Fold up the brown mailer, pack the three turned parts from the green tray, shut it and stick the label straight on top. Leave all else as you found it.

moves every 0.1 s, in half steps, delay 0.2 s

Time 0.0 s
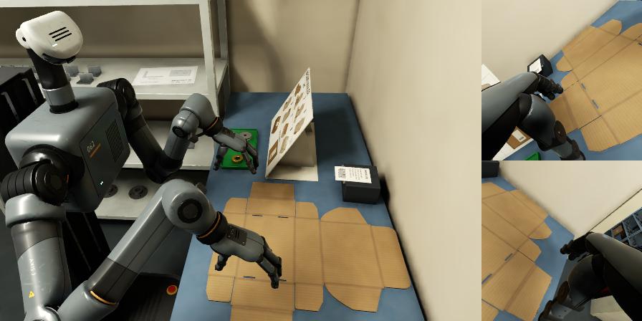C536 R496652365500600500600500491096t517487622i529606624m506607625r482607621e405656334 L488663464499600501400499510096t517513622i529394623m506393625r482393621e419685495

hold
R500494500 L500494500
R500482500e500482500 L500482500e500482500
R500468500e497466500 L500468500e497466500
R499454502e500456500 L499454502e501456498
R497446500e506454499 L499446502e509454494
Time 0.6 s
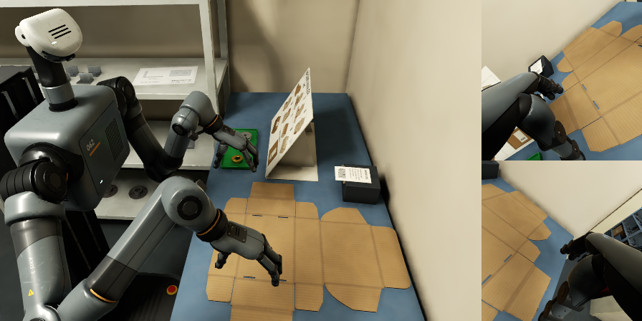C536 R496648365500600500600500491096t517487622i529606624m506607625r482607621e406652333 L488659464499600501400499510096t517513622i529394623m506393625r482393621e419681495

R500450500e504456501 L500450500e507456498
R502460501e500460500 L500460500e500460500
R500462500e500460500 L500462500e499460502
R500460500e498460499 L500460500e499460502
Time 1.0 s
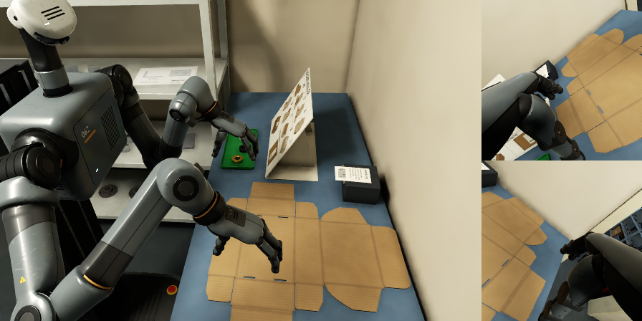C536 R496638365500600500600500491096t517487622i529606624m506607625r482607621e406642333 L488648464499600501400499510096t517513622i529394623m506393625r482393621e421671494

R500466500e494462501 L500468500e492462504
R500482500e492474501 L500482500e488474506
hold
hold
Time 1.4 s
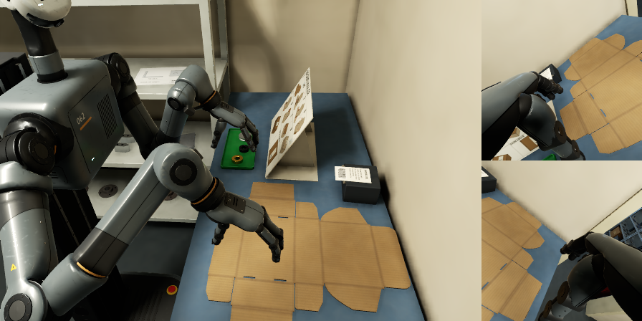C536 R496631365500600500600500491096t517487622i529606623m506607625r482607621e405634334 L488641464499600501400499510096t517513622i529394623m506393625r482393621e419664495

hold
hold
hold
R502500501
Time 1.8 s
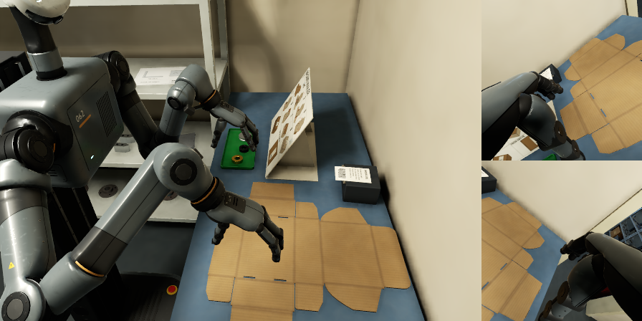C536 R496631365500600500600500491096t517487622i529606623m506607625r482607621e405635334 L488642464499600501400499510096t517513622i529394623m506393625r482393621e419664495

R515506503501504498500
R536518504503508492500e506496499 L500500500
R558532505504512488500e508490496
R574544504502516484500e512488497
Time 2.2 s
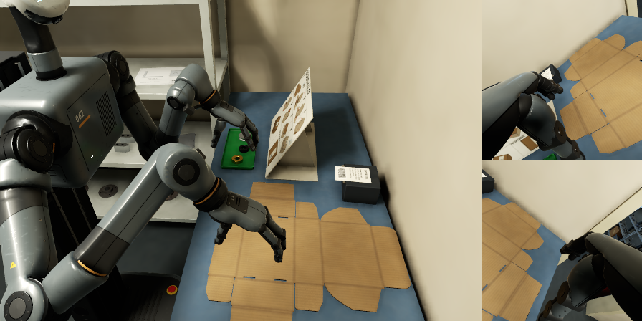C536 R500633365502600501599498488096t517487622i529606623m506607625r482607621e406634334 L488641464499600501400499510096t517513622i529394623m506393625r482393621e419664495

R585554502500516480500e517486497
R590566502500514476500e517486497
R586576501497510473500e514486498
R574582500494504474500e514484498
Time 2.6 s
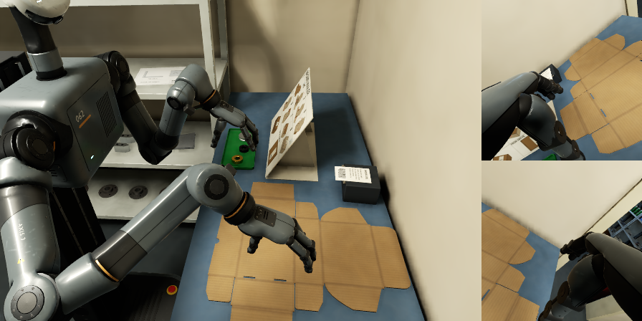C536 R516643366514599501597487478096t517487622i529606623m506607625r482607621e409632333 L488641464500600501400499510096t517513622i529394623m506393625r482393621e419664495

R560584499493496475500e512484497
R546582499493492480500e511484495
R531578498492488484500e510486497
R517568497493486490500e505488496
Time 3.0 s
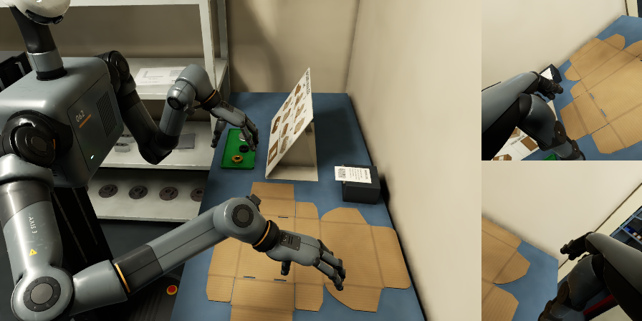C536 R532660366530595497593470477096t517487622i529606623m506607625r482607621e413628333 L488641464499600501400499510096t517513622i529394623m506393625r482393621e419664495

R508554496496488495500e502490497
R502536497498490496500e502494497
R500516500
hold
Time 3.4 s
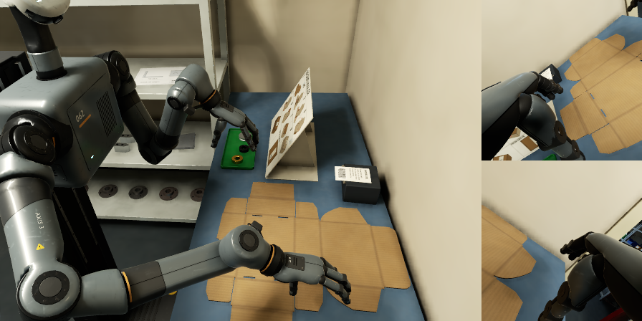C536 R536674365537593495592463488096t517487622i529606623m506607625r482607621e415625332 L488641464499600501400499510096t517513622i529394623m506393625r482393621e419664495

hold
hold
L501500498
L509500491501502496500
L524500478501506491500e511496515
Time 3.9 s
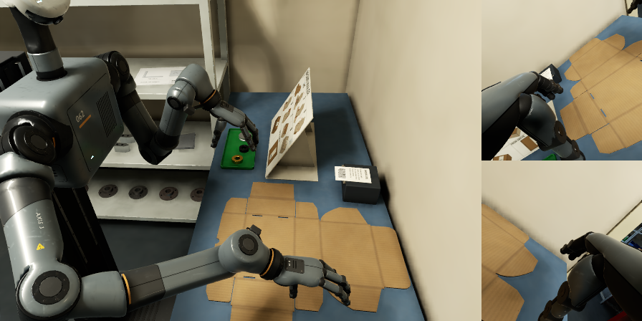C536 R536675365538593496592462489096t517487622i529606623m506607625r482607621e415625332 L488641464499600501400499510096t517513622i529394623m506393625r482393621e419664495

L538504461503510485500e522492528
L552508449503514480500e527490537
L562514436502520477500e533486544
L567524428500522476500e539480551
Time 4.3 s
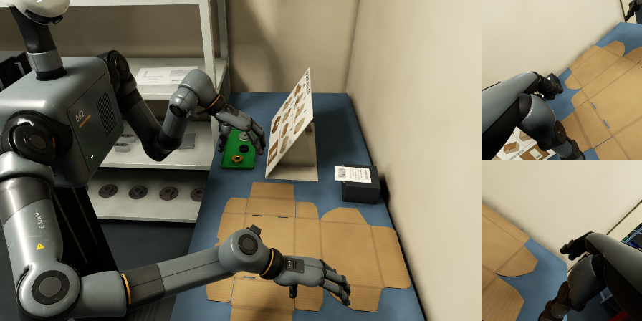C536 R536675365538593496592462489096t517487622i529606623m506607625r482607621e415625332 L497642456510599502402510517096t517513622i529394623m506393625r482393621e424662500

L570536427499524477500e542474558
L573548434498526479500e544468565
L574562445494526481500e545460567
R500500500 L575570465493524485500e541454569
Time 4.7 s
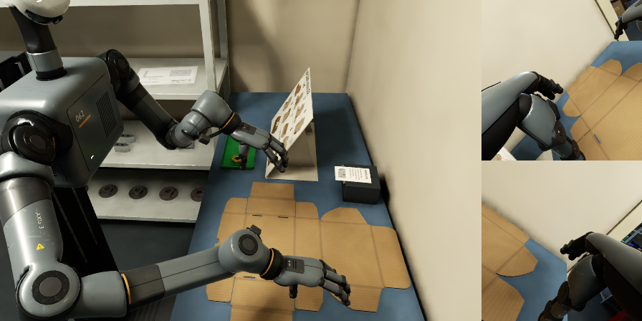C536 R536675365538593496592462489096t517487622i529606623m506607625r482607621e415625332 L513650441527596501410525534096t517513622i529394623m506393625r482393621e434656512

L576574494493520490500e539446568
L578572522490516493500e535442568
L579564545489512495500e530442564
L574550564490508497500e523442556
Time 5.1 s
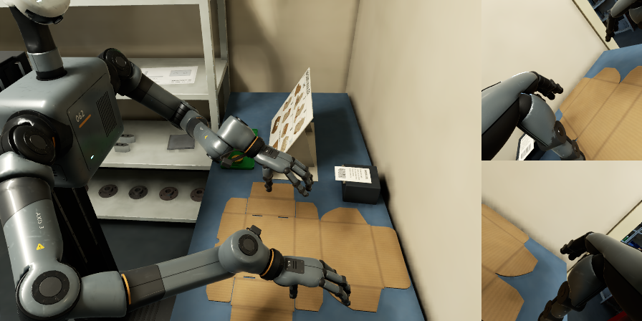C536 R536675365538593496592462488096t517487622i529606623m506607625r482607621e415625332 L530665438534594492418534546096t517513622i529394623m506393625r482393621e443644526

L571536576488504499500e516444549
L563522580488502499500e513448544
L552510578490500500500e508456536
L540502564493498500500e504466525
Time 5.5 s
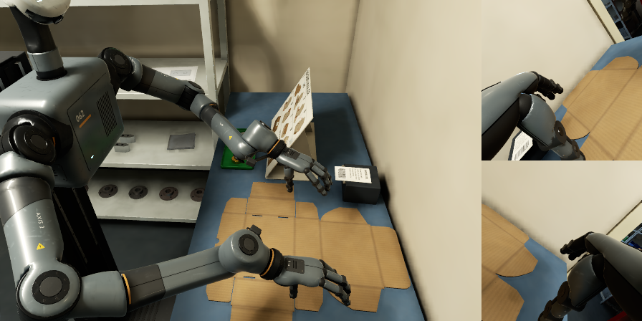C536 R536675365537593496592462489096t517487622i529606623m506607625r482607621e415625332 L546674453535592484420538547096t517513622i529394623m506393625r482393621e447632537

L527498544494498498500e503478517
L514498525
hold
hold
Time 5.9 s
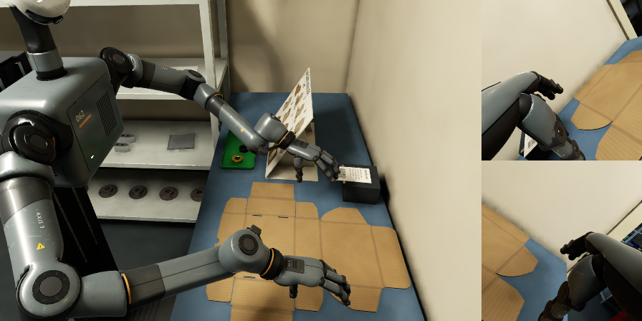C536 R536675365537593496592462489096t517487622i529606623m506607625r482607621e415625332 L552674463536591480420541544096t517513622i529394623m506393625r482393621e448627541

L500500500
hold
R500504500t500503501i500497501m500496500r500496500 L500504500
R500516500t500509502i499491501m500490500r501491500 L500516500
R500528500t500511502i499489501m500488500r501488500 L500528500
R500532500t500511501i499488500m500488500r501488500 L500534500
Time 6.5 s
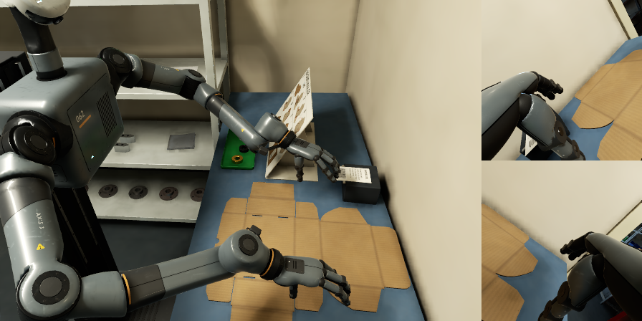C536 R536675365537593496592462489096t517488622i529606624m506606625r482606621e415626332 L552674463536591480420541544096t517513622i529394623m506393625r482393621e448627541

R500532500t500511500i499489500m500488500r501488500 L500532500
R500534500t500510499i500495500m500494500r500495500 L499532502
R500532500t500503500i500495500m500495500r500495500 L499532502
R499532502t500503500i500497500m500497500r500497500 L502532501
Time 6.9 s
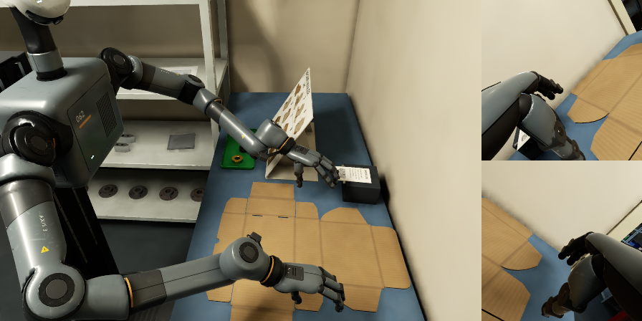C536 R536683365537593496592462489069t517503624i527589625m506589625r484589621e415631335 L552682463536591480420541544096t517513622i529394623m506393625r482393621e447632538

R500532500t500505500i500496500 L502532501
R500532500t500499500i500499500m500499500r500499500 L500532500
R500530500t500501500i500499500m500499500r500499500 L500530500
R499524502 L499524502
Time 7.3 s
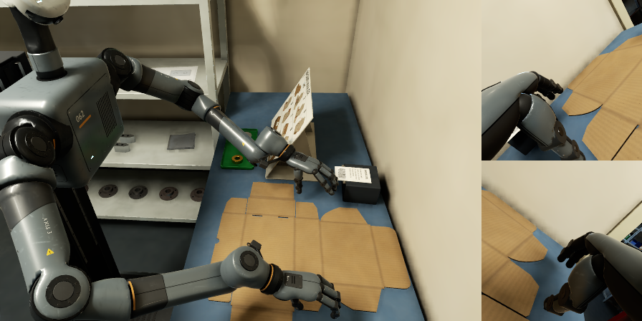C536 R537690365537593496592462488060t517509624i527585625m506586625r484586621e415635338 L552689464536591480420541544096t517513622i529394623m506393625r482393621e445637535

R497520500e504504505 L497520500
R497518500e502502504 L498518499
R498516499499500502500e501506506 L498516499
hold
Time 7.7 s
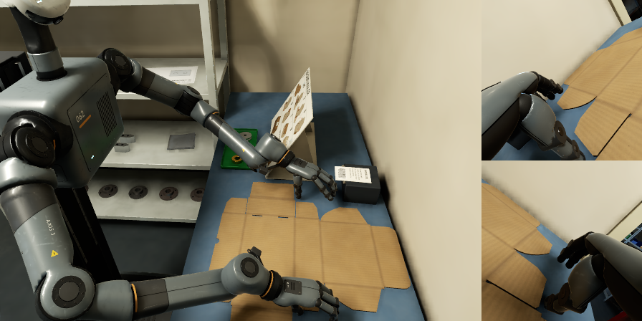C536 R536695365538593496592462488060t517508624i527585625m506585625r484585621e415637340 L552694464536591480420541544096t517513622i529394623m506393625r482393621e444639533

R503516500
Rt499497500
Rt500497500 Lt502502499
R500514500t500496500 L500514500
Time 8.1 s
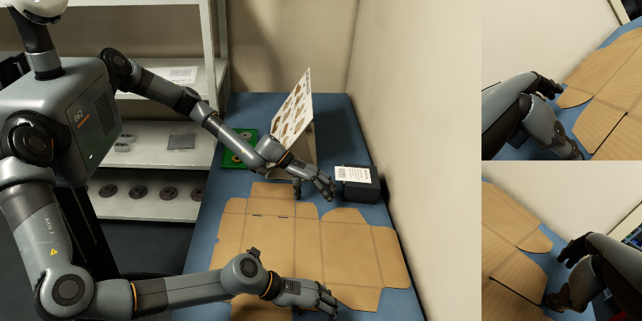C536 R536695365537593495592463489058t517511624i527585625m506585625r484585621e415637340 L552694464535591480420541545096t516512622i529394623m506393625r482393621e445639532

R491508506t500495500 L491512496t502503499
R477504511 L476510495
R457504511500500500500t501493500 L456510500499498502500
R441504509500498503500t501492500 L438512507502496504500t504505499
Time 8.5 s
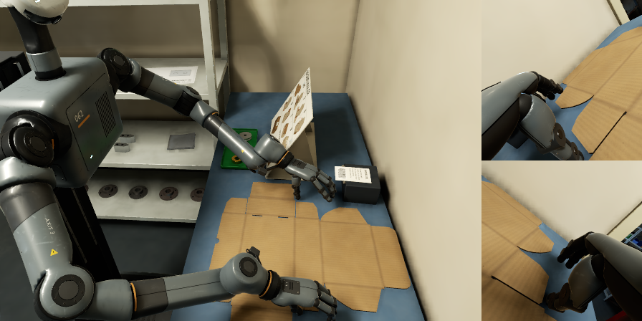C536 R534695366537593495592463489056t516512623i527585625m506585625r484585621e413637339 L550694463535592481420540545096t515511622i529394623m506393625r482393621e443640534

R436506510 L431512509502496504500
R437506511500498503500t500493500e459490478 L433512511502498504500t503506498
R439508510 L436512510502498507500e461502533
R440508511499500504500t500494500 L436512513502496507500e462500532
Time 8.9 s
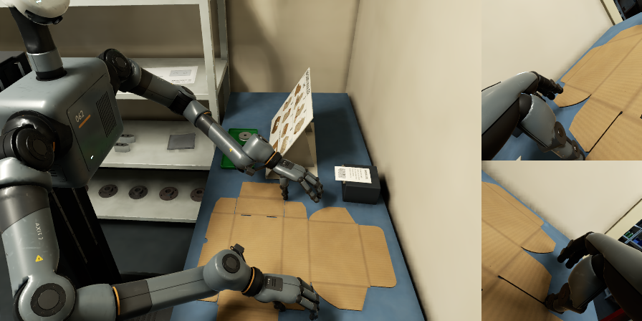C536 R522695369535593496593464489059t517509624i527585625m506585625r484585621e404635334 L537695464532593483418537544096t518512622i529394623m506393625r482393621e435642541

R439508515501500506500 L435512514501496506500e459500532
R439508520501498506500t499493500 L436510520502496504500
R442508525t499493499 L438510524504498505500t500502499
R447508526500498503500 L441510526502498507500
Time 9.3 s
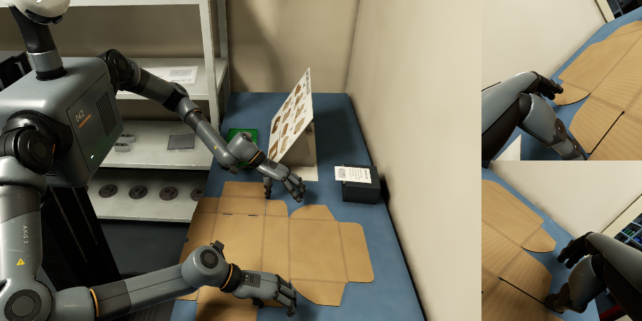C536 R511695371533594496594467490059t517509624i527585625m506585625r484585621e398633331 L525696467529595485416532543096t518514621i529394623m506393625r482393621e429641547

R446508527499498504500 L444510529502498507500
R446508527 L443510530504498505500
R446508527500498503500t501494500e475496494 L443510530504496505500t499502500
R451508523502498504500t501495500e479494495 L448508527501496506500
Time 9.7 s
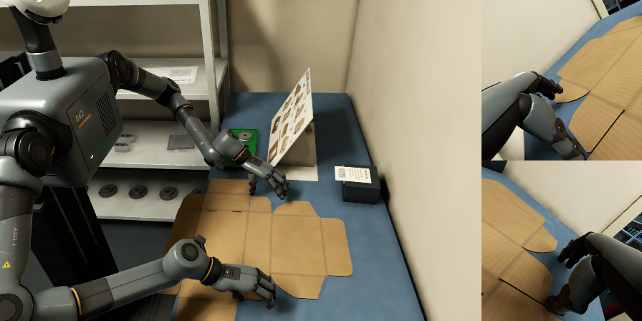C536 R498696377530595497595469491061t516508623i527585625m506585625r484585621e390633329 L511697473524596488413527542096t518513621i529394623m506393625r482393621e419638555

R472508514500500503500e488498499 L471508516
Rt501495500e496502502 L491508506
Lt499503499
hold
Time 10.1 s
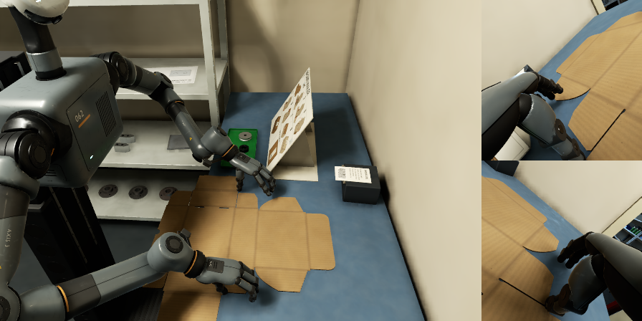C536 R490696381529596497595471492061t516508623i527585625m506585625r484585621e387631328 L503697477522597489412524541096t517513622i529394623m506393625r482393621e414636559

R498496499t502496501 L499496504
R502460497 L502462507
R506436495t501498501 L507436508
R504454495t500504500 L505454504t500499500
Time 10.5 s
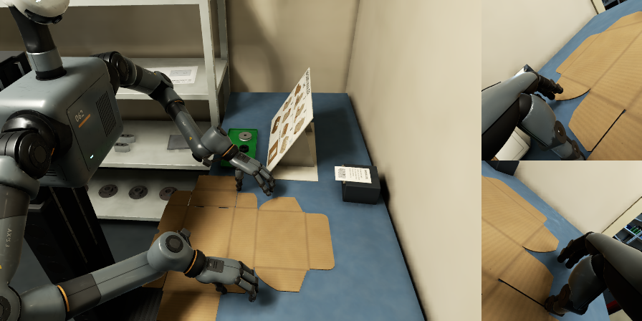C536 R490695381528596497596472492064t517504624i527584625m506585625r484585621e387629327 L503696478521597490412523540096t517515621i529394623m506393625r482393621e415634560

Rt499505500 Lt500498501
hold
hold
hold
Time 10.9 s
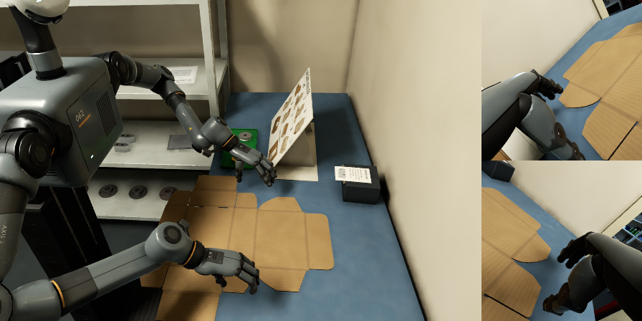C536 R490687380529596497595471492061t517507624i527584625m506585625r484585621e388626325 L504688478522597489412524541096t517514621i529394623m506393625r482393621e416630562

hold
hold
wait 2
B494500500
B480500500
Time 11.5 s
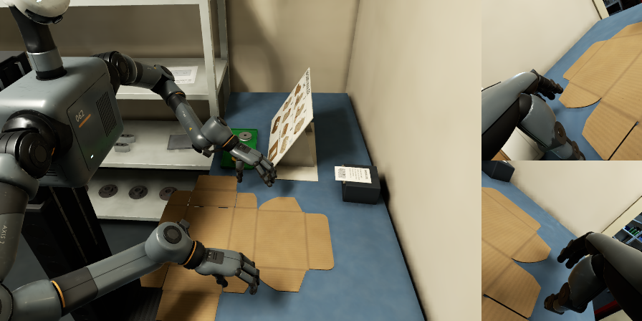C536 R490687380529596497595471492060t517508624i527584625m506585625r484585621e388626325 L504688478522597489412524541096t517513622i529394623m506393625r482393621e416630562

B465500499
L489492502501500498500 B456500499
B457500499
B467500500
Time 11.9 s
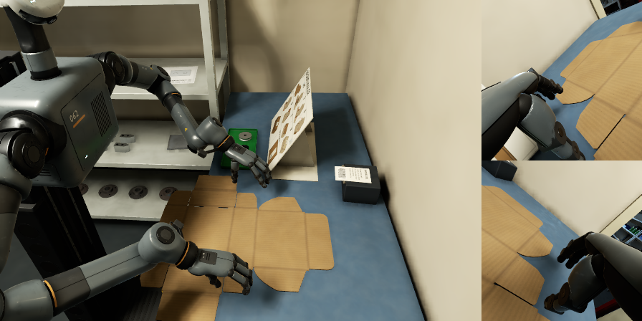C536 R483688381528596497596472492060t517508624i527584625m506585625r484585621e379626326 L497689479521597489412524541096t517513622i529394623m506393625r482393621e408630563

B484500500
hold
hold
hold
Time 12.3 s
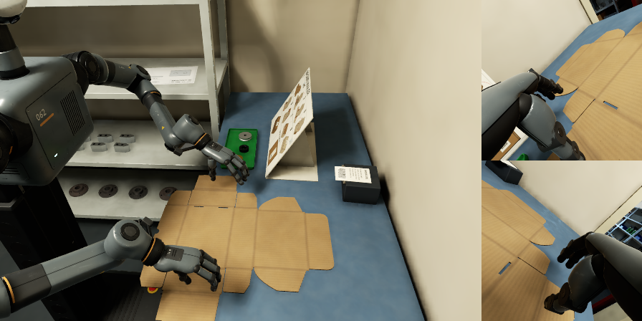C536 R467686382529596497595471492060t517508624i527584625m506585625r484585621e365626327 L481687480522597490412525541096t517513622i529394623m506393625r482393621e394630564

hold
hold
hold
hold
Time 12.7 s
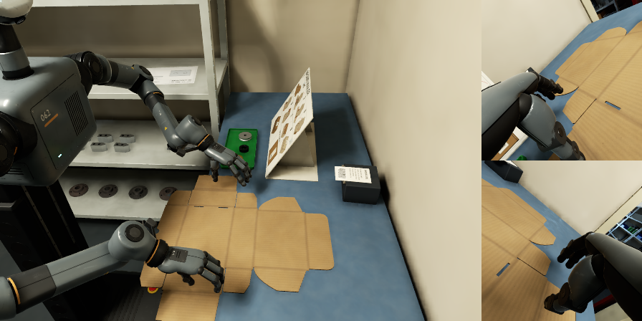C536 R468687382529596497595471492060t517508624i527584625m506585625r484585621e365626327 L482688480522597490412524541096t517513622i529394623m506393625r482393621e394630564

hold
hold
hold
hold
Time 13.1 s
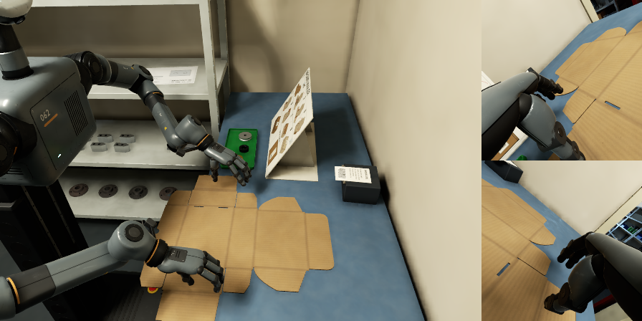C536 R469687382529596497595471492060t517508624i527584625m506585625r484585621e365626327 L482688480522597490412524541096t517513622i529394623m506393625r482393621e394630564

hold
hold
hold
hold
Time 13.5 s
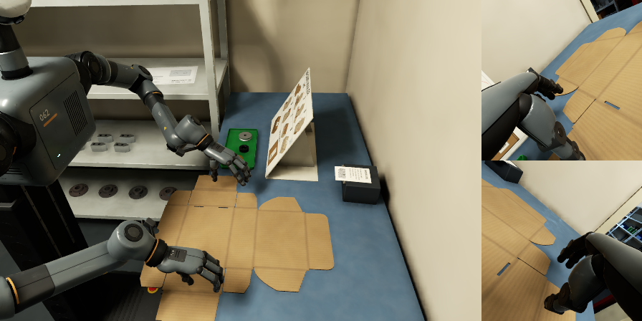C536 R468687382529596497595471492060t517508624i527584625m506585625r484585621e365626327 L482688480522597490412524541096t517513622i529394623m506393625r482393621e394630564

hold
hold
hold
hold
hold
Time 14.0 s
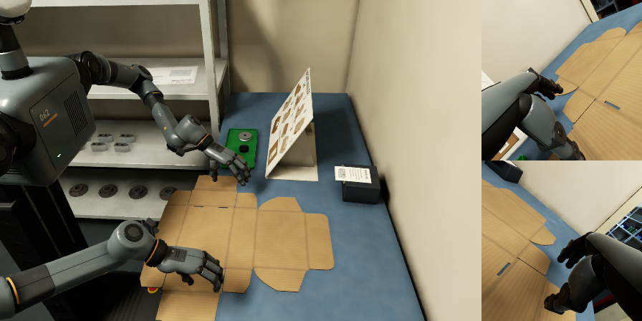C536 R468687382529596497595471492060t517508624i527584625m506585625r484585621e365626327 L482688480522597490412524541096t517513622i529394623m506393625r482393621e394630564

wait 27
R517502500503500512500 L477506461504506505500
R534504500508498526500 L455512423506510512500
R543506502509498531500 L450514406508512513500
R543506499509498531500 L447514407508512513500
R542504501509498531500 L444512407508512513500
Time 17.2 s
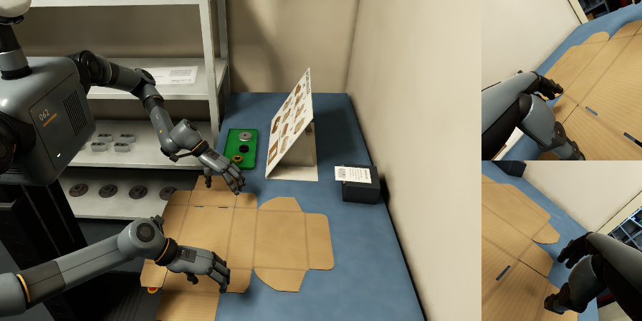C536 R474688382513599502599487491060t517508624i527584625m506585625r484585621e374624328 L474690467515599493413516547096t517513622i529394623m506393625r482393621e399635559

R540504502508498530500 L446514411506512512500e539532447
R540504502508498530500 L452520420506512512500
R543506502509498531500 L460526433506510509500
R544508500509498531500 L477534461504506505500
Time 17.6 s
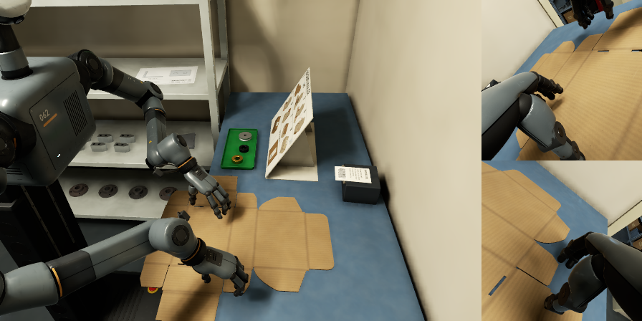C536 R481689383492599507599508493060t517508624i527584625m506585625r484585621e385622330 L463693450506600497416507554096t517513622i529394623m506393625r482393621e405641550

R543508502509498529500 L492538487
R539512504509498529500 L498524499
R532516506507498528500 L498512503498500499500
R519512504504498518500 L496508502498500489500
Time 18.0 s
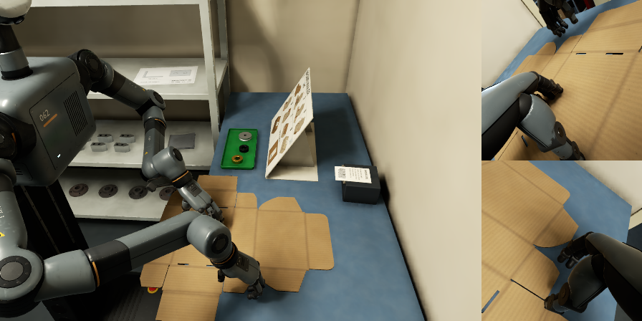C536 R490691383469594514595532496060t517508624i527584625m506585625r484585621e400621336 L459700442503600499418503557096t516514621i529394623m506393624r482393621e407646542

L493506502498500476500t501499501
L491504506496500468500t501498501
R497498500 L489504505496500468500t501497501e460514508
R483500503 L495506504497500480500
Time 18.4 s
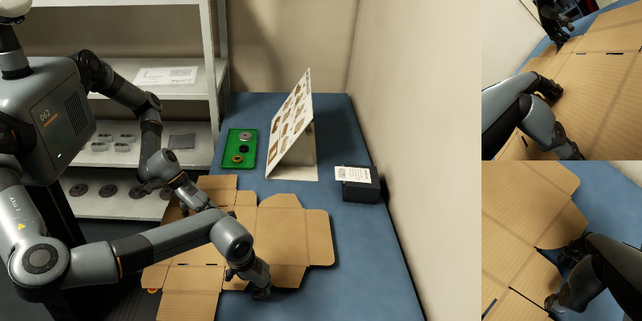C536 R493693384459590516591542499060t517508624i527584625m506585625r484585621e408622343 L458699442518598497420517557096t516514621i529394623m506393624r482393621e401649543

R470500503e479490477
R463500503
R463496503 Lt502498501
R476488505
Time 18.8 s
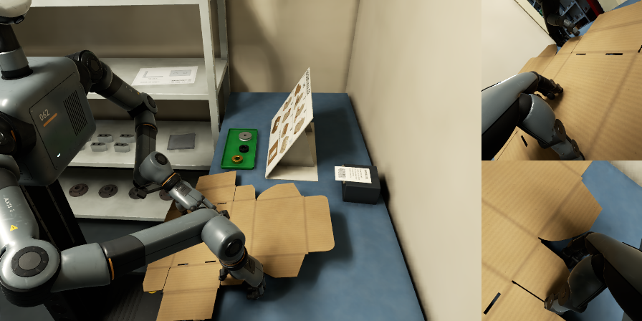C536 R487693385459590516591541498060t517508624i527584625m506585625r484585621e404620339 L458699442527596496422524557096t516513621i529394623m506393624r482393621e399650544

R491476509 L502508504500500503500
R496472512 L505510504501498513500
R498472516501500498500 L510512503502498524500m500501501
R504478532500502490500 L510514503504500532500
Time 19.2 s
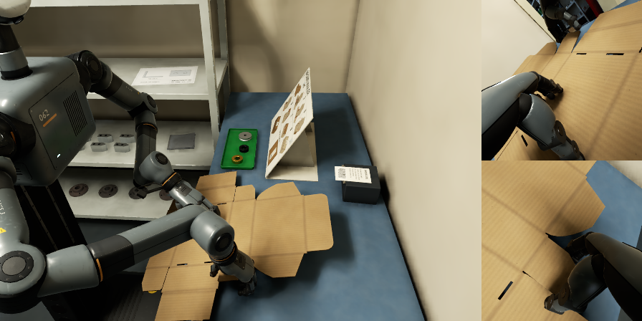C536 R483688386459590516591542498061t517508624i527585625m506585625r484585621e402619336 L458699442523597497421521557096t516513622i529394623m506392624r482393621e400650544

R506490549499502484500 L509514504504500532500t503497501m500501501
R505498561497502483500 L505512504502498521500
R503500564497502483500 Lt503496501
R500512562499502484500
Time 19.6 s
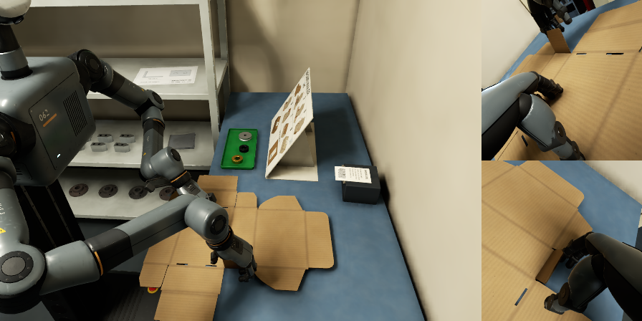C536 R484686394467593516594534497061t517508624i527585625m506585625r484585621e402619337 L459700442504600498419504558096t517514621i529394623m506393625r482393621e406647543

R502528556501502486500 L500512503m500502501
R502542548501500486500
R500548537499500484500
R499532522 Lt502496502
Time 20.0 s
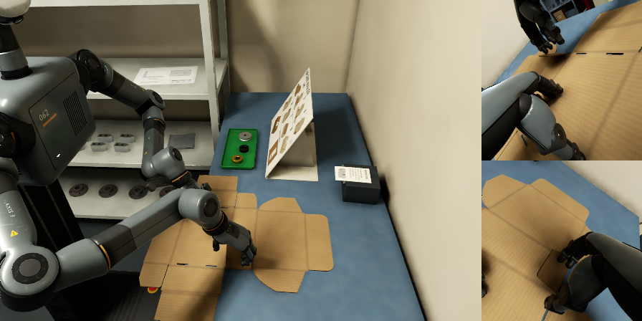C536 R485689407478596516597523495060t517508624i527584625m506585625r484585621e403625341 L459700442503600498418503558096t517513621i529394623m506392625r482393621e407647542

Lm500503501
Ri500501500
R501502498 Lt501496501m500503500
hold
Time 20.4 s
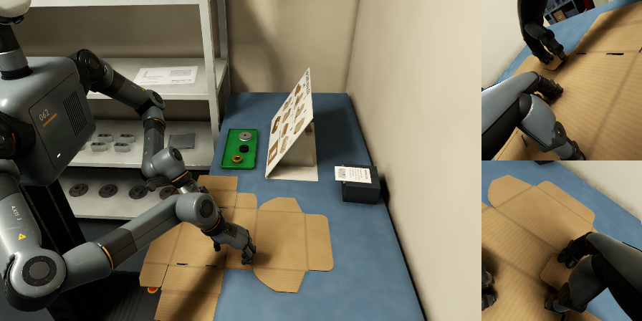C536 R485695411484598515598517494060t517508624i527584625m506585625r484585621e402630343 L459700442503600498418504558096t517513622i529394623m506392625r482393621e407647542

hold
R504502498
Ri500501500
Lt501495502
Lt502494502m500504501
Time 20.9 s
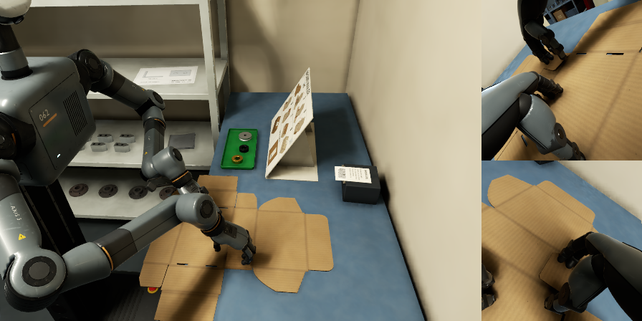C536 R485695411484598515598517494060t517508624i527584625m506585625r484585621e402630343 L459700442503600498418503558096t517514621i529394623m506392624r482393621e407647542

hold
Lt502493502m500504502
R500486480t500494500i501509500m500507500r499507500
R496456448t500488499i502516499m500512500r499512500e481460461
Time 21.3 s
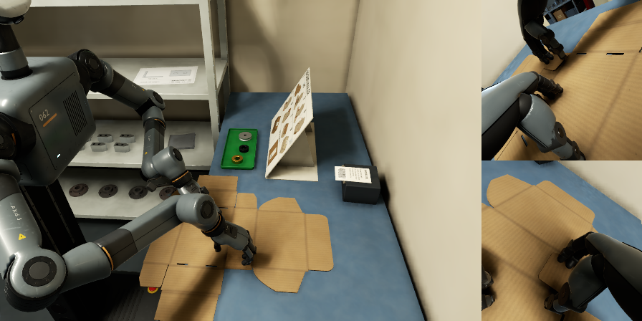C536 R485695411484598515598517494060t517508624i527585625m506585625r484585621e402630343 L459700442503600499418503558096t517513622i529394623m506392624r482393621e407647542

R488442422t500483499i502522497m500517500r499516500e467444446
R482450410500500500500t500484498i502515498m500516500r499513500e454444444 Lt501493502
R462470423500498493500i501506499 Lm500505501
R437486457499494477500r499506500
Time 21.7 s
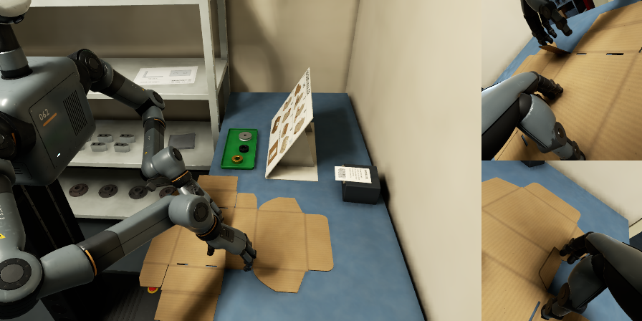C536 R483685398484598515598517494092t517494624i529604623m506599625r483599621e398623336 L459699442503600498418503558096t517513622i529394623m506392625r482393621e407646542

R416498483499492467500i500498501 Lt501492502
R405504495499492464500
R403508504499490464500
R403514511499490464500
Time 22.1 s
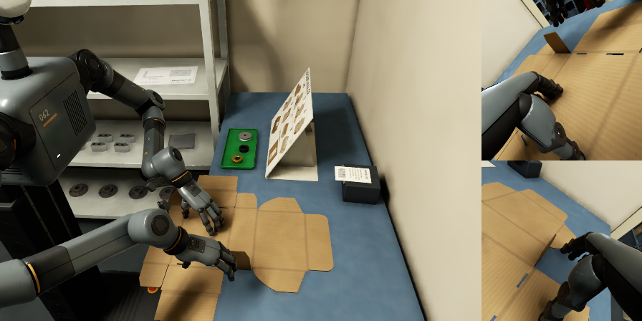C536 R466682389506599514600494499096t517487622i529607623m506607625r482607621e373615324 L459700442503600498418503558096t517512622i529394623m506392625r482393621e407647542

R403516514499490464500e388508505 Lt501493501
R403516514499490467500e382512516 Lt501494501
R408518514500490470500e377518529 Lt501495501m500506501
R417518512500492470500e381520542 Lt501497500
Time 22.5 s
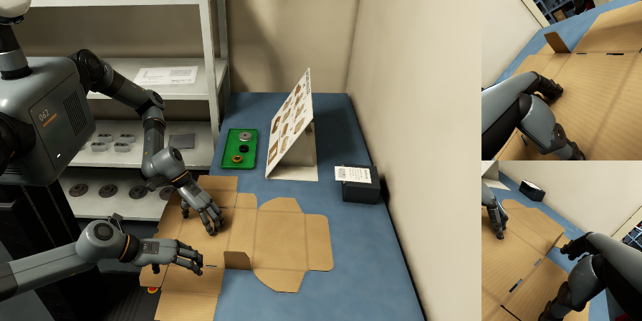C536 R446684392531594514594468507096t517487622i529606623m506607625r482607621e348616325 L459699442503600498418503558096t517512622i529394623m506392625r482393621e407647542

R422518508499494474500e398508542 Lt501497500
R428528507499494474500e440490521
R433538511500492470500e482488504
R452550512499490467500
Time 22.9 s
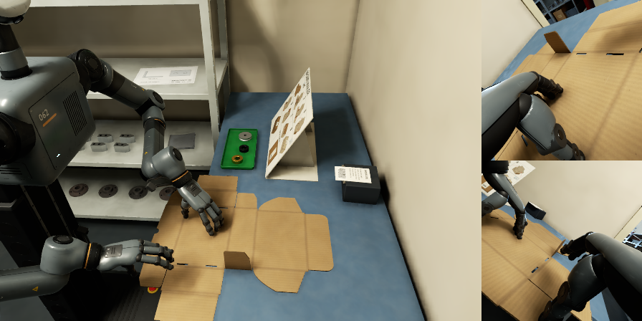C536 R431686393548587514586451511096t517487622i529606623m506607625r482607621e329618331 L459699442503600499418503558096t517511621i529394623m506393625r482393621e407646542

R483562513499490467500
R517554515500492476500 L500512503
R547528510
R549494504501498498500
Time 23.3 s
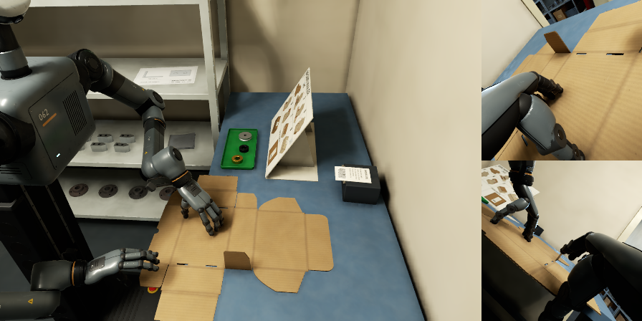C536 R424697396567572517570431517096t517487622i529606623m506607625r482607621e329622333 L459699442503600499418503558096t517511621i529394623m506393625r482393621e407646542

R527464500
R509444501
R505438506e483472493 Lm500504501
R504444518
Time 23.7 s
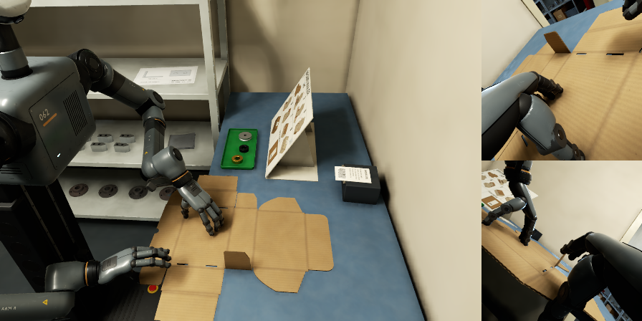C536 R431693397569570518568429518096t517486622i529606623m506607625r482607621e333626333 L459699442503600499418503558096t517511621i529394623m506394625r482393621e407646542

R505452531t500502501
R507462545
R507474555t501503501
R506492559
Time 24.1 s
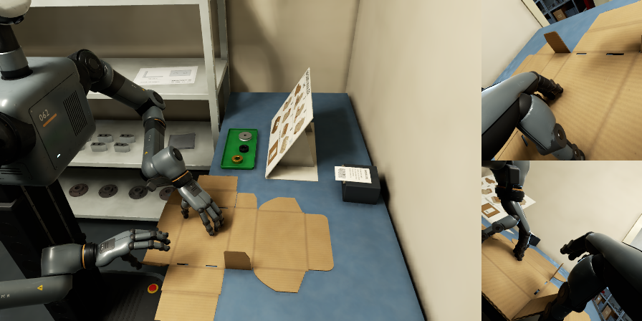C536 R432681404568571518568429518096t516485621i529606623m506607625r482607621e328625334 L459699442503600499418503557096t517511621i529394623m506393625r482393621e407647542

R506508559t501503501
R507524555t501503501
R506540546 Lm500503501
R505536531t502503501
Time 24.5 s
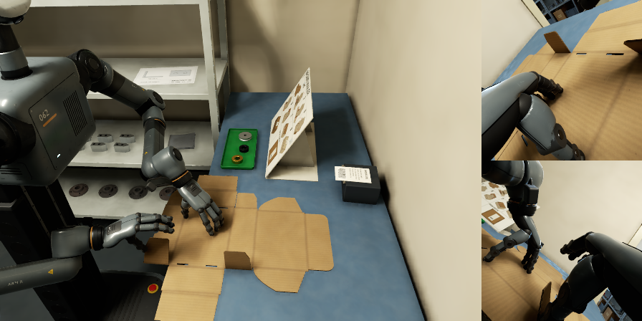C536 R433682416569571518568429518096t516487622i529606623m506607625r482607621e325637344 L459699442503600499418503557096t517511621i529394623m506393625r482393621e407647542

R503518512 Lt500497501
hold
hold
hold
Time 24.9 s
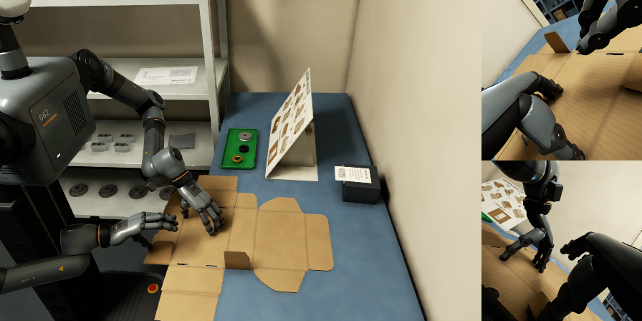C536 R434686420569570518568429518096t518488622i529606623m506607625r482607621e327641347 L459699442503600499418503557096t517511621i529394623m506393625r482393621e407647542

Rt500501500
Rt500499500
hold
Rt499498499
hold
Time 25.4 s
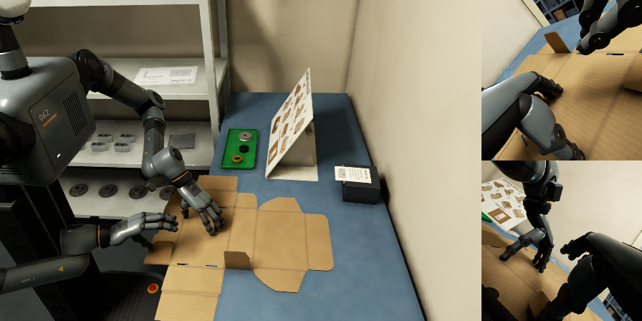C536 R434686420569570518568429518096t518489622i529606623m506607625r482607621e327641347 L459699442503600498418503557096t517511622i529394623m506394625r482393621e407647542

Lm500502500
hold
Rt499501500
Lm500502501
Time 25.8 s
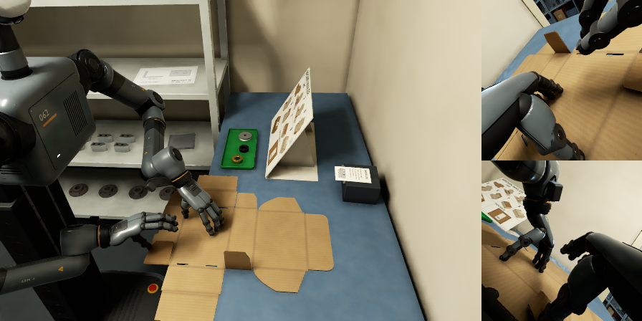C536 R434686420569571518568429518096t517487622i529606623m506607625r482607621e327641347 L459699442503600499418503557096t517511622i529394623m506393624r482393621e407647542

Rt499502500
Rt500503500
Rt500503501
Rt501504501
hold
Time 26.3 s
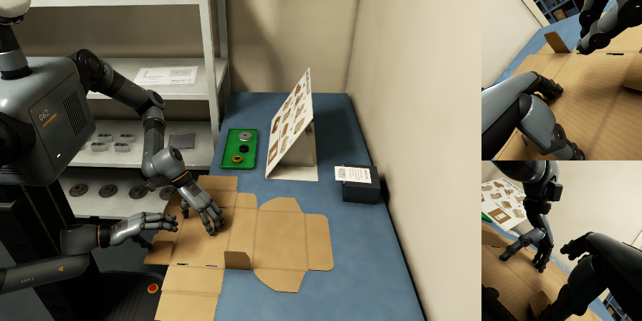C536 R434686420569571518568429518096t517490622i529606623m506607625r482607621e327641347 L459699442503600499418503557096t517511622i529394623m506393625r482393621e407647542

hold
hold
hold
hold
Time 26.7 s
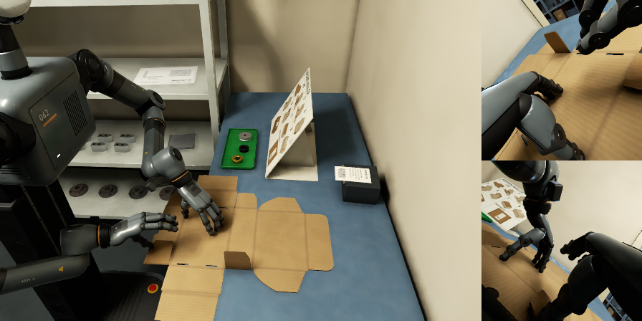C536 R434686420569570518568429518096t518493623i529606623m506607625r482607621e327641347 L459699442503600499418503557096t517511622i529394623m506393625r482393621e407647542

hold
hold
hold
Rt501499500 Lm500501501
hold
hold
hold
Lm500501500
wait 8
Rt499500500
R501498496500502500500t499508503i500498501m500497500r500497500
R498478466500512497500t499513502i499492502m500492500r501491500
R494458434499522494500t499514500i499489501m500489500r501489500e461462492
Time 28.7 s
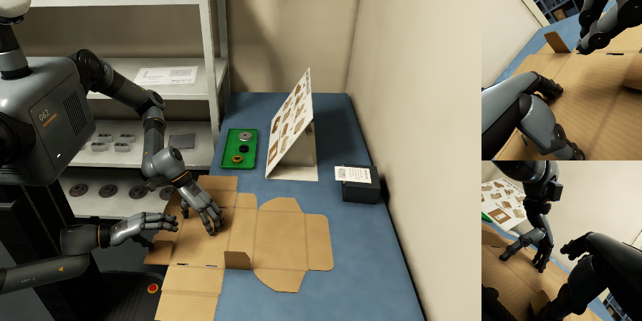C536 R434686420569570518568429518096t518493623i529606623m506607625r482607621e327641347 L459699442503600499418503557096t517511622i529394623m506393624r482393621e407647542

R491460417500524493500t500507499i499488500m500489500r501490499e462452487
R492476410500526490500t500504499i499490500m500488500r501489500
R502502410500528490500i499491500m500489500r501489500
R512524412499528492500t500510500i500497501m500499500r500495500
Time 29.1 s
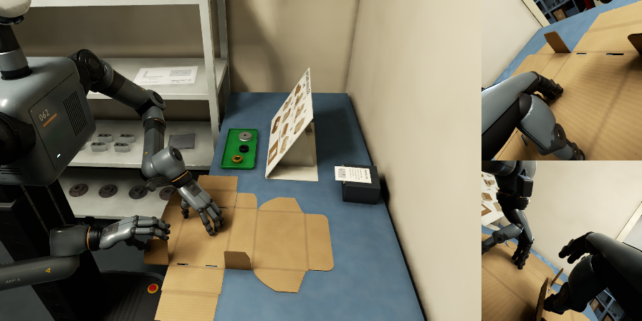C536 R432679405574567507567426507070t517507624i528593625m506595625r483595621e319631344 L459699442502600499418503557096t517511622i529394623m506393624r482393621e407647542

R518538414499528492500t500501500i500500499m500499500
R517548419499528492500t500500499i500501500m500499500r500498500
R507560426500528493500t501510499i499493500m500493500r500498500
R499570437500526493500t500497500i500498500m500498500
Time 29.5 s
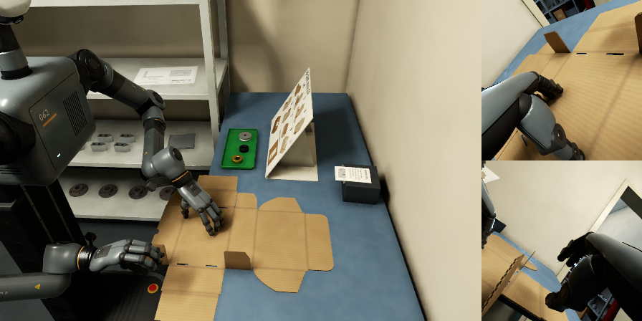C536 R434684385578562491562422494060t517512624i527588625m506589625r484588621e320633345 L459699442502600499418503557096t517511622i529394623m506393624r482393621e407647542

R505568459499518494500i500498500m500499500
R517558480498508499500 Lm500501501
R529534491t500497500 Lt501498500
R536510494
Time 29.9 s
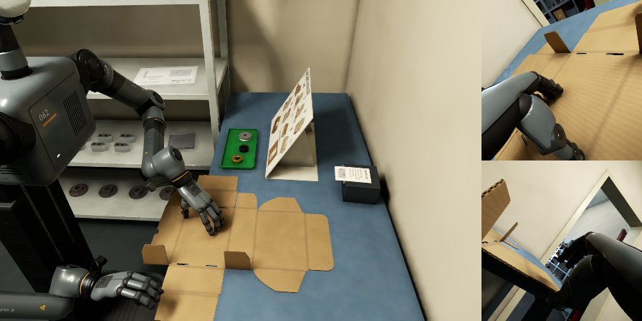C536 R436698373579558479556419485058t517510624i527585625m506585625r484586621e323641350 L459699442502600499418503557096t517511622i529394623m506393624r482393621e407647542

R538498495502502501500
R535492496
R524466498e494498501
R508438499e476482495
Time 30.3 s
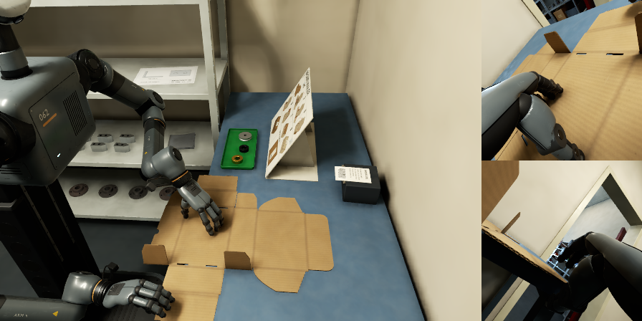C536 R443700372578558478556419484060t517509624i527585625m506585625r484586621e327645351 L459699442503600499418503557096t517511621i529394623m506393625r482393621e407647542

R501426506e472476494
R502426514e476480500
R505428524e478490506 Lm500501500
R506430532e482498514
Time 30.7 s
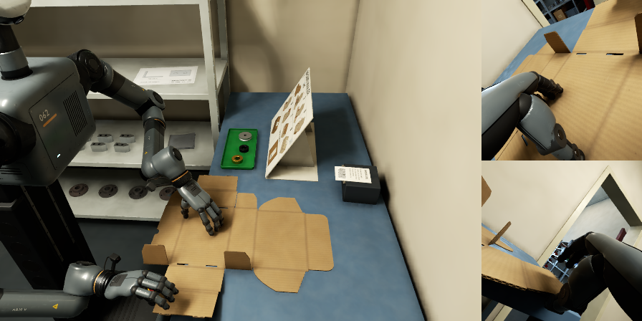C536 R445689372578559478557419484060t517508624i527585625m506585625r484586621e323642350 L459699442503600499418503557096t517511621i529394623m506393625r482393621e407647542

R508438540500500503500e484510525
R511444550501500506500t500502500
R512452558502500507500
R513458564503500510500
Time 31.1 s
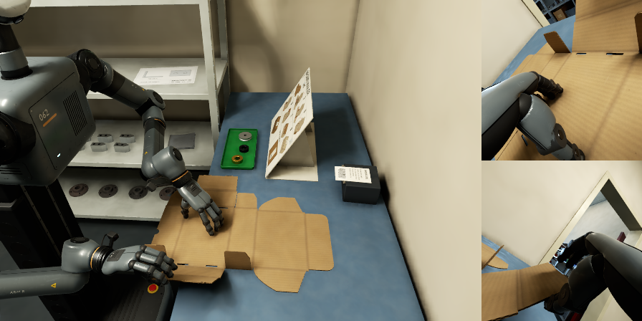C536 R446674379577560478558420484061t517507624i527585625m506585625r484586621e319641353 L459699442502600499418503557096t517511621i529394623m506393624r482393621e407647542

R512468568503500510500t501503500
R511478573502500507500
R513488577502500507500
R513496571501498508500
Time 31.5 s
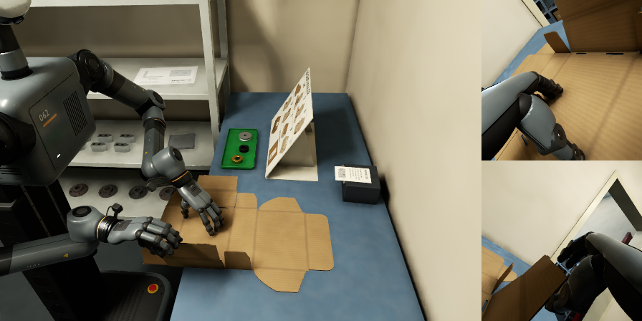C536 R448665395572566479563425482060t516508624i527585625m506585625r484586621e320651368 L459699442502600499418503557096t517511621i529394623m506393624r482393621e407647542

R508500543501498506500
R504502515
Lt500497501
hold
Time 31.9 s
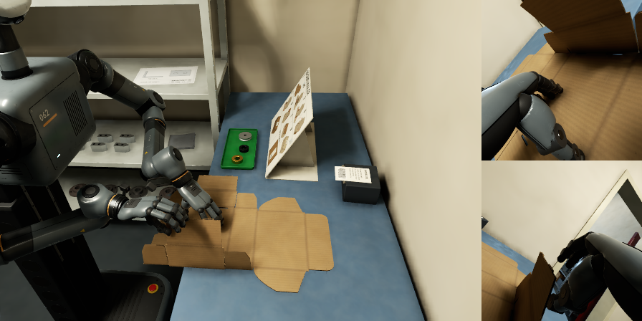C536 R449664407570569480567428482059t516510624i527585625m506585625r484586621e323656376 L459699442502600499418503557096t518511621i529394623m506393624r482393621e408647542

Rt501499500
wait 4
Rt501498500
hold
hold
hold
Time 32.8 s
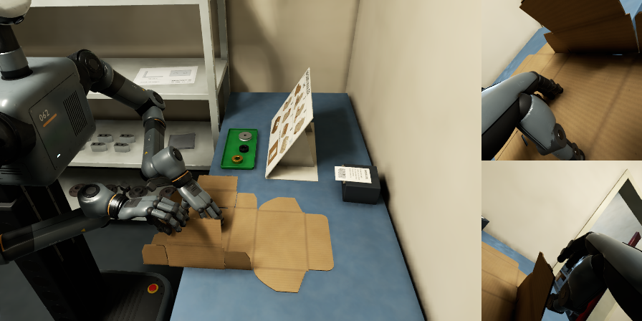C536 R449664406570569480567428482059t517509624i527585625m506585625r484586621e323656376 L459699442502600499418503557096t517511622i529394623m506393624r482393621e407647542

Rt500498500
Rt500498499
hold
Lm500501501
hold
hold
hold
Rt500499501
hold
hold
hold
Rt500501500
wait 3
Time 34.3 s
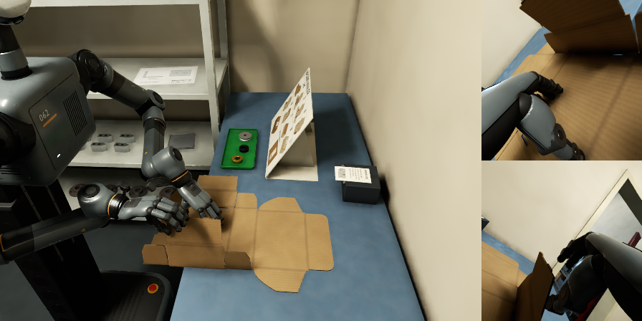C536 R449664406570569480567428482061t517508624i527585625m506585625r484586621e323656376 L459699442503600499418503557096t517510622i529394623m506393625r482393621e407647542

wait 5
Lm500501500
hold
hold
hold
hold
Rt501501500
hold
R492498501502500501500t501495500i500505500m500505500r500505500
R464494508500498503500t501488500i501511500m500510500r499510500
R452496515500492507500t501485500i501514500m500515500r499515500 Lt500497500
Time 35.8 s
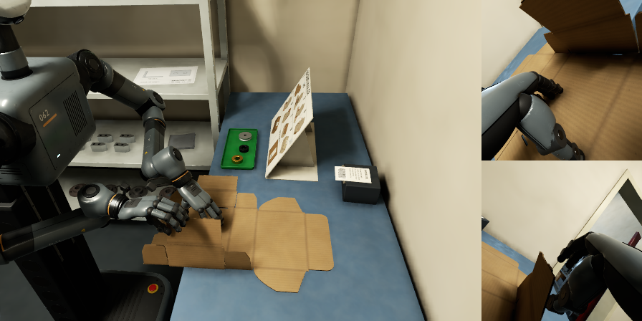C536 R449663407569569481567428481061t517508624i527586625m506586625r484586621e322656376 L459699442502600499418503557096t517511622i529394623m506393624r482393621e407647542

R479504515500482517500t500478496i501512499m500517499r499515500e485482484
R511514515501476523500t500488497i501508499r499509500e512502487 Lm500501500
R524518518501474523500t500494499i501507499m500507500r499506500
R527518520501474523500m500502500 L496498509496498495500
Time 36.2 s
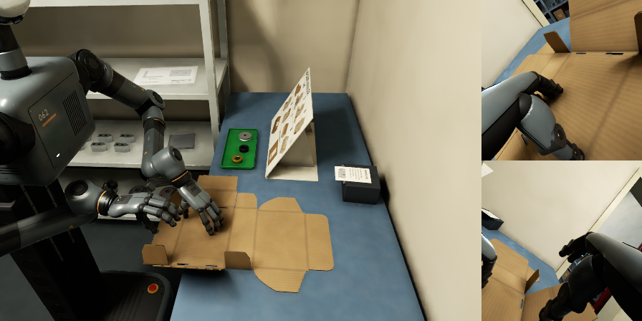C536 R443665410563577489576436490096t517487621i529601625m506605624r482604621e318652373 L459699442502600499418503557096t517510621i529394623m506392624r482393621e407646542

R526520522501474523500 L479468522489496485500m500501501
R523520522501474523500 L463446540484494474500
R521520523501474523500t500501500 L448458561482492470500t499504500e404478574
R519522521500474524500 L439480577482492470500
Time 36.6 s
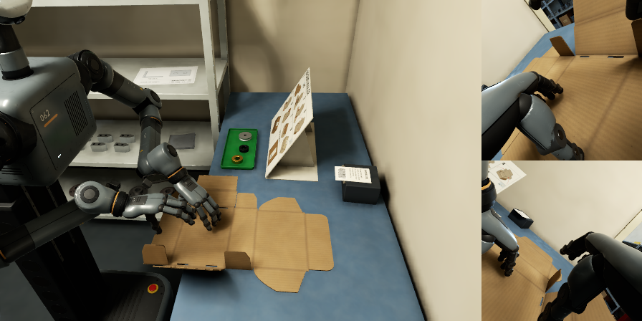C536 R449670415550587501586450507096t517487622i529604624m506607624r482607621e330656366 L455693447513599493417515554096t517508622i529394623m506393625r482393621e399646549

R520526520500474524500 L435492582482492470500t500504500
R520532520498478526500 L435494579482494470500
R518542516496482526500 L436496574486494472500e373440541
R519550514492484524500 L438502571486494475500e403434531
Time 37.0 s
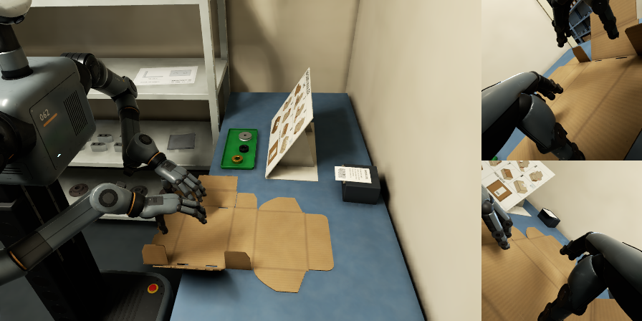C536 R453676420532594508591467524096t517487622i529604624m506607624r482607621e347656356 L442689463536591481421541546096t517513622i529394623m506393625r482393621e370637564

R519556514491486526500 L446516560484494474500e440446521
R518558513492486529500 L459534547484494474500
R515558511492486524500 L482550524483494473500
R510556507494490518500 L508558503485496477500
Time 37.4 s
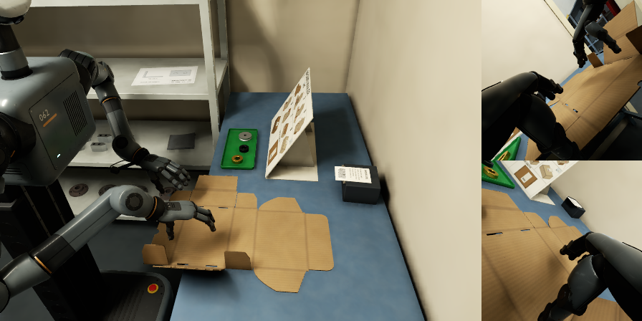C536 R456688424511599504592488537096t517487622i529604624m506607624r482607621e362656354 L431692476555580474429561536096t517513622i529394623m506394625r482393621e356626569

R505550504497494510500 L533538489491498486500
R500540500 L547508487
R498524499 L536474492
L514450498
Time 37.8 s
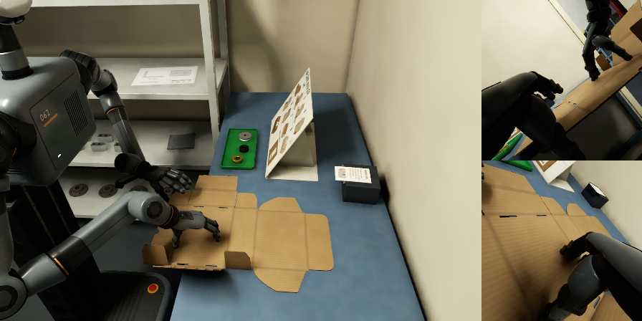C536 R457699425503600502591497542096t517487621i529604624m506607624r482607621e366657354 L437699475565570469437571530096t517513622i529394623m506394625r482393621e360635564

L504440495
Rm500500501 L501440488
L500446476
L498456462
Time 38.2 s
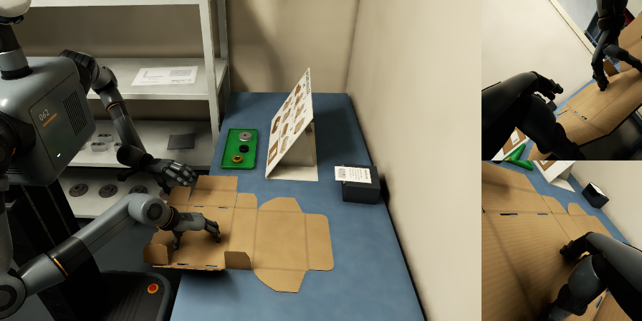C536 R457699425503600502591497542096t517487621i529604624m506607624r482607621e366657355 L439689474564571470436571530096t517514621i529394623m506394625r482393621e359632566

R498512499 L498468449t500498501
L497482443t500497501
L496500440
Rt500501500 L495516442t501496501
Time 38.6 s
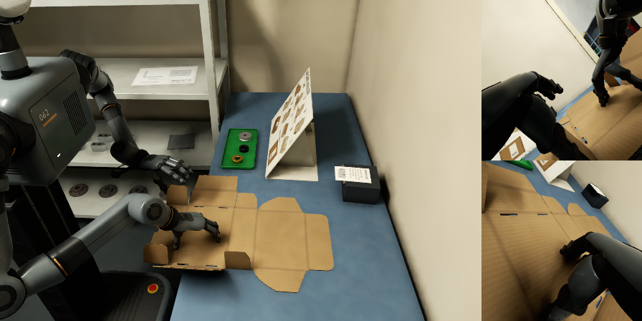C536 R457699425503600502591496542096t517487621i529604624m506607625r482607621e366657355 L438680465564571470436571530096t516515621i529394623m506393625r482393621e356635564

L497530450
Rt500502500m500501501 L498540462t502498501
Rt500503500 L501528478
Rt500505501 L501510491
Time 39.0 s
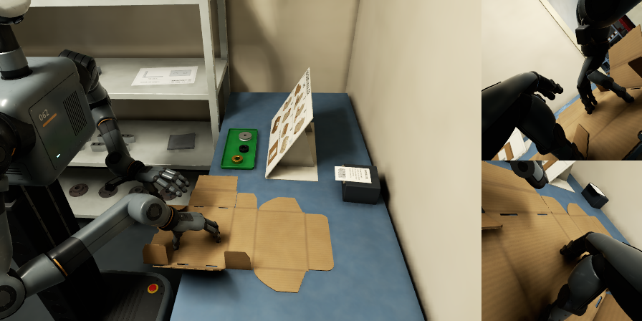C536 R457699425503600502591496542096t517487621i529604624m506607625r482607621e366657355 L437685453564571470436571530096t516513621i529394623m506394625r482393621e354646554

hold
hold
Lt501499500
hold
Rm500499500 L506502502
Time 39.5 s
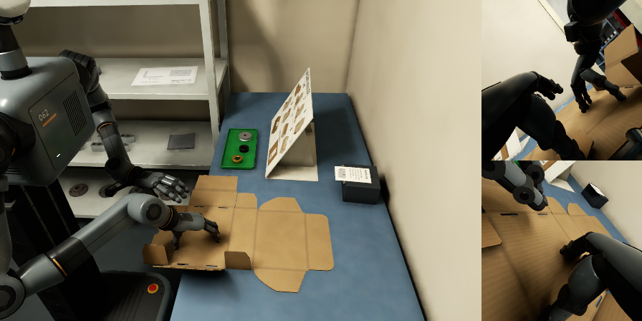C536 R457699424504600502591496542096t517488621i529604624m506608625r482607621e366657355 L436687451564571470436571530096t517512622i529394623m506394625r482393621e354648551

hold
Lt500499500
Rm500499500 L504502501
hold
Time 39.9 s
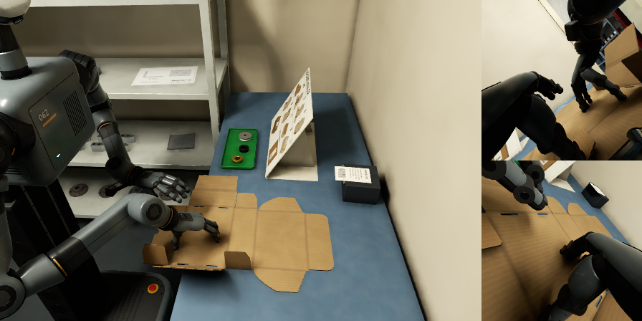C536 R457699424503600502591497542096t517488621i529604624m506608624r482607621e366657355 L437687452564571470436571530096t518512622i529394623m506394625r482393621e355648552

Rm500498500
Lt499498500
Lt499497500
Rm500498501
hold
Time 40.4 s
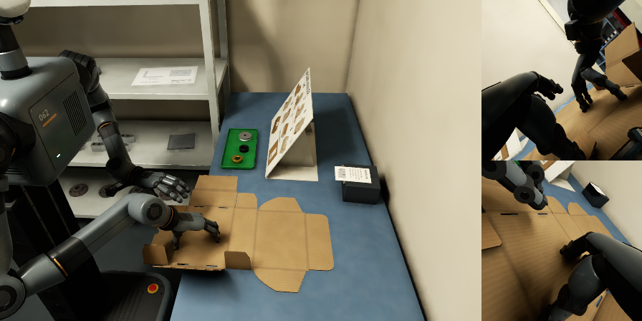C536 R457699424503600501591497542096t517488621i529604624m506608624r482607621e366657355 L437687452564571470436571530096t518511622i529394623m506394625r482393621e355648552

hold
Rm500497501
Lt501500500
hold
Rt501504501m500497502
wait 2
Rm500497501
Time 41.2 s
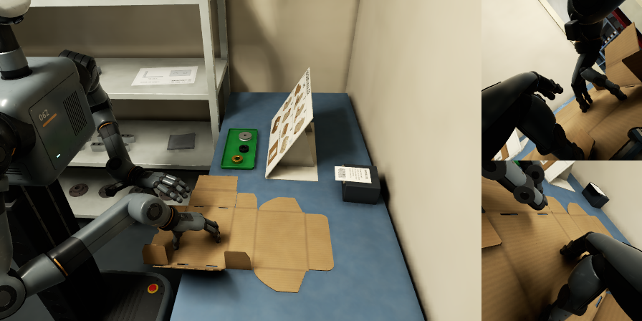C536 R457699425503600502591496542096t517488621i529604624m506607625r482607621e366657355 L437687452564571470436571530096t517508622i529394623m506394625r482393621e355648552

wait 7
Rm500497500
hold
hold
Rt500504501
hold
hold
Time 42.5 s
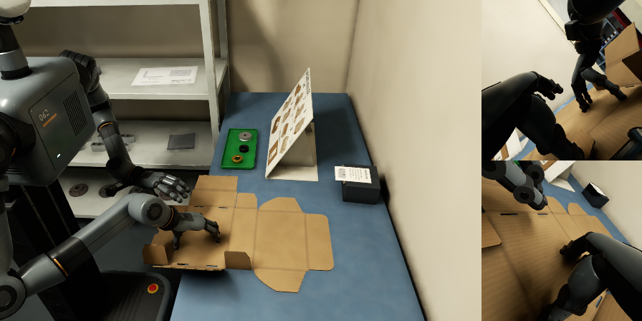C536 R457699425503600501591497542096t517488622i529604624m506607624r482607621e366657355 L437687452564571470436571530096t518508622i529394623m506394625r482393621e355648552

Rm500497501
hold
hold
hold
Rm500497502
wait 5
Rm500497500
hold
hold
hold
Rm500496501
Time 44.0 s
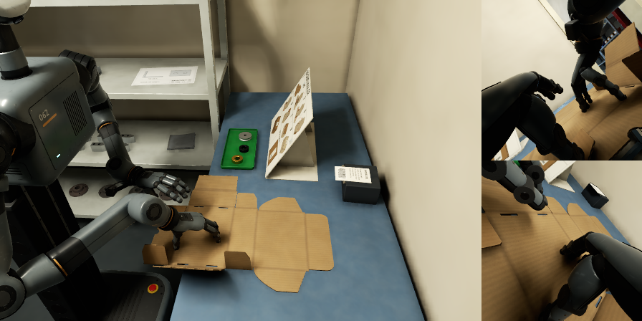C536 R457699425503600502591496542096t517488622i529604624m506607625r482607621e366657355 L437687452564571470436571530096t518508622i529394623m506394625r482393621e355648552

L504494505t500488503i500503501m500503499r500503500
L506468532t499484502i499508501m500508499r501509500
L512446561t499485501i499511501m500511500r501512500
L521454577502502501500i499512500m500513500r501512500
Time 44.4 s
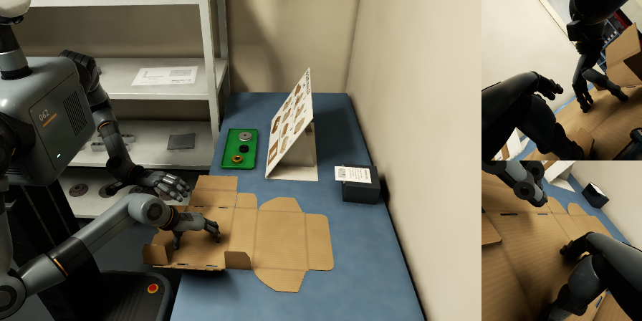C536 R457699425503600502591497542096t517488622i529604624m506607624r482607621e366657355 L437685453564571470436571530091t518503623i529396624m506396625r482395621e355648552

L530474574504504505500t500499500i499511500m500513501r501512500
L539494545509508514500t500503500i500501500m500501500r501506500
L541508515516512522500t500491500i500504501m500501500r500504500
L544512500520514524500t500500499i500503500m500503500r500502500
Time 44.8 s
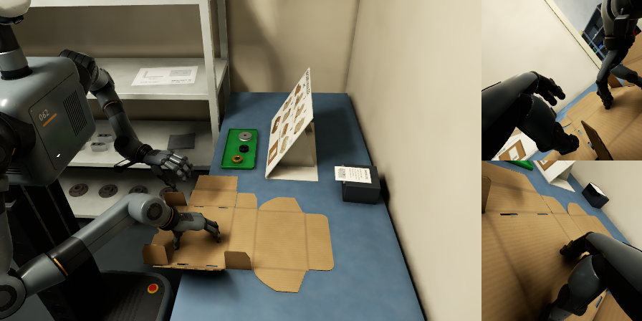C536 R457699425503600501591497542096t517488622i529604624m506607624r482607621e366657355 L443678469559575470433566535066t517493624i527411625m506411625r484411621e358632566

L545516496518516526500t500499500i500504500m500505500r500503500
L544520497518516526500m500505500
L543522499520514527500t500494500i500502500m500501500
L543522499520514527500t501482499i500507500m500503500
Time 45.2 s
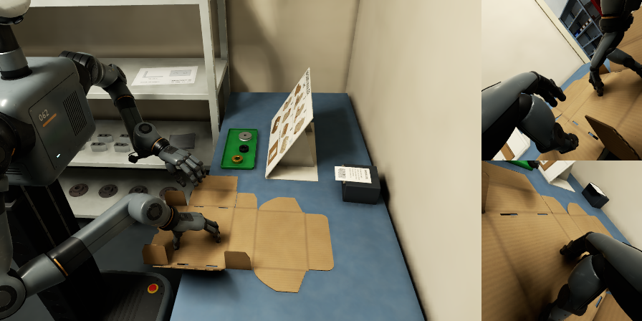C536 R457699425503600501591497542096t517488622i529604624m506607624r482607621e366657355 L451681469542587475428549550062t517491624i527413625m506413625r484414621e368630568

L542522501520514527500t500499500i500501500m500501500
L540522502519514529500t500507500
L540520502518516526500
L546514504510518517500
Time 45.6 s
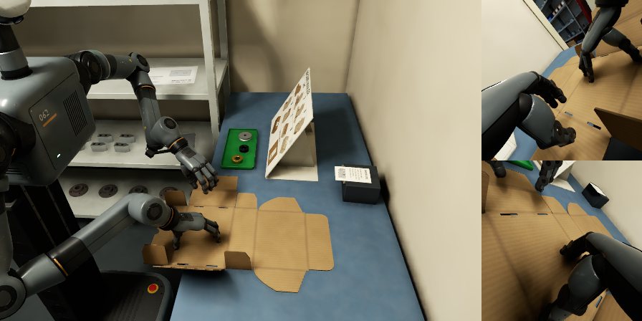C536 R457699425503600501591497542096t517488622i529604624m506607624r482607621e366657355 L460687469518597486427523565054t517486624i527416625m506415625r484414621e397618569

Rm500496502 L554508507498518506500
L561504512487520498500
L564502514478522489500
Rm500496501 L567502517475522487500
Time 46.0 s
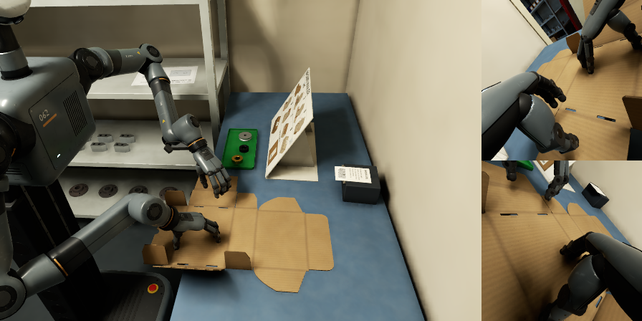C536 R457699425503600502591496542096t517488622i529604624m506607625r482607621e366657355 L471689471510598485437518575060t517491624i527415625m506415625r484414621e408611566

L567502517475522487500
L567502519476522485500
L566504521476522485500
L565504520475522487500
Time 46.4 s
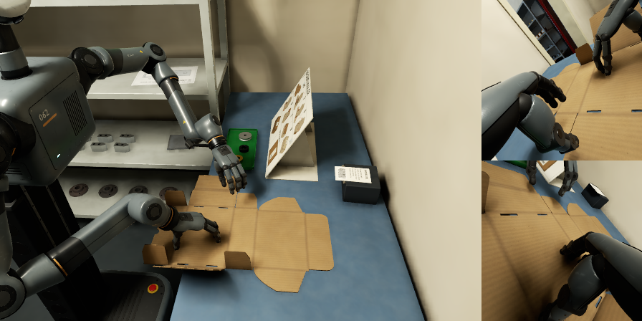C536 R457699425503600502591496542096t517488622i529604624m506607625r482607621e366657355 L486689474516592465454539580060t517491624i527415625m506415625r484414621e413610563

R498512499500500500500 L560508519475522487500
R497510500499500492500 L548524513477522488500
R496510499497500483500 L531536505481518489500
R493508500498500479500m500496500 L512524501489510492500
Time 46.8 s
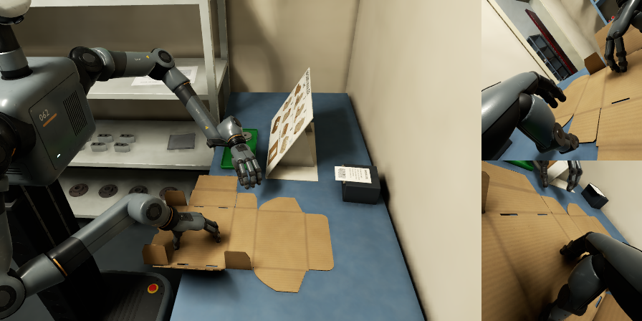C536 R457699425505600501591495542096t517488622i529604624m506607625r482607621e366657355 L497690478518583448470555578060t517491624i527415625m506415625r484414621e419614557

R493508500499500477500m500497500 L503508500497502498500
R493508500499500477500
R496508499500500480500 L501502496
R498510499499500487500 L501502478
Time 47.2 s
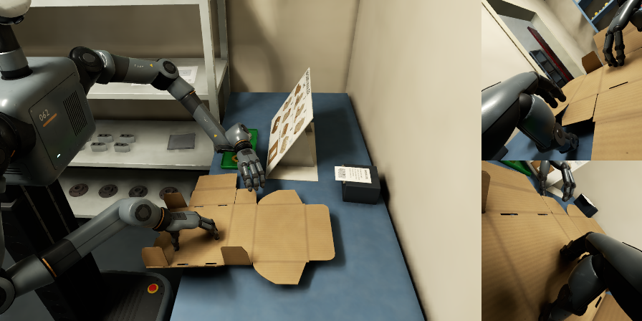C536 R456698425522598499589481542096t517489622i529604624m506605625r482607621e357658356 L500694477518579441478562575059t517491624i527415625m506415625r484414621e423621551

Rm500499500 L499502460
L498500452t500502500
Rt501503500 L496496455
Rm500500501 L496480472t500501500
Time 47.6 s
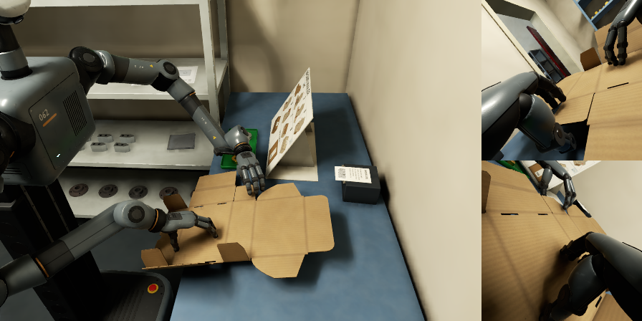C536 R456698425527596499587476542096t517489622i529604624m506606624r482607621e354658357 L499694470518579441478562575060t517491624i527415625m506415625r484414621e424622549

R503510500502500501500 L495464484
R504512498503500510500t501503501 L495456489
R507512498503500517500 L496462485502502501500t501498500
R508514499502500521500m500501500 L502484467510512503500
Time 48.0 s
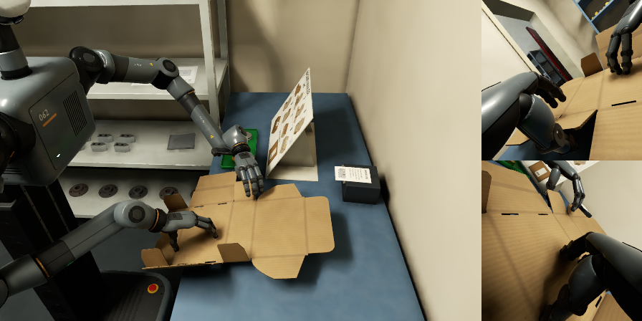C536 R456698425524597500588479542096t517489621i529604624m506606625r482607621e356658356 L498687466518579441478562575062t516493623i527415625m506415625r484414621e423619552

R507514498502500521500m500501500 L504500446521520505500t501498500
R507514498502500521500 L500502436525522506500t500498500
R505514496503500520500t502504501 L497502433524520505500
R502514497502502511500m500502500 L493510435525518503500t500497501
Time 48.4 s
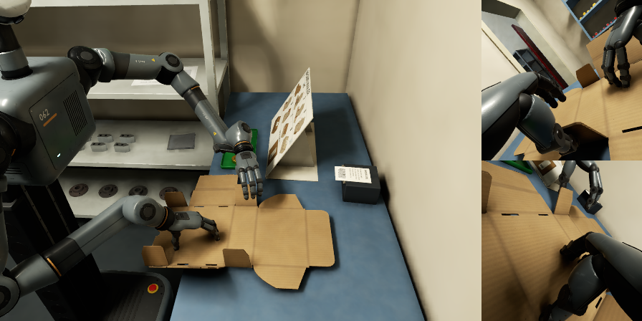C536 R457698425510600500590491542096t517488621i529604624m506606625r482607621e362657355 L497685458510585448484553583062t517493623i527415625m506415625r484414621e429614548

L492522440526518502500
Rm500501500 L491538444526520502500t501497500
L494542454523518502500t501497500
L499526474513510499500
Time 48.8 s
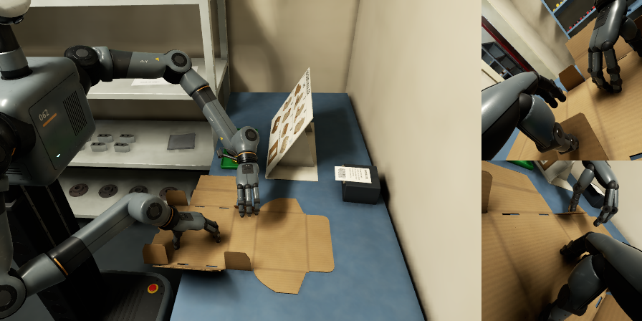C536 R457699425503600501591497542096t517489622i529604624m506607625r482607621e366657355 L495690443501594467499533594061t516492624i527415625m506415625r484414621e441608531

Rm500501500 Lt501498500
hold
L502502501
hold
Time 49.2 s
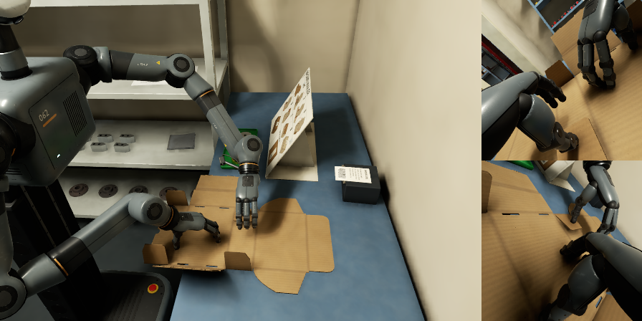C536 R457699424503600501591497542096t518489622i529604624m506607624r482607621e366657355 L494693440500596472503528596059t517490624i527415625m506415625r484414621e443608525

R498512499502500501500 Lt500501500
L501504498
L498504499
Lt500502500
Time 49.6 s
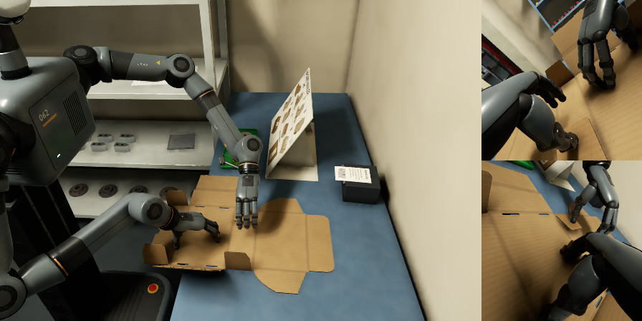C536 R457699424503600501591497542096t518490622i529604624m506607624r482607621e366657355 L494693440500596472503528596059t517490624i527415625m506415625r484414621e443608525

hold
hold
hold
Lt500502499
L503502500
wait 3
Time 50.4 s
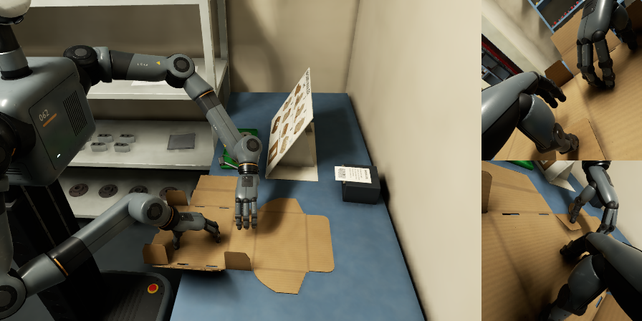C536 R457699424503600501591497542096t518490622i529604624m506607624r482607621e366657355 L494694440500596472503528596061t517492623i527415625m506415625r484414621e443608525

Rm500500501
Rt500502500 Lt500500501
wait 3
Rm500499500
hold
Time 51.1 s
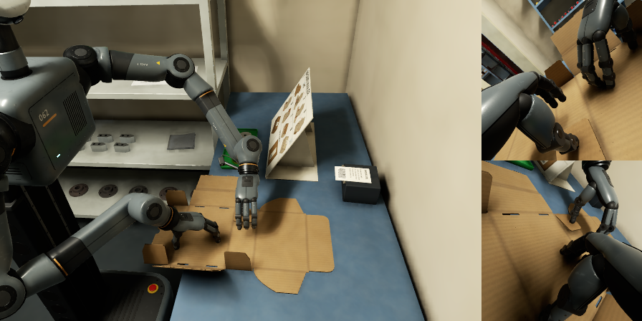C536 R457699424503600501591497542096t517490621i529604624m506608625r482607621e366657355 L494694440500596472503528596061t517492624i527415625m506415625r484414621e443608525

hold
Lt499500500
hold
Rm500499501
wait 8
Rm500498500 Lt500500499
hold
hold
Rm500498501
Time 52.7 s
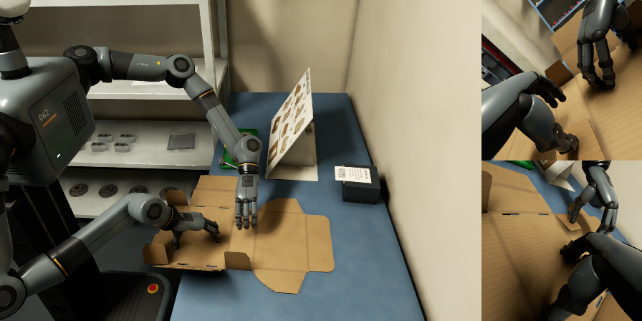C536 R457699424503600501591497542096t517489621i529604624m506607624r482607621e366657355 L494694440500596472503528596061t517492623i527415625m506415625r484414621e443608525

Lt501500501
hold
Lt501499501
hold
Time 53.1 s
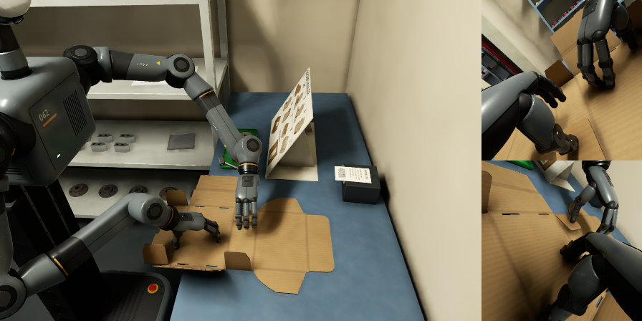C536 R457699424503600501591497542096t517489621i529604624m506607624r482607621e366657355 L494694440500596472503528596061t517492623i527415625m506415625r484414621e443608525

hold
hold
hold
R500498500t499515503i499495500m500494500r500495500 L503492512508502506500t500496500i500504500m500505500r500505500
R500484500t499520503i499489501m500488500r501489500e506494492 L504484525516506512500
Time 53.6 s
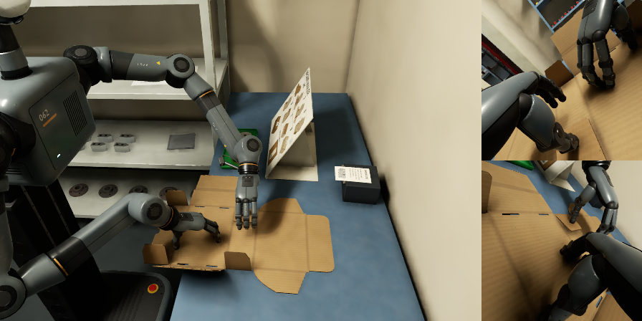C536 R457699424503600501591497542096t517489621i529604624m506607624r482607621e366657355 L494694440500596472503528596060t517491624i527415625m506415625r484414621e443608525

R501482498t500516502i499488501m500488500r501489500 L506480532521508513500t500496500i500504500m500505500r500505500
Rt500503500i499489500m500488500r501489500 L504482532521508513500t500496500i500504500m500505500r500505500
Rt500499500i499491500m500488500r501489500 L505484534518506513500t500496500i500505500m500505500r500505500
Rt500499500i500497500m500495500r501491500 L504488535518506513500i500505500m500505500r500505500
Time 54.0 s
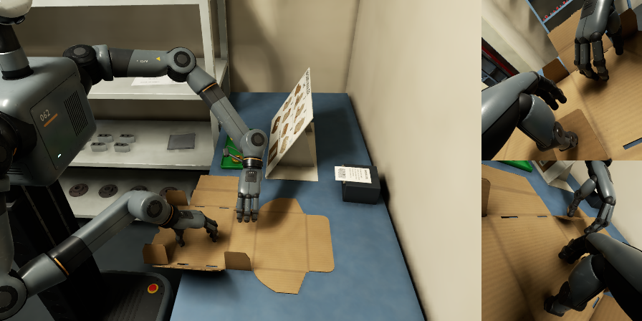C536 R457696424502600501591497542069t517507624i528591625m506594625r483594621e367656354 L495690446490598486506515599050t517487624i527419625m506421625r484420621e446600522

Ri500497500m500495500r500496500 L507490535521508513500t500496500i499506500m500505500r500505500
R503500502500502500500t500502500r500498500 L506492532519508511500t500496500i499506500m500505500r500505500
R512500511500516500500 L504496522512504507500t500496500i499506500m500505500r500505500
R522498521499528502500t500502500 L501498513t500495500i499506500m500505500r500505500
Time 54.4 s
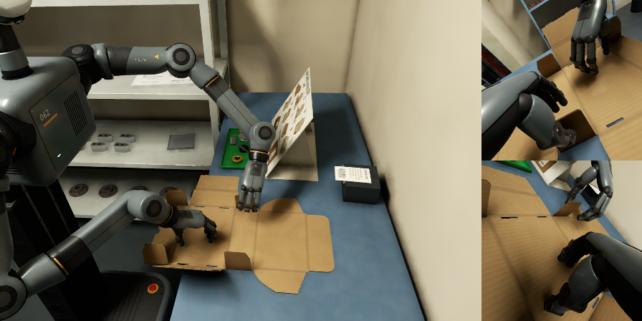C536 R457696425502600501591497541063t517506624i527586625m506586625r484586621e367656354 L495688454480598500510502599039t517482624i526427625m506428625r485427621e447596517

R528498526499532502500t501510500i500494500m500496500 L500498510t499495500i499506500m500506500r500505500
R530498527499534502500t500499500i500499500m500499500 L501500508t499495500i499507500m500506500r500505500
R527500524499534502500t500503500i500498500m500499500 L501502506t500495500i499507500m500506500r500505500
R523502522499532502500t500497500i500503500m500502500 L501502506t500494500i499507500m500506500r500505500
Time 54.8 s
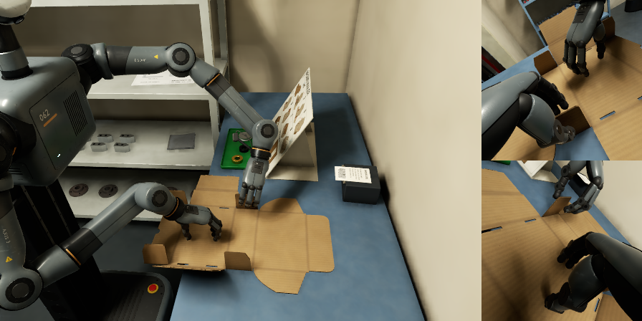C536 R462696429501600501598498522055t517511624i527583625m506583625r484585621e370661362 L496687457480598502511500599028t517478624i525433625m506433625r486432621e447595516

R517510515499520502500 L500500507t500494500i499507500m500506500r500505500
R507516508 L500500507t500494500i499507500m500506500r500505500
R502518501 L501500506t500494500i499507500m500506500r500505500
R498518499 L501500506t500494499i499506499m500506499r500505500
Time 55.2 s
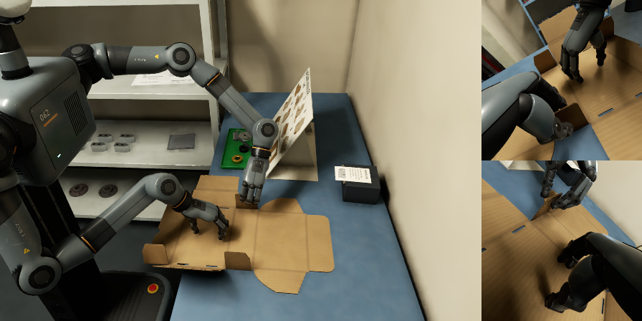C536 R467698433500600500600500503059t517509624i527585625m506585625r484585621e375664374 L496687458480598502510500599012t517470624i524442625m506442625r486439621e447595518

R498520499t500500499 L501500506t500494500m500505500r500506500
L502502507t500494500r501506500
Rt500500499 L502502507t500499500i500502500m500500499r501507500
L502502507t502488495i499509496m500503497r501507500
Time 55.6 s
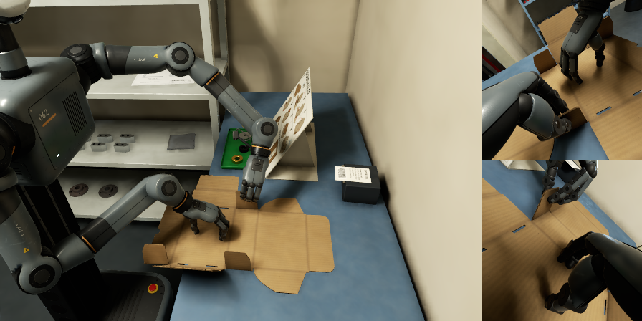C536 R467698433501600500600499503060t517508623i527584625m506584624r484585621e375664374 L496687460480598502511500599001t517465624i524448625m506447625r487446621e447595518

Lt503475489i499516493m500507496r500505498
Rt500501501m500501501 L503502502t505467483i498519490m500509495r501507497
Rm500502501 Lm500508496
Ri500501500 Lt505467484i498519491m500508496
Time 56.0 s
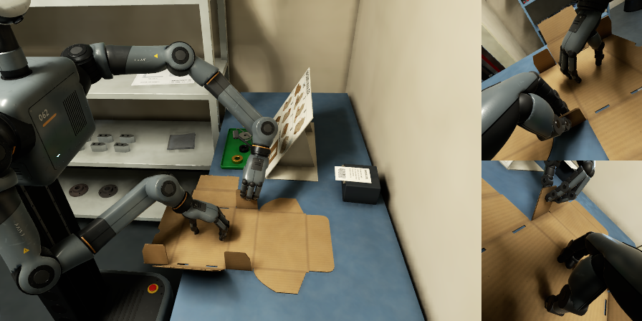C536 R467698433501600501600499503060t517508623i527584625m506584624r484585621e374664374 L496687461480598502511500599000t516463623i524450624m506449623r487449622e447596519

Ri500501499 L502500501498500499500t505468484
L492498501498500486500
L480496503498498472500
L472494502498498466500
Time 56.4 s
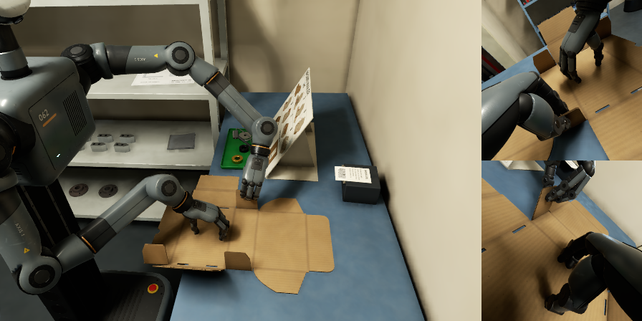C536 R467698433501600500600499503060t517508624i527585624m506584624r484585621e375664374 L496687461482598501511501599000t516463623i524450624m506449623r487449622e447595519

Ri500500501m500503501 L468494499496500465500
L468498499496500465500
Rt501502501m500504501 L468500499496500465500
Rt501503500 L467504501496502465500
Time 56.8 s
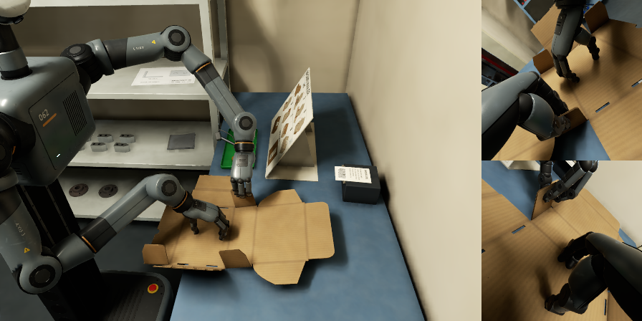C536 R467698433500600500600500503061t516507624i527586625m506584624r484585621e375664374 L491686461508600499510500599000t516463623i524450625m506449623r487449622e443587532

L466506500496502465500t506468484r501507496
Ri500499500m500505501 L464510498496500465500
L461514499497500470500
L460518501497500483500
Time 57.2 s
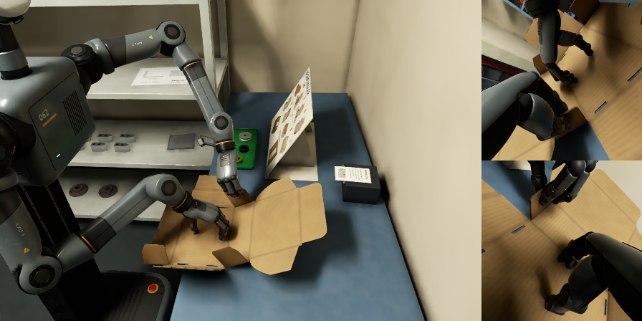C536 R467698433501600500600499503061t516508623i527586625m506584624r484585621e375664374 L485685461538592496510500599000t516463623i524450625m506449623r487450621e434588546

Rt502503500 L458524499500500497500
Rm500505501 L456532500500500510500t507468484m500507497r500505498
Ri500498499 L458536499500500517500
Rt502504500 L464540501500500520500
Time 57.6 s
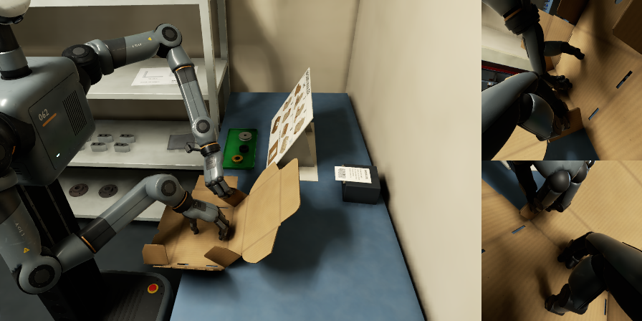C536 R467698433501600500600499504061t516508623i527586625m506584624r484585621e375664374 L477687460545589495511500599000t515463623i524450625m506450623r487450621e431591550

Rm500505501 L470540500503500520500
Ri500501500 L480530500502500514500i498521489
Rt502504501i500501501
hold
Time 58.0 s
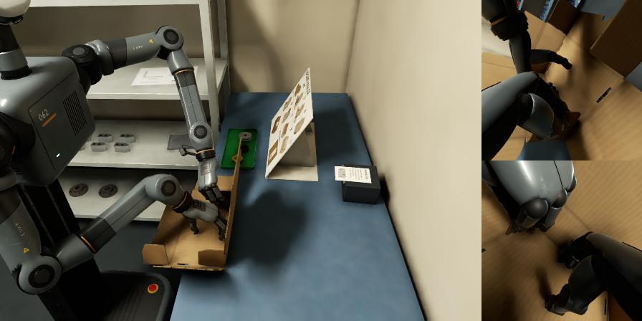C536 R467698433501600500600499504060t516508623i527584624m506585624r484585621e375664374 L472693460536593496510500599000t515462623i524449625m506449623r487451620e433592548

hold
R481488499501500496500t501505500i500497500m500500501r500498500
R460464501501500488500t501509500i499492500m500492500r501492500e463500480
R444462506504500478500t500511500i499489500m500488500r501489500e440498474
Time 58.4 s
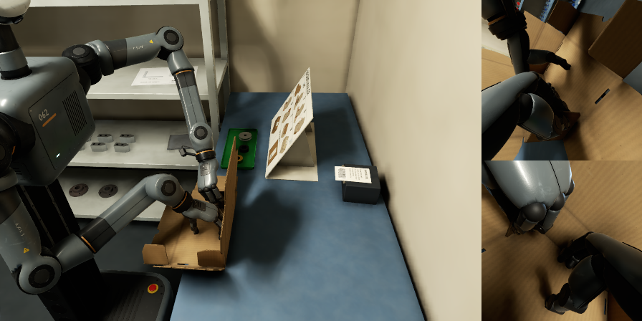C536 R465697433501600500600499504058t517511624i527584625m506587625r484585621e373664373 L471694460535593496511500599000t516462623i524448625m506449623r487451620e433592548

R431480509505500469500t499511500i499488500m500488500r501488500e415496470
R426490510506500465500t499510500i499488500m500487500r501488499e404490472
R426494510506500465500t500504500i499494500m500494500r501494499e403482474 Lt508469484i498523488
R426494510506500465500t500503500i500496500m500494500r500495500e409476476
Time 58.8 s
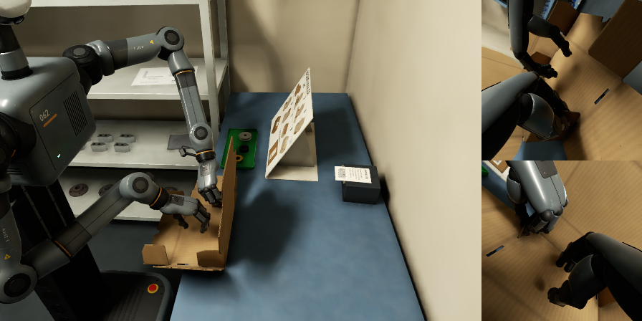C536 R452691435523597503597477503032t517523624i526570625m506572625r485571621e356663367 L471693460535593496511500599000t516462623i524448625m506449623r487451620e433592548

R426496510506500465500t501504499i500496499m500497499e416472476
R426498513505498466500t501517495i499489497m500494498r500498500e429468475
R427502516505498466500t500503499i500498499m500498499e447468474
R429508520506498465500t501508498i500496499m500497499e468476476
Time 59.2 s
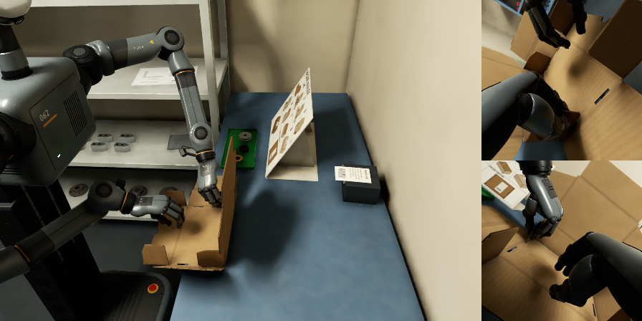C536 R438689436545589506589455501022t517527623i525565624m506567625r486567621e341659363 L471693460535594496511500599000t516462622i524448625m506449623r487451620e433592548

R431518524506498465500t499492503i501506502m500502501e487486483
R436522527506500465500
R440526528506500465500
R454538529505498466500
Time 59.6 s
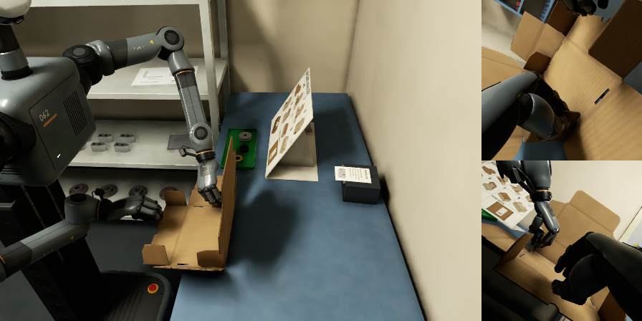C536 R424691441567574509574433499016t517532623i525563624m506565624r486566621e334654359 L471693460535594496510500599000t516462622i524448625m506449623r487451620e433592548

R474546526506498468500t500499500
R501542518504498474500
R525534510503500482500
R538520503501500491500
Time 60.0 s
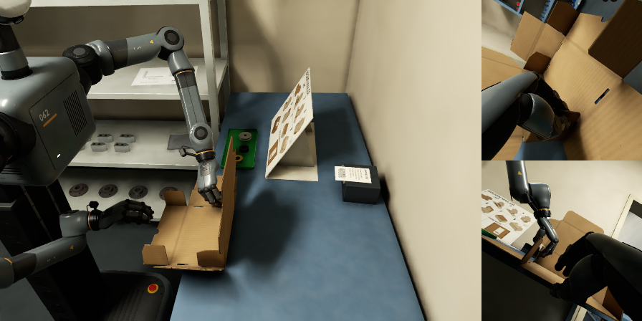C536 R416699447584552513553415496022t516527624i525566625m506566625r486566621e340659364 L471693460535594496511500599000t516462622i524448625m506449623r487451620e433592548

R542508496 Lt508469485m500506498r500503498
R544502495
R540500497
R524500498
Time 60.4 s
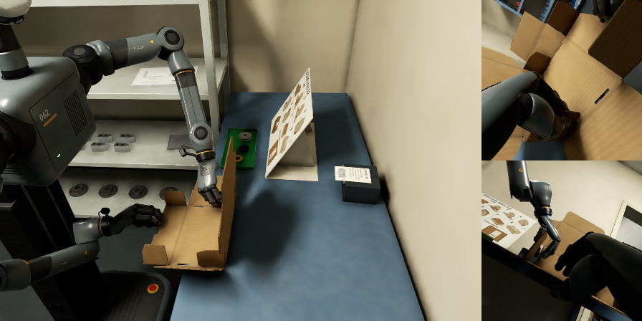C536 R425701447587548513549413495022t516527624i525566625m506566625r486566621e346662367 L471693460535594496510500599000t517462623i524448625m506449624r487451620e433592548

hold
Li498524488m500506497r500502499
R500500500
hold
hold
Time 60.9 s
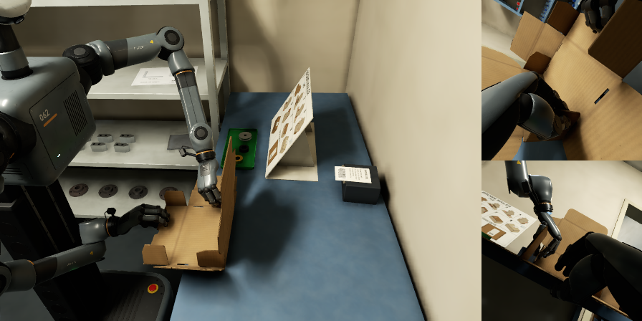C536 R428701447586549513550413496022t516527624i525566625m506566625r486566621e347662367 L471694460535594496510500599000t517462623i524448625m506449624r487450620e433592548

hold
R499500502
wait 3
Rt500507500i499494500m500495500r500495500
R500500497
Ri499493500m500495500
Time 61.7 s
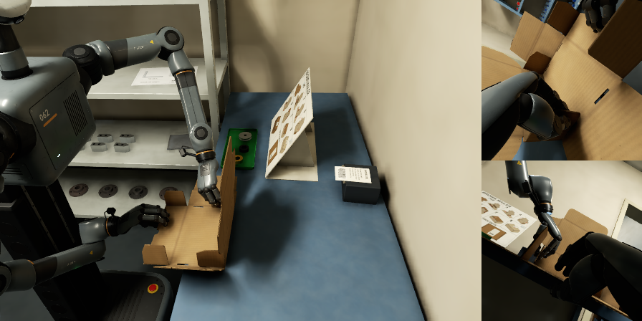C536 R428701447586549513550413496022t516527624i525566625m506566625r486566621e347662367 L471694460535594496510500599000t517462623i524448625m506449624r487450620e433592548

R500500497t500506500i499493500m500495500r500495500
Rt500506500i499493500m500495500r500495500
R500498497500500503500t500501500i499493500m500495500r500495500
R504486498501500516500t501502499i500497499m500499500r500495500
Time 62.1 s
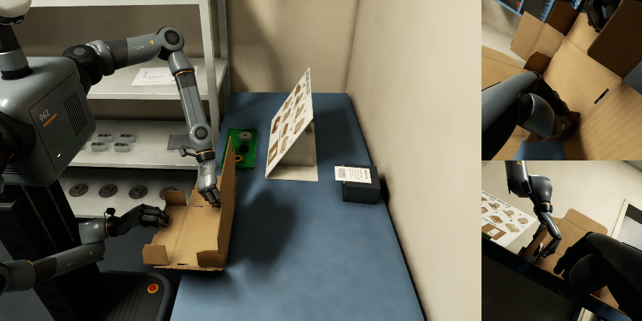C536 R428701447586549513550413496009t516534624i525559625m506560625r486561621e347662366 L471694460535594496510500599000t517462623i524448625m506449624r487450620e433592548

R508474499502500528500t502516494i499491496m500496498 Lt508470485i498525487m500507497r500501500
R508468499504500535500t504530487i499486492m500494496r500497499
R513468499503500537500t505538481i499481490m500491495r500495498
R516472499503500537500t505535483
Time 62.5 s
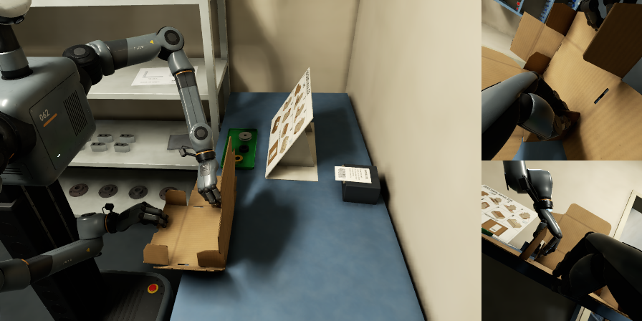C536 R428698446578561514562422495003t516535624i524553626m506556624r487556621e341659364 L471694460535594496510500599000t517462623i524448625m506449624r487450620e433592548

R518472499505500538500
R521474498503500537500t506532484
R524476498504500535500
R528478498504502535500
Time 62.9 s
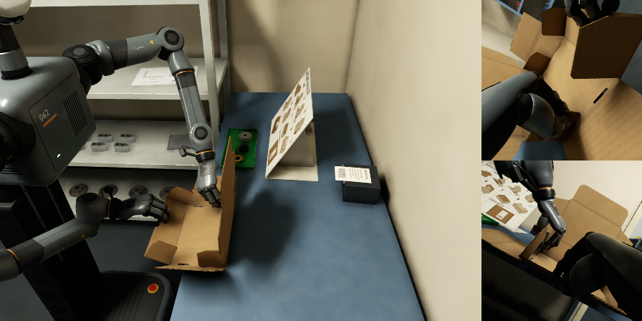C536 R431692446558580516581442493000t515539623i524553625m506556624r487556621e334658367 L471694460535594496510500599000t517462623i524448625m506449624r487450621e433592548

R531480498503502537500
R534484498502500538500
R534488498503500537500
R536490499503500537500
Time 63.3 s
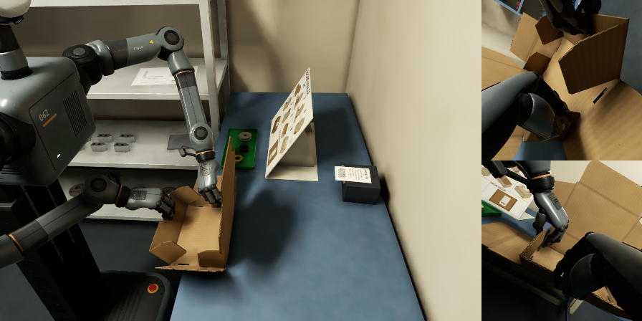C536 R436688445535592518594466492000t516539623i524552624m506554623r487555621e335662376 L471694460535594496510500599000t517462623i524448625m506449624r487450621e433592548

R537492497503500537500
R538496498502500531500e565518533
R537500497501502523500e567512514
R524502498499502512500e544506500
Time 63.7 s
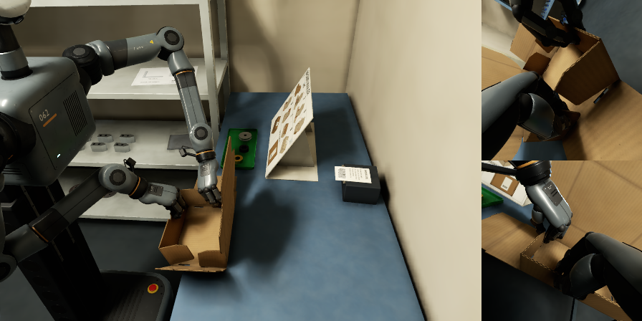C536 R441686445512597521599490492000t516540623i524553624m506554623r487554621e344665382 L471694460535594496510500599000t517462623i524448625m506449624r487450621e433592548

Rr500495498
hold
R503504500
hold
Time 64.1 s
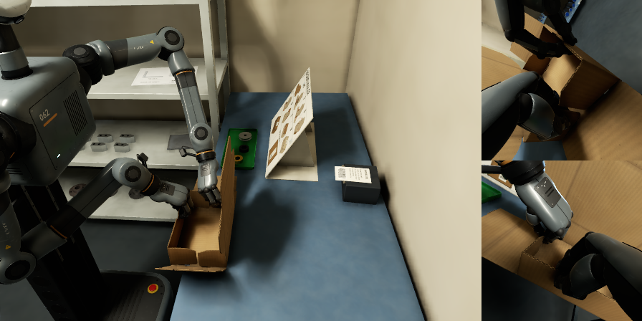C536 R445686445502598521600500492000t516540622i524553625m506554623r487554621e353667384 L471694460535594496510500599000t517462623i524448625m506449624r487450620e433592548

L496506499500502500500
L494508501501502488500
Rt507530485i498481490m500494497 L492510501502500477500
L492510501501500471500
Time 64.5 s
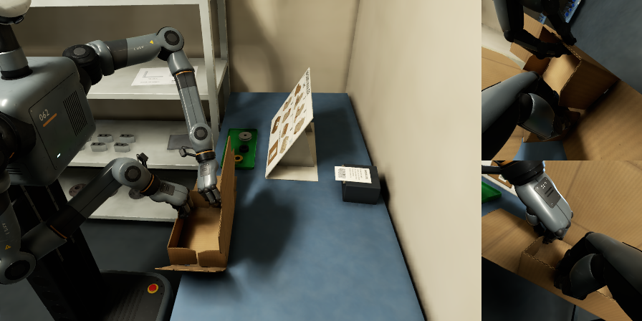C536 R445686445502598521600500492000t516540622i524553625m506554623r487554621e353667384 L471694460537593496511500599000t517462623i524448625m506449624r487450620e432593549

L493512502501500468500
L493512502501500468500e482536514
L493512502502500467500e486534509
L495514504502500467500e488534506
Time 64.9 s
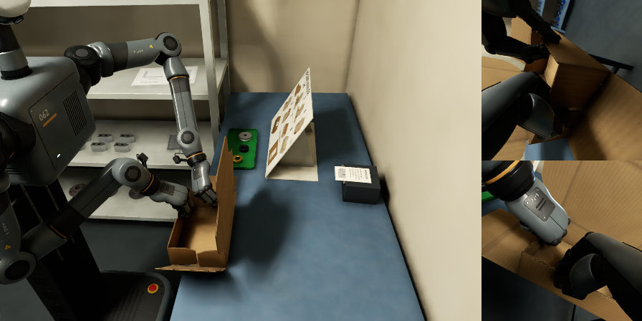C536 R445686445502598521600500492000t516540622i524553625m506554623r487554621e353667384 L471694461560580497510496599000t517462623i524448625m506449625r487450621e428600553

L495516504502500467500
L496516505502500467500t507470486i498525486m500508495
L496516505502500470500
L498514506503500482500
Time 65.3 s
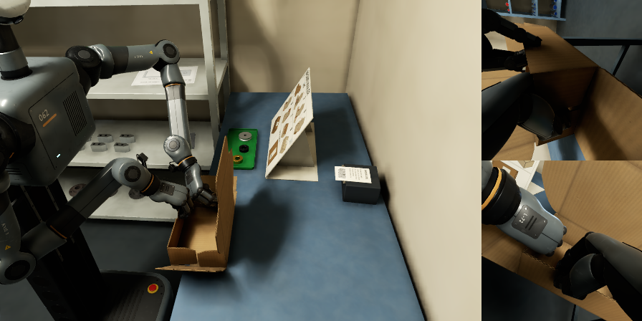C536 R445686445502598521600500492000t516540622i524553625m506554623r487554621e353667384 L470695461578562498508493599000t517462623i524449625m506449625r487450621e425607554

L499514504502500494500t504468484i498520490m500508495r500504498
hold
Rt506529486r500494497
Rt505523490i499485493m500496498r500495498
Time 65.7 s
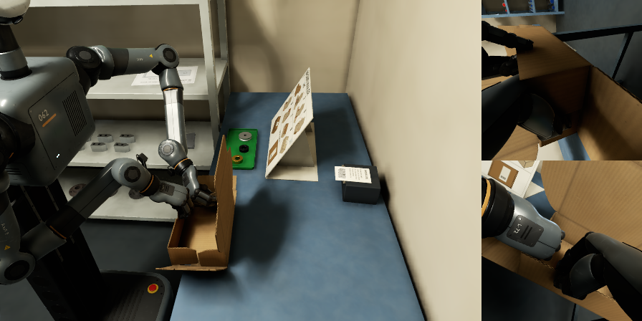C536 R445686445502598521600500492000t516540622i524553624m506554623r487554621e353667384 L470695461582557499507492599000t517463623i524449625m506450624r487452620e425609554

Rt502508497i500495498m500499499r500498499
R506496499t500499500i500501500m500501500r500501500
R505460489t500499500i500501500m500501500r500502500 L501516506
R507422480498500499500t500499500i500502500m500502500r500502500
R509422474498490493500t500499499i500503500m500503500r500503500
R512438474497480488500t500494500i501508500m500507501r499507500
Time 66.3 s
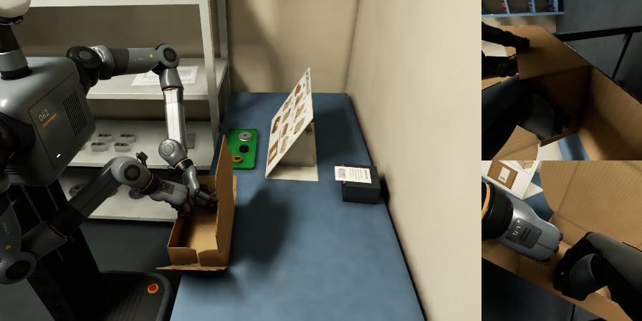C536 R445680443502598521600499492001t516537623i524554625m506556623r487556621e355667384 L470695461582558499507492599000t517463623i524449625m506450624r487452620e425608554

R516448472497476483500t500488501i501513500m500512501r499512500 L502516504
R518452471497474480500t501483501i502517500m500517501r499516500
R518454471495472479500t501483500i502516500m500515500
R521454471495472479500t500488500m500510500r499510500
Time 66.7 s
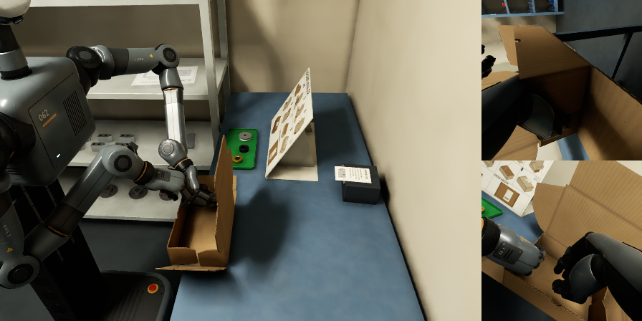C536 R447667438509598520599490505013t516532623i525562624m506563624r486563621e357667379 L470695461582558499507492599000t516463623i524449625m506450624r487452620e425608554

R525460469497472480500t500494500e503490465
R532470466497472480500e486504512
R542482463497474480500e489504515
R550490462497474480500e505492479
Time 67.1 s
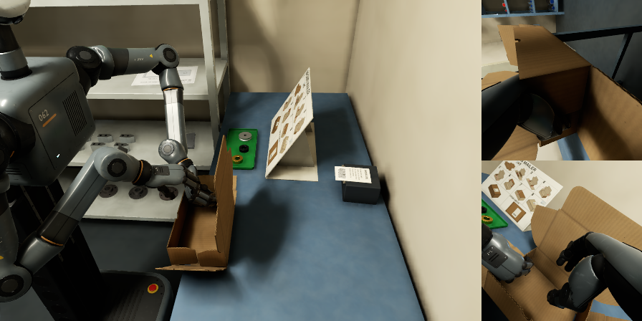C536 R453656431521596520592473530045t517516623i526578625m506578624r485577621e358665372 L470695461582558499508492599000t516463623i524449625m506450624r487452620e425608554

R554494460497472480500e519484454
R557496460497472480500
R566500467498474486500
R578502475500476493500
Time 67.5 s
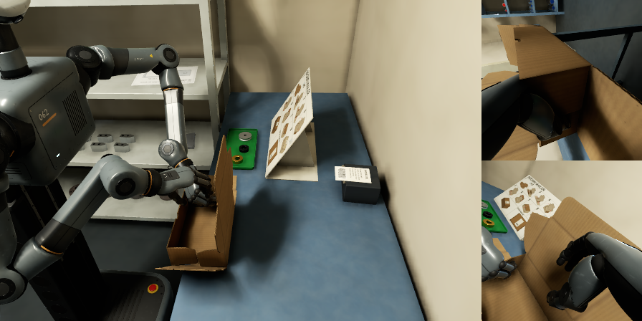C536 R463653422531592523578461549046t517515623i526578625m506578624r485578621e362662364 L470695461582558499508492599000t516463623i524449625m506450624r487452620e425608554

R583510481502476497500r500501500
R576518477501476498500
R531514448504480491500e505480469
R481506414509484481500e442488465 L499516504501502496500
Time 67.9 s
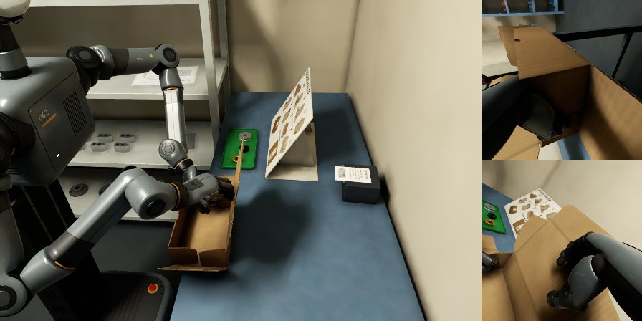C536 R478654418531591529566457562046t517515623i526578625m506578624r485577621e373657357 L470695461581558499507492599000t516463623i524449625m506450624r487452620e425608554

R457506399509486477500r500502501e418490467
R457508399509486477500e425492477
R461518400508484479500e440496494
R465528402510484480500
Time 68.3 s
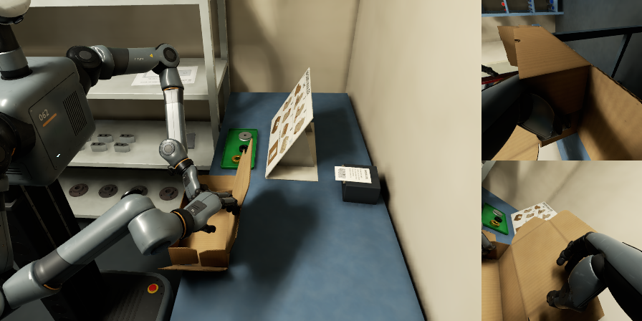C536 R476655399540583539549445568046t517515623i526578625m506578624r485579621e362653349 L470695461581558499507491599000t516463623i524449625m506450624r487452620e425608554

R466534404511484478500
R466538404509484477500r500499500
R470548406508484479500
R478560415510482480500r500499499
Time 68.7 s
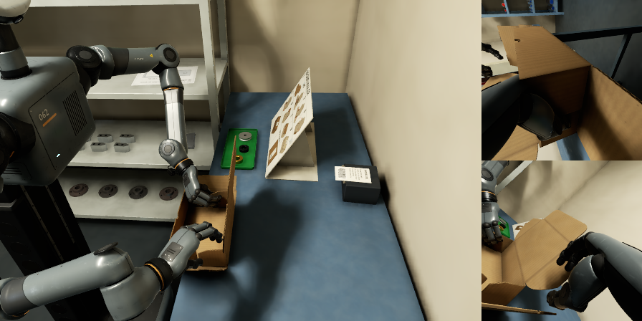C536 R470659380548574548532434568046t517515623i526578625m506578624r485579622e356654350 L470695461581558499508491599000t516463623i524449625m506450624r487452620e425608554

R488580432510482480500
R494590451508484479500
R498562476504490488500
hold
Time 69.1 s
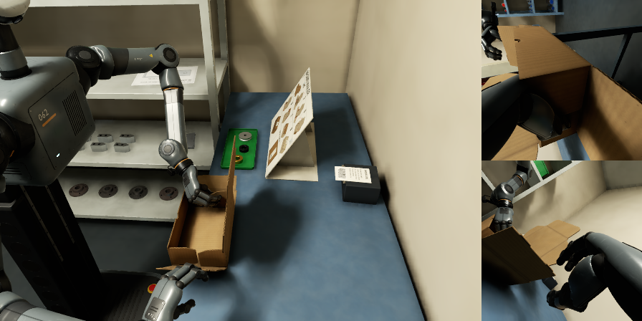C536 R465673360555558560508425565046t517515623i526578625m506578624r485578621e364655352 L470695461581558499508491599000t516463623i524449625m506450624r487452620e425608554

R499506504
hold
hold
hold
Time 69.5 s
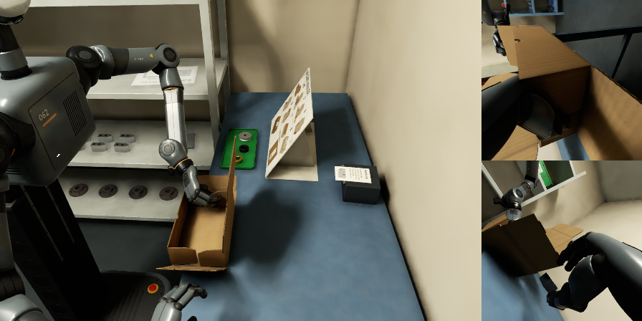C536 R465678358555556563504424565046t517515623i526578625m506578624r485578621e366655353 L470695461581558499508491599000t516463623i524449625m506450624r487452620e425608554

hold
R503504502
hold
hold
hold
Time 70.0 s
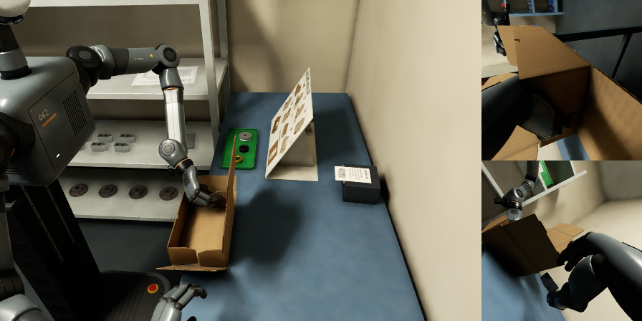C536 R465678358554556562504424565046t517515623i526578625m506578624r485578621e366655353 L470695461581558499508491599000t516463623i524449625m506450624r487452620e425608554

R512526528
R522544558500498500500
R520508574497498500500 L501516506499500494500
R514458579492500501500
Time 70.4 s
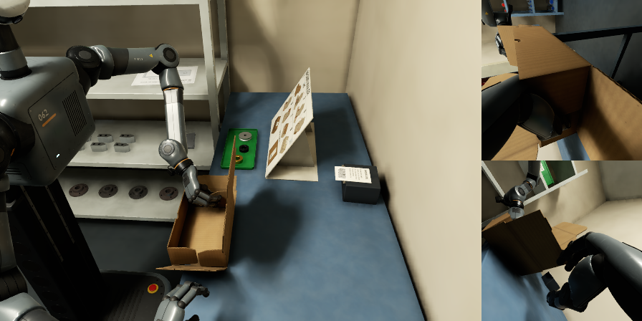C536 R467683364554556563504424565046t517515623i526578625m506578624r485578621e367657356 L470695461581558499508491599000t516463623i524449625m506450624r487452620e425608554

R505444588492500501500e462510512
R506452594493500500500 L501514506500502493500
R508474590493502500500
R509498583496502499500 L501516506
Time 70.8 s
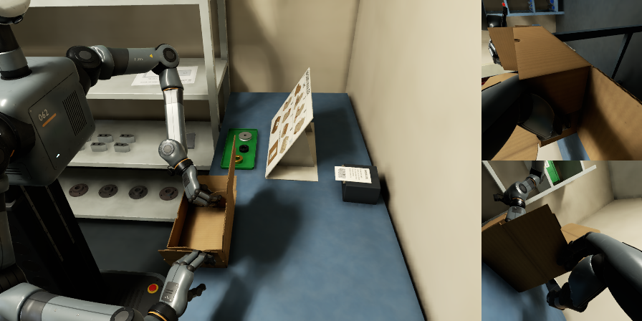C536 R468674383554560560504428569046t517515623i526578625m506578624r485578621e361660359 L470695461582557499508491599000t516463623i524449625m506450624r487452620e425609554

R505518571500502497500
R503530557498502496500
R504530542490502497500
R502528534480502500500
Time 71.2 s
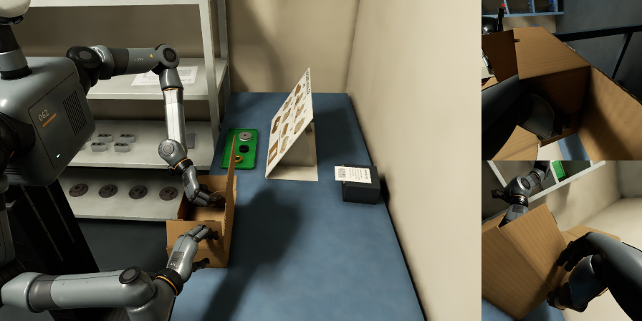C536 R470676398556560557504429571045t517515623i526577624m506578624r485578621e358662365 L470695461582557499508491599000t516463623i524449625m506450624r487452620e425609554

R503524527472500502500i500502501
R501520518467500501500
R503512510477500501500
hold
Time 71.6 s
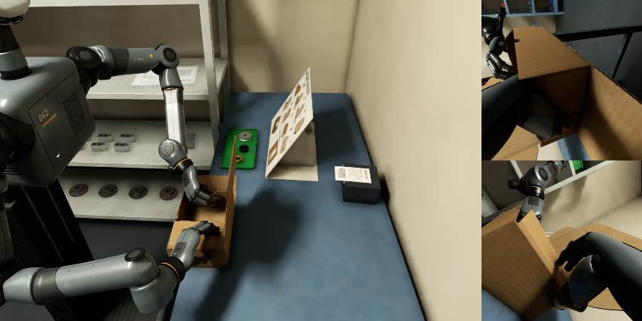C536 R470680403556568546505441581046t517515623i526578625m506578624r485578621e357662365 L470695461582558499508491599000t516463623i524449625m506450624r487452620e425608554

hold
R500508500489500502500
R499512502478502504500
R499516504473502503500i500498499
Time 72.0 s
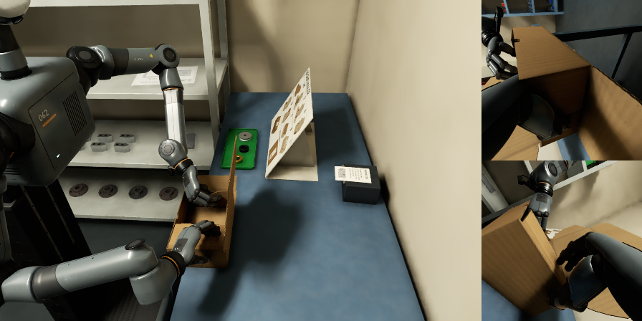C536 R470681404556573540505449586047t517515623i527580625m506578624r485578621e357661363 L470695461582558499508491599000t516463623i524449625m506450624r487452620e425608554

R500518507472500502500i500497499
R501520508470498503500
R502520507470500503500i500497500
R504524505470500503500
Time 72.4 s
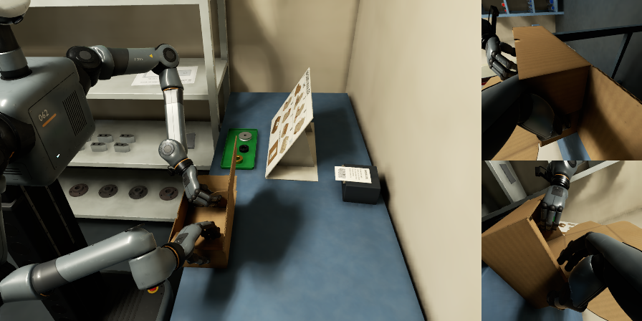C536 R469684404555579526506465594046t517515623i526579624m506578624r485578621e357660360 L470695461582558499507491599000t516463623i524449625m506450624r487452620e425608554

R504522505473500503500
R503516502482500501500
hold
hold
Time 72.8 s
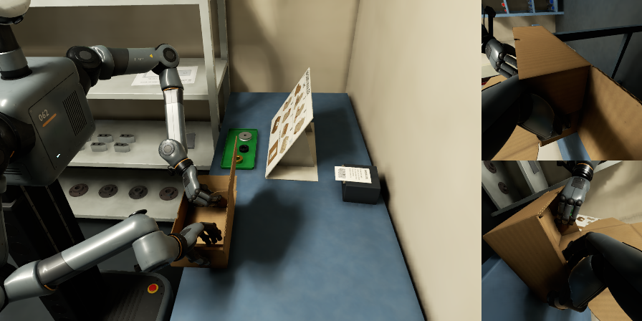C536 R469688405554584509506485599046t517515623i526578624m506578624r485578621e359659359 L470695461582558499507491599000t516463623i524449625m506450624r487452620e425608554

hold
R500514500494500505500t500505500i500500501m500495500r500495500
R498526499489500509500i500500501
R497530498487500511500i500499500 L499512504
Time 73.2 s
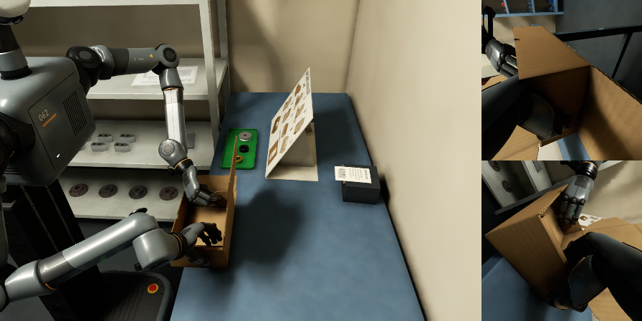C536 R469689405553585507507488599045t517516623i526578625m506577624r485577621e360659358 L470695461582558499507491599000t516463623i524449625m506450624r487452620e425608554

R497528498487498511500t500504500i500499499m500495500r500496500 L499508504
R497522500485498514500m500501500r500496500 L499504504
R497514498483500517500t500503500m500501500r500496500 L500500503
R498506496489500512500t500504500r500496500 L500500503
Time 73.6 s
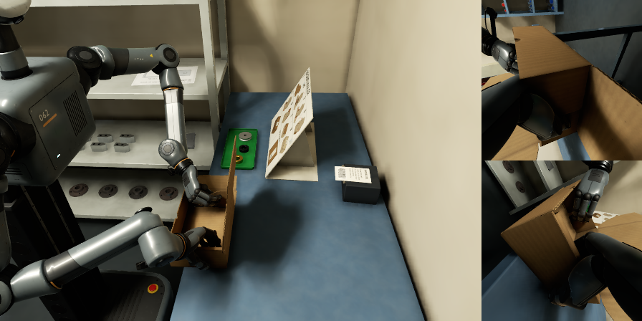C536 R468695404545589499506498600037t517521623i526578624m506573624r485571621e363659358 L470694461582557499508491599000t516463623i524449625m506450624r487452620e425608554

Rr500496500
R500500497t500504500r500501500
R499500494t500504500
hold
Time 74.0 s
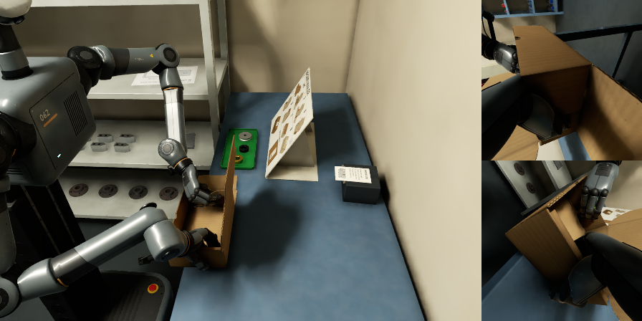C536 R467696404541591494506503600035t517525623i526578624m506575624r485569621e366658357 L470694462582557499508491599000t517463623i524449625m506450624r487451620e424608555

R501500496t500503500
R501500496t500503500
R501500496
R501500496t500503500
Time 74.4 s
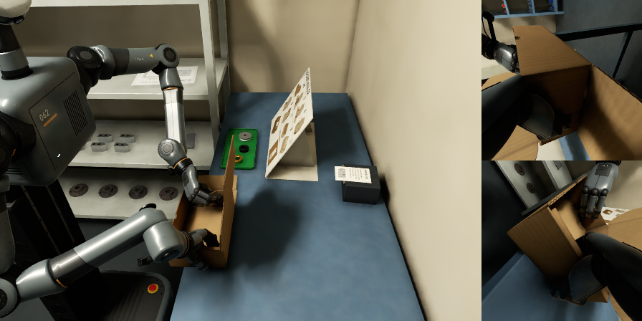C536 R467696403540591494506503600031t517529623i526579624m506575625r485571621e365658357 L470694462583556498508491599000t516463623i524449625m506450624r487451620e424608555

R501500496t500503500
R501498496
R501498496t500503500r500500501
Rr500499500
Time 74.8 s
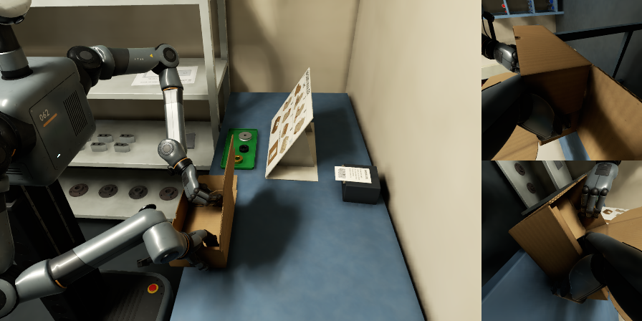C536 R467696402540591494506504600028t517533623i526579624m506575625r485572621e365658356 L470694461583556498508491599000t516463623i524449625m506450624r487451620e424608555

Rt500503500r500499500
Rm500499500
Rt500503500
hold
Rt500503500
R500500500503502500500t500503500
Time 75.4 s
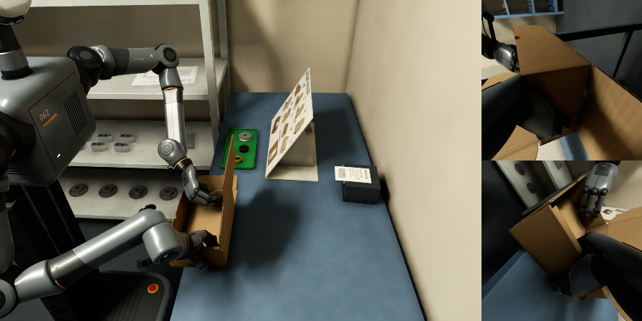C536 R467696402540591494506504600024t517537624i526579624m506576625r485572621e365658356 L470694461583556498508491599000t516463623i524449625m506450624r487451620e424608555

R500500497511502495500t500501500
R498502496519500491500t501510496i499493500m500496499r500498499
R498502496523500489500t503522490i499486498m500492498r500495499
R500502497523502489500t504530484i499481496m500489497r500494498
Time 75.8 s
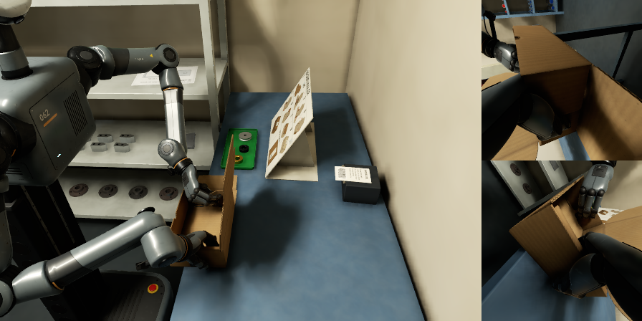C536 R467696401543590501507496600021t517539623i526577624m506575625r485572621e362658356 L470694461583556498508491599000t516463623i524449625m506450624r487451620e424608555

R500502497524502490500t504525487i499486497r501493498
R498500499521502491500t504525487m500492498r501493498
R499500502504500498500t504525487
R502498504487496508500t505526486
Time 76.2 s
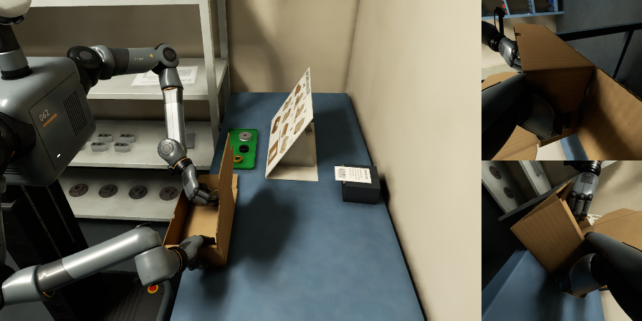C536 R467696401549586513508481598006t517545621i525566623m506568623r485570621e358659357 L470694462583556498508491599000t516463623i524449625m506450624r487452620e424608555

R504498505479494512500t505527486i500493498m500495498
R504498505476496512500r500494499
R501498508476498512500t505525487i499491497m500493498e532500501
R501498508476500512500i499489497
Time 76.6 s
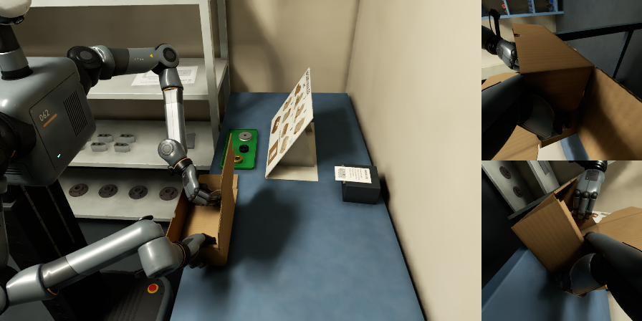C536 R467696401543590503507493599004t517547621i525566623m506567623r486568620e361658356 L470694462583556498508491599000t517463623i524449625m506450624r487452620e424608555

R502498504485500507500
Rt504526486r500496499
R500500500499500502500
hold
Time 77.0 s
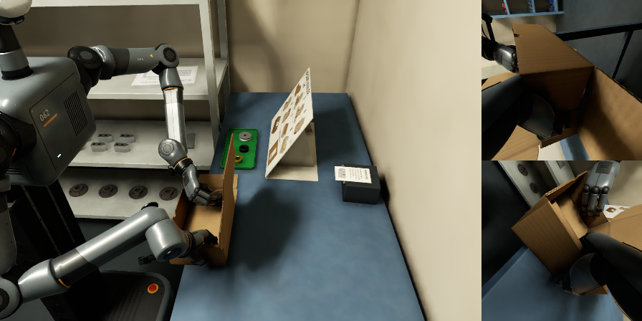C536 R467696402538592492506507600004t518546622i525567623m506566623r486566620e367657356 L470694462583556498508491599000t517463623i524449625m506450624r487452620e424608555

hold
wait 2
R498498499
hold
hold
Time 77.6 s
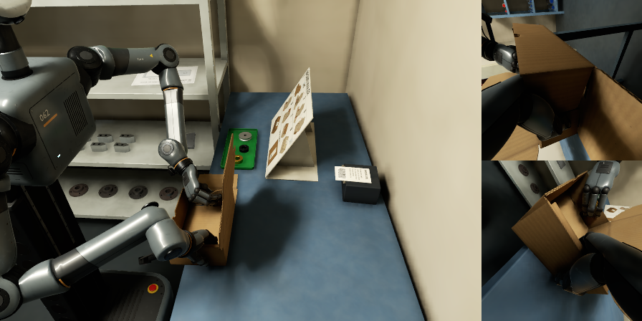C536 R467696402537592491506507600004t518547622i525567623m506567623r486566620e368657356 L470694462583556498508491599000t517463623i524449625m506450624r487452620e424608555

hold
R498500499509502491500t503522489i500490498m500495499r500497500
R500500497519504481500t502519491i500492498m500496500
R498500496523504479500t502517492i500494498
R500500497524502478500t502515493i500495499m500496499
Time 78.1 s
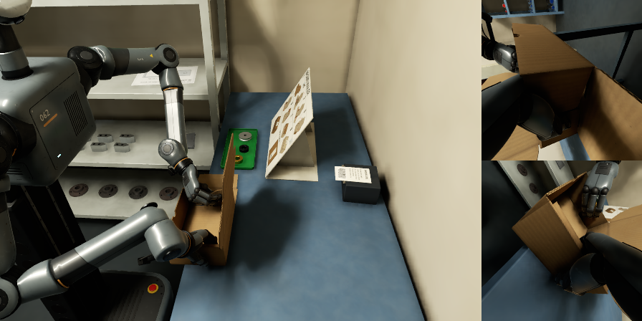C536 R467696402539592494507504600004t518547622i525567623m506567623r486566620e366658356 L470694462583556498508492599000t517463623i524449625m506450624r487452620e424608555

R501500496522502477500t502514494i500496499m500496499r500494498
R501500496522504477500t502514494i500497500
R501502496522502477500i500498500m500497499 Lt504468484m500507496r500501500
R502506494522502477500t501515494i501500500m500498499
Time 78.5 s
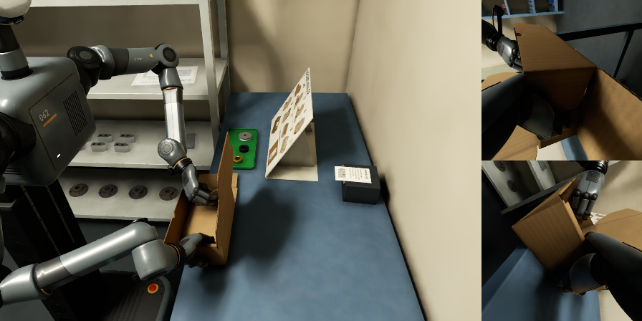C536 R467695402555583509508484598005t517545622i525566623m506567624r486569622e354659358 L470693462583555498508492599000t516463623i524449625m506450623r487452619e424608555

R504512495516502482500r500494498
R504520495509498487500i501500500m500499500
R504524495t500517493i501499500
R504528495504496491500t501518492i500496499m500498499r500496499
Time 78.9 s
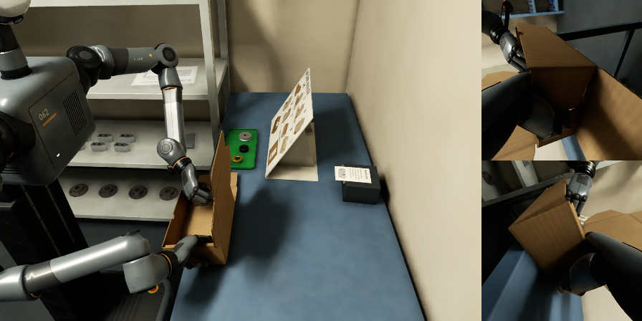C536 R467694402564576515509472596008t518542623i525567623m506567624r485570622e350659359 L470693462584555498508492599000t516463623i524449625m506450624r487452620e424608555

R504528495
hold
Lr500503499
hold
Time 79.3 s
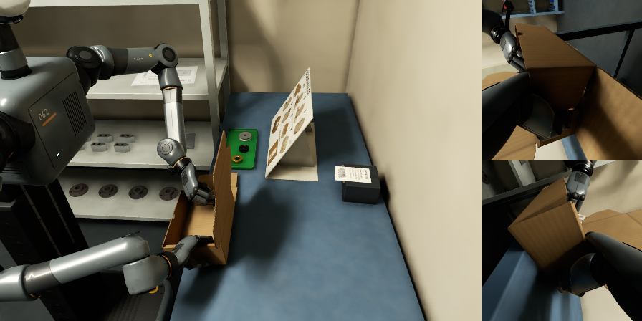C536 R468694402563576516511471595008t518542623i525565623m506567624r485570622e351659359 L470693462584555498508492599000t516463623i524449625m506450624r487452620e424608555

R501528496502494487500t501514495i500499500r500496499 Lt504476490i499516493m500505497r500502499
R501530496t500505499m500499500r500499500 Lt501491497i500506498m500502499r500501500
R501534496t500499500i500501500m500501500r500501500 L504508498500500503500t500501500i500499500m500499500r500499500
R501538496t500499500i500501500m500502500r500501500 L504506498500500507500t500501500i500499500m500499500r500498500
R499540494t500499499i500502500m500502500r500502500 L504500501499498509500t500501500i500498500m500498500r500497500
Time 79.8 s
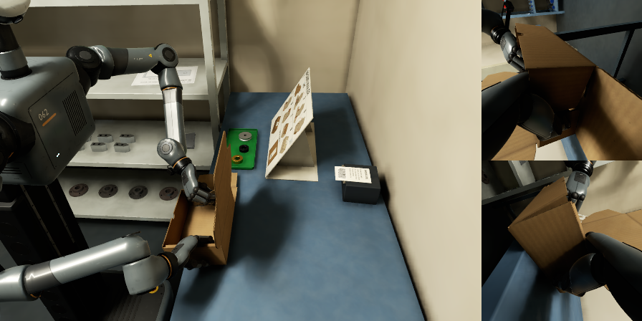C536 R468694402564575517511470595009t518540624i525565623m506567624r485571622e351659360 L470693462584555498508492599000t516464623i524448625m506450624r487451621e424608555

Rt500499499i500502500m500503500r500503500 L504494501496500509500t500501500i500498500m500498500r500497500
Rt500494499i501507500m500506500r500505499 L503492500496500509500t500505500i501492500m500492500r499493500
R492528497493494492500t499479499i501515501m500511500r499509499 Lt501509500i501488500m500488500r499487500
R493516500488494493500t499476500i502523501m500515500r499512499 Lt501507500r499489500
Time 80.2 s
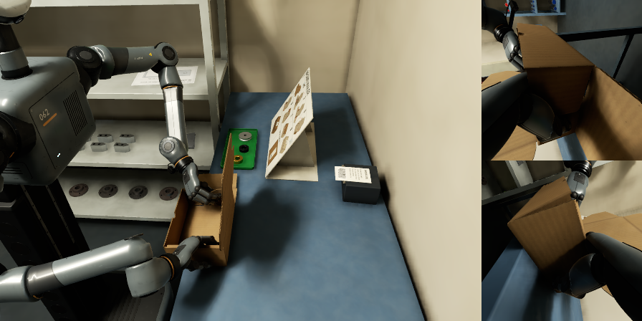C536 R469695402564575518510468594014t518538623i525568623m506569624r485573622e352659360 L470693463580559497508494599003t516466623i524446625m506447624r487449621e424607556

R494504501486494495500t499482500i502522500m500510500r499508500 Lt501502500r499492500
R493492502487496498500i502517499m500504500r500502500
R491472506486496502500m500498500r500497500 L500498500i500500499
R484452508485496511500i500497501m500497501r500496500
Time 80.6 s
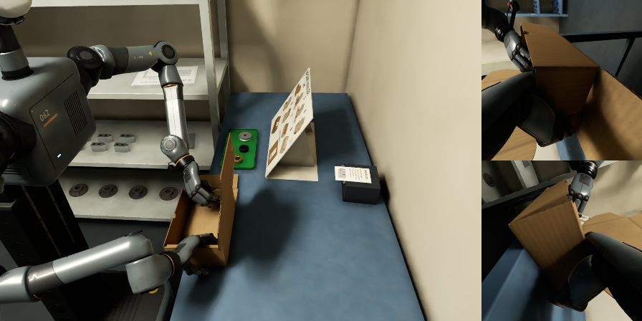C536 R468694402561578515509474596054t517516623i528591624m506583624r484585621e352659358 L470693462579561497508495600021t517473623i525435625m506436624r486436620e423607556

R482444507484498518500i499490501m500497500r500497500e519490484
R484446505486498519500i499488501m500498500r500498500e528492486
R484448505486496519500i499491500
R484452508487498521500i499493500
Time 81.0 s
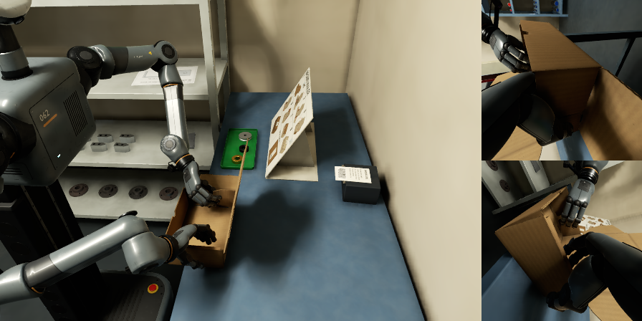C536 R465686403554584508508486599057t517514623i528594624m506581625r484581621e355657355 L470692462579561497508495600020t517472623i525435624m506435624r486435620e423606556

R492470514495510521500i499495500
R501490523505524521500i500495500
R503498527510528520500
R503500527511528518500
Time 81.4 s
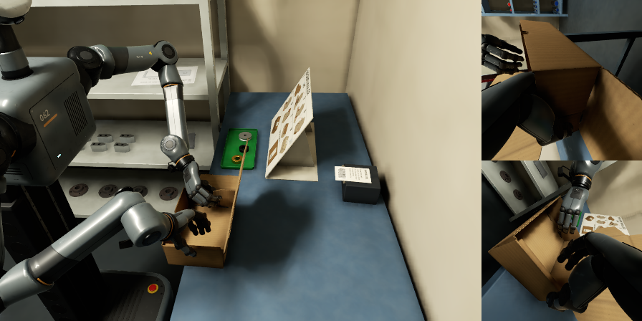C536 R461676405538592499514495599051t517514623i527583624m506580624r484580621e363656353 L470692462579561497508495600020t517472623i525435624m506435624r486435620e423606556

R503500527511528518500
R503500527511528518500
R504500525510528520500
R502502524509528519500
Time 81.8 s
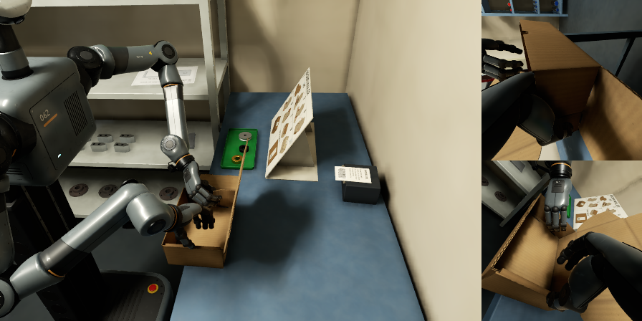C536 R462676410526597500534491594050t517514623i527580624m506580624r484580621e365659357 L470692462579561497508495600020t517472623i525435624m506435624r486435620e423606556

R504506522510528517500e504516535
R504512522510528517500
R503532530503530517500
R507556538498530513500
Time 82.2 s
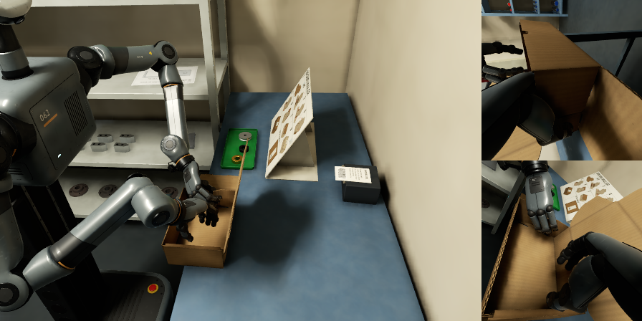C536 R462677416510599505557490582050t517514623i527580624m506580624r484580621e367663366 L470693462579561497508495600020t517472623i525435624m506435624r486435620e423606556

R508572536493526510500
R506578529492520507500
R503572517495512504500
R501556506
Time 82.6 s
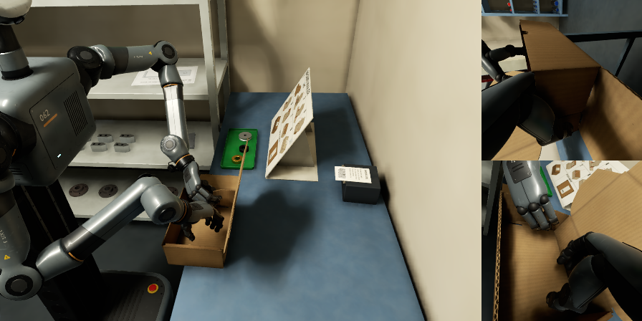C536 R463690423501600501574499568050t517514623i527580624m506580624r484580621e367665374 L470693462579561497508495600020t517472623i525435624m506435624r486435620e423606556

R500530500
R498514496
Rt500500501i500501501
Rm500500501 L503502500
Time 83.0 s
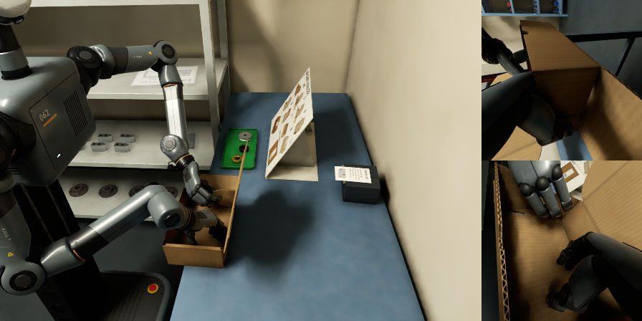C536 R464698425500600500576500565049t517514623i527579624m506580624r484580621e366666375 L470692462579561497508495600020t517472623i525435624m506435624r486435620e423606556

hold
hold
Rt500499500i500502500
L503498500
hold
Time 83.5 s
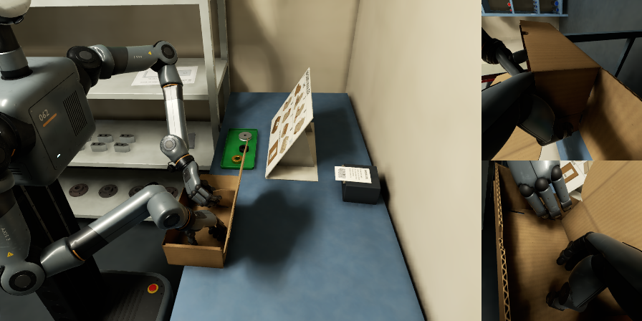C536 R464698425500600500576500565049t517514624i526579625m506580625r484580621e366666375 L470693462579561497508495600020t517472623i525435624m506435624r486435620e423606556

hold
Ri500503500
Rm500501500
L497490483497502508500t500507500i501493500m500493500r499493501
L491470451491508519500t500512500i501488500m500487500r499489501e518484486
L480448456488512526500t500517500i502484500m500484500r499488501e507464500
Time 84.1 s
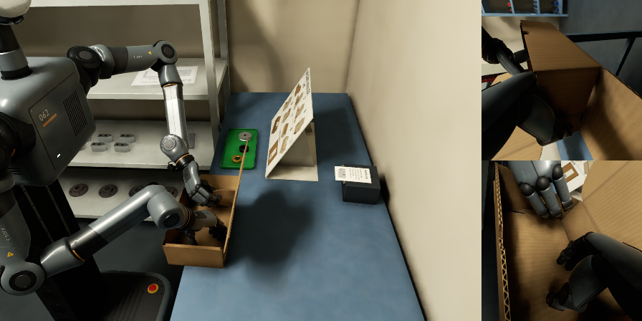C536 R464698425500600500576499565050t517514624i527580625m506580625r484580621e366666375 L470692462579561497508495600020t517472623i525435624m506435624r486435620e423606556

Rt500499500 L468426496489512529500t500516500i501486501m500486501r499488500e474438533
L467432528487502525500t500510500i501491500r499490500
L479462532484484518500t500504500
Rt500498501 L489490529483472513500i500499500
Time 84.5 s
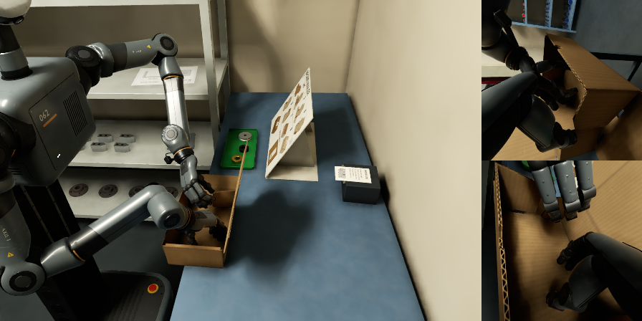C536 R464698425500600500576500565050t517514623i527581625m506580624r484580621e366666375 L464679457565574486515506599056t517490624i527417625m506418625r484420621e419596561

L494500528483468510500
L493502530483468510500
Rm500500501 L492502531483468510500
Ri500501500 L494502532483468510500
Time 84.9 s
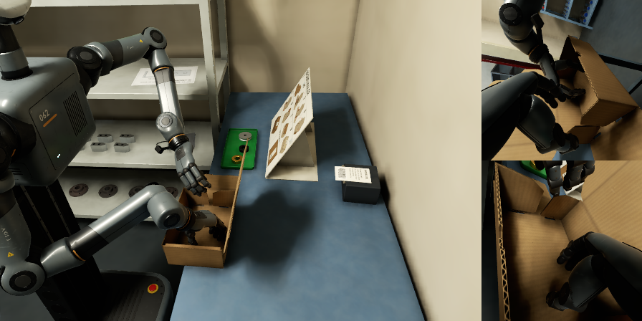C536 R464698425500600500576500565050t517514624i527581625m506580624r484580621e366666375 L461677464560579488494519598060t517492623i527415625m506416625r484415621e410598567

Ri500500501 L494502532483470510500
Ri500499500 L492502534483470510500
Rt500498500 L492502534483468510500
Rm500501500 L491504536485468511500
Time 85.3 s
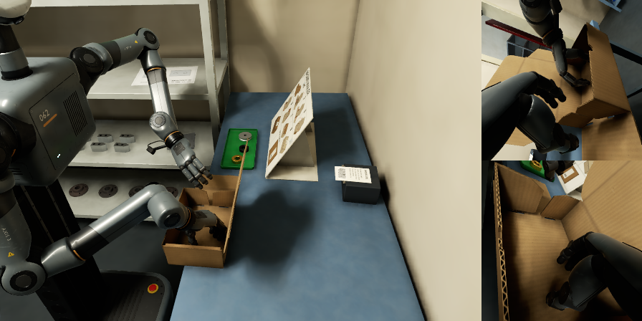C536 R464698425500600500576500565050t517514624i527581625m506580625r484580621e366666375 L458677471556582491469531590060t517492623i527415625m506416625r484415621e403598570

Rt500498499 L491506536485470511500e479488509
L491504536483470510500e484486505
L492504539483468510500
Rm500502501 L490508537484468508500
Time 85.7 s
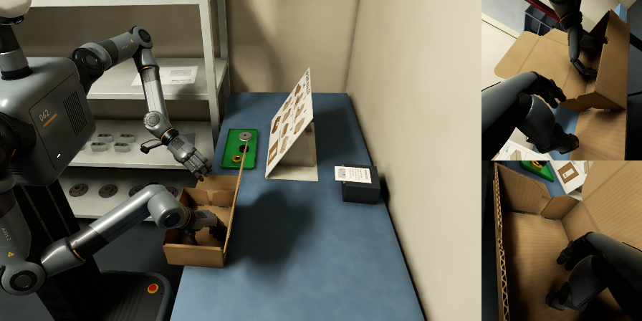C536 R464698425500600500576500565050t517513624i527580625m506580624r484580621e366665375 L456678480551586493446538575060t517492623i527415625m506416625r484415621e398596572

Rt499498500 L491510536484470505500
L492516531483472500500
L492524524485472489500
Rt499498501i500499500 L493528520486474482500
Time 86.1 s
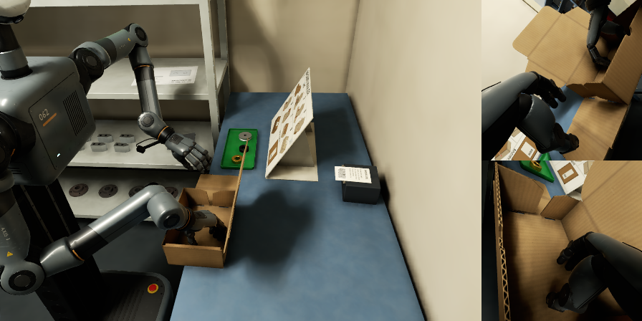C536 R464698425501600500576499565050t517513623i527580625m506580624r484580621e366665375 L453679488549587493429544555060t517492623i527415625m506416625r484415621e394596574

L491530519485474479500
L490532520487474478500
L490532517487474478500
L490532517485474479500
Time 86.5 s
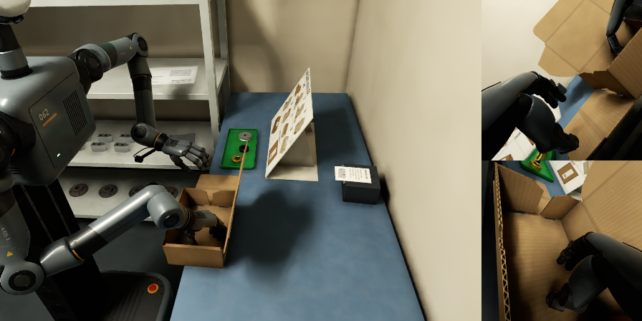C536 R464698425501600500576499565050t517514624i527580625m506580625r484580621e366665375 L451685493561579494427559533060t517492623i527415625m506416625r484415621e393608572

L490532517485474479500
L490534517485474479500e497570473
L491534516485472479500e494570471
L499538512487478483500
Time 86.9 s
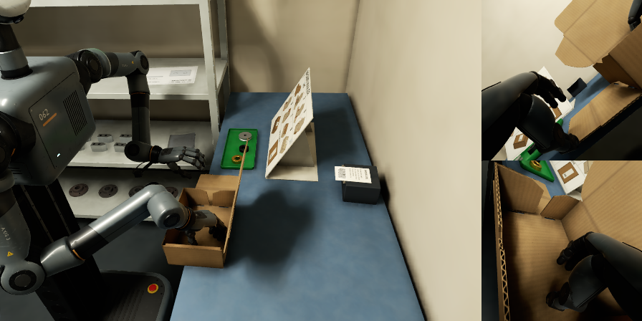C536 R464698425500600500576500565050t517514624i527580625m506580625r484580621e366665375 L450691497573569498432572514060t517492623i527415625m506416625r484415621e392620570

Ri500501500 L510548507493486490500
Rm500502501 L522542501
L532518496500498500500
L538502495
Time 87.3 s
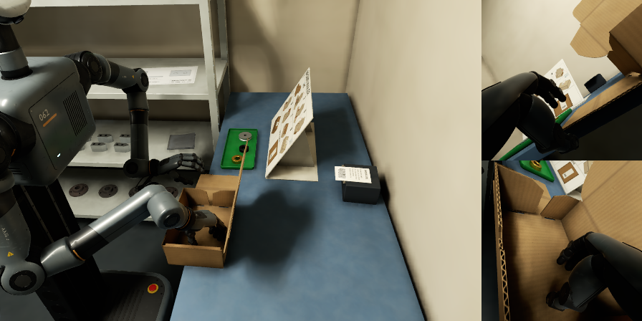C536 R464698425500600500576500565050t517514624i527580625m506580625r484580621e366666375 L450700500581558505442581496060t517492623i527415625m506416625r484415621e391635562

L539498494
L532480496
L516448499
Rm500503501 L502426497e506456526
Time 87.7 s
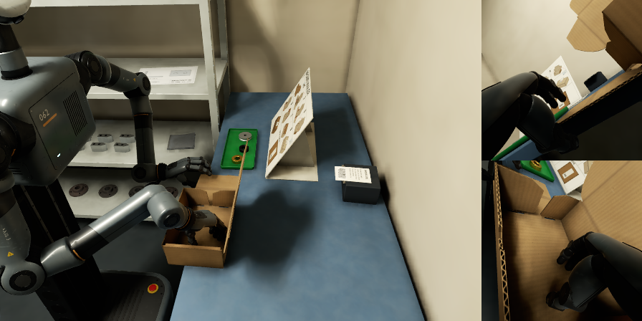C536 R464698425500600500576500565050t517514624i527580625m506580625r484580621e366666375 L458701499581558505442581496060t517492623i527415625m506416625r484415621e393635561

L498422489e506458522
Ri500499500 L501426478e504468515
L500428470e504480508
Rm500503500 L498434459500500503500t500498500e509492501
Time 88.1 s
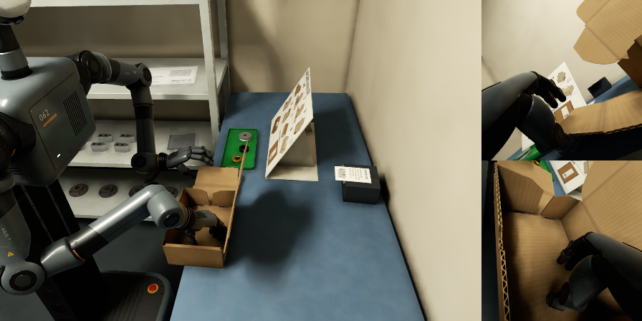C536 R464698425500600500576500565050t517514624i527580625m506580625r484580621e366665375 L458685497581559505441581496061t517493623i527415625m506416625r484415621e394626566

L499440450499500504500
Rt500498499 L499446440500500507500
L498456434499500509500
L497466429499500509500t501497501
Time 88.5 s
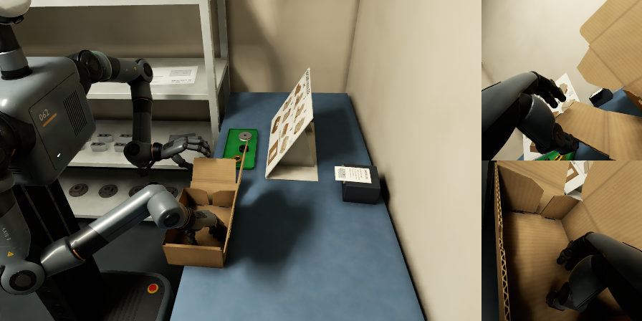C536 R464698425500600500576500565050t517514624i527580625m506581624r484580621e366666375 L458671488579561505439579496061t516493623i527415625m506416625r484415621e396627565

R498514496t500498500 L497474426500500510500e529550454
Rm500501501 L496486440e527540460
Rt500498501 L498496472t501498500
L502500494
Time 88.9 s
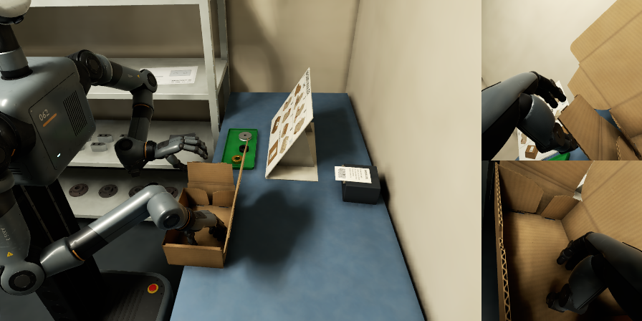C536 R464698425501600501576499565051t517513623i527580624m506581624r484580621e366666375 L456664473574567505433575496059t516491624i527415625m506416625r484415621e402637556

Ri500501500
Rm500501501 L503500500499502502500t501500500
Lt501501500
Rt500499501i500501501
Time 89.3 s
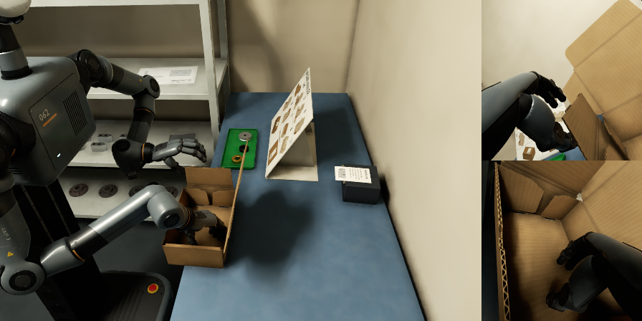C536 R464698425501600500576499565050t517513623i527580625m506581624r484580621e366666375 L456664471574567505433574496058t517490624i527415625m506416625r484415621e402637556

Rm500501501 L494506522493498500500t500496500i500504500m500505500r500505500
L481512563477498501500t500496500
Ri500500499m500500501 L471518588466498500500i500505500m500505500
Rt500498500 L458524591464498498500t500501500i500501500m500501500r500503500e446418560
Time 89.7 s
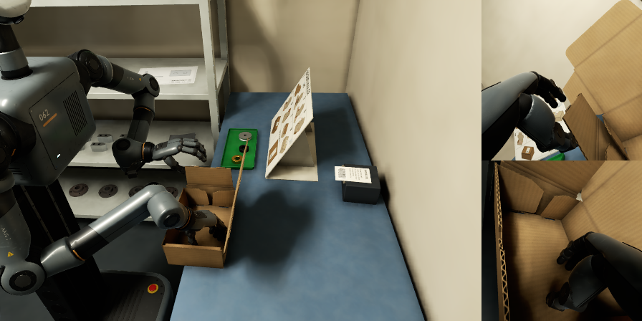C536 R464698425500600500576499565050t517513624i527580625m506581625r484580621e366666375 L455665474574567502433574492055t517489624i527417625m506418625r484418621e397632562

L467526575476504505500t501492499i500504499m500503499
L493518550495514516500t501481497i499510499m500506499
L514512532508520523500t500499500i500502500m500501500
L519510529512524524500t500505500
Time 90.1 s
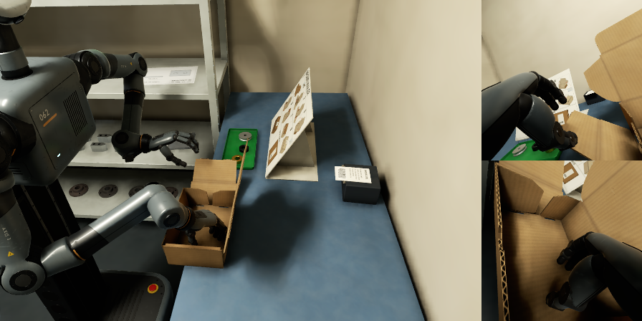C536 R464698425501600500576499565051t517513624i527580624m506580625r484580621e366666375 L448669492572568486430569479046t517484624i526421624m506422625r485421621e389612573

Rt500499499m500501500 L519508529514524525500
L519508529514524525500t500504500
L519508529512524524500
L520510530512524524500
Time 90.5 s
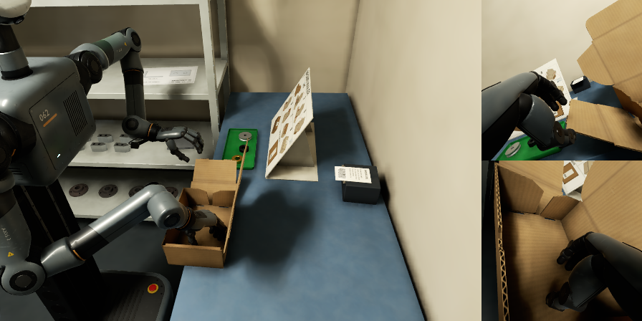C536 R464698425501600500576499565051t517513624i527580624m506580625r484580621e366666375 L450672498557580482418557496045t517484623i526423625m506422625r485422621e387596575

Rm500500501 L522510528512526524500
Rt500500501 L523508526514526525500
L523508526514524525500
L523510526511524525500
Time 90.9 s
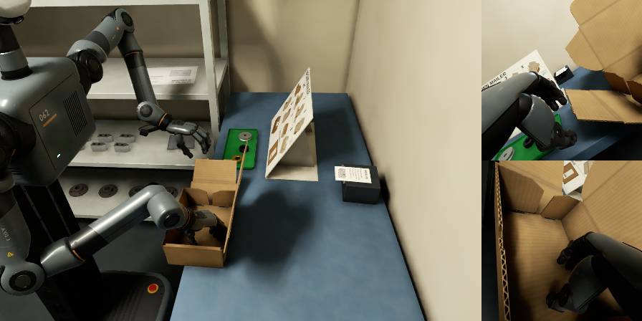C536 R464698425501600500576499565051t517513623i527580624m506581624r484580621e366666375 L454674505535592481410539520046t517485623i526422625m506422625r485422621e384578574

L523510526511524525500
L526508526514524525500
L525508523512526524500
Rm500499500 L523510522512524524500
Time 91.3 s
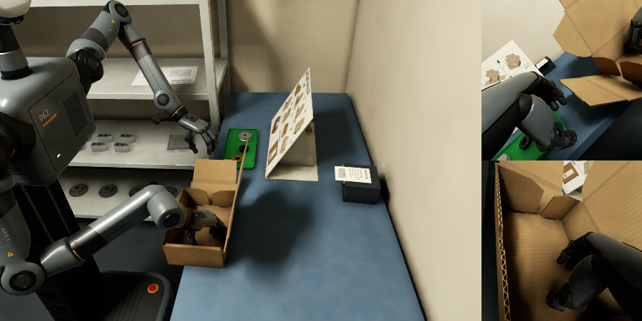C536 R464698425501600500576500565051t517513624i527580624m506581625r484580621e366666375 L458677511514598486410518539046t517485623i526422625m506422625r485422621e384576573

L525510520512524521500
L525508516510522517500
L520506507502522507500
L513504502491520491500
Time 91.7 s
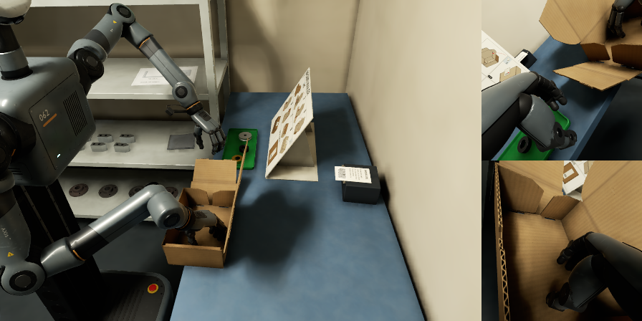C536 R464698425500600500576500565051t517513624i527580624m506581624r484580621e366666375 L463679516495600494418500557046t517485623i526422625m506422625r485422621e389580573

Rt500501500m500499501 L507506500486516482500
L508508503487514478500
L507510500487514478500e473534510
L508512499486516475500e467556511
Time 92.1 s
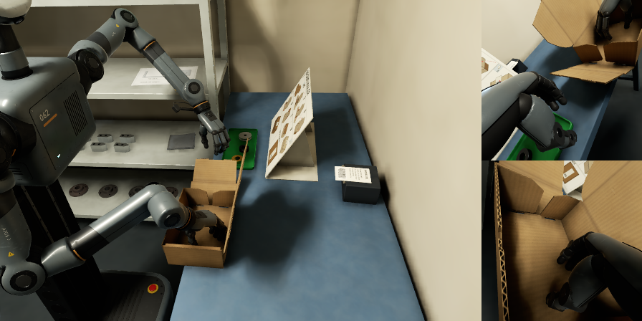C536 R464698425500600500576500565051t517513624i527580624m506580625r484580621e366666375 L466679517501599488427509568046t517485623i526422625m506422625r485422621e387584574

L512510501484518474500
L513508502484518474500
L514508498483518473500
L512506494482518474500
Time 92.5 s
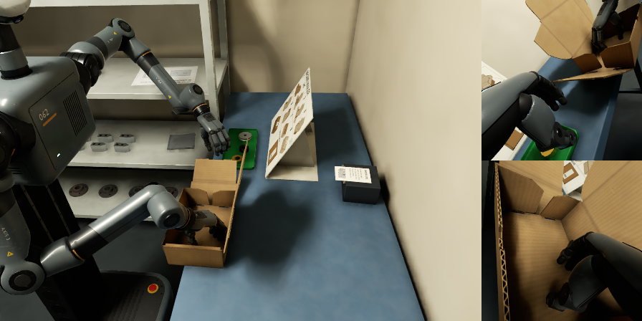C536 R464698425501600500576499565051t517513624i527580624m506580625r484580621e366665375 L468681516517596476440529574046t517485623i526422625m506422625r485422621e380597576

L513506492483520475500
L515508493483520475500
L515508493482520474500
Rt500501500m500498500 L515506493483520475500
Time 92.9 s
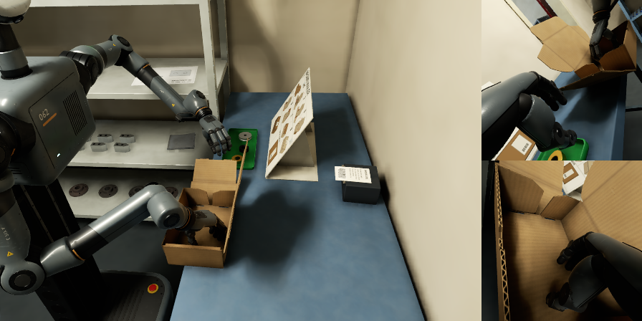C536 R464698425501600500576499565051t517513624i527580624m506580625r484580621e366665375 L471682515529588462456547577046t517485623i526422625m506422625r485422621e377607575

L516506492483518475500
L516506492482518474500
L516506492483520475500
L517504490483520475500
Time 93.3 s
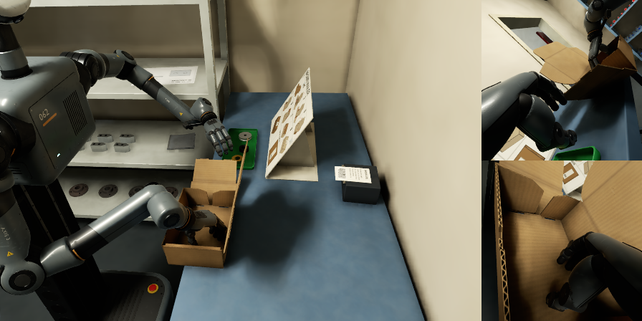C536 R464698425501600500576499565051t517513624i527580624m506580625r484580621e366665375 L474683513539573444482566573046t517485623i526422625m506422625r485422621e381623570

Rt500502500 L517504490483518475500
L513504492489514482500
L506502495495506494500
hold
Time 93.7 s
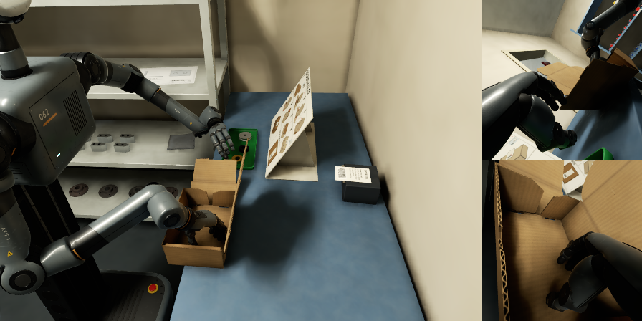C536 R464698425501600500576500565051t517513624i527580624m506580625r484580621e366665375 L478683511542557429506576565046t517485623i526422625m506422625r485422621e388632564

L500500500
hold
hold
L505510494506500499500
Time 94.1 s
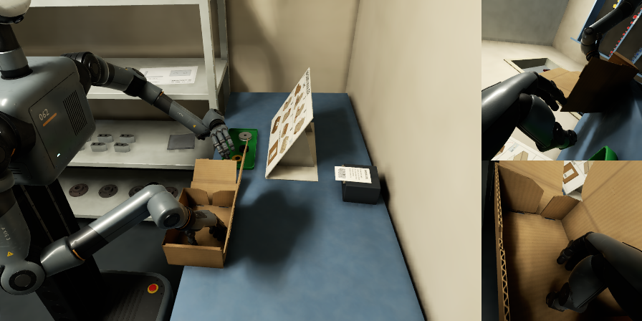C536 R464698425501600500576499565051t517513623i527580624m506581625r484580621e366665375 L478683510542555428508577563046t517485623i526422625m506422625r485422621e388633564

L505518486511500498500
L506522485511500498500
L504518481510500500500
Rm500497500 L499502460
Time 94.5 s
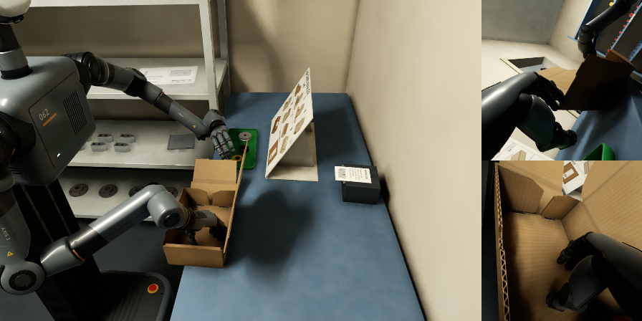C536 R464698425501600500576500565051t517513623i527580624m506581625r484580621e366665375 L478685509542558430508574567046t517485623i526422625m506422625r485422621e389633564

L496482438
Rt500503500 L493458425
Rt501504500 L488450415499500502500
Ri500500501m500500501 L490452409
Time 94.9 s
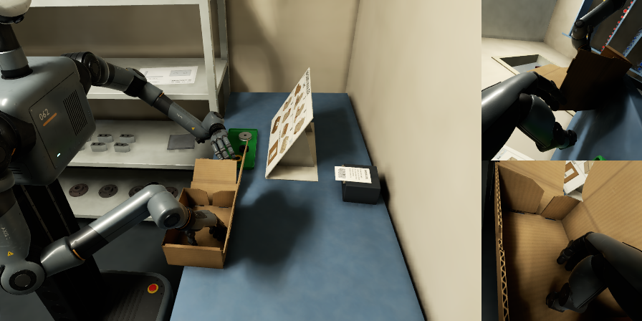C536 R464698425500600500576500565051t516512623i527580624m506578624r484580621e366665375 L479683500543560432508572569047t517485623i526422625m506422624r485422621e387632565

Rt502505501m500501501 L493458408
L491480414501500498500
Rt502505500 L492502422502500497500
Rm500502500 L494520434502498497500
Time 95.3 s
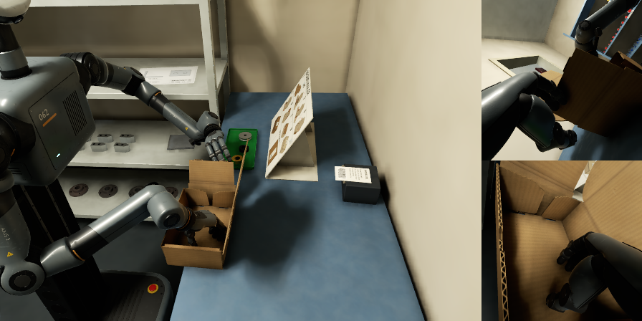C536 R464698425500600500576500565050t516512624i527580625m506578625r484580621e366665375 L476674482543560432508572569046t517485623i526423625m506422625r485422621e387633565

L494530446502496497500i500499500
Rt502505500i500499500 L497530460510498497500
L497528470520498497500
Rm500502501 L499524477530500497500
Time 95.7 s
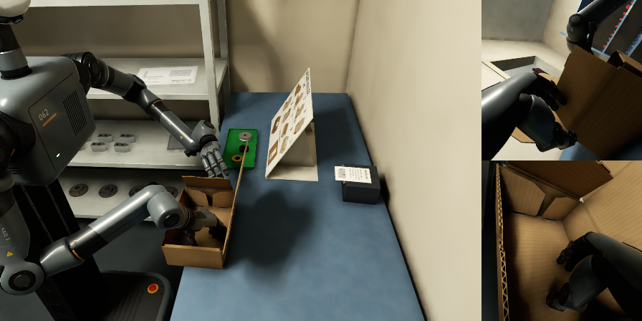C536 R464698425500600500576500565050t516513624i527580625m506579625r484580621e366665375 L474678466546561435509570571047t517485623i526422625m506422625r485422621e388639560

Rt503505500 L499520484532500496500
L500510493521500498500
Rm500502500 L502504497i500501500
Rt503505499
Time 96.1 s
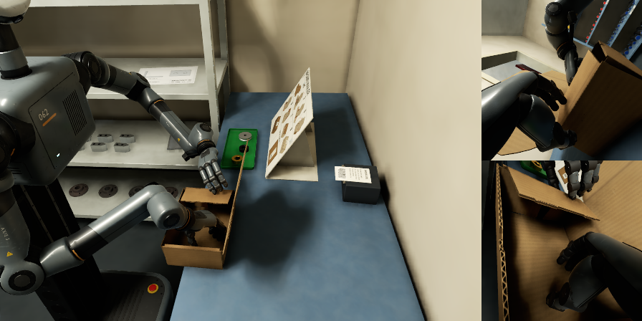C536 R464698425500600500576500565050t516513624i527580625m506579625r484580621e366665375 L473682462548571448510554583047t517485623i526421625m506422625r485422621e393634562

Rm500503500
Rt502505499 L503504500503500500500
Ri500499500 L502508494514502498500
Rt500502500 L499512487528502496500
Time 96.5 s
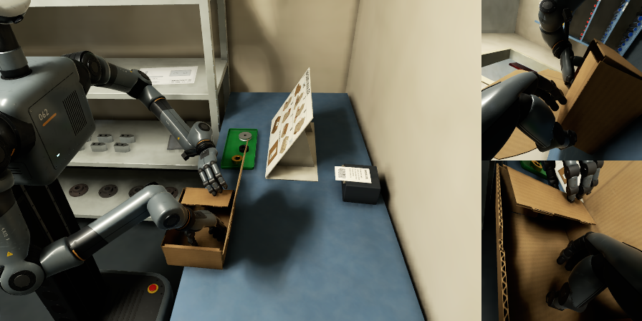C536 R464698425501600500576499565048t518515623i527580625m506580624r484580621e366665375 L474682462547572449510553584047t517485623i526422625m506422625r485422621e393634562

L499518487535502496500
Rt500501501m500501501 L500526490538500498500
L500532490540500497500i500503501
Rt499500501m500500501 L501532496537500497500
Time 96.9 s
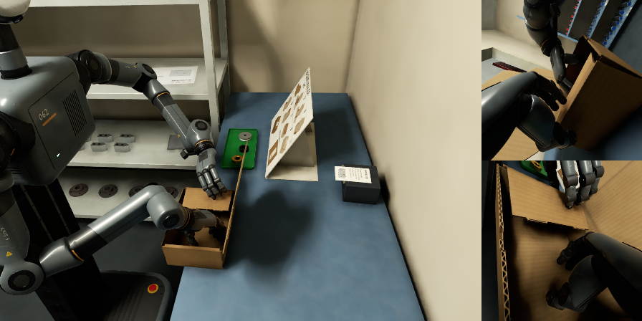C536 R464698425501600501576499565048t518516623i527580625m506581624r484580621e366665375 L473684461549578461512538592047t517485623i527420625m506422625r485422621e401627563

L504520501523500499500i500503500
Rt499499500 L503506502508500499500
hold
Rt498498500 Li500502500
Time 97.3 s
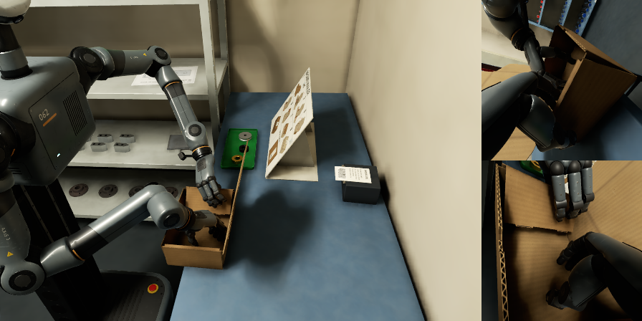C536 R464698425500600500576500565048t518516624i527579625m506581625r484580621e366665375 L473689460551584481512514598047t517485623i526422625m506422625r485422621e416611560

Ri500501500 L503504500502500501500t500497500i500502500m500503500r500503499
Rt498498500 L500514497506500505500t500495500i500501500m500505500r500506499
Rt498497500 L497524500512502507500m500505500
Rt497497500 L499528502514502508500t500496500m500505500r500505500
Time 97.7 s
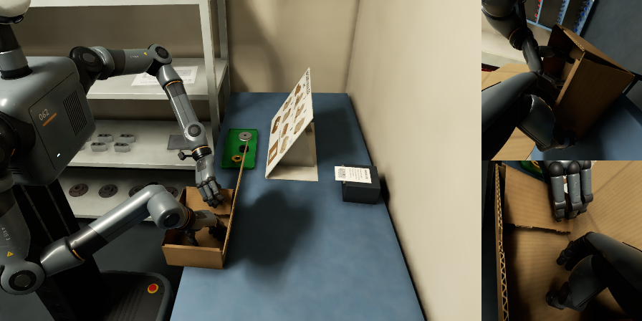C536 R464698425501600500576499565048t518515624i526579625m506580625r484580621e366665375 L473689460552584482512514598046t517484623i526422625m506423625r485422621e417611560

Rm500501500 L499528502516500509500t500496500m500505500r500504500
Rt497497500 L498524503519500511500m500500499r500504500
Rt497496500 L500516507519500514500t500497500m500499500r500504500
Rt497496500 L502508507513500509500t500497500r500504500
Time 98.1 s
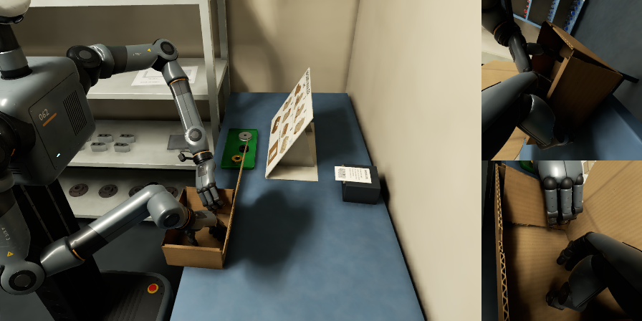C536 R464698425501600500576499565048t518515624i527580625m506580625r484580621e366665375 L472695460547588490512505599038t517479623i526422625m506428625r485429621e426604555

L501504506t500497500r500499500
Rt497495500 L501502506t500496500
Rt496495500 L502500504r500499500
L502500504t500497500
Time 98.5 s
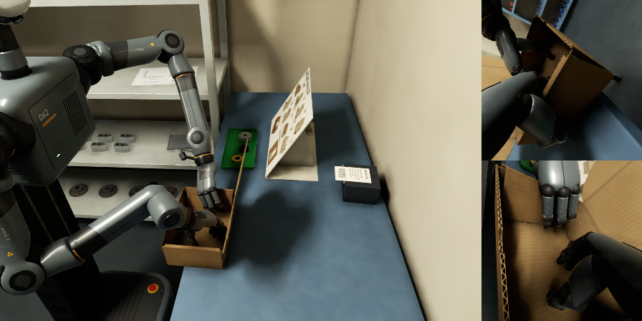C536 R464698425500600500576500565048t518515623i527580625m506580624r484580621e366665375 L472697462541591498512497599035t517475623i526422625m506426625r485431621e432595549

Rt496495500 L502500504t500497500r500500501
Rt497495500 L502500504r500501500
L502500504t500497500r500501500
Rm500500501 L502500504
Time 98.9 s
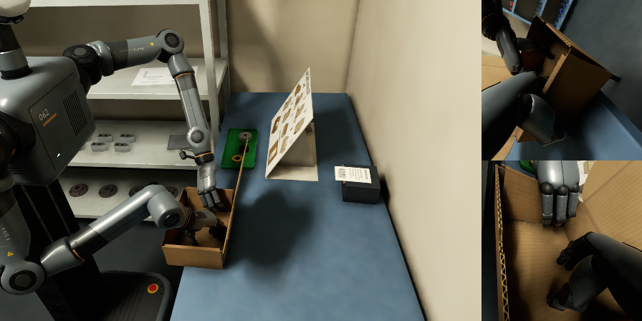C536 R464698425500600500576499565049t516514623i527580625m506580624r484580621e366665375 L472697463541591498512497599032t517471623i526422625m506425625r485429621e432595549

Ri500501500 L502500504t500497500
L503498502
L503498502t499497500
Rt499496501
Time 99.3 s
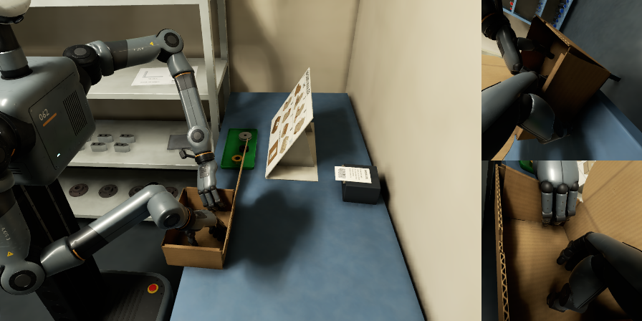C536 R464698425501600501576499565050t515513623i527580625m506580625r484580621e366665375 L472697464541591498513497599029t517468623i526422625m506425625r485428622e431595550

Rt500497501 Lt500498500m500502499
Lt500497500
Rm500501500
Rt501497500i500499500 Lt500498500m500501499
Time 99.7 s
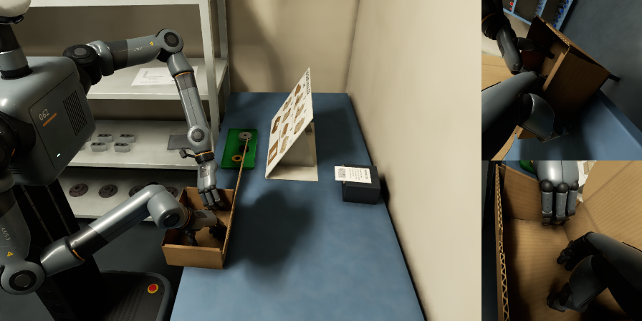C536 R464698425500600500576500565051t515513624i527580625m506580625r484580621e366665375 L472696464541591498513497599026t517466623i526422625m506425625r485428622e431595550

Lt500497500
Lm500501500
Lm500501500
Rt501498500 Lt500497500m500501500
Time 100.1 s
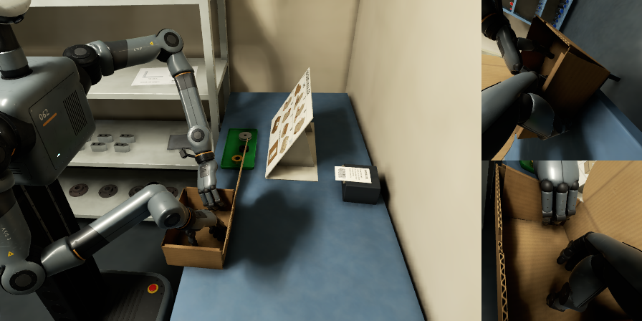C536 R464698425500600500576500565051t516513624i527580625m506580624r484580621e366665375 L472696464541591498513497599023t517462623i526422625m506425625r485428622e431595550

Rt502498500
Lt500497500
Lt500498499i500503500
Rt502498500 L501500498490500497500t502486494i499510499m500506499r500504499
L500500500478500496500t504474487i499517496m500510497r500506498
Rt502499500 L499500504474498496500t505468483i499518496m500510497
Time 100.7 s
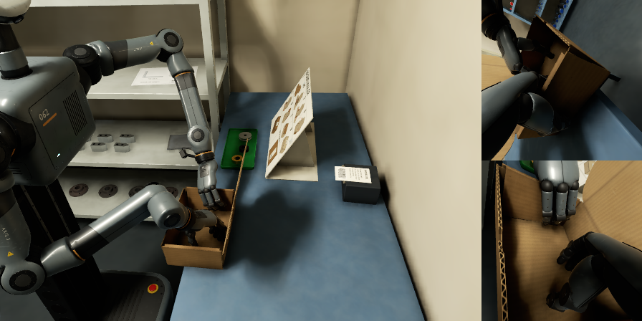C536 R464698425500600500576500565051t516513624i527580625m506580624r484580621e366665375 L472696463541591497513498599020t517460624i526423625m506425625r485428622e429598552

L500498503475498494500i499516496m500509497r500506498
Rm500502501 L500496497473500493500t504476487m500507498r500506499
Rt503501500 L500496497476500492500
Rt502502500 L500496497492500497500i500508498
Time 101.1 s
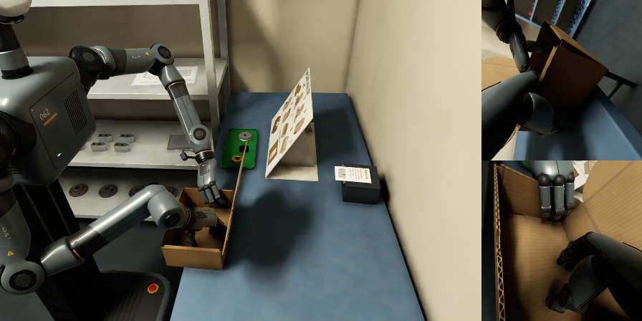C536 R464698425501600500576499565051t516511623i526578624m506579624r484580621e366665375 L472697465544588481512515598004t517453621i525433623m506431623r485430621e413616561

Ri500502500m500503501 L501496496512502504500t505474486m500505499r501508498
Rt501502500 L501496491521504505500i500507498m500505498
Rt501503500 L501496488524504508500t505474486i499509497m500507497
Rm500503501 L500496490526502509500m500507498
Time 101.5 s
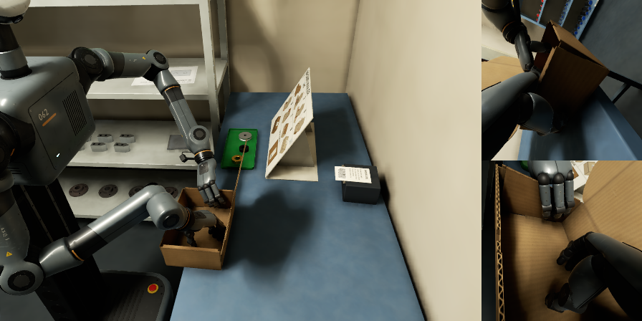C536 R464698425501600500576499565051t518512623i526579625m506580624r484580621e366665375 L472697464544588482511514598004t517453621i525434623m506432623r485430621e415614560

Ri500502501 L500498493526502509500
Rt500504500 L501498496517500507500m500505499
Ri500502501 L501500498t505473485
Rt500505500m500503501 L500500500502500501500
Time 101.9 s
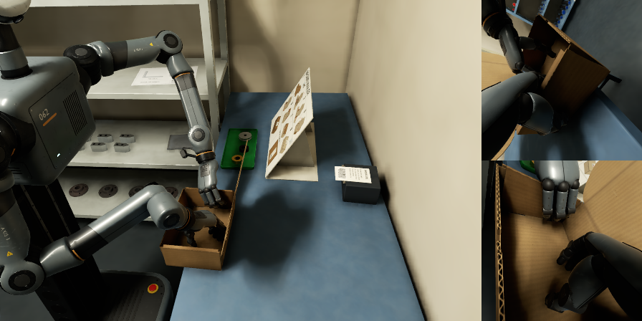C536 R464698425501600500576499565051t518512623i526579625m506580624r484580621e366665375 L472696464539592500513495599004t517454622i525434623m506434623r486434620e433592547

Ri500502500m500503501 Lt504473485
Ri500503500 Lm500506498
R500510497
R495480486501494498500
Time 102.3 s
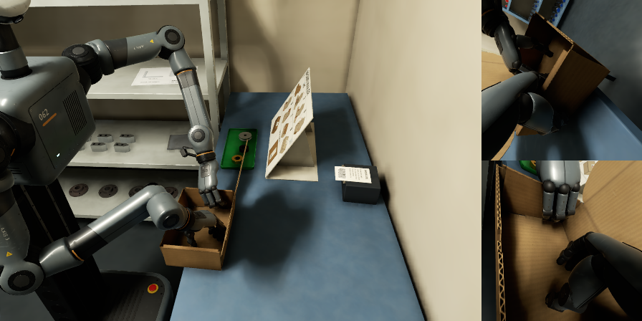C536 R464698425501600501576499565050t517513623i526579625m506580625r484580621e366665375 L472696464539592501513493599004t517454622i525433623m506433623r486434620e434591547

R493440472505490496500t499504501e495496476 L501500498
R499412464506488495500t499499501i500499500m500499500e507492473 L510500497502498501500
R507408460505486494500t499497500m500498499e521488468 L519500494
R517428460503482490500i500498500e526486467 L528502488
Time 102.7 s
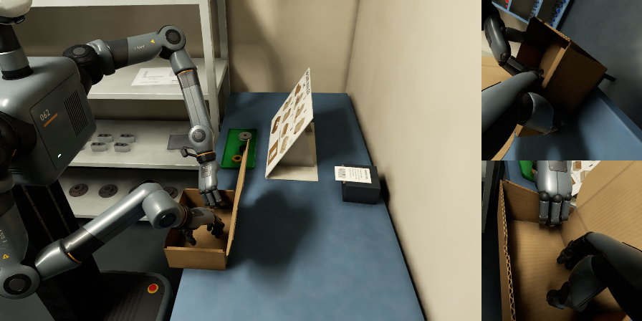C536 R463687420503600503572495569049t517516624i527582625m506583626r484580621e366664371 L473696463538592501513493599004t517453621i525432623m506433623r486434620e434591546

R527454460498478489500e528484468 L535502489
R532476459495476486500m500499500 L538502488t503475486i499512497
R535490462492474484500 L541502485500498500500
R536498464490472483500e515492483 L542502483e511518481
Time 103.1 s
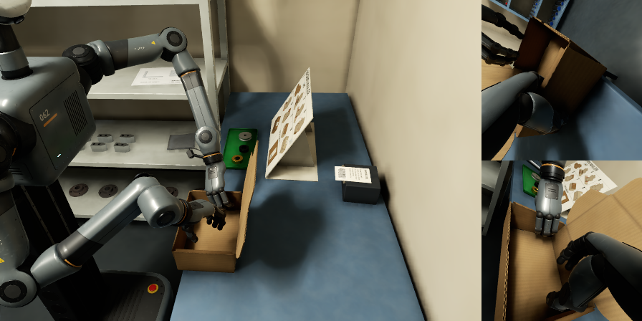C536 R468676411512599504559490580050t517513624i527580625m506581625r484580621e371661364 L480696461538592502512493599004t517453621i525432623m506433623r486434620e437592543

R537500463489472482500e526482474 L543500485
R537500463489474482500 L542500486
R537502463490474483500 L541500485
R534502463490474483500 L538500485500498500500
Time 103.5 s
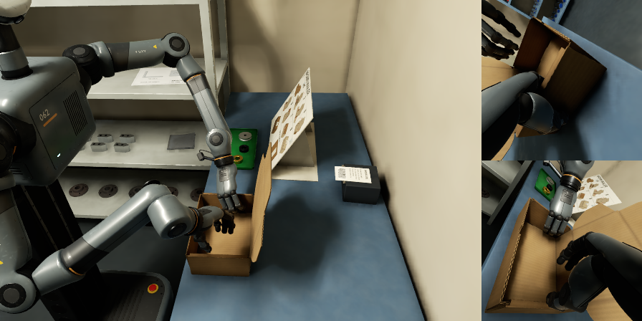C536 R477675403525597499539491591050t516513624i527580625m506580625r484580621e377657358 L489696458538592502512493599004t517453621i525432623m506433623r486435620e439596538

R532500464489474482500 L535500486
R525502466489474482500 L530502490
R518502469490474483500 L526500492
R510500480494484491500 L516500495
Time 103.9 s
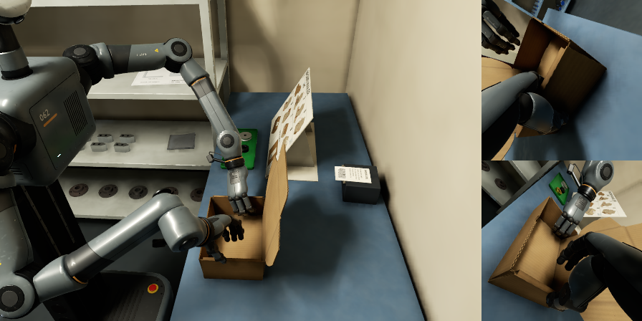C536 R484675395538592498519494598050t516513624i527580625m506580625r484580621e381653353 L497696455538592502511493599004t517453621i525432623m506433623r486435620e441599534

hold
hold
R500500500500500500500
R500500500 Lt502476487i500512497m500507497
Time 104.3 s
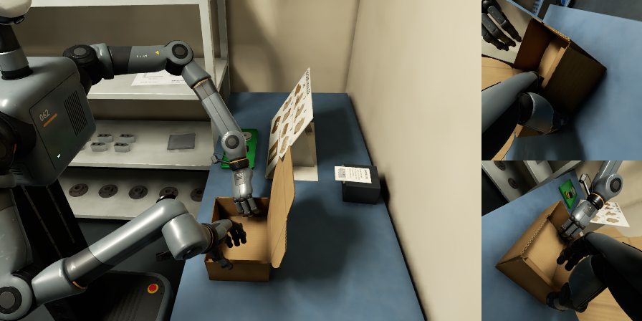C536 R486675393542591499511496599050t516513624i527580625m506580625r484580621e382651352 L499696454538592502511494599004t517453621i525432623m506433623r486435620e442599533

hold
hold
L499500502
L498500503
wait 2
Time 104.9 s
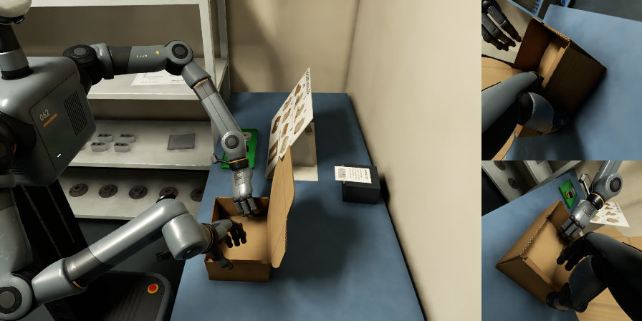C536 R486675393542591499511496599050t516513624i527580625m506580625r484580621e382651352 L499696454538592502511494599004t517453621i525432623m506433622r486435620e442599533

hold
R511520498504498495500 L500500497490496493500t502478489i500510498r500503500
R522540494508496489500 L498500496479494485500t501482491i500508498m500506498r500502500
R525546493509494487500 L498500499474494481500t500484493i500506499m500505499
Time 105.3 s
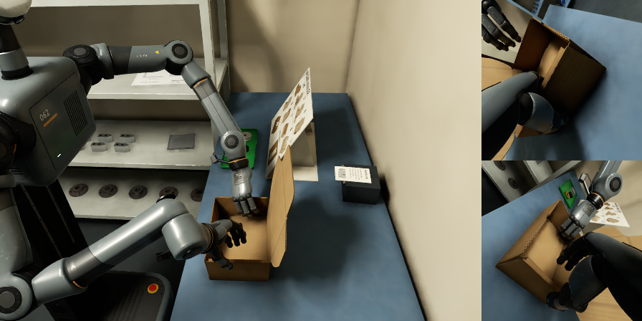C536 R486676393543590499511496599050t516513624i527580625m506580625r484580621e382651352 L499696454539592501510494599004t517453621i525432623m506433622r486435620e442599533

R525544493508494486500 L500500500474494481500t500486494i501505499r500503499
R525544493508496486500 L501500498474494481500t500488495i501504499m500505498r500504499
R523544492509496487500 L501500498474494478500t500489495i501503500
R515536496512498487500 L503504500474494478500i501502500m500505498r500506498
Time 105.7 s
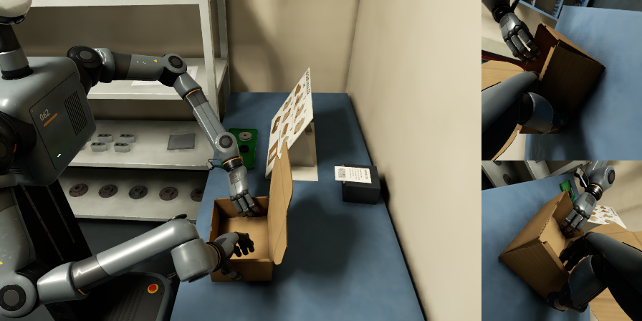C536 R492686391551586507506488599050t516513624i527580625m506580625r484580621e382653354 L499696453550585487506512599005t517453622i525432624m506432623r486432621e432614543

R508528499512502487500 L504508501477492478500t500490496i501502500r500507498
R507524498511504488500 L505514504486494482500i501500500m500504498r500507498
R507526498513502489500 L505520506492498487500
R507528500514502488500 L507526508494502488500t503483493i500504499m500501500r500505498
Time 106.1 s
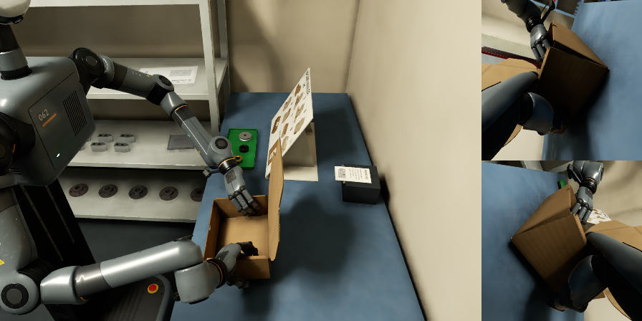C536 R495692391560578515504478597050t516513624i527580625m506580625r484580621e381656358 L499695452561576476502528596008t516457623i525432624m506433623r485430622e416635546

R508526499512502487500 L505530506
R503524500 L502526507495504486500
R498522499502500497500 Lr500505498
R498522499 L498524506
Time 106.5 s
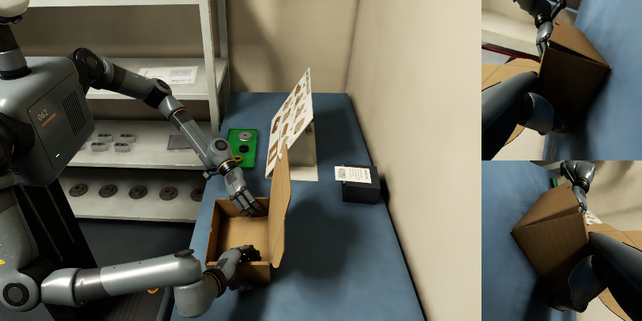C536 R497694391566572520504469595050t516513624i527580625m506580625r484580621e380657361 L500696452561576477500529596009t518458623i525433623m506432623r485429622e416637546

hold
Ri500499499 Lt501483493r500504499
hold
R498520496 L499522502t501487495i500502500r500503499
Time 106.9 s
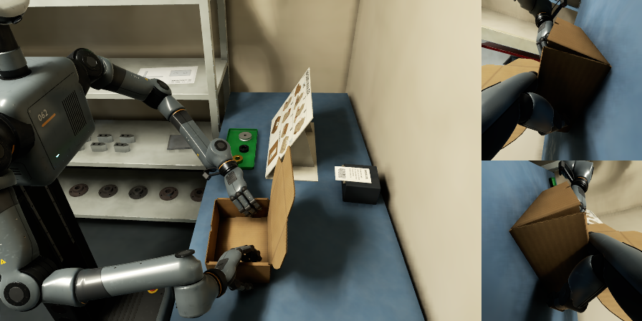C536 R497695391565573521505469595050t516513624i527580625m506580625r484580621e380657361 L500696452561576478498530596008t518457623i525434623m506432624r485428622e415637546

R498524496 L499526502t500496499i500501500m500501500r500501500
R498528496 L499530502t500501500i500499500m500499500r500499500
R498534496 L498534503t500501500i500499500m500498500r500499500
R498536496 L498538503t500501500i500498500m500498500r500498500
R499536494i500499501 Lt500501500i500498500m500497500r500498500
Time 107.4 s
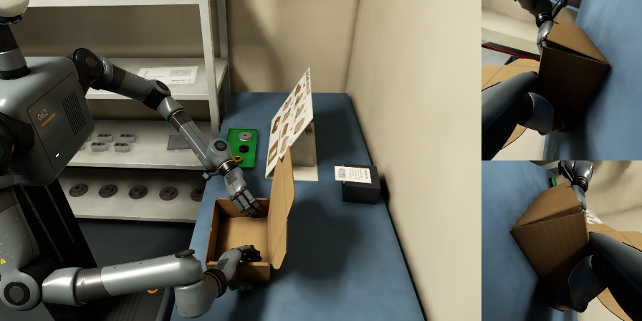C536 R497695391565573521505469595050t516513624i527580624m506580625r484580621e381657361 L500696452562575477499530595011t518459624i525433623m506431624r485427622e415638545

Lt500507499i501494500m500494500r500495500
Lt500521499i501486501m500489501r499491499
R500532493499498494500 L500536503503506490500t500530498i502478501m500484501r499487499
R502522487495496496500 L501526498506508492500t499525499i503473499m500483500r499486499
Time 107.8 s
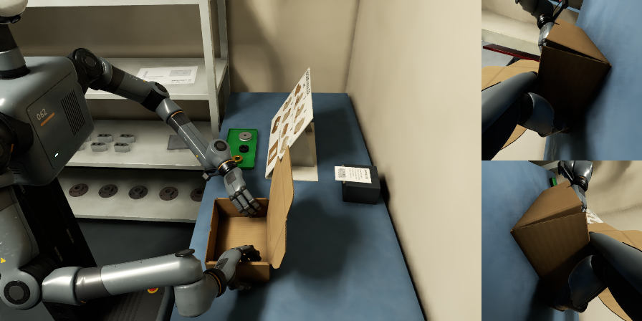C536 R496695392564574520505469595050t517513624i527580625m506580625r484580621e381657361 L500696452562575475500532595021t518464624i526427623m506426624r485423622e413640545

R503510482492496497500i500500499 L501514496510508493500t499514500i502478498m500490500r499491500
R504500478491496499500 L501502491512508494500i501486498m500497500r500497500
R502484477490496503500 L499486492511506495500t500501501m500502500r500502500
R492456484488494513500i500499500 L486452492502504494500i500500499m500503500r500504500
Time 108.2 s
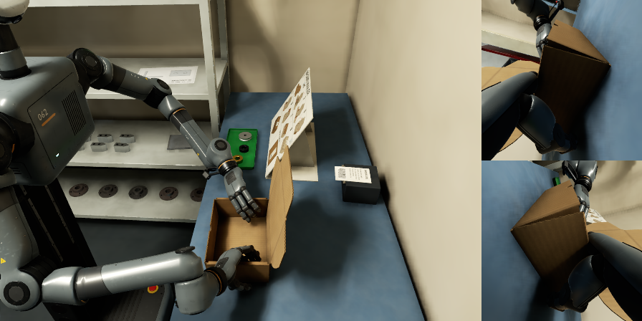C536 R496695391563576517506474596050t517513624i527581625m506580625r484580621e381657359 L499696453560577478502527596072t517491623i529397623m506409624r483408621e418634546

R481428499486492522500 L474418496492500494500i500504501m500504500r500505500
R476416505483494527500 L467416511490494497500i499510502m500504500r500504500
R478422506484496528500e532470476 L469432529492488501500i499512502
R484446498499508522500 L475462548493480510500i499511501
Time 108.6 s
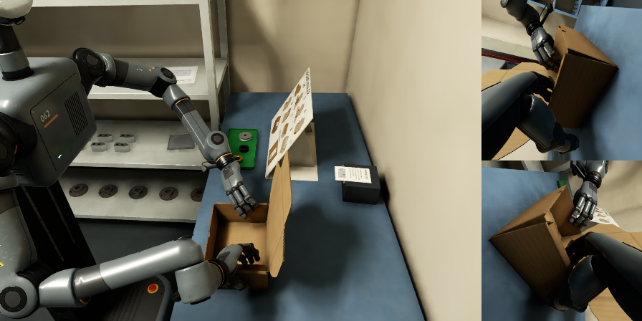C536 R494684388552585510504485599050t516513624i527580624m506580625r484580621e384651352 L496684451562575477503527596071t517492624i529397623m506413625r484413621e418624554

R489468487512520514500 L480484565495474516500i499508500
R490480480519526509500 L480492572499470519500i499505500
R488482479521528505500 L479492573499470519500i500505500
R488484479521528505500 L479492576499470519500i500504500
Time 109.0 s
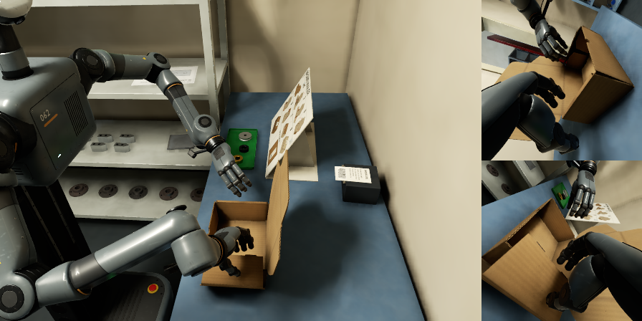C536 R490674386540592508515485598050t516513624i527580624m506580625r484580621e383650350 L490676464558580484484530594063t517492624i528410624m506415624r484414621e411613563

R491484479521528505500 L480496575497470520500
R491486479521530505500 L489502566496470519500e473456520
R489486477521530505500 L496506559495470516500e477468515
R489486477521528505500 L499508556494470515500e479474512
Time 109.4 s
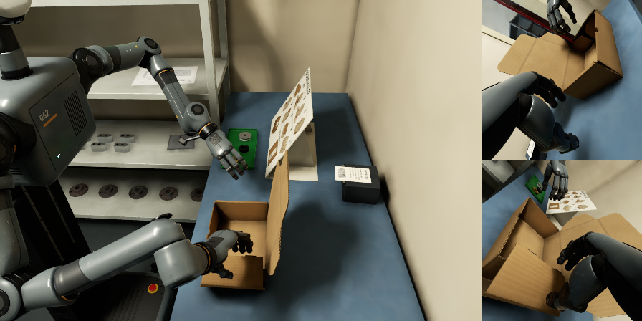C536 R488670382538591513534473590050t516513624i527580624m506580625r484580621e378652351 L486674479549587494461528588061t517492624i527414624m506415624r484414621e405605569

R489486477521528505500 L500512554494468515500e484480508
R489484477518528506500 L502512556494468515500
R491484479518528506500 L500512554495470516500
R491484479521528505500 L500510554495470516500
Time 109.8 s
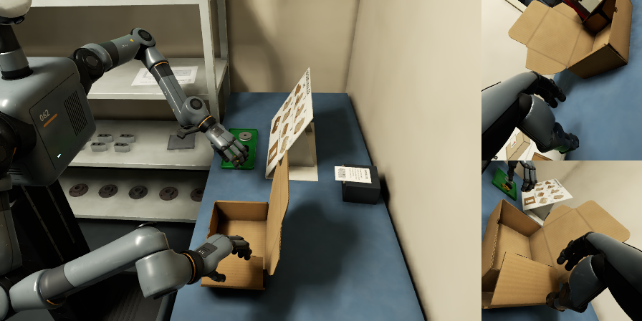C536 R485667378538590520554461575050t516513624i527580624m506580625r484580621e371655353 L485676492539592500438526574061t517492624i527415624m506415624r484414621e401599571

R489484477521530505500 L502510556494468515500
R488484479521530505500 L502512556494468515500
R489484477521528505500 L502512556494468515500
R491486479521528505500 L502512556494468515500
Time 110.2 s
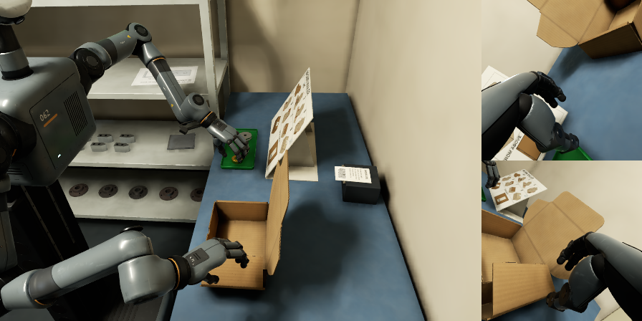C536 R483662372539588526572453551050t516513624i527580624m506580625r484580621e364658357 L484679506525597504418519553061t517492624i527415624m506415624r484414621e397593573

R491486481519526504500 L502512556495470516500
R494492488510516503500 L502510556495470516500
L502508556494468515500
L500512557494468515500
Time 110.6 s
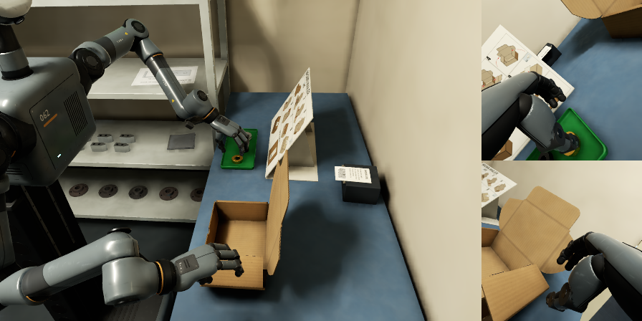C536 R481659368542586531582450528050t516513624i527580624m506580625r484580621e360661361 L484682518512599503406510531061t517492624i527415624m506415624r484414621e396590573

R500500500500500500500 L501512553495472514500
L501506533497482508500
hold
L500500500502500501500
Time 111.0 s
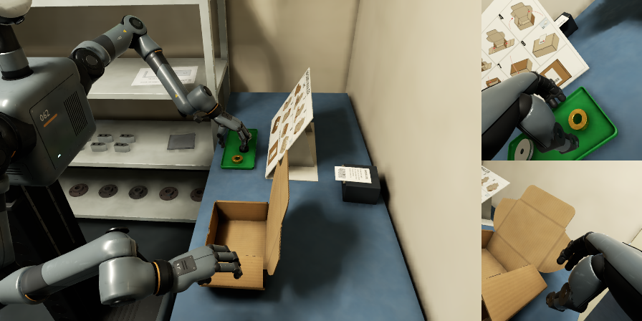C536 R481659368542586530582450527050t516513624i527580624m506580625r484580621e360661361 L484684530501600500400501509061t517492624i527415624m506415624r484414621e395588573

hold
hold
hold
hold
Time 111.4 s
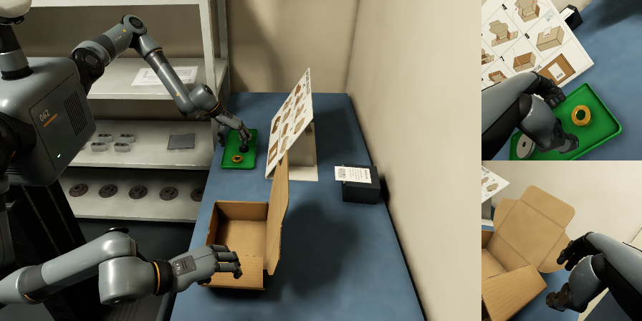C536 R481659368542586530582450527050t516513624i527580624m506580625r484580621e360661361 L484684530500600500400500508061t517492624i527415624m506415624r484414621e395588573

L500498500
L501498498
hold
hold
hold
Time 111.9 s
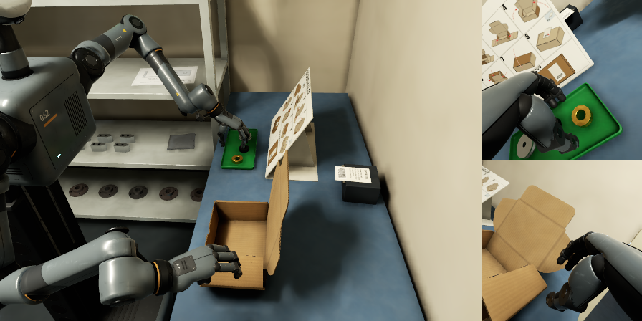C536 R481659368542586530582450527050t516513624i527580624m506580625r484580621e360661361 L484684530500600500400500508061t517492624i527415624m506415624r484414621e395588573

R503506502499494494500t500503500i500499500m500499500r500498500 L501490458498510499500t500496500i499505500m500505500r500505500
R508512503499488487500t501509499i500495500m500497499 L504482416498520499500
R509514501501486486500t500503500i500498500m500499500 L505478402501524498500t500496500
R509514501501486486500t501510499i500494500m500496500 L505480402500524500500t500497500i500502500m500501500r500502500e535514489
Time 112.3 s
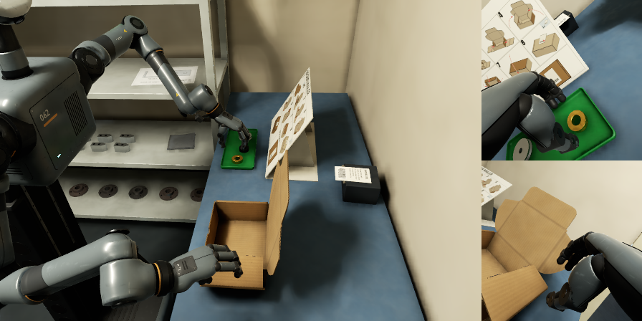C536 R481660369544584532579447531046t517516623i526579624m506579624r485579621e360661361 L485682521501600499401501516055t517489624i527418624m506418625r484418621e397590572

R509512501501486486500t500497500i500501500m500500501 L505480402498524499500t500489499i500506500m500503500e542514483
R508512503501486486500 L505478405500524497500t500499500i500501500m500501500
R508512503501486486500 L504478404498524499500
R508512503501486486500 L504478404498524499500m500499500
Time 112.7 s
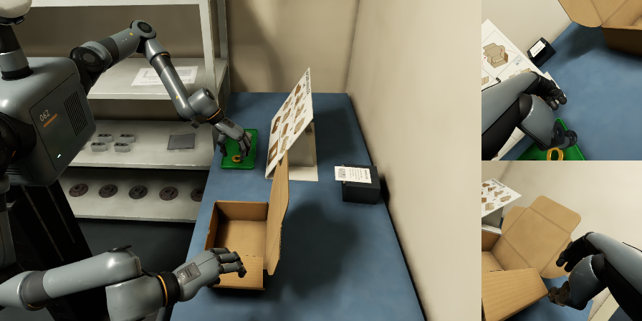C536 R484662369550578537568438539042t517518623i526577624m506577625r485579621e361660360 L486677499502600499406502534044t517482623i526423624m506421625r484420621e406593569

R509514501501488486500 L505478402498524499500
R507514500501488486500 L506480403498522499500
R506514502501486486500 L505484405500522497500e553516462
R508514503499486484500 L504490404500524497500e555516456
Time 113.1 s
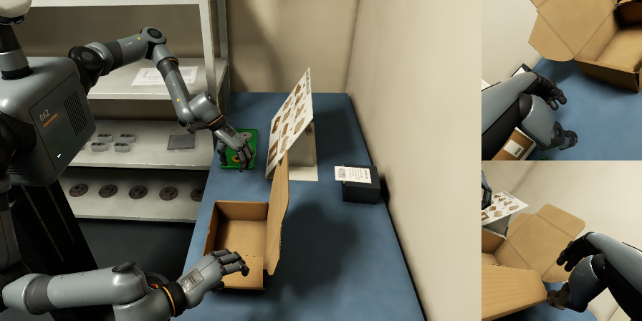C536 R486665370554572543557431545045t517516623i526578624m506578625r485579621e364661361 L487673478502600498413503550049t517486624i527421624m506420625r484420621e417598563

R509514501499486484500 L504498404498524499500e553522452
R509514501501486486500 L502506402498524499500e553522444
R507514500501486486500 L502510402498524499500
R507514500501486486500 L503512401498524499500
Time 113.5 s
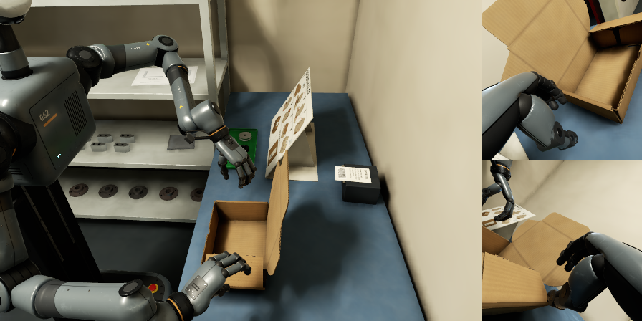C536 R487668370557566549543425551045t517516623i526578624m506578625r485579621e369661362 L488672456503600497424504565050t517486624i527421624m506420625r484420621e429602552

R506514502501486486500 L504514404500524497500
R506516502499486487500 L503524411500522497500
R506516502499486487500 L502550432500510500500
R505516504501486486500 L503576455503498502500e514546443
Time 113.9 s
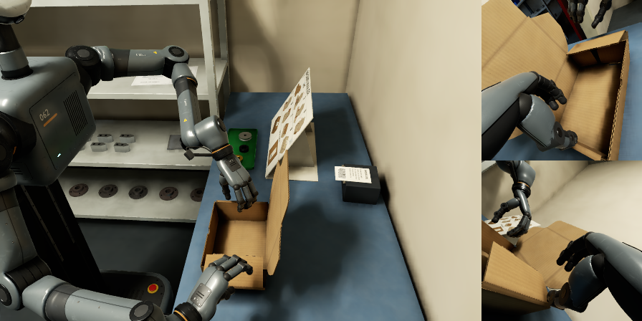C536 R489671371559560554530421554045t517516623i526578624m506578625r485579621e374660363 L488675437503600497436504577050t517486624i527421624m506420625r484420621e437606540

R505526506501486486500 L503586475505494504500e506546455
R507536510498486486500 L502582487503494502500e498546466
R507542515498486486500 L501568496502496501500
R503542517499486487500 L498552499
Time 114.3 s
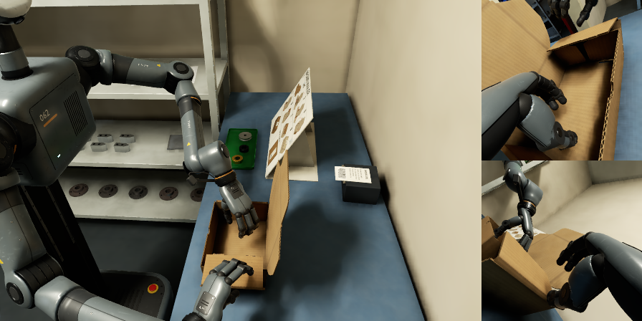C536 R490677372559552561513419557045t517516623i526578624m506578625r485579621e383658363 L489694427500600500436500577050t517486624i527421624m506420625r484420621e441617525

R499526512500492493500 L499530502
hold
R501502498500500500500
Lt501499500
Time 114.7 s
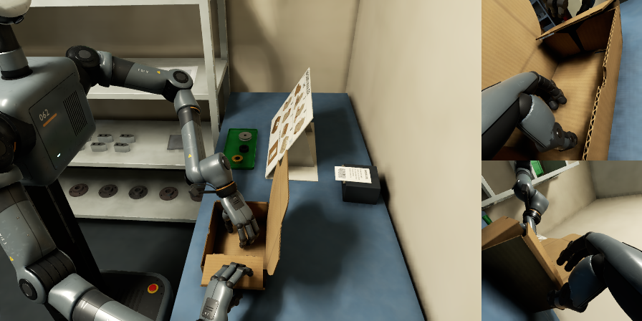C536 R490682375559548565504418557045t517516623i526578624m506578625r485579621e388656364 L489699427500600500435500576051t516487624i527421624m506420624r484420621e440620523

hold
Lt501498500
hold
R503502500 Lt502498500i500499500
Li500499501
R504502498
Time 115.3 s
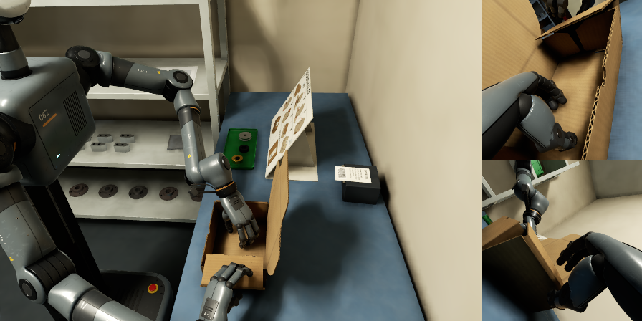C536 R491682374559548565504418557045t517516623i526578624m506578625r485579621e389656364 L489699427500600500435500576051t516487623i527421624m506420624r484420621e440620523

Lt502497501m500500501
R503502500
hold
R505502506 Li500498500
R510500520497500500500
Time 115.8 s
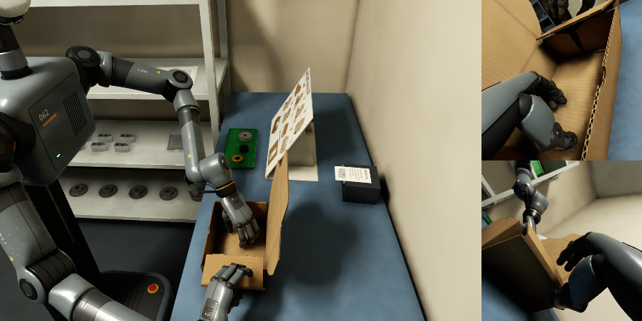C536 R491682374559548565504418557045t517516623i526578624m506578625r485579621e389656363 L489699427501600500435500576051t516487624i526421625m506420625r484420621e440620523

R512496528492500501500
R508490530486500502500 Lt503497500
R505488534482500501500
R504490535479500502500
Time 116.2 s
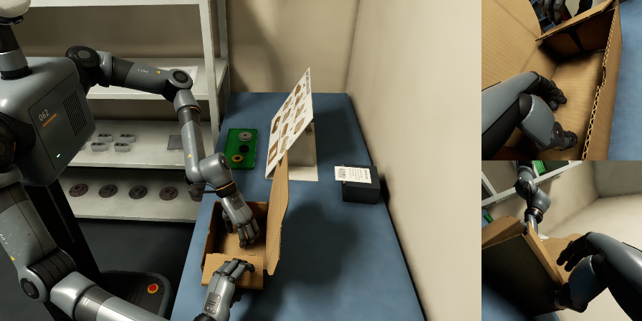C536 R492682379558552563504421561045t517516623i526578624m506578625r485579621e387657365 L489699427500600500435500576051t516487624i527420625m506420625r484420621e440620523

R508494530476500502500 Lm500500499
R512500521473500503500t500500501 Li500499499
R513506512473500503500
R514508508472500502500
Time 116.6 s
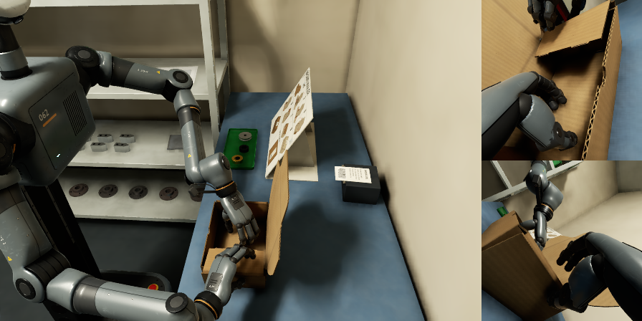C536 R493680386557563553506433574046t517515623i526578624m506578625r485579621e384659366 L489699427501600500436500576051t516487624i527419625m506420624r484420621e440620523

R512506507479500502500 Li500501500
R508504503490500500500t500502500 Lt503497500m500500501
R503502500
hold
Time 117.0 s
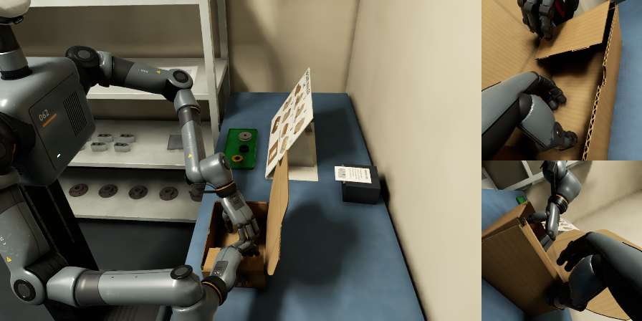C536 R495681387556571541506446584047t517514624i526578624m506578625r485579621e384658364 L489699427500600501435499576051t517487624i527419624m506420624r484420621e440620523

Li500501501
R502504501493500502500
R502510504479500502500t500502499
R504518505468500504500 Lm500499500
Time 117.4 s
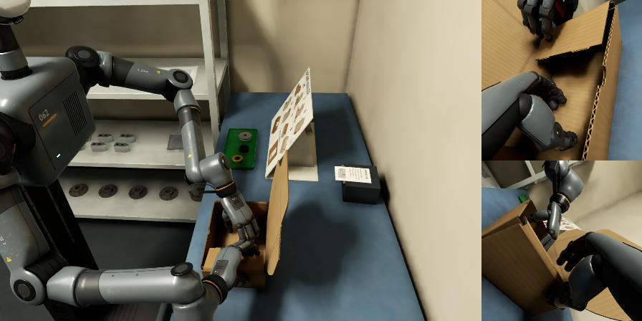C536 R495681387557572540506448585046t517515624i526578624m506578625r485579621e384658364 L489699427500600501436500576051t517487624i527420625m506420624r484420621e440620523

R502520507463500503500 Lt503496500
R504522508463500503500 Li500501500
R502528507463500503500
R502524504470500503500t500499500
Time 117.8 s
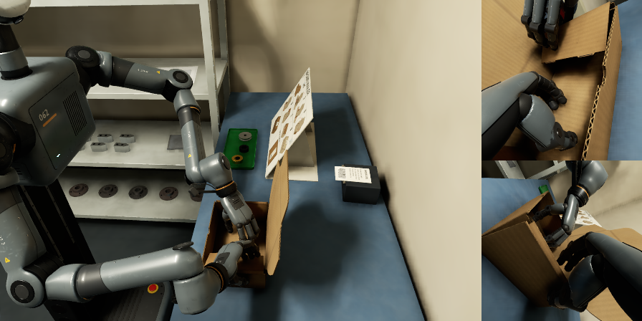C536 R495686388555582519507473596045t517517623i526578624m506578625r485579621e383657362 L489699427501600500436500576051t517487624i527420625m506420625r484420621e440620523

R502512501 Li500501499
hold
R503502500i500500501
hold
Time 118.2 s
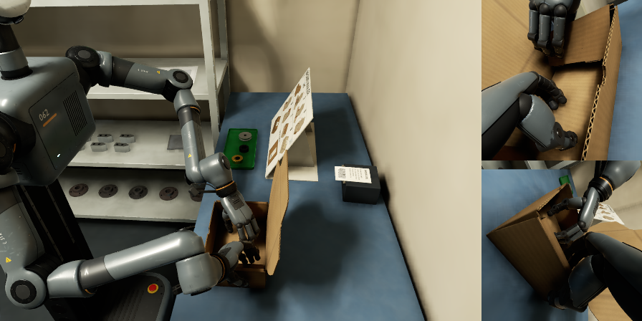C536 R495688388554584508508486599045t517516623i526578624m506578625r485579621e383657361 L489699427500600500436500576050t517487623i527421624m506419624r484420621e440620523

hold
Ri500499500 Li500499501
R503504500 Lm500501501
hold
Ri500499499 Li500499500m500501500
Lm500501500
Lt503496500
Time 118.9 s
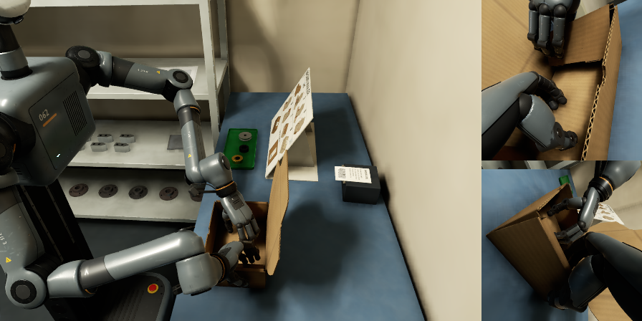C536 R495689389554584508508486599045t517516623i526578625m506578625r485579621e383657361 L489699427501600500436500576050t517487623i526421625m506420625r484420621e440620523

R503506500499500502500t500502500m500496499r500497500
R501516498494500505500t500504500i500500501m500494499r500495500
R498526499490500507500t500504500r500495500
R498530499489498509500t500504500m500495500r500495500 Li500498500
R498528499486498512500t500503500i500500499m500501500r500495500
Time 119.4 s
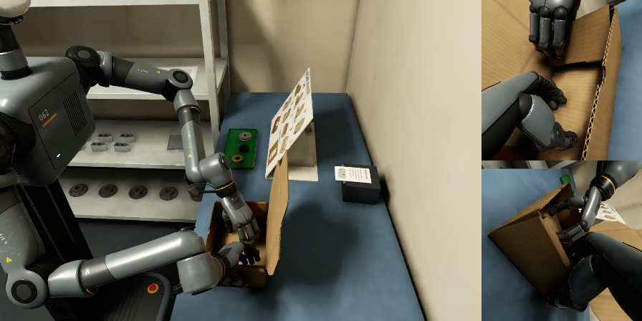C536 R495691389552585505508489599041t517518623i526579625m506574624r485575621e384657361 L489699427501600500436500577050t517487623i527421625m506420625r484420621e440620523

R500522497484500515500t500503500i500500499m500501500r500494500
R498516496485500517500t500503500r500494500
R500508497492500511500t500503500r501494500
R501504496t500503500r500499500
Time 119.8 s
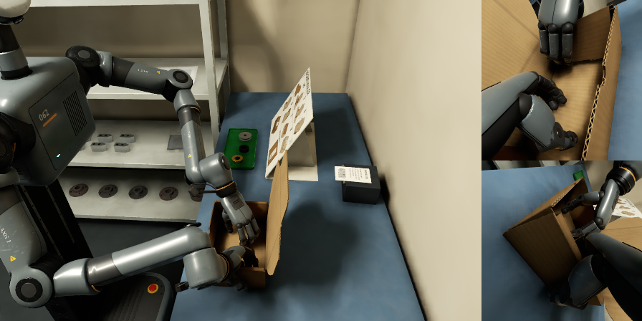C536 R494696388543590496508501600038t517522623i526578624m506574624r485569621e388655361 L489699427501600500436500577051t517487623i527420625m506420625r484420621e440620523

R501502496t500503500
R502502494t500503500r500501499
Rt500503500 Li500500501
R502500494t500503500 Li500500501
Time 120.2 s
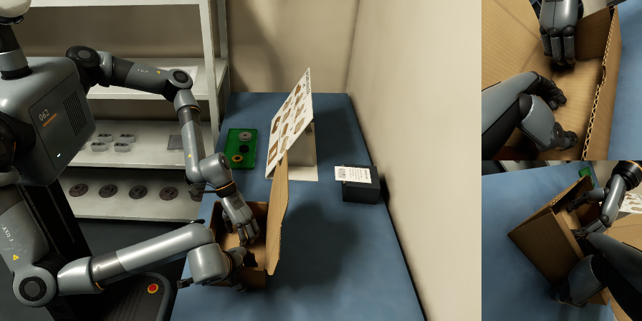C536 R493696387540591494508503600034t517525623i526579624m506574624r486568622e388655361 L489699427501600500436500577051t517487623i527419625m506420625r484420621e440620523

Rt500503500r500499500 Li500501500
R502500494r500499500
Rt500502500 Lt502496500
R502502494t500502500r500499500
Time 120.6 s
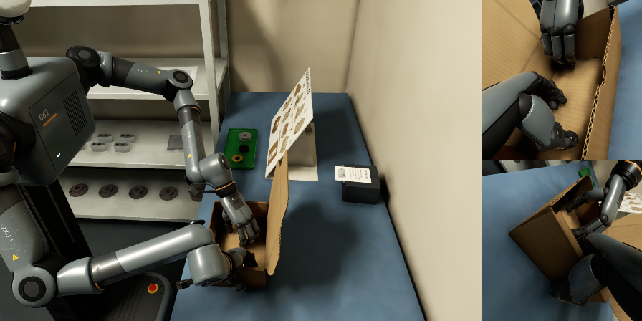C536 R493696387540591494508503600031t517528623i526579624m506574624r485569621e388655360 L489699427501600500436501577050t517486623i527420625m506420625r484420621e440620524

R502500494 Lm500499500
R502500494t500502500
hold
Rt500502500
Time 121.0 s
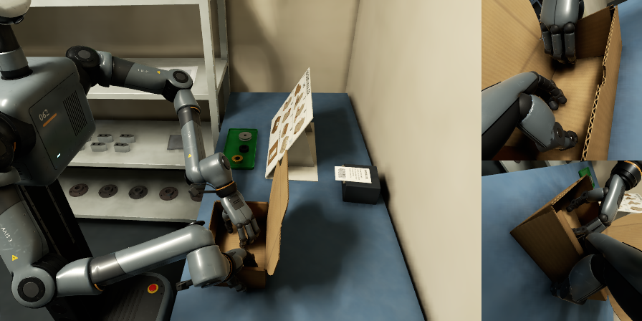C536 R493696386540591494508503600029t517531623i526579624m506574624r485570622e388654360 L489699427501600500436500576050t517487623i527420625m506420625r484420621e440620523

hold
Rt500502500 Lt501496501
hold
Rt500502500
hold
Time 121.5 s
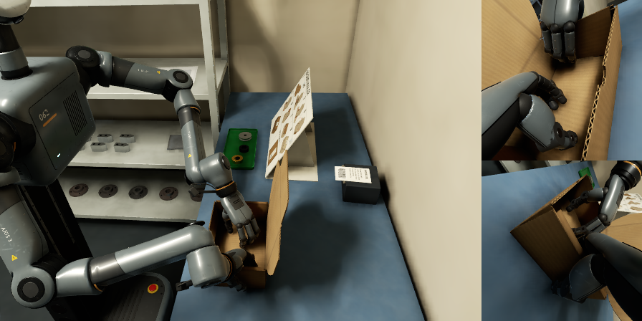C536 R493696386540591494508503600026t517533623i526579624m506574624r485570622e388654360 L489699427500600500435500576050t517486624i527420625m506420624r484420621e440620523

Rt500502500
Lt502497500
hold
Rt499502500 Lt502497499
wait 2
R502502497509500494500t500502500
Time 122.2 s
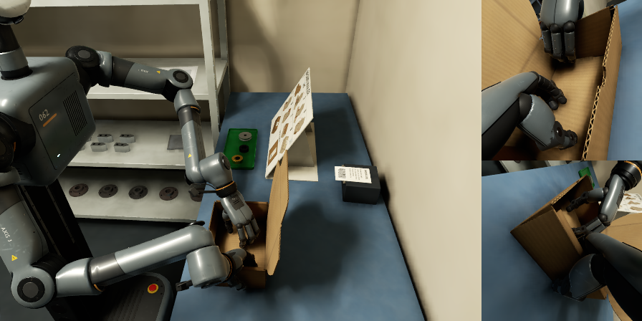C536 R493696386540591494508503600023t517536623i526579624m506574624r485570622e388654360 L489699427500600501435500576050t517486624i527420625m506420624r484420621e440620523

R501502496519502491500
R499504494524502490500t501503499i500497500m500499500r500501499
R499504494525500489500t502515494i499490499m500495499
R501504496524500488500t504527487i499483497m500491498r500498499
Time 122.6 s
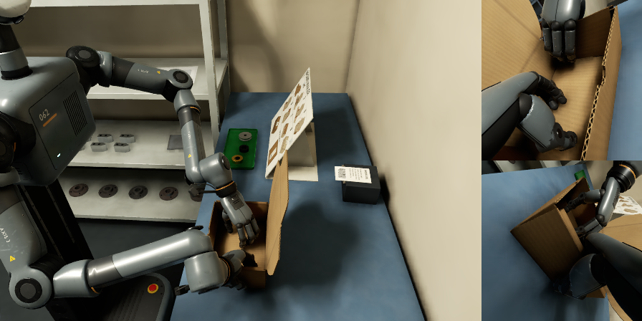C536 R493696385544590502508494599022t516538623i526579624m506574624r485571622e385656360 L489699427500600500436500576050t517486623i527420625m506420624r484420621e440620523

R501502498520502490500t504528485i499484496m500490497r500494498
R500500503503500500500t504527486i499488497m500491497r500495499
R502500507486498509500t504526486r500496499 Lt502496501
R504498508478496513500i500494499
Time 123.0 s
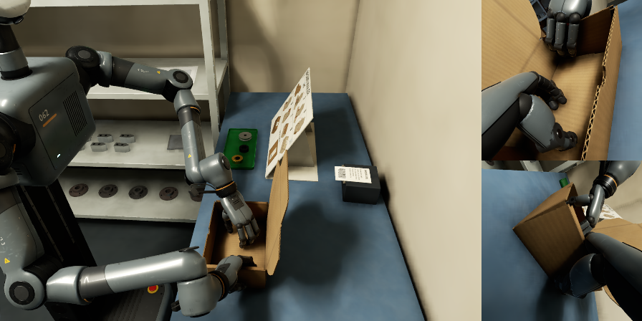C536 R493696384551585514508479597006t517544621i525565622m506567623r485570621e383657361 L489699427501600500436500576050t517487623i527421625m506420624r484420621e440620523

R503498510475498514500t505526487i499492499m500494499
R503498512474498516500i499492498
R503500512475498514500i499491498m500493499 Li500499500
R503502510484498508500t505527486i499490497
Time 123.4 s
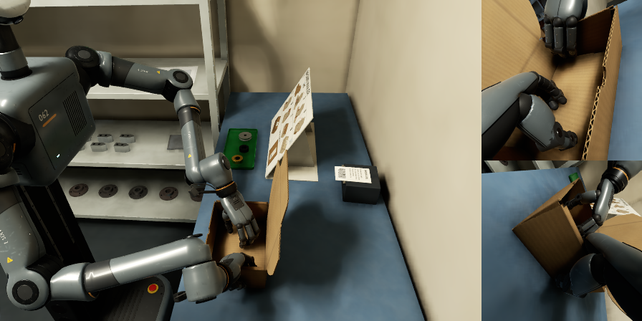C536 R493696384542591499509497600004t516545621i525565623m506566623r486567620e388654359 L489699427500600501435500576050t517487624i526421625m506420624r484420621e440620523

Rr500498500 Lt502496500
Li500499500
Rr500498500
R502504507502500501500t504525487i499492498m500495499
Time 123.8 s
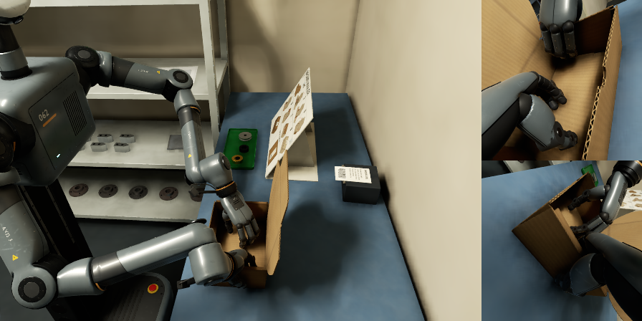C536 R493696384538592491508507599004t517545622i525565623m506565623r486566620e390653359 L489699427500600501435500576050t517487624i527421625m506420624r484420621e440620523

R501504506510500493500t503521489i500494498m500496499 Li500499500
R502504504517502483500t503519491i500495499m500497500
R500502503520502480500t502517492i500496499m500498499
R502502501521502478500t502516493i500498499m500498499
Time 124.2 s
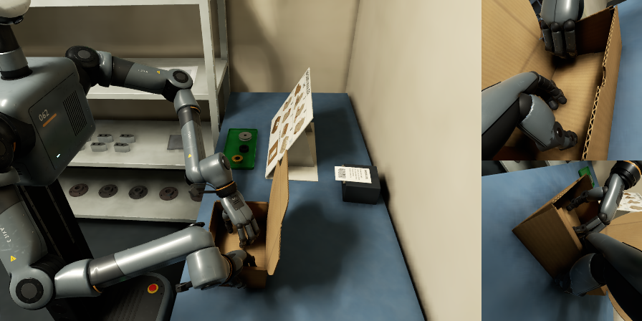C536 R493696384544590497509499600004t517545622i525565623m506566624r486566620e386655359 L489699427500600501435500576050t517486624i527420625m506420624r484420621e440620523

R503502502524502478500t502515494i500498500 Lt502496499
R504500501524502478500t502514494
R503502500522502477500t502514494i500499500m500497499 Lm500501501
R502504497520502475500i500501500m500498500
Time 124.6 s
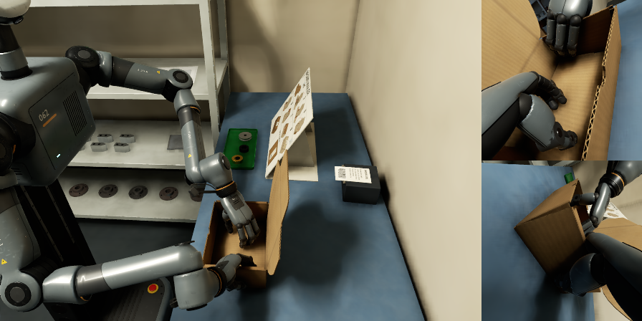C536 R494695385557582510509482598006t518543623i525564623m506566624r486568621e380658361 L489699427500600500435500576051t517486623i527420624m506419624r484420621e440620523

R502512497516500482500t500516493m500499500r500496499
R502518497508500489500
R501522498504498491500t499516493
R502528497m500499500 L500516500t502497501i500501500m500502500
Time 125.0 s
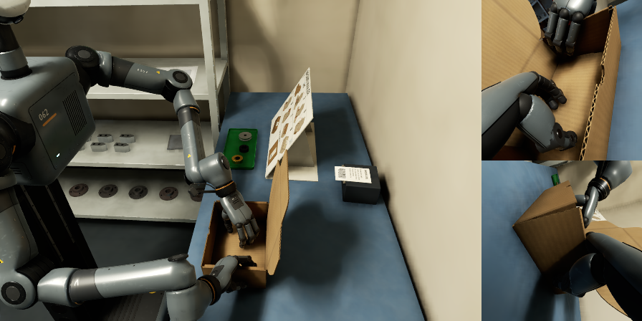C536 R494695385564575516509471595008t518541623i525566623m506566624r485569621e377659362 L489699427501600500435501576051t517486623i527419625m506419625r484420621e440621524

R502532497503498490500t501517493i500498499m500497499r500496499 Lm500503500
R503536500 L502518501t502498501
hold
L503518500
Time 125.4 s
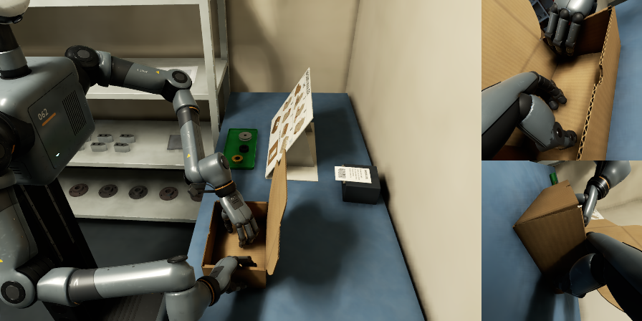C536 R494695385564575516511470595008t517541623i525565623m506566624r485570622e377659363 L489699427501600500435501576048t517485623i527420625m506420625r484420621e440621523

Lt502500500
hold
R502536497t501513495m500498499r500497499
Rt500504499m500499500r500499500 Lt502500501
R502538497t500499500i500501500m500501500r500501500 Lt502501501m500499500
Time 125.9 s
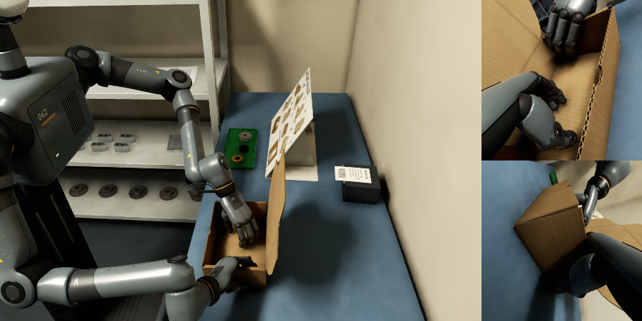C536 R494695385564575516511470595008t517541623i525564622m506566624r485570622e377660363 L489699427501600500435500576048t517485623i527420625m506421625r484420621e440620523

R502540497t500499500i500502500r500501500
Rt500499500i500503500m500502500r500502500
R501540496500496490500t500499499i500503500m500503500r500503500 Lt502502500
Rt500493500i501507501m500506500r499505500
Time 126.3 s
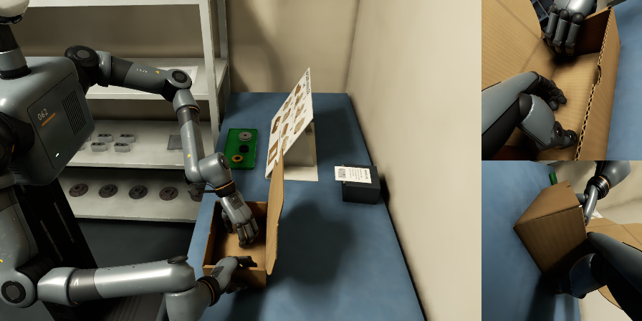C536 R494695385565575517510469595011t517538623i525566622m506567624r485571622e377660363 L489699427501600500435500576048t517485624i527420625m506420625r484420621e440620523

Rt501479500i501516502m500511501r499509499 Lt502503500
R501538496t501472500i502525502m500516501r499512499
R501528496496496492500t500477500i503527499m500516500r499514500 Lt502503500
R501516496494496495500i502523498m500509500r499508500 Lt502504501
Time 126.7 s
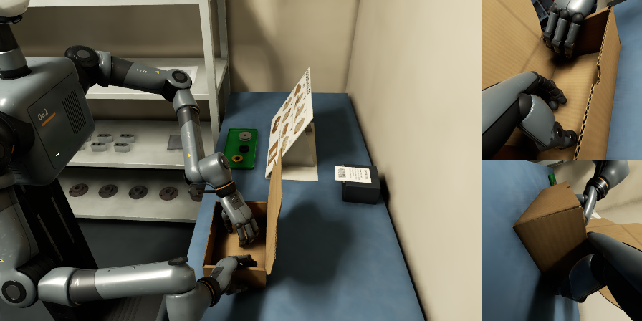C536 R494695385565574518510469594034t517526624i526578624m506576625r485579621e378660363 L489699427501600500435500576048t517485623i527420625m506420625r484420621e440620523

R501502496494496495500i502515497m500502500r500502500 Lm500499500
R500488497495496496500t500499500m500498500r500498500 Li500499500
R493460500493496502500i499494501r500497500e495496494
R488436503490496507500i499488503r500497500 Lt502501500m500498500
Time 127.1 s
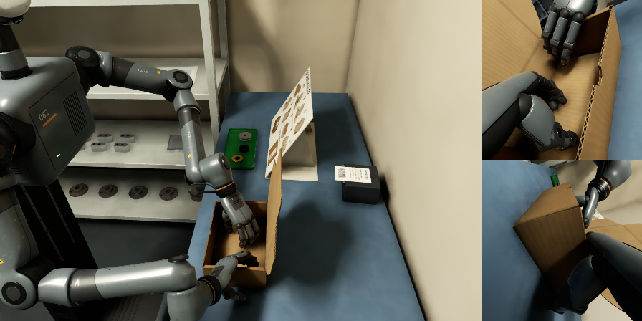C536 R494695385563575517509472595071t517508623i529604623m506587625r484589621e377659362 L489699427500600500435500576050t517487624i526421625m506421624r484420621e440620523

R486430505489496512500i499486502
R486434502489496515500i499490501 Lt502500500
R486440499490496517500i499493500
R485448497490496520500i500495500
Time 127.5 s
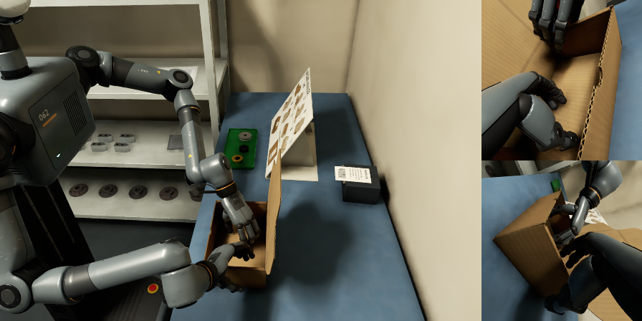C536 R491683385559580513508479597065t517508623i528595624m506585625r484585621e377657359 L489699427500600501435500576051t517487624i527420624m506420624r484420621e440620523

R491470499495498514500i500495500 Lm500500501
Li500499501
R502502501 Lt501500500
hold
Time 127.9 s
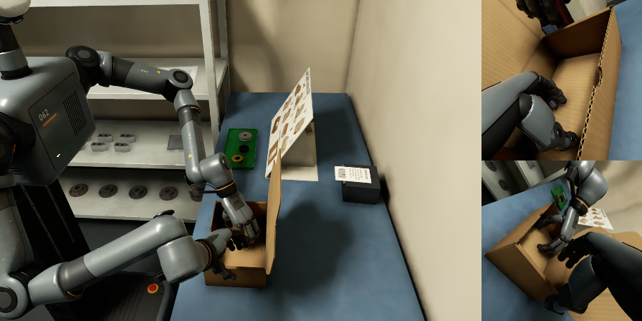C536 R487672385548587508508486599061t517508623i527586624m506585625r484585621e381653354 L489699427500600500436500576052t517488624i527420624m506419624r484420621e440620523

R501502498502500501500 L498510503t501503500i500496500m500496500r500497500
R499498492508508503500 L498474503t501505500i501493500m500494500r500495500
R496494485514518505500 L500428503t501506500i501492499m500493500
R493490485515522506500 L502398507t499503500i500497500m500497500
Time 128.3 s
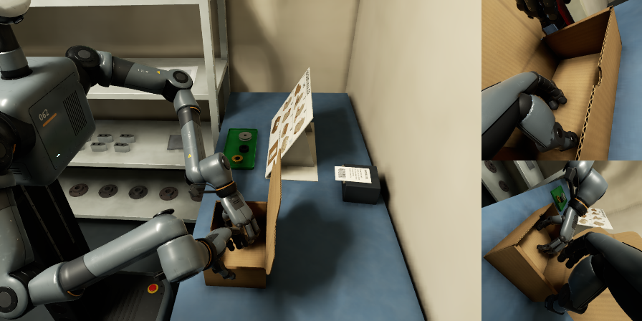C536 R487672385548587509508486599060t517509623i527585624m506585625r484585621e381653354 L489699427501600500435500576052t517487624i527420625m506419625r484419621e440620523

R491488486515522506500 L499400519500498500500t499500500i500501500m500501500e508436530
R491488486515522506500 L500424547500490500500m500502500
R492490484516524505500 L502450576500482500500
R493492485518524506500 L501472597500478503500
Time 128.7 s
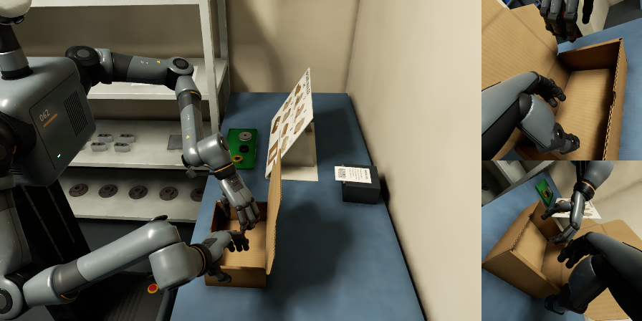C536 R486670381545588512525474593060t517509623i527585624m506585625r484585621e375655355 L489678430501600500434501575062t517492624i527414625m506414625r484415621e441607532

R492490487515522506500 L499486603500478503500
R492490484515522506500 L499494603500478500500e455476569
R492490484515522506500 L497502602500478500500
R492492484517522507500 L495508602502476501500
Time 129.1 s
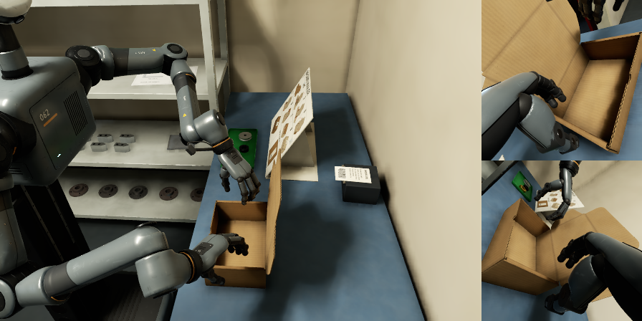C536 R484667378544589515543465583060t517509623i527585624m506585625r484585621e371658357 L489672451500600499422501563060t517492624i527415625m506415625r484415621e431602549

R492490484516522505500 L493514601502476501500
R492490484516522505500 L492518603502478501500
R492490484515522506500 L493518601500478500500
R492490484515522506500e485508521 L491518600500478500500
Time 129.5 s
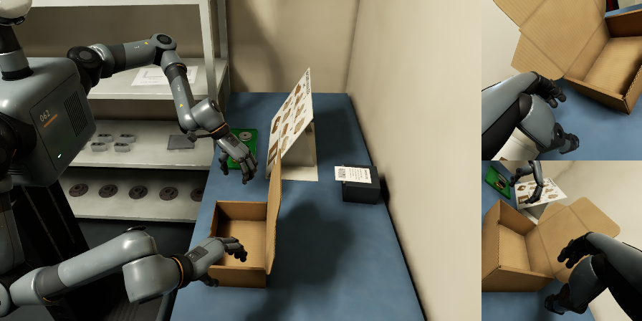C536 R482665375542589519556458571060t517509623i527585624m506585625r484585621e368660359 L488674471501600500414501550060t517492624i527415625m506415625r484415621e422600558

R492490484516522505500 L491520600500478503500
R492492484515522506500 L493520601499478502500
R491492486517522507500 L494518600500478500500
R492488484515522506500 L493518601502478501500
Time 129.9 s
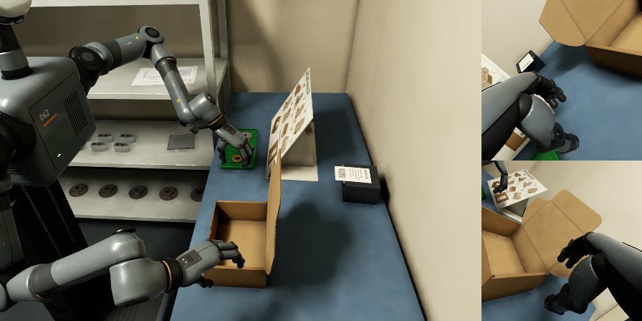C536 R480663371542588524570452553060t517509623i527585624m506585625r484585621e363662364 L486678496500600500406500533060t517492624i527415625m506415625r484415621e407595569

R492490484515522506500 L493518601500478500500
R492492484516522505500 L493518601500478500500
R492492487516520505500 L492518593500478500500
R496494492509512504500 L495512558
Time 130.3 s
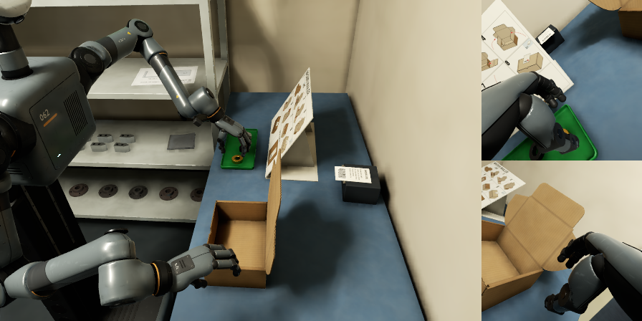C536 R479661368542587527579451536060t517509623i527585624m506585625r484585621e361663367 L485681516500600499402500518060t517492624i527415625m506415625r484415621e399591572

R500498497 L499504519502496501500
hold
hold
hold
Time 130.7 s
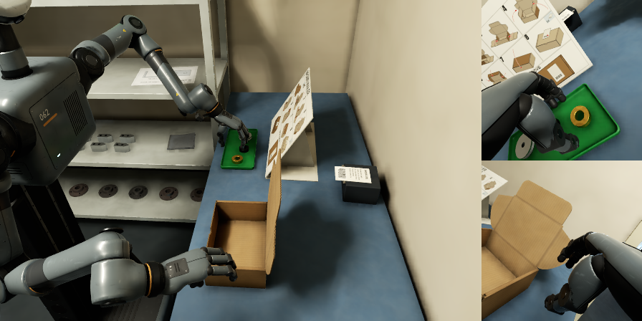C536 R478659366542586529583450524060t517509623i527585624m506585625r484585621e360664369 L484684530500600500400500508060t517492624i527415625m506415625r484415621e395588573

hold
R497498500
R496496502
hold
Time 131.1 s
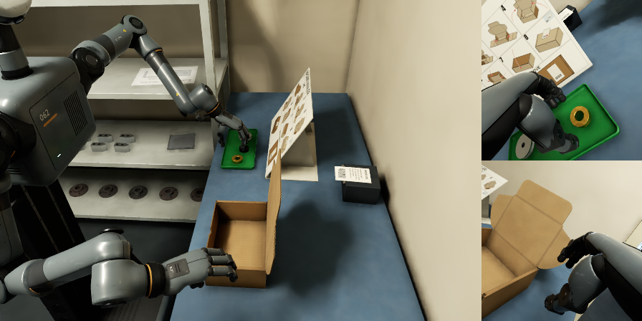C536 R478659366542586529583450525060t517509623i527585624m506585625r484585621e360664369 L484684529500600500400500508060t517492624i527415625m506415625r484415621e395588573

hold
L510530493e522520494
L522558487500498500500
L518554489
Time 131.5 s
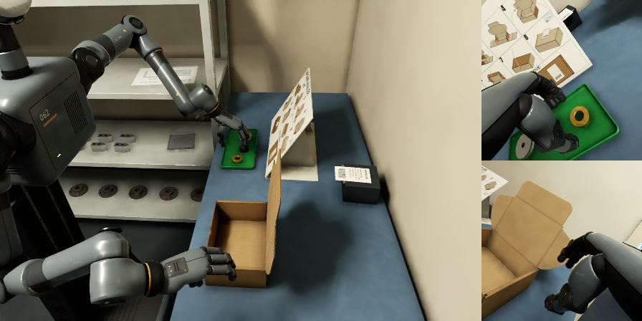C536 R477659367542586529583450525060t517509623i527585624m506585625r484585621e359664369 L484684529500600500400500508060t517492624i527415625m506415625r484415621e397590572

L508542496
L501532498
L497528500
L498518499
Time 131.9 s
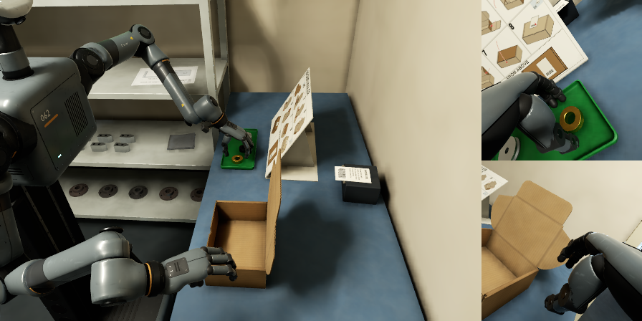C536 R477659367542586529583451525060t517509623i527585624m506585625r484585621e359664369 L487695527499600500400499508060t517492624i527415625m506415625r484415621e401597571

hold
hold
R500500500500502500500 Lt500497500i500502500m500503500r500503500
Lt500495500i500504500m500505500r500505500
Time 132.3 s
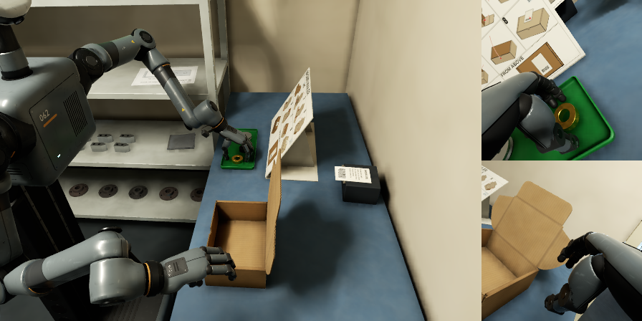C536 R477659367542586529583450525060t517509623i527585624m506585625r484585621e359664369 L487698527500600500400500507060t517492624i527415625m506416624r484415621e401600571

R502500501
Lt500495500i500504500m500505500r500505500
L499504502500500500500t500495500i500504500m500505500r500505500
Li500505500m500505500r500505500
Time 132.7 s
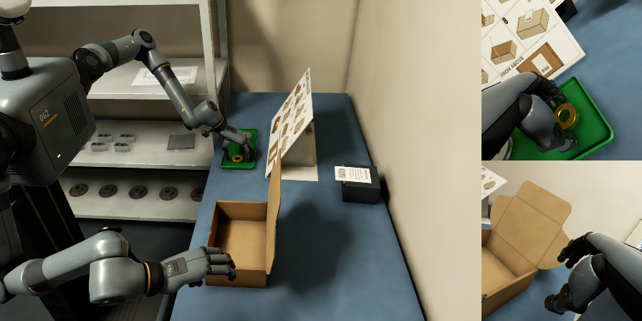C536 R477659367543586529583450524060t517509623i527585624m506585625r484585621e359664369 L487698527500600500400500507055t517489624i527417625m506419624r484419621e401600571

Lt500496500i500505500m500505500r500505500
L500504500t500495500i500505500m500505500r500505500
Li499506500m500505500r500505500
Lt500495500m500505500r500505500
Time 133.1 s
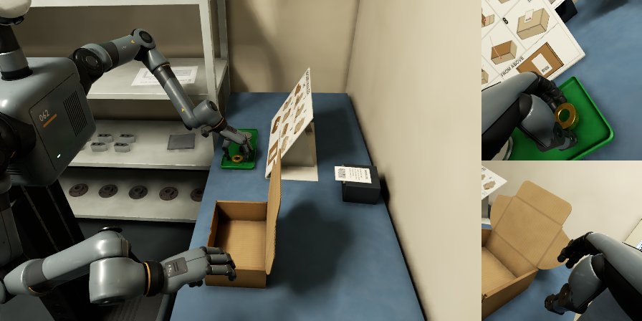C536 R477659366543586529583450524060t517509623i527585624m506585625r484585621e359664369 L487698527500600500400500508046t517486624i526422625m506426624r485426621e401600571

Lt500495500i499506500m500499500r500505500
Lt500495500i499506500r500505500
Lt500494500i500504500r500505500
Lt500497500i500503499m500502500r500502500
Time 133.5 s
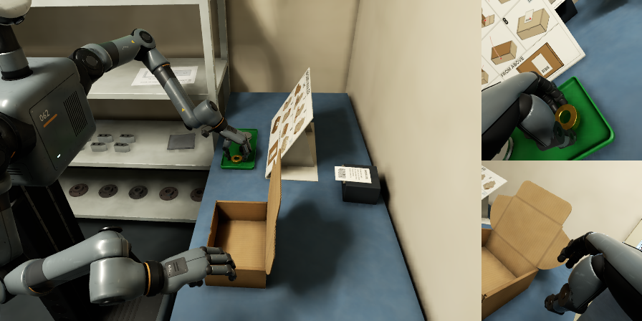C536 R477659366543586529583450524060t517509623i527585624m506585625r484585621e359664369 L487698527500600500400500508039t517483624i526426625m506429625r486432621e401600571

Lt501492499i500506499m500504500
Lt501487498i499508498m500505499
Lt501486497i499509498
Lt501485497i499511498m500504499r500501500
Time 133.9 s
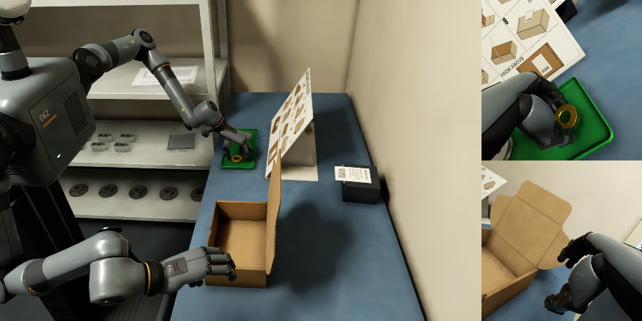C536 R477659366543586529583450524060t517509623i527585624m506585625r484585621e359664369 L487698527500600500400500507038t517482624i526427625m506429625r486435621e401600571

L499502502m500504499
L499486502i499510498
L500462500t502486498i499511498r500501500
L503428500
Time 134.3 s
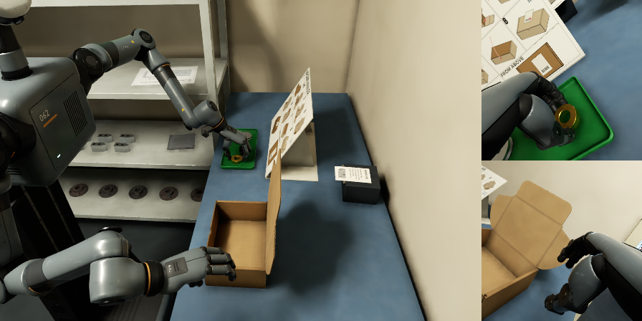C536 R477659367543586529583450524060t517509623i527585624m506585625r484585621e359664369 L487698527500600500400500507035t516480623i526428625m506430624r486435621e401599571

L498412499
L498438499
hold
hold
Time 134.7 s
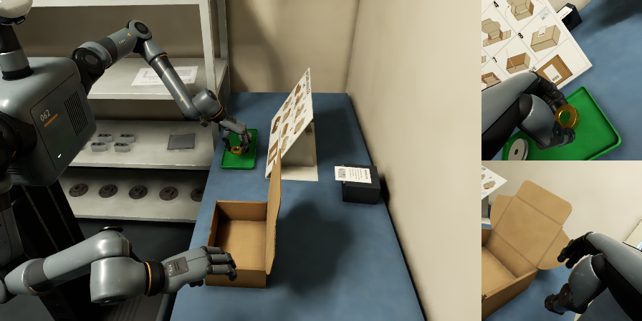C536 R477659367543586529583450524060t517509623i527585624m506585625r484585621e359664369 L487685527500600500400500507035t516481624i526428625m506431624r486436621e398591572

hold
hold
hold
L498496499t504486497
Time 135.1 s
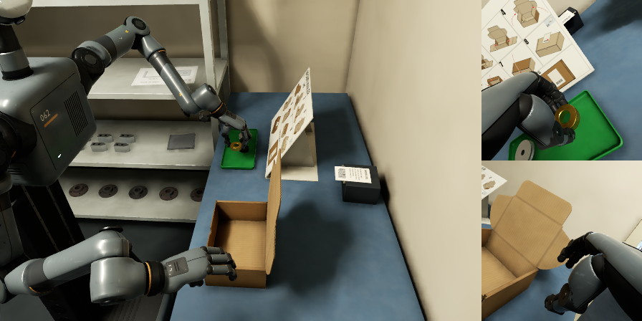C536 R477659367543586529584451524060t517509623i527585624m506585625r484585621e359664369 L487683527500600500400500507035t516481624i526428625m506431624r486436621e398589572

hold
hold
hold
L499492454500510500500
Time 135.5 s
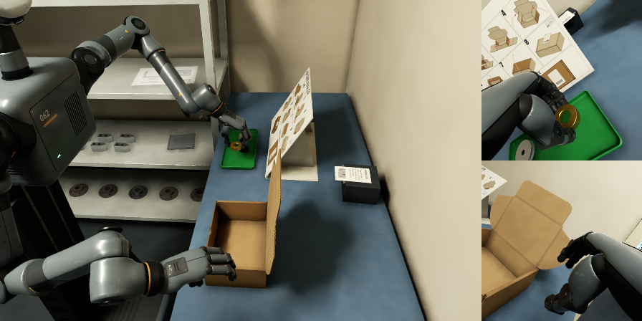C536 R477659367543586529583450524060t517509623i527585624m506585625r484585621e359664369 L487682527500600500400500507035t517481624i526428625m506431624r486436621e398589572

L500484408500518500500
L502482392500522500500
L502482392500522500500e545518483
Re500500503 L502482395500522500500t501486498e548518478
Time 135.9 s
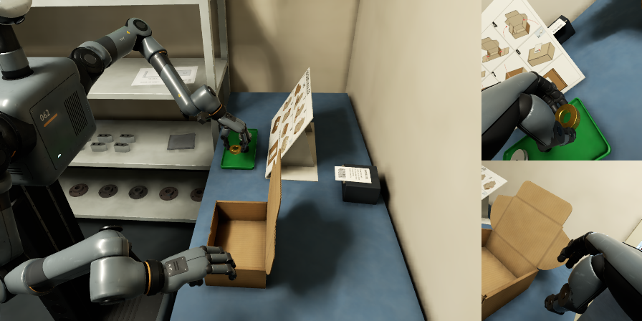C536 R477659367543586529583450524060t517509623i527585624m506585625r484585621e359664369 L487681517500600500401500514035t518481623i526428625m506431624r486436621e400591571

L501482394500522500500e552522473
L501482394500520500500
L502480395500520500500
L502482395500522500500
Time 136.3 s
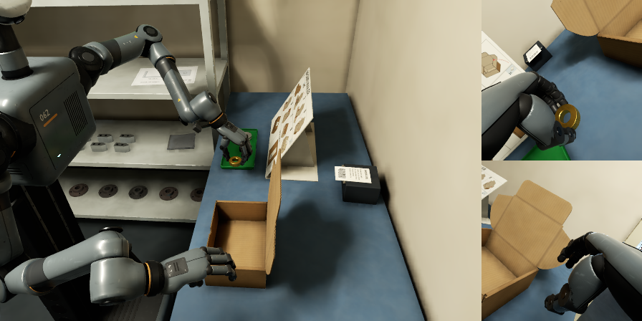C536 R477659367543586529584450524060t517509623i527585624m506585625r484585621e359664370 L488678494500600500405500531035t517481624i526428625m506431624r486436621e411596566

L502482395498522499500
L499484396498522499500e555516448
L497486396500522500500e556510444
L492490395500522500500e552514439
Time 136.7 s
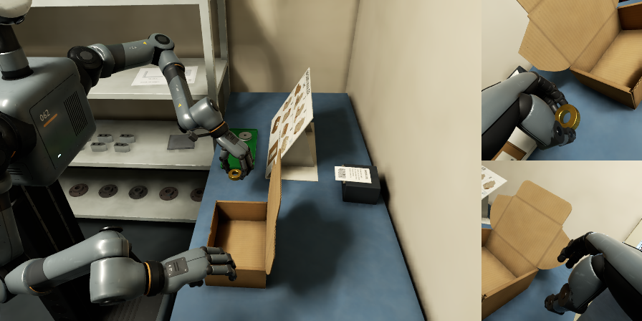C536 R477659367543586529583450524060t517509623i527585624m506585625r484585621e359664370 L488674470500600500411500546035t517481624i526428625m506431624r486436621e423601558

L488494395498520499500e546518437
L485496395498520499500e543514435
L481500397500522500500
L482498395498522499500
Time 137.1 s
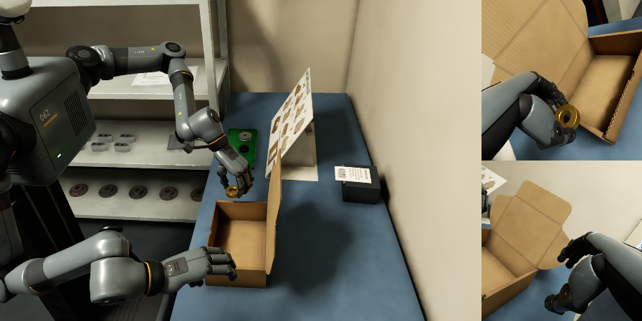C536 R477659366543586529583450524060t517509623i527585624m506585625r484585621e359664370 L487672447500600500420500560035t517481624i526428625m506431624r486436621e434604544

L482498395498522499500
L481500394500522500500
L481508400500520500500e522506419
L487536419498516499500e513518425
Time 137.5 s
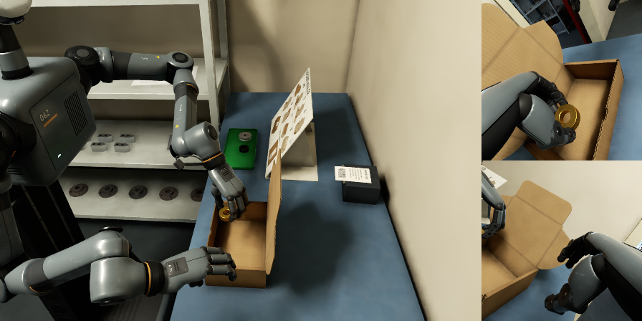C536 R477659367543586529584450524060t517509623i527585624m506585625r484585621e359664370 L483672423500600500431500572035t517481624i526428625m506431624r486436621e443608528

L496568440498512499500
L504590471
L508598493
L505580504
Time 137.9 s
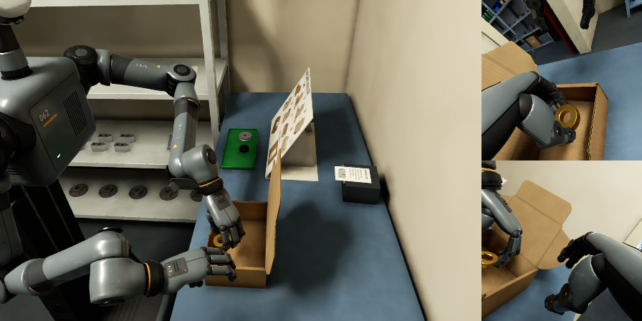C536 R477659366543586529583450524060t517509623i527585624m506585625r484585621e359664370 L481680405500600501441499581035t517481624i526428625m506431624r486436621e446612510

L502554504
L502526504
hold
L499500502
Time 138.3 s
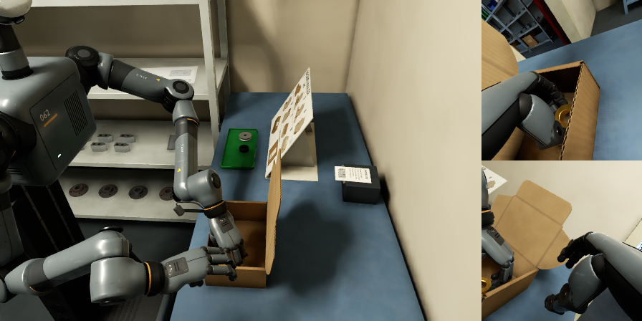C536 R477659367543586529583450524060t517509623i527585624m506585625r484585621e359664370 L482698404500600500441500581035t517481624i526428625m506431624r486436621e442623506

R500500500
hold
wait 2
L502500501
hold
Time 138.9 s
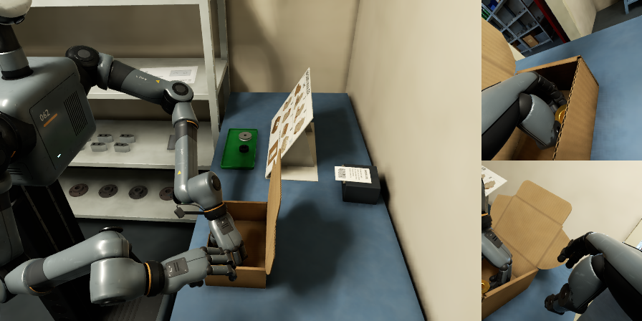C536 R477659366543586529583450524060t517509623i527585624m506585625r484585621e359664370 L482698404500600500441500581035t517481624i526428625m506431624r486436621e442623506

hold
hold
Lt501493499i500505499m500502500
Lt501500500i500501500m500501500
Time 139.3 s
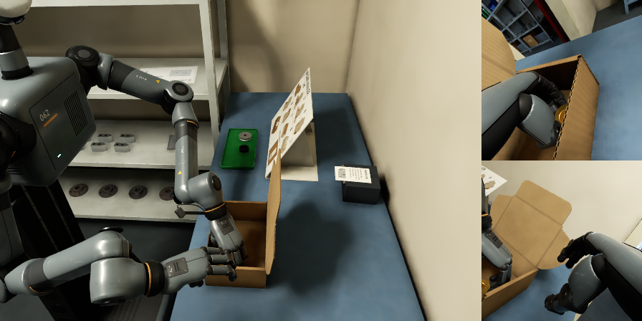C536 R477659366543586529583450524060t517509623i527585624m506585625r484585621e359664370 L482699404500600500441500581035t517481624i526428625m506431624r486436621e442623506

Lt500501500i500499500m500499500r500499500
Lt500501500i500498500m500498500r500498500
Lt500501500i500498500m500497500r500497500
Lt500502500i500497500m500497500r500496500
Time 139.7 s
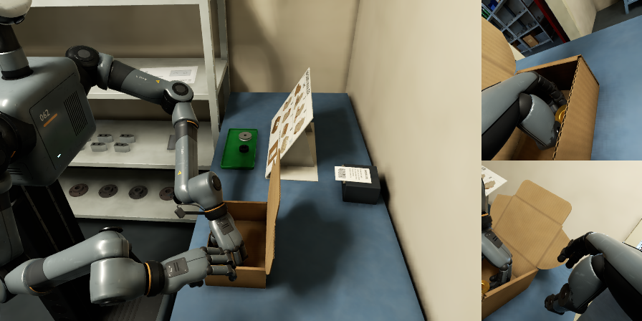C536 R477659366543586529583450524060t517509623i527585624m506585625r484585621e359664370 L482698404500600500441500581038t517483624i526427625m506430625r486436621e442623506

Lt500508500i501492500m500490500r499489500
Lt500506500i501494500r499489500
Lt500503500r499489500
Lt500499500r499493500
hold
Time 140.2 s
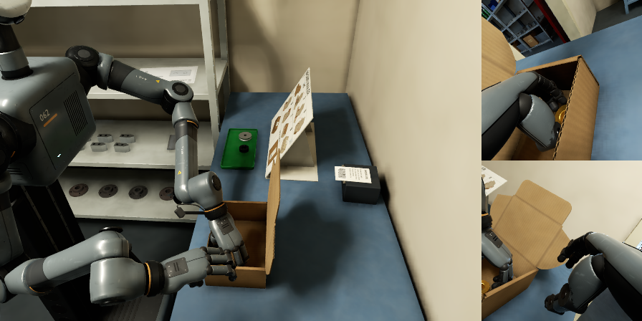C536 R477659366543586529583450524060t517509623i527585624m506585625r484585621e359664370 L482698404500600500441500581053t517489624i527419625m506420625r485424621e442623506

hold
L497476500e508480506
L494430501
L494400505
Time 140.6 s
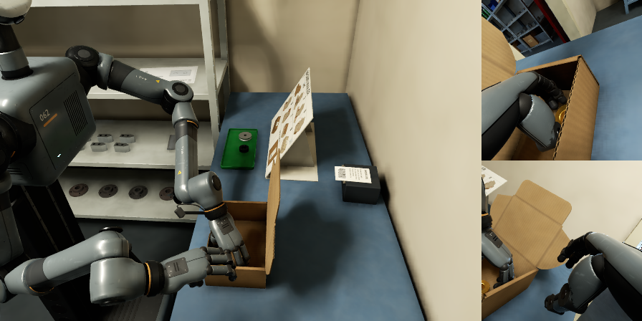C536 R477659366543586529583450524060t517509623i527585624m506585625r484585621e359664370 L482698404500600500441500581052t517488624i527419625m506419625r484419621e443621507

L492394514
L498414536500492500500
L507446565502478501500e497468562
L512474588502468501500e488482571
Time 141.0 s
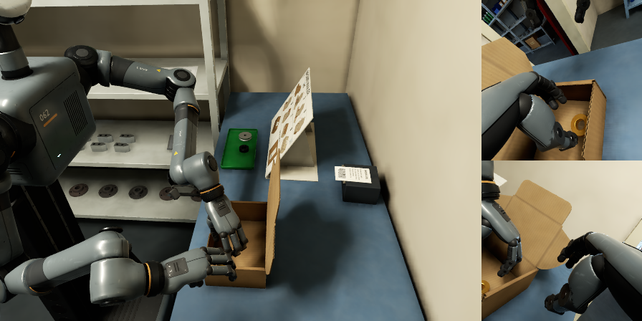C536 R477659366543586529583450524060t517509623i527585624m506585625r484585621e359664370 L480677406501600499441501580052t517488624i527419625m506419625r484419621e445611515

L516490601499466502500e478494578
L517498606499466502500e471500578
L518500607502464501500e469496574
L518500607502464501500e466494567
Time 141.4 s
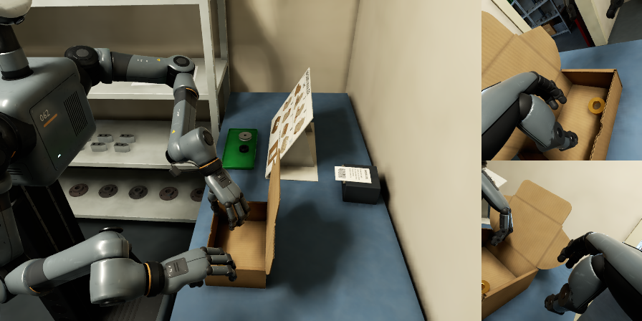C536 R477659366543586529583450524060t517509623i527585624m506585625r484585621e360664370 L483672426500600499423501564052t517488624i527419625m506419625r484419621e441609531

L518502607502466501500e463490565
L517502606502466501500e462488559
L514504607502464501500e460484558
L508508607500464500500
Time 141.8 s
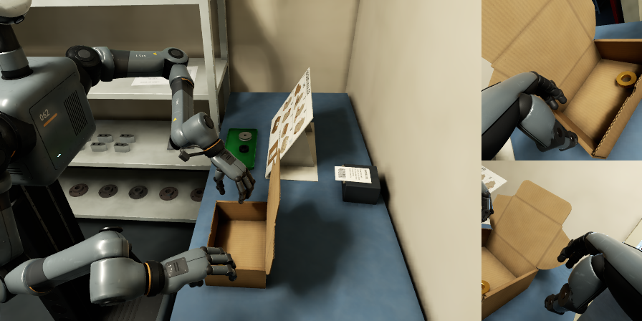C536 R477659366543586529583450524060t517509623i527585624m506585625r484585621e359664370 L487672450500600500409500542052t517488624i527419625m506419625r484419621e432607546

L504512607500466500500
L502514606502466501500
L499516606502466501500
L499516606500466500500e457478535
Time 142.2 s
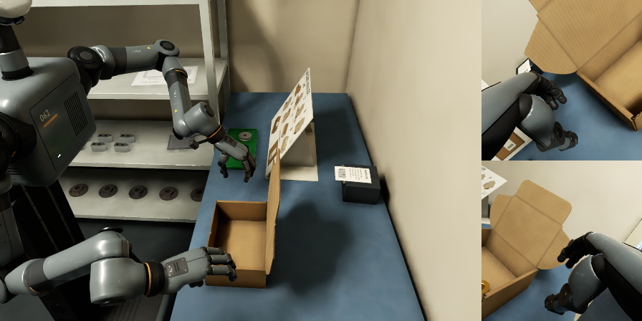C536 R477659366543586529583450524060t517509623i527585624m506585625r484585621e360664370 L489674474500600499401500516052t517488624i527419625m506419625r484419621e422604558

L501514604500466500500
L501514604502466501500
L499516606502464501500
L501516607500464500500
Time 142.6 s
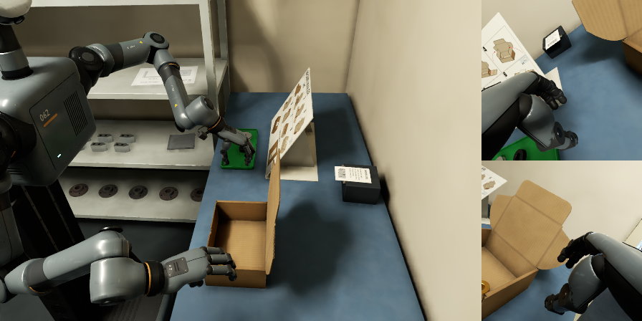C536 R477659366543586529583450524060t517509623i527585624m506585625r484585621e359664370 L489677497500600499401500489052t517488624i527419625m506419625r484419621e412599566

L501516604500466500500
L501514607502466501500e472478514
L501514607503466500500e477476511
L501514607501466498500
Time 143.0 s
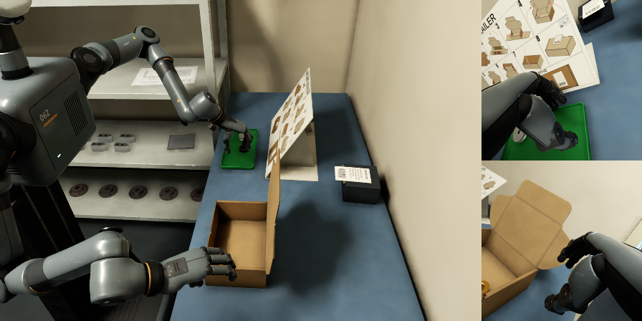C536 R477659366543586529583450524060t517509623i527585624m506585625r484585621e360664370 L489680518500600499406500466052t517488624i527419625m506419625r484419621e406596569

L501516604500464500500
L500512582500472500500
L499504539
hold
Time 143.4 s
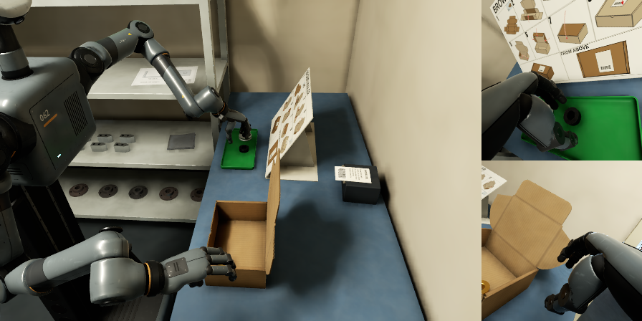C536 R477659366543586529583450524060t517509623i527585624m506585625r484585621e359664370 L489683542500600500418500442052t517488624i527419625m506419625r484419621e401592571

L500498497502500501500
hold
L501500498
L507514498500492500500t500501500m500499500
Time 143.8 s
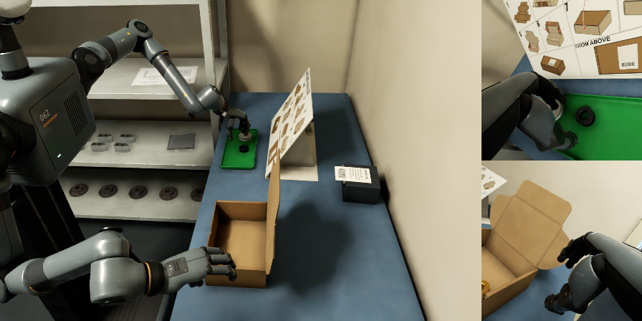C536 R477659366543586529583450524060t517509623i527585624m506585625r484585621e359664370 L489684547500600500422500438052t517488624i527419625m506419625r484419621e400592572

L519534494500480500500
L526546492500476500500
L520548493500482500500
L510544497500490500500
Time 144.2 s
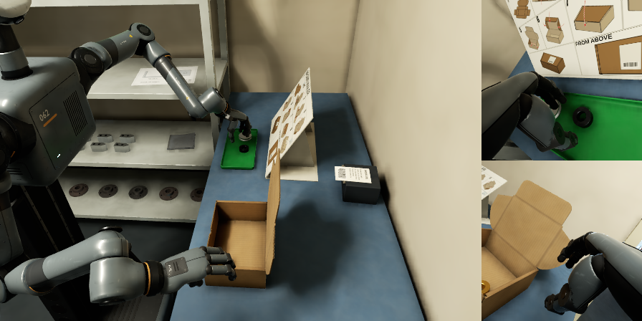C536 R477659367543586529583450524060t517509623i527585624m506585625r484585621e359664370 L491689546500600500428500431053t517488624i527419625m506418625r484419621e405599569

L501538498501496498500
L498528499
hold
L500506500
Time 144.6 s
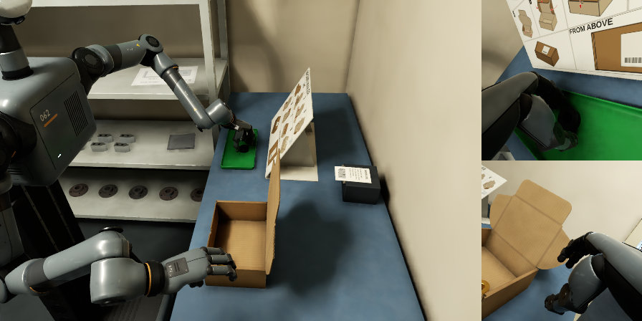C536 R477659366543586529583450524060t517509623i527585624m506585625r484585621e359664370 L493698545500600500433500426054t517488624i527419625m506418625r484419621e408605567

Li500499500
Li500499499
Lt500495500i500505500m500505500r500505500
hold
Lr500505500
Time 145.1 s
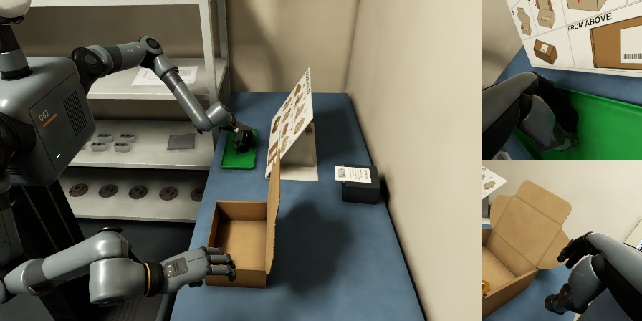C536 R477659366543586529583450524060t517509623i527585624m506585625r484585621e360664370 L494698545501600500433501426054t517489624i527419625m506418625r484419621e408605567

Li499506500m500505500r500505500
Lt501495500i499506500m500505500r500505500
Li499506500m500505500r500505500
Lt500495500i499507500m500505500r500505500
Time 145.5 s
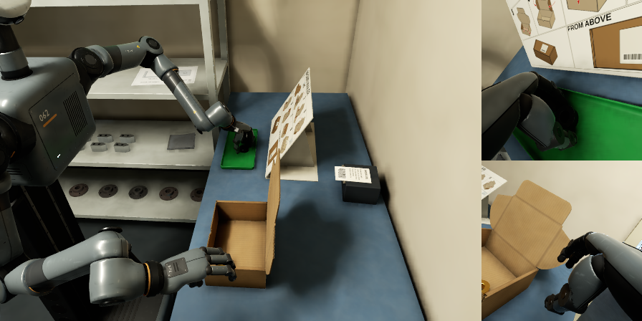C536 R477659366543586529583450524060t517509623i527585624m506585625r484585621e360664370 L494698545501600500433501426045t516486624i526424625m506425625r485425621e408605567

Lt500495500i499508499m500505500r500505500
L497506500t500494500i499508499m500505500r500505500
Lt500499499i500502499m500505500r500506500
Lm500505500r500506500
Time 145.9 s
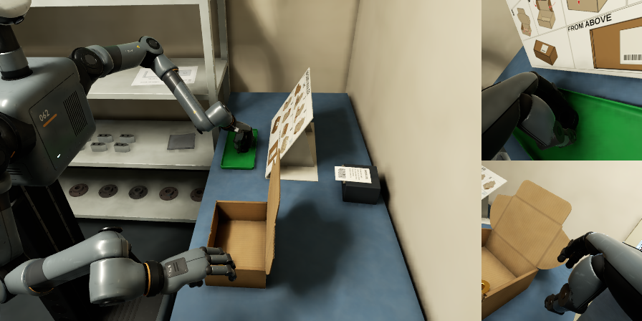C536 R477659366543586529583450524060t517509623i527585624m506585625r484585621e360664370 L494698545501600500433501426036t516482624i526430625m506431625r486432621e408605567

Lt501494499i500504499m500500499
Lt501488499i499507499m500500499
Lt501483497i499509498m500501499
Lm500503499
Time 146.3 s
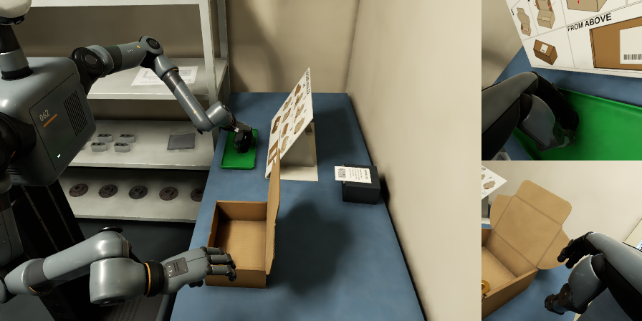C536 R477659366543586529583450524060t517509623i527585624m506585625r484585621e359664370 L494698545501600500433501426035t516483623i526431625m506434625r486438621e408605567

Lt502485498i499510498m500504499
L499494502t502486498
L499476502
L500444500e494462508
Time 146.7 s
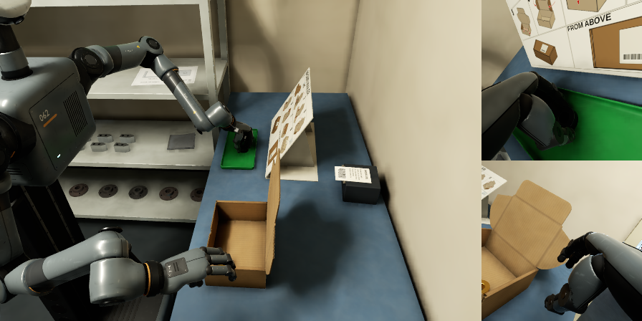C536 R477659366543586529583450524060t517509623i527585624m506585625r484585621e359664370 L494698545501600500433501426032t516480623i526431625m506432624r486438621e408605567

L498416499e486446512
L498422499e491456509
L500460500e498480503
hold
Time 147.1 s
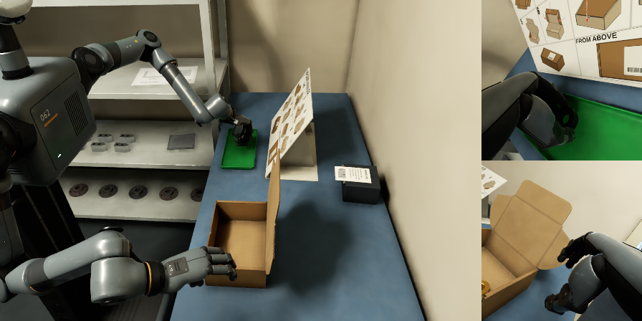C536 R477659367543586529583450524060t517509623i527585624m506585625r484585621e360664370 L493687545501600500433501426032t516480624i526431625m506432624r486438621e406598569

hold
hold
L498492459500516500500
L495488419500532500500
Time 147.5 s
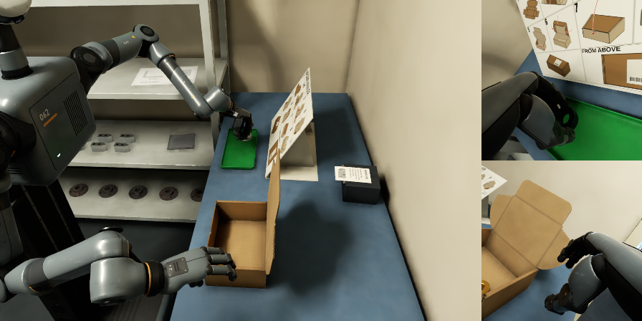C536 R477659367543586529583450524060t517509623i527585624m506585625r484585621e359664370 L494683545500600500433500426032t516480624i526431625m506432624r486438621e406596569

L494486406500536500500
L496488408500536500500
L494488409500538500500
L494488409500538500500
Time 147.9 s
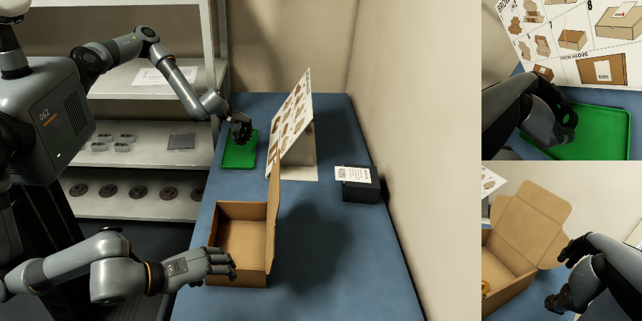C536 R477659366543586529583450524060t517509623i527585624m506585625r484585621e359664370 L493680529500600501418500442032t516480624i526431625m506432624r486438621e408597568

L494488409497538500500e521506488
L493488408497538500500e526504484
L494488406500538500500
L494488409500536500500
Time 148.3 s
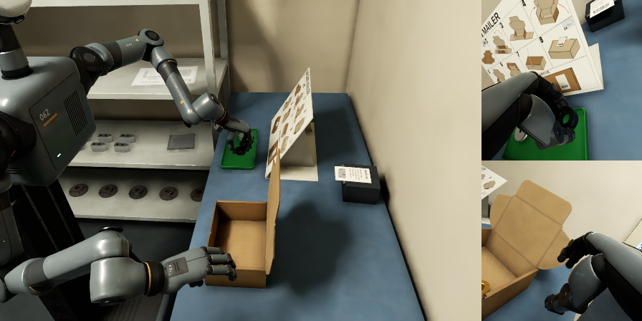C536 R477659367543586529583450524060t517509623i527585624m506585625r484585621e359664370 L492678511500600500406500465032t516480624i526431625m506432624r486438621e411599566

L494488409498536499500
L494488409498538499500
L494488409500538500500t503486498e534506473
L494486409500536500500
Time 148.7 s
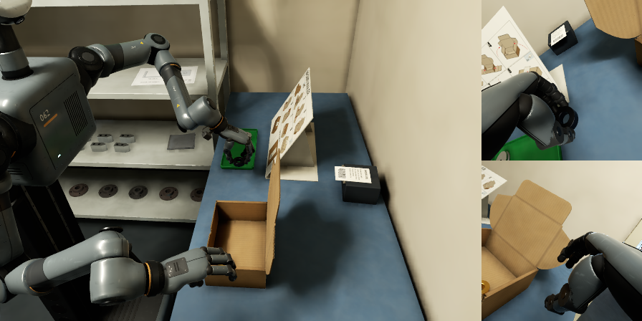C536 R477659366543586529583450524060t517509623i527585624m506585625r484585621e359664370 L490676488500600500400500497032t516480624i526431625m506432624r486438621e419603561

L496488410500536500500
L494488409499538502500
L493490411499538502500
L493490411498536499500e536506457
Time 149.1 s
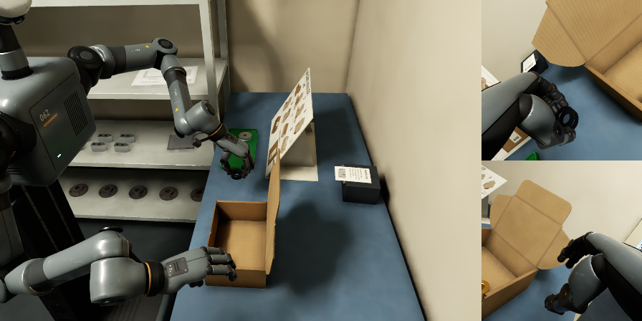C536 R477659366543586529583450524060t517509623i527585624m506585625r484585621e359664370 L489673468500600501403500525032t517480624i526431625m506432624r486438621e427605553

L492494410498536499500e537504453
L490498409498538499500e537500450
L492498410498536499500
L492500410500536500500
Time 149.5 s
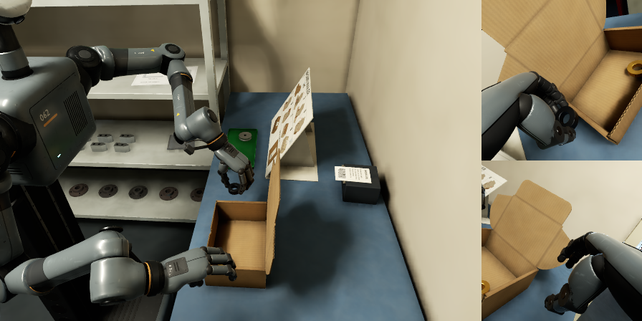C536 R477659367543586529583450524060t517509623i527585624m506585625r484585621e359664370 L488672450500600500413500549032t517480624i526431625m506432624r486438621e433606545

L491504414500536500500
L492510420498536499500
L496536435498528499500
L501564454500516500500
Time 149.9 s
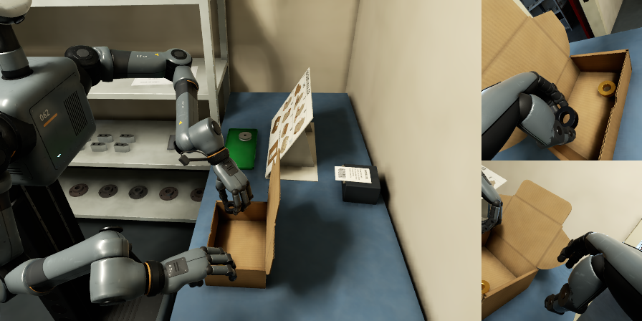C536 R477659366543586529584450524060t517509623i527585624m506585625r484585621e359664370 L486673428500600501432500574032t517480624i526431625m506432624r486438621e442606529

L505588476499508502500e500544463
L508598493e493550472
L506580502498498499500e490542483
L500554503e490532490
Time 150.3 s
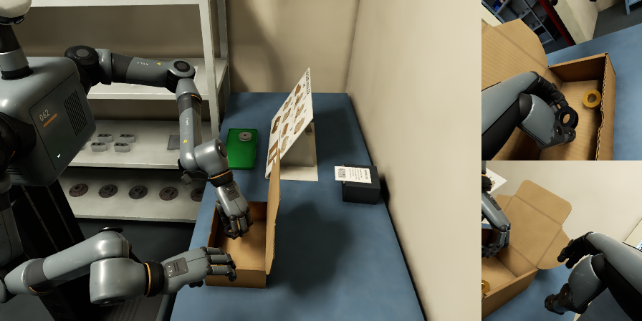C536 R477659366543586529584450524060t517509623i527585624m506585625r484585621e359664370 L486685419499600501442499581032t517480624i526431625m506432624r486438621e443612521

L499528502
hold
L500500503
hold
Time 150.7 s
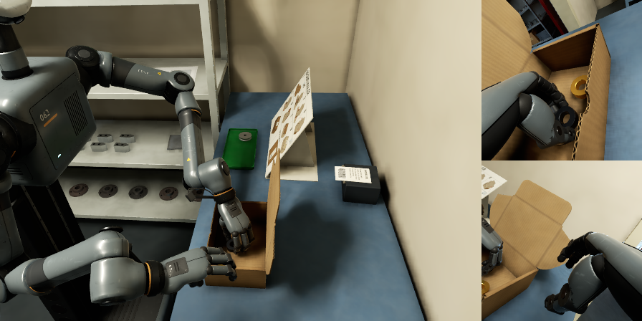C536 R477659366543586529583450524060t517509623i527585624m506585625r484585621e359664370 L487698419500600500441500581032t517480624i526431625m506432624r486438621e442620518

hold
hold
Lt500493499i500506499m500502500
Lt500499500i500501500m500501500
Lt500501500i500499500m500499500r500499500
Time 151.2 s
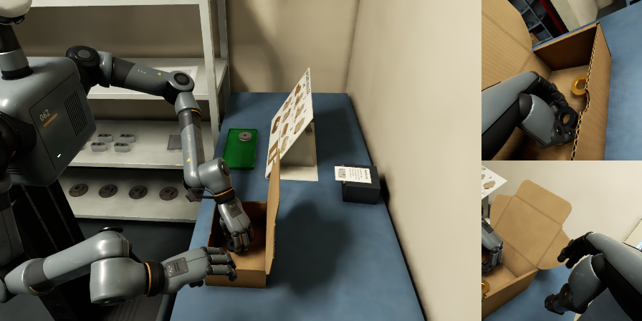C536 R477659366543586529583450524060t517509623i527585624m506585625r484585621e359664370 L487698419500600500441500581032t517480624i526431625m506432624r486438621e442620518

Lt500501500i500498500m500498500r500498500
Lt500502500i500498500m500497500r500497500
Lt500502500i500497500m500497500r500496500
Lt500507499i501491499m500491499r499488500
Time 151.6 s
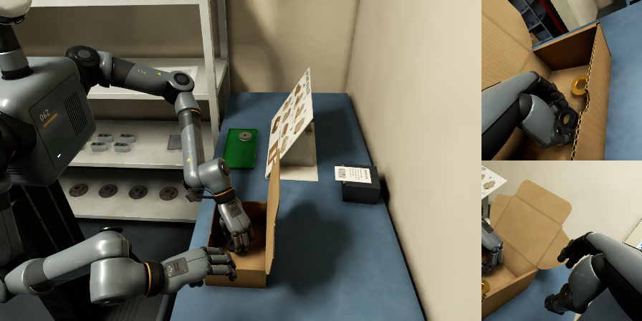C536 R477659366543586529583450524060t517509623i527585624m506585625r484585621e359664370 L487698419500600500441500581037t517482624i526428625m506430625r486437621e442620518

Lt500511499i501487499m500486499r498480500
Lt500512500i501486500m500485500
Lt500507500i501491500r499487500
Lr499493500
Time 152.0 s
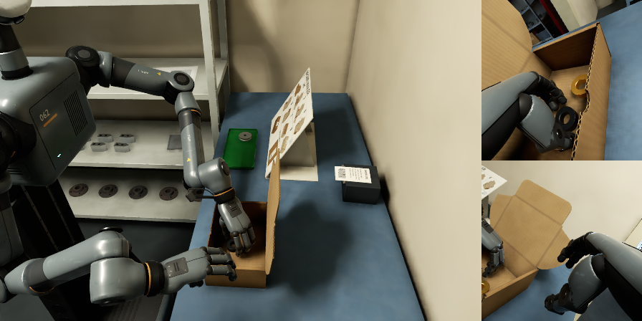C536 R477659366543586529583450524060t517509623i527585624m506585625r484585621e359664370 L487698419500600500441500581056t517490623i527418625m506419624r485422621e442620518

hold
L497476500m500499500
L494434501
L494404505
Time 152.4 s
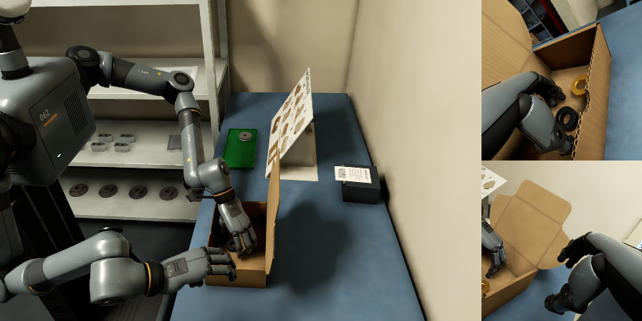C536 R477659366543586529583450524060t517509623i527585624m506585625r484585621e359664370 L487698419500600500441500581067t516495623i527412625m506412625r484412621e442620518

L493396510
L495414524500494500500e504448532
L501442543500480500500
L504470562502470501500
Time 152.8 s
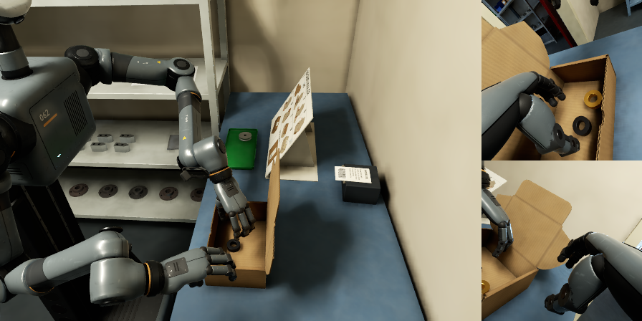C536 R477659366543586529583450524060t517509623i527585624m506585625r484585621e359664370 L486678421501600499441501580067t516495623i527411625m506412625r484412621e443610524

L506488574502466501500
L508496580500466500500
L509498583500464500500
L507500582500464503500e471492550
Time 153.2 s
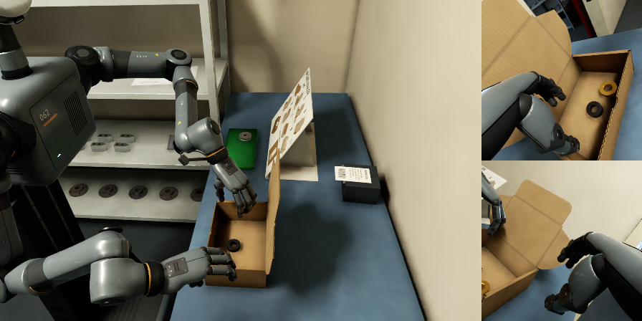C536 R477659366543586529583450524060t517509623i527585624m506585625r484585621e359664370 L487672435500600500424500565067t516495623i527411625m506412625r484412621e440606534

L507500582502464501500e471488546
L507502582500464500500e468492544
L507504582500466500500
L503508584502466501500
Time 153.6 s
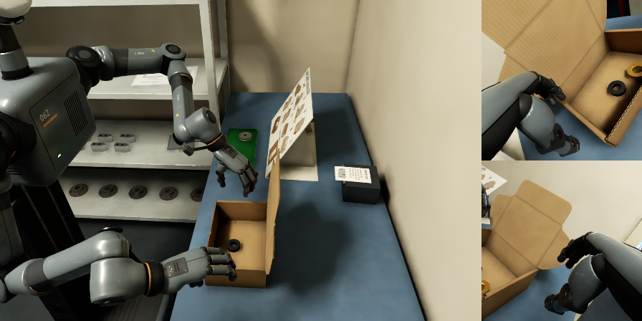C536 R477659366543586529583450524060t517509623i527585624m506585625r484585621e359664370 L489672456500600499407501538067t516495623i527411625m506412625r484412621e431605548

L502510583502464501500
L503508581500464500500
L503508581500464500500e470484530
L501510580502466501500e470486528
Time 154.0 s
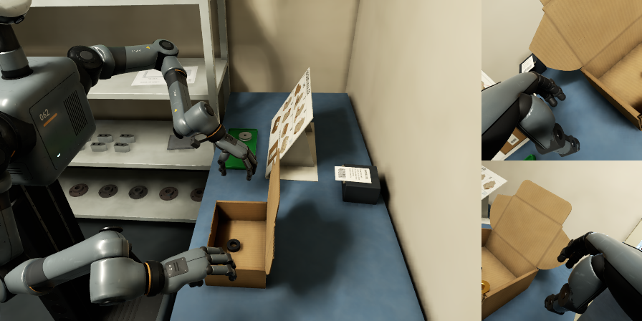C536 R477659367543586529583450524060t517509623i527585624m506585625r484585621e359664370 L489673472500600499401500515067t516495623i527411625m506412625r484412621e425605555

L502510583502464501500e468490526
L502510583500464500500e471488523
L502510583502464501500e472490522
L502508583502464501500e474486518
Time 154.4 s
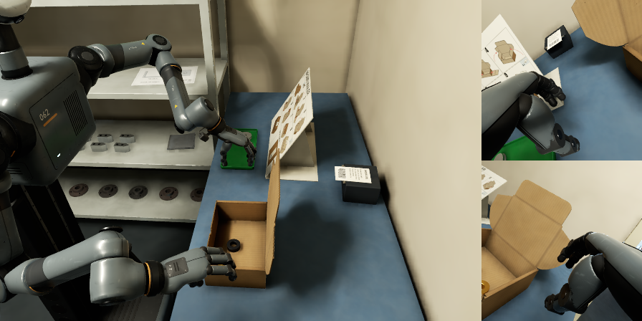C536 R477659366543586529583450524060t517509623i527585624m506585625r484585621e359664370 L489676493500600499401500484067t516495623i527411625m506412625r484412621e416601563

L502510583500464500500e475484517
L502510583500466500500
L502512583502464501500
L503510581503464500500
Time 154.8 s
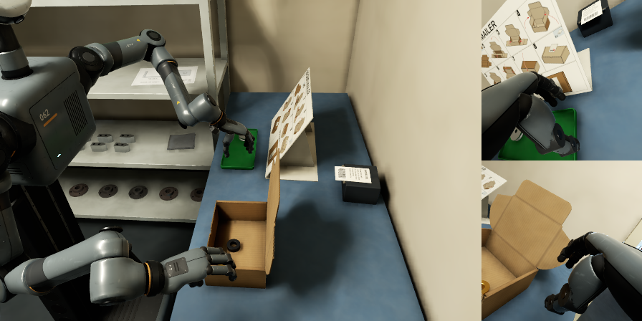C536 R477659366543586529583450524060t517509623i527585624m506585625r484585621e359664370 L490677509500600499408500461067t516495623i527411625m506412625r484412621e412599566

L502510583500464500500
L502508583500464500500
L502508583502464501500
L503508581502466501500
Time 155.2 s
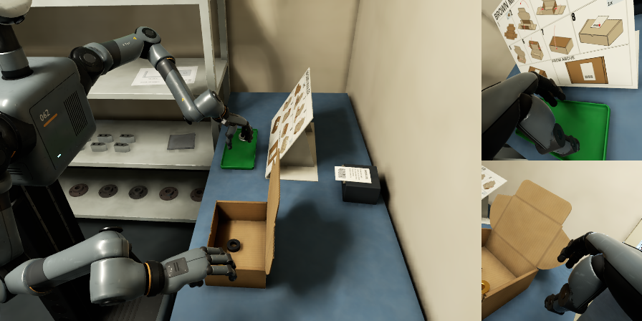C536 R477659366543586529583450524060t517509623i527585624m506585625r484585621e359664370 L490679528500600499423500437067t516495623i527411625m506412625r484412621e408597568

L502510583500466500500e492488504
L502510583501464498500
L502508583501464498500
L502510583502464501500
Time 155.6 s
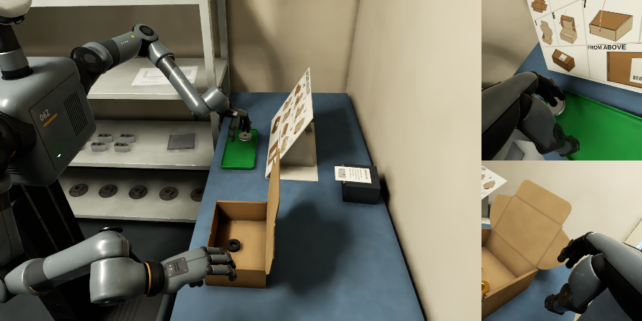C536 R477659366543586529583450524060t517509623i527585624m506585625r484585621e359664370 L490682548500600500445500416067t516495623i527411625m506412625r484412621e405595570

L502510583502464501500
L501506563500474500500
L502502528500488500500
hold
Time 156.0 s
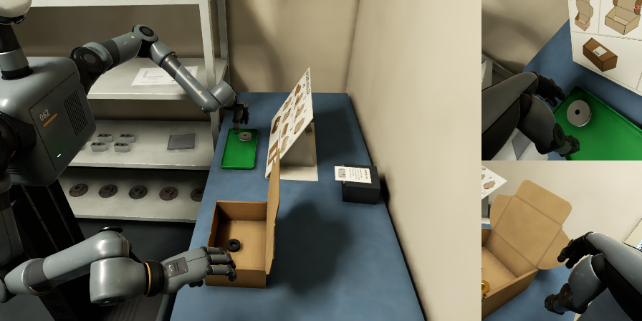C536 R477659367543586529583450524060t517509623i527585624m506585625r484585621e359664370 L491684564500600500466500406067t516495623i527411625m506412625r484412621e405596570

hold
hold
hold
L513530499t500502500i500498500m500497500r500497500
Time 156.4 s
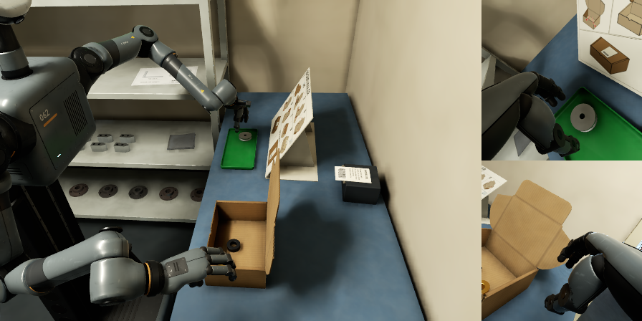C536 R477659366543586529583450524060t517509623i527585624m506585625r484585621e359664370 L491684566500600500469500405067t516495623i527411625m506412625r484412621e405596569

L524558500500502500500t500503500i500497500m500496500r500496500
L519556501
L509540501e518520489
L503532500
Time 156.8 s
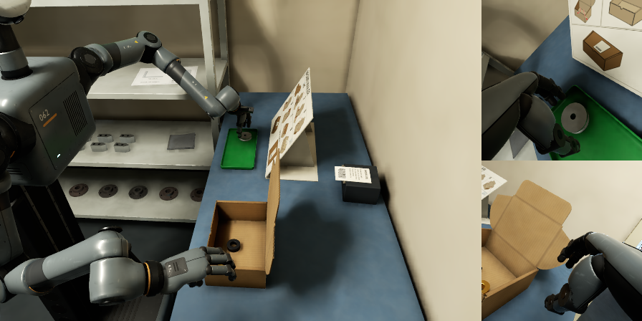C536 R477659366543586529584450524060t517509623i527585624m506585625r484585621e359664370 L494693566499600500468500405073t516497623i528409625m506408625r483408621e409603567

L500528500
L497518500
L500506500
hold
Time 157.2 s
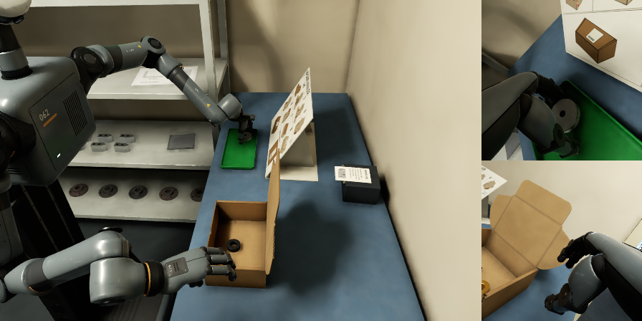C536 R477659366543586529583450524060t517509623i527585624m506585625r484585621e359664370 L495698566500600500468500405073t516498623i528409625m506408624r483408621e411605566

hold
Lt500494500i500504500m500505500r500504500
hold
Li500504500m500505500r500504500
Lt500495500i500504500m500505500r500504500
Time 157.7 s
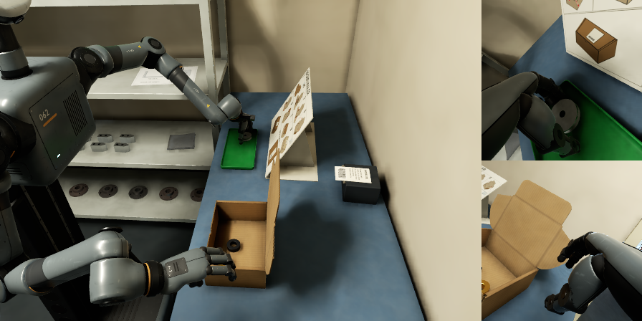C536 R477659366543586529583450524060t517509623i527585624m506585625r484585621e359664370 L495698566500600501468501405067t516494623i527412625m506410624r484411621e411605566

Lt500495500i500505500m500505500r500504500
Lm500505500r500504500
Lt501496500i500505500m500505500r500505500
Lt501496500i500505500m500505500r500505500
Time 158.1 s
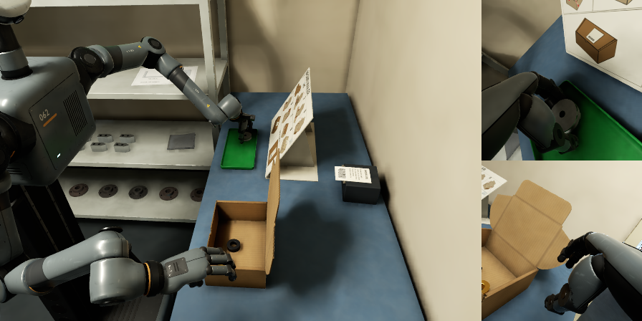C536 R477659366543586529583450524060t517509623i527585624m506585625r484585621e359664370 L495698566500600500468500405058t516490623i527415625m506416624r484415621e411605566

Lt500496500m500505500r500505500
R500500500 Lt500496500i500505500m500505500r500505500
Lt500496500i500505500m500500501r500505500
Lt500501500m500499500r500505500
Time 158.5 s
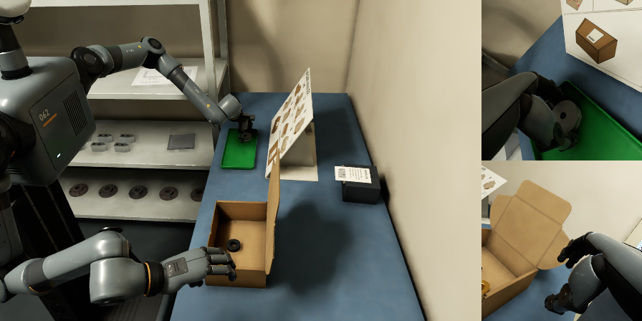C536 R477659366543586529583450524060t517509623i527585624m506585625r484585621e359664370 L495698566500600500468500405052t517487623i527418625m506420624r485421621e411605566

Lt500498500i500501500m500501500r500502500
Lt500493500i500503500m500502500
Lt501487499i500505500m500504500
Lt501486498i500507499
Lt501486498i499508499m500506499r500501500
Li499509499r500502500
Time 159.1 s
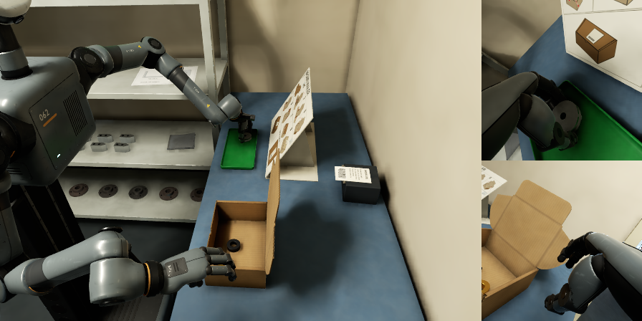C536 R477659366543586529583450524060t517509623i527585624m506585625r484585621e359664370 L495698566500600500468500405049t517485624i527419625m506420625r485425621e411605566

L498494499
L498476499
L500446500
L500416500
L500422500
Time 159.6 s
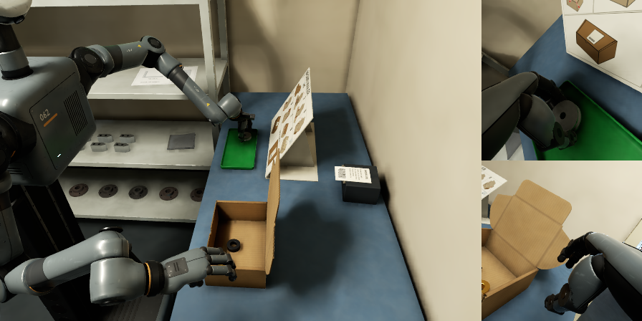C536 R477659367543586529584450524060t517509623i527585624m506585625r484585621e359664370 L495696566500600500468500405049t516485623i527420625m506421624r485427621e410604566

L498460499
L500492500
hold
hold
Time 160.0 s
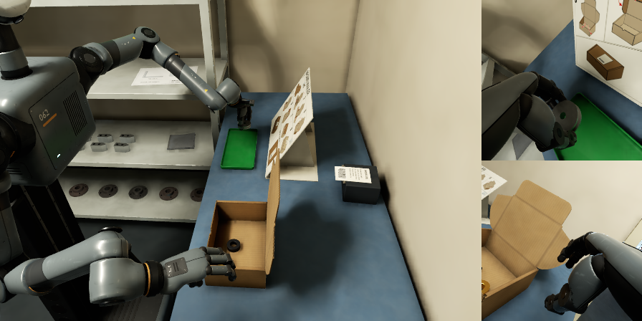C536 R477659366543586529583450524060t517509623i527585624m506585625r484585621e359664370 L494682566500600500468500405049t516485623i527420625m506421624r485427621e407597568

hold
L498494466500516500500
L495492432500532500500
L495492422501536498500
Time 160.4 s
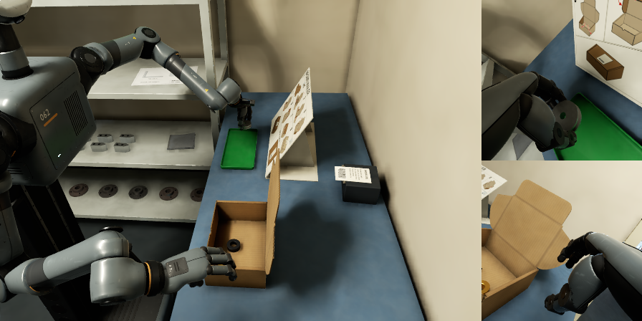C536 R477659367543586529583450524060t517509623i527585624m506585625r484585621e359664370 L495683566500600500468500405049t516485623i527420625m506421624r485427621e407597568

L495492422500538500500e499492502
L495492422500538500500e500492500
L497490423500536500500e503498500
Re500498500 L494492424500536500500e504500498
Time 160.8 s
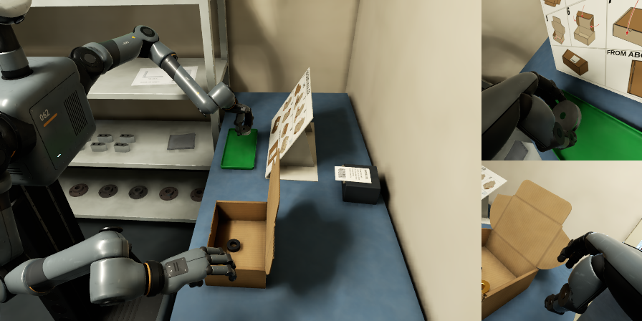C536 R477659366543586529583450524060t517509623i527585624m506585625r484585621e359664370 L494681550500600500445500417049t516485623i527420625m506421624r485427621e406596569

L494492424498538499500e507500498
L495492422497538500500
L494494424499536502500
L497490423500536500500
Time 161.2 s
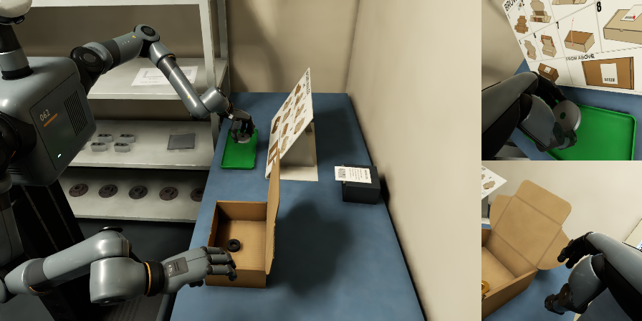C536 R477659366543586529583450524060t517509623i527585624m506585625r484585621e359664370 L493679531500600500421501439049t516485623i527420625m506421624r485427621e407596568

L497490423500536500500
L497492423498536499500
L495492422498538499500
L494492424500538500500
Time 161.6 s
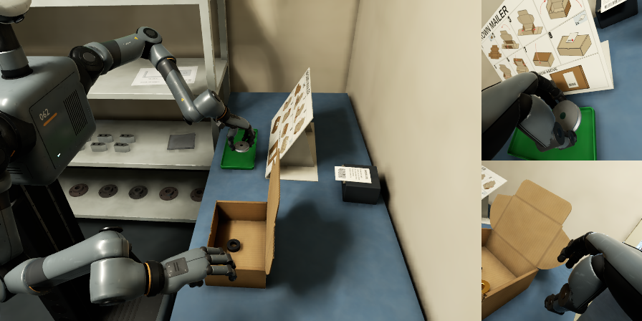C536 R477659366543586529583450524060t517509623i527585624m506585625r484585621e359664370 L492677514500600501407500463049t516485623i527420625m506421624r485427621e410598567

L495492422500536500500e521504488
L495492422500536500500e527502483
L495492422499536502500
L495490425497536500500
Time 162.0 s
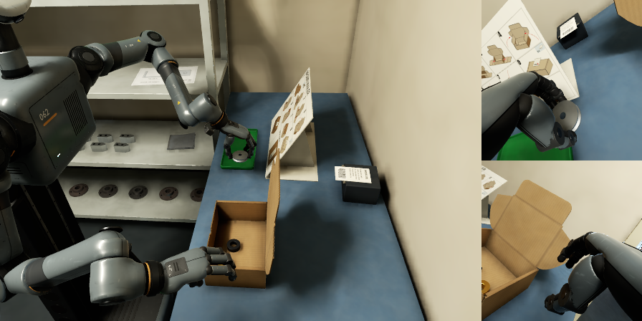C536 R477659367543586529583450524060t517509623i527585624m506585625r484585621e359664370 L491676497500600501400501491049t516485623i527420625m506421624r485427621e415600564

L495490425498538499500
L494492424500538500500
L495492422500536500500
L497492423500536500500
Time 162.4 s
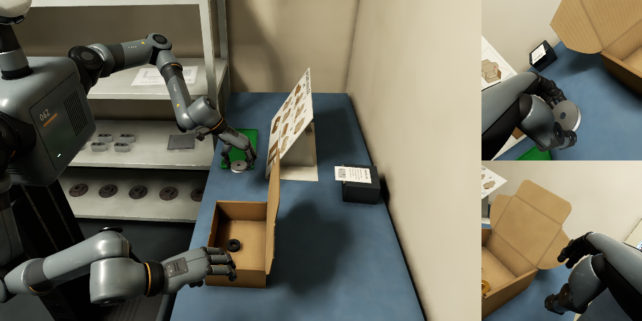C536 R477659367543586529583450524060t517509623i527585624m506585625r484585621e359664370 L490674479500600500402500520049t516485623i527420625m506421624r485427621e421602559

L497492423498536499500e534502468
L497492423498536499500e535496466
L497492423500536500500
L498496424500536500500
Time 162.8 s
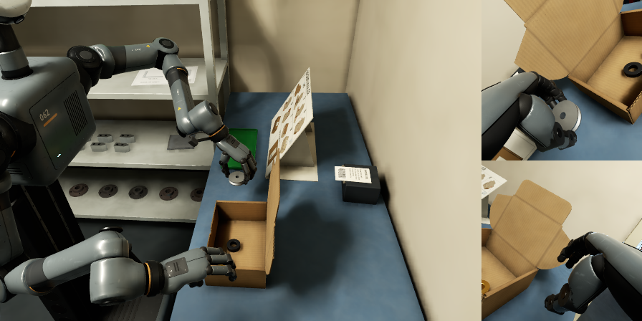C536 R477659366543586529583450524060t517509623i527585624m506585625r484585621e359664370 L489673462500600500411500546049t516485623i527420625m506421624r485427621e429603552

L501500424500538500500
L503504428500538500500
L504512434498534499500
L504536446497526500500
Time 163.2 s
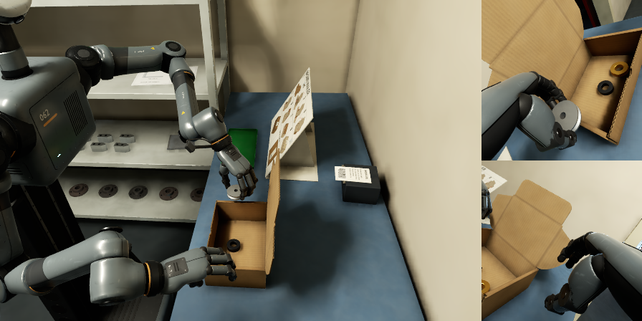C536 R477659366543586529583450524060t517509623i527585624m506585625r484585621e359664370 L489672445500600501428499570049t516485623i527420625m506421624r485427621e437603541

L507564460497516500500
L510586480498506499500e508546461
L508596496
L504580501
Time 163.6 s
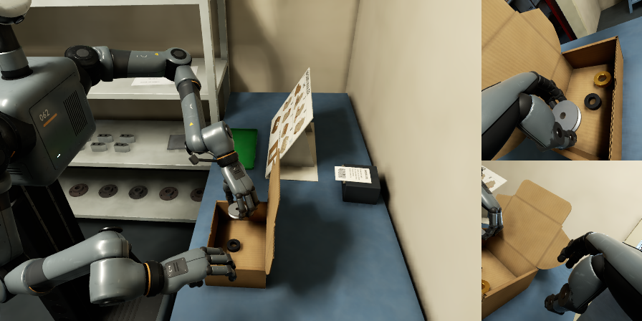C536 R477659366543586529583450524060t517509623i527585624m506585625r484585621e359664370 L490683434500600500442500581049t516485623i527420625m506421624r485427621e441609531

L500554503500500500500t502487498m500506499
L499526502
hold
hold
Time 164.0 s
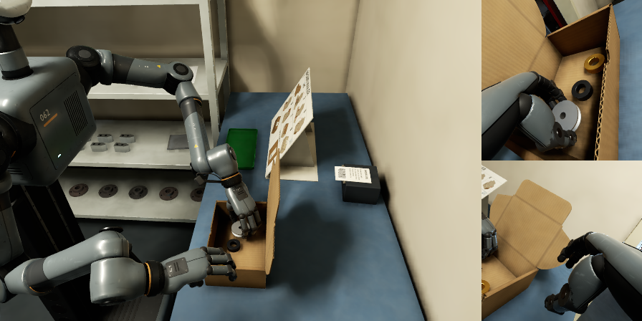C536 R477659366543586529583450524060t517509623i527585624m506585625r484585621e359664370 L491698434500600500442500581049t517485623i527420625m506421624r485427621e440617528

hold
hold
Re485488467
Re469470430
R500500497e465460420
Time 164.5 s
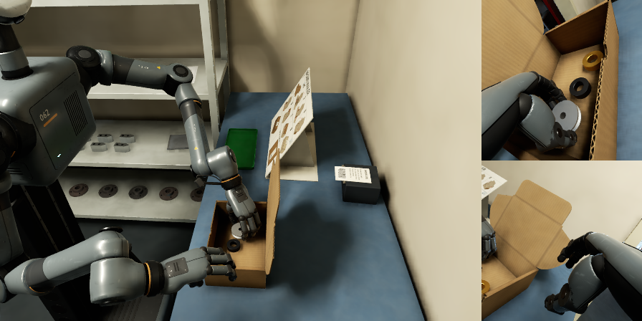C536 R477659367543586529583450524060t517509623i527585624m506585625r484585621e358663367 L491698434500600500442500581049t517485623i527420625m506421624r485427621e439617528

Re469452423
R498500499e473446426
Re477442429
Re482438433
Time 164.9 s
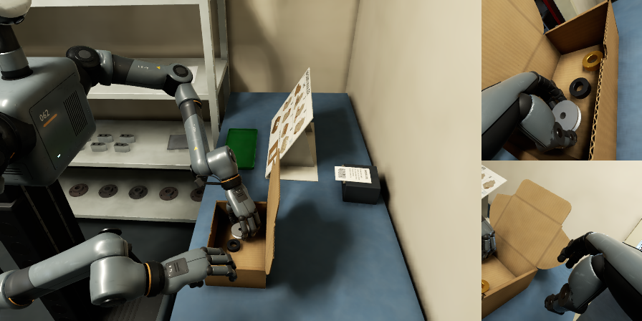C536 R477659366542586529584451524060t517509623i527585624m506585625r484585621e351653349 L491698434500600500442500581049t517485623i527420625m506421624r485427621e439617528

R498498499e489434437 L500500500
Re492430442
Re499428447
Re504428454
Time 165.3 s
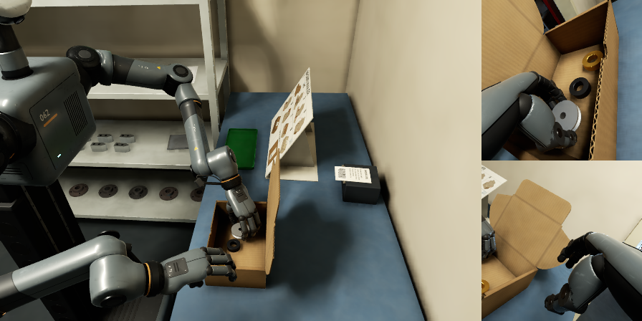C536 R477659366542586529584451524060t517509623i527585624m506585625r484585621e349638335 L491698434500600500442500581049t517485623i527420625m506421624r485427621e439617528

Re508430461
R500498500498500499500e508434469
Re509448477
hold
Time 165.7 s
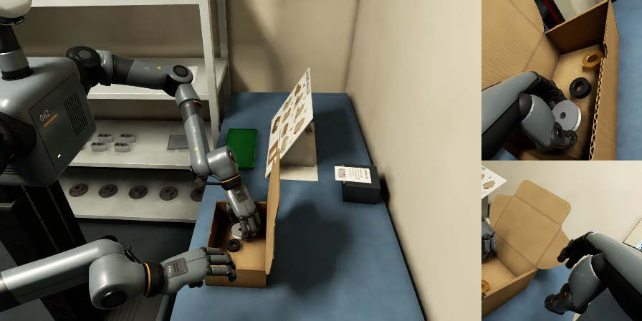C536 R477659367542586529584451524060t517509623i527585624m506585625r484585621e350626328 L491698434500600500442500581049t517485623i527420625m506421624r485427621e440617528

hold
R500500500
hold
hold
Rt500494500i500505500m500505500r499506500 Lt500493500i500504500m500503500
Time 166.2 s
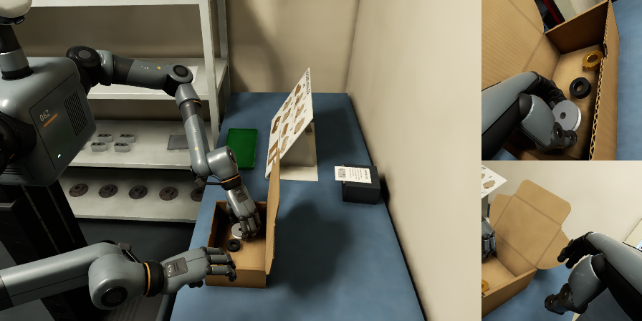C536 R477659366542586529583451524060t517509623i527585624m506585625r484585621e351620325 L491698434500600500442500581049t517485623i527420625m506421624r485427621e440617528

Rt500490500i501510500m500510500r499510500 Lt499500500i500501500m500501500
Ri501509500m500509500 Lt500501500i500499500m500499500r500499500
Lt500501500i500498500m500498500r500498500
Lt501501500i500497500m500497500r500497500
Lt500502500i500497500m500497500r500496500
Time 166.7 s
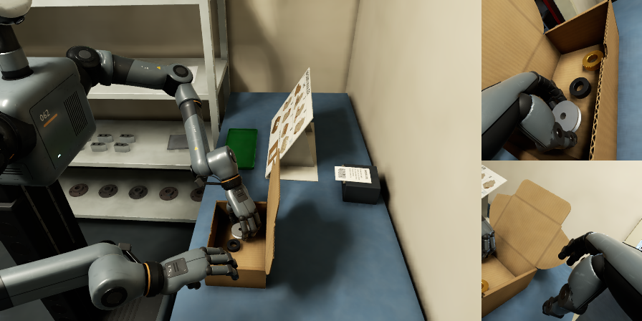C536 R477659366542586529583451524078t517500624i528594625m506594625r483594621e351620325 L491698434500600500442500581052t516487624i527419625m506420625r485427621e440617528

Lt500509500i501492500m500492500r499488500
Lt500513500i501488500m500487500r499484500
Lt500512500r499484500
hold
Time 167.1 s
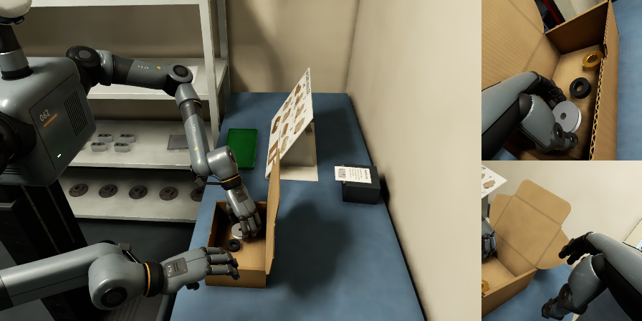C536 R477659366542586529583451524080t517498623i528595625m506595625r483595621e351620325 L491698434500600500442500581063t517492624i527413625m506414625r484418622e440617528

Li500499500
hold
L497476500
L494434501
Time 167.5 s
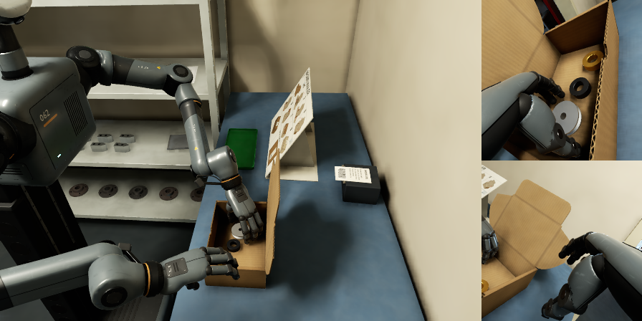C536 R477659366542586529583451524080t517498623i528595625m506595625r483595621e351620325 L491698434500600500442500581081t517502624i528405625m506405625r483405622e440617528

L494404505
L491400509e504434528
L492412521497496498500e493448537
L489432542491488491500e471476560
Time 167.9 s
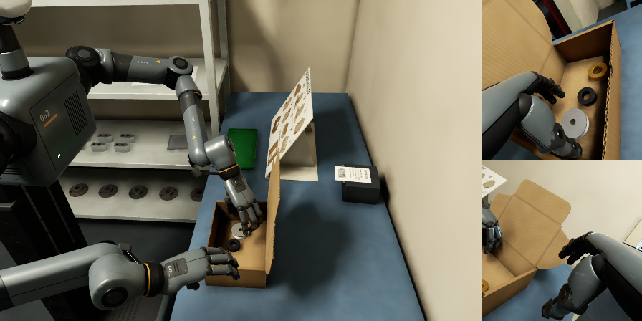C536 R477659366542586529583451524080t517498623i528595625m506595625r483595621e351620325 L490683435500600500442500581081t517502624i528405625m506405625r483405622e440607534

L490454562485480487500e452500576
L490470575483476483500
L492478579483476483500
L496478576483476483500
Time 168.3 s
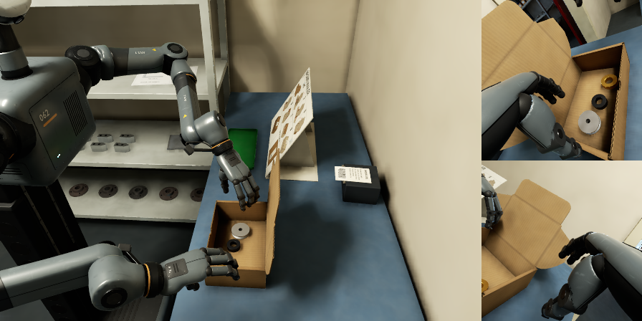C536 R477659366542586529583451524080t517498623i528595625m506595625r483595621e351620325 L489669444509599492433512574081t517502624i528405625m506405625r483405622e430605549

L508476568483474483500
L522472558483474483500
R518492496502504497500 L538468550483476483500
R551480491503514492500 L552462541481476481500
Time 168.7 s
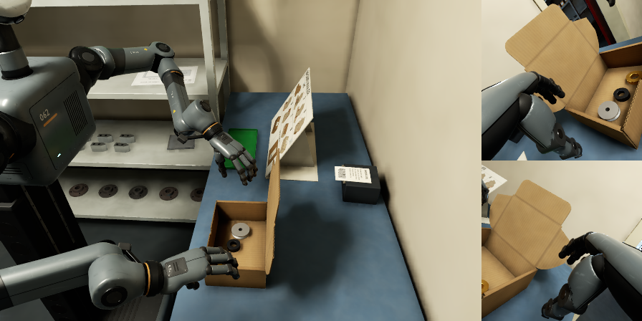C536 R477659367542586529583451524080t517498623i528595625m506595625r483595621e351620325 L489664458523596484425528559081t517502624i528405625m506405625r483405622e419608559

R577472487501520488500 L558460535481474481500e482526504
R582470486502520487500 L560460534483474483500
R581468485502520487500 L563464529483474480500
R579468486502522487500 L563470522483474480500
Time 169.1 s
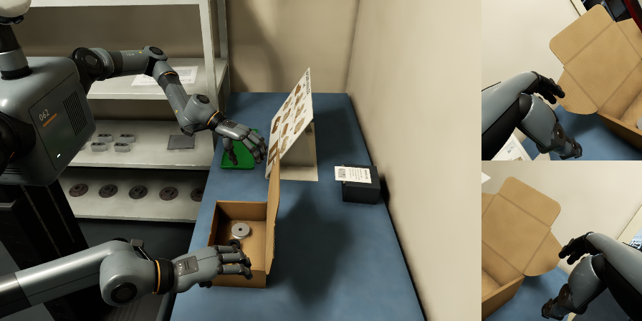C536 R489654364551582525582445515080t517498623i528595625m506595625r483595621e359636332 L501654468542588477420548537081t517502624i528405625m506405625r483405622e411615563

R581474487503522485500 L569480513481474481500
R584486487502522484500 L575492503481476481500e519566450
R564496490501518488500 L561502498488482486500
R530498497 L530502497496490492500
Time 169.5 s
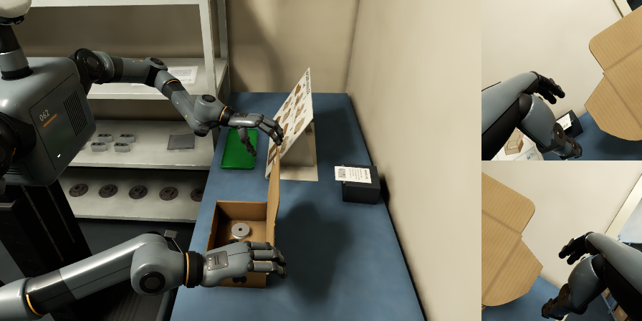C536 R508648361562576519577437501080t517498623i528595625m506595625r483595621e375649345 L517648473558577475423562514081t517502624i528405625m506405625r483405622e413628555

hold
hold
R497498500
hold
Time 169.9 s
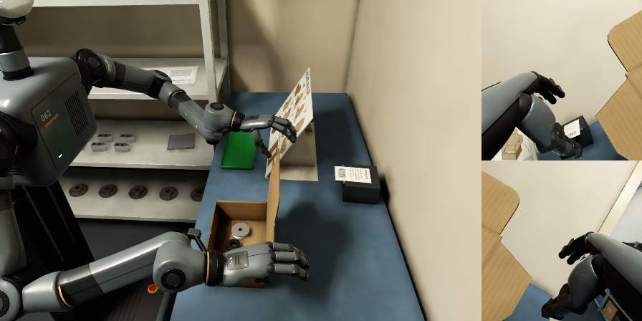C536 R514648359566574515575434496080t517498623i528595625m506595625r483595621e378651349 L523648472563574476425566507081t517502624i528405625m506405625r483405622e414631552

hold
R504502498 L501502498
hold
R500500500 L500500500
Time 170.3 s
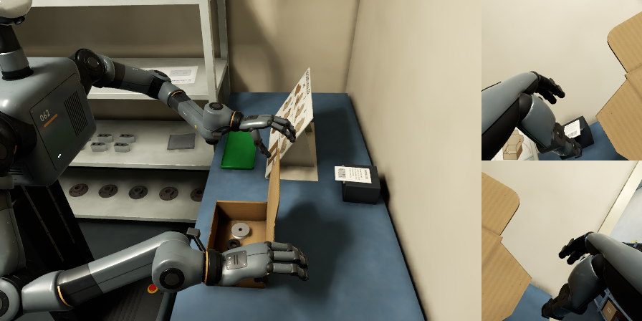C536 R514648359566574515575434496080t517498623i528595625m506595625r483595621e378651349 L523648472563574476426566507081t517502624i528405625m506405625r483405622e414631552

hold
hold
R515504511 L512504487
R529508521 L524508470
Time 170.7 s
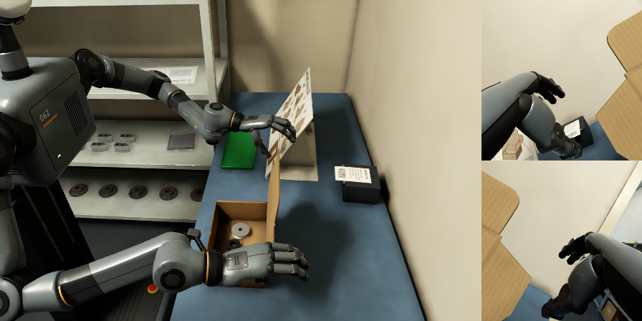C536 R514648359566574515575434496080t517498623i528595625m506595625r483595621e378651349 L523648472564574476426566507081t517502624i528405625m506405625r483405622e414631552

R535510523 L530512465
R532510524 L526512467
R512504528 L507504470
R489498532 L484496471
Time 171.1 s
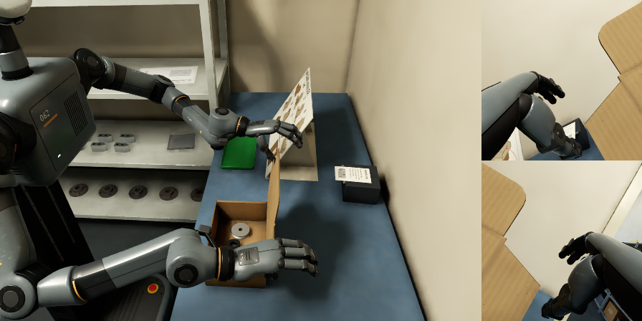C536 R521650364566574515575434496080t517498623i528595625m506595625r483595621e385652354 L529651465563574476425566507081t517502624i528405625m506405625r483405622e419634545

R470494528 L465492480
R460492518 L458494489e488498513
R460492521 L458494487
R464492528t504500500 L459494478497502500500t504500500
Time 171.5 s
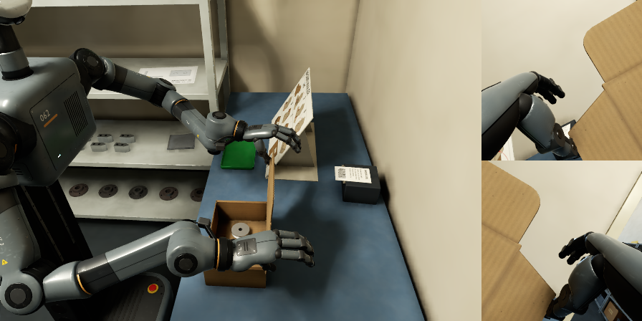C536 R516649369566574515575434496080t514498623i528595625m506595625r483595621e381655357 L523650461564574477426567507081t514502623i528405625m506405625r483405622e419635545

R467494535t507500501 L460494471t506500501
R469494539t509501501 L462494467t509499501
R472498539t508502501 L465498467t508498501
R477502538 L470502466t507498501
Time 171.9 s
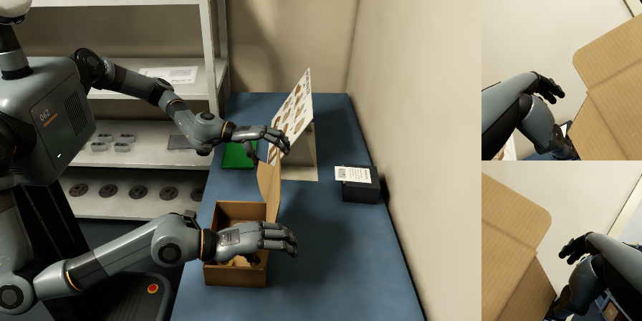C536 R509648375566574515575434496081t515497623i528595625m506595625r483595621e375658360 L515649456563573475426567507081t514502623i528405625m506405625r483405622e417636545

R487504535505496504500 L479504467496504505500t505499500e507504490
R493506530510492510500 L490506473492508511500t503499500e510494497
R500506520515486516500 L498506479487514518500
R505508514520480520500t501501500 L502508484484520523500t501500500
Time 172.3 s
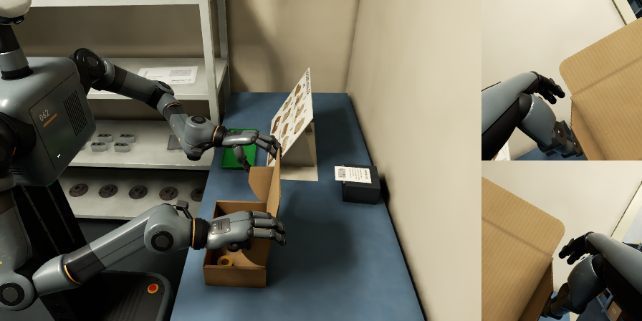C536 R505648383563575519577436496079t519499624i528595625m506595625r483595621e374660362 L510649450559575471423564508080t519501624i528405625m506405625r483405622e418637543

R506508509522478521500t501500500 L504508488482522524500
R506508509522478521500t500500501 L504508491481522523500t500501500
R506508509522478521500 L503508490481522523500
R506508509522480521500 L504508488482522524500t499500500
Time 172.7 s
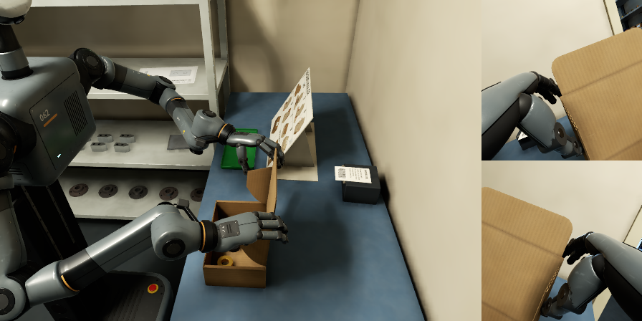C536 R506650386548579538585448500080t519499624i528595625m506595625r483595621e377653352 L510651446542579455416552513080t519501624i528405625m506405625r483405622e419634545

R507508510522480521500t500501500 L504508488482522524500
R506508512522478521500 L504508488482520524500
R506508512522478521500 L504508488482520524500
R506508512522482521500t501500499 L504508488484520523500
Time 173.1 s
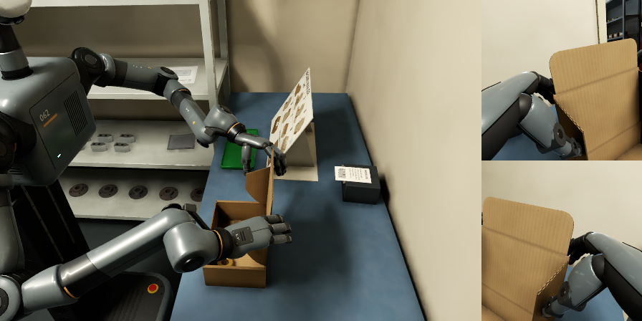C536 R506653389525577559593463509080t517499624i528595625m506595625r483595621e385642343 L510654443516576437410537522080t517501624i528405625m506405625r483405622e424624548

R503504510513488512500 L505504494491512513500
R499498504505496504500
Lt501500500
hold
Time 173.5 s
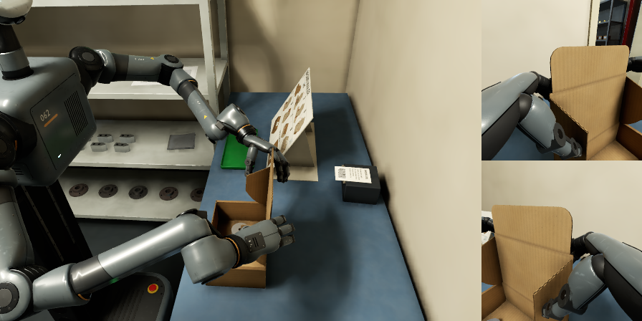C536 R507654391512572568595471515080t516498623i528595625m506595625r483595621e390640344 L511655441502572431409530529080t517502624i528405625m506405625r483405622e429615548

hold
hold
R484508501498498499500t501506500i500496500m500497500r500498500 L484506501500502500500t501497500i500502500m500502500r500501499
R469512502498496496500t500508501i499494500m500492500r501492500 L468512504502504497500t500494500i499507500m500508500r501507499
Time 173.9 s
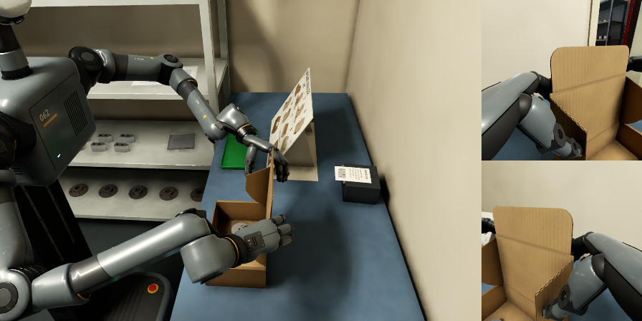C536 R507653391512572568595471514081t517498623i528595625m506595625r483595621e390640344 L510654441502572431409530529081t517502623i528405625m506405625r483405622e429615548

R463514503496494495500t500508501i499494500m500495500r501491500 L463514503502506494500i499510500m500510500r501509500
R465516504496492495500t500506500i499494500m500495500r500496500 L464518501502508494500t500494500i500499500m500505500r500505500
R468522506496490495500t501503500i500498500m500499500r500497500 L467522498505510494500t501495500m500503500r500504500
R470524508495488494500t501513499i499492500m500496499 L470524498505512494500t501493501i500503500r500505500
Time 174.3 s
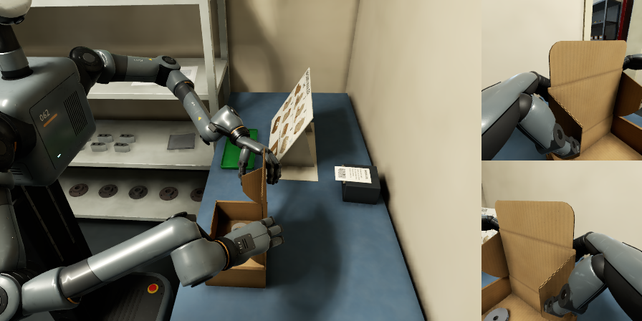C536 R500656391511574567593469519067t516505624i527589624m506589625r484587621e386641342 L504657441501573432411532532068t516497623i527413625m506413625r484412621e426617550

R472526507495488494500t502524498i499486500m500492499r501494500 L472526497503512492500t501481499i499515499m500505499
R472526507496490495500t501515499i499490500m500495499 L472530497503510492500t501480499i499516499m500505499
R475530507496490495500t501506500i499492500m500495500r501493500 L475532497505510494500t501482498i499513499m500507499
R478532506495488494500i500494499m500495500r501491500 L477532498505510494500t502485497i499514499m500509499r501507500
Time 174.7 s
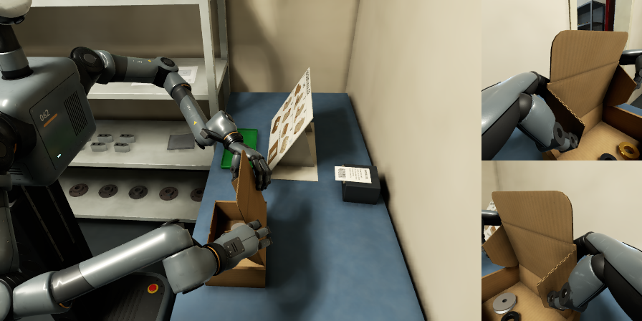C536 R493662393509576565589465528043t517522623i527581625m506582624r484582621e380644342 L497663441500575434416536542049t516482623i527417624m506417624r484418621e422620552

R481534506495488494500t500498501i500495500 L480536497505510494500t501491498m500509499r501510500
R482536507495490494500t500499500r500495500 L482538497505512494500t501497499m500506500r501510500
R488536506495490494500i500499500m500499501 L487540498504512495500t500502501i500505500
R491532506496490495500 L490540497504510495500t500503501i500502500m500501501r500503500
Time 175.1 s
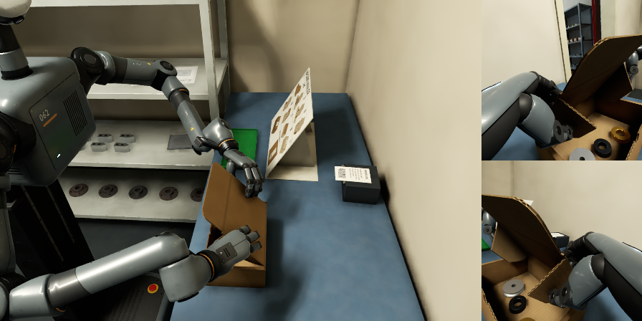C536 R488669394508578563584461537043t516517624i526577625m506578624r485574621e377646343 L492670441499577437423539549033t517474622i526426624m506426623r485426621e421622552

R495522504497494498500t501502500i500501500 L494530498t501503501i500499501m500500501r500501500
Rt502502500m500501500r500499500 Lt501502500r500501500
Rt502502500 Li500498500r500501500
R500504503t502502500 L500510497502500504500t502501500r500501500
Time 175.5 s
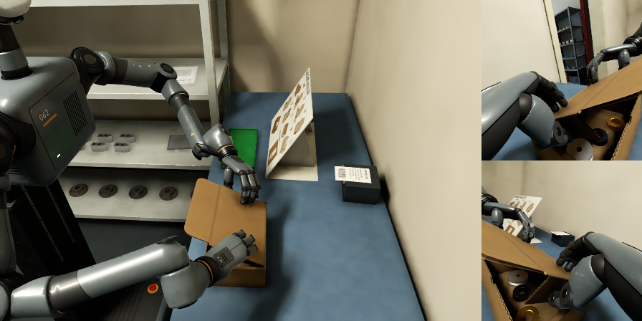C536 R487673394509579561581459542046t515515624i526577625m506577625r485575621e377647344 L491674441499578438426542553040t515481623i526426625m506425624r485426621e421624551

Rr500499500 Li500499500
Lt502500500i500499500r500501500
Rt502502500 Lt502497500i500501500
Rr500499500 L500502497498500503500t502494500i500502500m500502500
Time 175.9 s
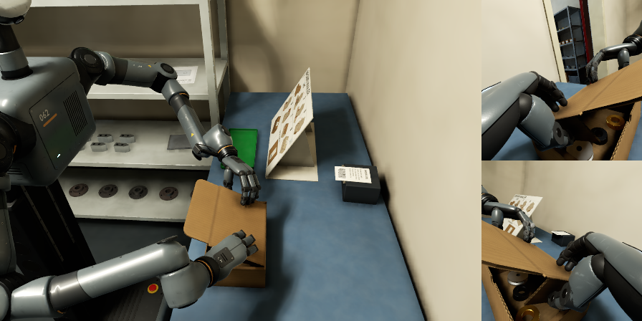C536 R487674395508579561581459542047t515514624i526577625m506578625r485576621e377647344 L491674440499579438427541554042t515483623i526425625m506424624r485426621e421624551

L500498497493500502500
Rr500499500 L500494497490500503500
L500490497490498503500t501494499i500503499m500505499
Rr500499500 L501488496490498503500t501494499i500504499r500502499
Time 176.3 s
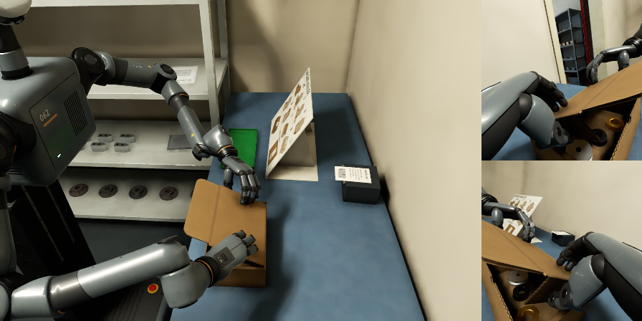C536 R487674395508579561581459542047t516514624i526577625m506578625r485576621e377647344 L491674440499576435426543552039t516481624i526427625m506425625r485426621e420625551

Rr500499500 L499488494492500501500t502492499
Rr500499500 L501488496490500500500t503492499i500503500m500503500
L500486497490498500500t503491499i500503500m500503500
Rr500499500 L501486498492498501500t502491499i500504500m500503500
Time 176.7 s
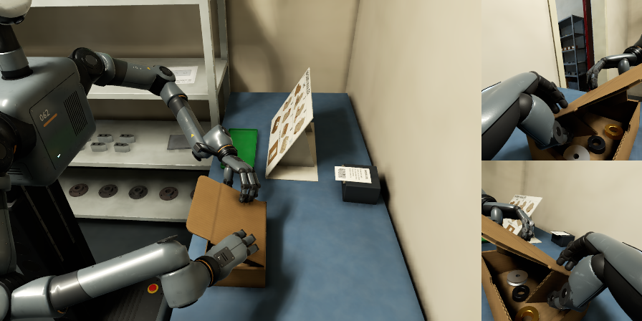C536 R487673395508579561581459542048t516514624i526578625m506580625r485577621e377647344 L490672440498572431426545549032t515477623i526430624m506429624r485428620e419627551

L501486498492500501500t502490498i500505499m500504499
L501488498490500500500t502489497i500505499m500504499r500501500
L501488498493498500500t503488497i500505499m500504499
Lt503489498i500504500m500503500
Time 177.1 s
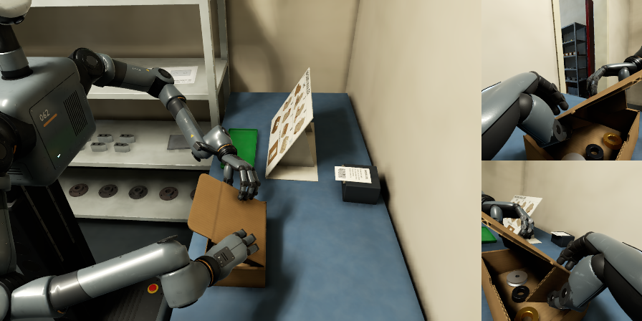C536 R487673394509579561581459542048t516515624i526579625m506580625r485578621e377647344 L490669439498567426425548546022t515473623i525435623m506433623r485428620e417629551

L500496500497500500500t502489498i500504500m500503500r500501500
Lt502489497i500504499m500503500
Lt502488497i500505499m500504500r500501500
R500500500500500500500 L500500500t503488496i500505499m500504499r500501500
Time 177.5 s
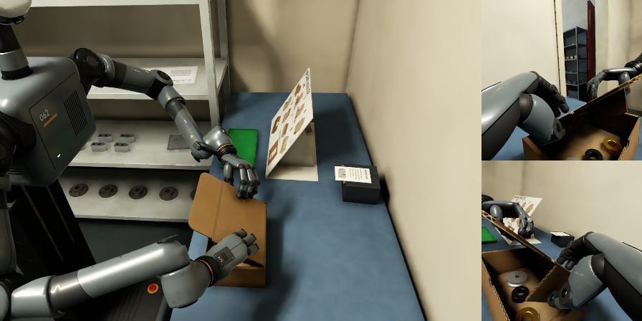C536 R487673394509578561581459541049t516515624i527579625m506581625r485578621e377647344 L490668439499565424425550544011t516466622i525441623m506437623r485429620e416631551

Lt503487496i500505499m500504499r500501500
Lt503486495i500506498m500505498r500502500
Lt503485495i499507498m500506499
Lt503484494i499508497m500507498
Lt503483494r500502500
L500498497497500500500t504482493i499509497m500508497
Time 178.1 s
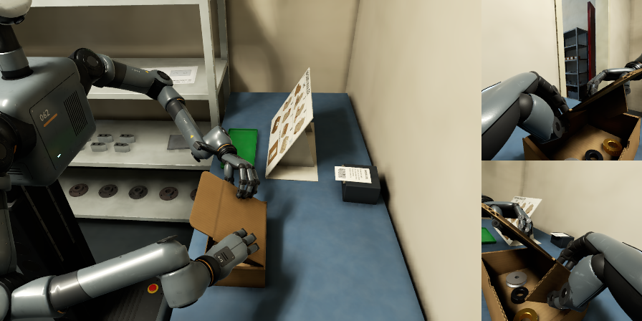C536 R488672394509578562581458541049t517515624i527580625m506580625r485577621e377647344 L490668439499565424425550543006t516463621i524442623m506439624r485431620e416631551

L500494497494500501500t504481492r500502500
L501490496493500502500t504480492i499510496m500509497r500502500
L499486494493500502500t504479491i499511496r500502500
L499484494492502501500t504477491i499512496m500509497r500502500
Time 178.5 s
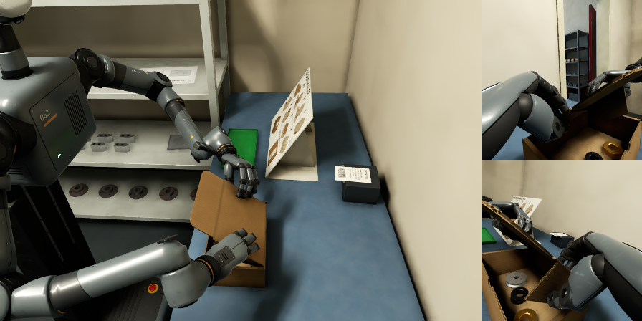C536 R488672394509578562581458541049t517515624i527580625m506580625r485577621e377647344 L491668439500562422425551541006t516463621i524443623m506439624r486433620e415632551

L499484494492502501500t505476490r500502500
L501488496494500501500t505474489i499513495m500509497r500502500
Lt505473488i499514494m500510496r500503500
L500494497t505472487
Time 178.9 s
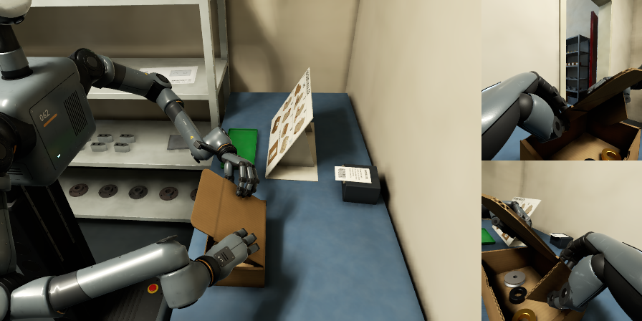C536 R488672394510578562581458541049t517515624i527580625m506580625r485577621e377647344 L491665438499558419424553539004t516463622i524444623m506441624r486436620e415633550

Lt506471486i499515493m500510495r500503499
R496506502499500502500
R489484477494510495500
R482456450487522488500
R484424454485528484500t500501500
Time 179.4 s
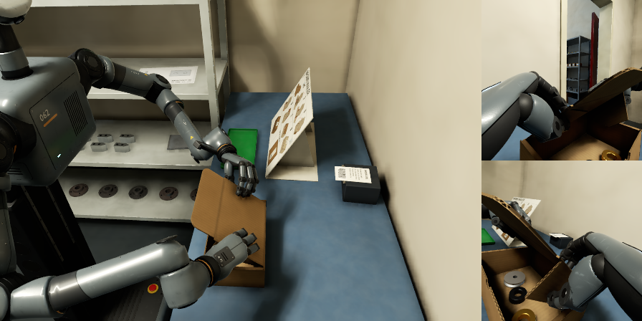C536 R488671394510578562581457541049t517515624i527580625m506580625r485577621e376647344 L491665438499558418424553538004t515463622i524444623m506441624r486439619e414634550

R488400479486530482500t500498500i500502500m500502500r500504500
R492392494486530482500t500493500i501507500m500506500r499509500
R494398505486528482500m500506500e479514512
R494420532487528481500e496548546
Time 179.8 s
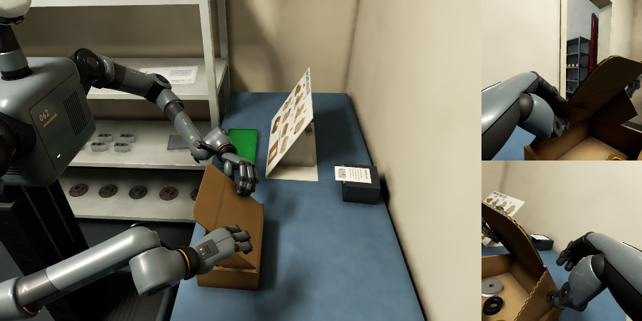C536 R485654385533582547583451528048t517514624i526579625m506580625r485578621e363642338 L491664438499557418424553538003t516462622i524443624m506442624r486440619e414634550

R493446564487530481500
R494462587486530482500
R495468598486528482500 Lt504473487i499518492m500509497r500501500
R498480598491518489500
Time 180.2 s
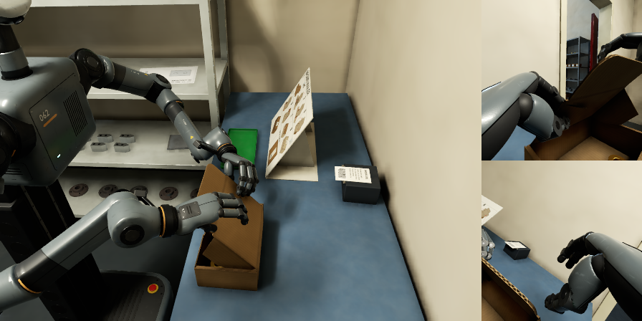C536 R484638394553580529580442515059t517509624i527584625m506585625r484585621e364656353 L491664438499557418424553538003t516461622i524443624m506442623r486440619e414634550

R500492592496506495500
R504502587
R500506582
R487514552
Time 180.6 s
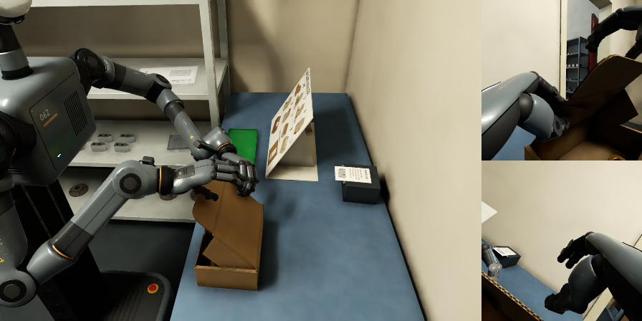C536 R484634411561577519577437509059t517509624i527584625m506585625r484585621e369663367 L491664438499557418424553538003t516461622i524443624m506443624r486441619e414634550

R472524522
R465532504
R464536501
R470540500
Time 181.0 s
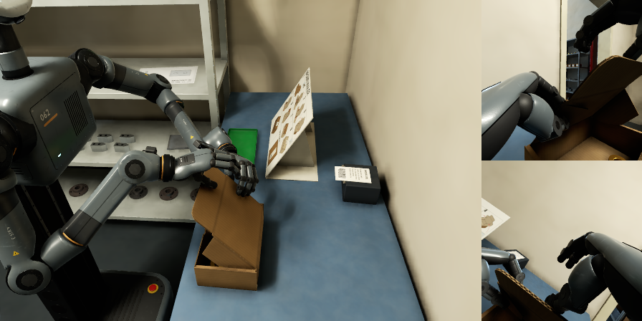C536 R480638423561577519577437509058t517510624i527584625m506585625r484585621e365666375 L491665438499558418424553538003t516462622i524443624m506443624r486441619e414634550

R477546501t499496500
R486552502t499493500 Li499514494m500510495r500501500
R494556501t498491500
R504558498t498490500 Lt508470486i499509496
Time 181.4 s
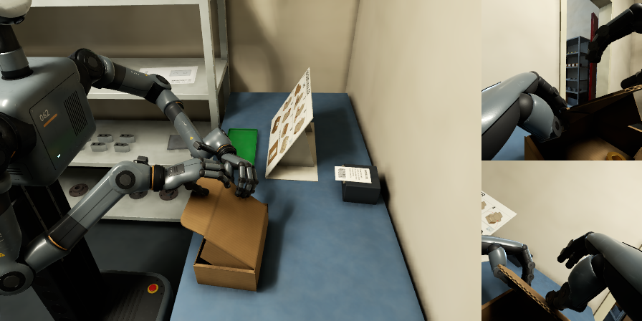C536 R474646423561577519577437509053t518515624i527584625m506585625r484585621e355666376 L491666438499558418424553538003t514464622i524447622m506441625r486439620e414634550

R514558498t498487500 Li500506497
R525556496t497485500 Lt512468485i500503498
R534554495t497482500 Lt514467485i500501499
R525544496t496480499 Lt516467485i500499500r501508497
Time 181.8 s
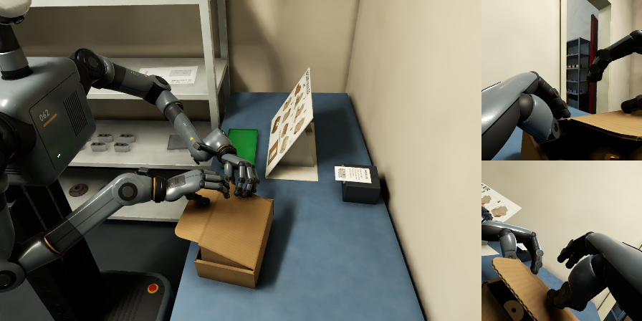C536 R475654424561577520577436509050t518518623i527584625m506585625r484585621e352666377 L491665438501557418425555538003t509466622i524453621m506441625r486434621e413635549

R513534499t497476499 Lt517466485i500498501
Rt498473499 Lt518466485i500505498m500509496r500508498
Rt499473499 Lr500507498
Rt500473499 Lt519465485r500507498
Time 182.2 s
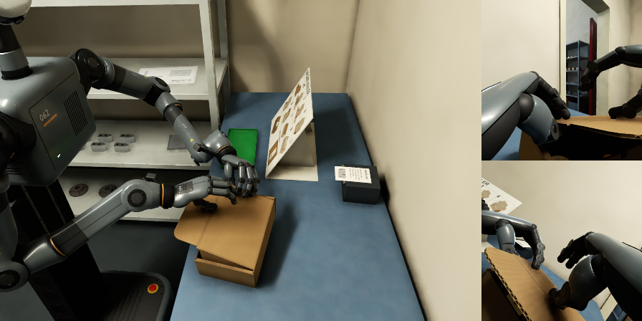C536 R479658423561577520577437509050t516518622i527584625m506585625r484585621e354666378 L491666438501556417426557537004t507467622i524452620m506441625r485431621e413636549

Rt500472498 Lt520465484i500501499
Rt500471498 Lr500507498
R503526500t501472497 Lt513466485i500502499m500510495r500504499
R501522498t501472497 L503496502
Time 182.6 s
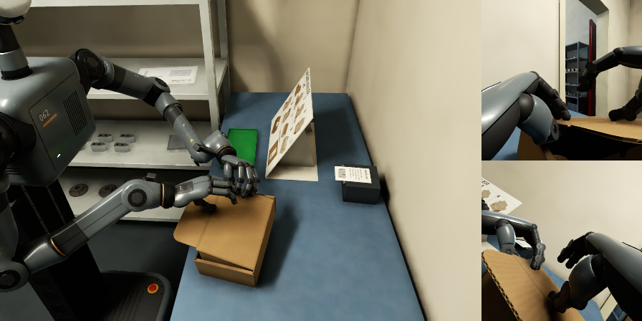C536 R479658423561577519577436509053t516515623i527584625m506585625r484585621e355666378 L490665438501555417427557537003t508468622i523456619m506441625r485430620e413636549

R498516496t501472497 L502498504
R495508494t501474497 L502504504
R490502493t501476497 L504506505
R487494491t502482497 L502508504
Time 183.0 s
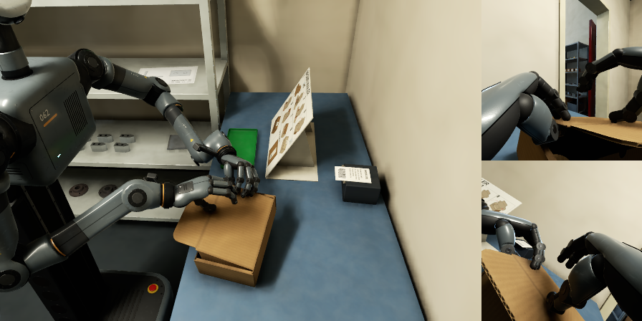C536 R479658423561577519577436509054t517514623i527584625m506585625r484585621e354666378 L490665438501555416427557537002t507467622i523457618m506441624r485429620e413636549

R483488485t502486497 L503512502
R484482481t502492498 L502514501
R485478479t501492499 L500516500
R484476478t500495499 L500516500506500505500t513469487i500505497m500512495
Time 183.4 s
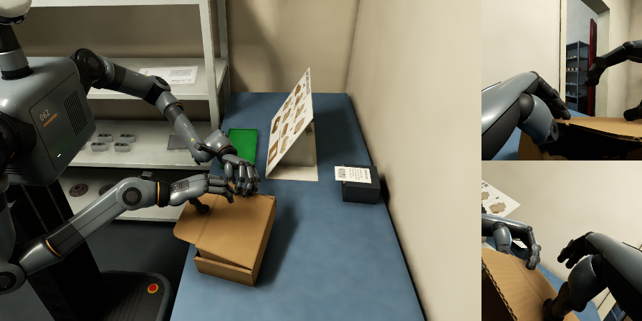C536 R476654421561577519577437510066t518502621i527584625m506585625r484585621e352665374 L491666439500555417426556537002t507466622i523455619m506440624r485430620e414635549

R483478480t499495499e492490474 L500516500i499507496
R488486489t498496499 L499512502
Rt498498500 L499508502t512471487i499510495r500502500
Rt498497500
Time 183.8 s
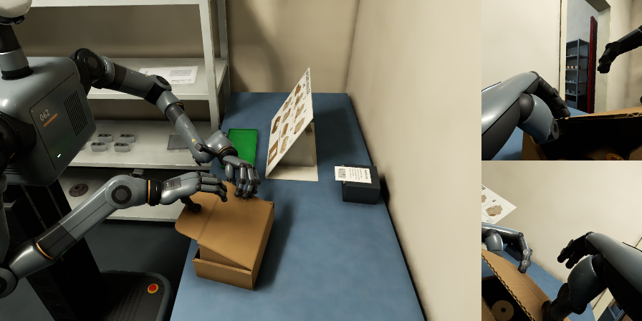C536 R472649417561577519577437509069t518499620i527584625m506585625r484585621e351664370 L491667438498556417425554538002t509465622i524452620m506441625r486434620e414635549

Rt498499500
R501500498t498499500 L500504500m500511495r500502500
R501500498
Rt498500500
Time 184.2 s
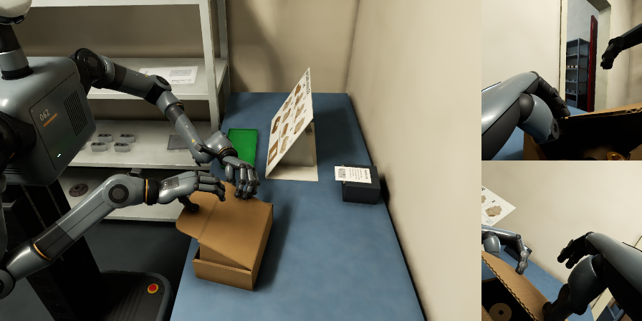C536 R472649417561577519577437509069t517499621i527584625m506585625r484585621e351664370 L491668439498556417425554538003t509465622i524451620m506441625r486435620e414635549

Rt499501500
R506494499500502500500t499502500 L501502498504500498500t506483494i500506497m500506497
R513478499500508500500 L498504499504504491500t501498500i500501500m500501500r500499500
R519466501501514498500t500501500 L497506500504508488500t500501500i500499500m500498500
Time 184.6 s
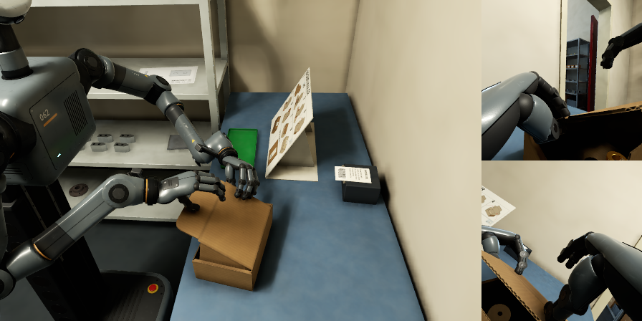C536 R472649416561577519577437509067t515501621i527584625m506585625r484585621e352664370 L491668439499556417425554538002t509465622i524451620m506441625r486436620e414635549

R520464503500516497500t501504501 L498504503502508487500t500501500i500499500m500496501r500497500
R520464503498514499500t502506502 L498504506502508484500t500501499i500498500m500496500r500497500
R522462501500514500500t502506502 L498506506500508483500t500501499i500499500m500497500
R523462502500514500500t501503502 L499506504499508484500i500500499r500500501
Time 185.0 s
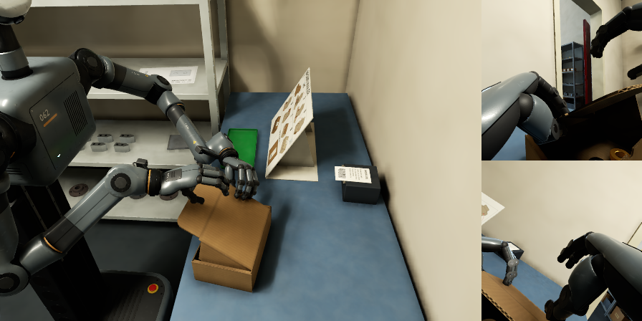C536 R476642416563577513577436501064t516504621i527584625m506585625r484585621e360666377 L490669439500557418433561542009t509469623i524448621m506440625r486434620e415634549

R523464502498514499500e549500521 L499506504499508484500t501498499r500502500
R516470502498512499500e541498505 L499504504499508487500r500504500
R507484500e521498498 Lt508498501i501492503r500500501
Re505500496 Lt508494500i500496502m500502499r500505501
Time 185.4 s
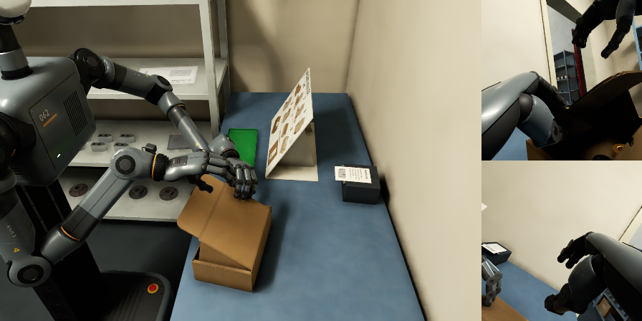C536 R481634416564577507577436494060t517508624i527584625m506585625r484585621e368667381 L490670440502556417442568545014t509472622i524445622m506437625r486433620e415635548

Lt507489499i500500501m500503499r501507501
Lt502485496i499509497m500505498
Lt500489497i499508497
Lt499494498i500504499m500503499r500503499
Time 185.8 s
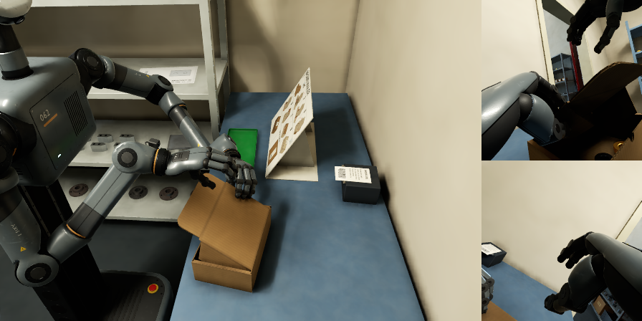C536 R482632416564576505577436492060t517508624i527584625m506585625r484585621e371666381 L490670441502556417445569546014t515469623i525439624m506438624r486438621e416634548

R498498499 Lt498499500i500501500m500500501
L499500502t499501501i500499501
Lt500502501m500499501r500501500
Lt501502500i500499500
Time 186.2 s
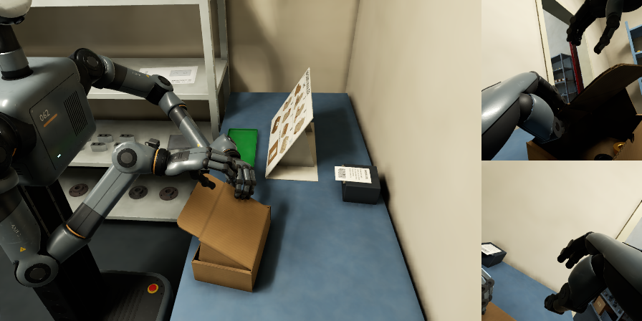C536 R482632416564576505577436493060t517508624i527584625m506585625r484585621e371666381 L490670441502556417445569546007t515464622i525442623m506440624r486442621e416634548

Lt502501500i500499500r500501500
Li500499500
Lt502500500
Li500499501r500502499
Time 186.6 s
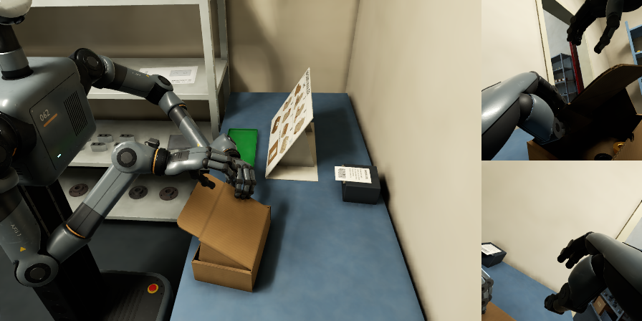C536 R482632416564576505577436493060t517508624i527584625m506585625r484585621e371666381 L490670441501556417445569546013t515469623i525440624m506439625r486441622e416634548

hold
Li500499500
Lt501498500m500501500
Lt499489497i500505498m500504498r500502499
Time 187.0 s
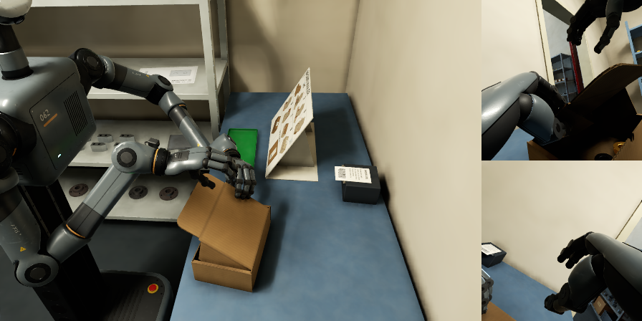C536 R482632416564576505577436493060t517508624i527584625m506585625r484585621e371666381 L490670441501556417445569546015t515470623i525439625m506439625r486441622e416634548

L500500497t500477492i499512496m500507497r500504498
L499500494500502500500t502467486i499517493m500510495r501506498
Lt502473488i499515494m500510496r501506498
L500500497500502500500t502476489i499515494m500510496
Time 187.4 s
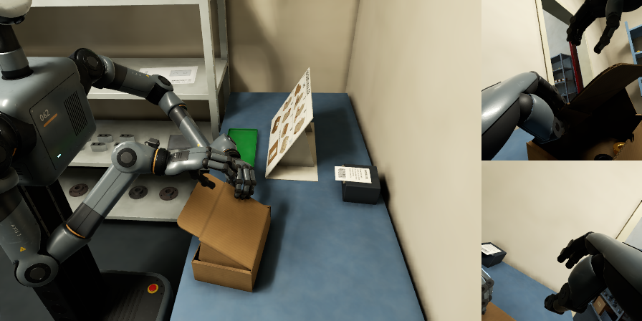C536 R482632416564576505577436493060t517508624i527584625m506585625r484585621e371666381 L490670440501556417445570546004t514462621i524443623m506442623r486442621e416634548

Lt502476489r501505498
L502496494502502507500t501476489m500510496
L508490493505502514500
L511488495504502518500
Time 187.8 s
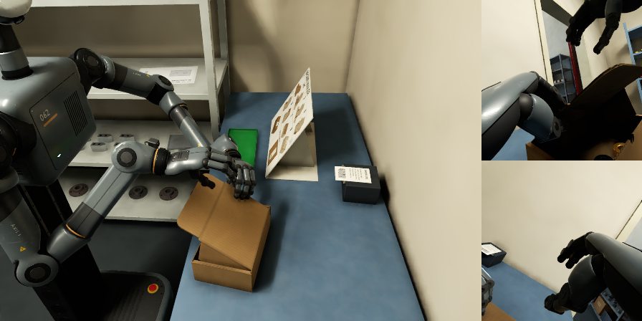C536 R482632416564576505577436493060t517508624i527584625m506585625r484585621e371666381 L490670440500556417445569547003t513462621i524444623m506442623r487444620e417634547

L512488497506502519500
L512488497506500519500t500475488
L512488497506500519500
L510494497
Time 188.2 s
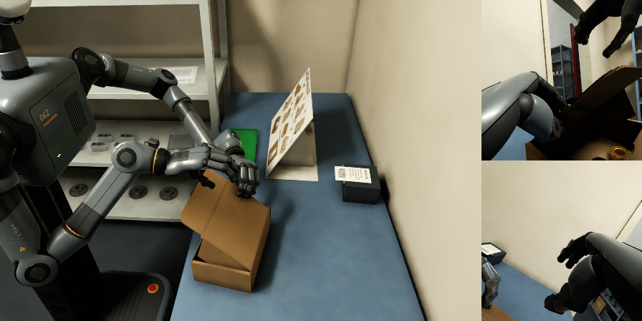C536 R481632416564576505576436493060t517508624i527584625m506585625r484585621e371666381 L492667439492558419437560549002t513462621i524444623m506443624r487444620e421628548

L506498499504502505500
hold
L500502500500500500500
Lt499475488
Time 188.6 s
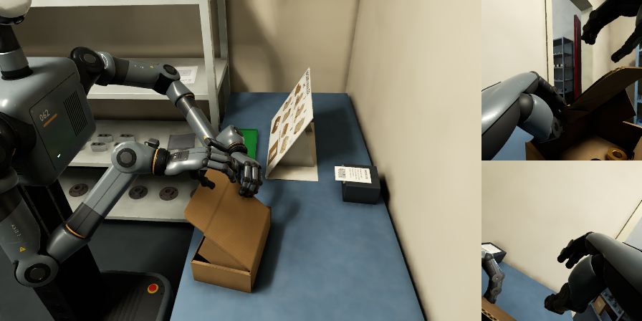C536 R481632416564576505577436493060t517508624i527584625m506585625r484585621e371666381 L493665439488559420433554551002t512462621i524444623m506442624r487444620e425624547

hold
R500502503
R494510528e500500497
R488522561501496498500e503498490
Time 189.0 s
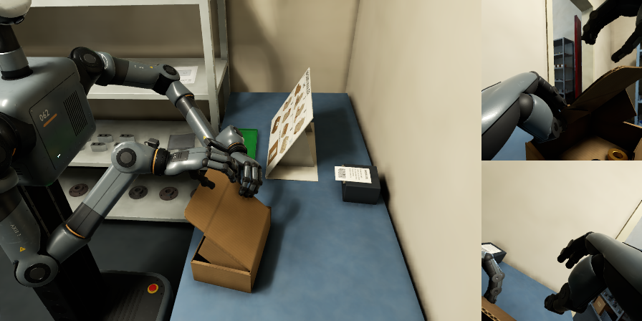C536 R481632416564576505576436493060t517508624i527584625m506585625r484585621e371666381 L493665439488559420433555550002t511462621i524444623m506442624r487444620e424624547

R483530557e492500494
R478530533e476502500
R475532517e466502500 Lt499476488
R474532508e454504509
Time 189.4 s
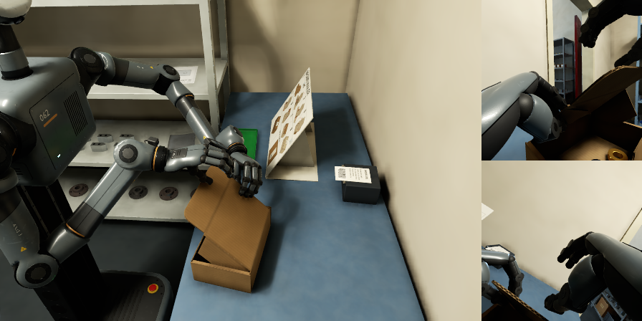C536 R478637426565576506576435493060t517508624i527584625m506585625r484585621e370666380 L493665439488559420433555550002t511462621i524444623m506442624r487444620e424624548

R479536505e453504510 Li499512495
R482538504
R488542503t499496499 Li499508497
R494544501t498494499
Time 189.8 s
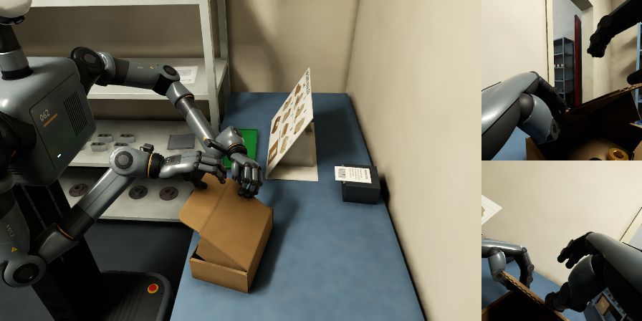C536 R473645428565576506576435493056t518512624i527584625m506585625r484585621e359667381 L493666439488559420433555550002t506464621i524448622m506443624r486442621e424625547

R498534499 Lt505473489i500505498
Rt498491500 Lt507473489i500503498r501508497
Rt497489500
R501508498t497488500 Lt508473489i500502499
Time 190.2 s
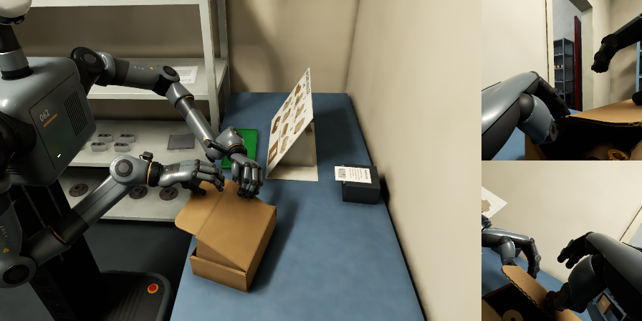C536 R472650429565576507576435493054t518514623i527584625m506585625r484585621e355667381 L493666439489559420433555550001t504464621i524450621m506443624r486440621e424625547

Rt497487500 Lt509472489
Rt497487500
Rt497487500
Rt497487499 Lt510472488
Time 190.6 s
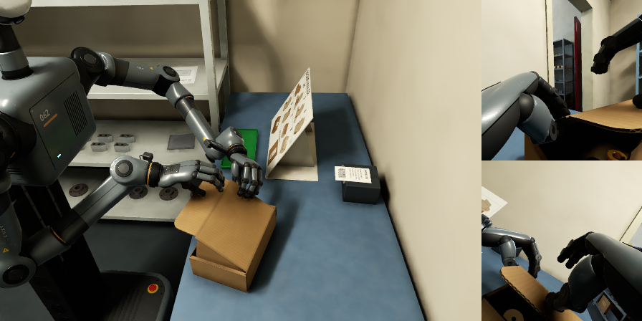C536 R472651429565576507576435493056t517512623i527584625m506585625r484585621e355667381 L493666438489558420433556550001t504464621i524450621m506443624r486440621e424625547

Rt497487499
Rt497487499
Rt497487499 Li500501499
R501500508499506504500t497487499 L503498502502498507500t510472488
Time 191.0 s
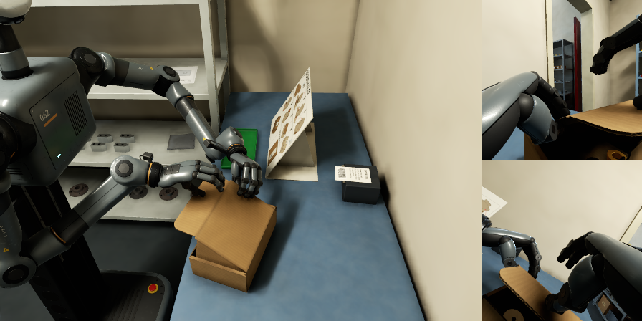C536 R472651429565576506576435493058t517510623i527584625m506585625r484585621e355667381 L493666438489558419434556550001t505464621i524450621m506443624r486440621e424625547

R500490520500514507500t497487499e530506530 L503500502503496510500t511471488
R500486527500518510500t499488499e548504525 L500500503502496511500i500501500
R500486530500518510500t501490499e555500523 L499502502501496513500
R497504520500512507500t502493499e542498501 L498502499501494513500t512471488m500509495r501509496
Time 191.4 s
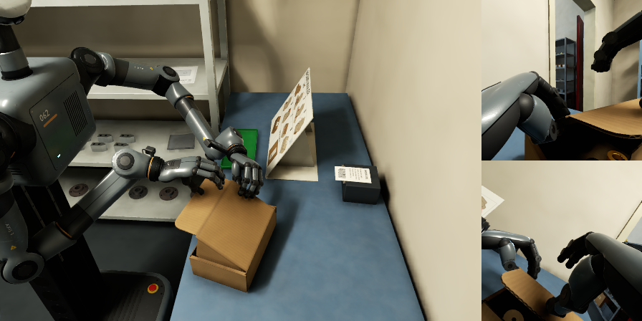C536 R472649432562579501578439486064t513504623i527584625m506585625r484585621e361668386 L494666439488557419430553548001t505464621i524450621m506443624r486440621e423625548

R494528508t503495500e521496471 L500502497502494511500
R494540501t503497500e502496467 L498500496502494511500t513471488
R497544500t503498500e490498480 L498502496502494511500i500500501
R501546498t503499500e488498486 L500504497503496510500
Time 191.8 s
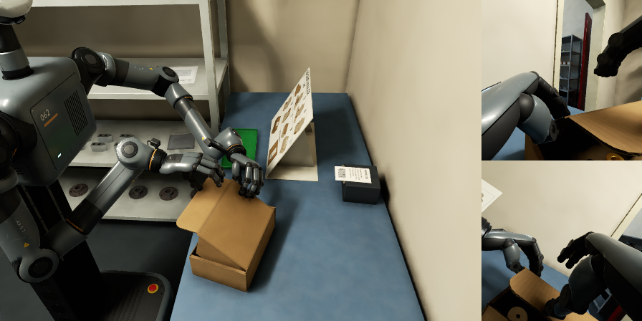C536 R471651435559580498579441482065t515503623i527584625m506585625r484585621e367667384 L494667439488555418425550544001t504464621i524451621m506443623r486439621e423626548

R507544498 Lt514471488
R514542495t502499500 Li500501499m500510495r501510496
R519538491t501500500 L498502499
R515526493t501500500 Lt514472488
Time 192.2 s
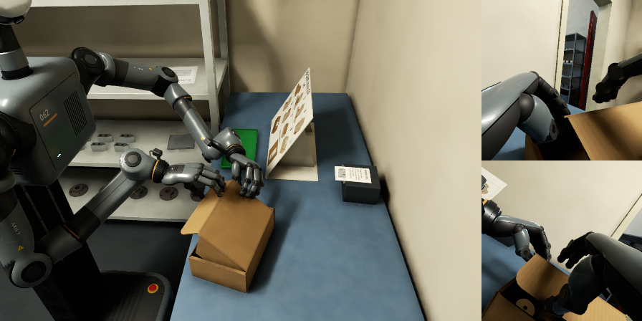C536 R472661434559581498579441482063t517505623i527584625m506585625r484585621e364667380 L494667439488555417423547543001t505464621i524450622m506443624r486438621e422626548

R508514496t500501500
Lt515471488i500501500
Rt500502500
Rt500503500
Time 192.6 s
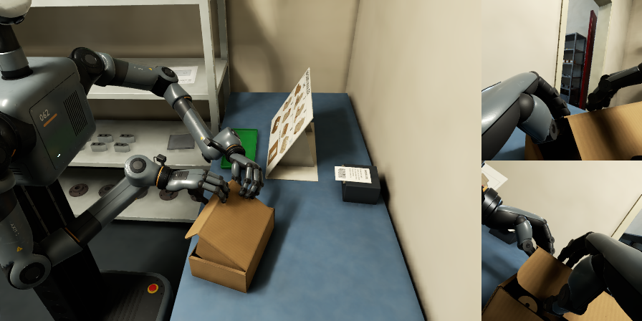C536 R474664434559580498579441482064t518505623i527586625m506586625r484585621e364667380 L494667439488555417423547543001t505464621i524450622m506443624r486438621e422626548

R503502490499502494500i500498500
R503500480498502486500t500504500
R504504474498500489500i500497500
R513506472t499504500m500499500
R519506474t498504501
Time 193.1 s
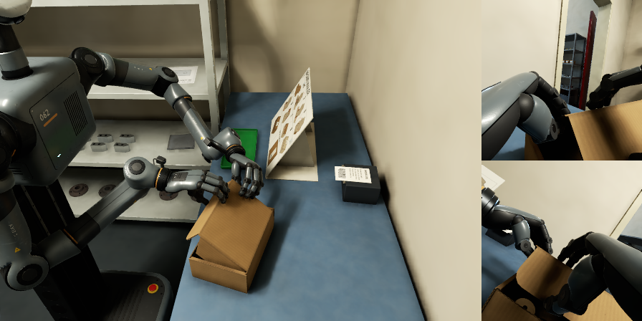C536 R474664431564577497575437482063t518506623i527586625m506586625r484585621e362666376 L494666439488555417423547543002t507463621i524449622m506442624r486438621e422627548

R522506477498502499500
R517504483
Rt497505500
R505500494i500501500
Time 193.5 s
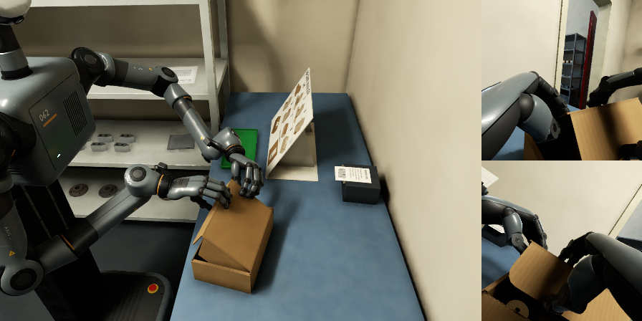C536 R477665427565576497575436482061t519507624i527584625m506585625r484585621e363666375 L494666439488555417423547542002t508463621i524448622m506442624r486439621e422627548

Rt496505499
hold
R508500493499498502500 Lt513473488i500504498m500513494
R513500489498496503500t496504500 L499508502502500504500
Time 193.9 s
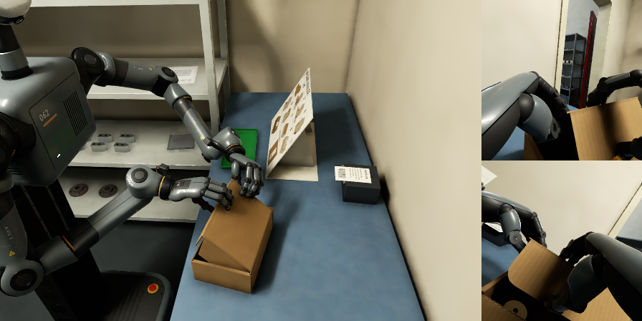C536 R477665427565576497575436482060t518508624i527585625m506585625r484585621e363666375 L494666439488555417423547543002t508462621i524448623m506441624r486439621e422626548

R515502489496496502500 L496512502500500500500
R514504491496496502500 L492516504499500494500
R513506492496494502500 L491520506500500493500
R513508492496494502500t499505500 L491520506500498493500
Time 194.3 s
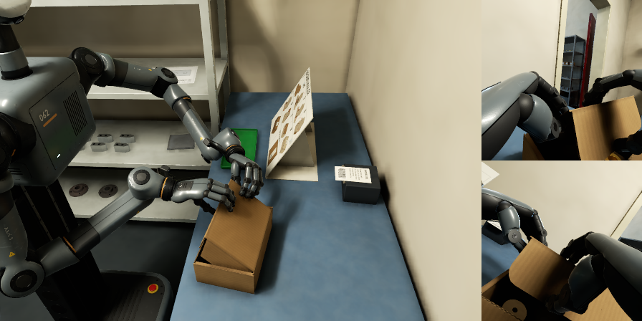C536 R479666425563578498577437485060t515508624i527585625m506585625r484585621e365665373 L493666439490554416425551542002t510462622i524447623m506441624r486439620e421629548

R510506493 L494518505501498496500
Rt500505500 L498514503502500501500
Rt500506500
Rt501506500
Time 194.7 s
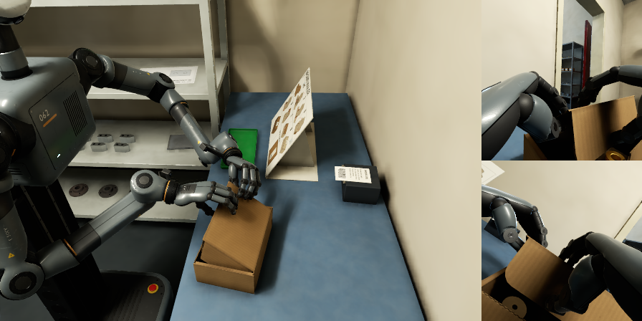C536 R480667425562578498578438488061t515508624i527585625m506585625r484585621e365665372 L492668439494553415428556541002t510462622i524447623m506441624r486439621e418632548

R505498496500500500500
R505502496498498503500 L496514505501500498500
R504504498498498506500t501506500 L494520505500500493500
R504504498497496508500 L491522506499498492500
R504504498496496509500e514496491 L491524506500498490500t510474488r500508497
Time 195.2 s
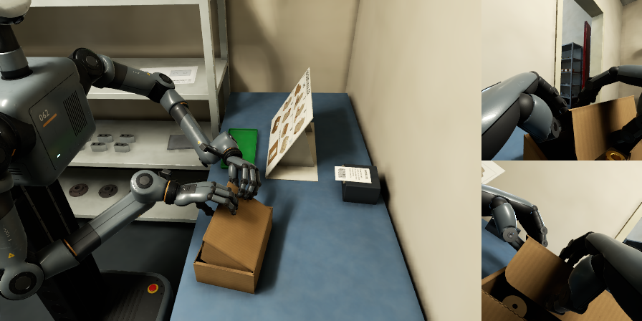C536 R480668424561579498579439489060t516508624i527585625m506585625r484585621e365665371 L492668439494553415429558541002t510462622i524446623m506441624r486440621e418633547

R504504498496498509500 L491524506498500489500
R506504499497498508500 L491526506498500489500
R506504499499496509500 L494524505498498489500
R504504498499496509500 L494524505500498490500
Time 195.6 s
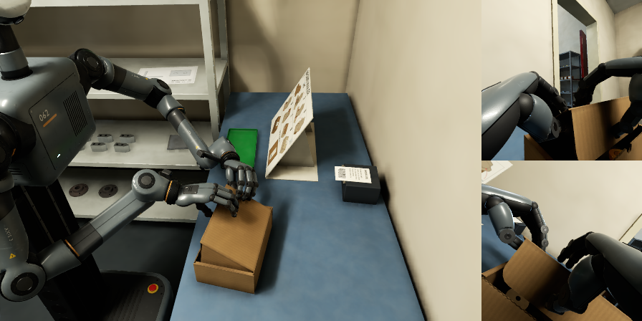C536 R480670424555584498583445493060t517508624i527585625m506585625r484585621e368664370 L490671439501550413437567538002t510462621i524446623m506441624r486440621e413639546

R504502498498498506500t500507500 L495522504501500496500
hold
hold
R500498497499500504500
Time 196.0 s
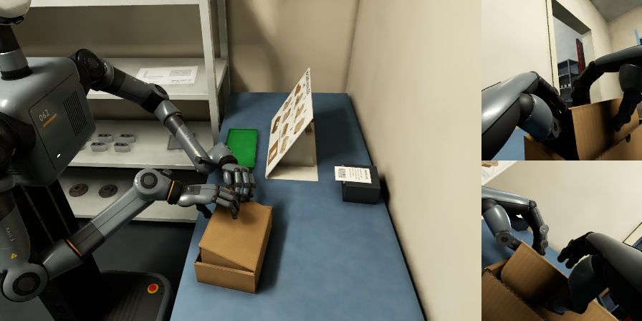C536 R480671425550587498586450495060t517508624i527585625m506585625r484585621e369664370 L489673440505548412442573537002t510462621i524446623m506441624r486440620e412642545

R492500497499502512500
R487502498501504516500t500507499 Lt509474488m500513493
R487504498501502516500
R486506499501502516500t500501500
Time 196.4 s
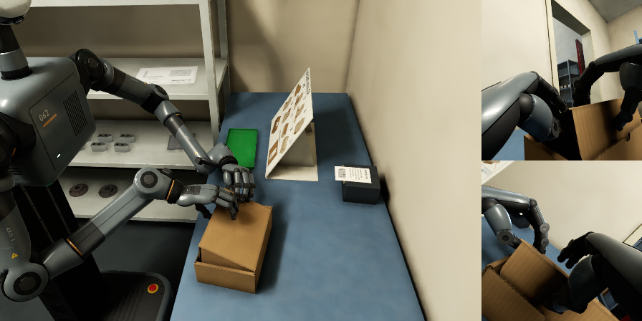C536 R478671424545589498589455494058t517511624i527585625m506585625r484585621e369664371 L489673440505548412442573537002t510462621i524446623m506441624r486440620e412642545

R487504501499502514500t500495500
R493502500t499494501
R497502500500500503500
hold
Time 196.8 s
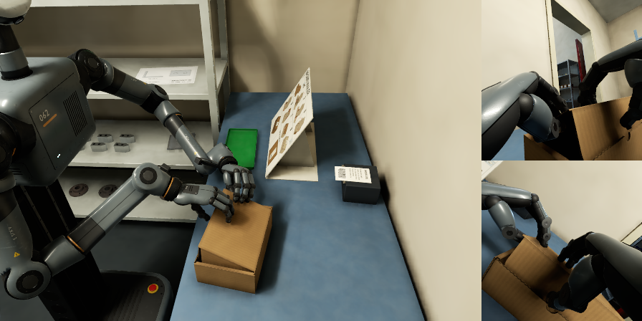C536 R475672424535593497593464493057t517512623i527586624m506586625r484585621e370664372 L489673440505548412442573537002t509462621i524446623m506441624r486439620e411642545

Rt500499500i500497501
Lt506480492i500503499m500510495r500506498
Rm500497500 Lt502493498i500501500m500504499r500502499
Ri500496500 Lt500501500i500499500m500499500r500499500
Lt500501500i500499500r500499500
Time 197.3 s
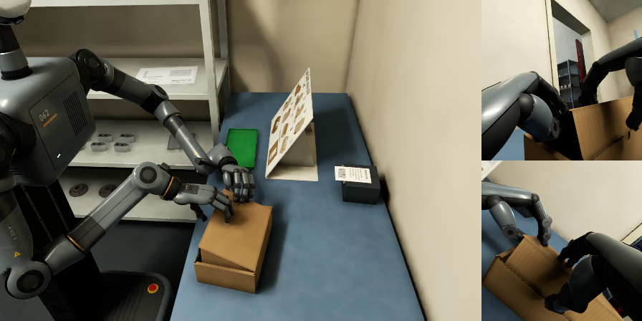C536 R474672424535594498593465493061t516509624i527587625m506586625r484585621e369664372 L489674440505548412442573537002t509462621i524446623m506441624r486439620e411642545

Lt501501500i500498500m500498500r500498500
Ri500497500 L502502501502500501500t501501500i500497500m500497500r500498500
Ri500497500m500500499 L502502501t502505500i501493501m500494500r500495500
Ri500497499 Lt506508500i501489501m500491500r499493500
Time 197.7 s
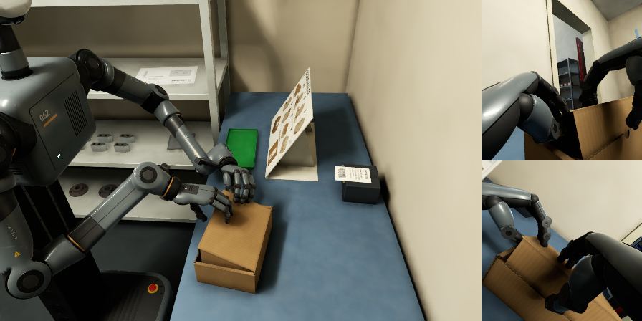C536 R474673424535594498593465493059t517508624i527585625m506584625r484585621e369665372 L489674440505549413441572537010t508467622i524444623m506438624r486436621e411642545

Rm500501500 Lt508508500i501491501m500494500r499492500
Lt509506501m500499501r500497500
Ri500499500 Lt508503501r500502500
Ri500501500 Lt506500501m500501500r500504500
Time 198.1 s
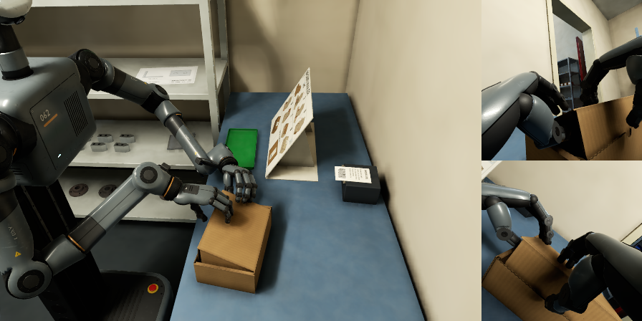C536 R475673424535594498593465493059t517508624i527583624m506585624r484585621e369665372 L489675440505549413441572538028t515477623i525433624m506431624r485428621e412641545

L499498504
L501492526t503497501
L502488548t501496500
R500500500 L500484557t500495500
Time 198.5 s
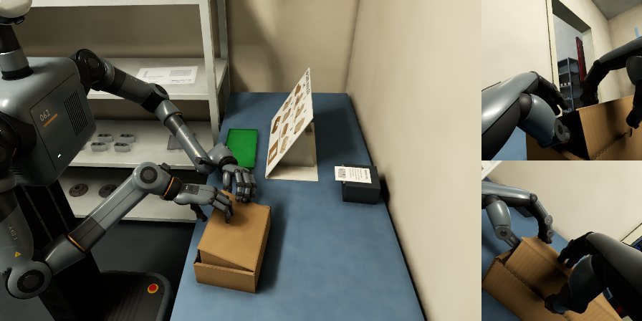C536 R475673424535594498593465493059t517508624i527584624m506585625r484585621e369665372 L489674442504549413441572538029t520478624i525433624m506432624r486432621e411640546

R499502502i500501501 L499480559t497497499
R490508503499500502500 L498478558t496499499
R482514504500500503500 L497482552t497500500
R479520505501500506500 L496490532
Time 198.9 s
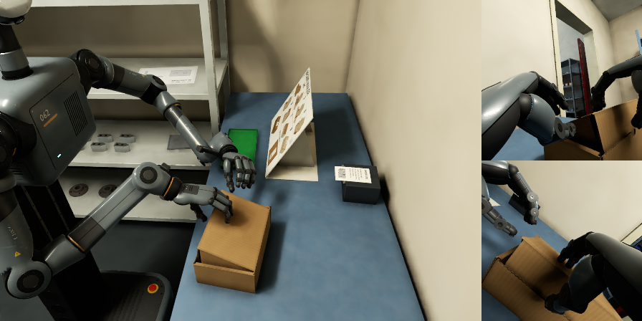C536 R474673424535594497594465493061t517508624i527586625m506586625r484585621e369665372 L489670455505549413441572537025t519474623i525433624m506432624r486432621e408634554

R480524503501502506500e488500496
R484524501501502506500m500498500
R488526499500504507500i500498500m500497500 L501500498
R490526500500504510500
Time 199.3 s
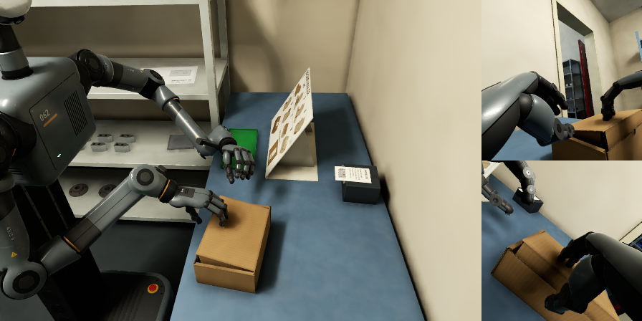C536 R470678425531595498595468492061t517508624i527586625m506587625r484585621e366665371 L489668460504549413441572537025t517474624i525433624m506432624r486432621e407632557

R492524501501504508500
R494516501m500497500
hold
Ri500501500
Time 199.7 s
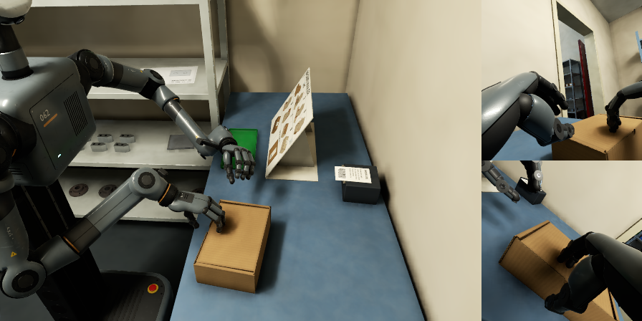C536 R468682425527596497596473489060t517508624i527584625m506586625r484585621e365665373 L489668460504549413441572537025t517474624i525433624m506432624r486432621e407632557

Rm500496500
hold
Rm500495500
L500498500
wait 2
Rm500494500
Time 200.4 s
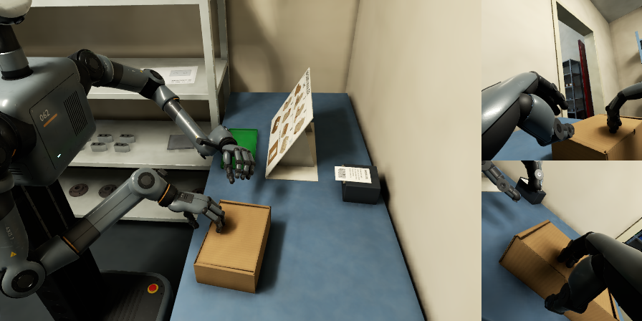C536 R468682425527596497596473489061t517508624i527585625m506586625r484585621e365665373 L489668460504549413441572537025t517474624i525433624m506432624r486432621e407632557

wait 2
R499460494500500503500m500494499 L503496500r500501500
R501424488500498503500m500494499 L504492501
R510434480499484502500m500501500 L507490500
R517466470499470502500m500504501e515482449 L507490500
R522484459500466503500e510474435 L507490500
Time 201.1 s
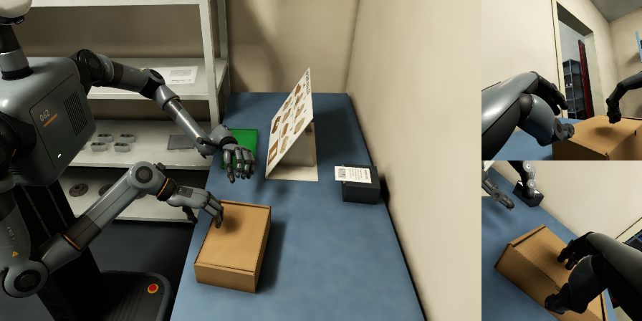C536 R468672424526596498596474492058t517508624i527585625m506581624r484585621e368665372 L489667460504549413441572537025t517474624i525433624m506432624r486433621e408631557

R525492456500466503500 L506492499
R525494456500464500500 L507492500
R525494456500464500500 L506492502
R524494453500466500500 L504494501
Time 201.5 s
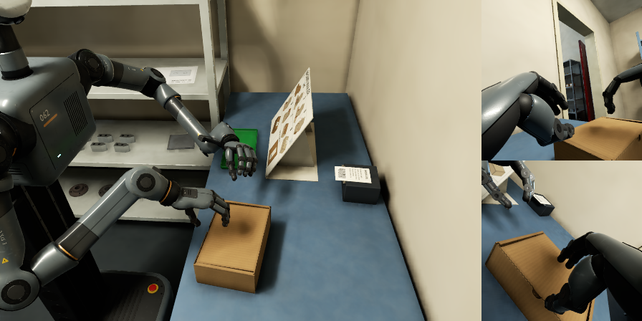C536 R472669416524597503596476514060t517508624i527585625m506584625r484585621e370660361 L491665460504549413441572538025t517474624i525433624m506432624r486433621e408631557

R523494452502466501500
R521494454500464503500
R521496454499464502500
R521494454502466501500
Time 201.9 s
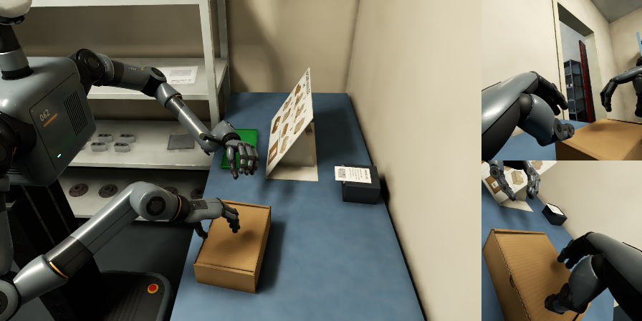C536 R477668407522597509589476540060t517508624i527585625m506584625r484585621e372650347 L492664460504549413441572538025t517474624i525433624m506432624r486433621e409630557

R521494451500466503500
R521496451500466503500
R520496453500466503500
R517494453499464502500
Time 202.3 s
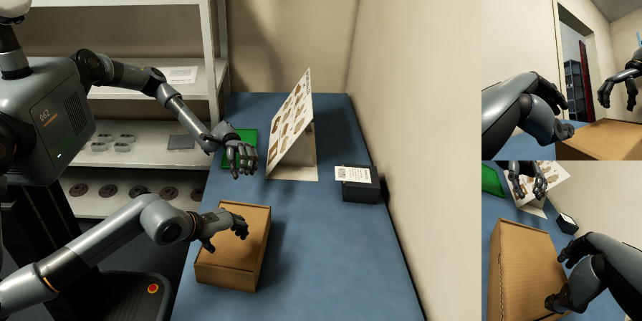C536 R482667395517597514573478565060t517508624i527585625m506584625r484585621e378635334 L492664460504549413441572537025t517474624i525433624m506432624r486433621e409630557

R517494453499464502500
R517494453500464503500
R516496457500466503500
R510496473500480500500
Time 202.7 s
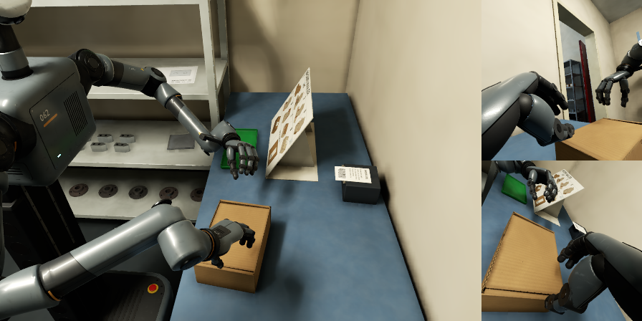C536 R486666386513598517555479580060t517508624i527585625m506584625r484585621e383630333 L492664460505549413441572537025t517474624i525433624m506432624r486433621e409630557

R503498492500494500500
hold
R497500500
hold
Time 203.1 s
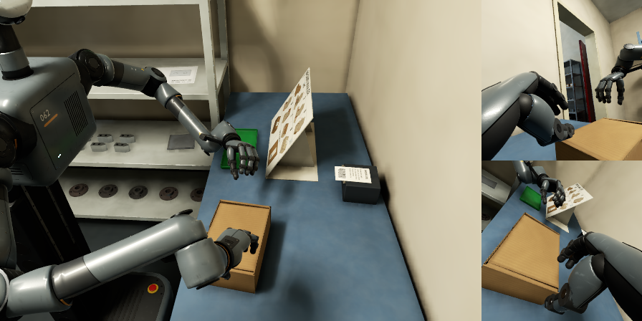C536 R488665380509598520542478588060t517508624i527585625m506584625r484585621e389628334 L492664460504549413441572537025t517474624i525433624m506432624r486433621e409630557

hold
hold
R500500500 L501496498498500499500
L504490498495498494500
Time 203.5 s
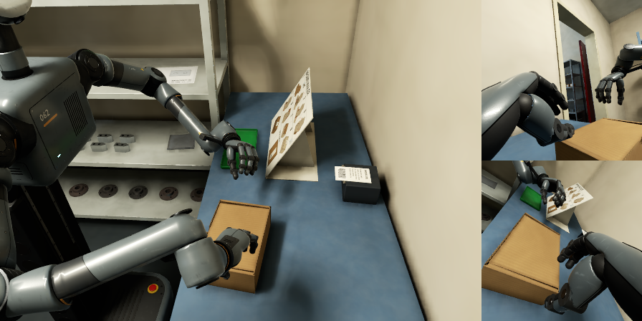C536 R488665380509598519542479588060t517508624i527585625m506584625r484585621e389628334 L492664460504549413441572537025t517474624i525433624m506432624r486433621e409630557

L510482497493496490500e502504497
L516476495491494486500e506500495
L522468494487492481500e507506490
L525464496485488477500e505510489
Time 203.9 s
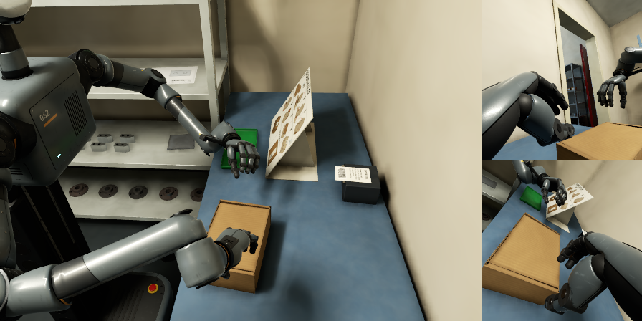C536 R488665380509598519542479588060t517508624i527585625m506584625r484585621e389628334 L493662459508546412444575534025t517474624i525433624m506432624r486433621e409631556

L530460497483484475500e504512488
L533456499483478473500e505512486
L538452503481474471500e506512485
L541452505481468471500e509514481
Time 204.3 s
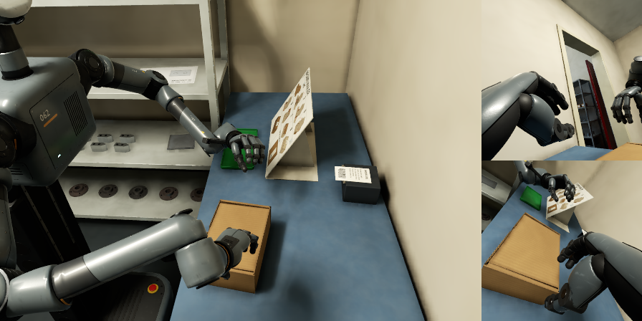C536 R488665380509598519542479588060t517508624i527585625m506584625r484585621e389628334 L500652458525531408457588519025t517474624i525433624m506432624r486433621e411633553

L546456509483462473500e507516480
L548458515483456475500e508516479
L549464521485452479500e508516479
L550472524488448486500e509516477
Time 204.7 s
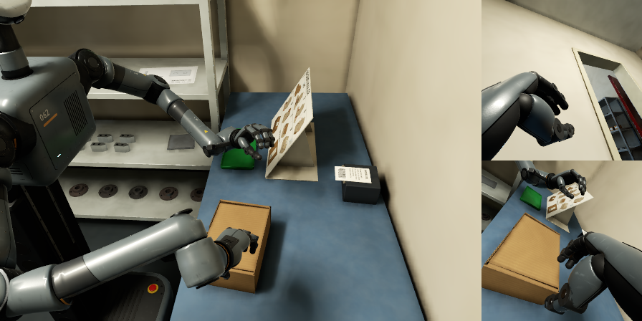C536 R488665380509598519542479588060t517508624i527585625m506584625r484585621e389628334 L511641460553511416475597497025t517474624i525433624m506432624r486433621e413636549

L547484527491444491500e508516476
L546492529494442498500e509516474
L543504529498442506500e509516474
L537516527502442514500e506514475
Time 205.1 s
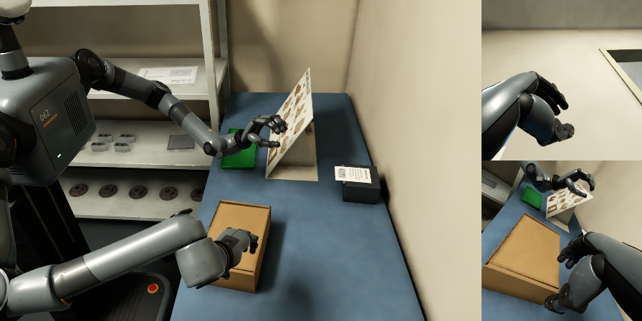C536 R488665380509598519542479588060t517508624i527585625m506584625r484585621e389628334 L521636466579499438488598483025t517474624i525433624m506432624r486433621e415639545

L531526522506446522500e506514475
L524532518510452527500e506512475
L516540512511458533500e508512476
L509544504511462535500e506510478
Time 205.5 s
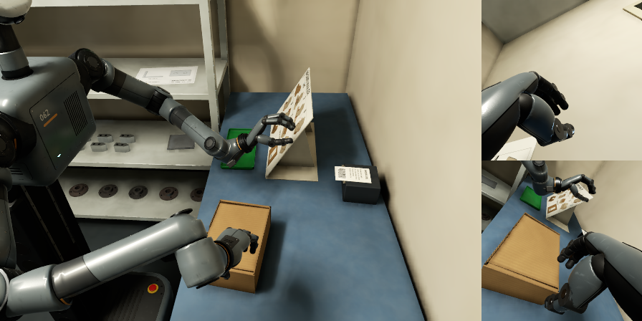C536 R488665380509598519542479588060t517508624i527585625m506584625r484585621e389628334 L531639473597507477488597479025t517474624i525433624m506432624r486433621e416642539

L501544498515470538500
L498542493516476536500
L493542490514482535500
L489538487514488535500
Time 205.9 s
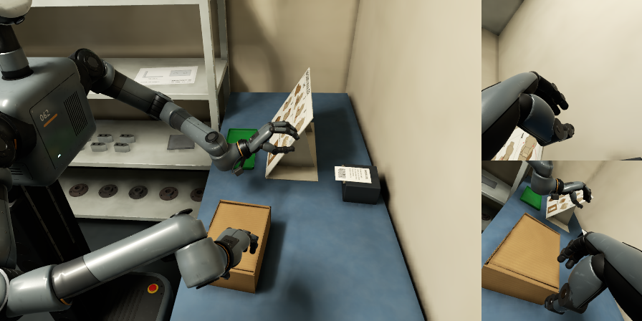C536 R488665380509598519542479588060t517508624i527585625m506584625r484585621e389628334 L533651476593536508466592482025t517474624i525433624m506432624r486433621e418645533

L486532485512492531500
L488526486511496525500e501506488
L489520487509498521500e498506489
L491514491505498516500
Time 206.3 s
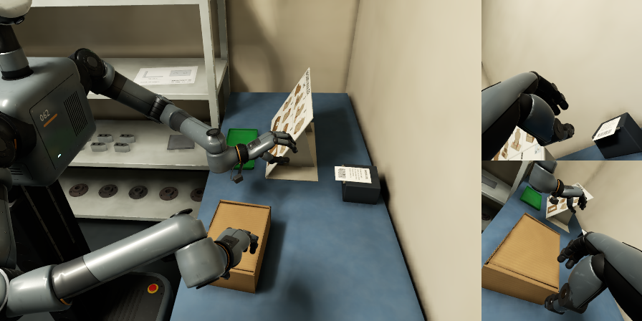C536 R488665380509598519542479588060t517508624i527585625m506584625r484585621e389628334 L530659473582554520448584486025t517474624i525433624m506432624r486433621e419645530

L494510495503500510500
L497504498502500504500
hold
hold
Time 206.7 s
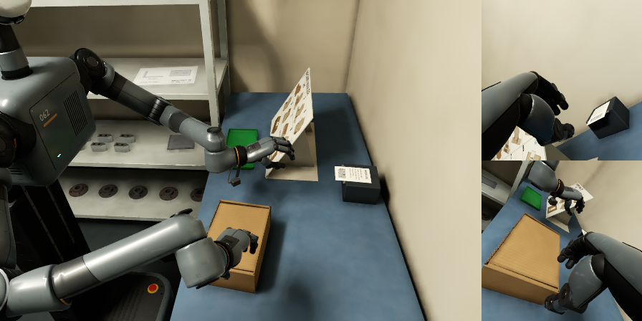C536 R488665380509598519542479588060t517508624i527585625m506584625r484585621e389628334 L528663471574563524438578489025t517474624i525433624m506432624r486433621e419646528

L500500500
B505500500
B517500500
B532500500
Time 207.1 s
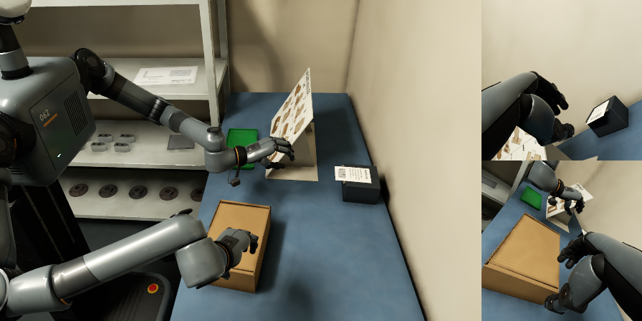C536 R488665380509598519542479588060t517508624i527585625m506584625r484585621e389628334 L528663471574563524438577490025t517474624i525433624m506432624r486433621e419646528

B543500500
B550500500
B549500500
B543500500
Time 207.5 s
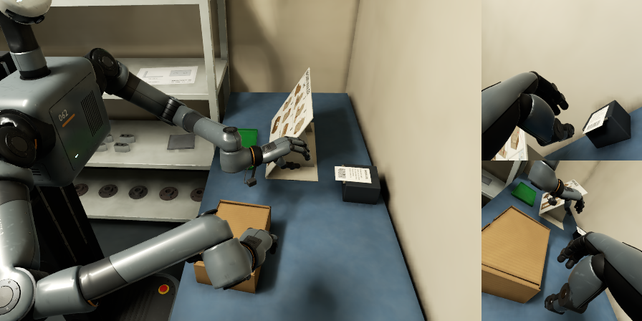C536 R507665378509598519542479588060t517508624i527585625m506584625r484585621e408628333 L547663470574563524438577490025t517474624i525433624m506432624r486433621e437646527

B531500500
B516500500
hold
hold
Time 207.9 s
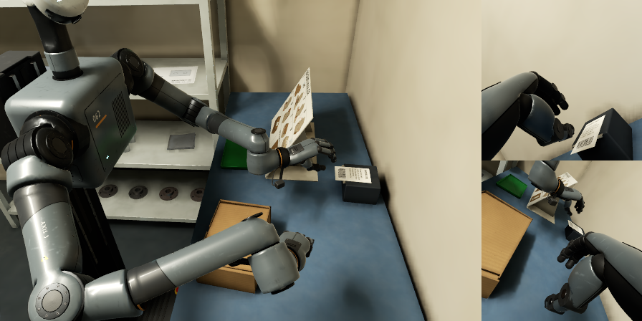C536 R521666377508598519542479588060t517508624i527585625m506584625r484585621e422628331 L561664469574563524437577490025t517474624i525433624m506432624r486433621e451646525

hold
hold
hold
hold
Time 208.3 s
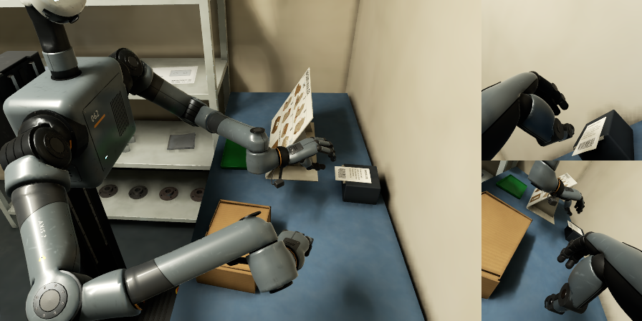C536 R520665377509598519542479588060t517508624i527585625m506584625r484585621e421628331 L560663468574563524438578490025t517474624i525433624m506432624r486433621e451646525

hold
L499528512502502487500
L502560521506504475500
L503576517506504478500
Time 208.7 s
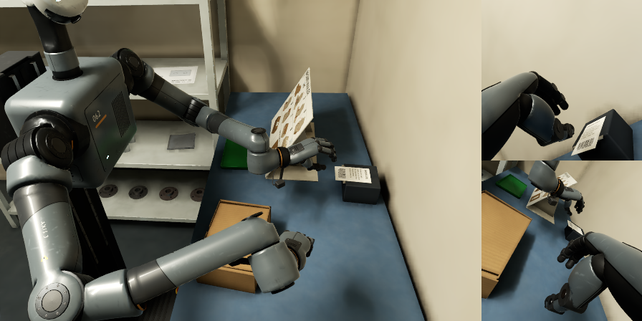C536 R520665377509598519542479588060t517508624i527585625m506584625r484585621e422628331 L560665470576560524441580490025t517474624i525433624m506432624r486433621e450647525

L503576512505504484500
L510566510
L520548507
L528524506
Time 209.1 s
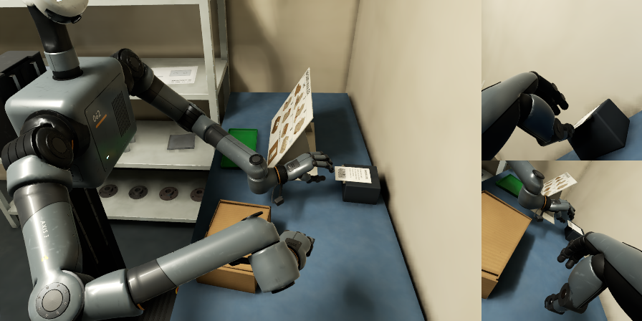C536 R520665377509598519542479588060t517508624i527585625m506584625r484585621e422628331 L562681473584549524451587495025t517474624i525433624m506432624r486433621e447651521

L533508509500498500500
L536498509
L533498509500500500500e524484488
L518498506
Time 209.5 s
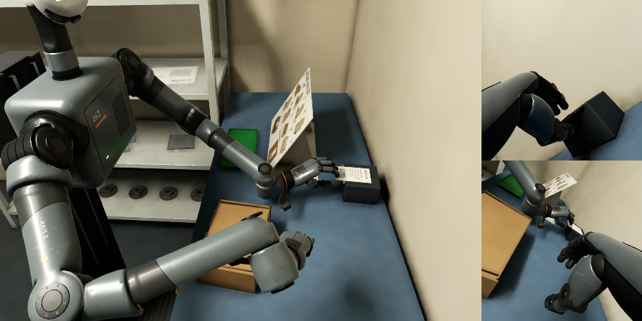C536 R520665377509598519542479588060t517508624i527585625m506584625r484585621e422628331 L569684475584548525451587494025t517474624i525433624m506432624r486433621e451649516

L506500502
hold
hold
hold
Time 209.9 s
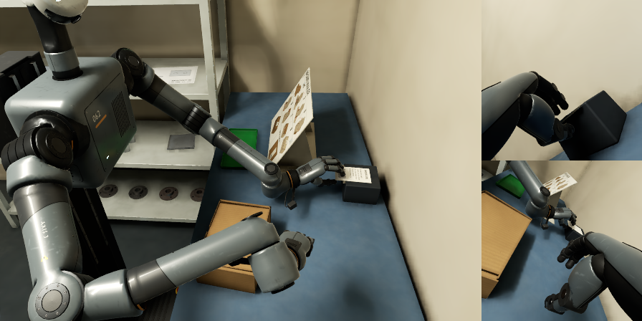C536 R520665377509598519542479588060t517508624i527585625m506584625r484585621e422628331 L572684475584548525451587495025t517474624i525433624m506432624r486433621e453648515

hold
Lt500494500i500503501m500505501r500504500
Lm500505501
Lt500494500i500504500m500505500r500504500
Lt500495500i499506500m500507500r500504500
Lt500495500i499506500r500504500
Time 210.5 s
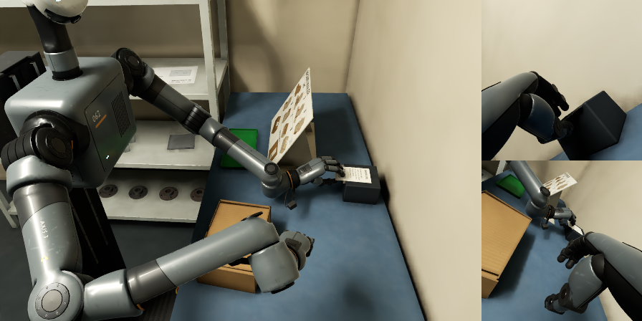C536 R520665377509598519542479588060t517508624i527585625m506584625r484585621e422628331 L572684475584548525451587495016t517469624i525436625m506437625r486437621e453648515

Lt500495500i499505500m500506500r500504500
Lt500495499i499507499m500507499r500504500
Lt500495500i499506500m500506500r500504500
Lt500495500i499506500m500505500r500504500
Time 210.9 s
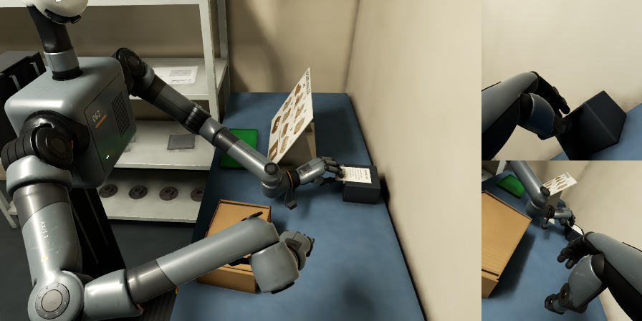C536 R520665377509598519542479588060t517508624i527585625m506584625r484585621e422628331 L572684475584548525451587495003t517463624i524443625m506444625r486441621e453648515

Lt500498499i500502499m500501499r501506500
Lt501491497i500504498m500502498r501507500
Lt502486494i499507496m500504497
L500500500t501485494i499509496m500505497
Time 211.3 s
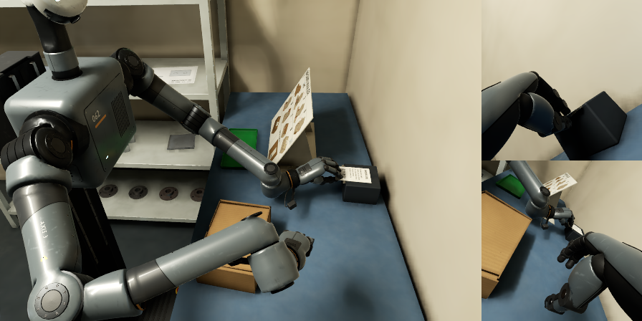C536 R520665377509598519542479588060t517508624i527585625m506584625r484585621e422628331 L571684475584548525451587495001t517463624i524445625m506446625r487446621e453648515

Lm500506497
L500500500502502501500t501488495r500502499
L500496500507506500500
L499492502512508501500
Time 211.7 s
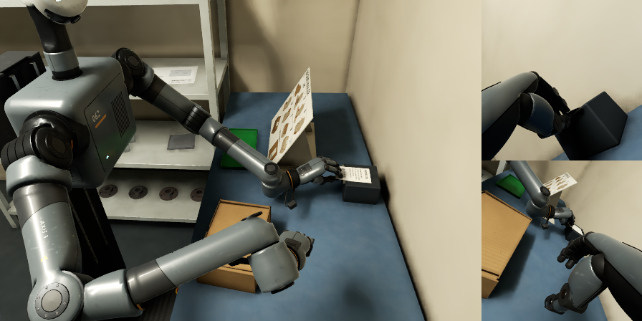C536 R520665377509598519542479588060t517508624i527585625m506584625r484585621e422628331 L572683475584548525452587495000t517460623i524445625m506446625r487450621e453648515

L497488500513510502500
L497484500514512501500
L500478500519514501500
L500476500523516502500
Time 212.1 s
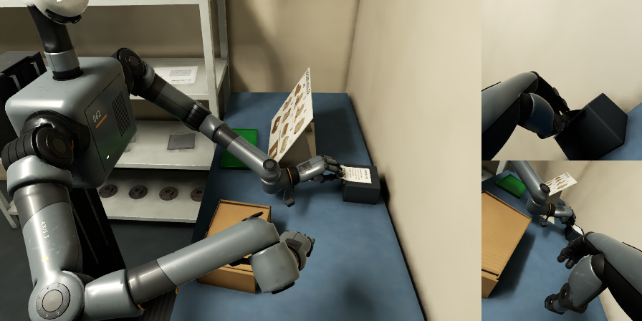C536 R520665377509598519542479588060t517508624i527585625m506584625r484585621e422628331 L572681475585547523451587506000t517459622i524445624m506447624r487451620e453647519

L502474501524518500500
L504468501520514500500
L507456500512510501500
L507444498506506502500
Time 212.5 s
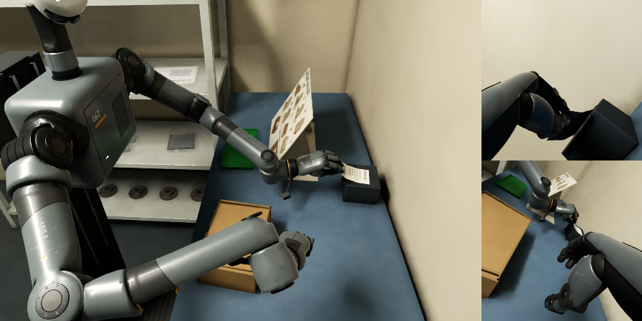C536 R520665377509598519542479588060t517508624i527585625m506584625r484585621e422628331 L572675475588543521453583528000t517458622i524446624m506447624r487452620e454642528

L507436498
L505436486
L498440466e517480500
L489450440e521486485
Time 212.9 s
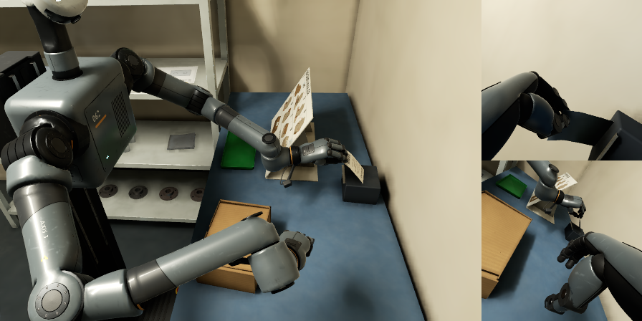C536 R520665377509598519542479588060t517508624i527585625m506584625r484585621e422628331 L574664475588543520453582532000t517458622i524446624m506447624r487452620e455638532

L483466418
L468478412500502500500
L447486419
L432494431t502490497i499508497
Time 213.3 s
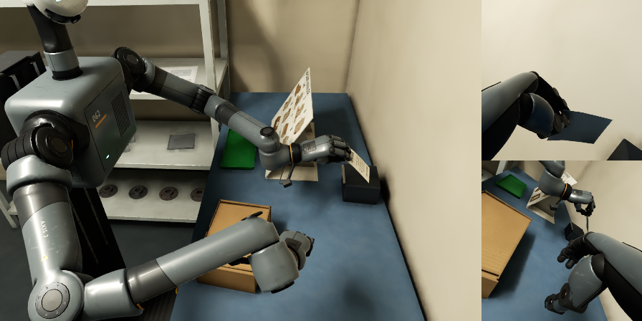C536 R520665377509598519542479588060t517508624i527585625m506584625r484585621e422628331 L571654460588543519453582532000t517458622i524446624m506447624r487452620e459636529

L422498438500502500500
L419500441
L418500440
L419502441
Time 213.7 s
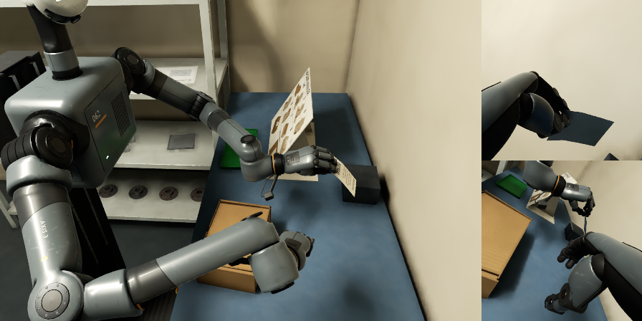C536 R520665377509598519542479588060t517508624i527585625m506584625r484585621e422628331 L553653443588543518453582533000t517458622i524446624m506447624r487452620e456642523

L419500441500502500500e489520475
L418500443e490520473
L418500443e488522466
L418500443
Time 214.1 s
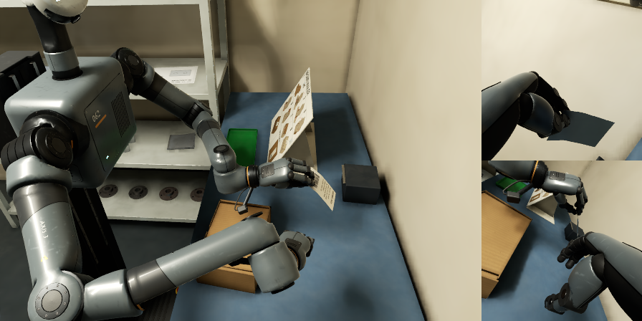C536 R520665377509598519542479588060t517508624i527585625m506584625r484585621e422628331 L537653432589543517454582533000t517458622i524446624m506447624r487452620e454646519

L418502440500502500500
L437502454
L473500480
L495500496
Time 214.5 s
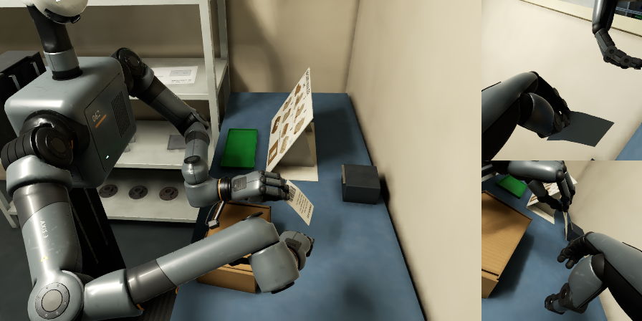C536 R520665377509598519542479588060t517508624i527585625m506584625r484585621e422628331 L518653418589543516454582533000t517458622i524446624m506447624r487452620e450652510

hold
hold
B496500500
B484500499
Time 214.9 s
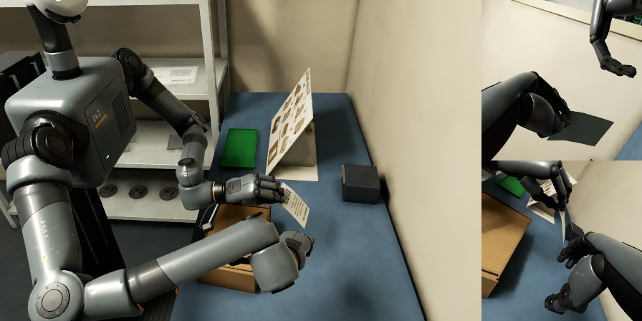C536 R520665377509598519542479588060t517508624i527585625m506584625r484585621e422628331 L517653417589543516454582533000t517458622i524446624m506447624r487452620e450652509

B469500499
B456500498
B449500498
B448500498
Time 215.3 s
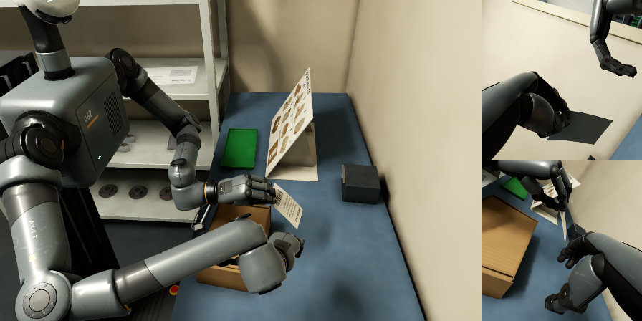C536 R512666378508598519542479588060t517508624i527585625m506584625r484585621e415628332 L509654418588544516453582534000t517458622i524446624m506447624r487452620e443652510

B454500498
B467500498
B482500499
hold
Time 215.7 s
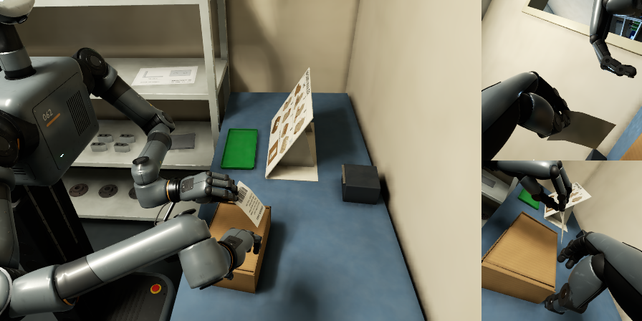C536 R487665379510598519542479588060t517508624i527585625m506584625r484585621e389628334 L484652419589543515455582534000t517458622i524446624m506447624r487452620e418652512

hold
hold
hold
hold
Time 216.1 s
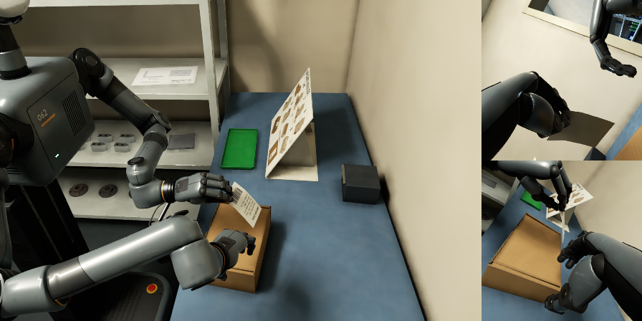C536 R487666379509598519543479588060t517508624i527585625m506584625r484585621e387628334 L484653420589543515454582534000t517458622i524446624m506447624r487452620e417652512

hold
hold
L502504497
R502502501 L496514482497492500500
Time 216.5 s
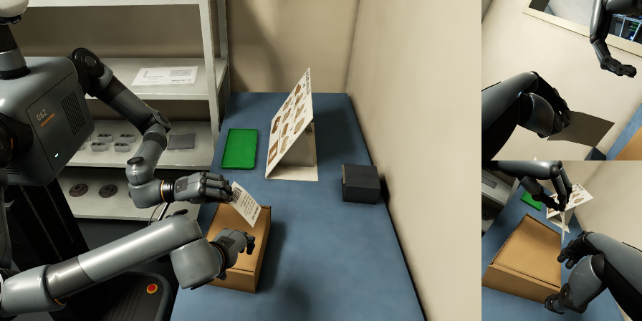C536 R486665379509598519542479588060t517508624i527585625m506584625r484585621e387628334 L484653420589543515454582534000t517458622i524446624m506447624r487452620e417652512

R503504502 L489524467494486501500
R503508502 L487530463496484502500
R503508502 L490534470497488500500
R505506504500498500500 L489536485497494500500
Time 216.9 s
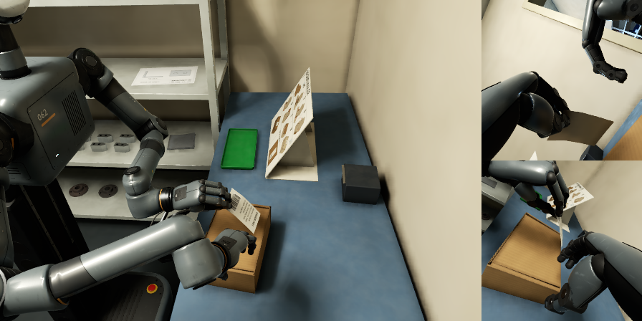C536 R487666380509598519542479588060t517508624i527585625m506584625r484585621e388629335 L483657415587544521451583528000t517458622i524446624m506447624r487452620e416653505

R504506505 L488534499
R504506505 L484534505
R503506502 L481532506500500500500
R503506502 L482534504t501491497i499509496m500506497e492504501
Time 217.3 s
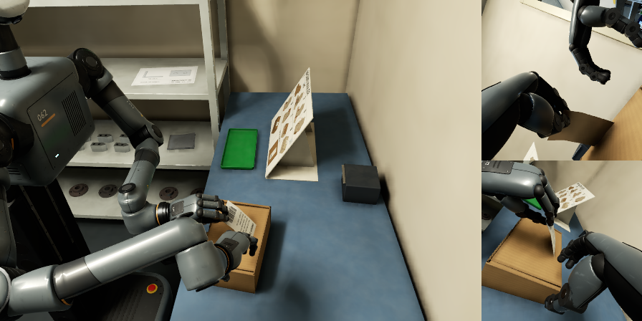C536 R488668380509598519542479588060t517508624i527585625m506584625r484585621e389629336 L480665412586545524450583525000t517458622i524446624m506447624r487452620e413655498

R503506502 L483536503e493504500
R505506504 L488536503e491506499
R505506504499498502500 L490534503e491506496
R503504502 L494520501
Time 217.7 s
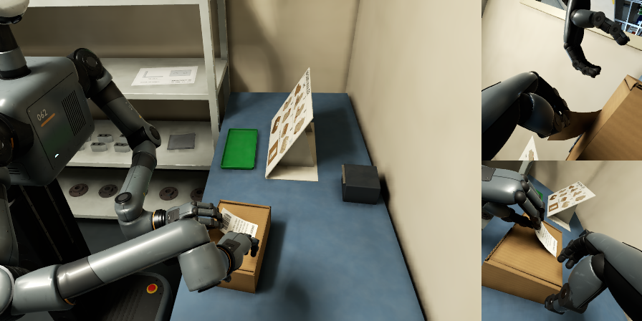C536 R489669381509598519542479588060t517508624i527585625m506584625r484585621e390630337 L476673413586545524450583525000t517459623i524446624m506447624r487452620e410657499

hold
L499502502
hold
hold
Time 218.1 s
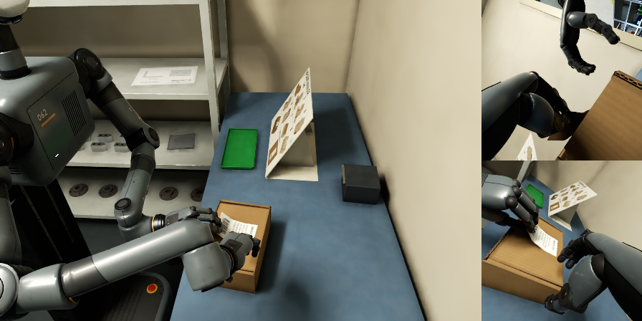C536 R489670381508598519541479589060t517508624i527585625m506584625r484585621e391630337 L475676413586545524450583525000t517459623i524446624m506447624r487452620e409658498

hold
hold
R499498502
L500498503
hold
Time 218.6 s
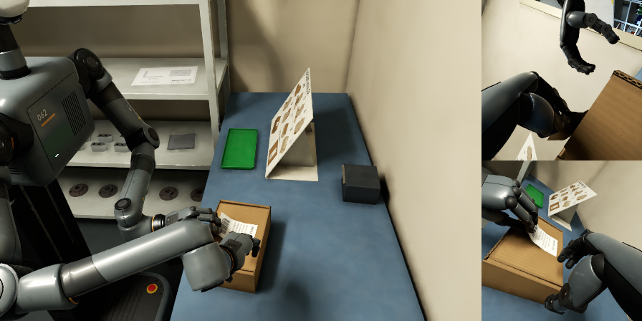C536 R489670381508598519541479589060t517508624i527585625m506584625r484585621e391630337 L475676413586545524450583525000t517459623i524446624m506447624r487452620e409658498

hold
hold
R511500540
R523500581
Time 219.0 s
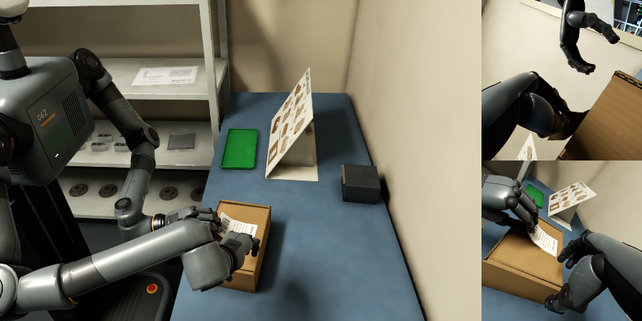C536 R489670381508598519541479589060t517508624i527585625m506584625r484585621e391630337 L475676414586545524450583525000t517459623i524446624m506447624r487452620e409658499

R527500599
R525500598
R525500595500500497500 L500500500
R524500592
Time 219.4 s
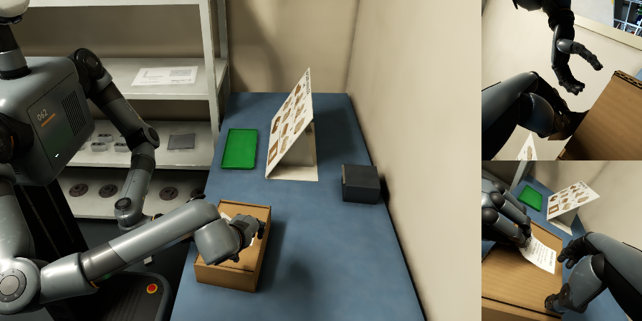C536 R494670400508598519541480589060t517508624i527585625m506584625r484585621e399633344 L475676414586545524450583525000t517459623i524447624m506447624r487452620e409658499

R523506581
R519514566
R509522541
R503528520
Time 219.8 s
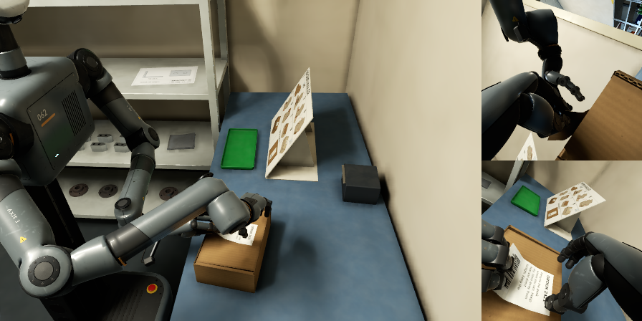C536 R499671417508598519541480589060t517508624i527585625m506584625r484585621e405634351 L475676414586545524450583525000t517459623i524447624m506447624r487452620e409658498

R500532510
R501528506
R500518503
hold
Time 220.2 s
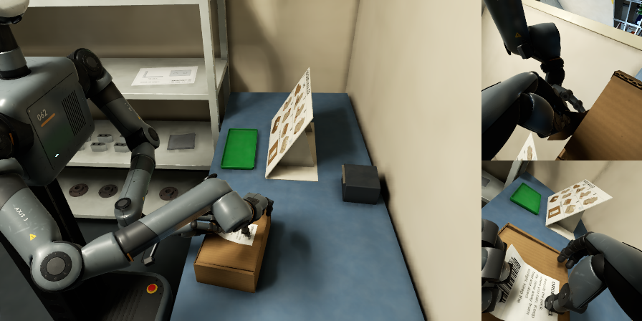C536 R500677421509598519541479589061t517508624i527585625m506585625r484585621e407636355 L475676414586545524450583525000t517459623i524447624m506447624r487452620e409658498

Rt500501500
hold
Rt500502500
hold
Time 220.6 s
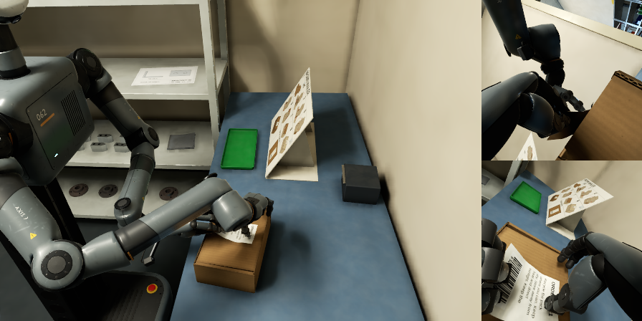C536 R500677421509598518541480589061t517508623i527585625m506585625r484585621e407636355 L475676414586545524450583525000t517459623i524447624m506447624r487452620e409658498

hold
Lt501495498i500504498m500503498
Lt499500500i500501500m500501500
Lt500501500i500499500m500499500r500499500
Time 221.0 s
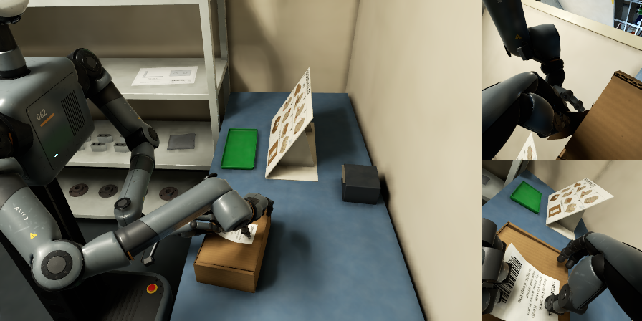C536 R500677421509598518541480589060t517508623i527585625m506585625r484585621e408636355 L475676414586545524450583525000t517459623i524447624m506447624r487452620e409658498

Lt500502500i500498500m500498500r500498500
Rt500502501 Lt500502500i500497500m500497500r500497500
Lt500503500i500497500m500497500r500496500
Lt500506500i500496500m500494500r499492500
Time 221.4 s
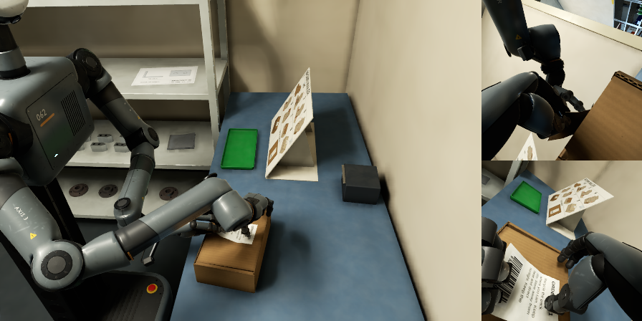C536 R500677421509598518541480589060t517508623i527585625m506585625r484585621e408636355 L475676414586545524450583525000t517461623i524445624m506446624r487451620e409658498

Lt500507500i500496500r499491501
Lt500506500r499492501
Lt500505500
Rt499503500 L500500500t500503501i500499501
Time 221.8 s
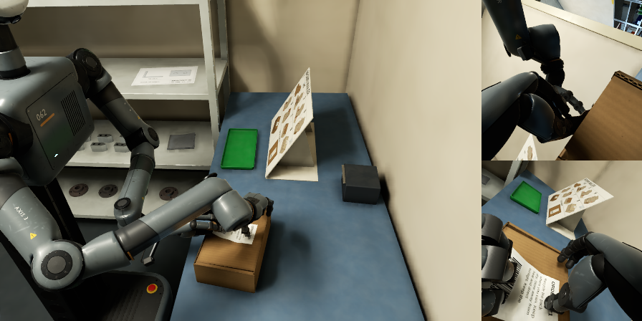C536 R500677421509598518541480589060t517508624i527585625m506585625r484585621e408636355 L475676414586545524450583525012t517468623i525440624m506439624r486441621e409658498

L494500501
L492502501t499500500
L489502502t499499500
L489500502t499499500
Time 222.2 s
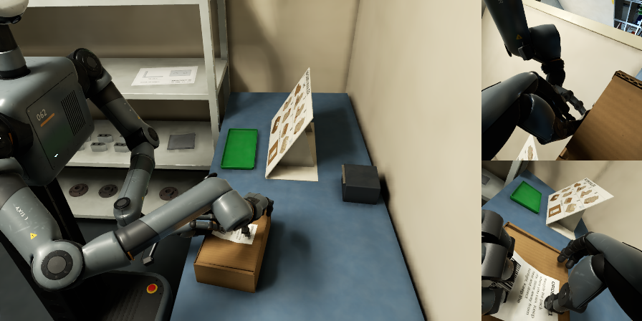C536 R500677421509598518541480589060t517508624i527585625m506585625r484585621e408636355 L475676414586545524450583525015t518471624i525439625m506439624r486439621e409658499

L490500503t500498500
Rt499503500 L493502502t500497500
L494502501
L494502501
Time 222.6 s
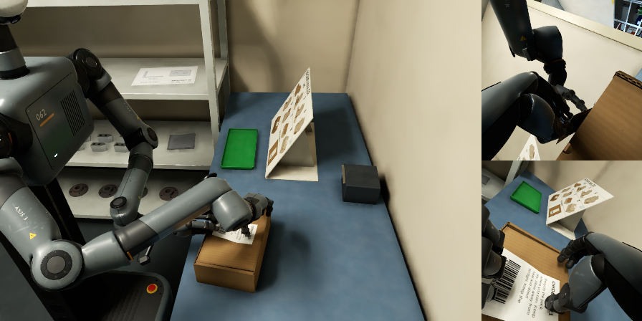C536 R500677421509598518541480589060t516508624i527585625m506585625r484585621e408636355 L472676415586545524450583525014t517469624i525439625m506439624r486439621e408658500

L493502502
L496502502
hold
Rt500502500
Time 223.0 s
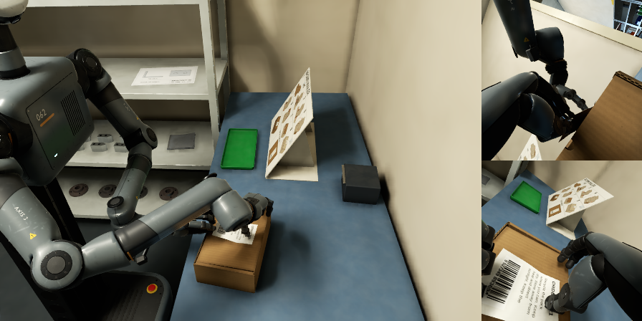C536 R500677421509598518541480589060t516509624i527585625m506585625r484585621e408636355 L470676415586545524450583525012t517467624i525439625m506439624r486439621e407659500

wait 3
Rt500503500
L506502499
hold
hold
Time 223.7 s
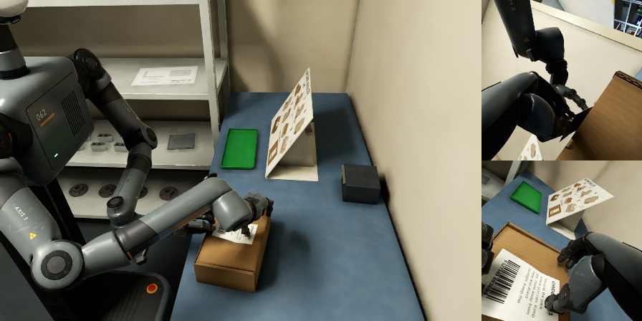C536 R500677421509598518541480589060t517508623i527585625m506585625r484585621e408636355 L470676415586545524450583525012t517467624i525439625m506439624r486439621e407659500

hold
L499502502
L496502502
L493502502
L493500502
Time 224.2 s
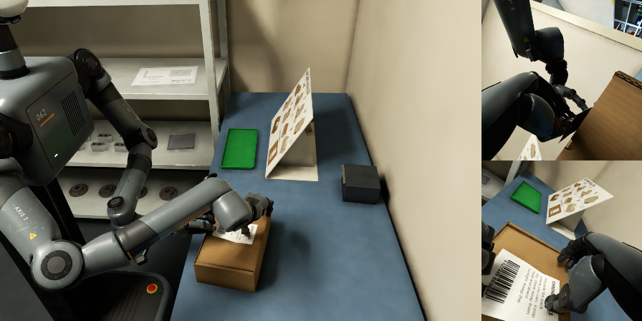C536 R500677421509598518541480589060t517508623i527585625m506585625r484585621e408636355 L470676415586545524450583525012t517467624i525439625m506439624r486439621e407659500

L496500502
L496500509499500502500
L495488544491508506500e505498561
R499512502 L498474580483516513500e506490614
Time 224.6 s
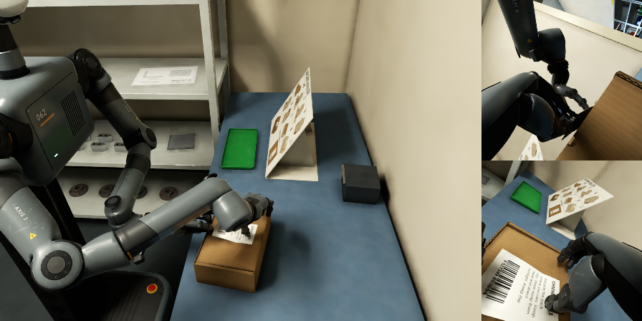C536 R500677421509598518541480589060t517509623i527585625m506585625r484585621e408636355 L468676415586545524450583525012t517467624i525439625m506439624r486439621e406659502

R496496505 L515470598479518515500e502476630
R491478506t500501500 L533470598478516513500e501460627
R474476506t500499500 L540470594478516513500
R459490505t500498500 L537472592479518515500
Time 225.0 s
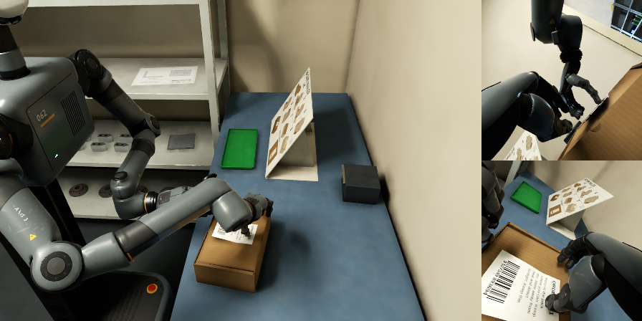C536 R500676422508598518541480589058t517511623i527585625m506585625r484585621e407636354 L469671432583555508445581520012t517467624i525439625m506439624r486439621e407654528

R461504506 L537472592479518515500
R471512506e479504485 L538474587481516513500
R485522504 L524484555487510508500
R496526499
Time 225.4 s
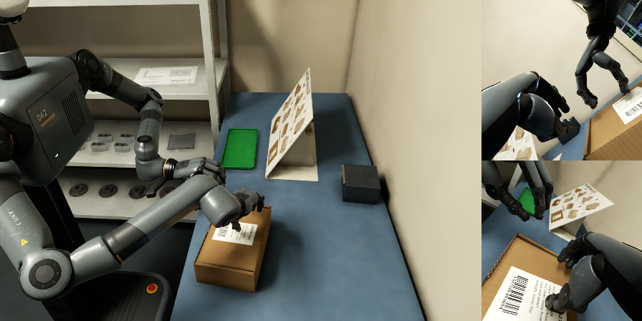C536 R492674423509598519541479589059t517509623i527585625m506585625r484585621e401638350 L478665452576563487439577516012t517467624i525439625m506439624r486439621e405638553

R500518497
Rt500499500
hold
R500510500
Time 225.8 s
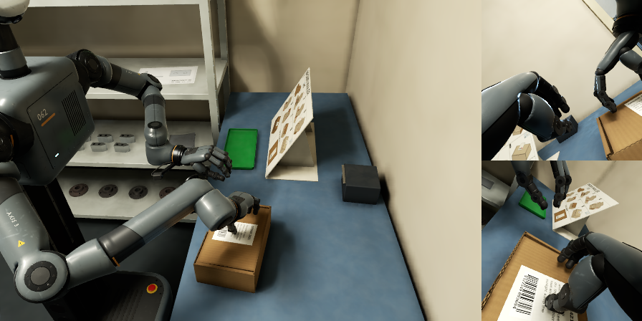C536 R491677423509598519541479589058t517510623i527585625m506585625r484585621e401638351 L479663456575564482437577514012t517467624i525439625m506439624r486439621e404636555

Rt500497501
R498506499
R496492499t500497501
R490476500t500496500
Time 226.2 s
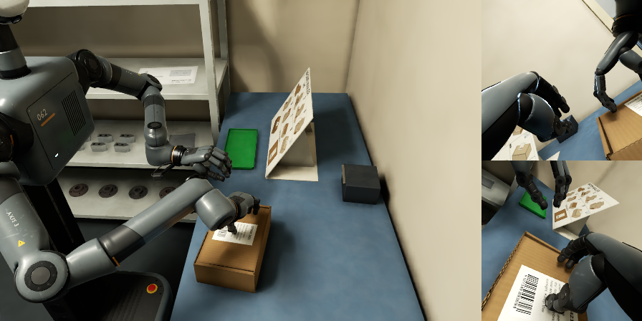C536 R491677423509598518541480589058t517510623i527585625m506585625r484585621e401638351 L479663456575564482437577514012t517467624i525439625m506439624r486439621e404636555

R475476504t500499500
R460492508
R461506509t500501500
R471516506
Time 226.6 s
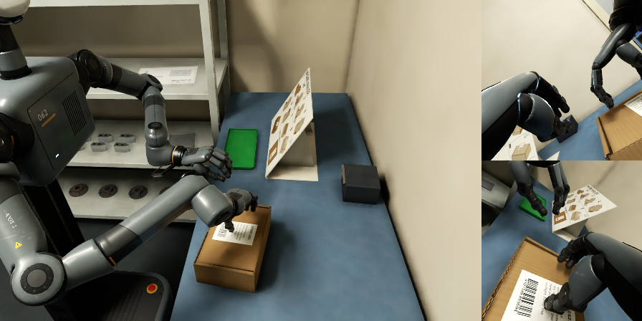C536 R488674424509598519541480589061t517507624i527585625m506585625r484585621e399638348 L480664456574564482437577514012t517467624i525439625m506439624r486439621e404636555

R485522504
R496524502
R500516503
hold
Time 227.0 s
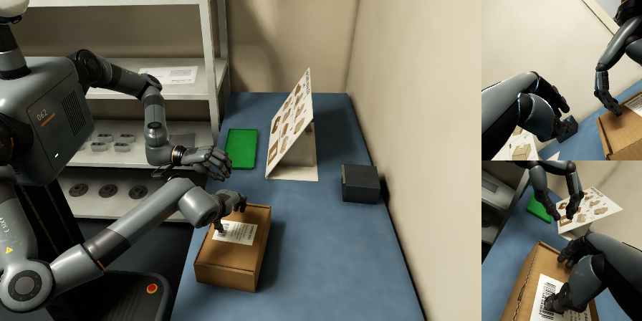C536 R482677425509598519541479589061t517508624i527585625m506585625r484585621e394640347 L479663456575564482437577514012t517467624i525439625m506439624r486439621e404636555

R500512500t500502500
hold
Rt501502500
Rt501502499
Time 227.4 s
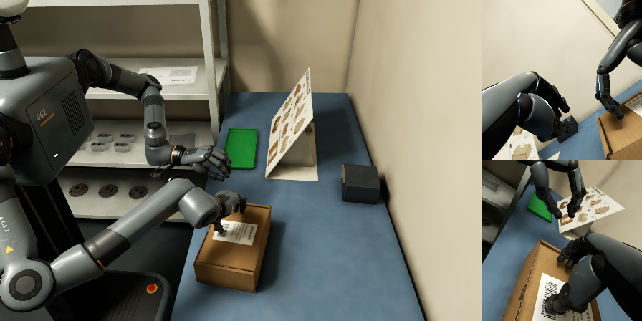C536 R481677425509598518541480589061t516507624i527585625m506585625r484585621e395640347 L479663456575564482437577514012t517467624i525439625m506439624r486439621e404636555

hold
hold
hold
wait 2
Rt501503501
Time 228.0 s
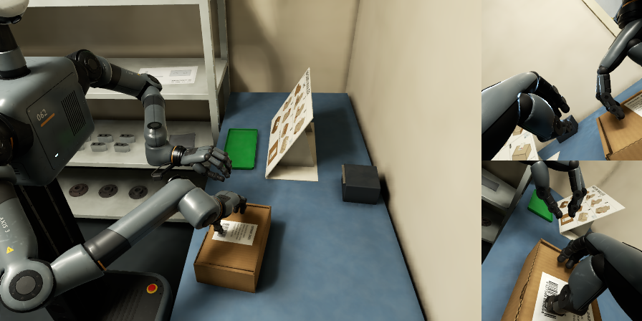C536 R481677425509598518541480589060t517508623i527585625m506585625r484585621e395640347 L479663456575564482437577514012t517467624i525439625m506439624r486439621e404636555

hold
L500500500
Rt501503501
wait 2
R501470498t501497501i501505500m500506500r499505500 L506498509t500505500i500495500m500495500r500495500
R498434489503502500500t501489501i501511500m500512500r499511500 L508494516t500511500i501490500m500489500r499490500
R495430459505512496500t500483499i501515500m500516500r499516500 L507492518t500516500i501485500m500486500r499485500
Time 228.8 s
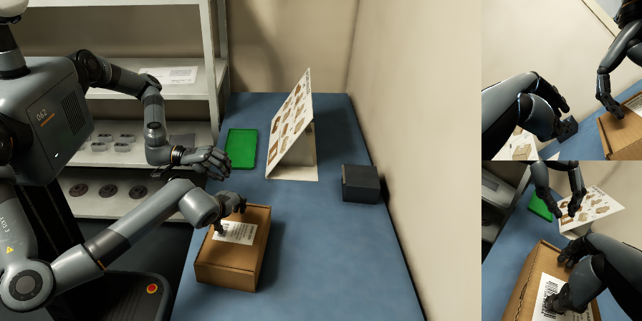C536 R481675425508598518541480589061t517509624i527586625m506586625r484586621e395639347 L480663457575564483437577514014t517468624i525438625m506438624r486438621e404635556

R487452429505522496500t500482497i501515498m500517499r499516500 L507492518t500518500i502483500m500485500
R485468412506524495500i501510498 L505490516t500518500i502482500m500483500r499484500
R485478405508524496500r499505499 L507492515t500518500i502482500m500481500r498481500
R485482405507526498500m500502500 L510494517t500518500i502482500m500481500r498481501
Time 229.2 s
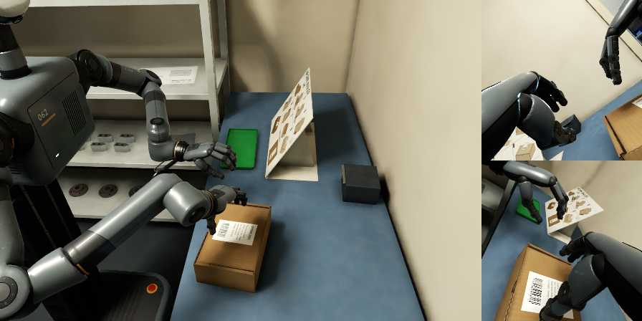C536 R479663412514597520552476582096t517489622i529604624m506605625r482605622e386635338 L481661461575564482437577514052t517488624i527419625m506420625r485422621e403632558

R484482407505526496500 L509494519t500517499i502484500m500481500r498483500
R484482407504526495500r500501500 L509492519t500514498i501490499m500486500r499486500
R482482405505524496500 L507492518i501493498r499490499
R482482405505524496500 L507492518
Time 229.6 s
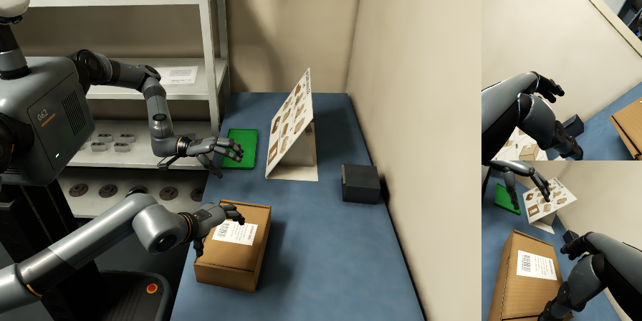C536 R477659393520596521564471571096t517487622i529606623m506607624r482606621e373632332 L483660464574564482437577514092t517507624i529398625m506399625r483401622e403629560

R484484414505524496500 L507494515
R492490447 L505496511
R497498483500504500500
hold
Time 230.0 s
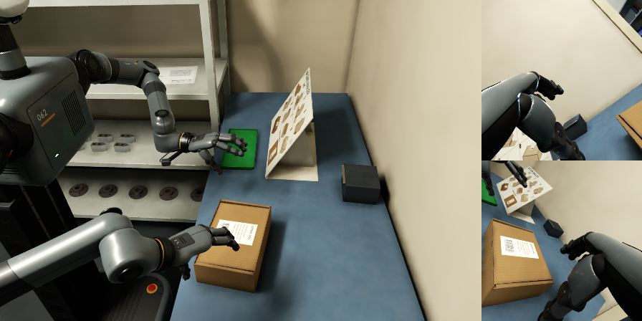C536 R473656374527594521575466557096t517487622i529606623m506607624r482607621e358627328 L484658467575564482437577514096t516513622i529396624m506394625r482393621e402626563

Li500498499
hold
hold
L498500499
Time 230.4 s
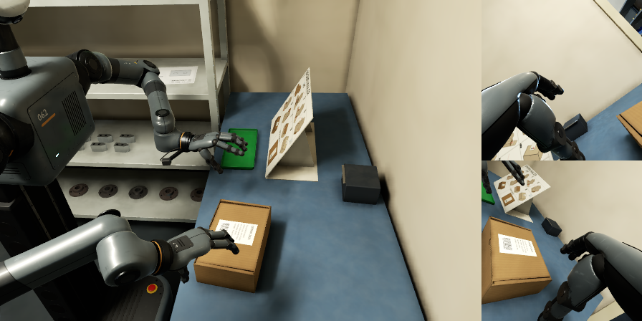C536 R473656373527594521575466556096t517487622i529606623m506607624r482607621e357627328 L485658468575564482437577514096t516513622i529397624m506394625r482393621e402625563

L498500499
hold
hold
hold
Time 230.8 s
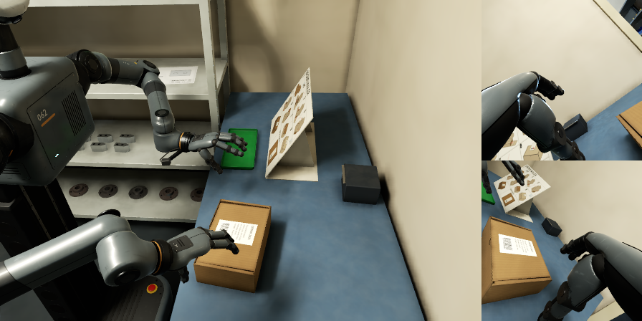C536 R473656374527594521575466557096t517487622i529606623m506607624r482607621e357626328 L484658468575564482437577514096t516513622i529398625m506394625r482393621e402625563

hold
hold
hold
hold
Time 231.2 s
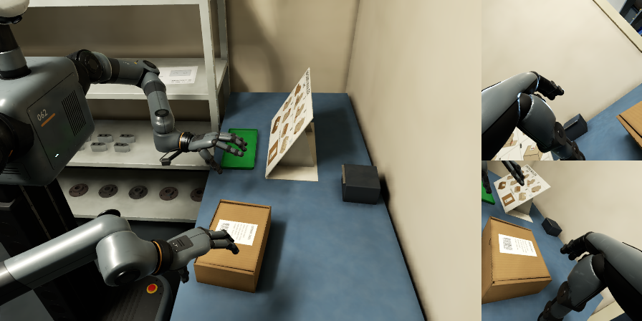C536 R473656374527594521575466557096t517487622i529606623m506607624r482607621e357626328 L484658468575564482437577514096t516513622i529398625m506394625r482393621e402625563

hold
hold
hold
hold
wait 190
done
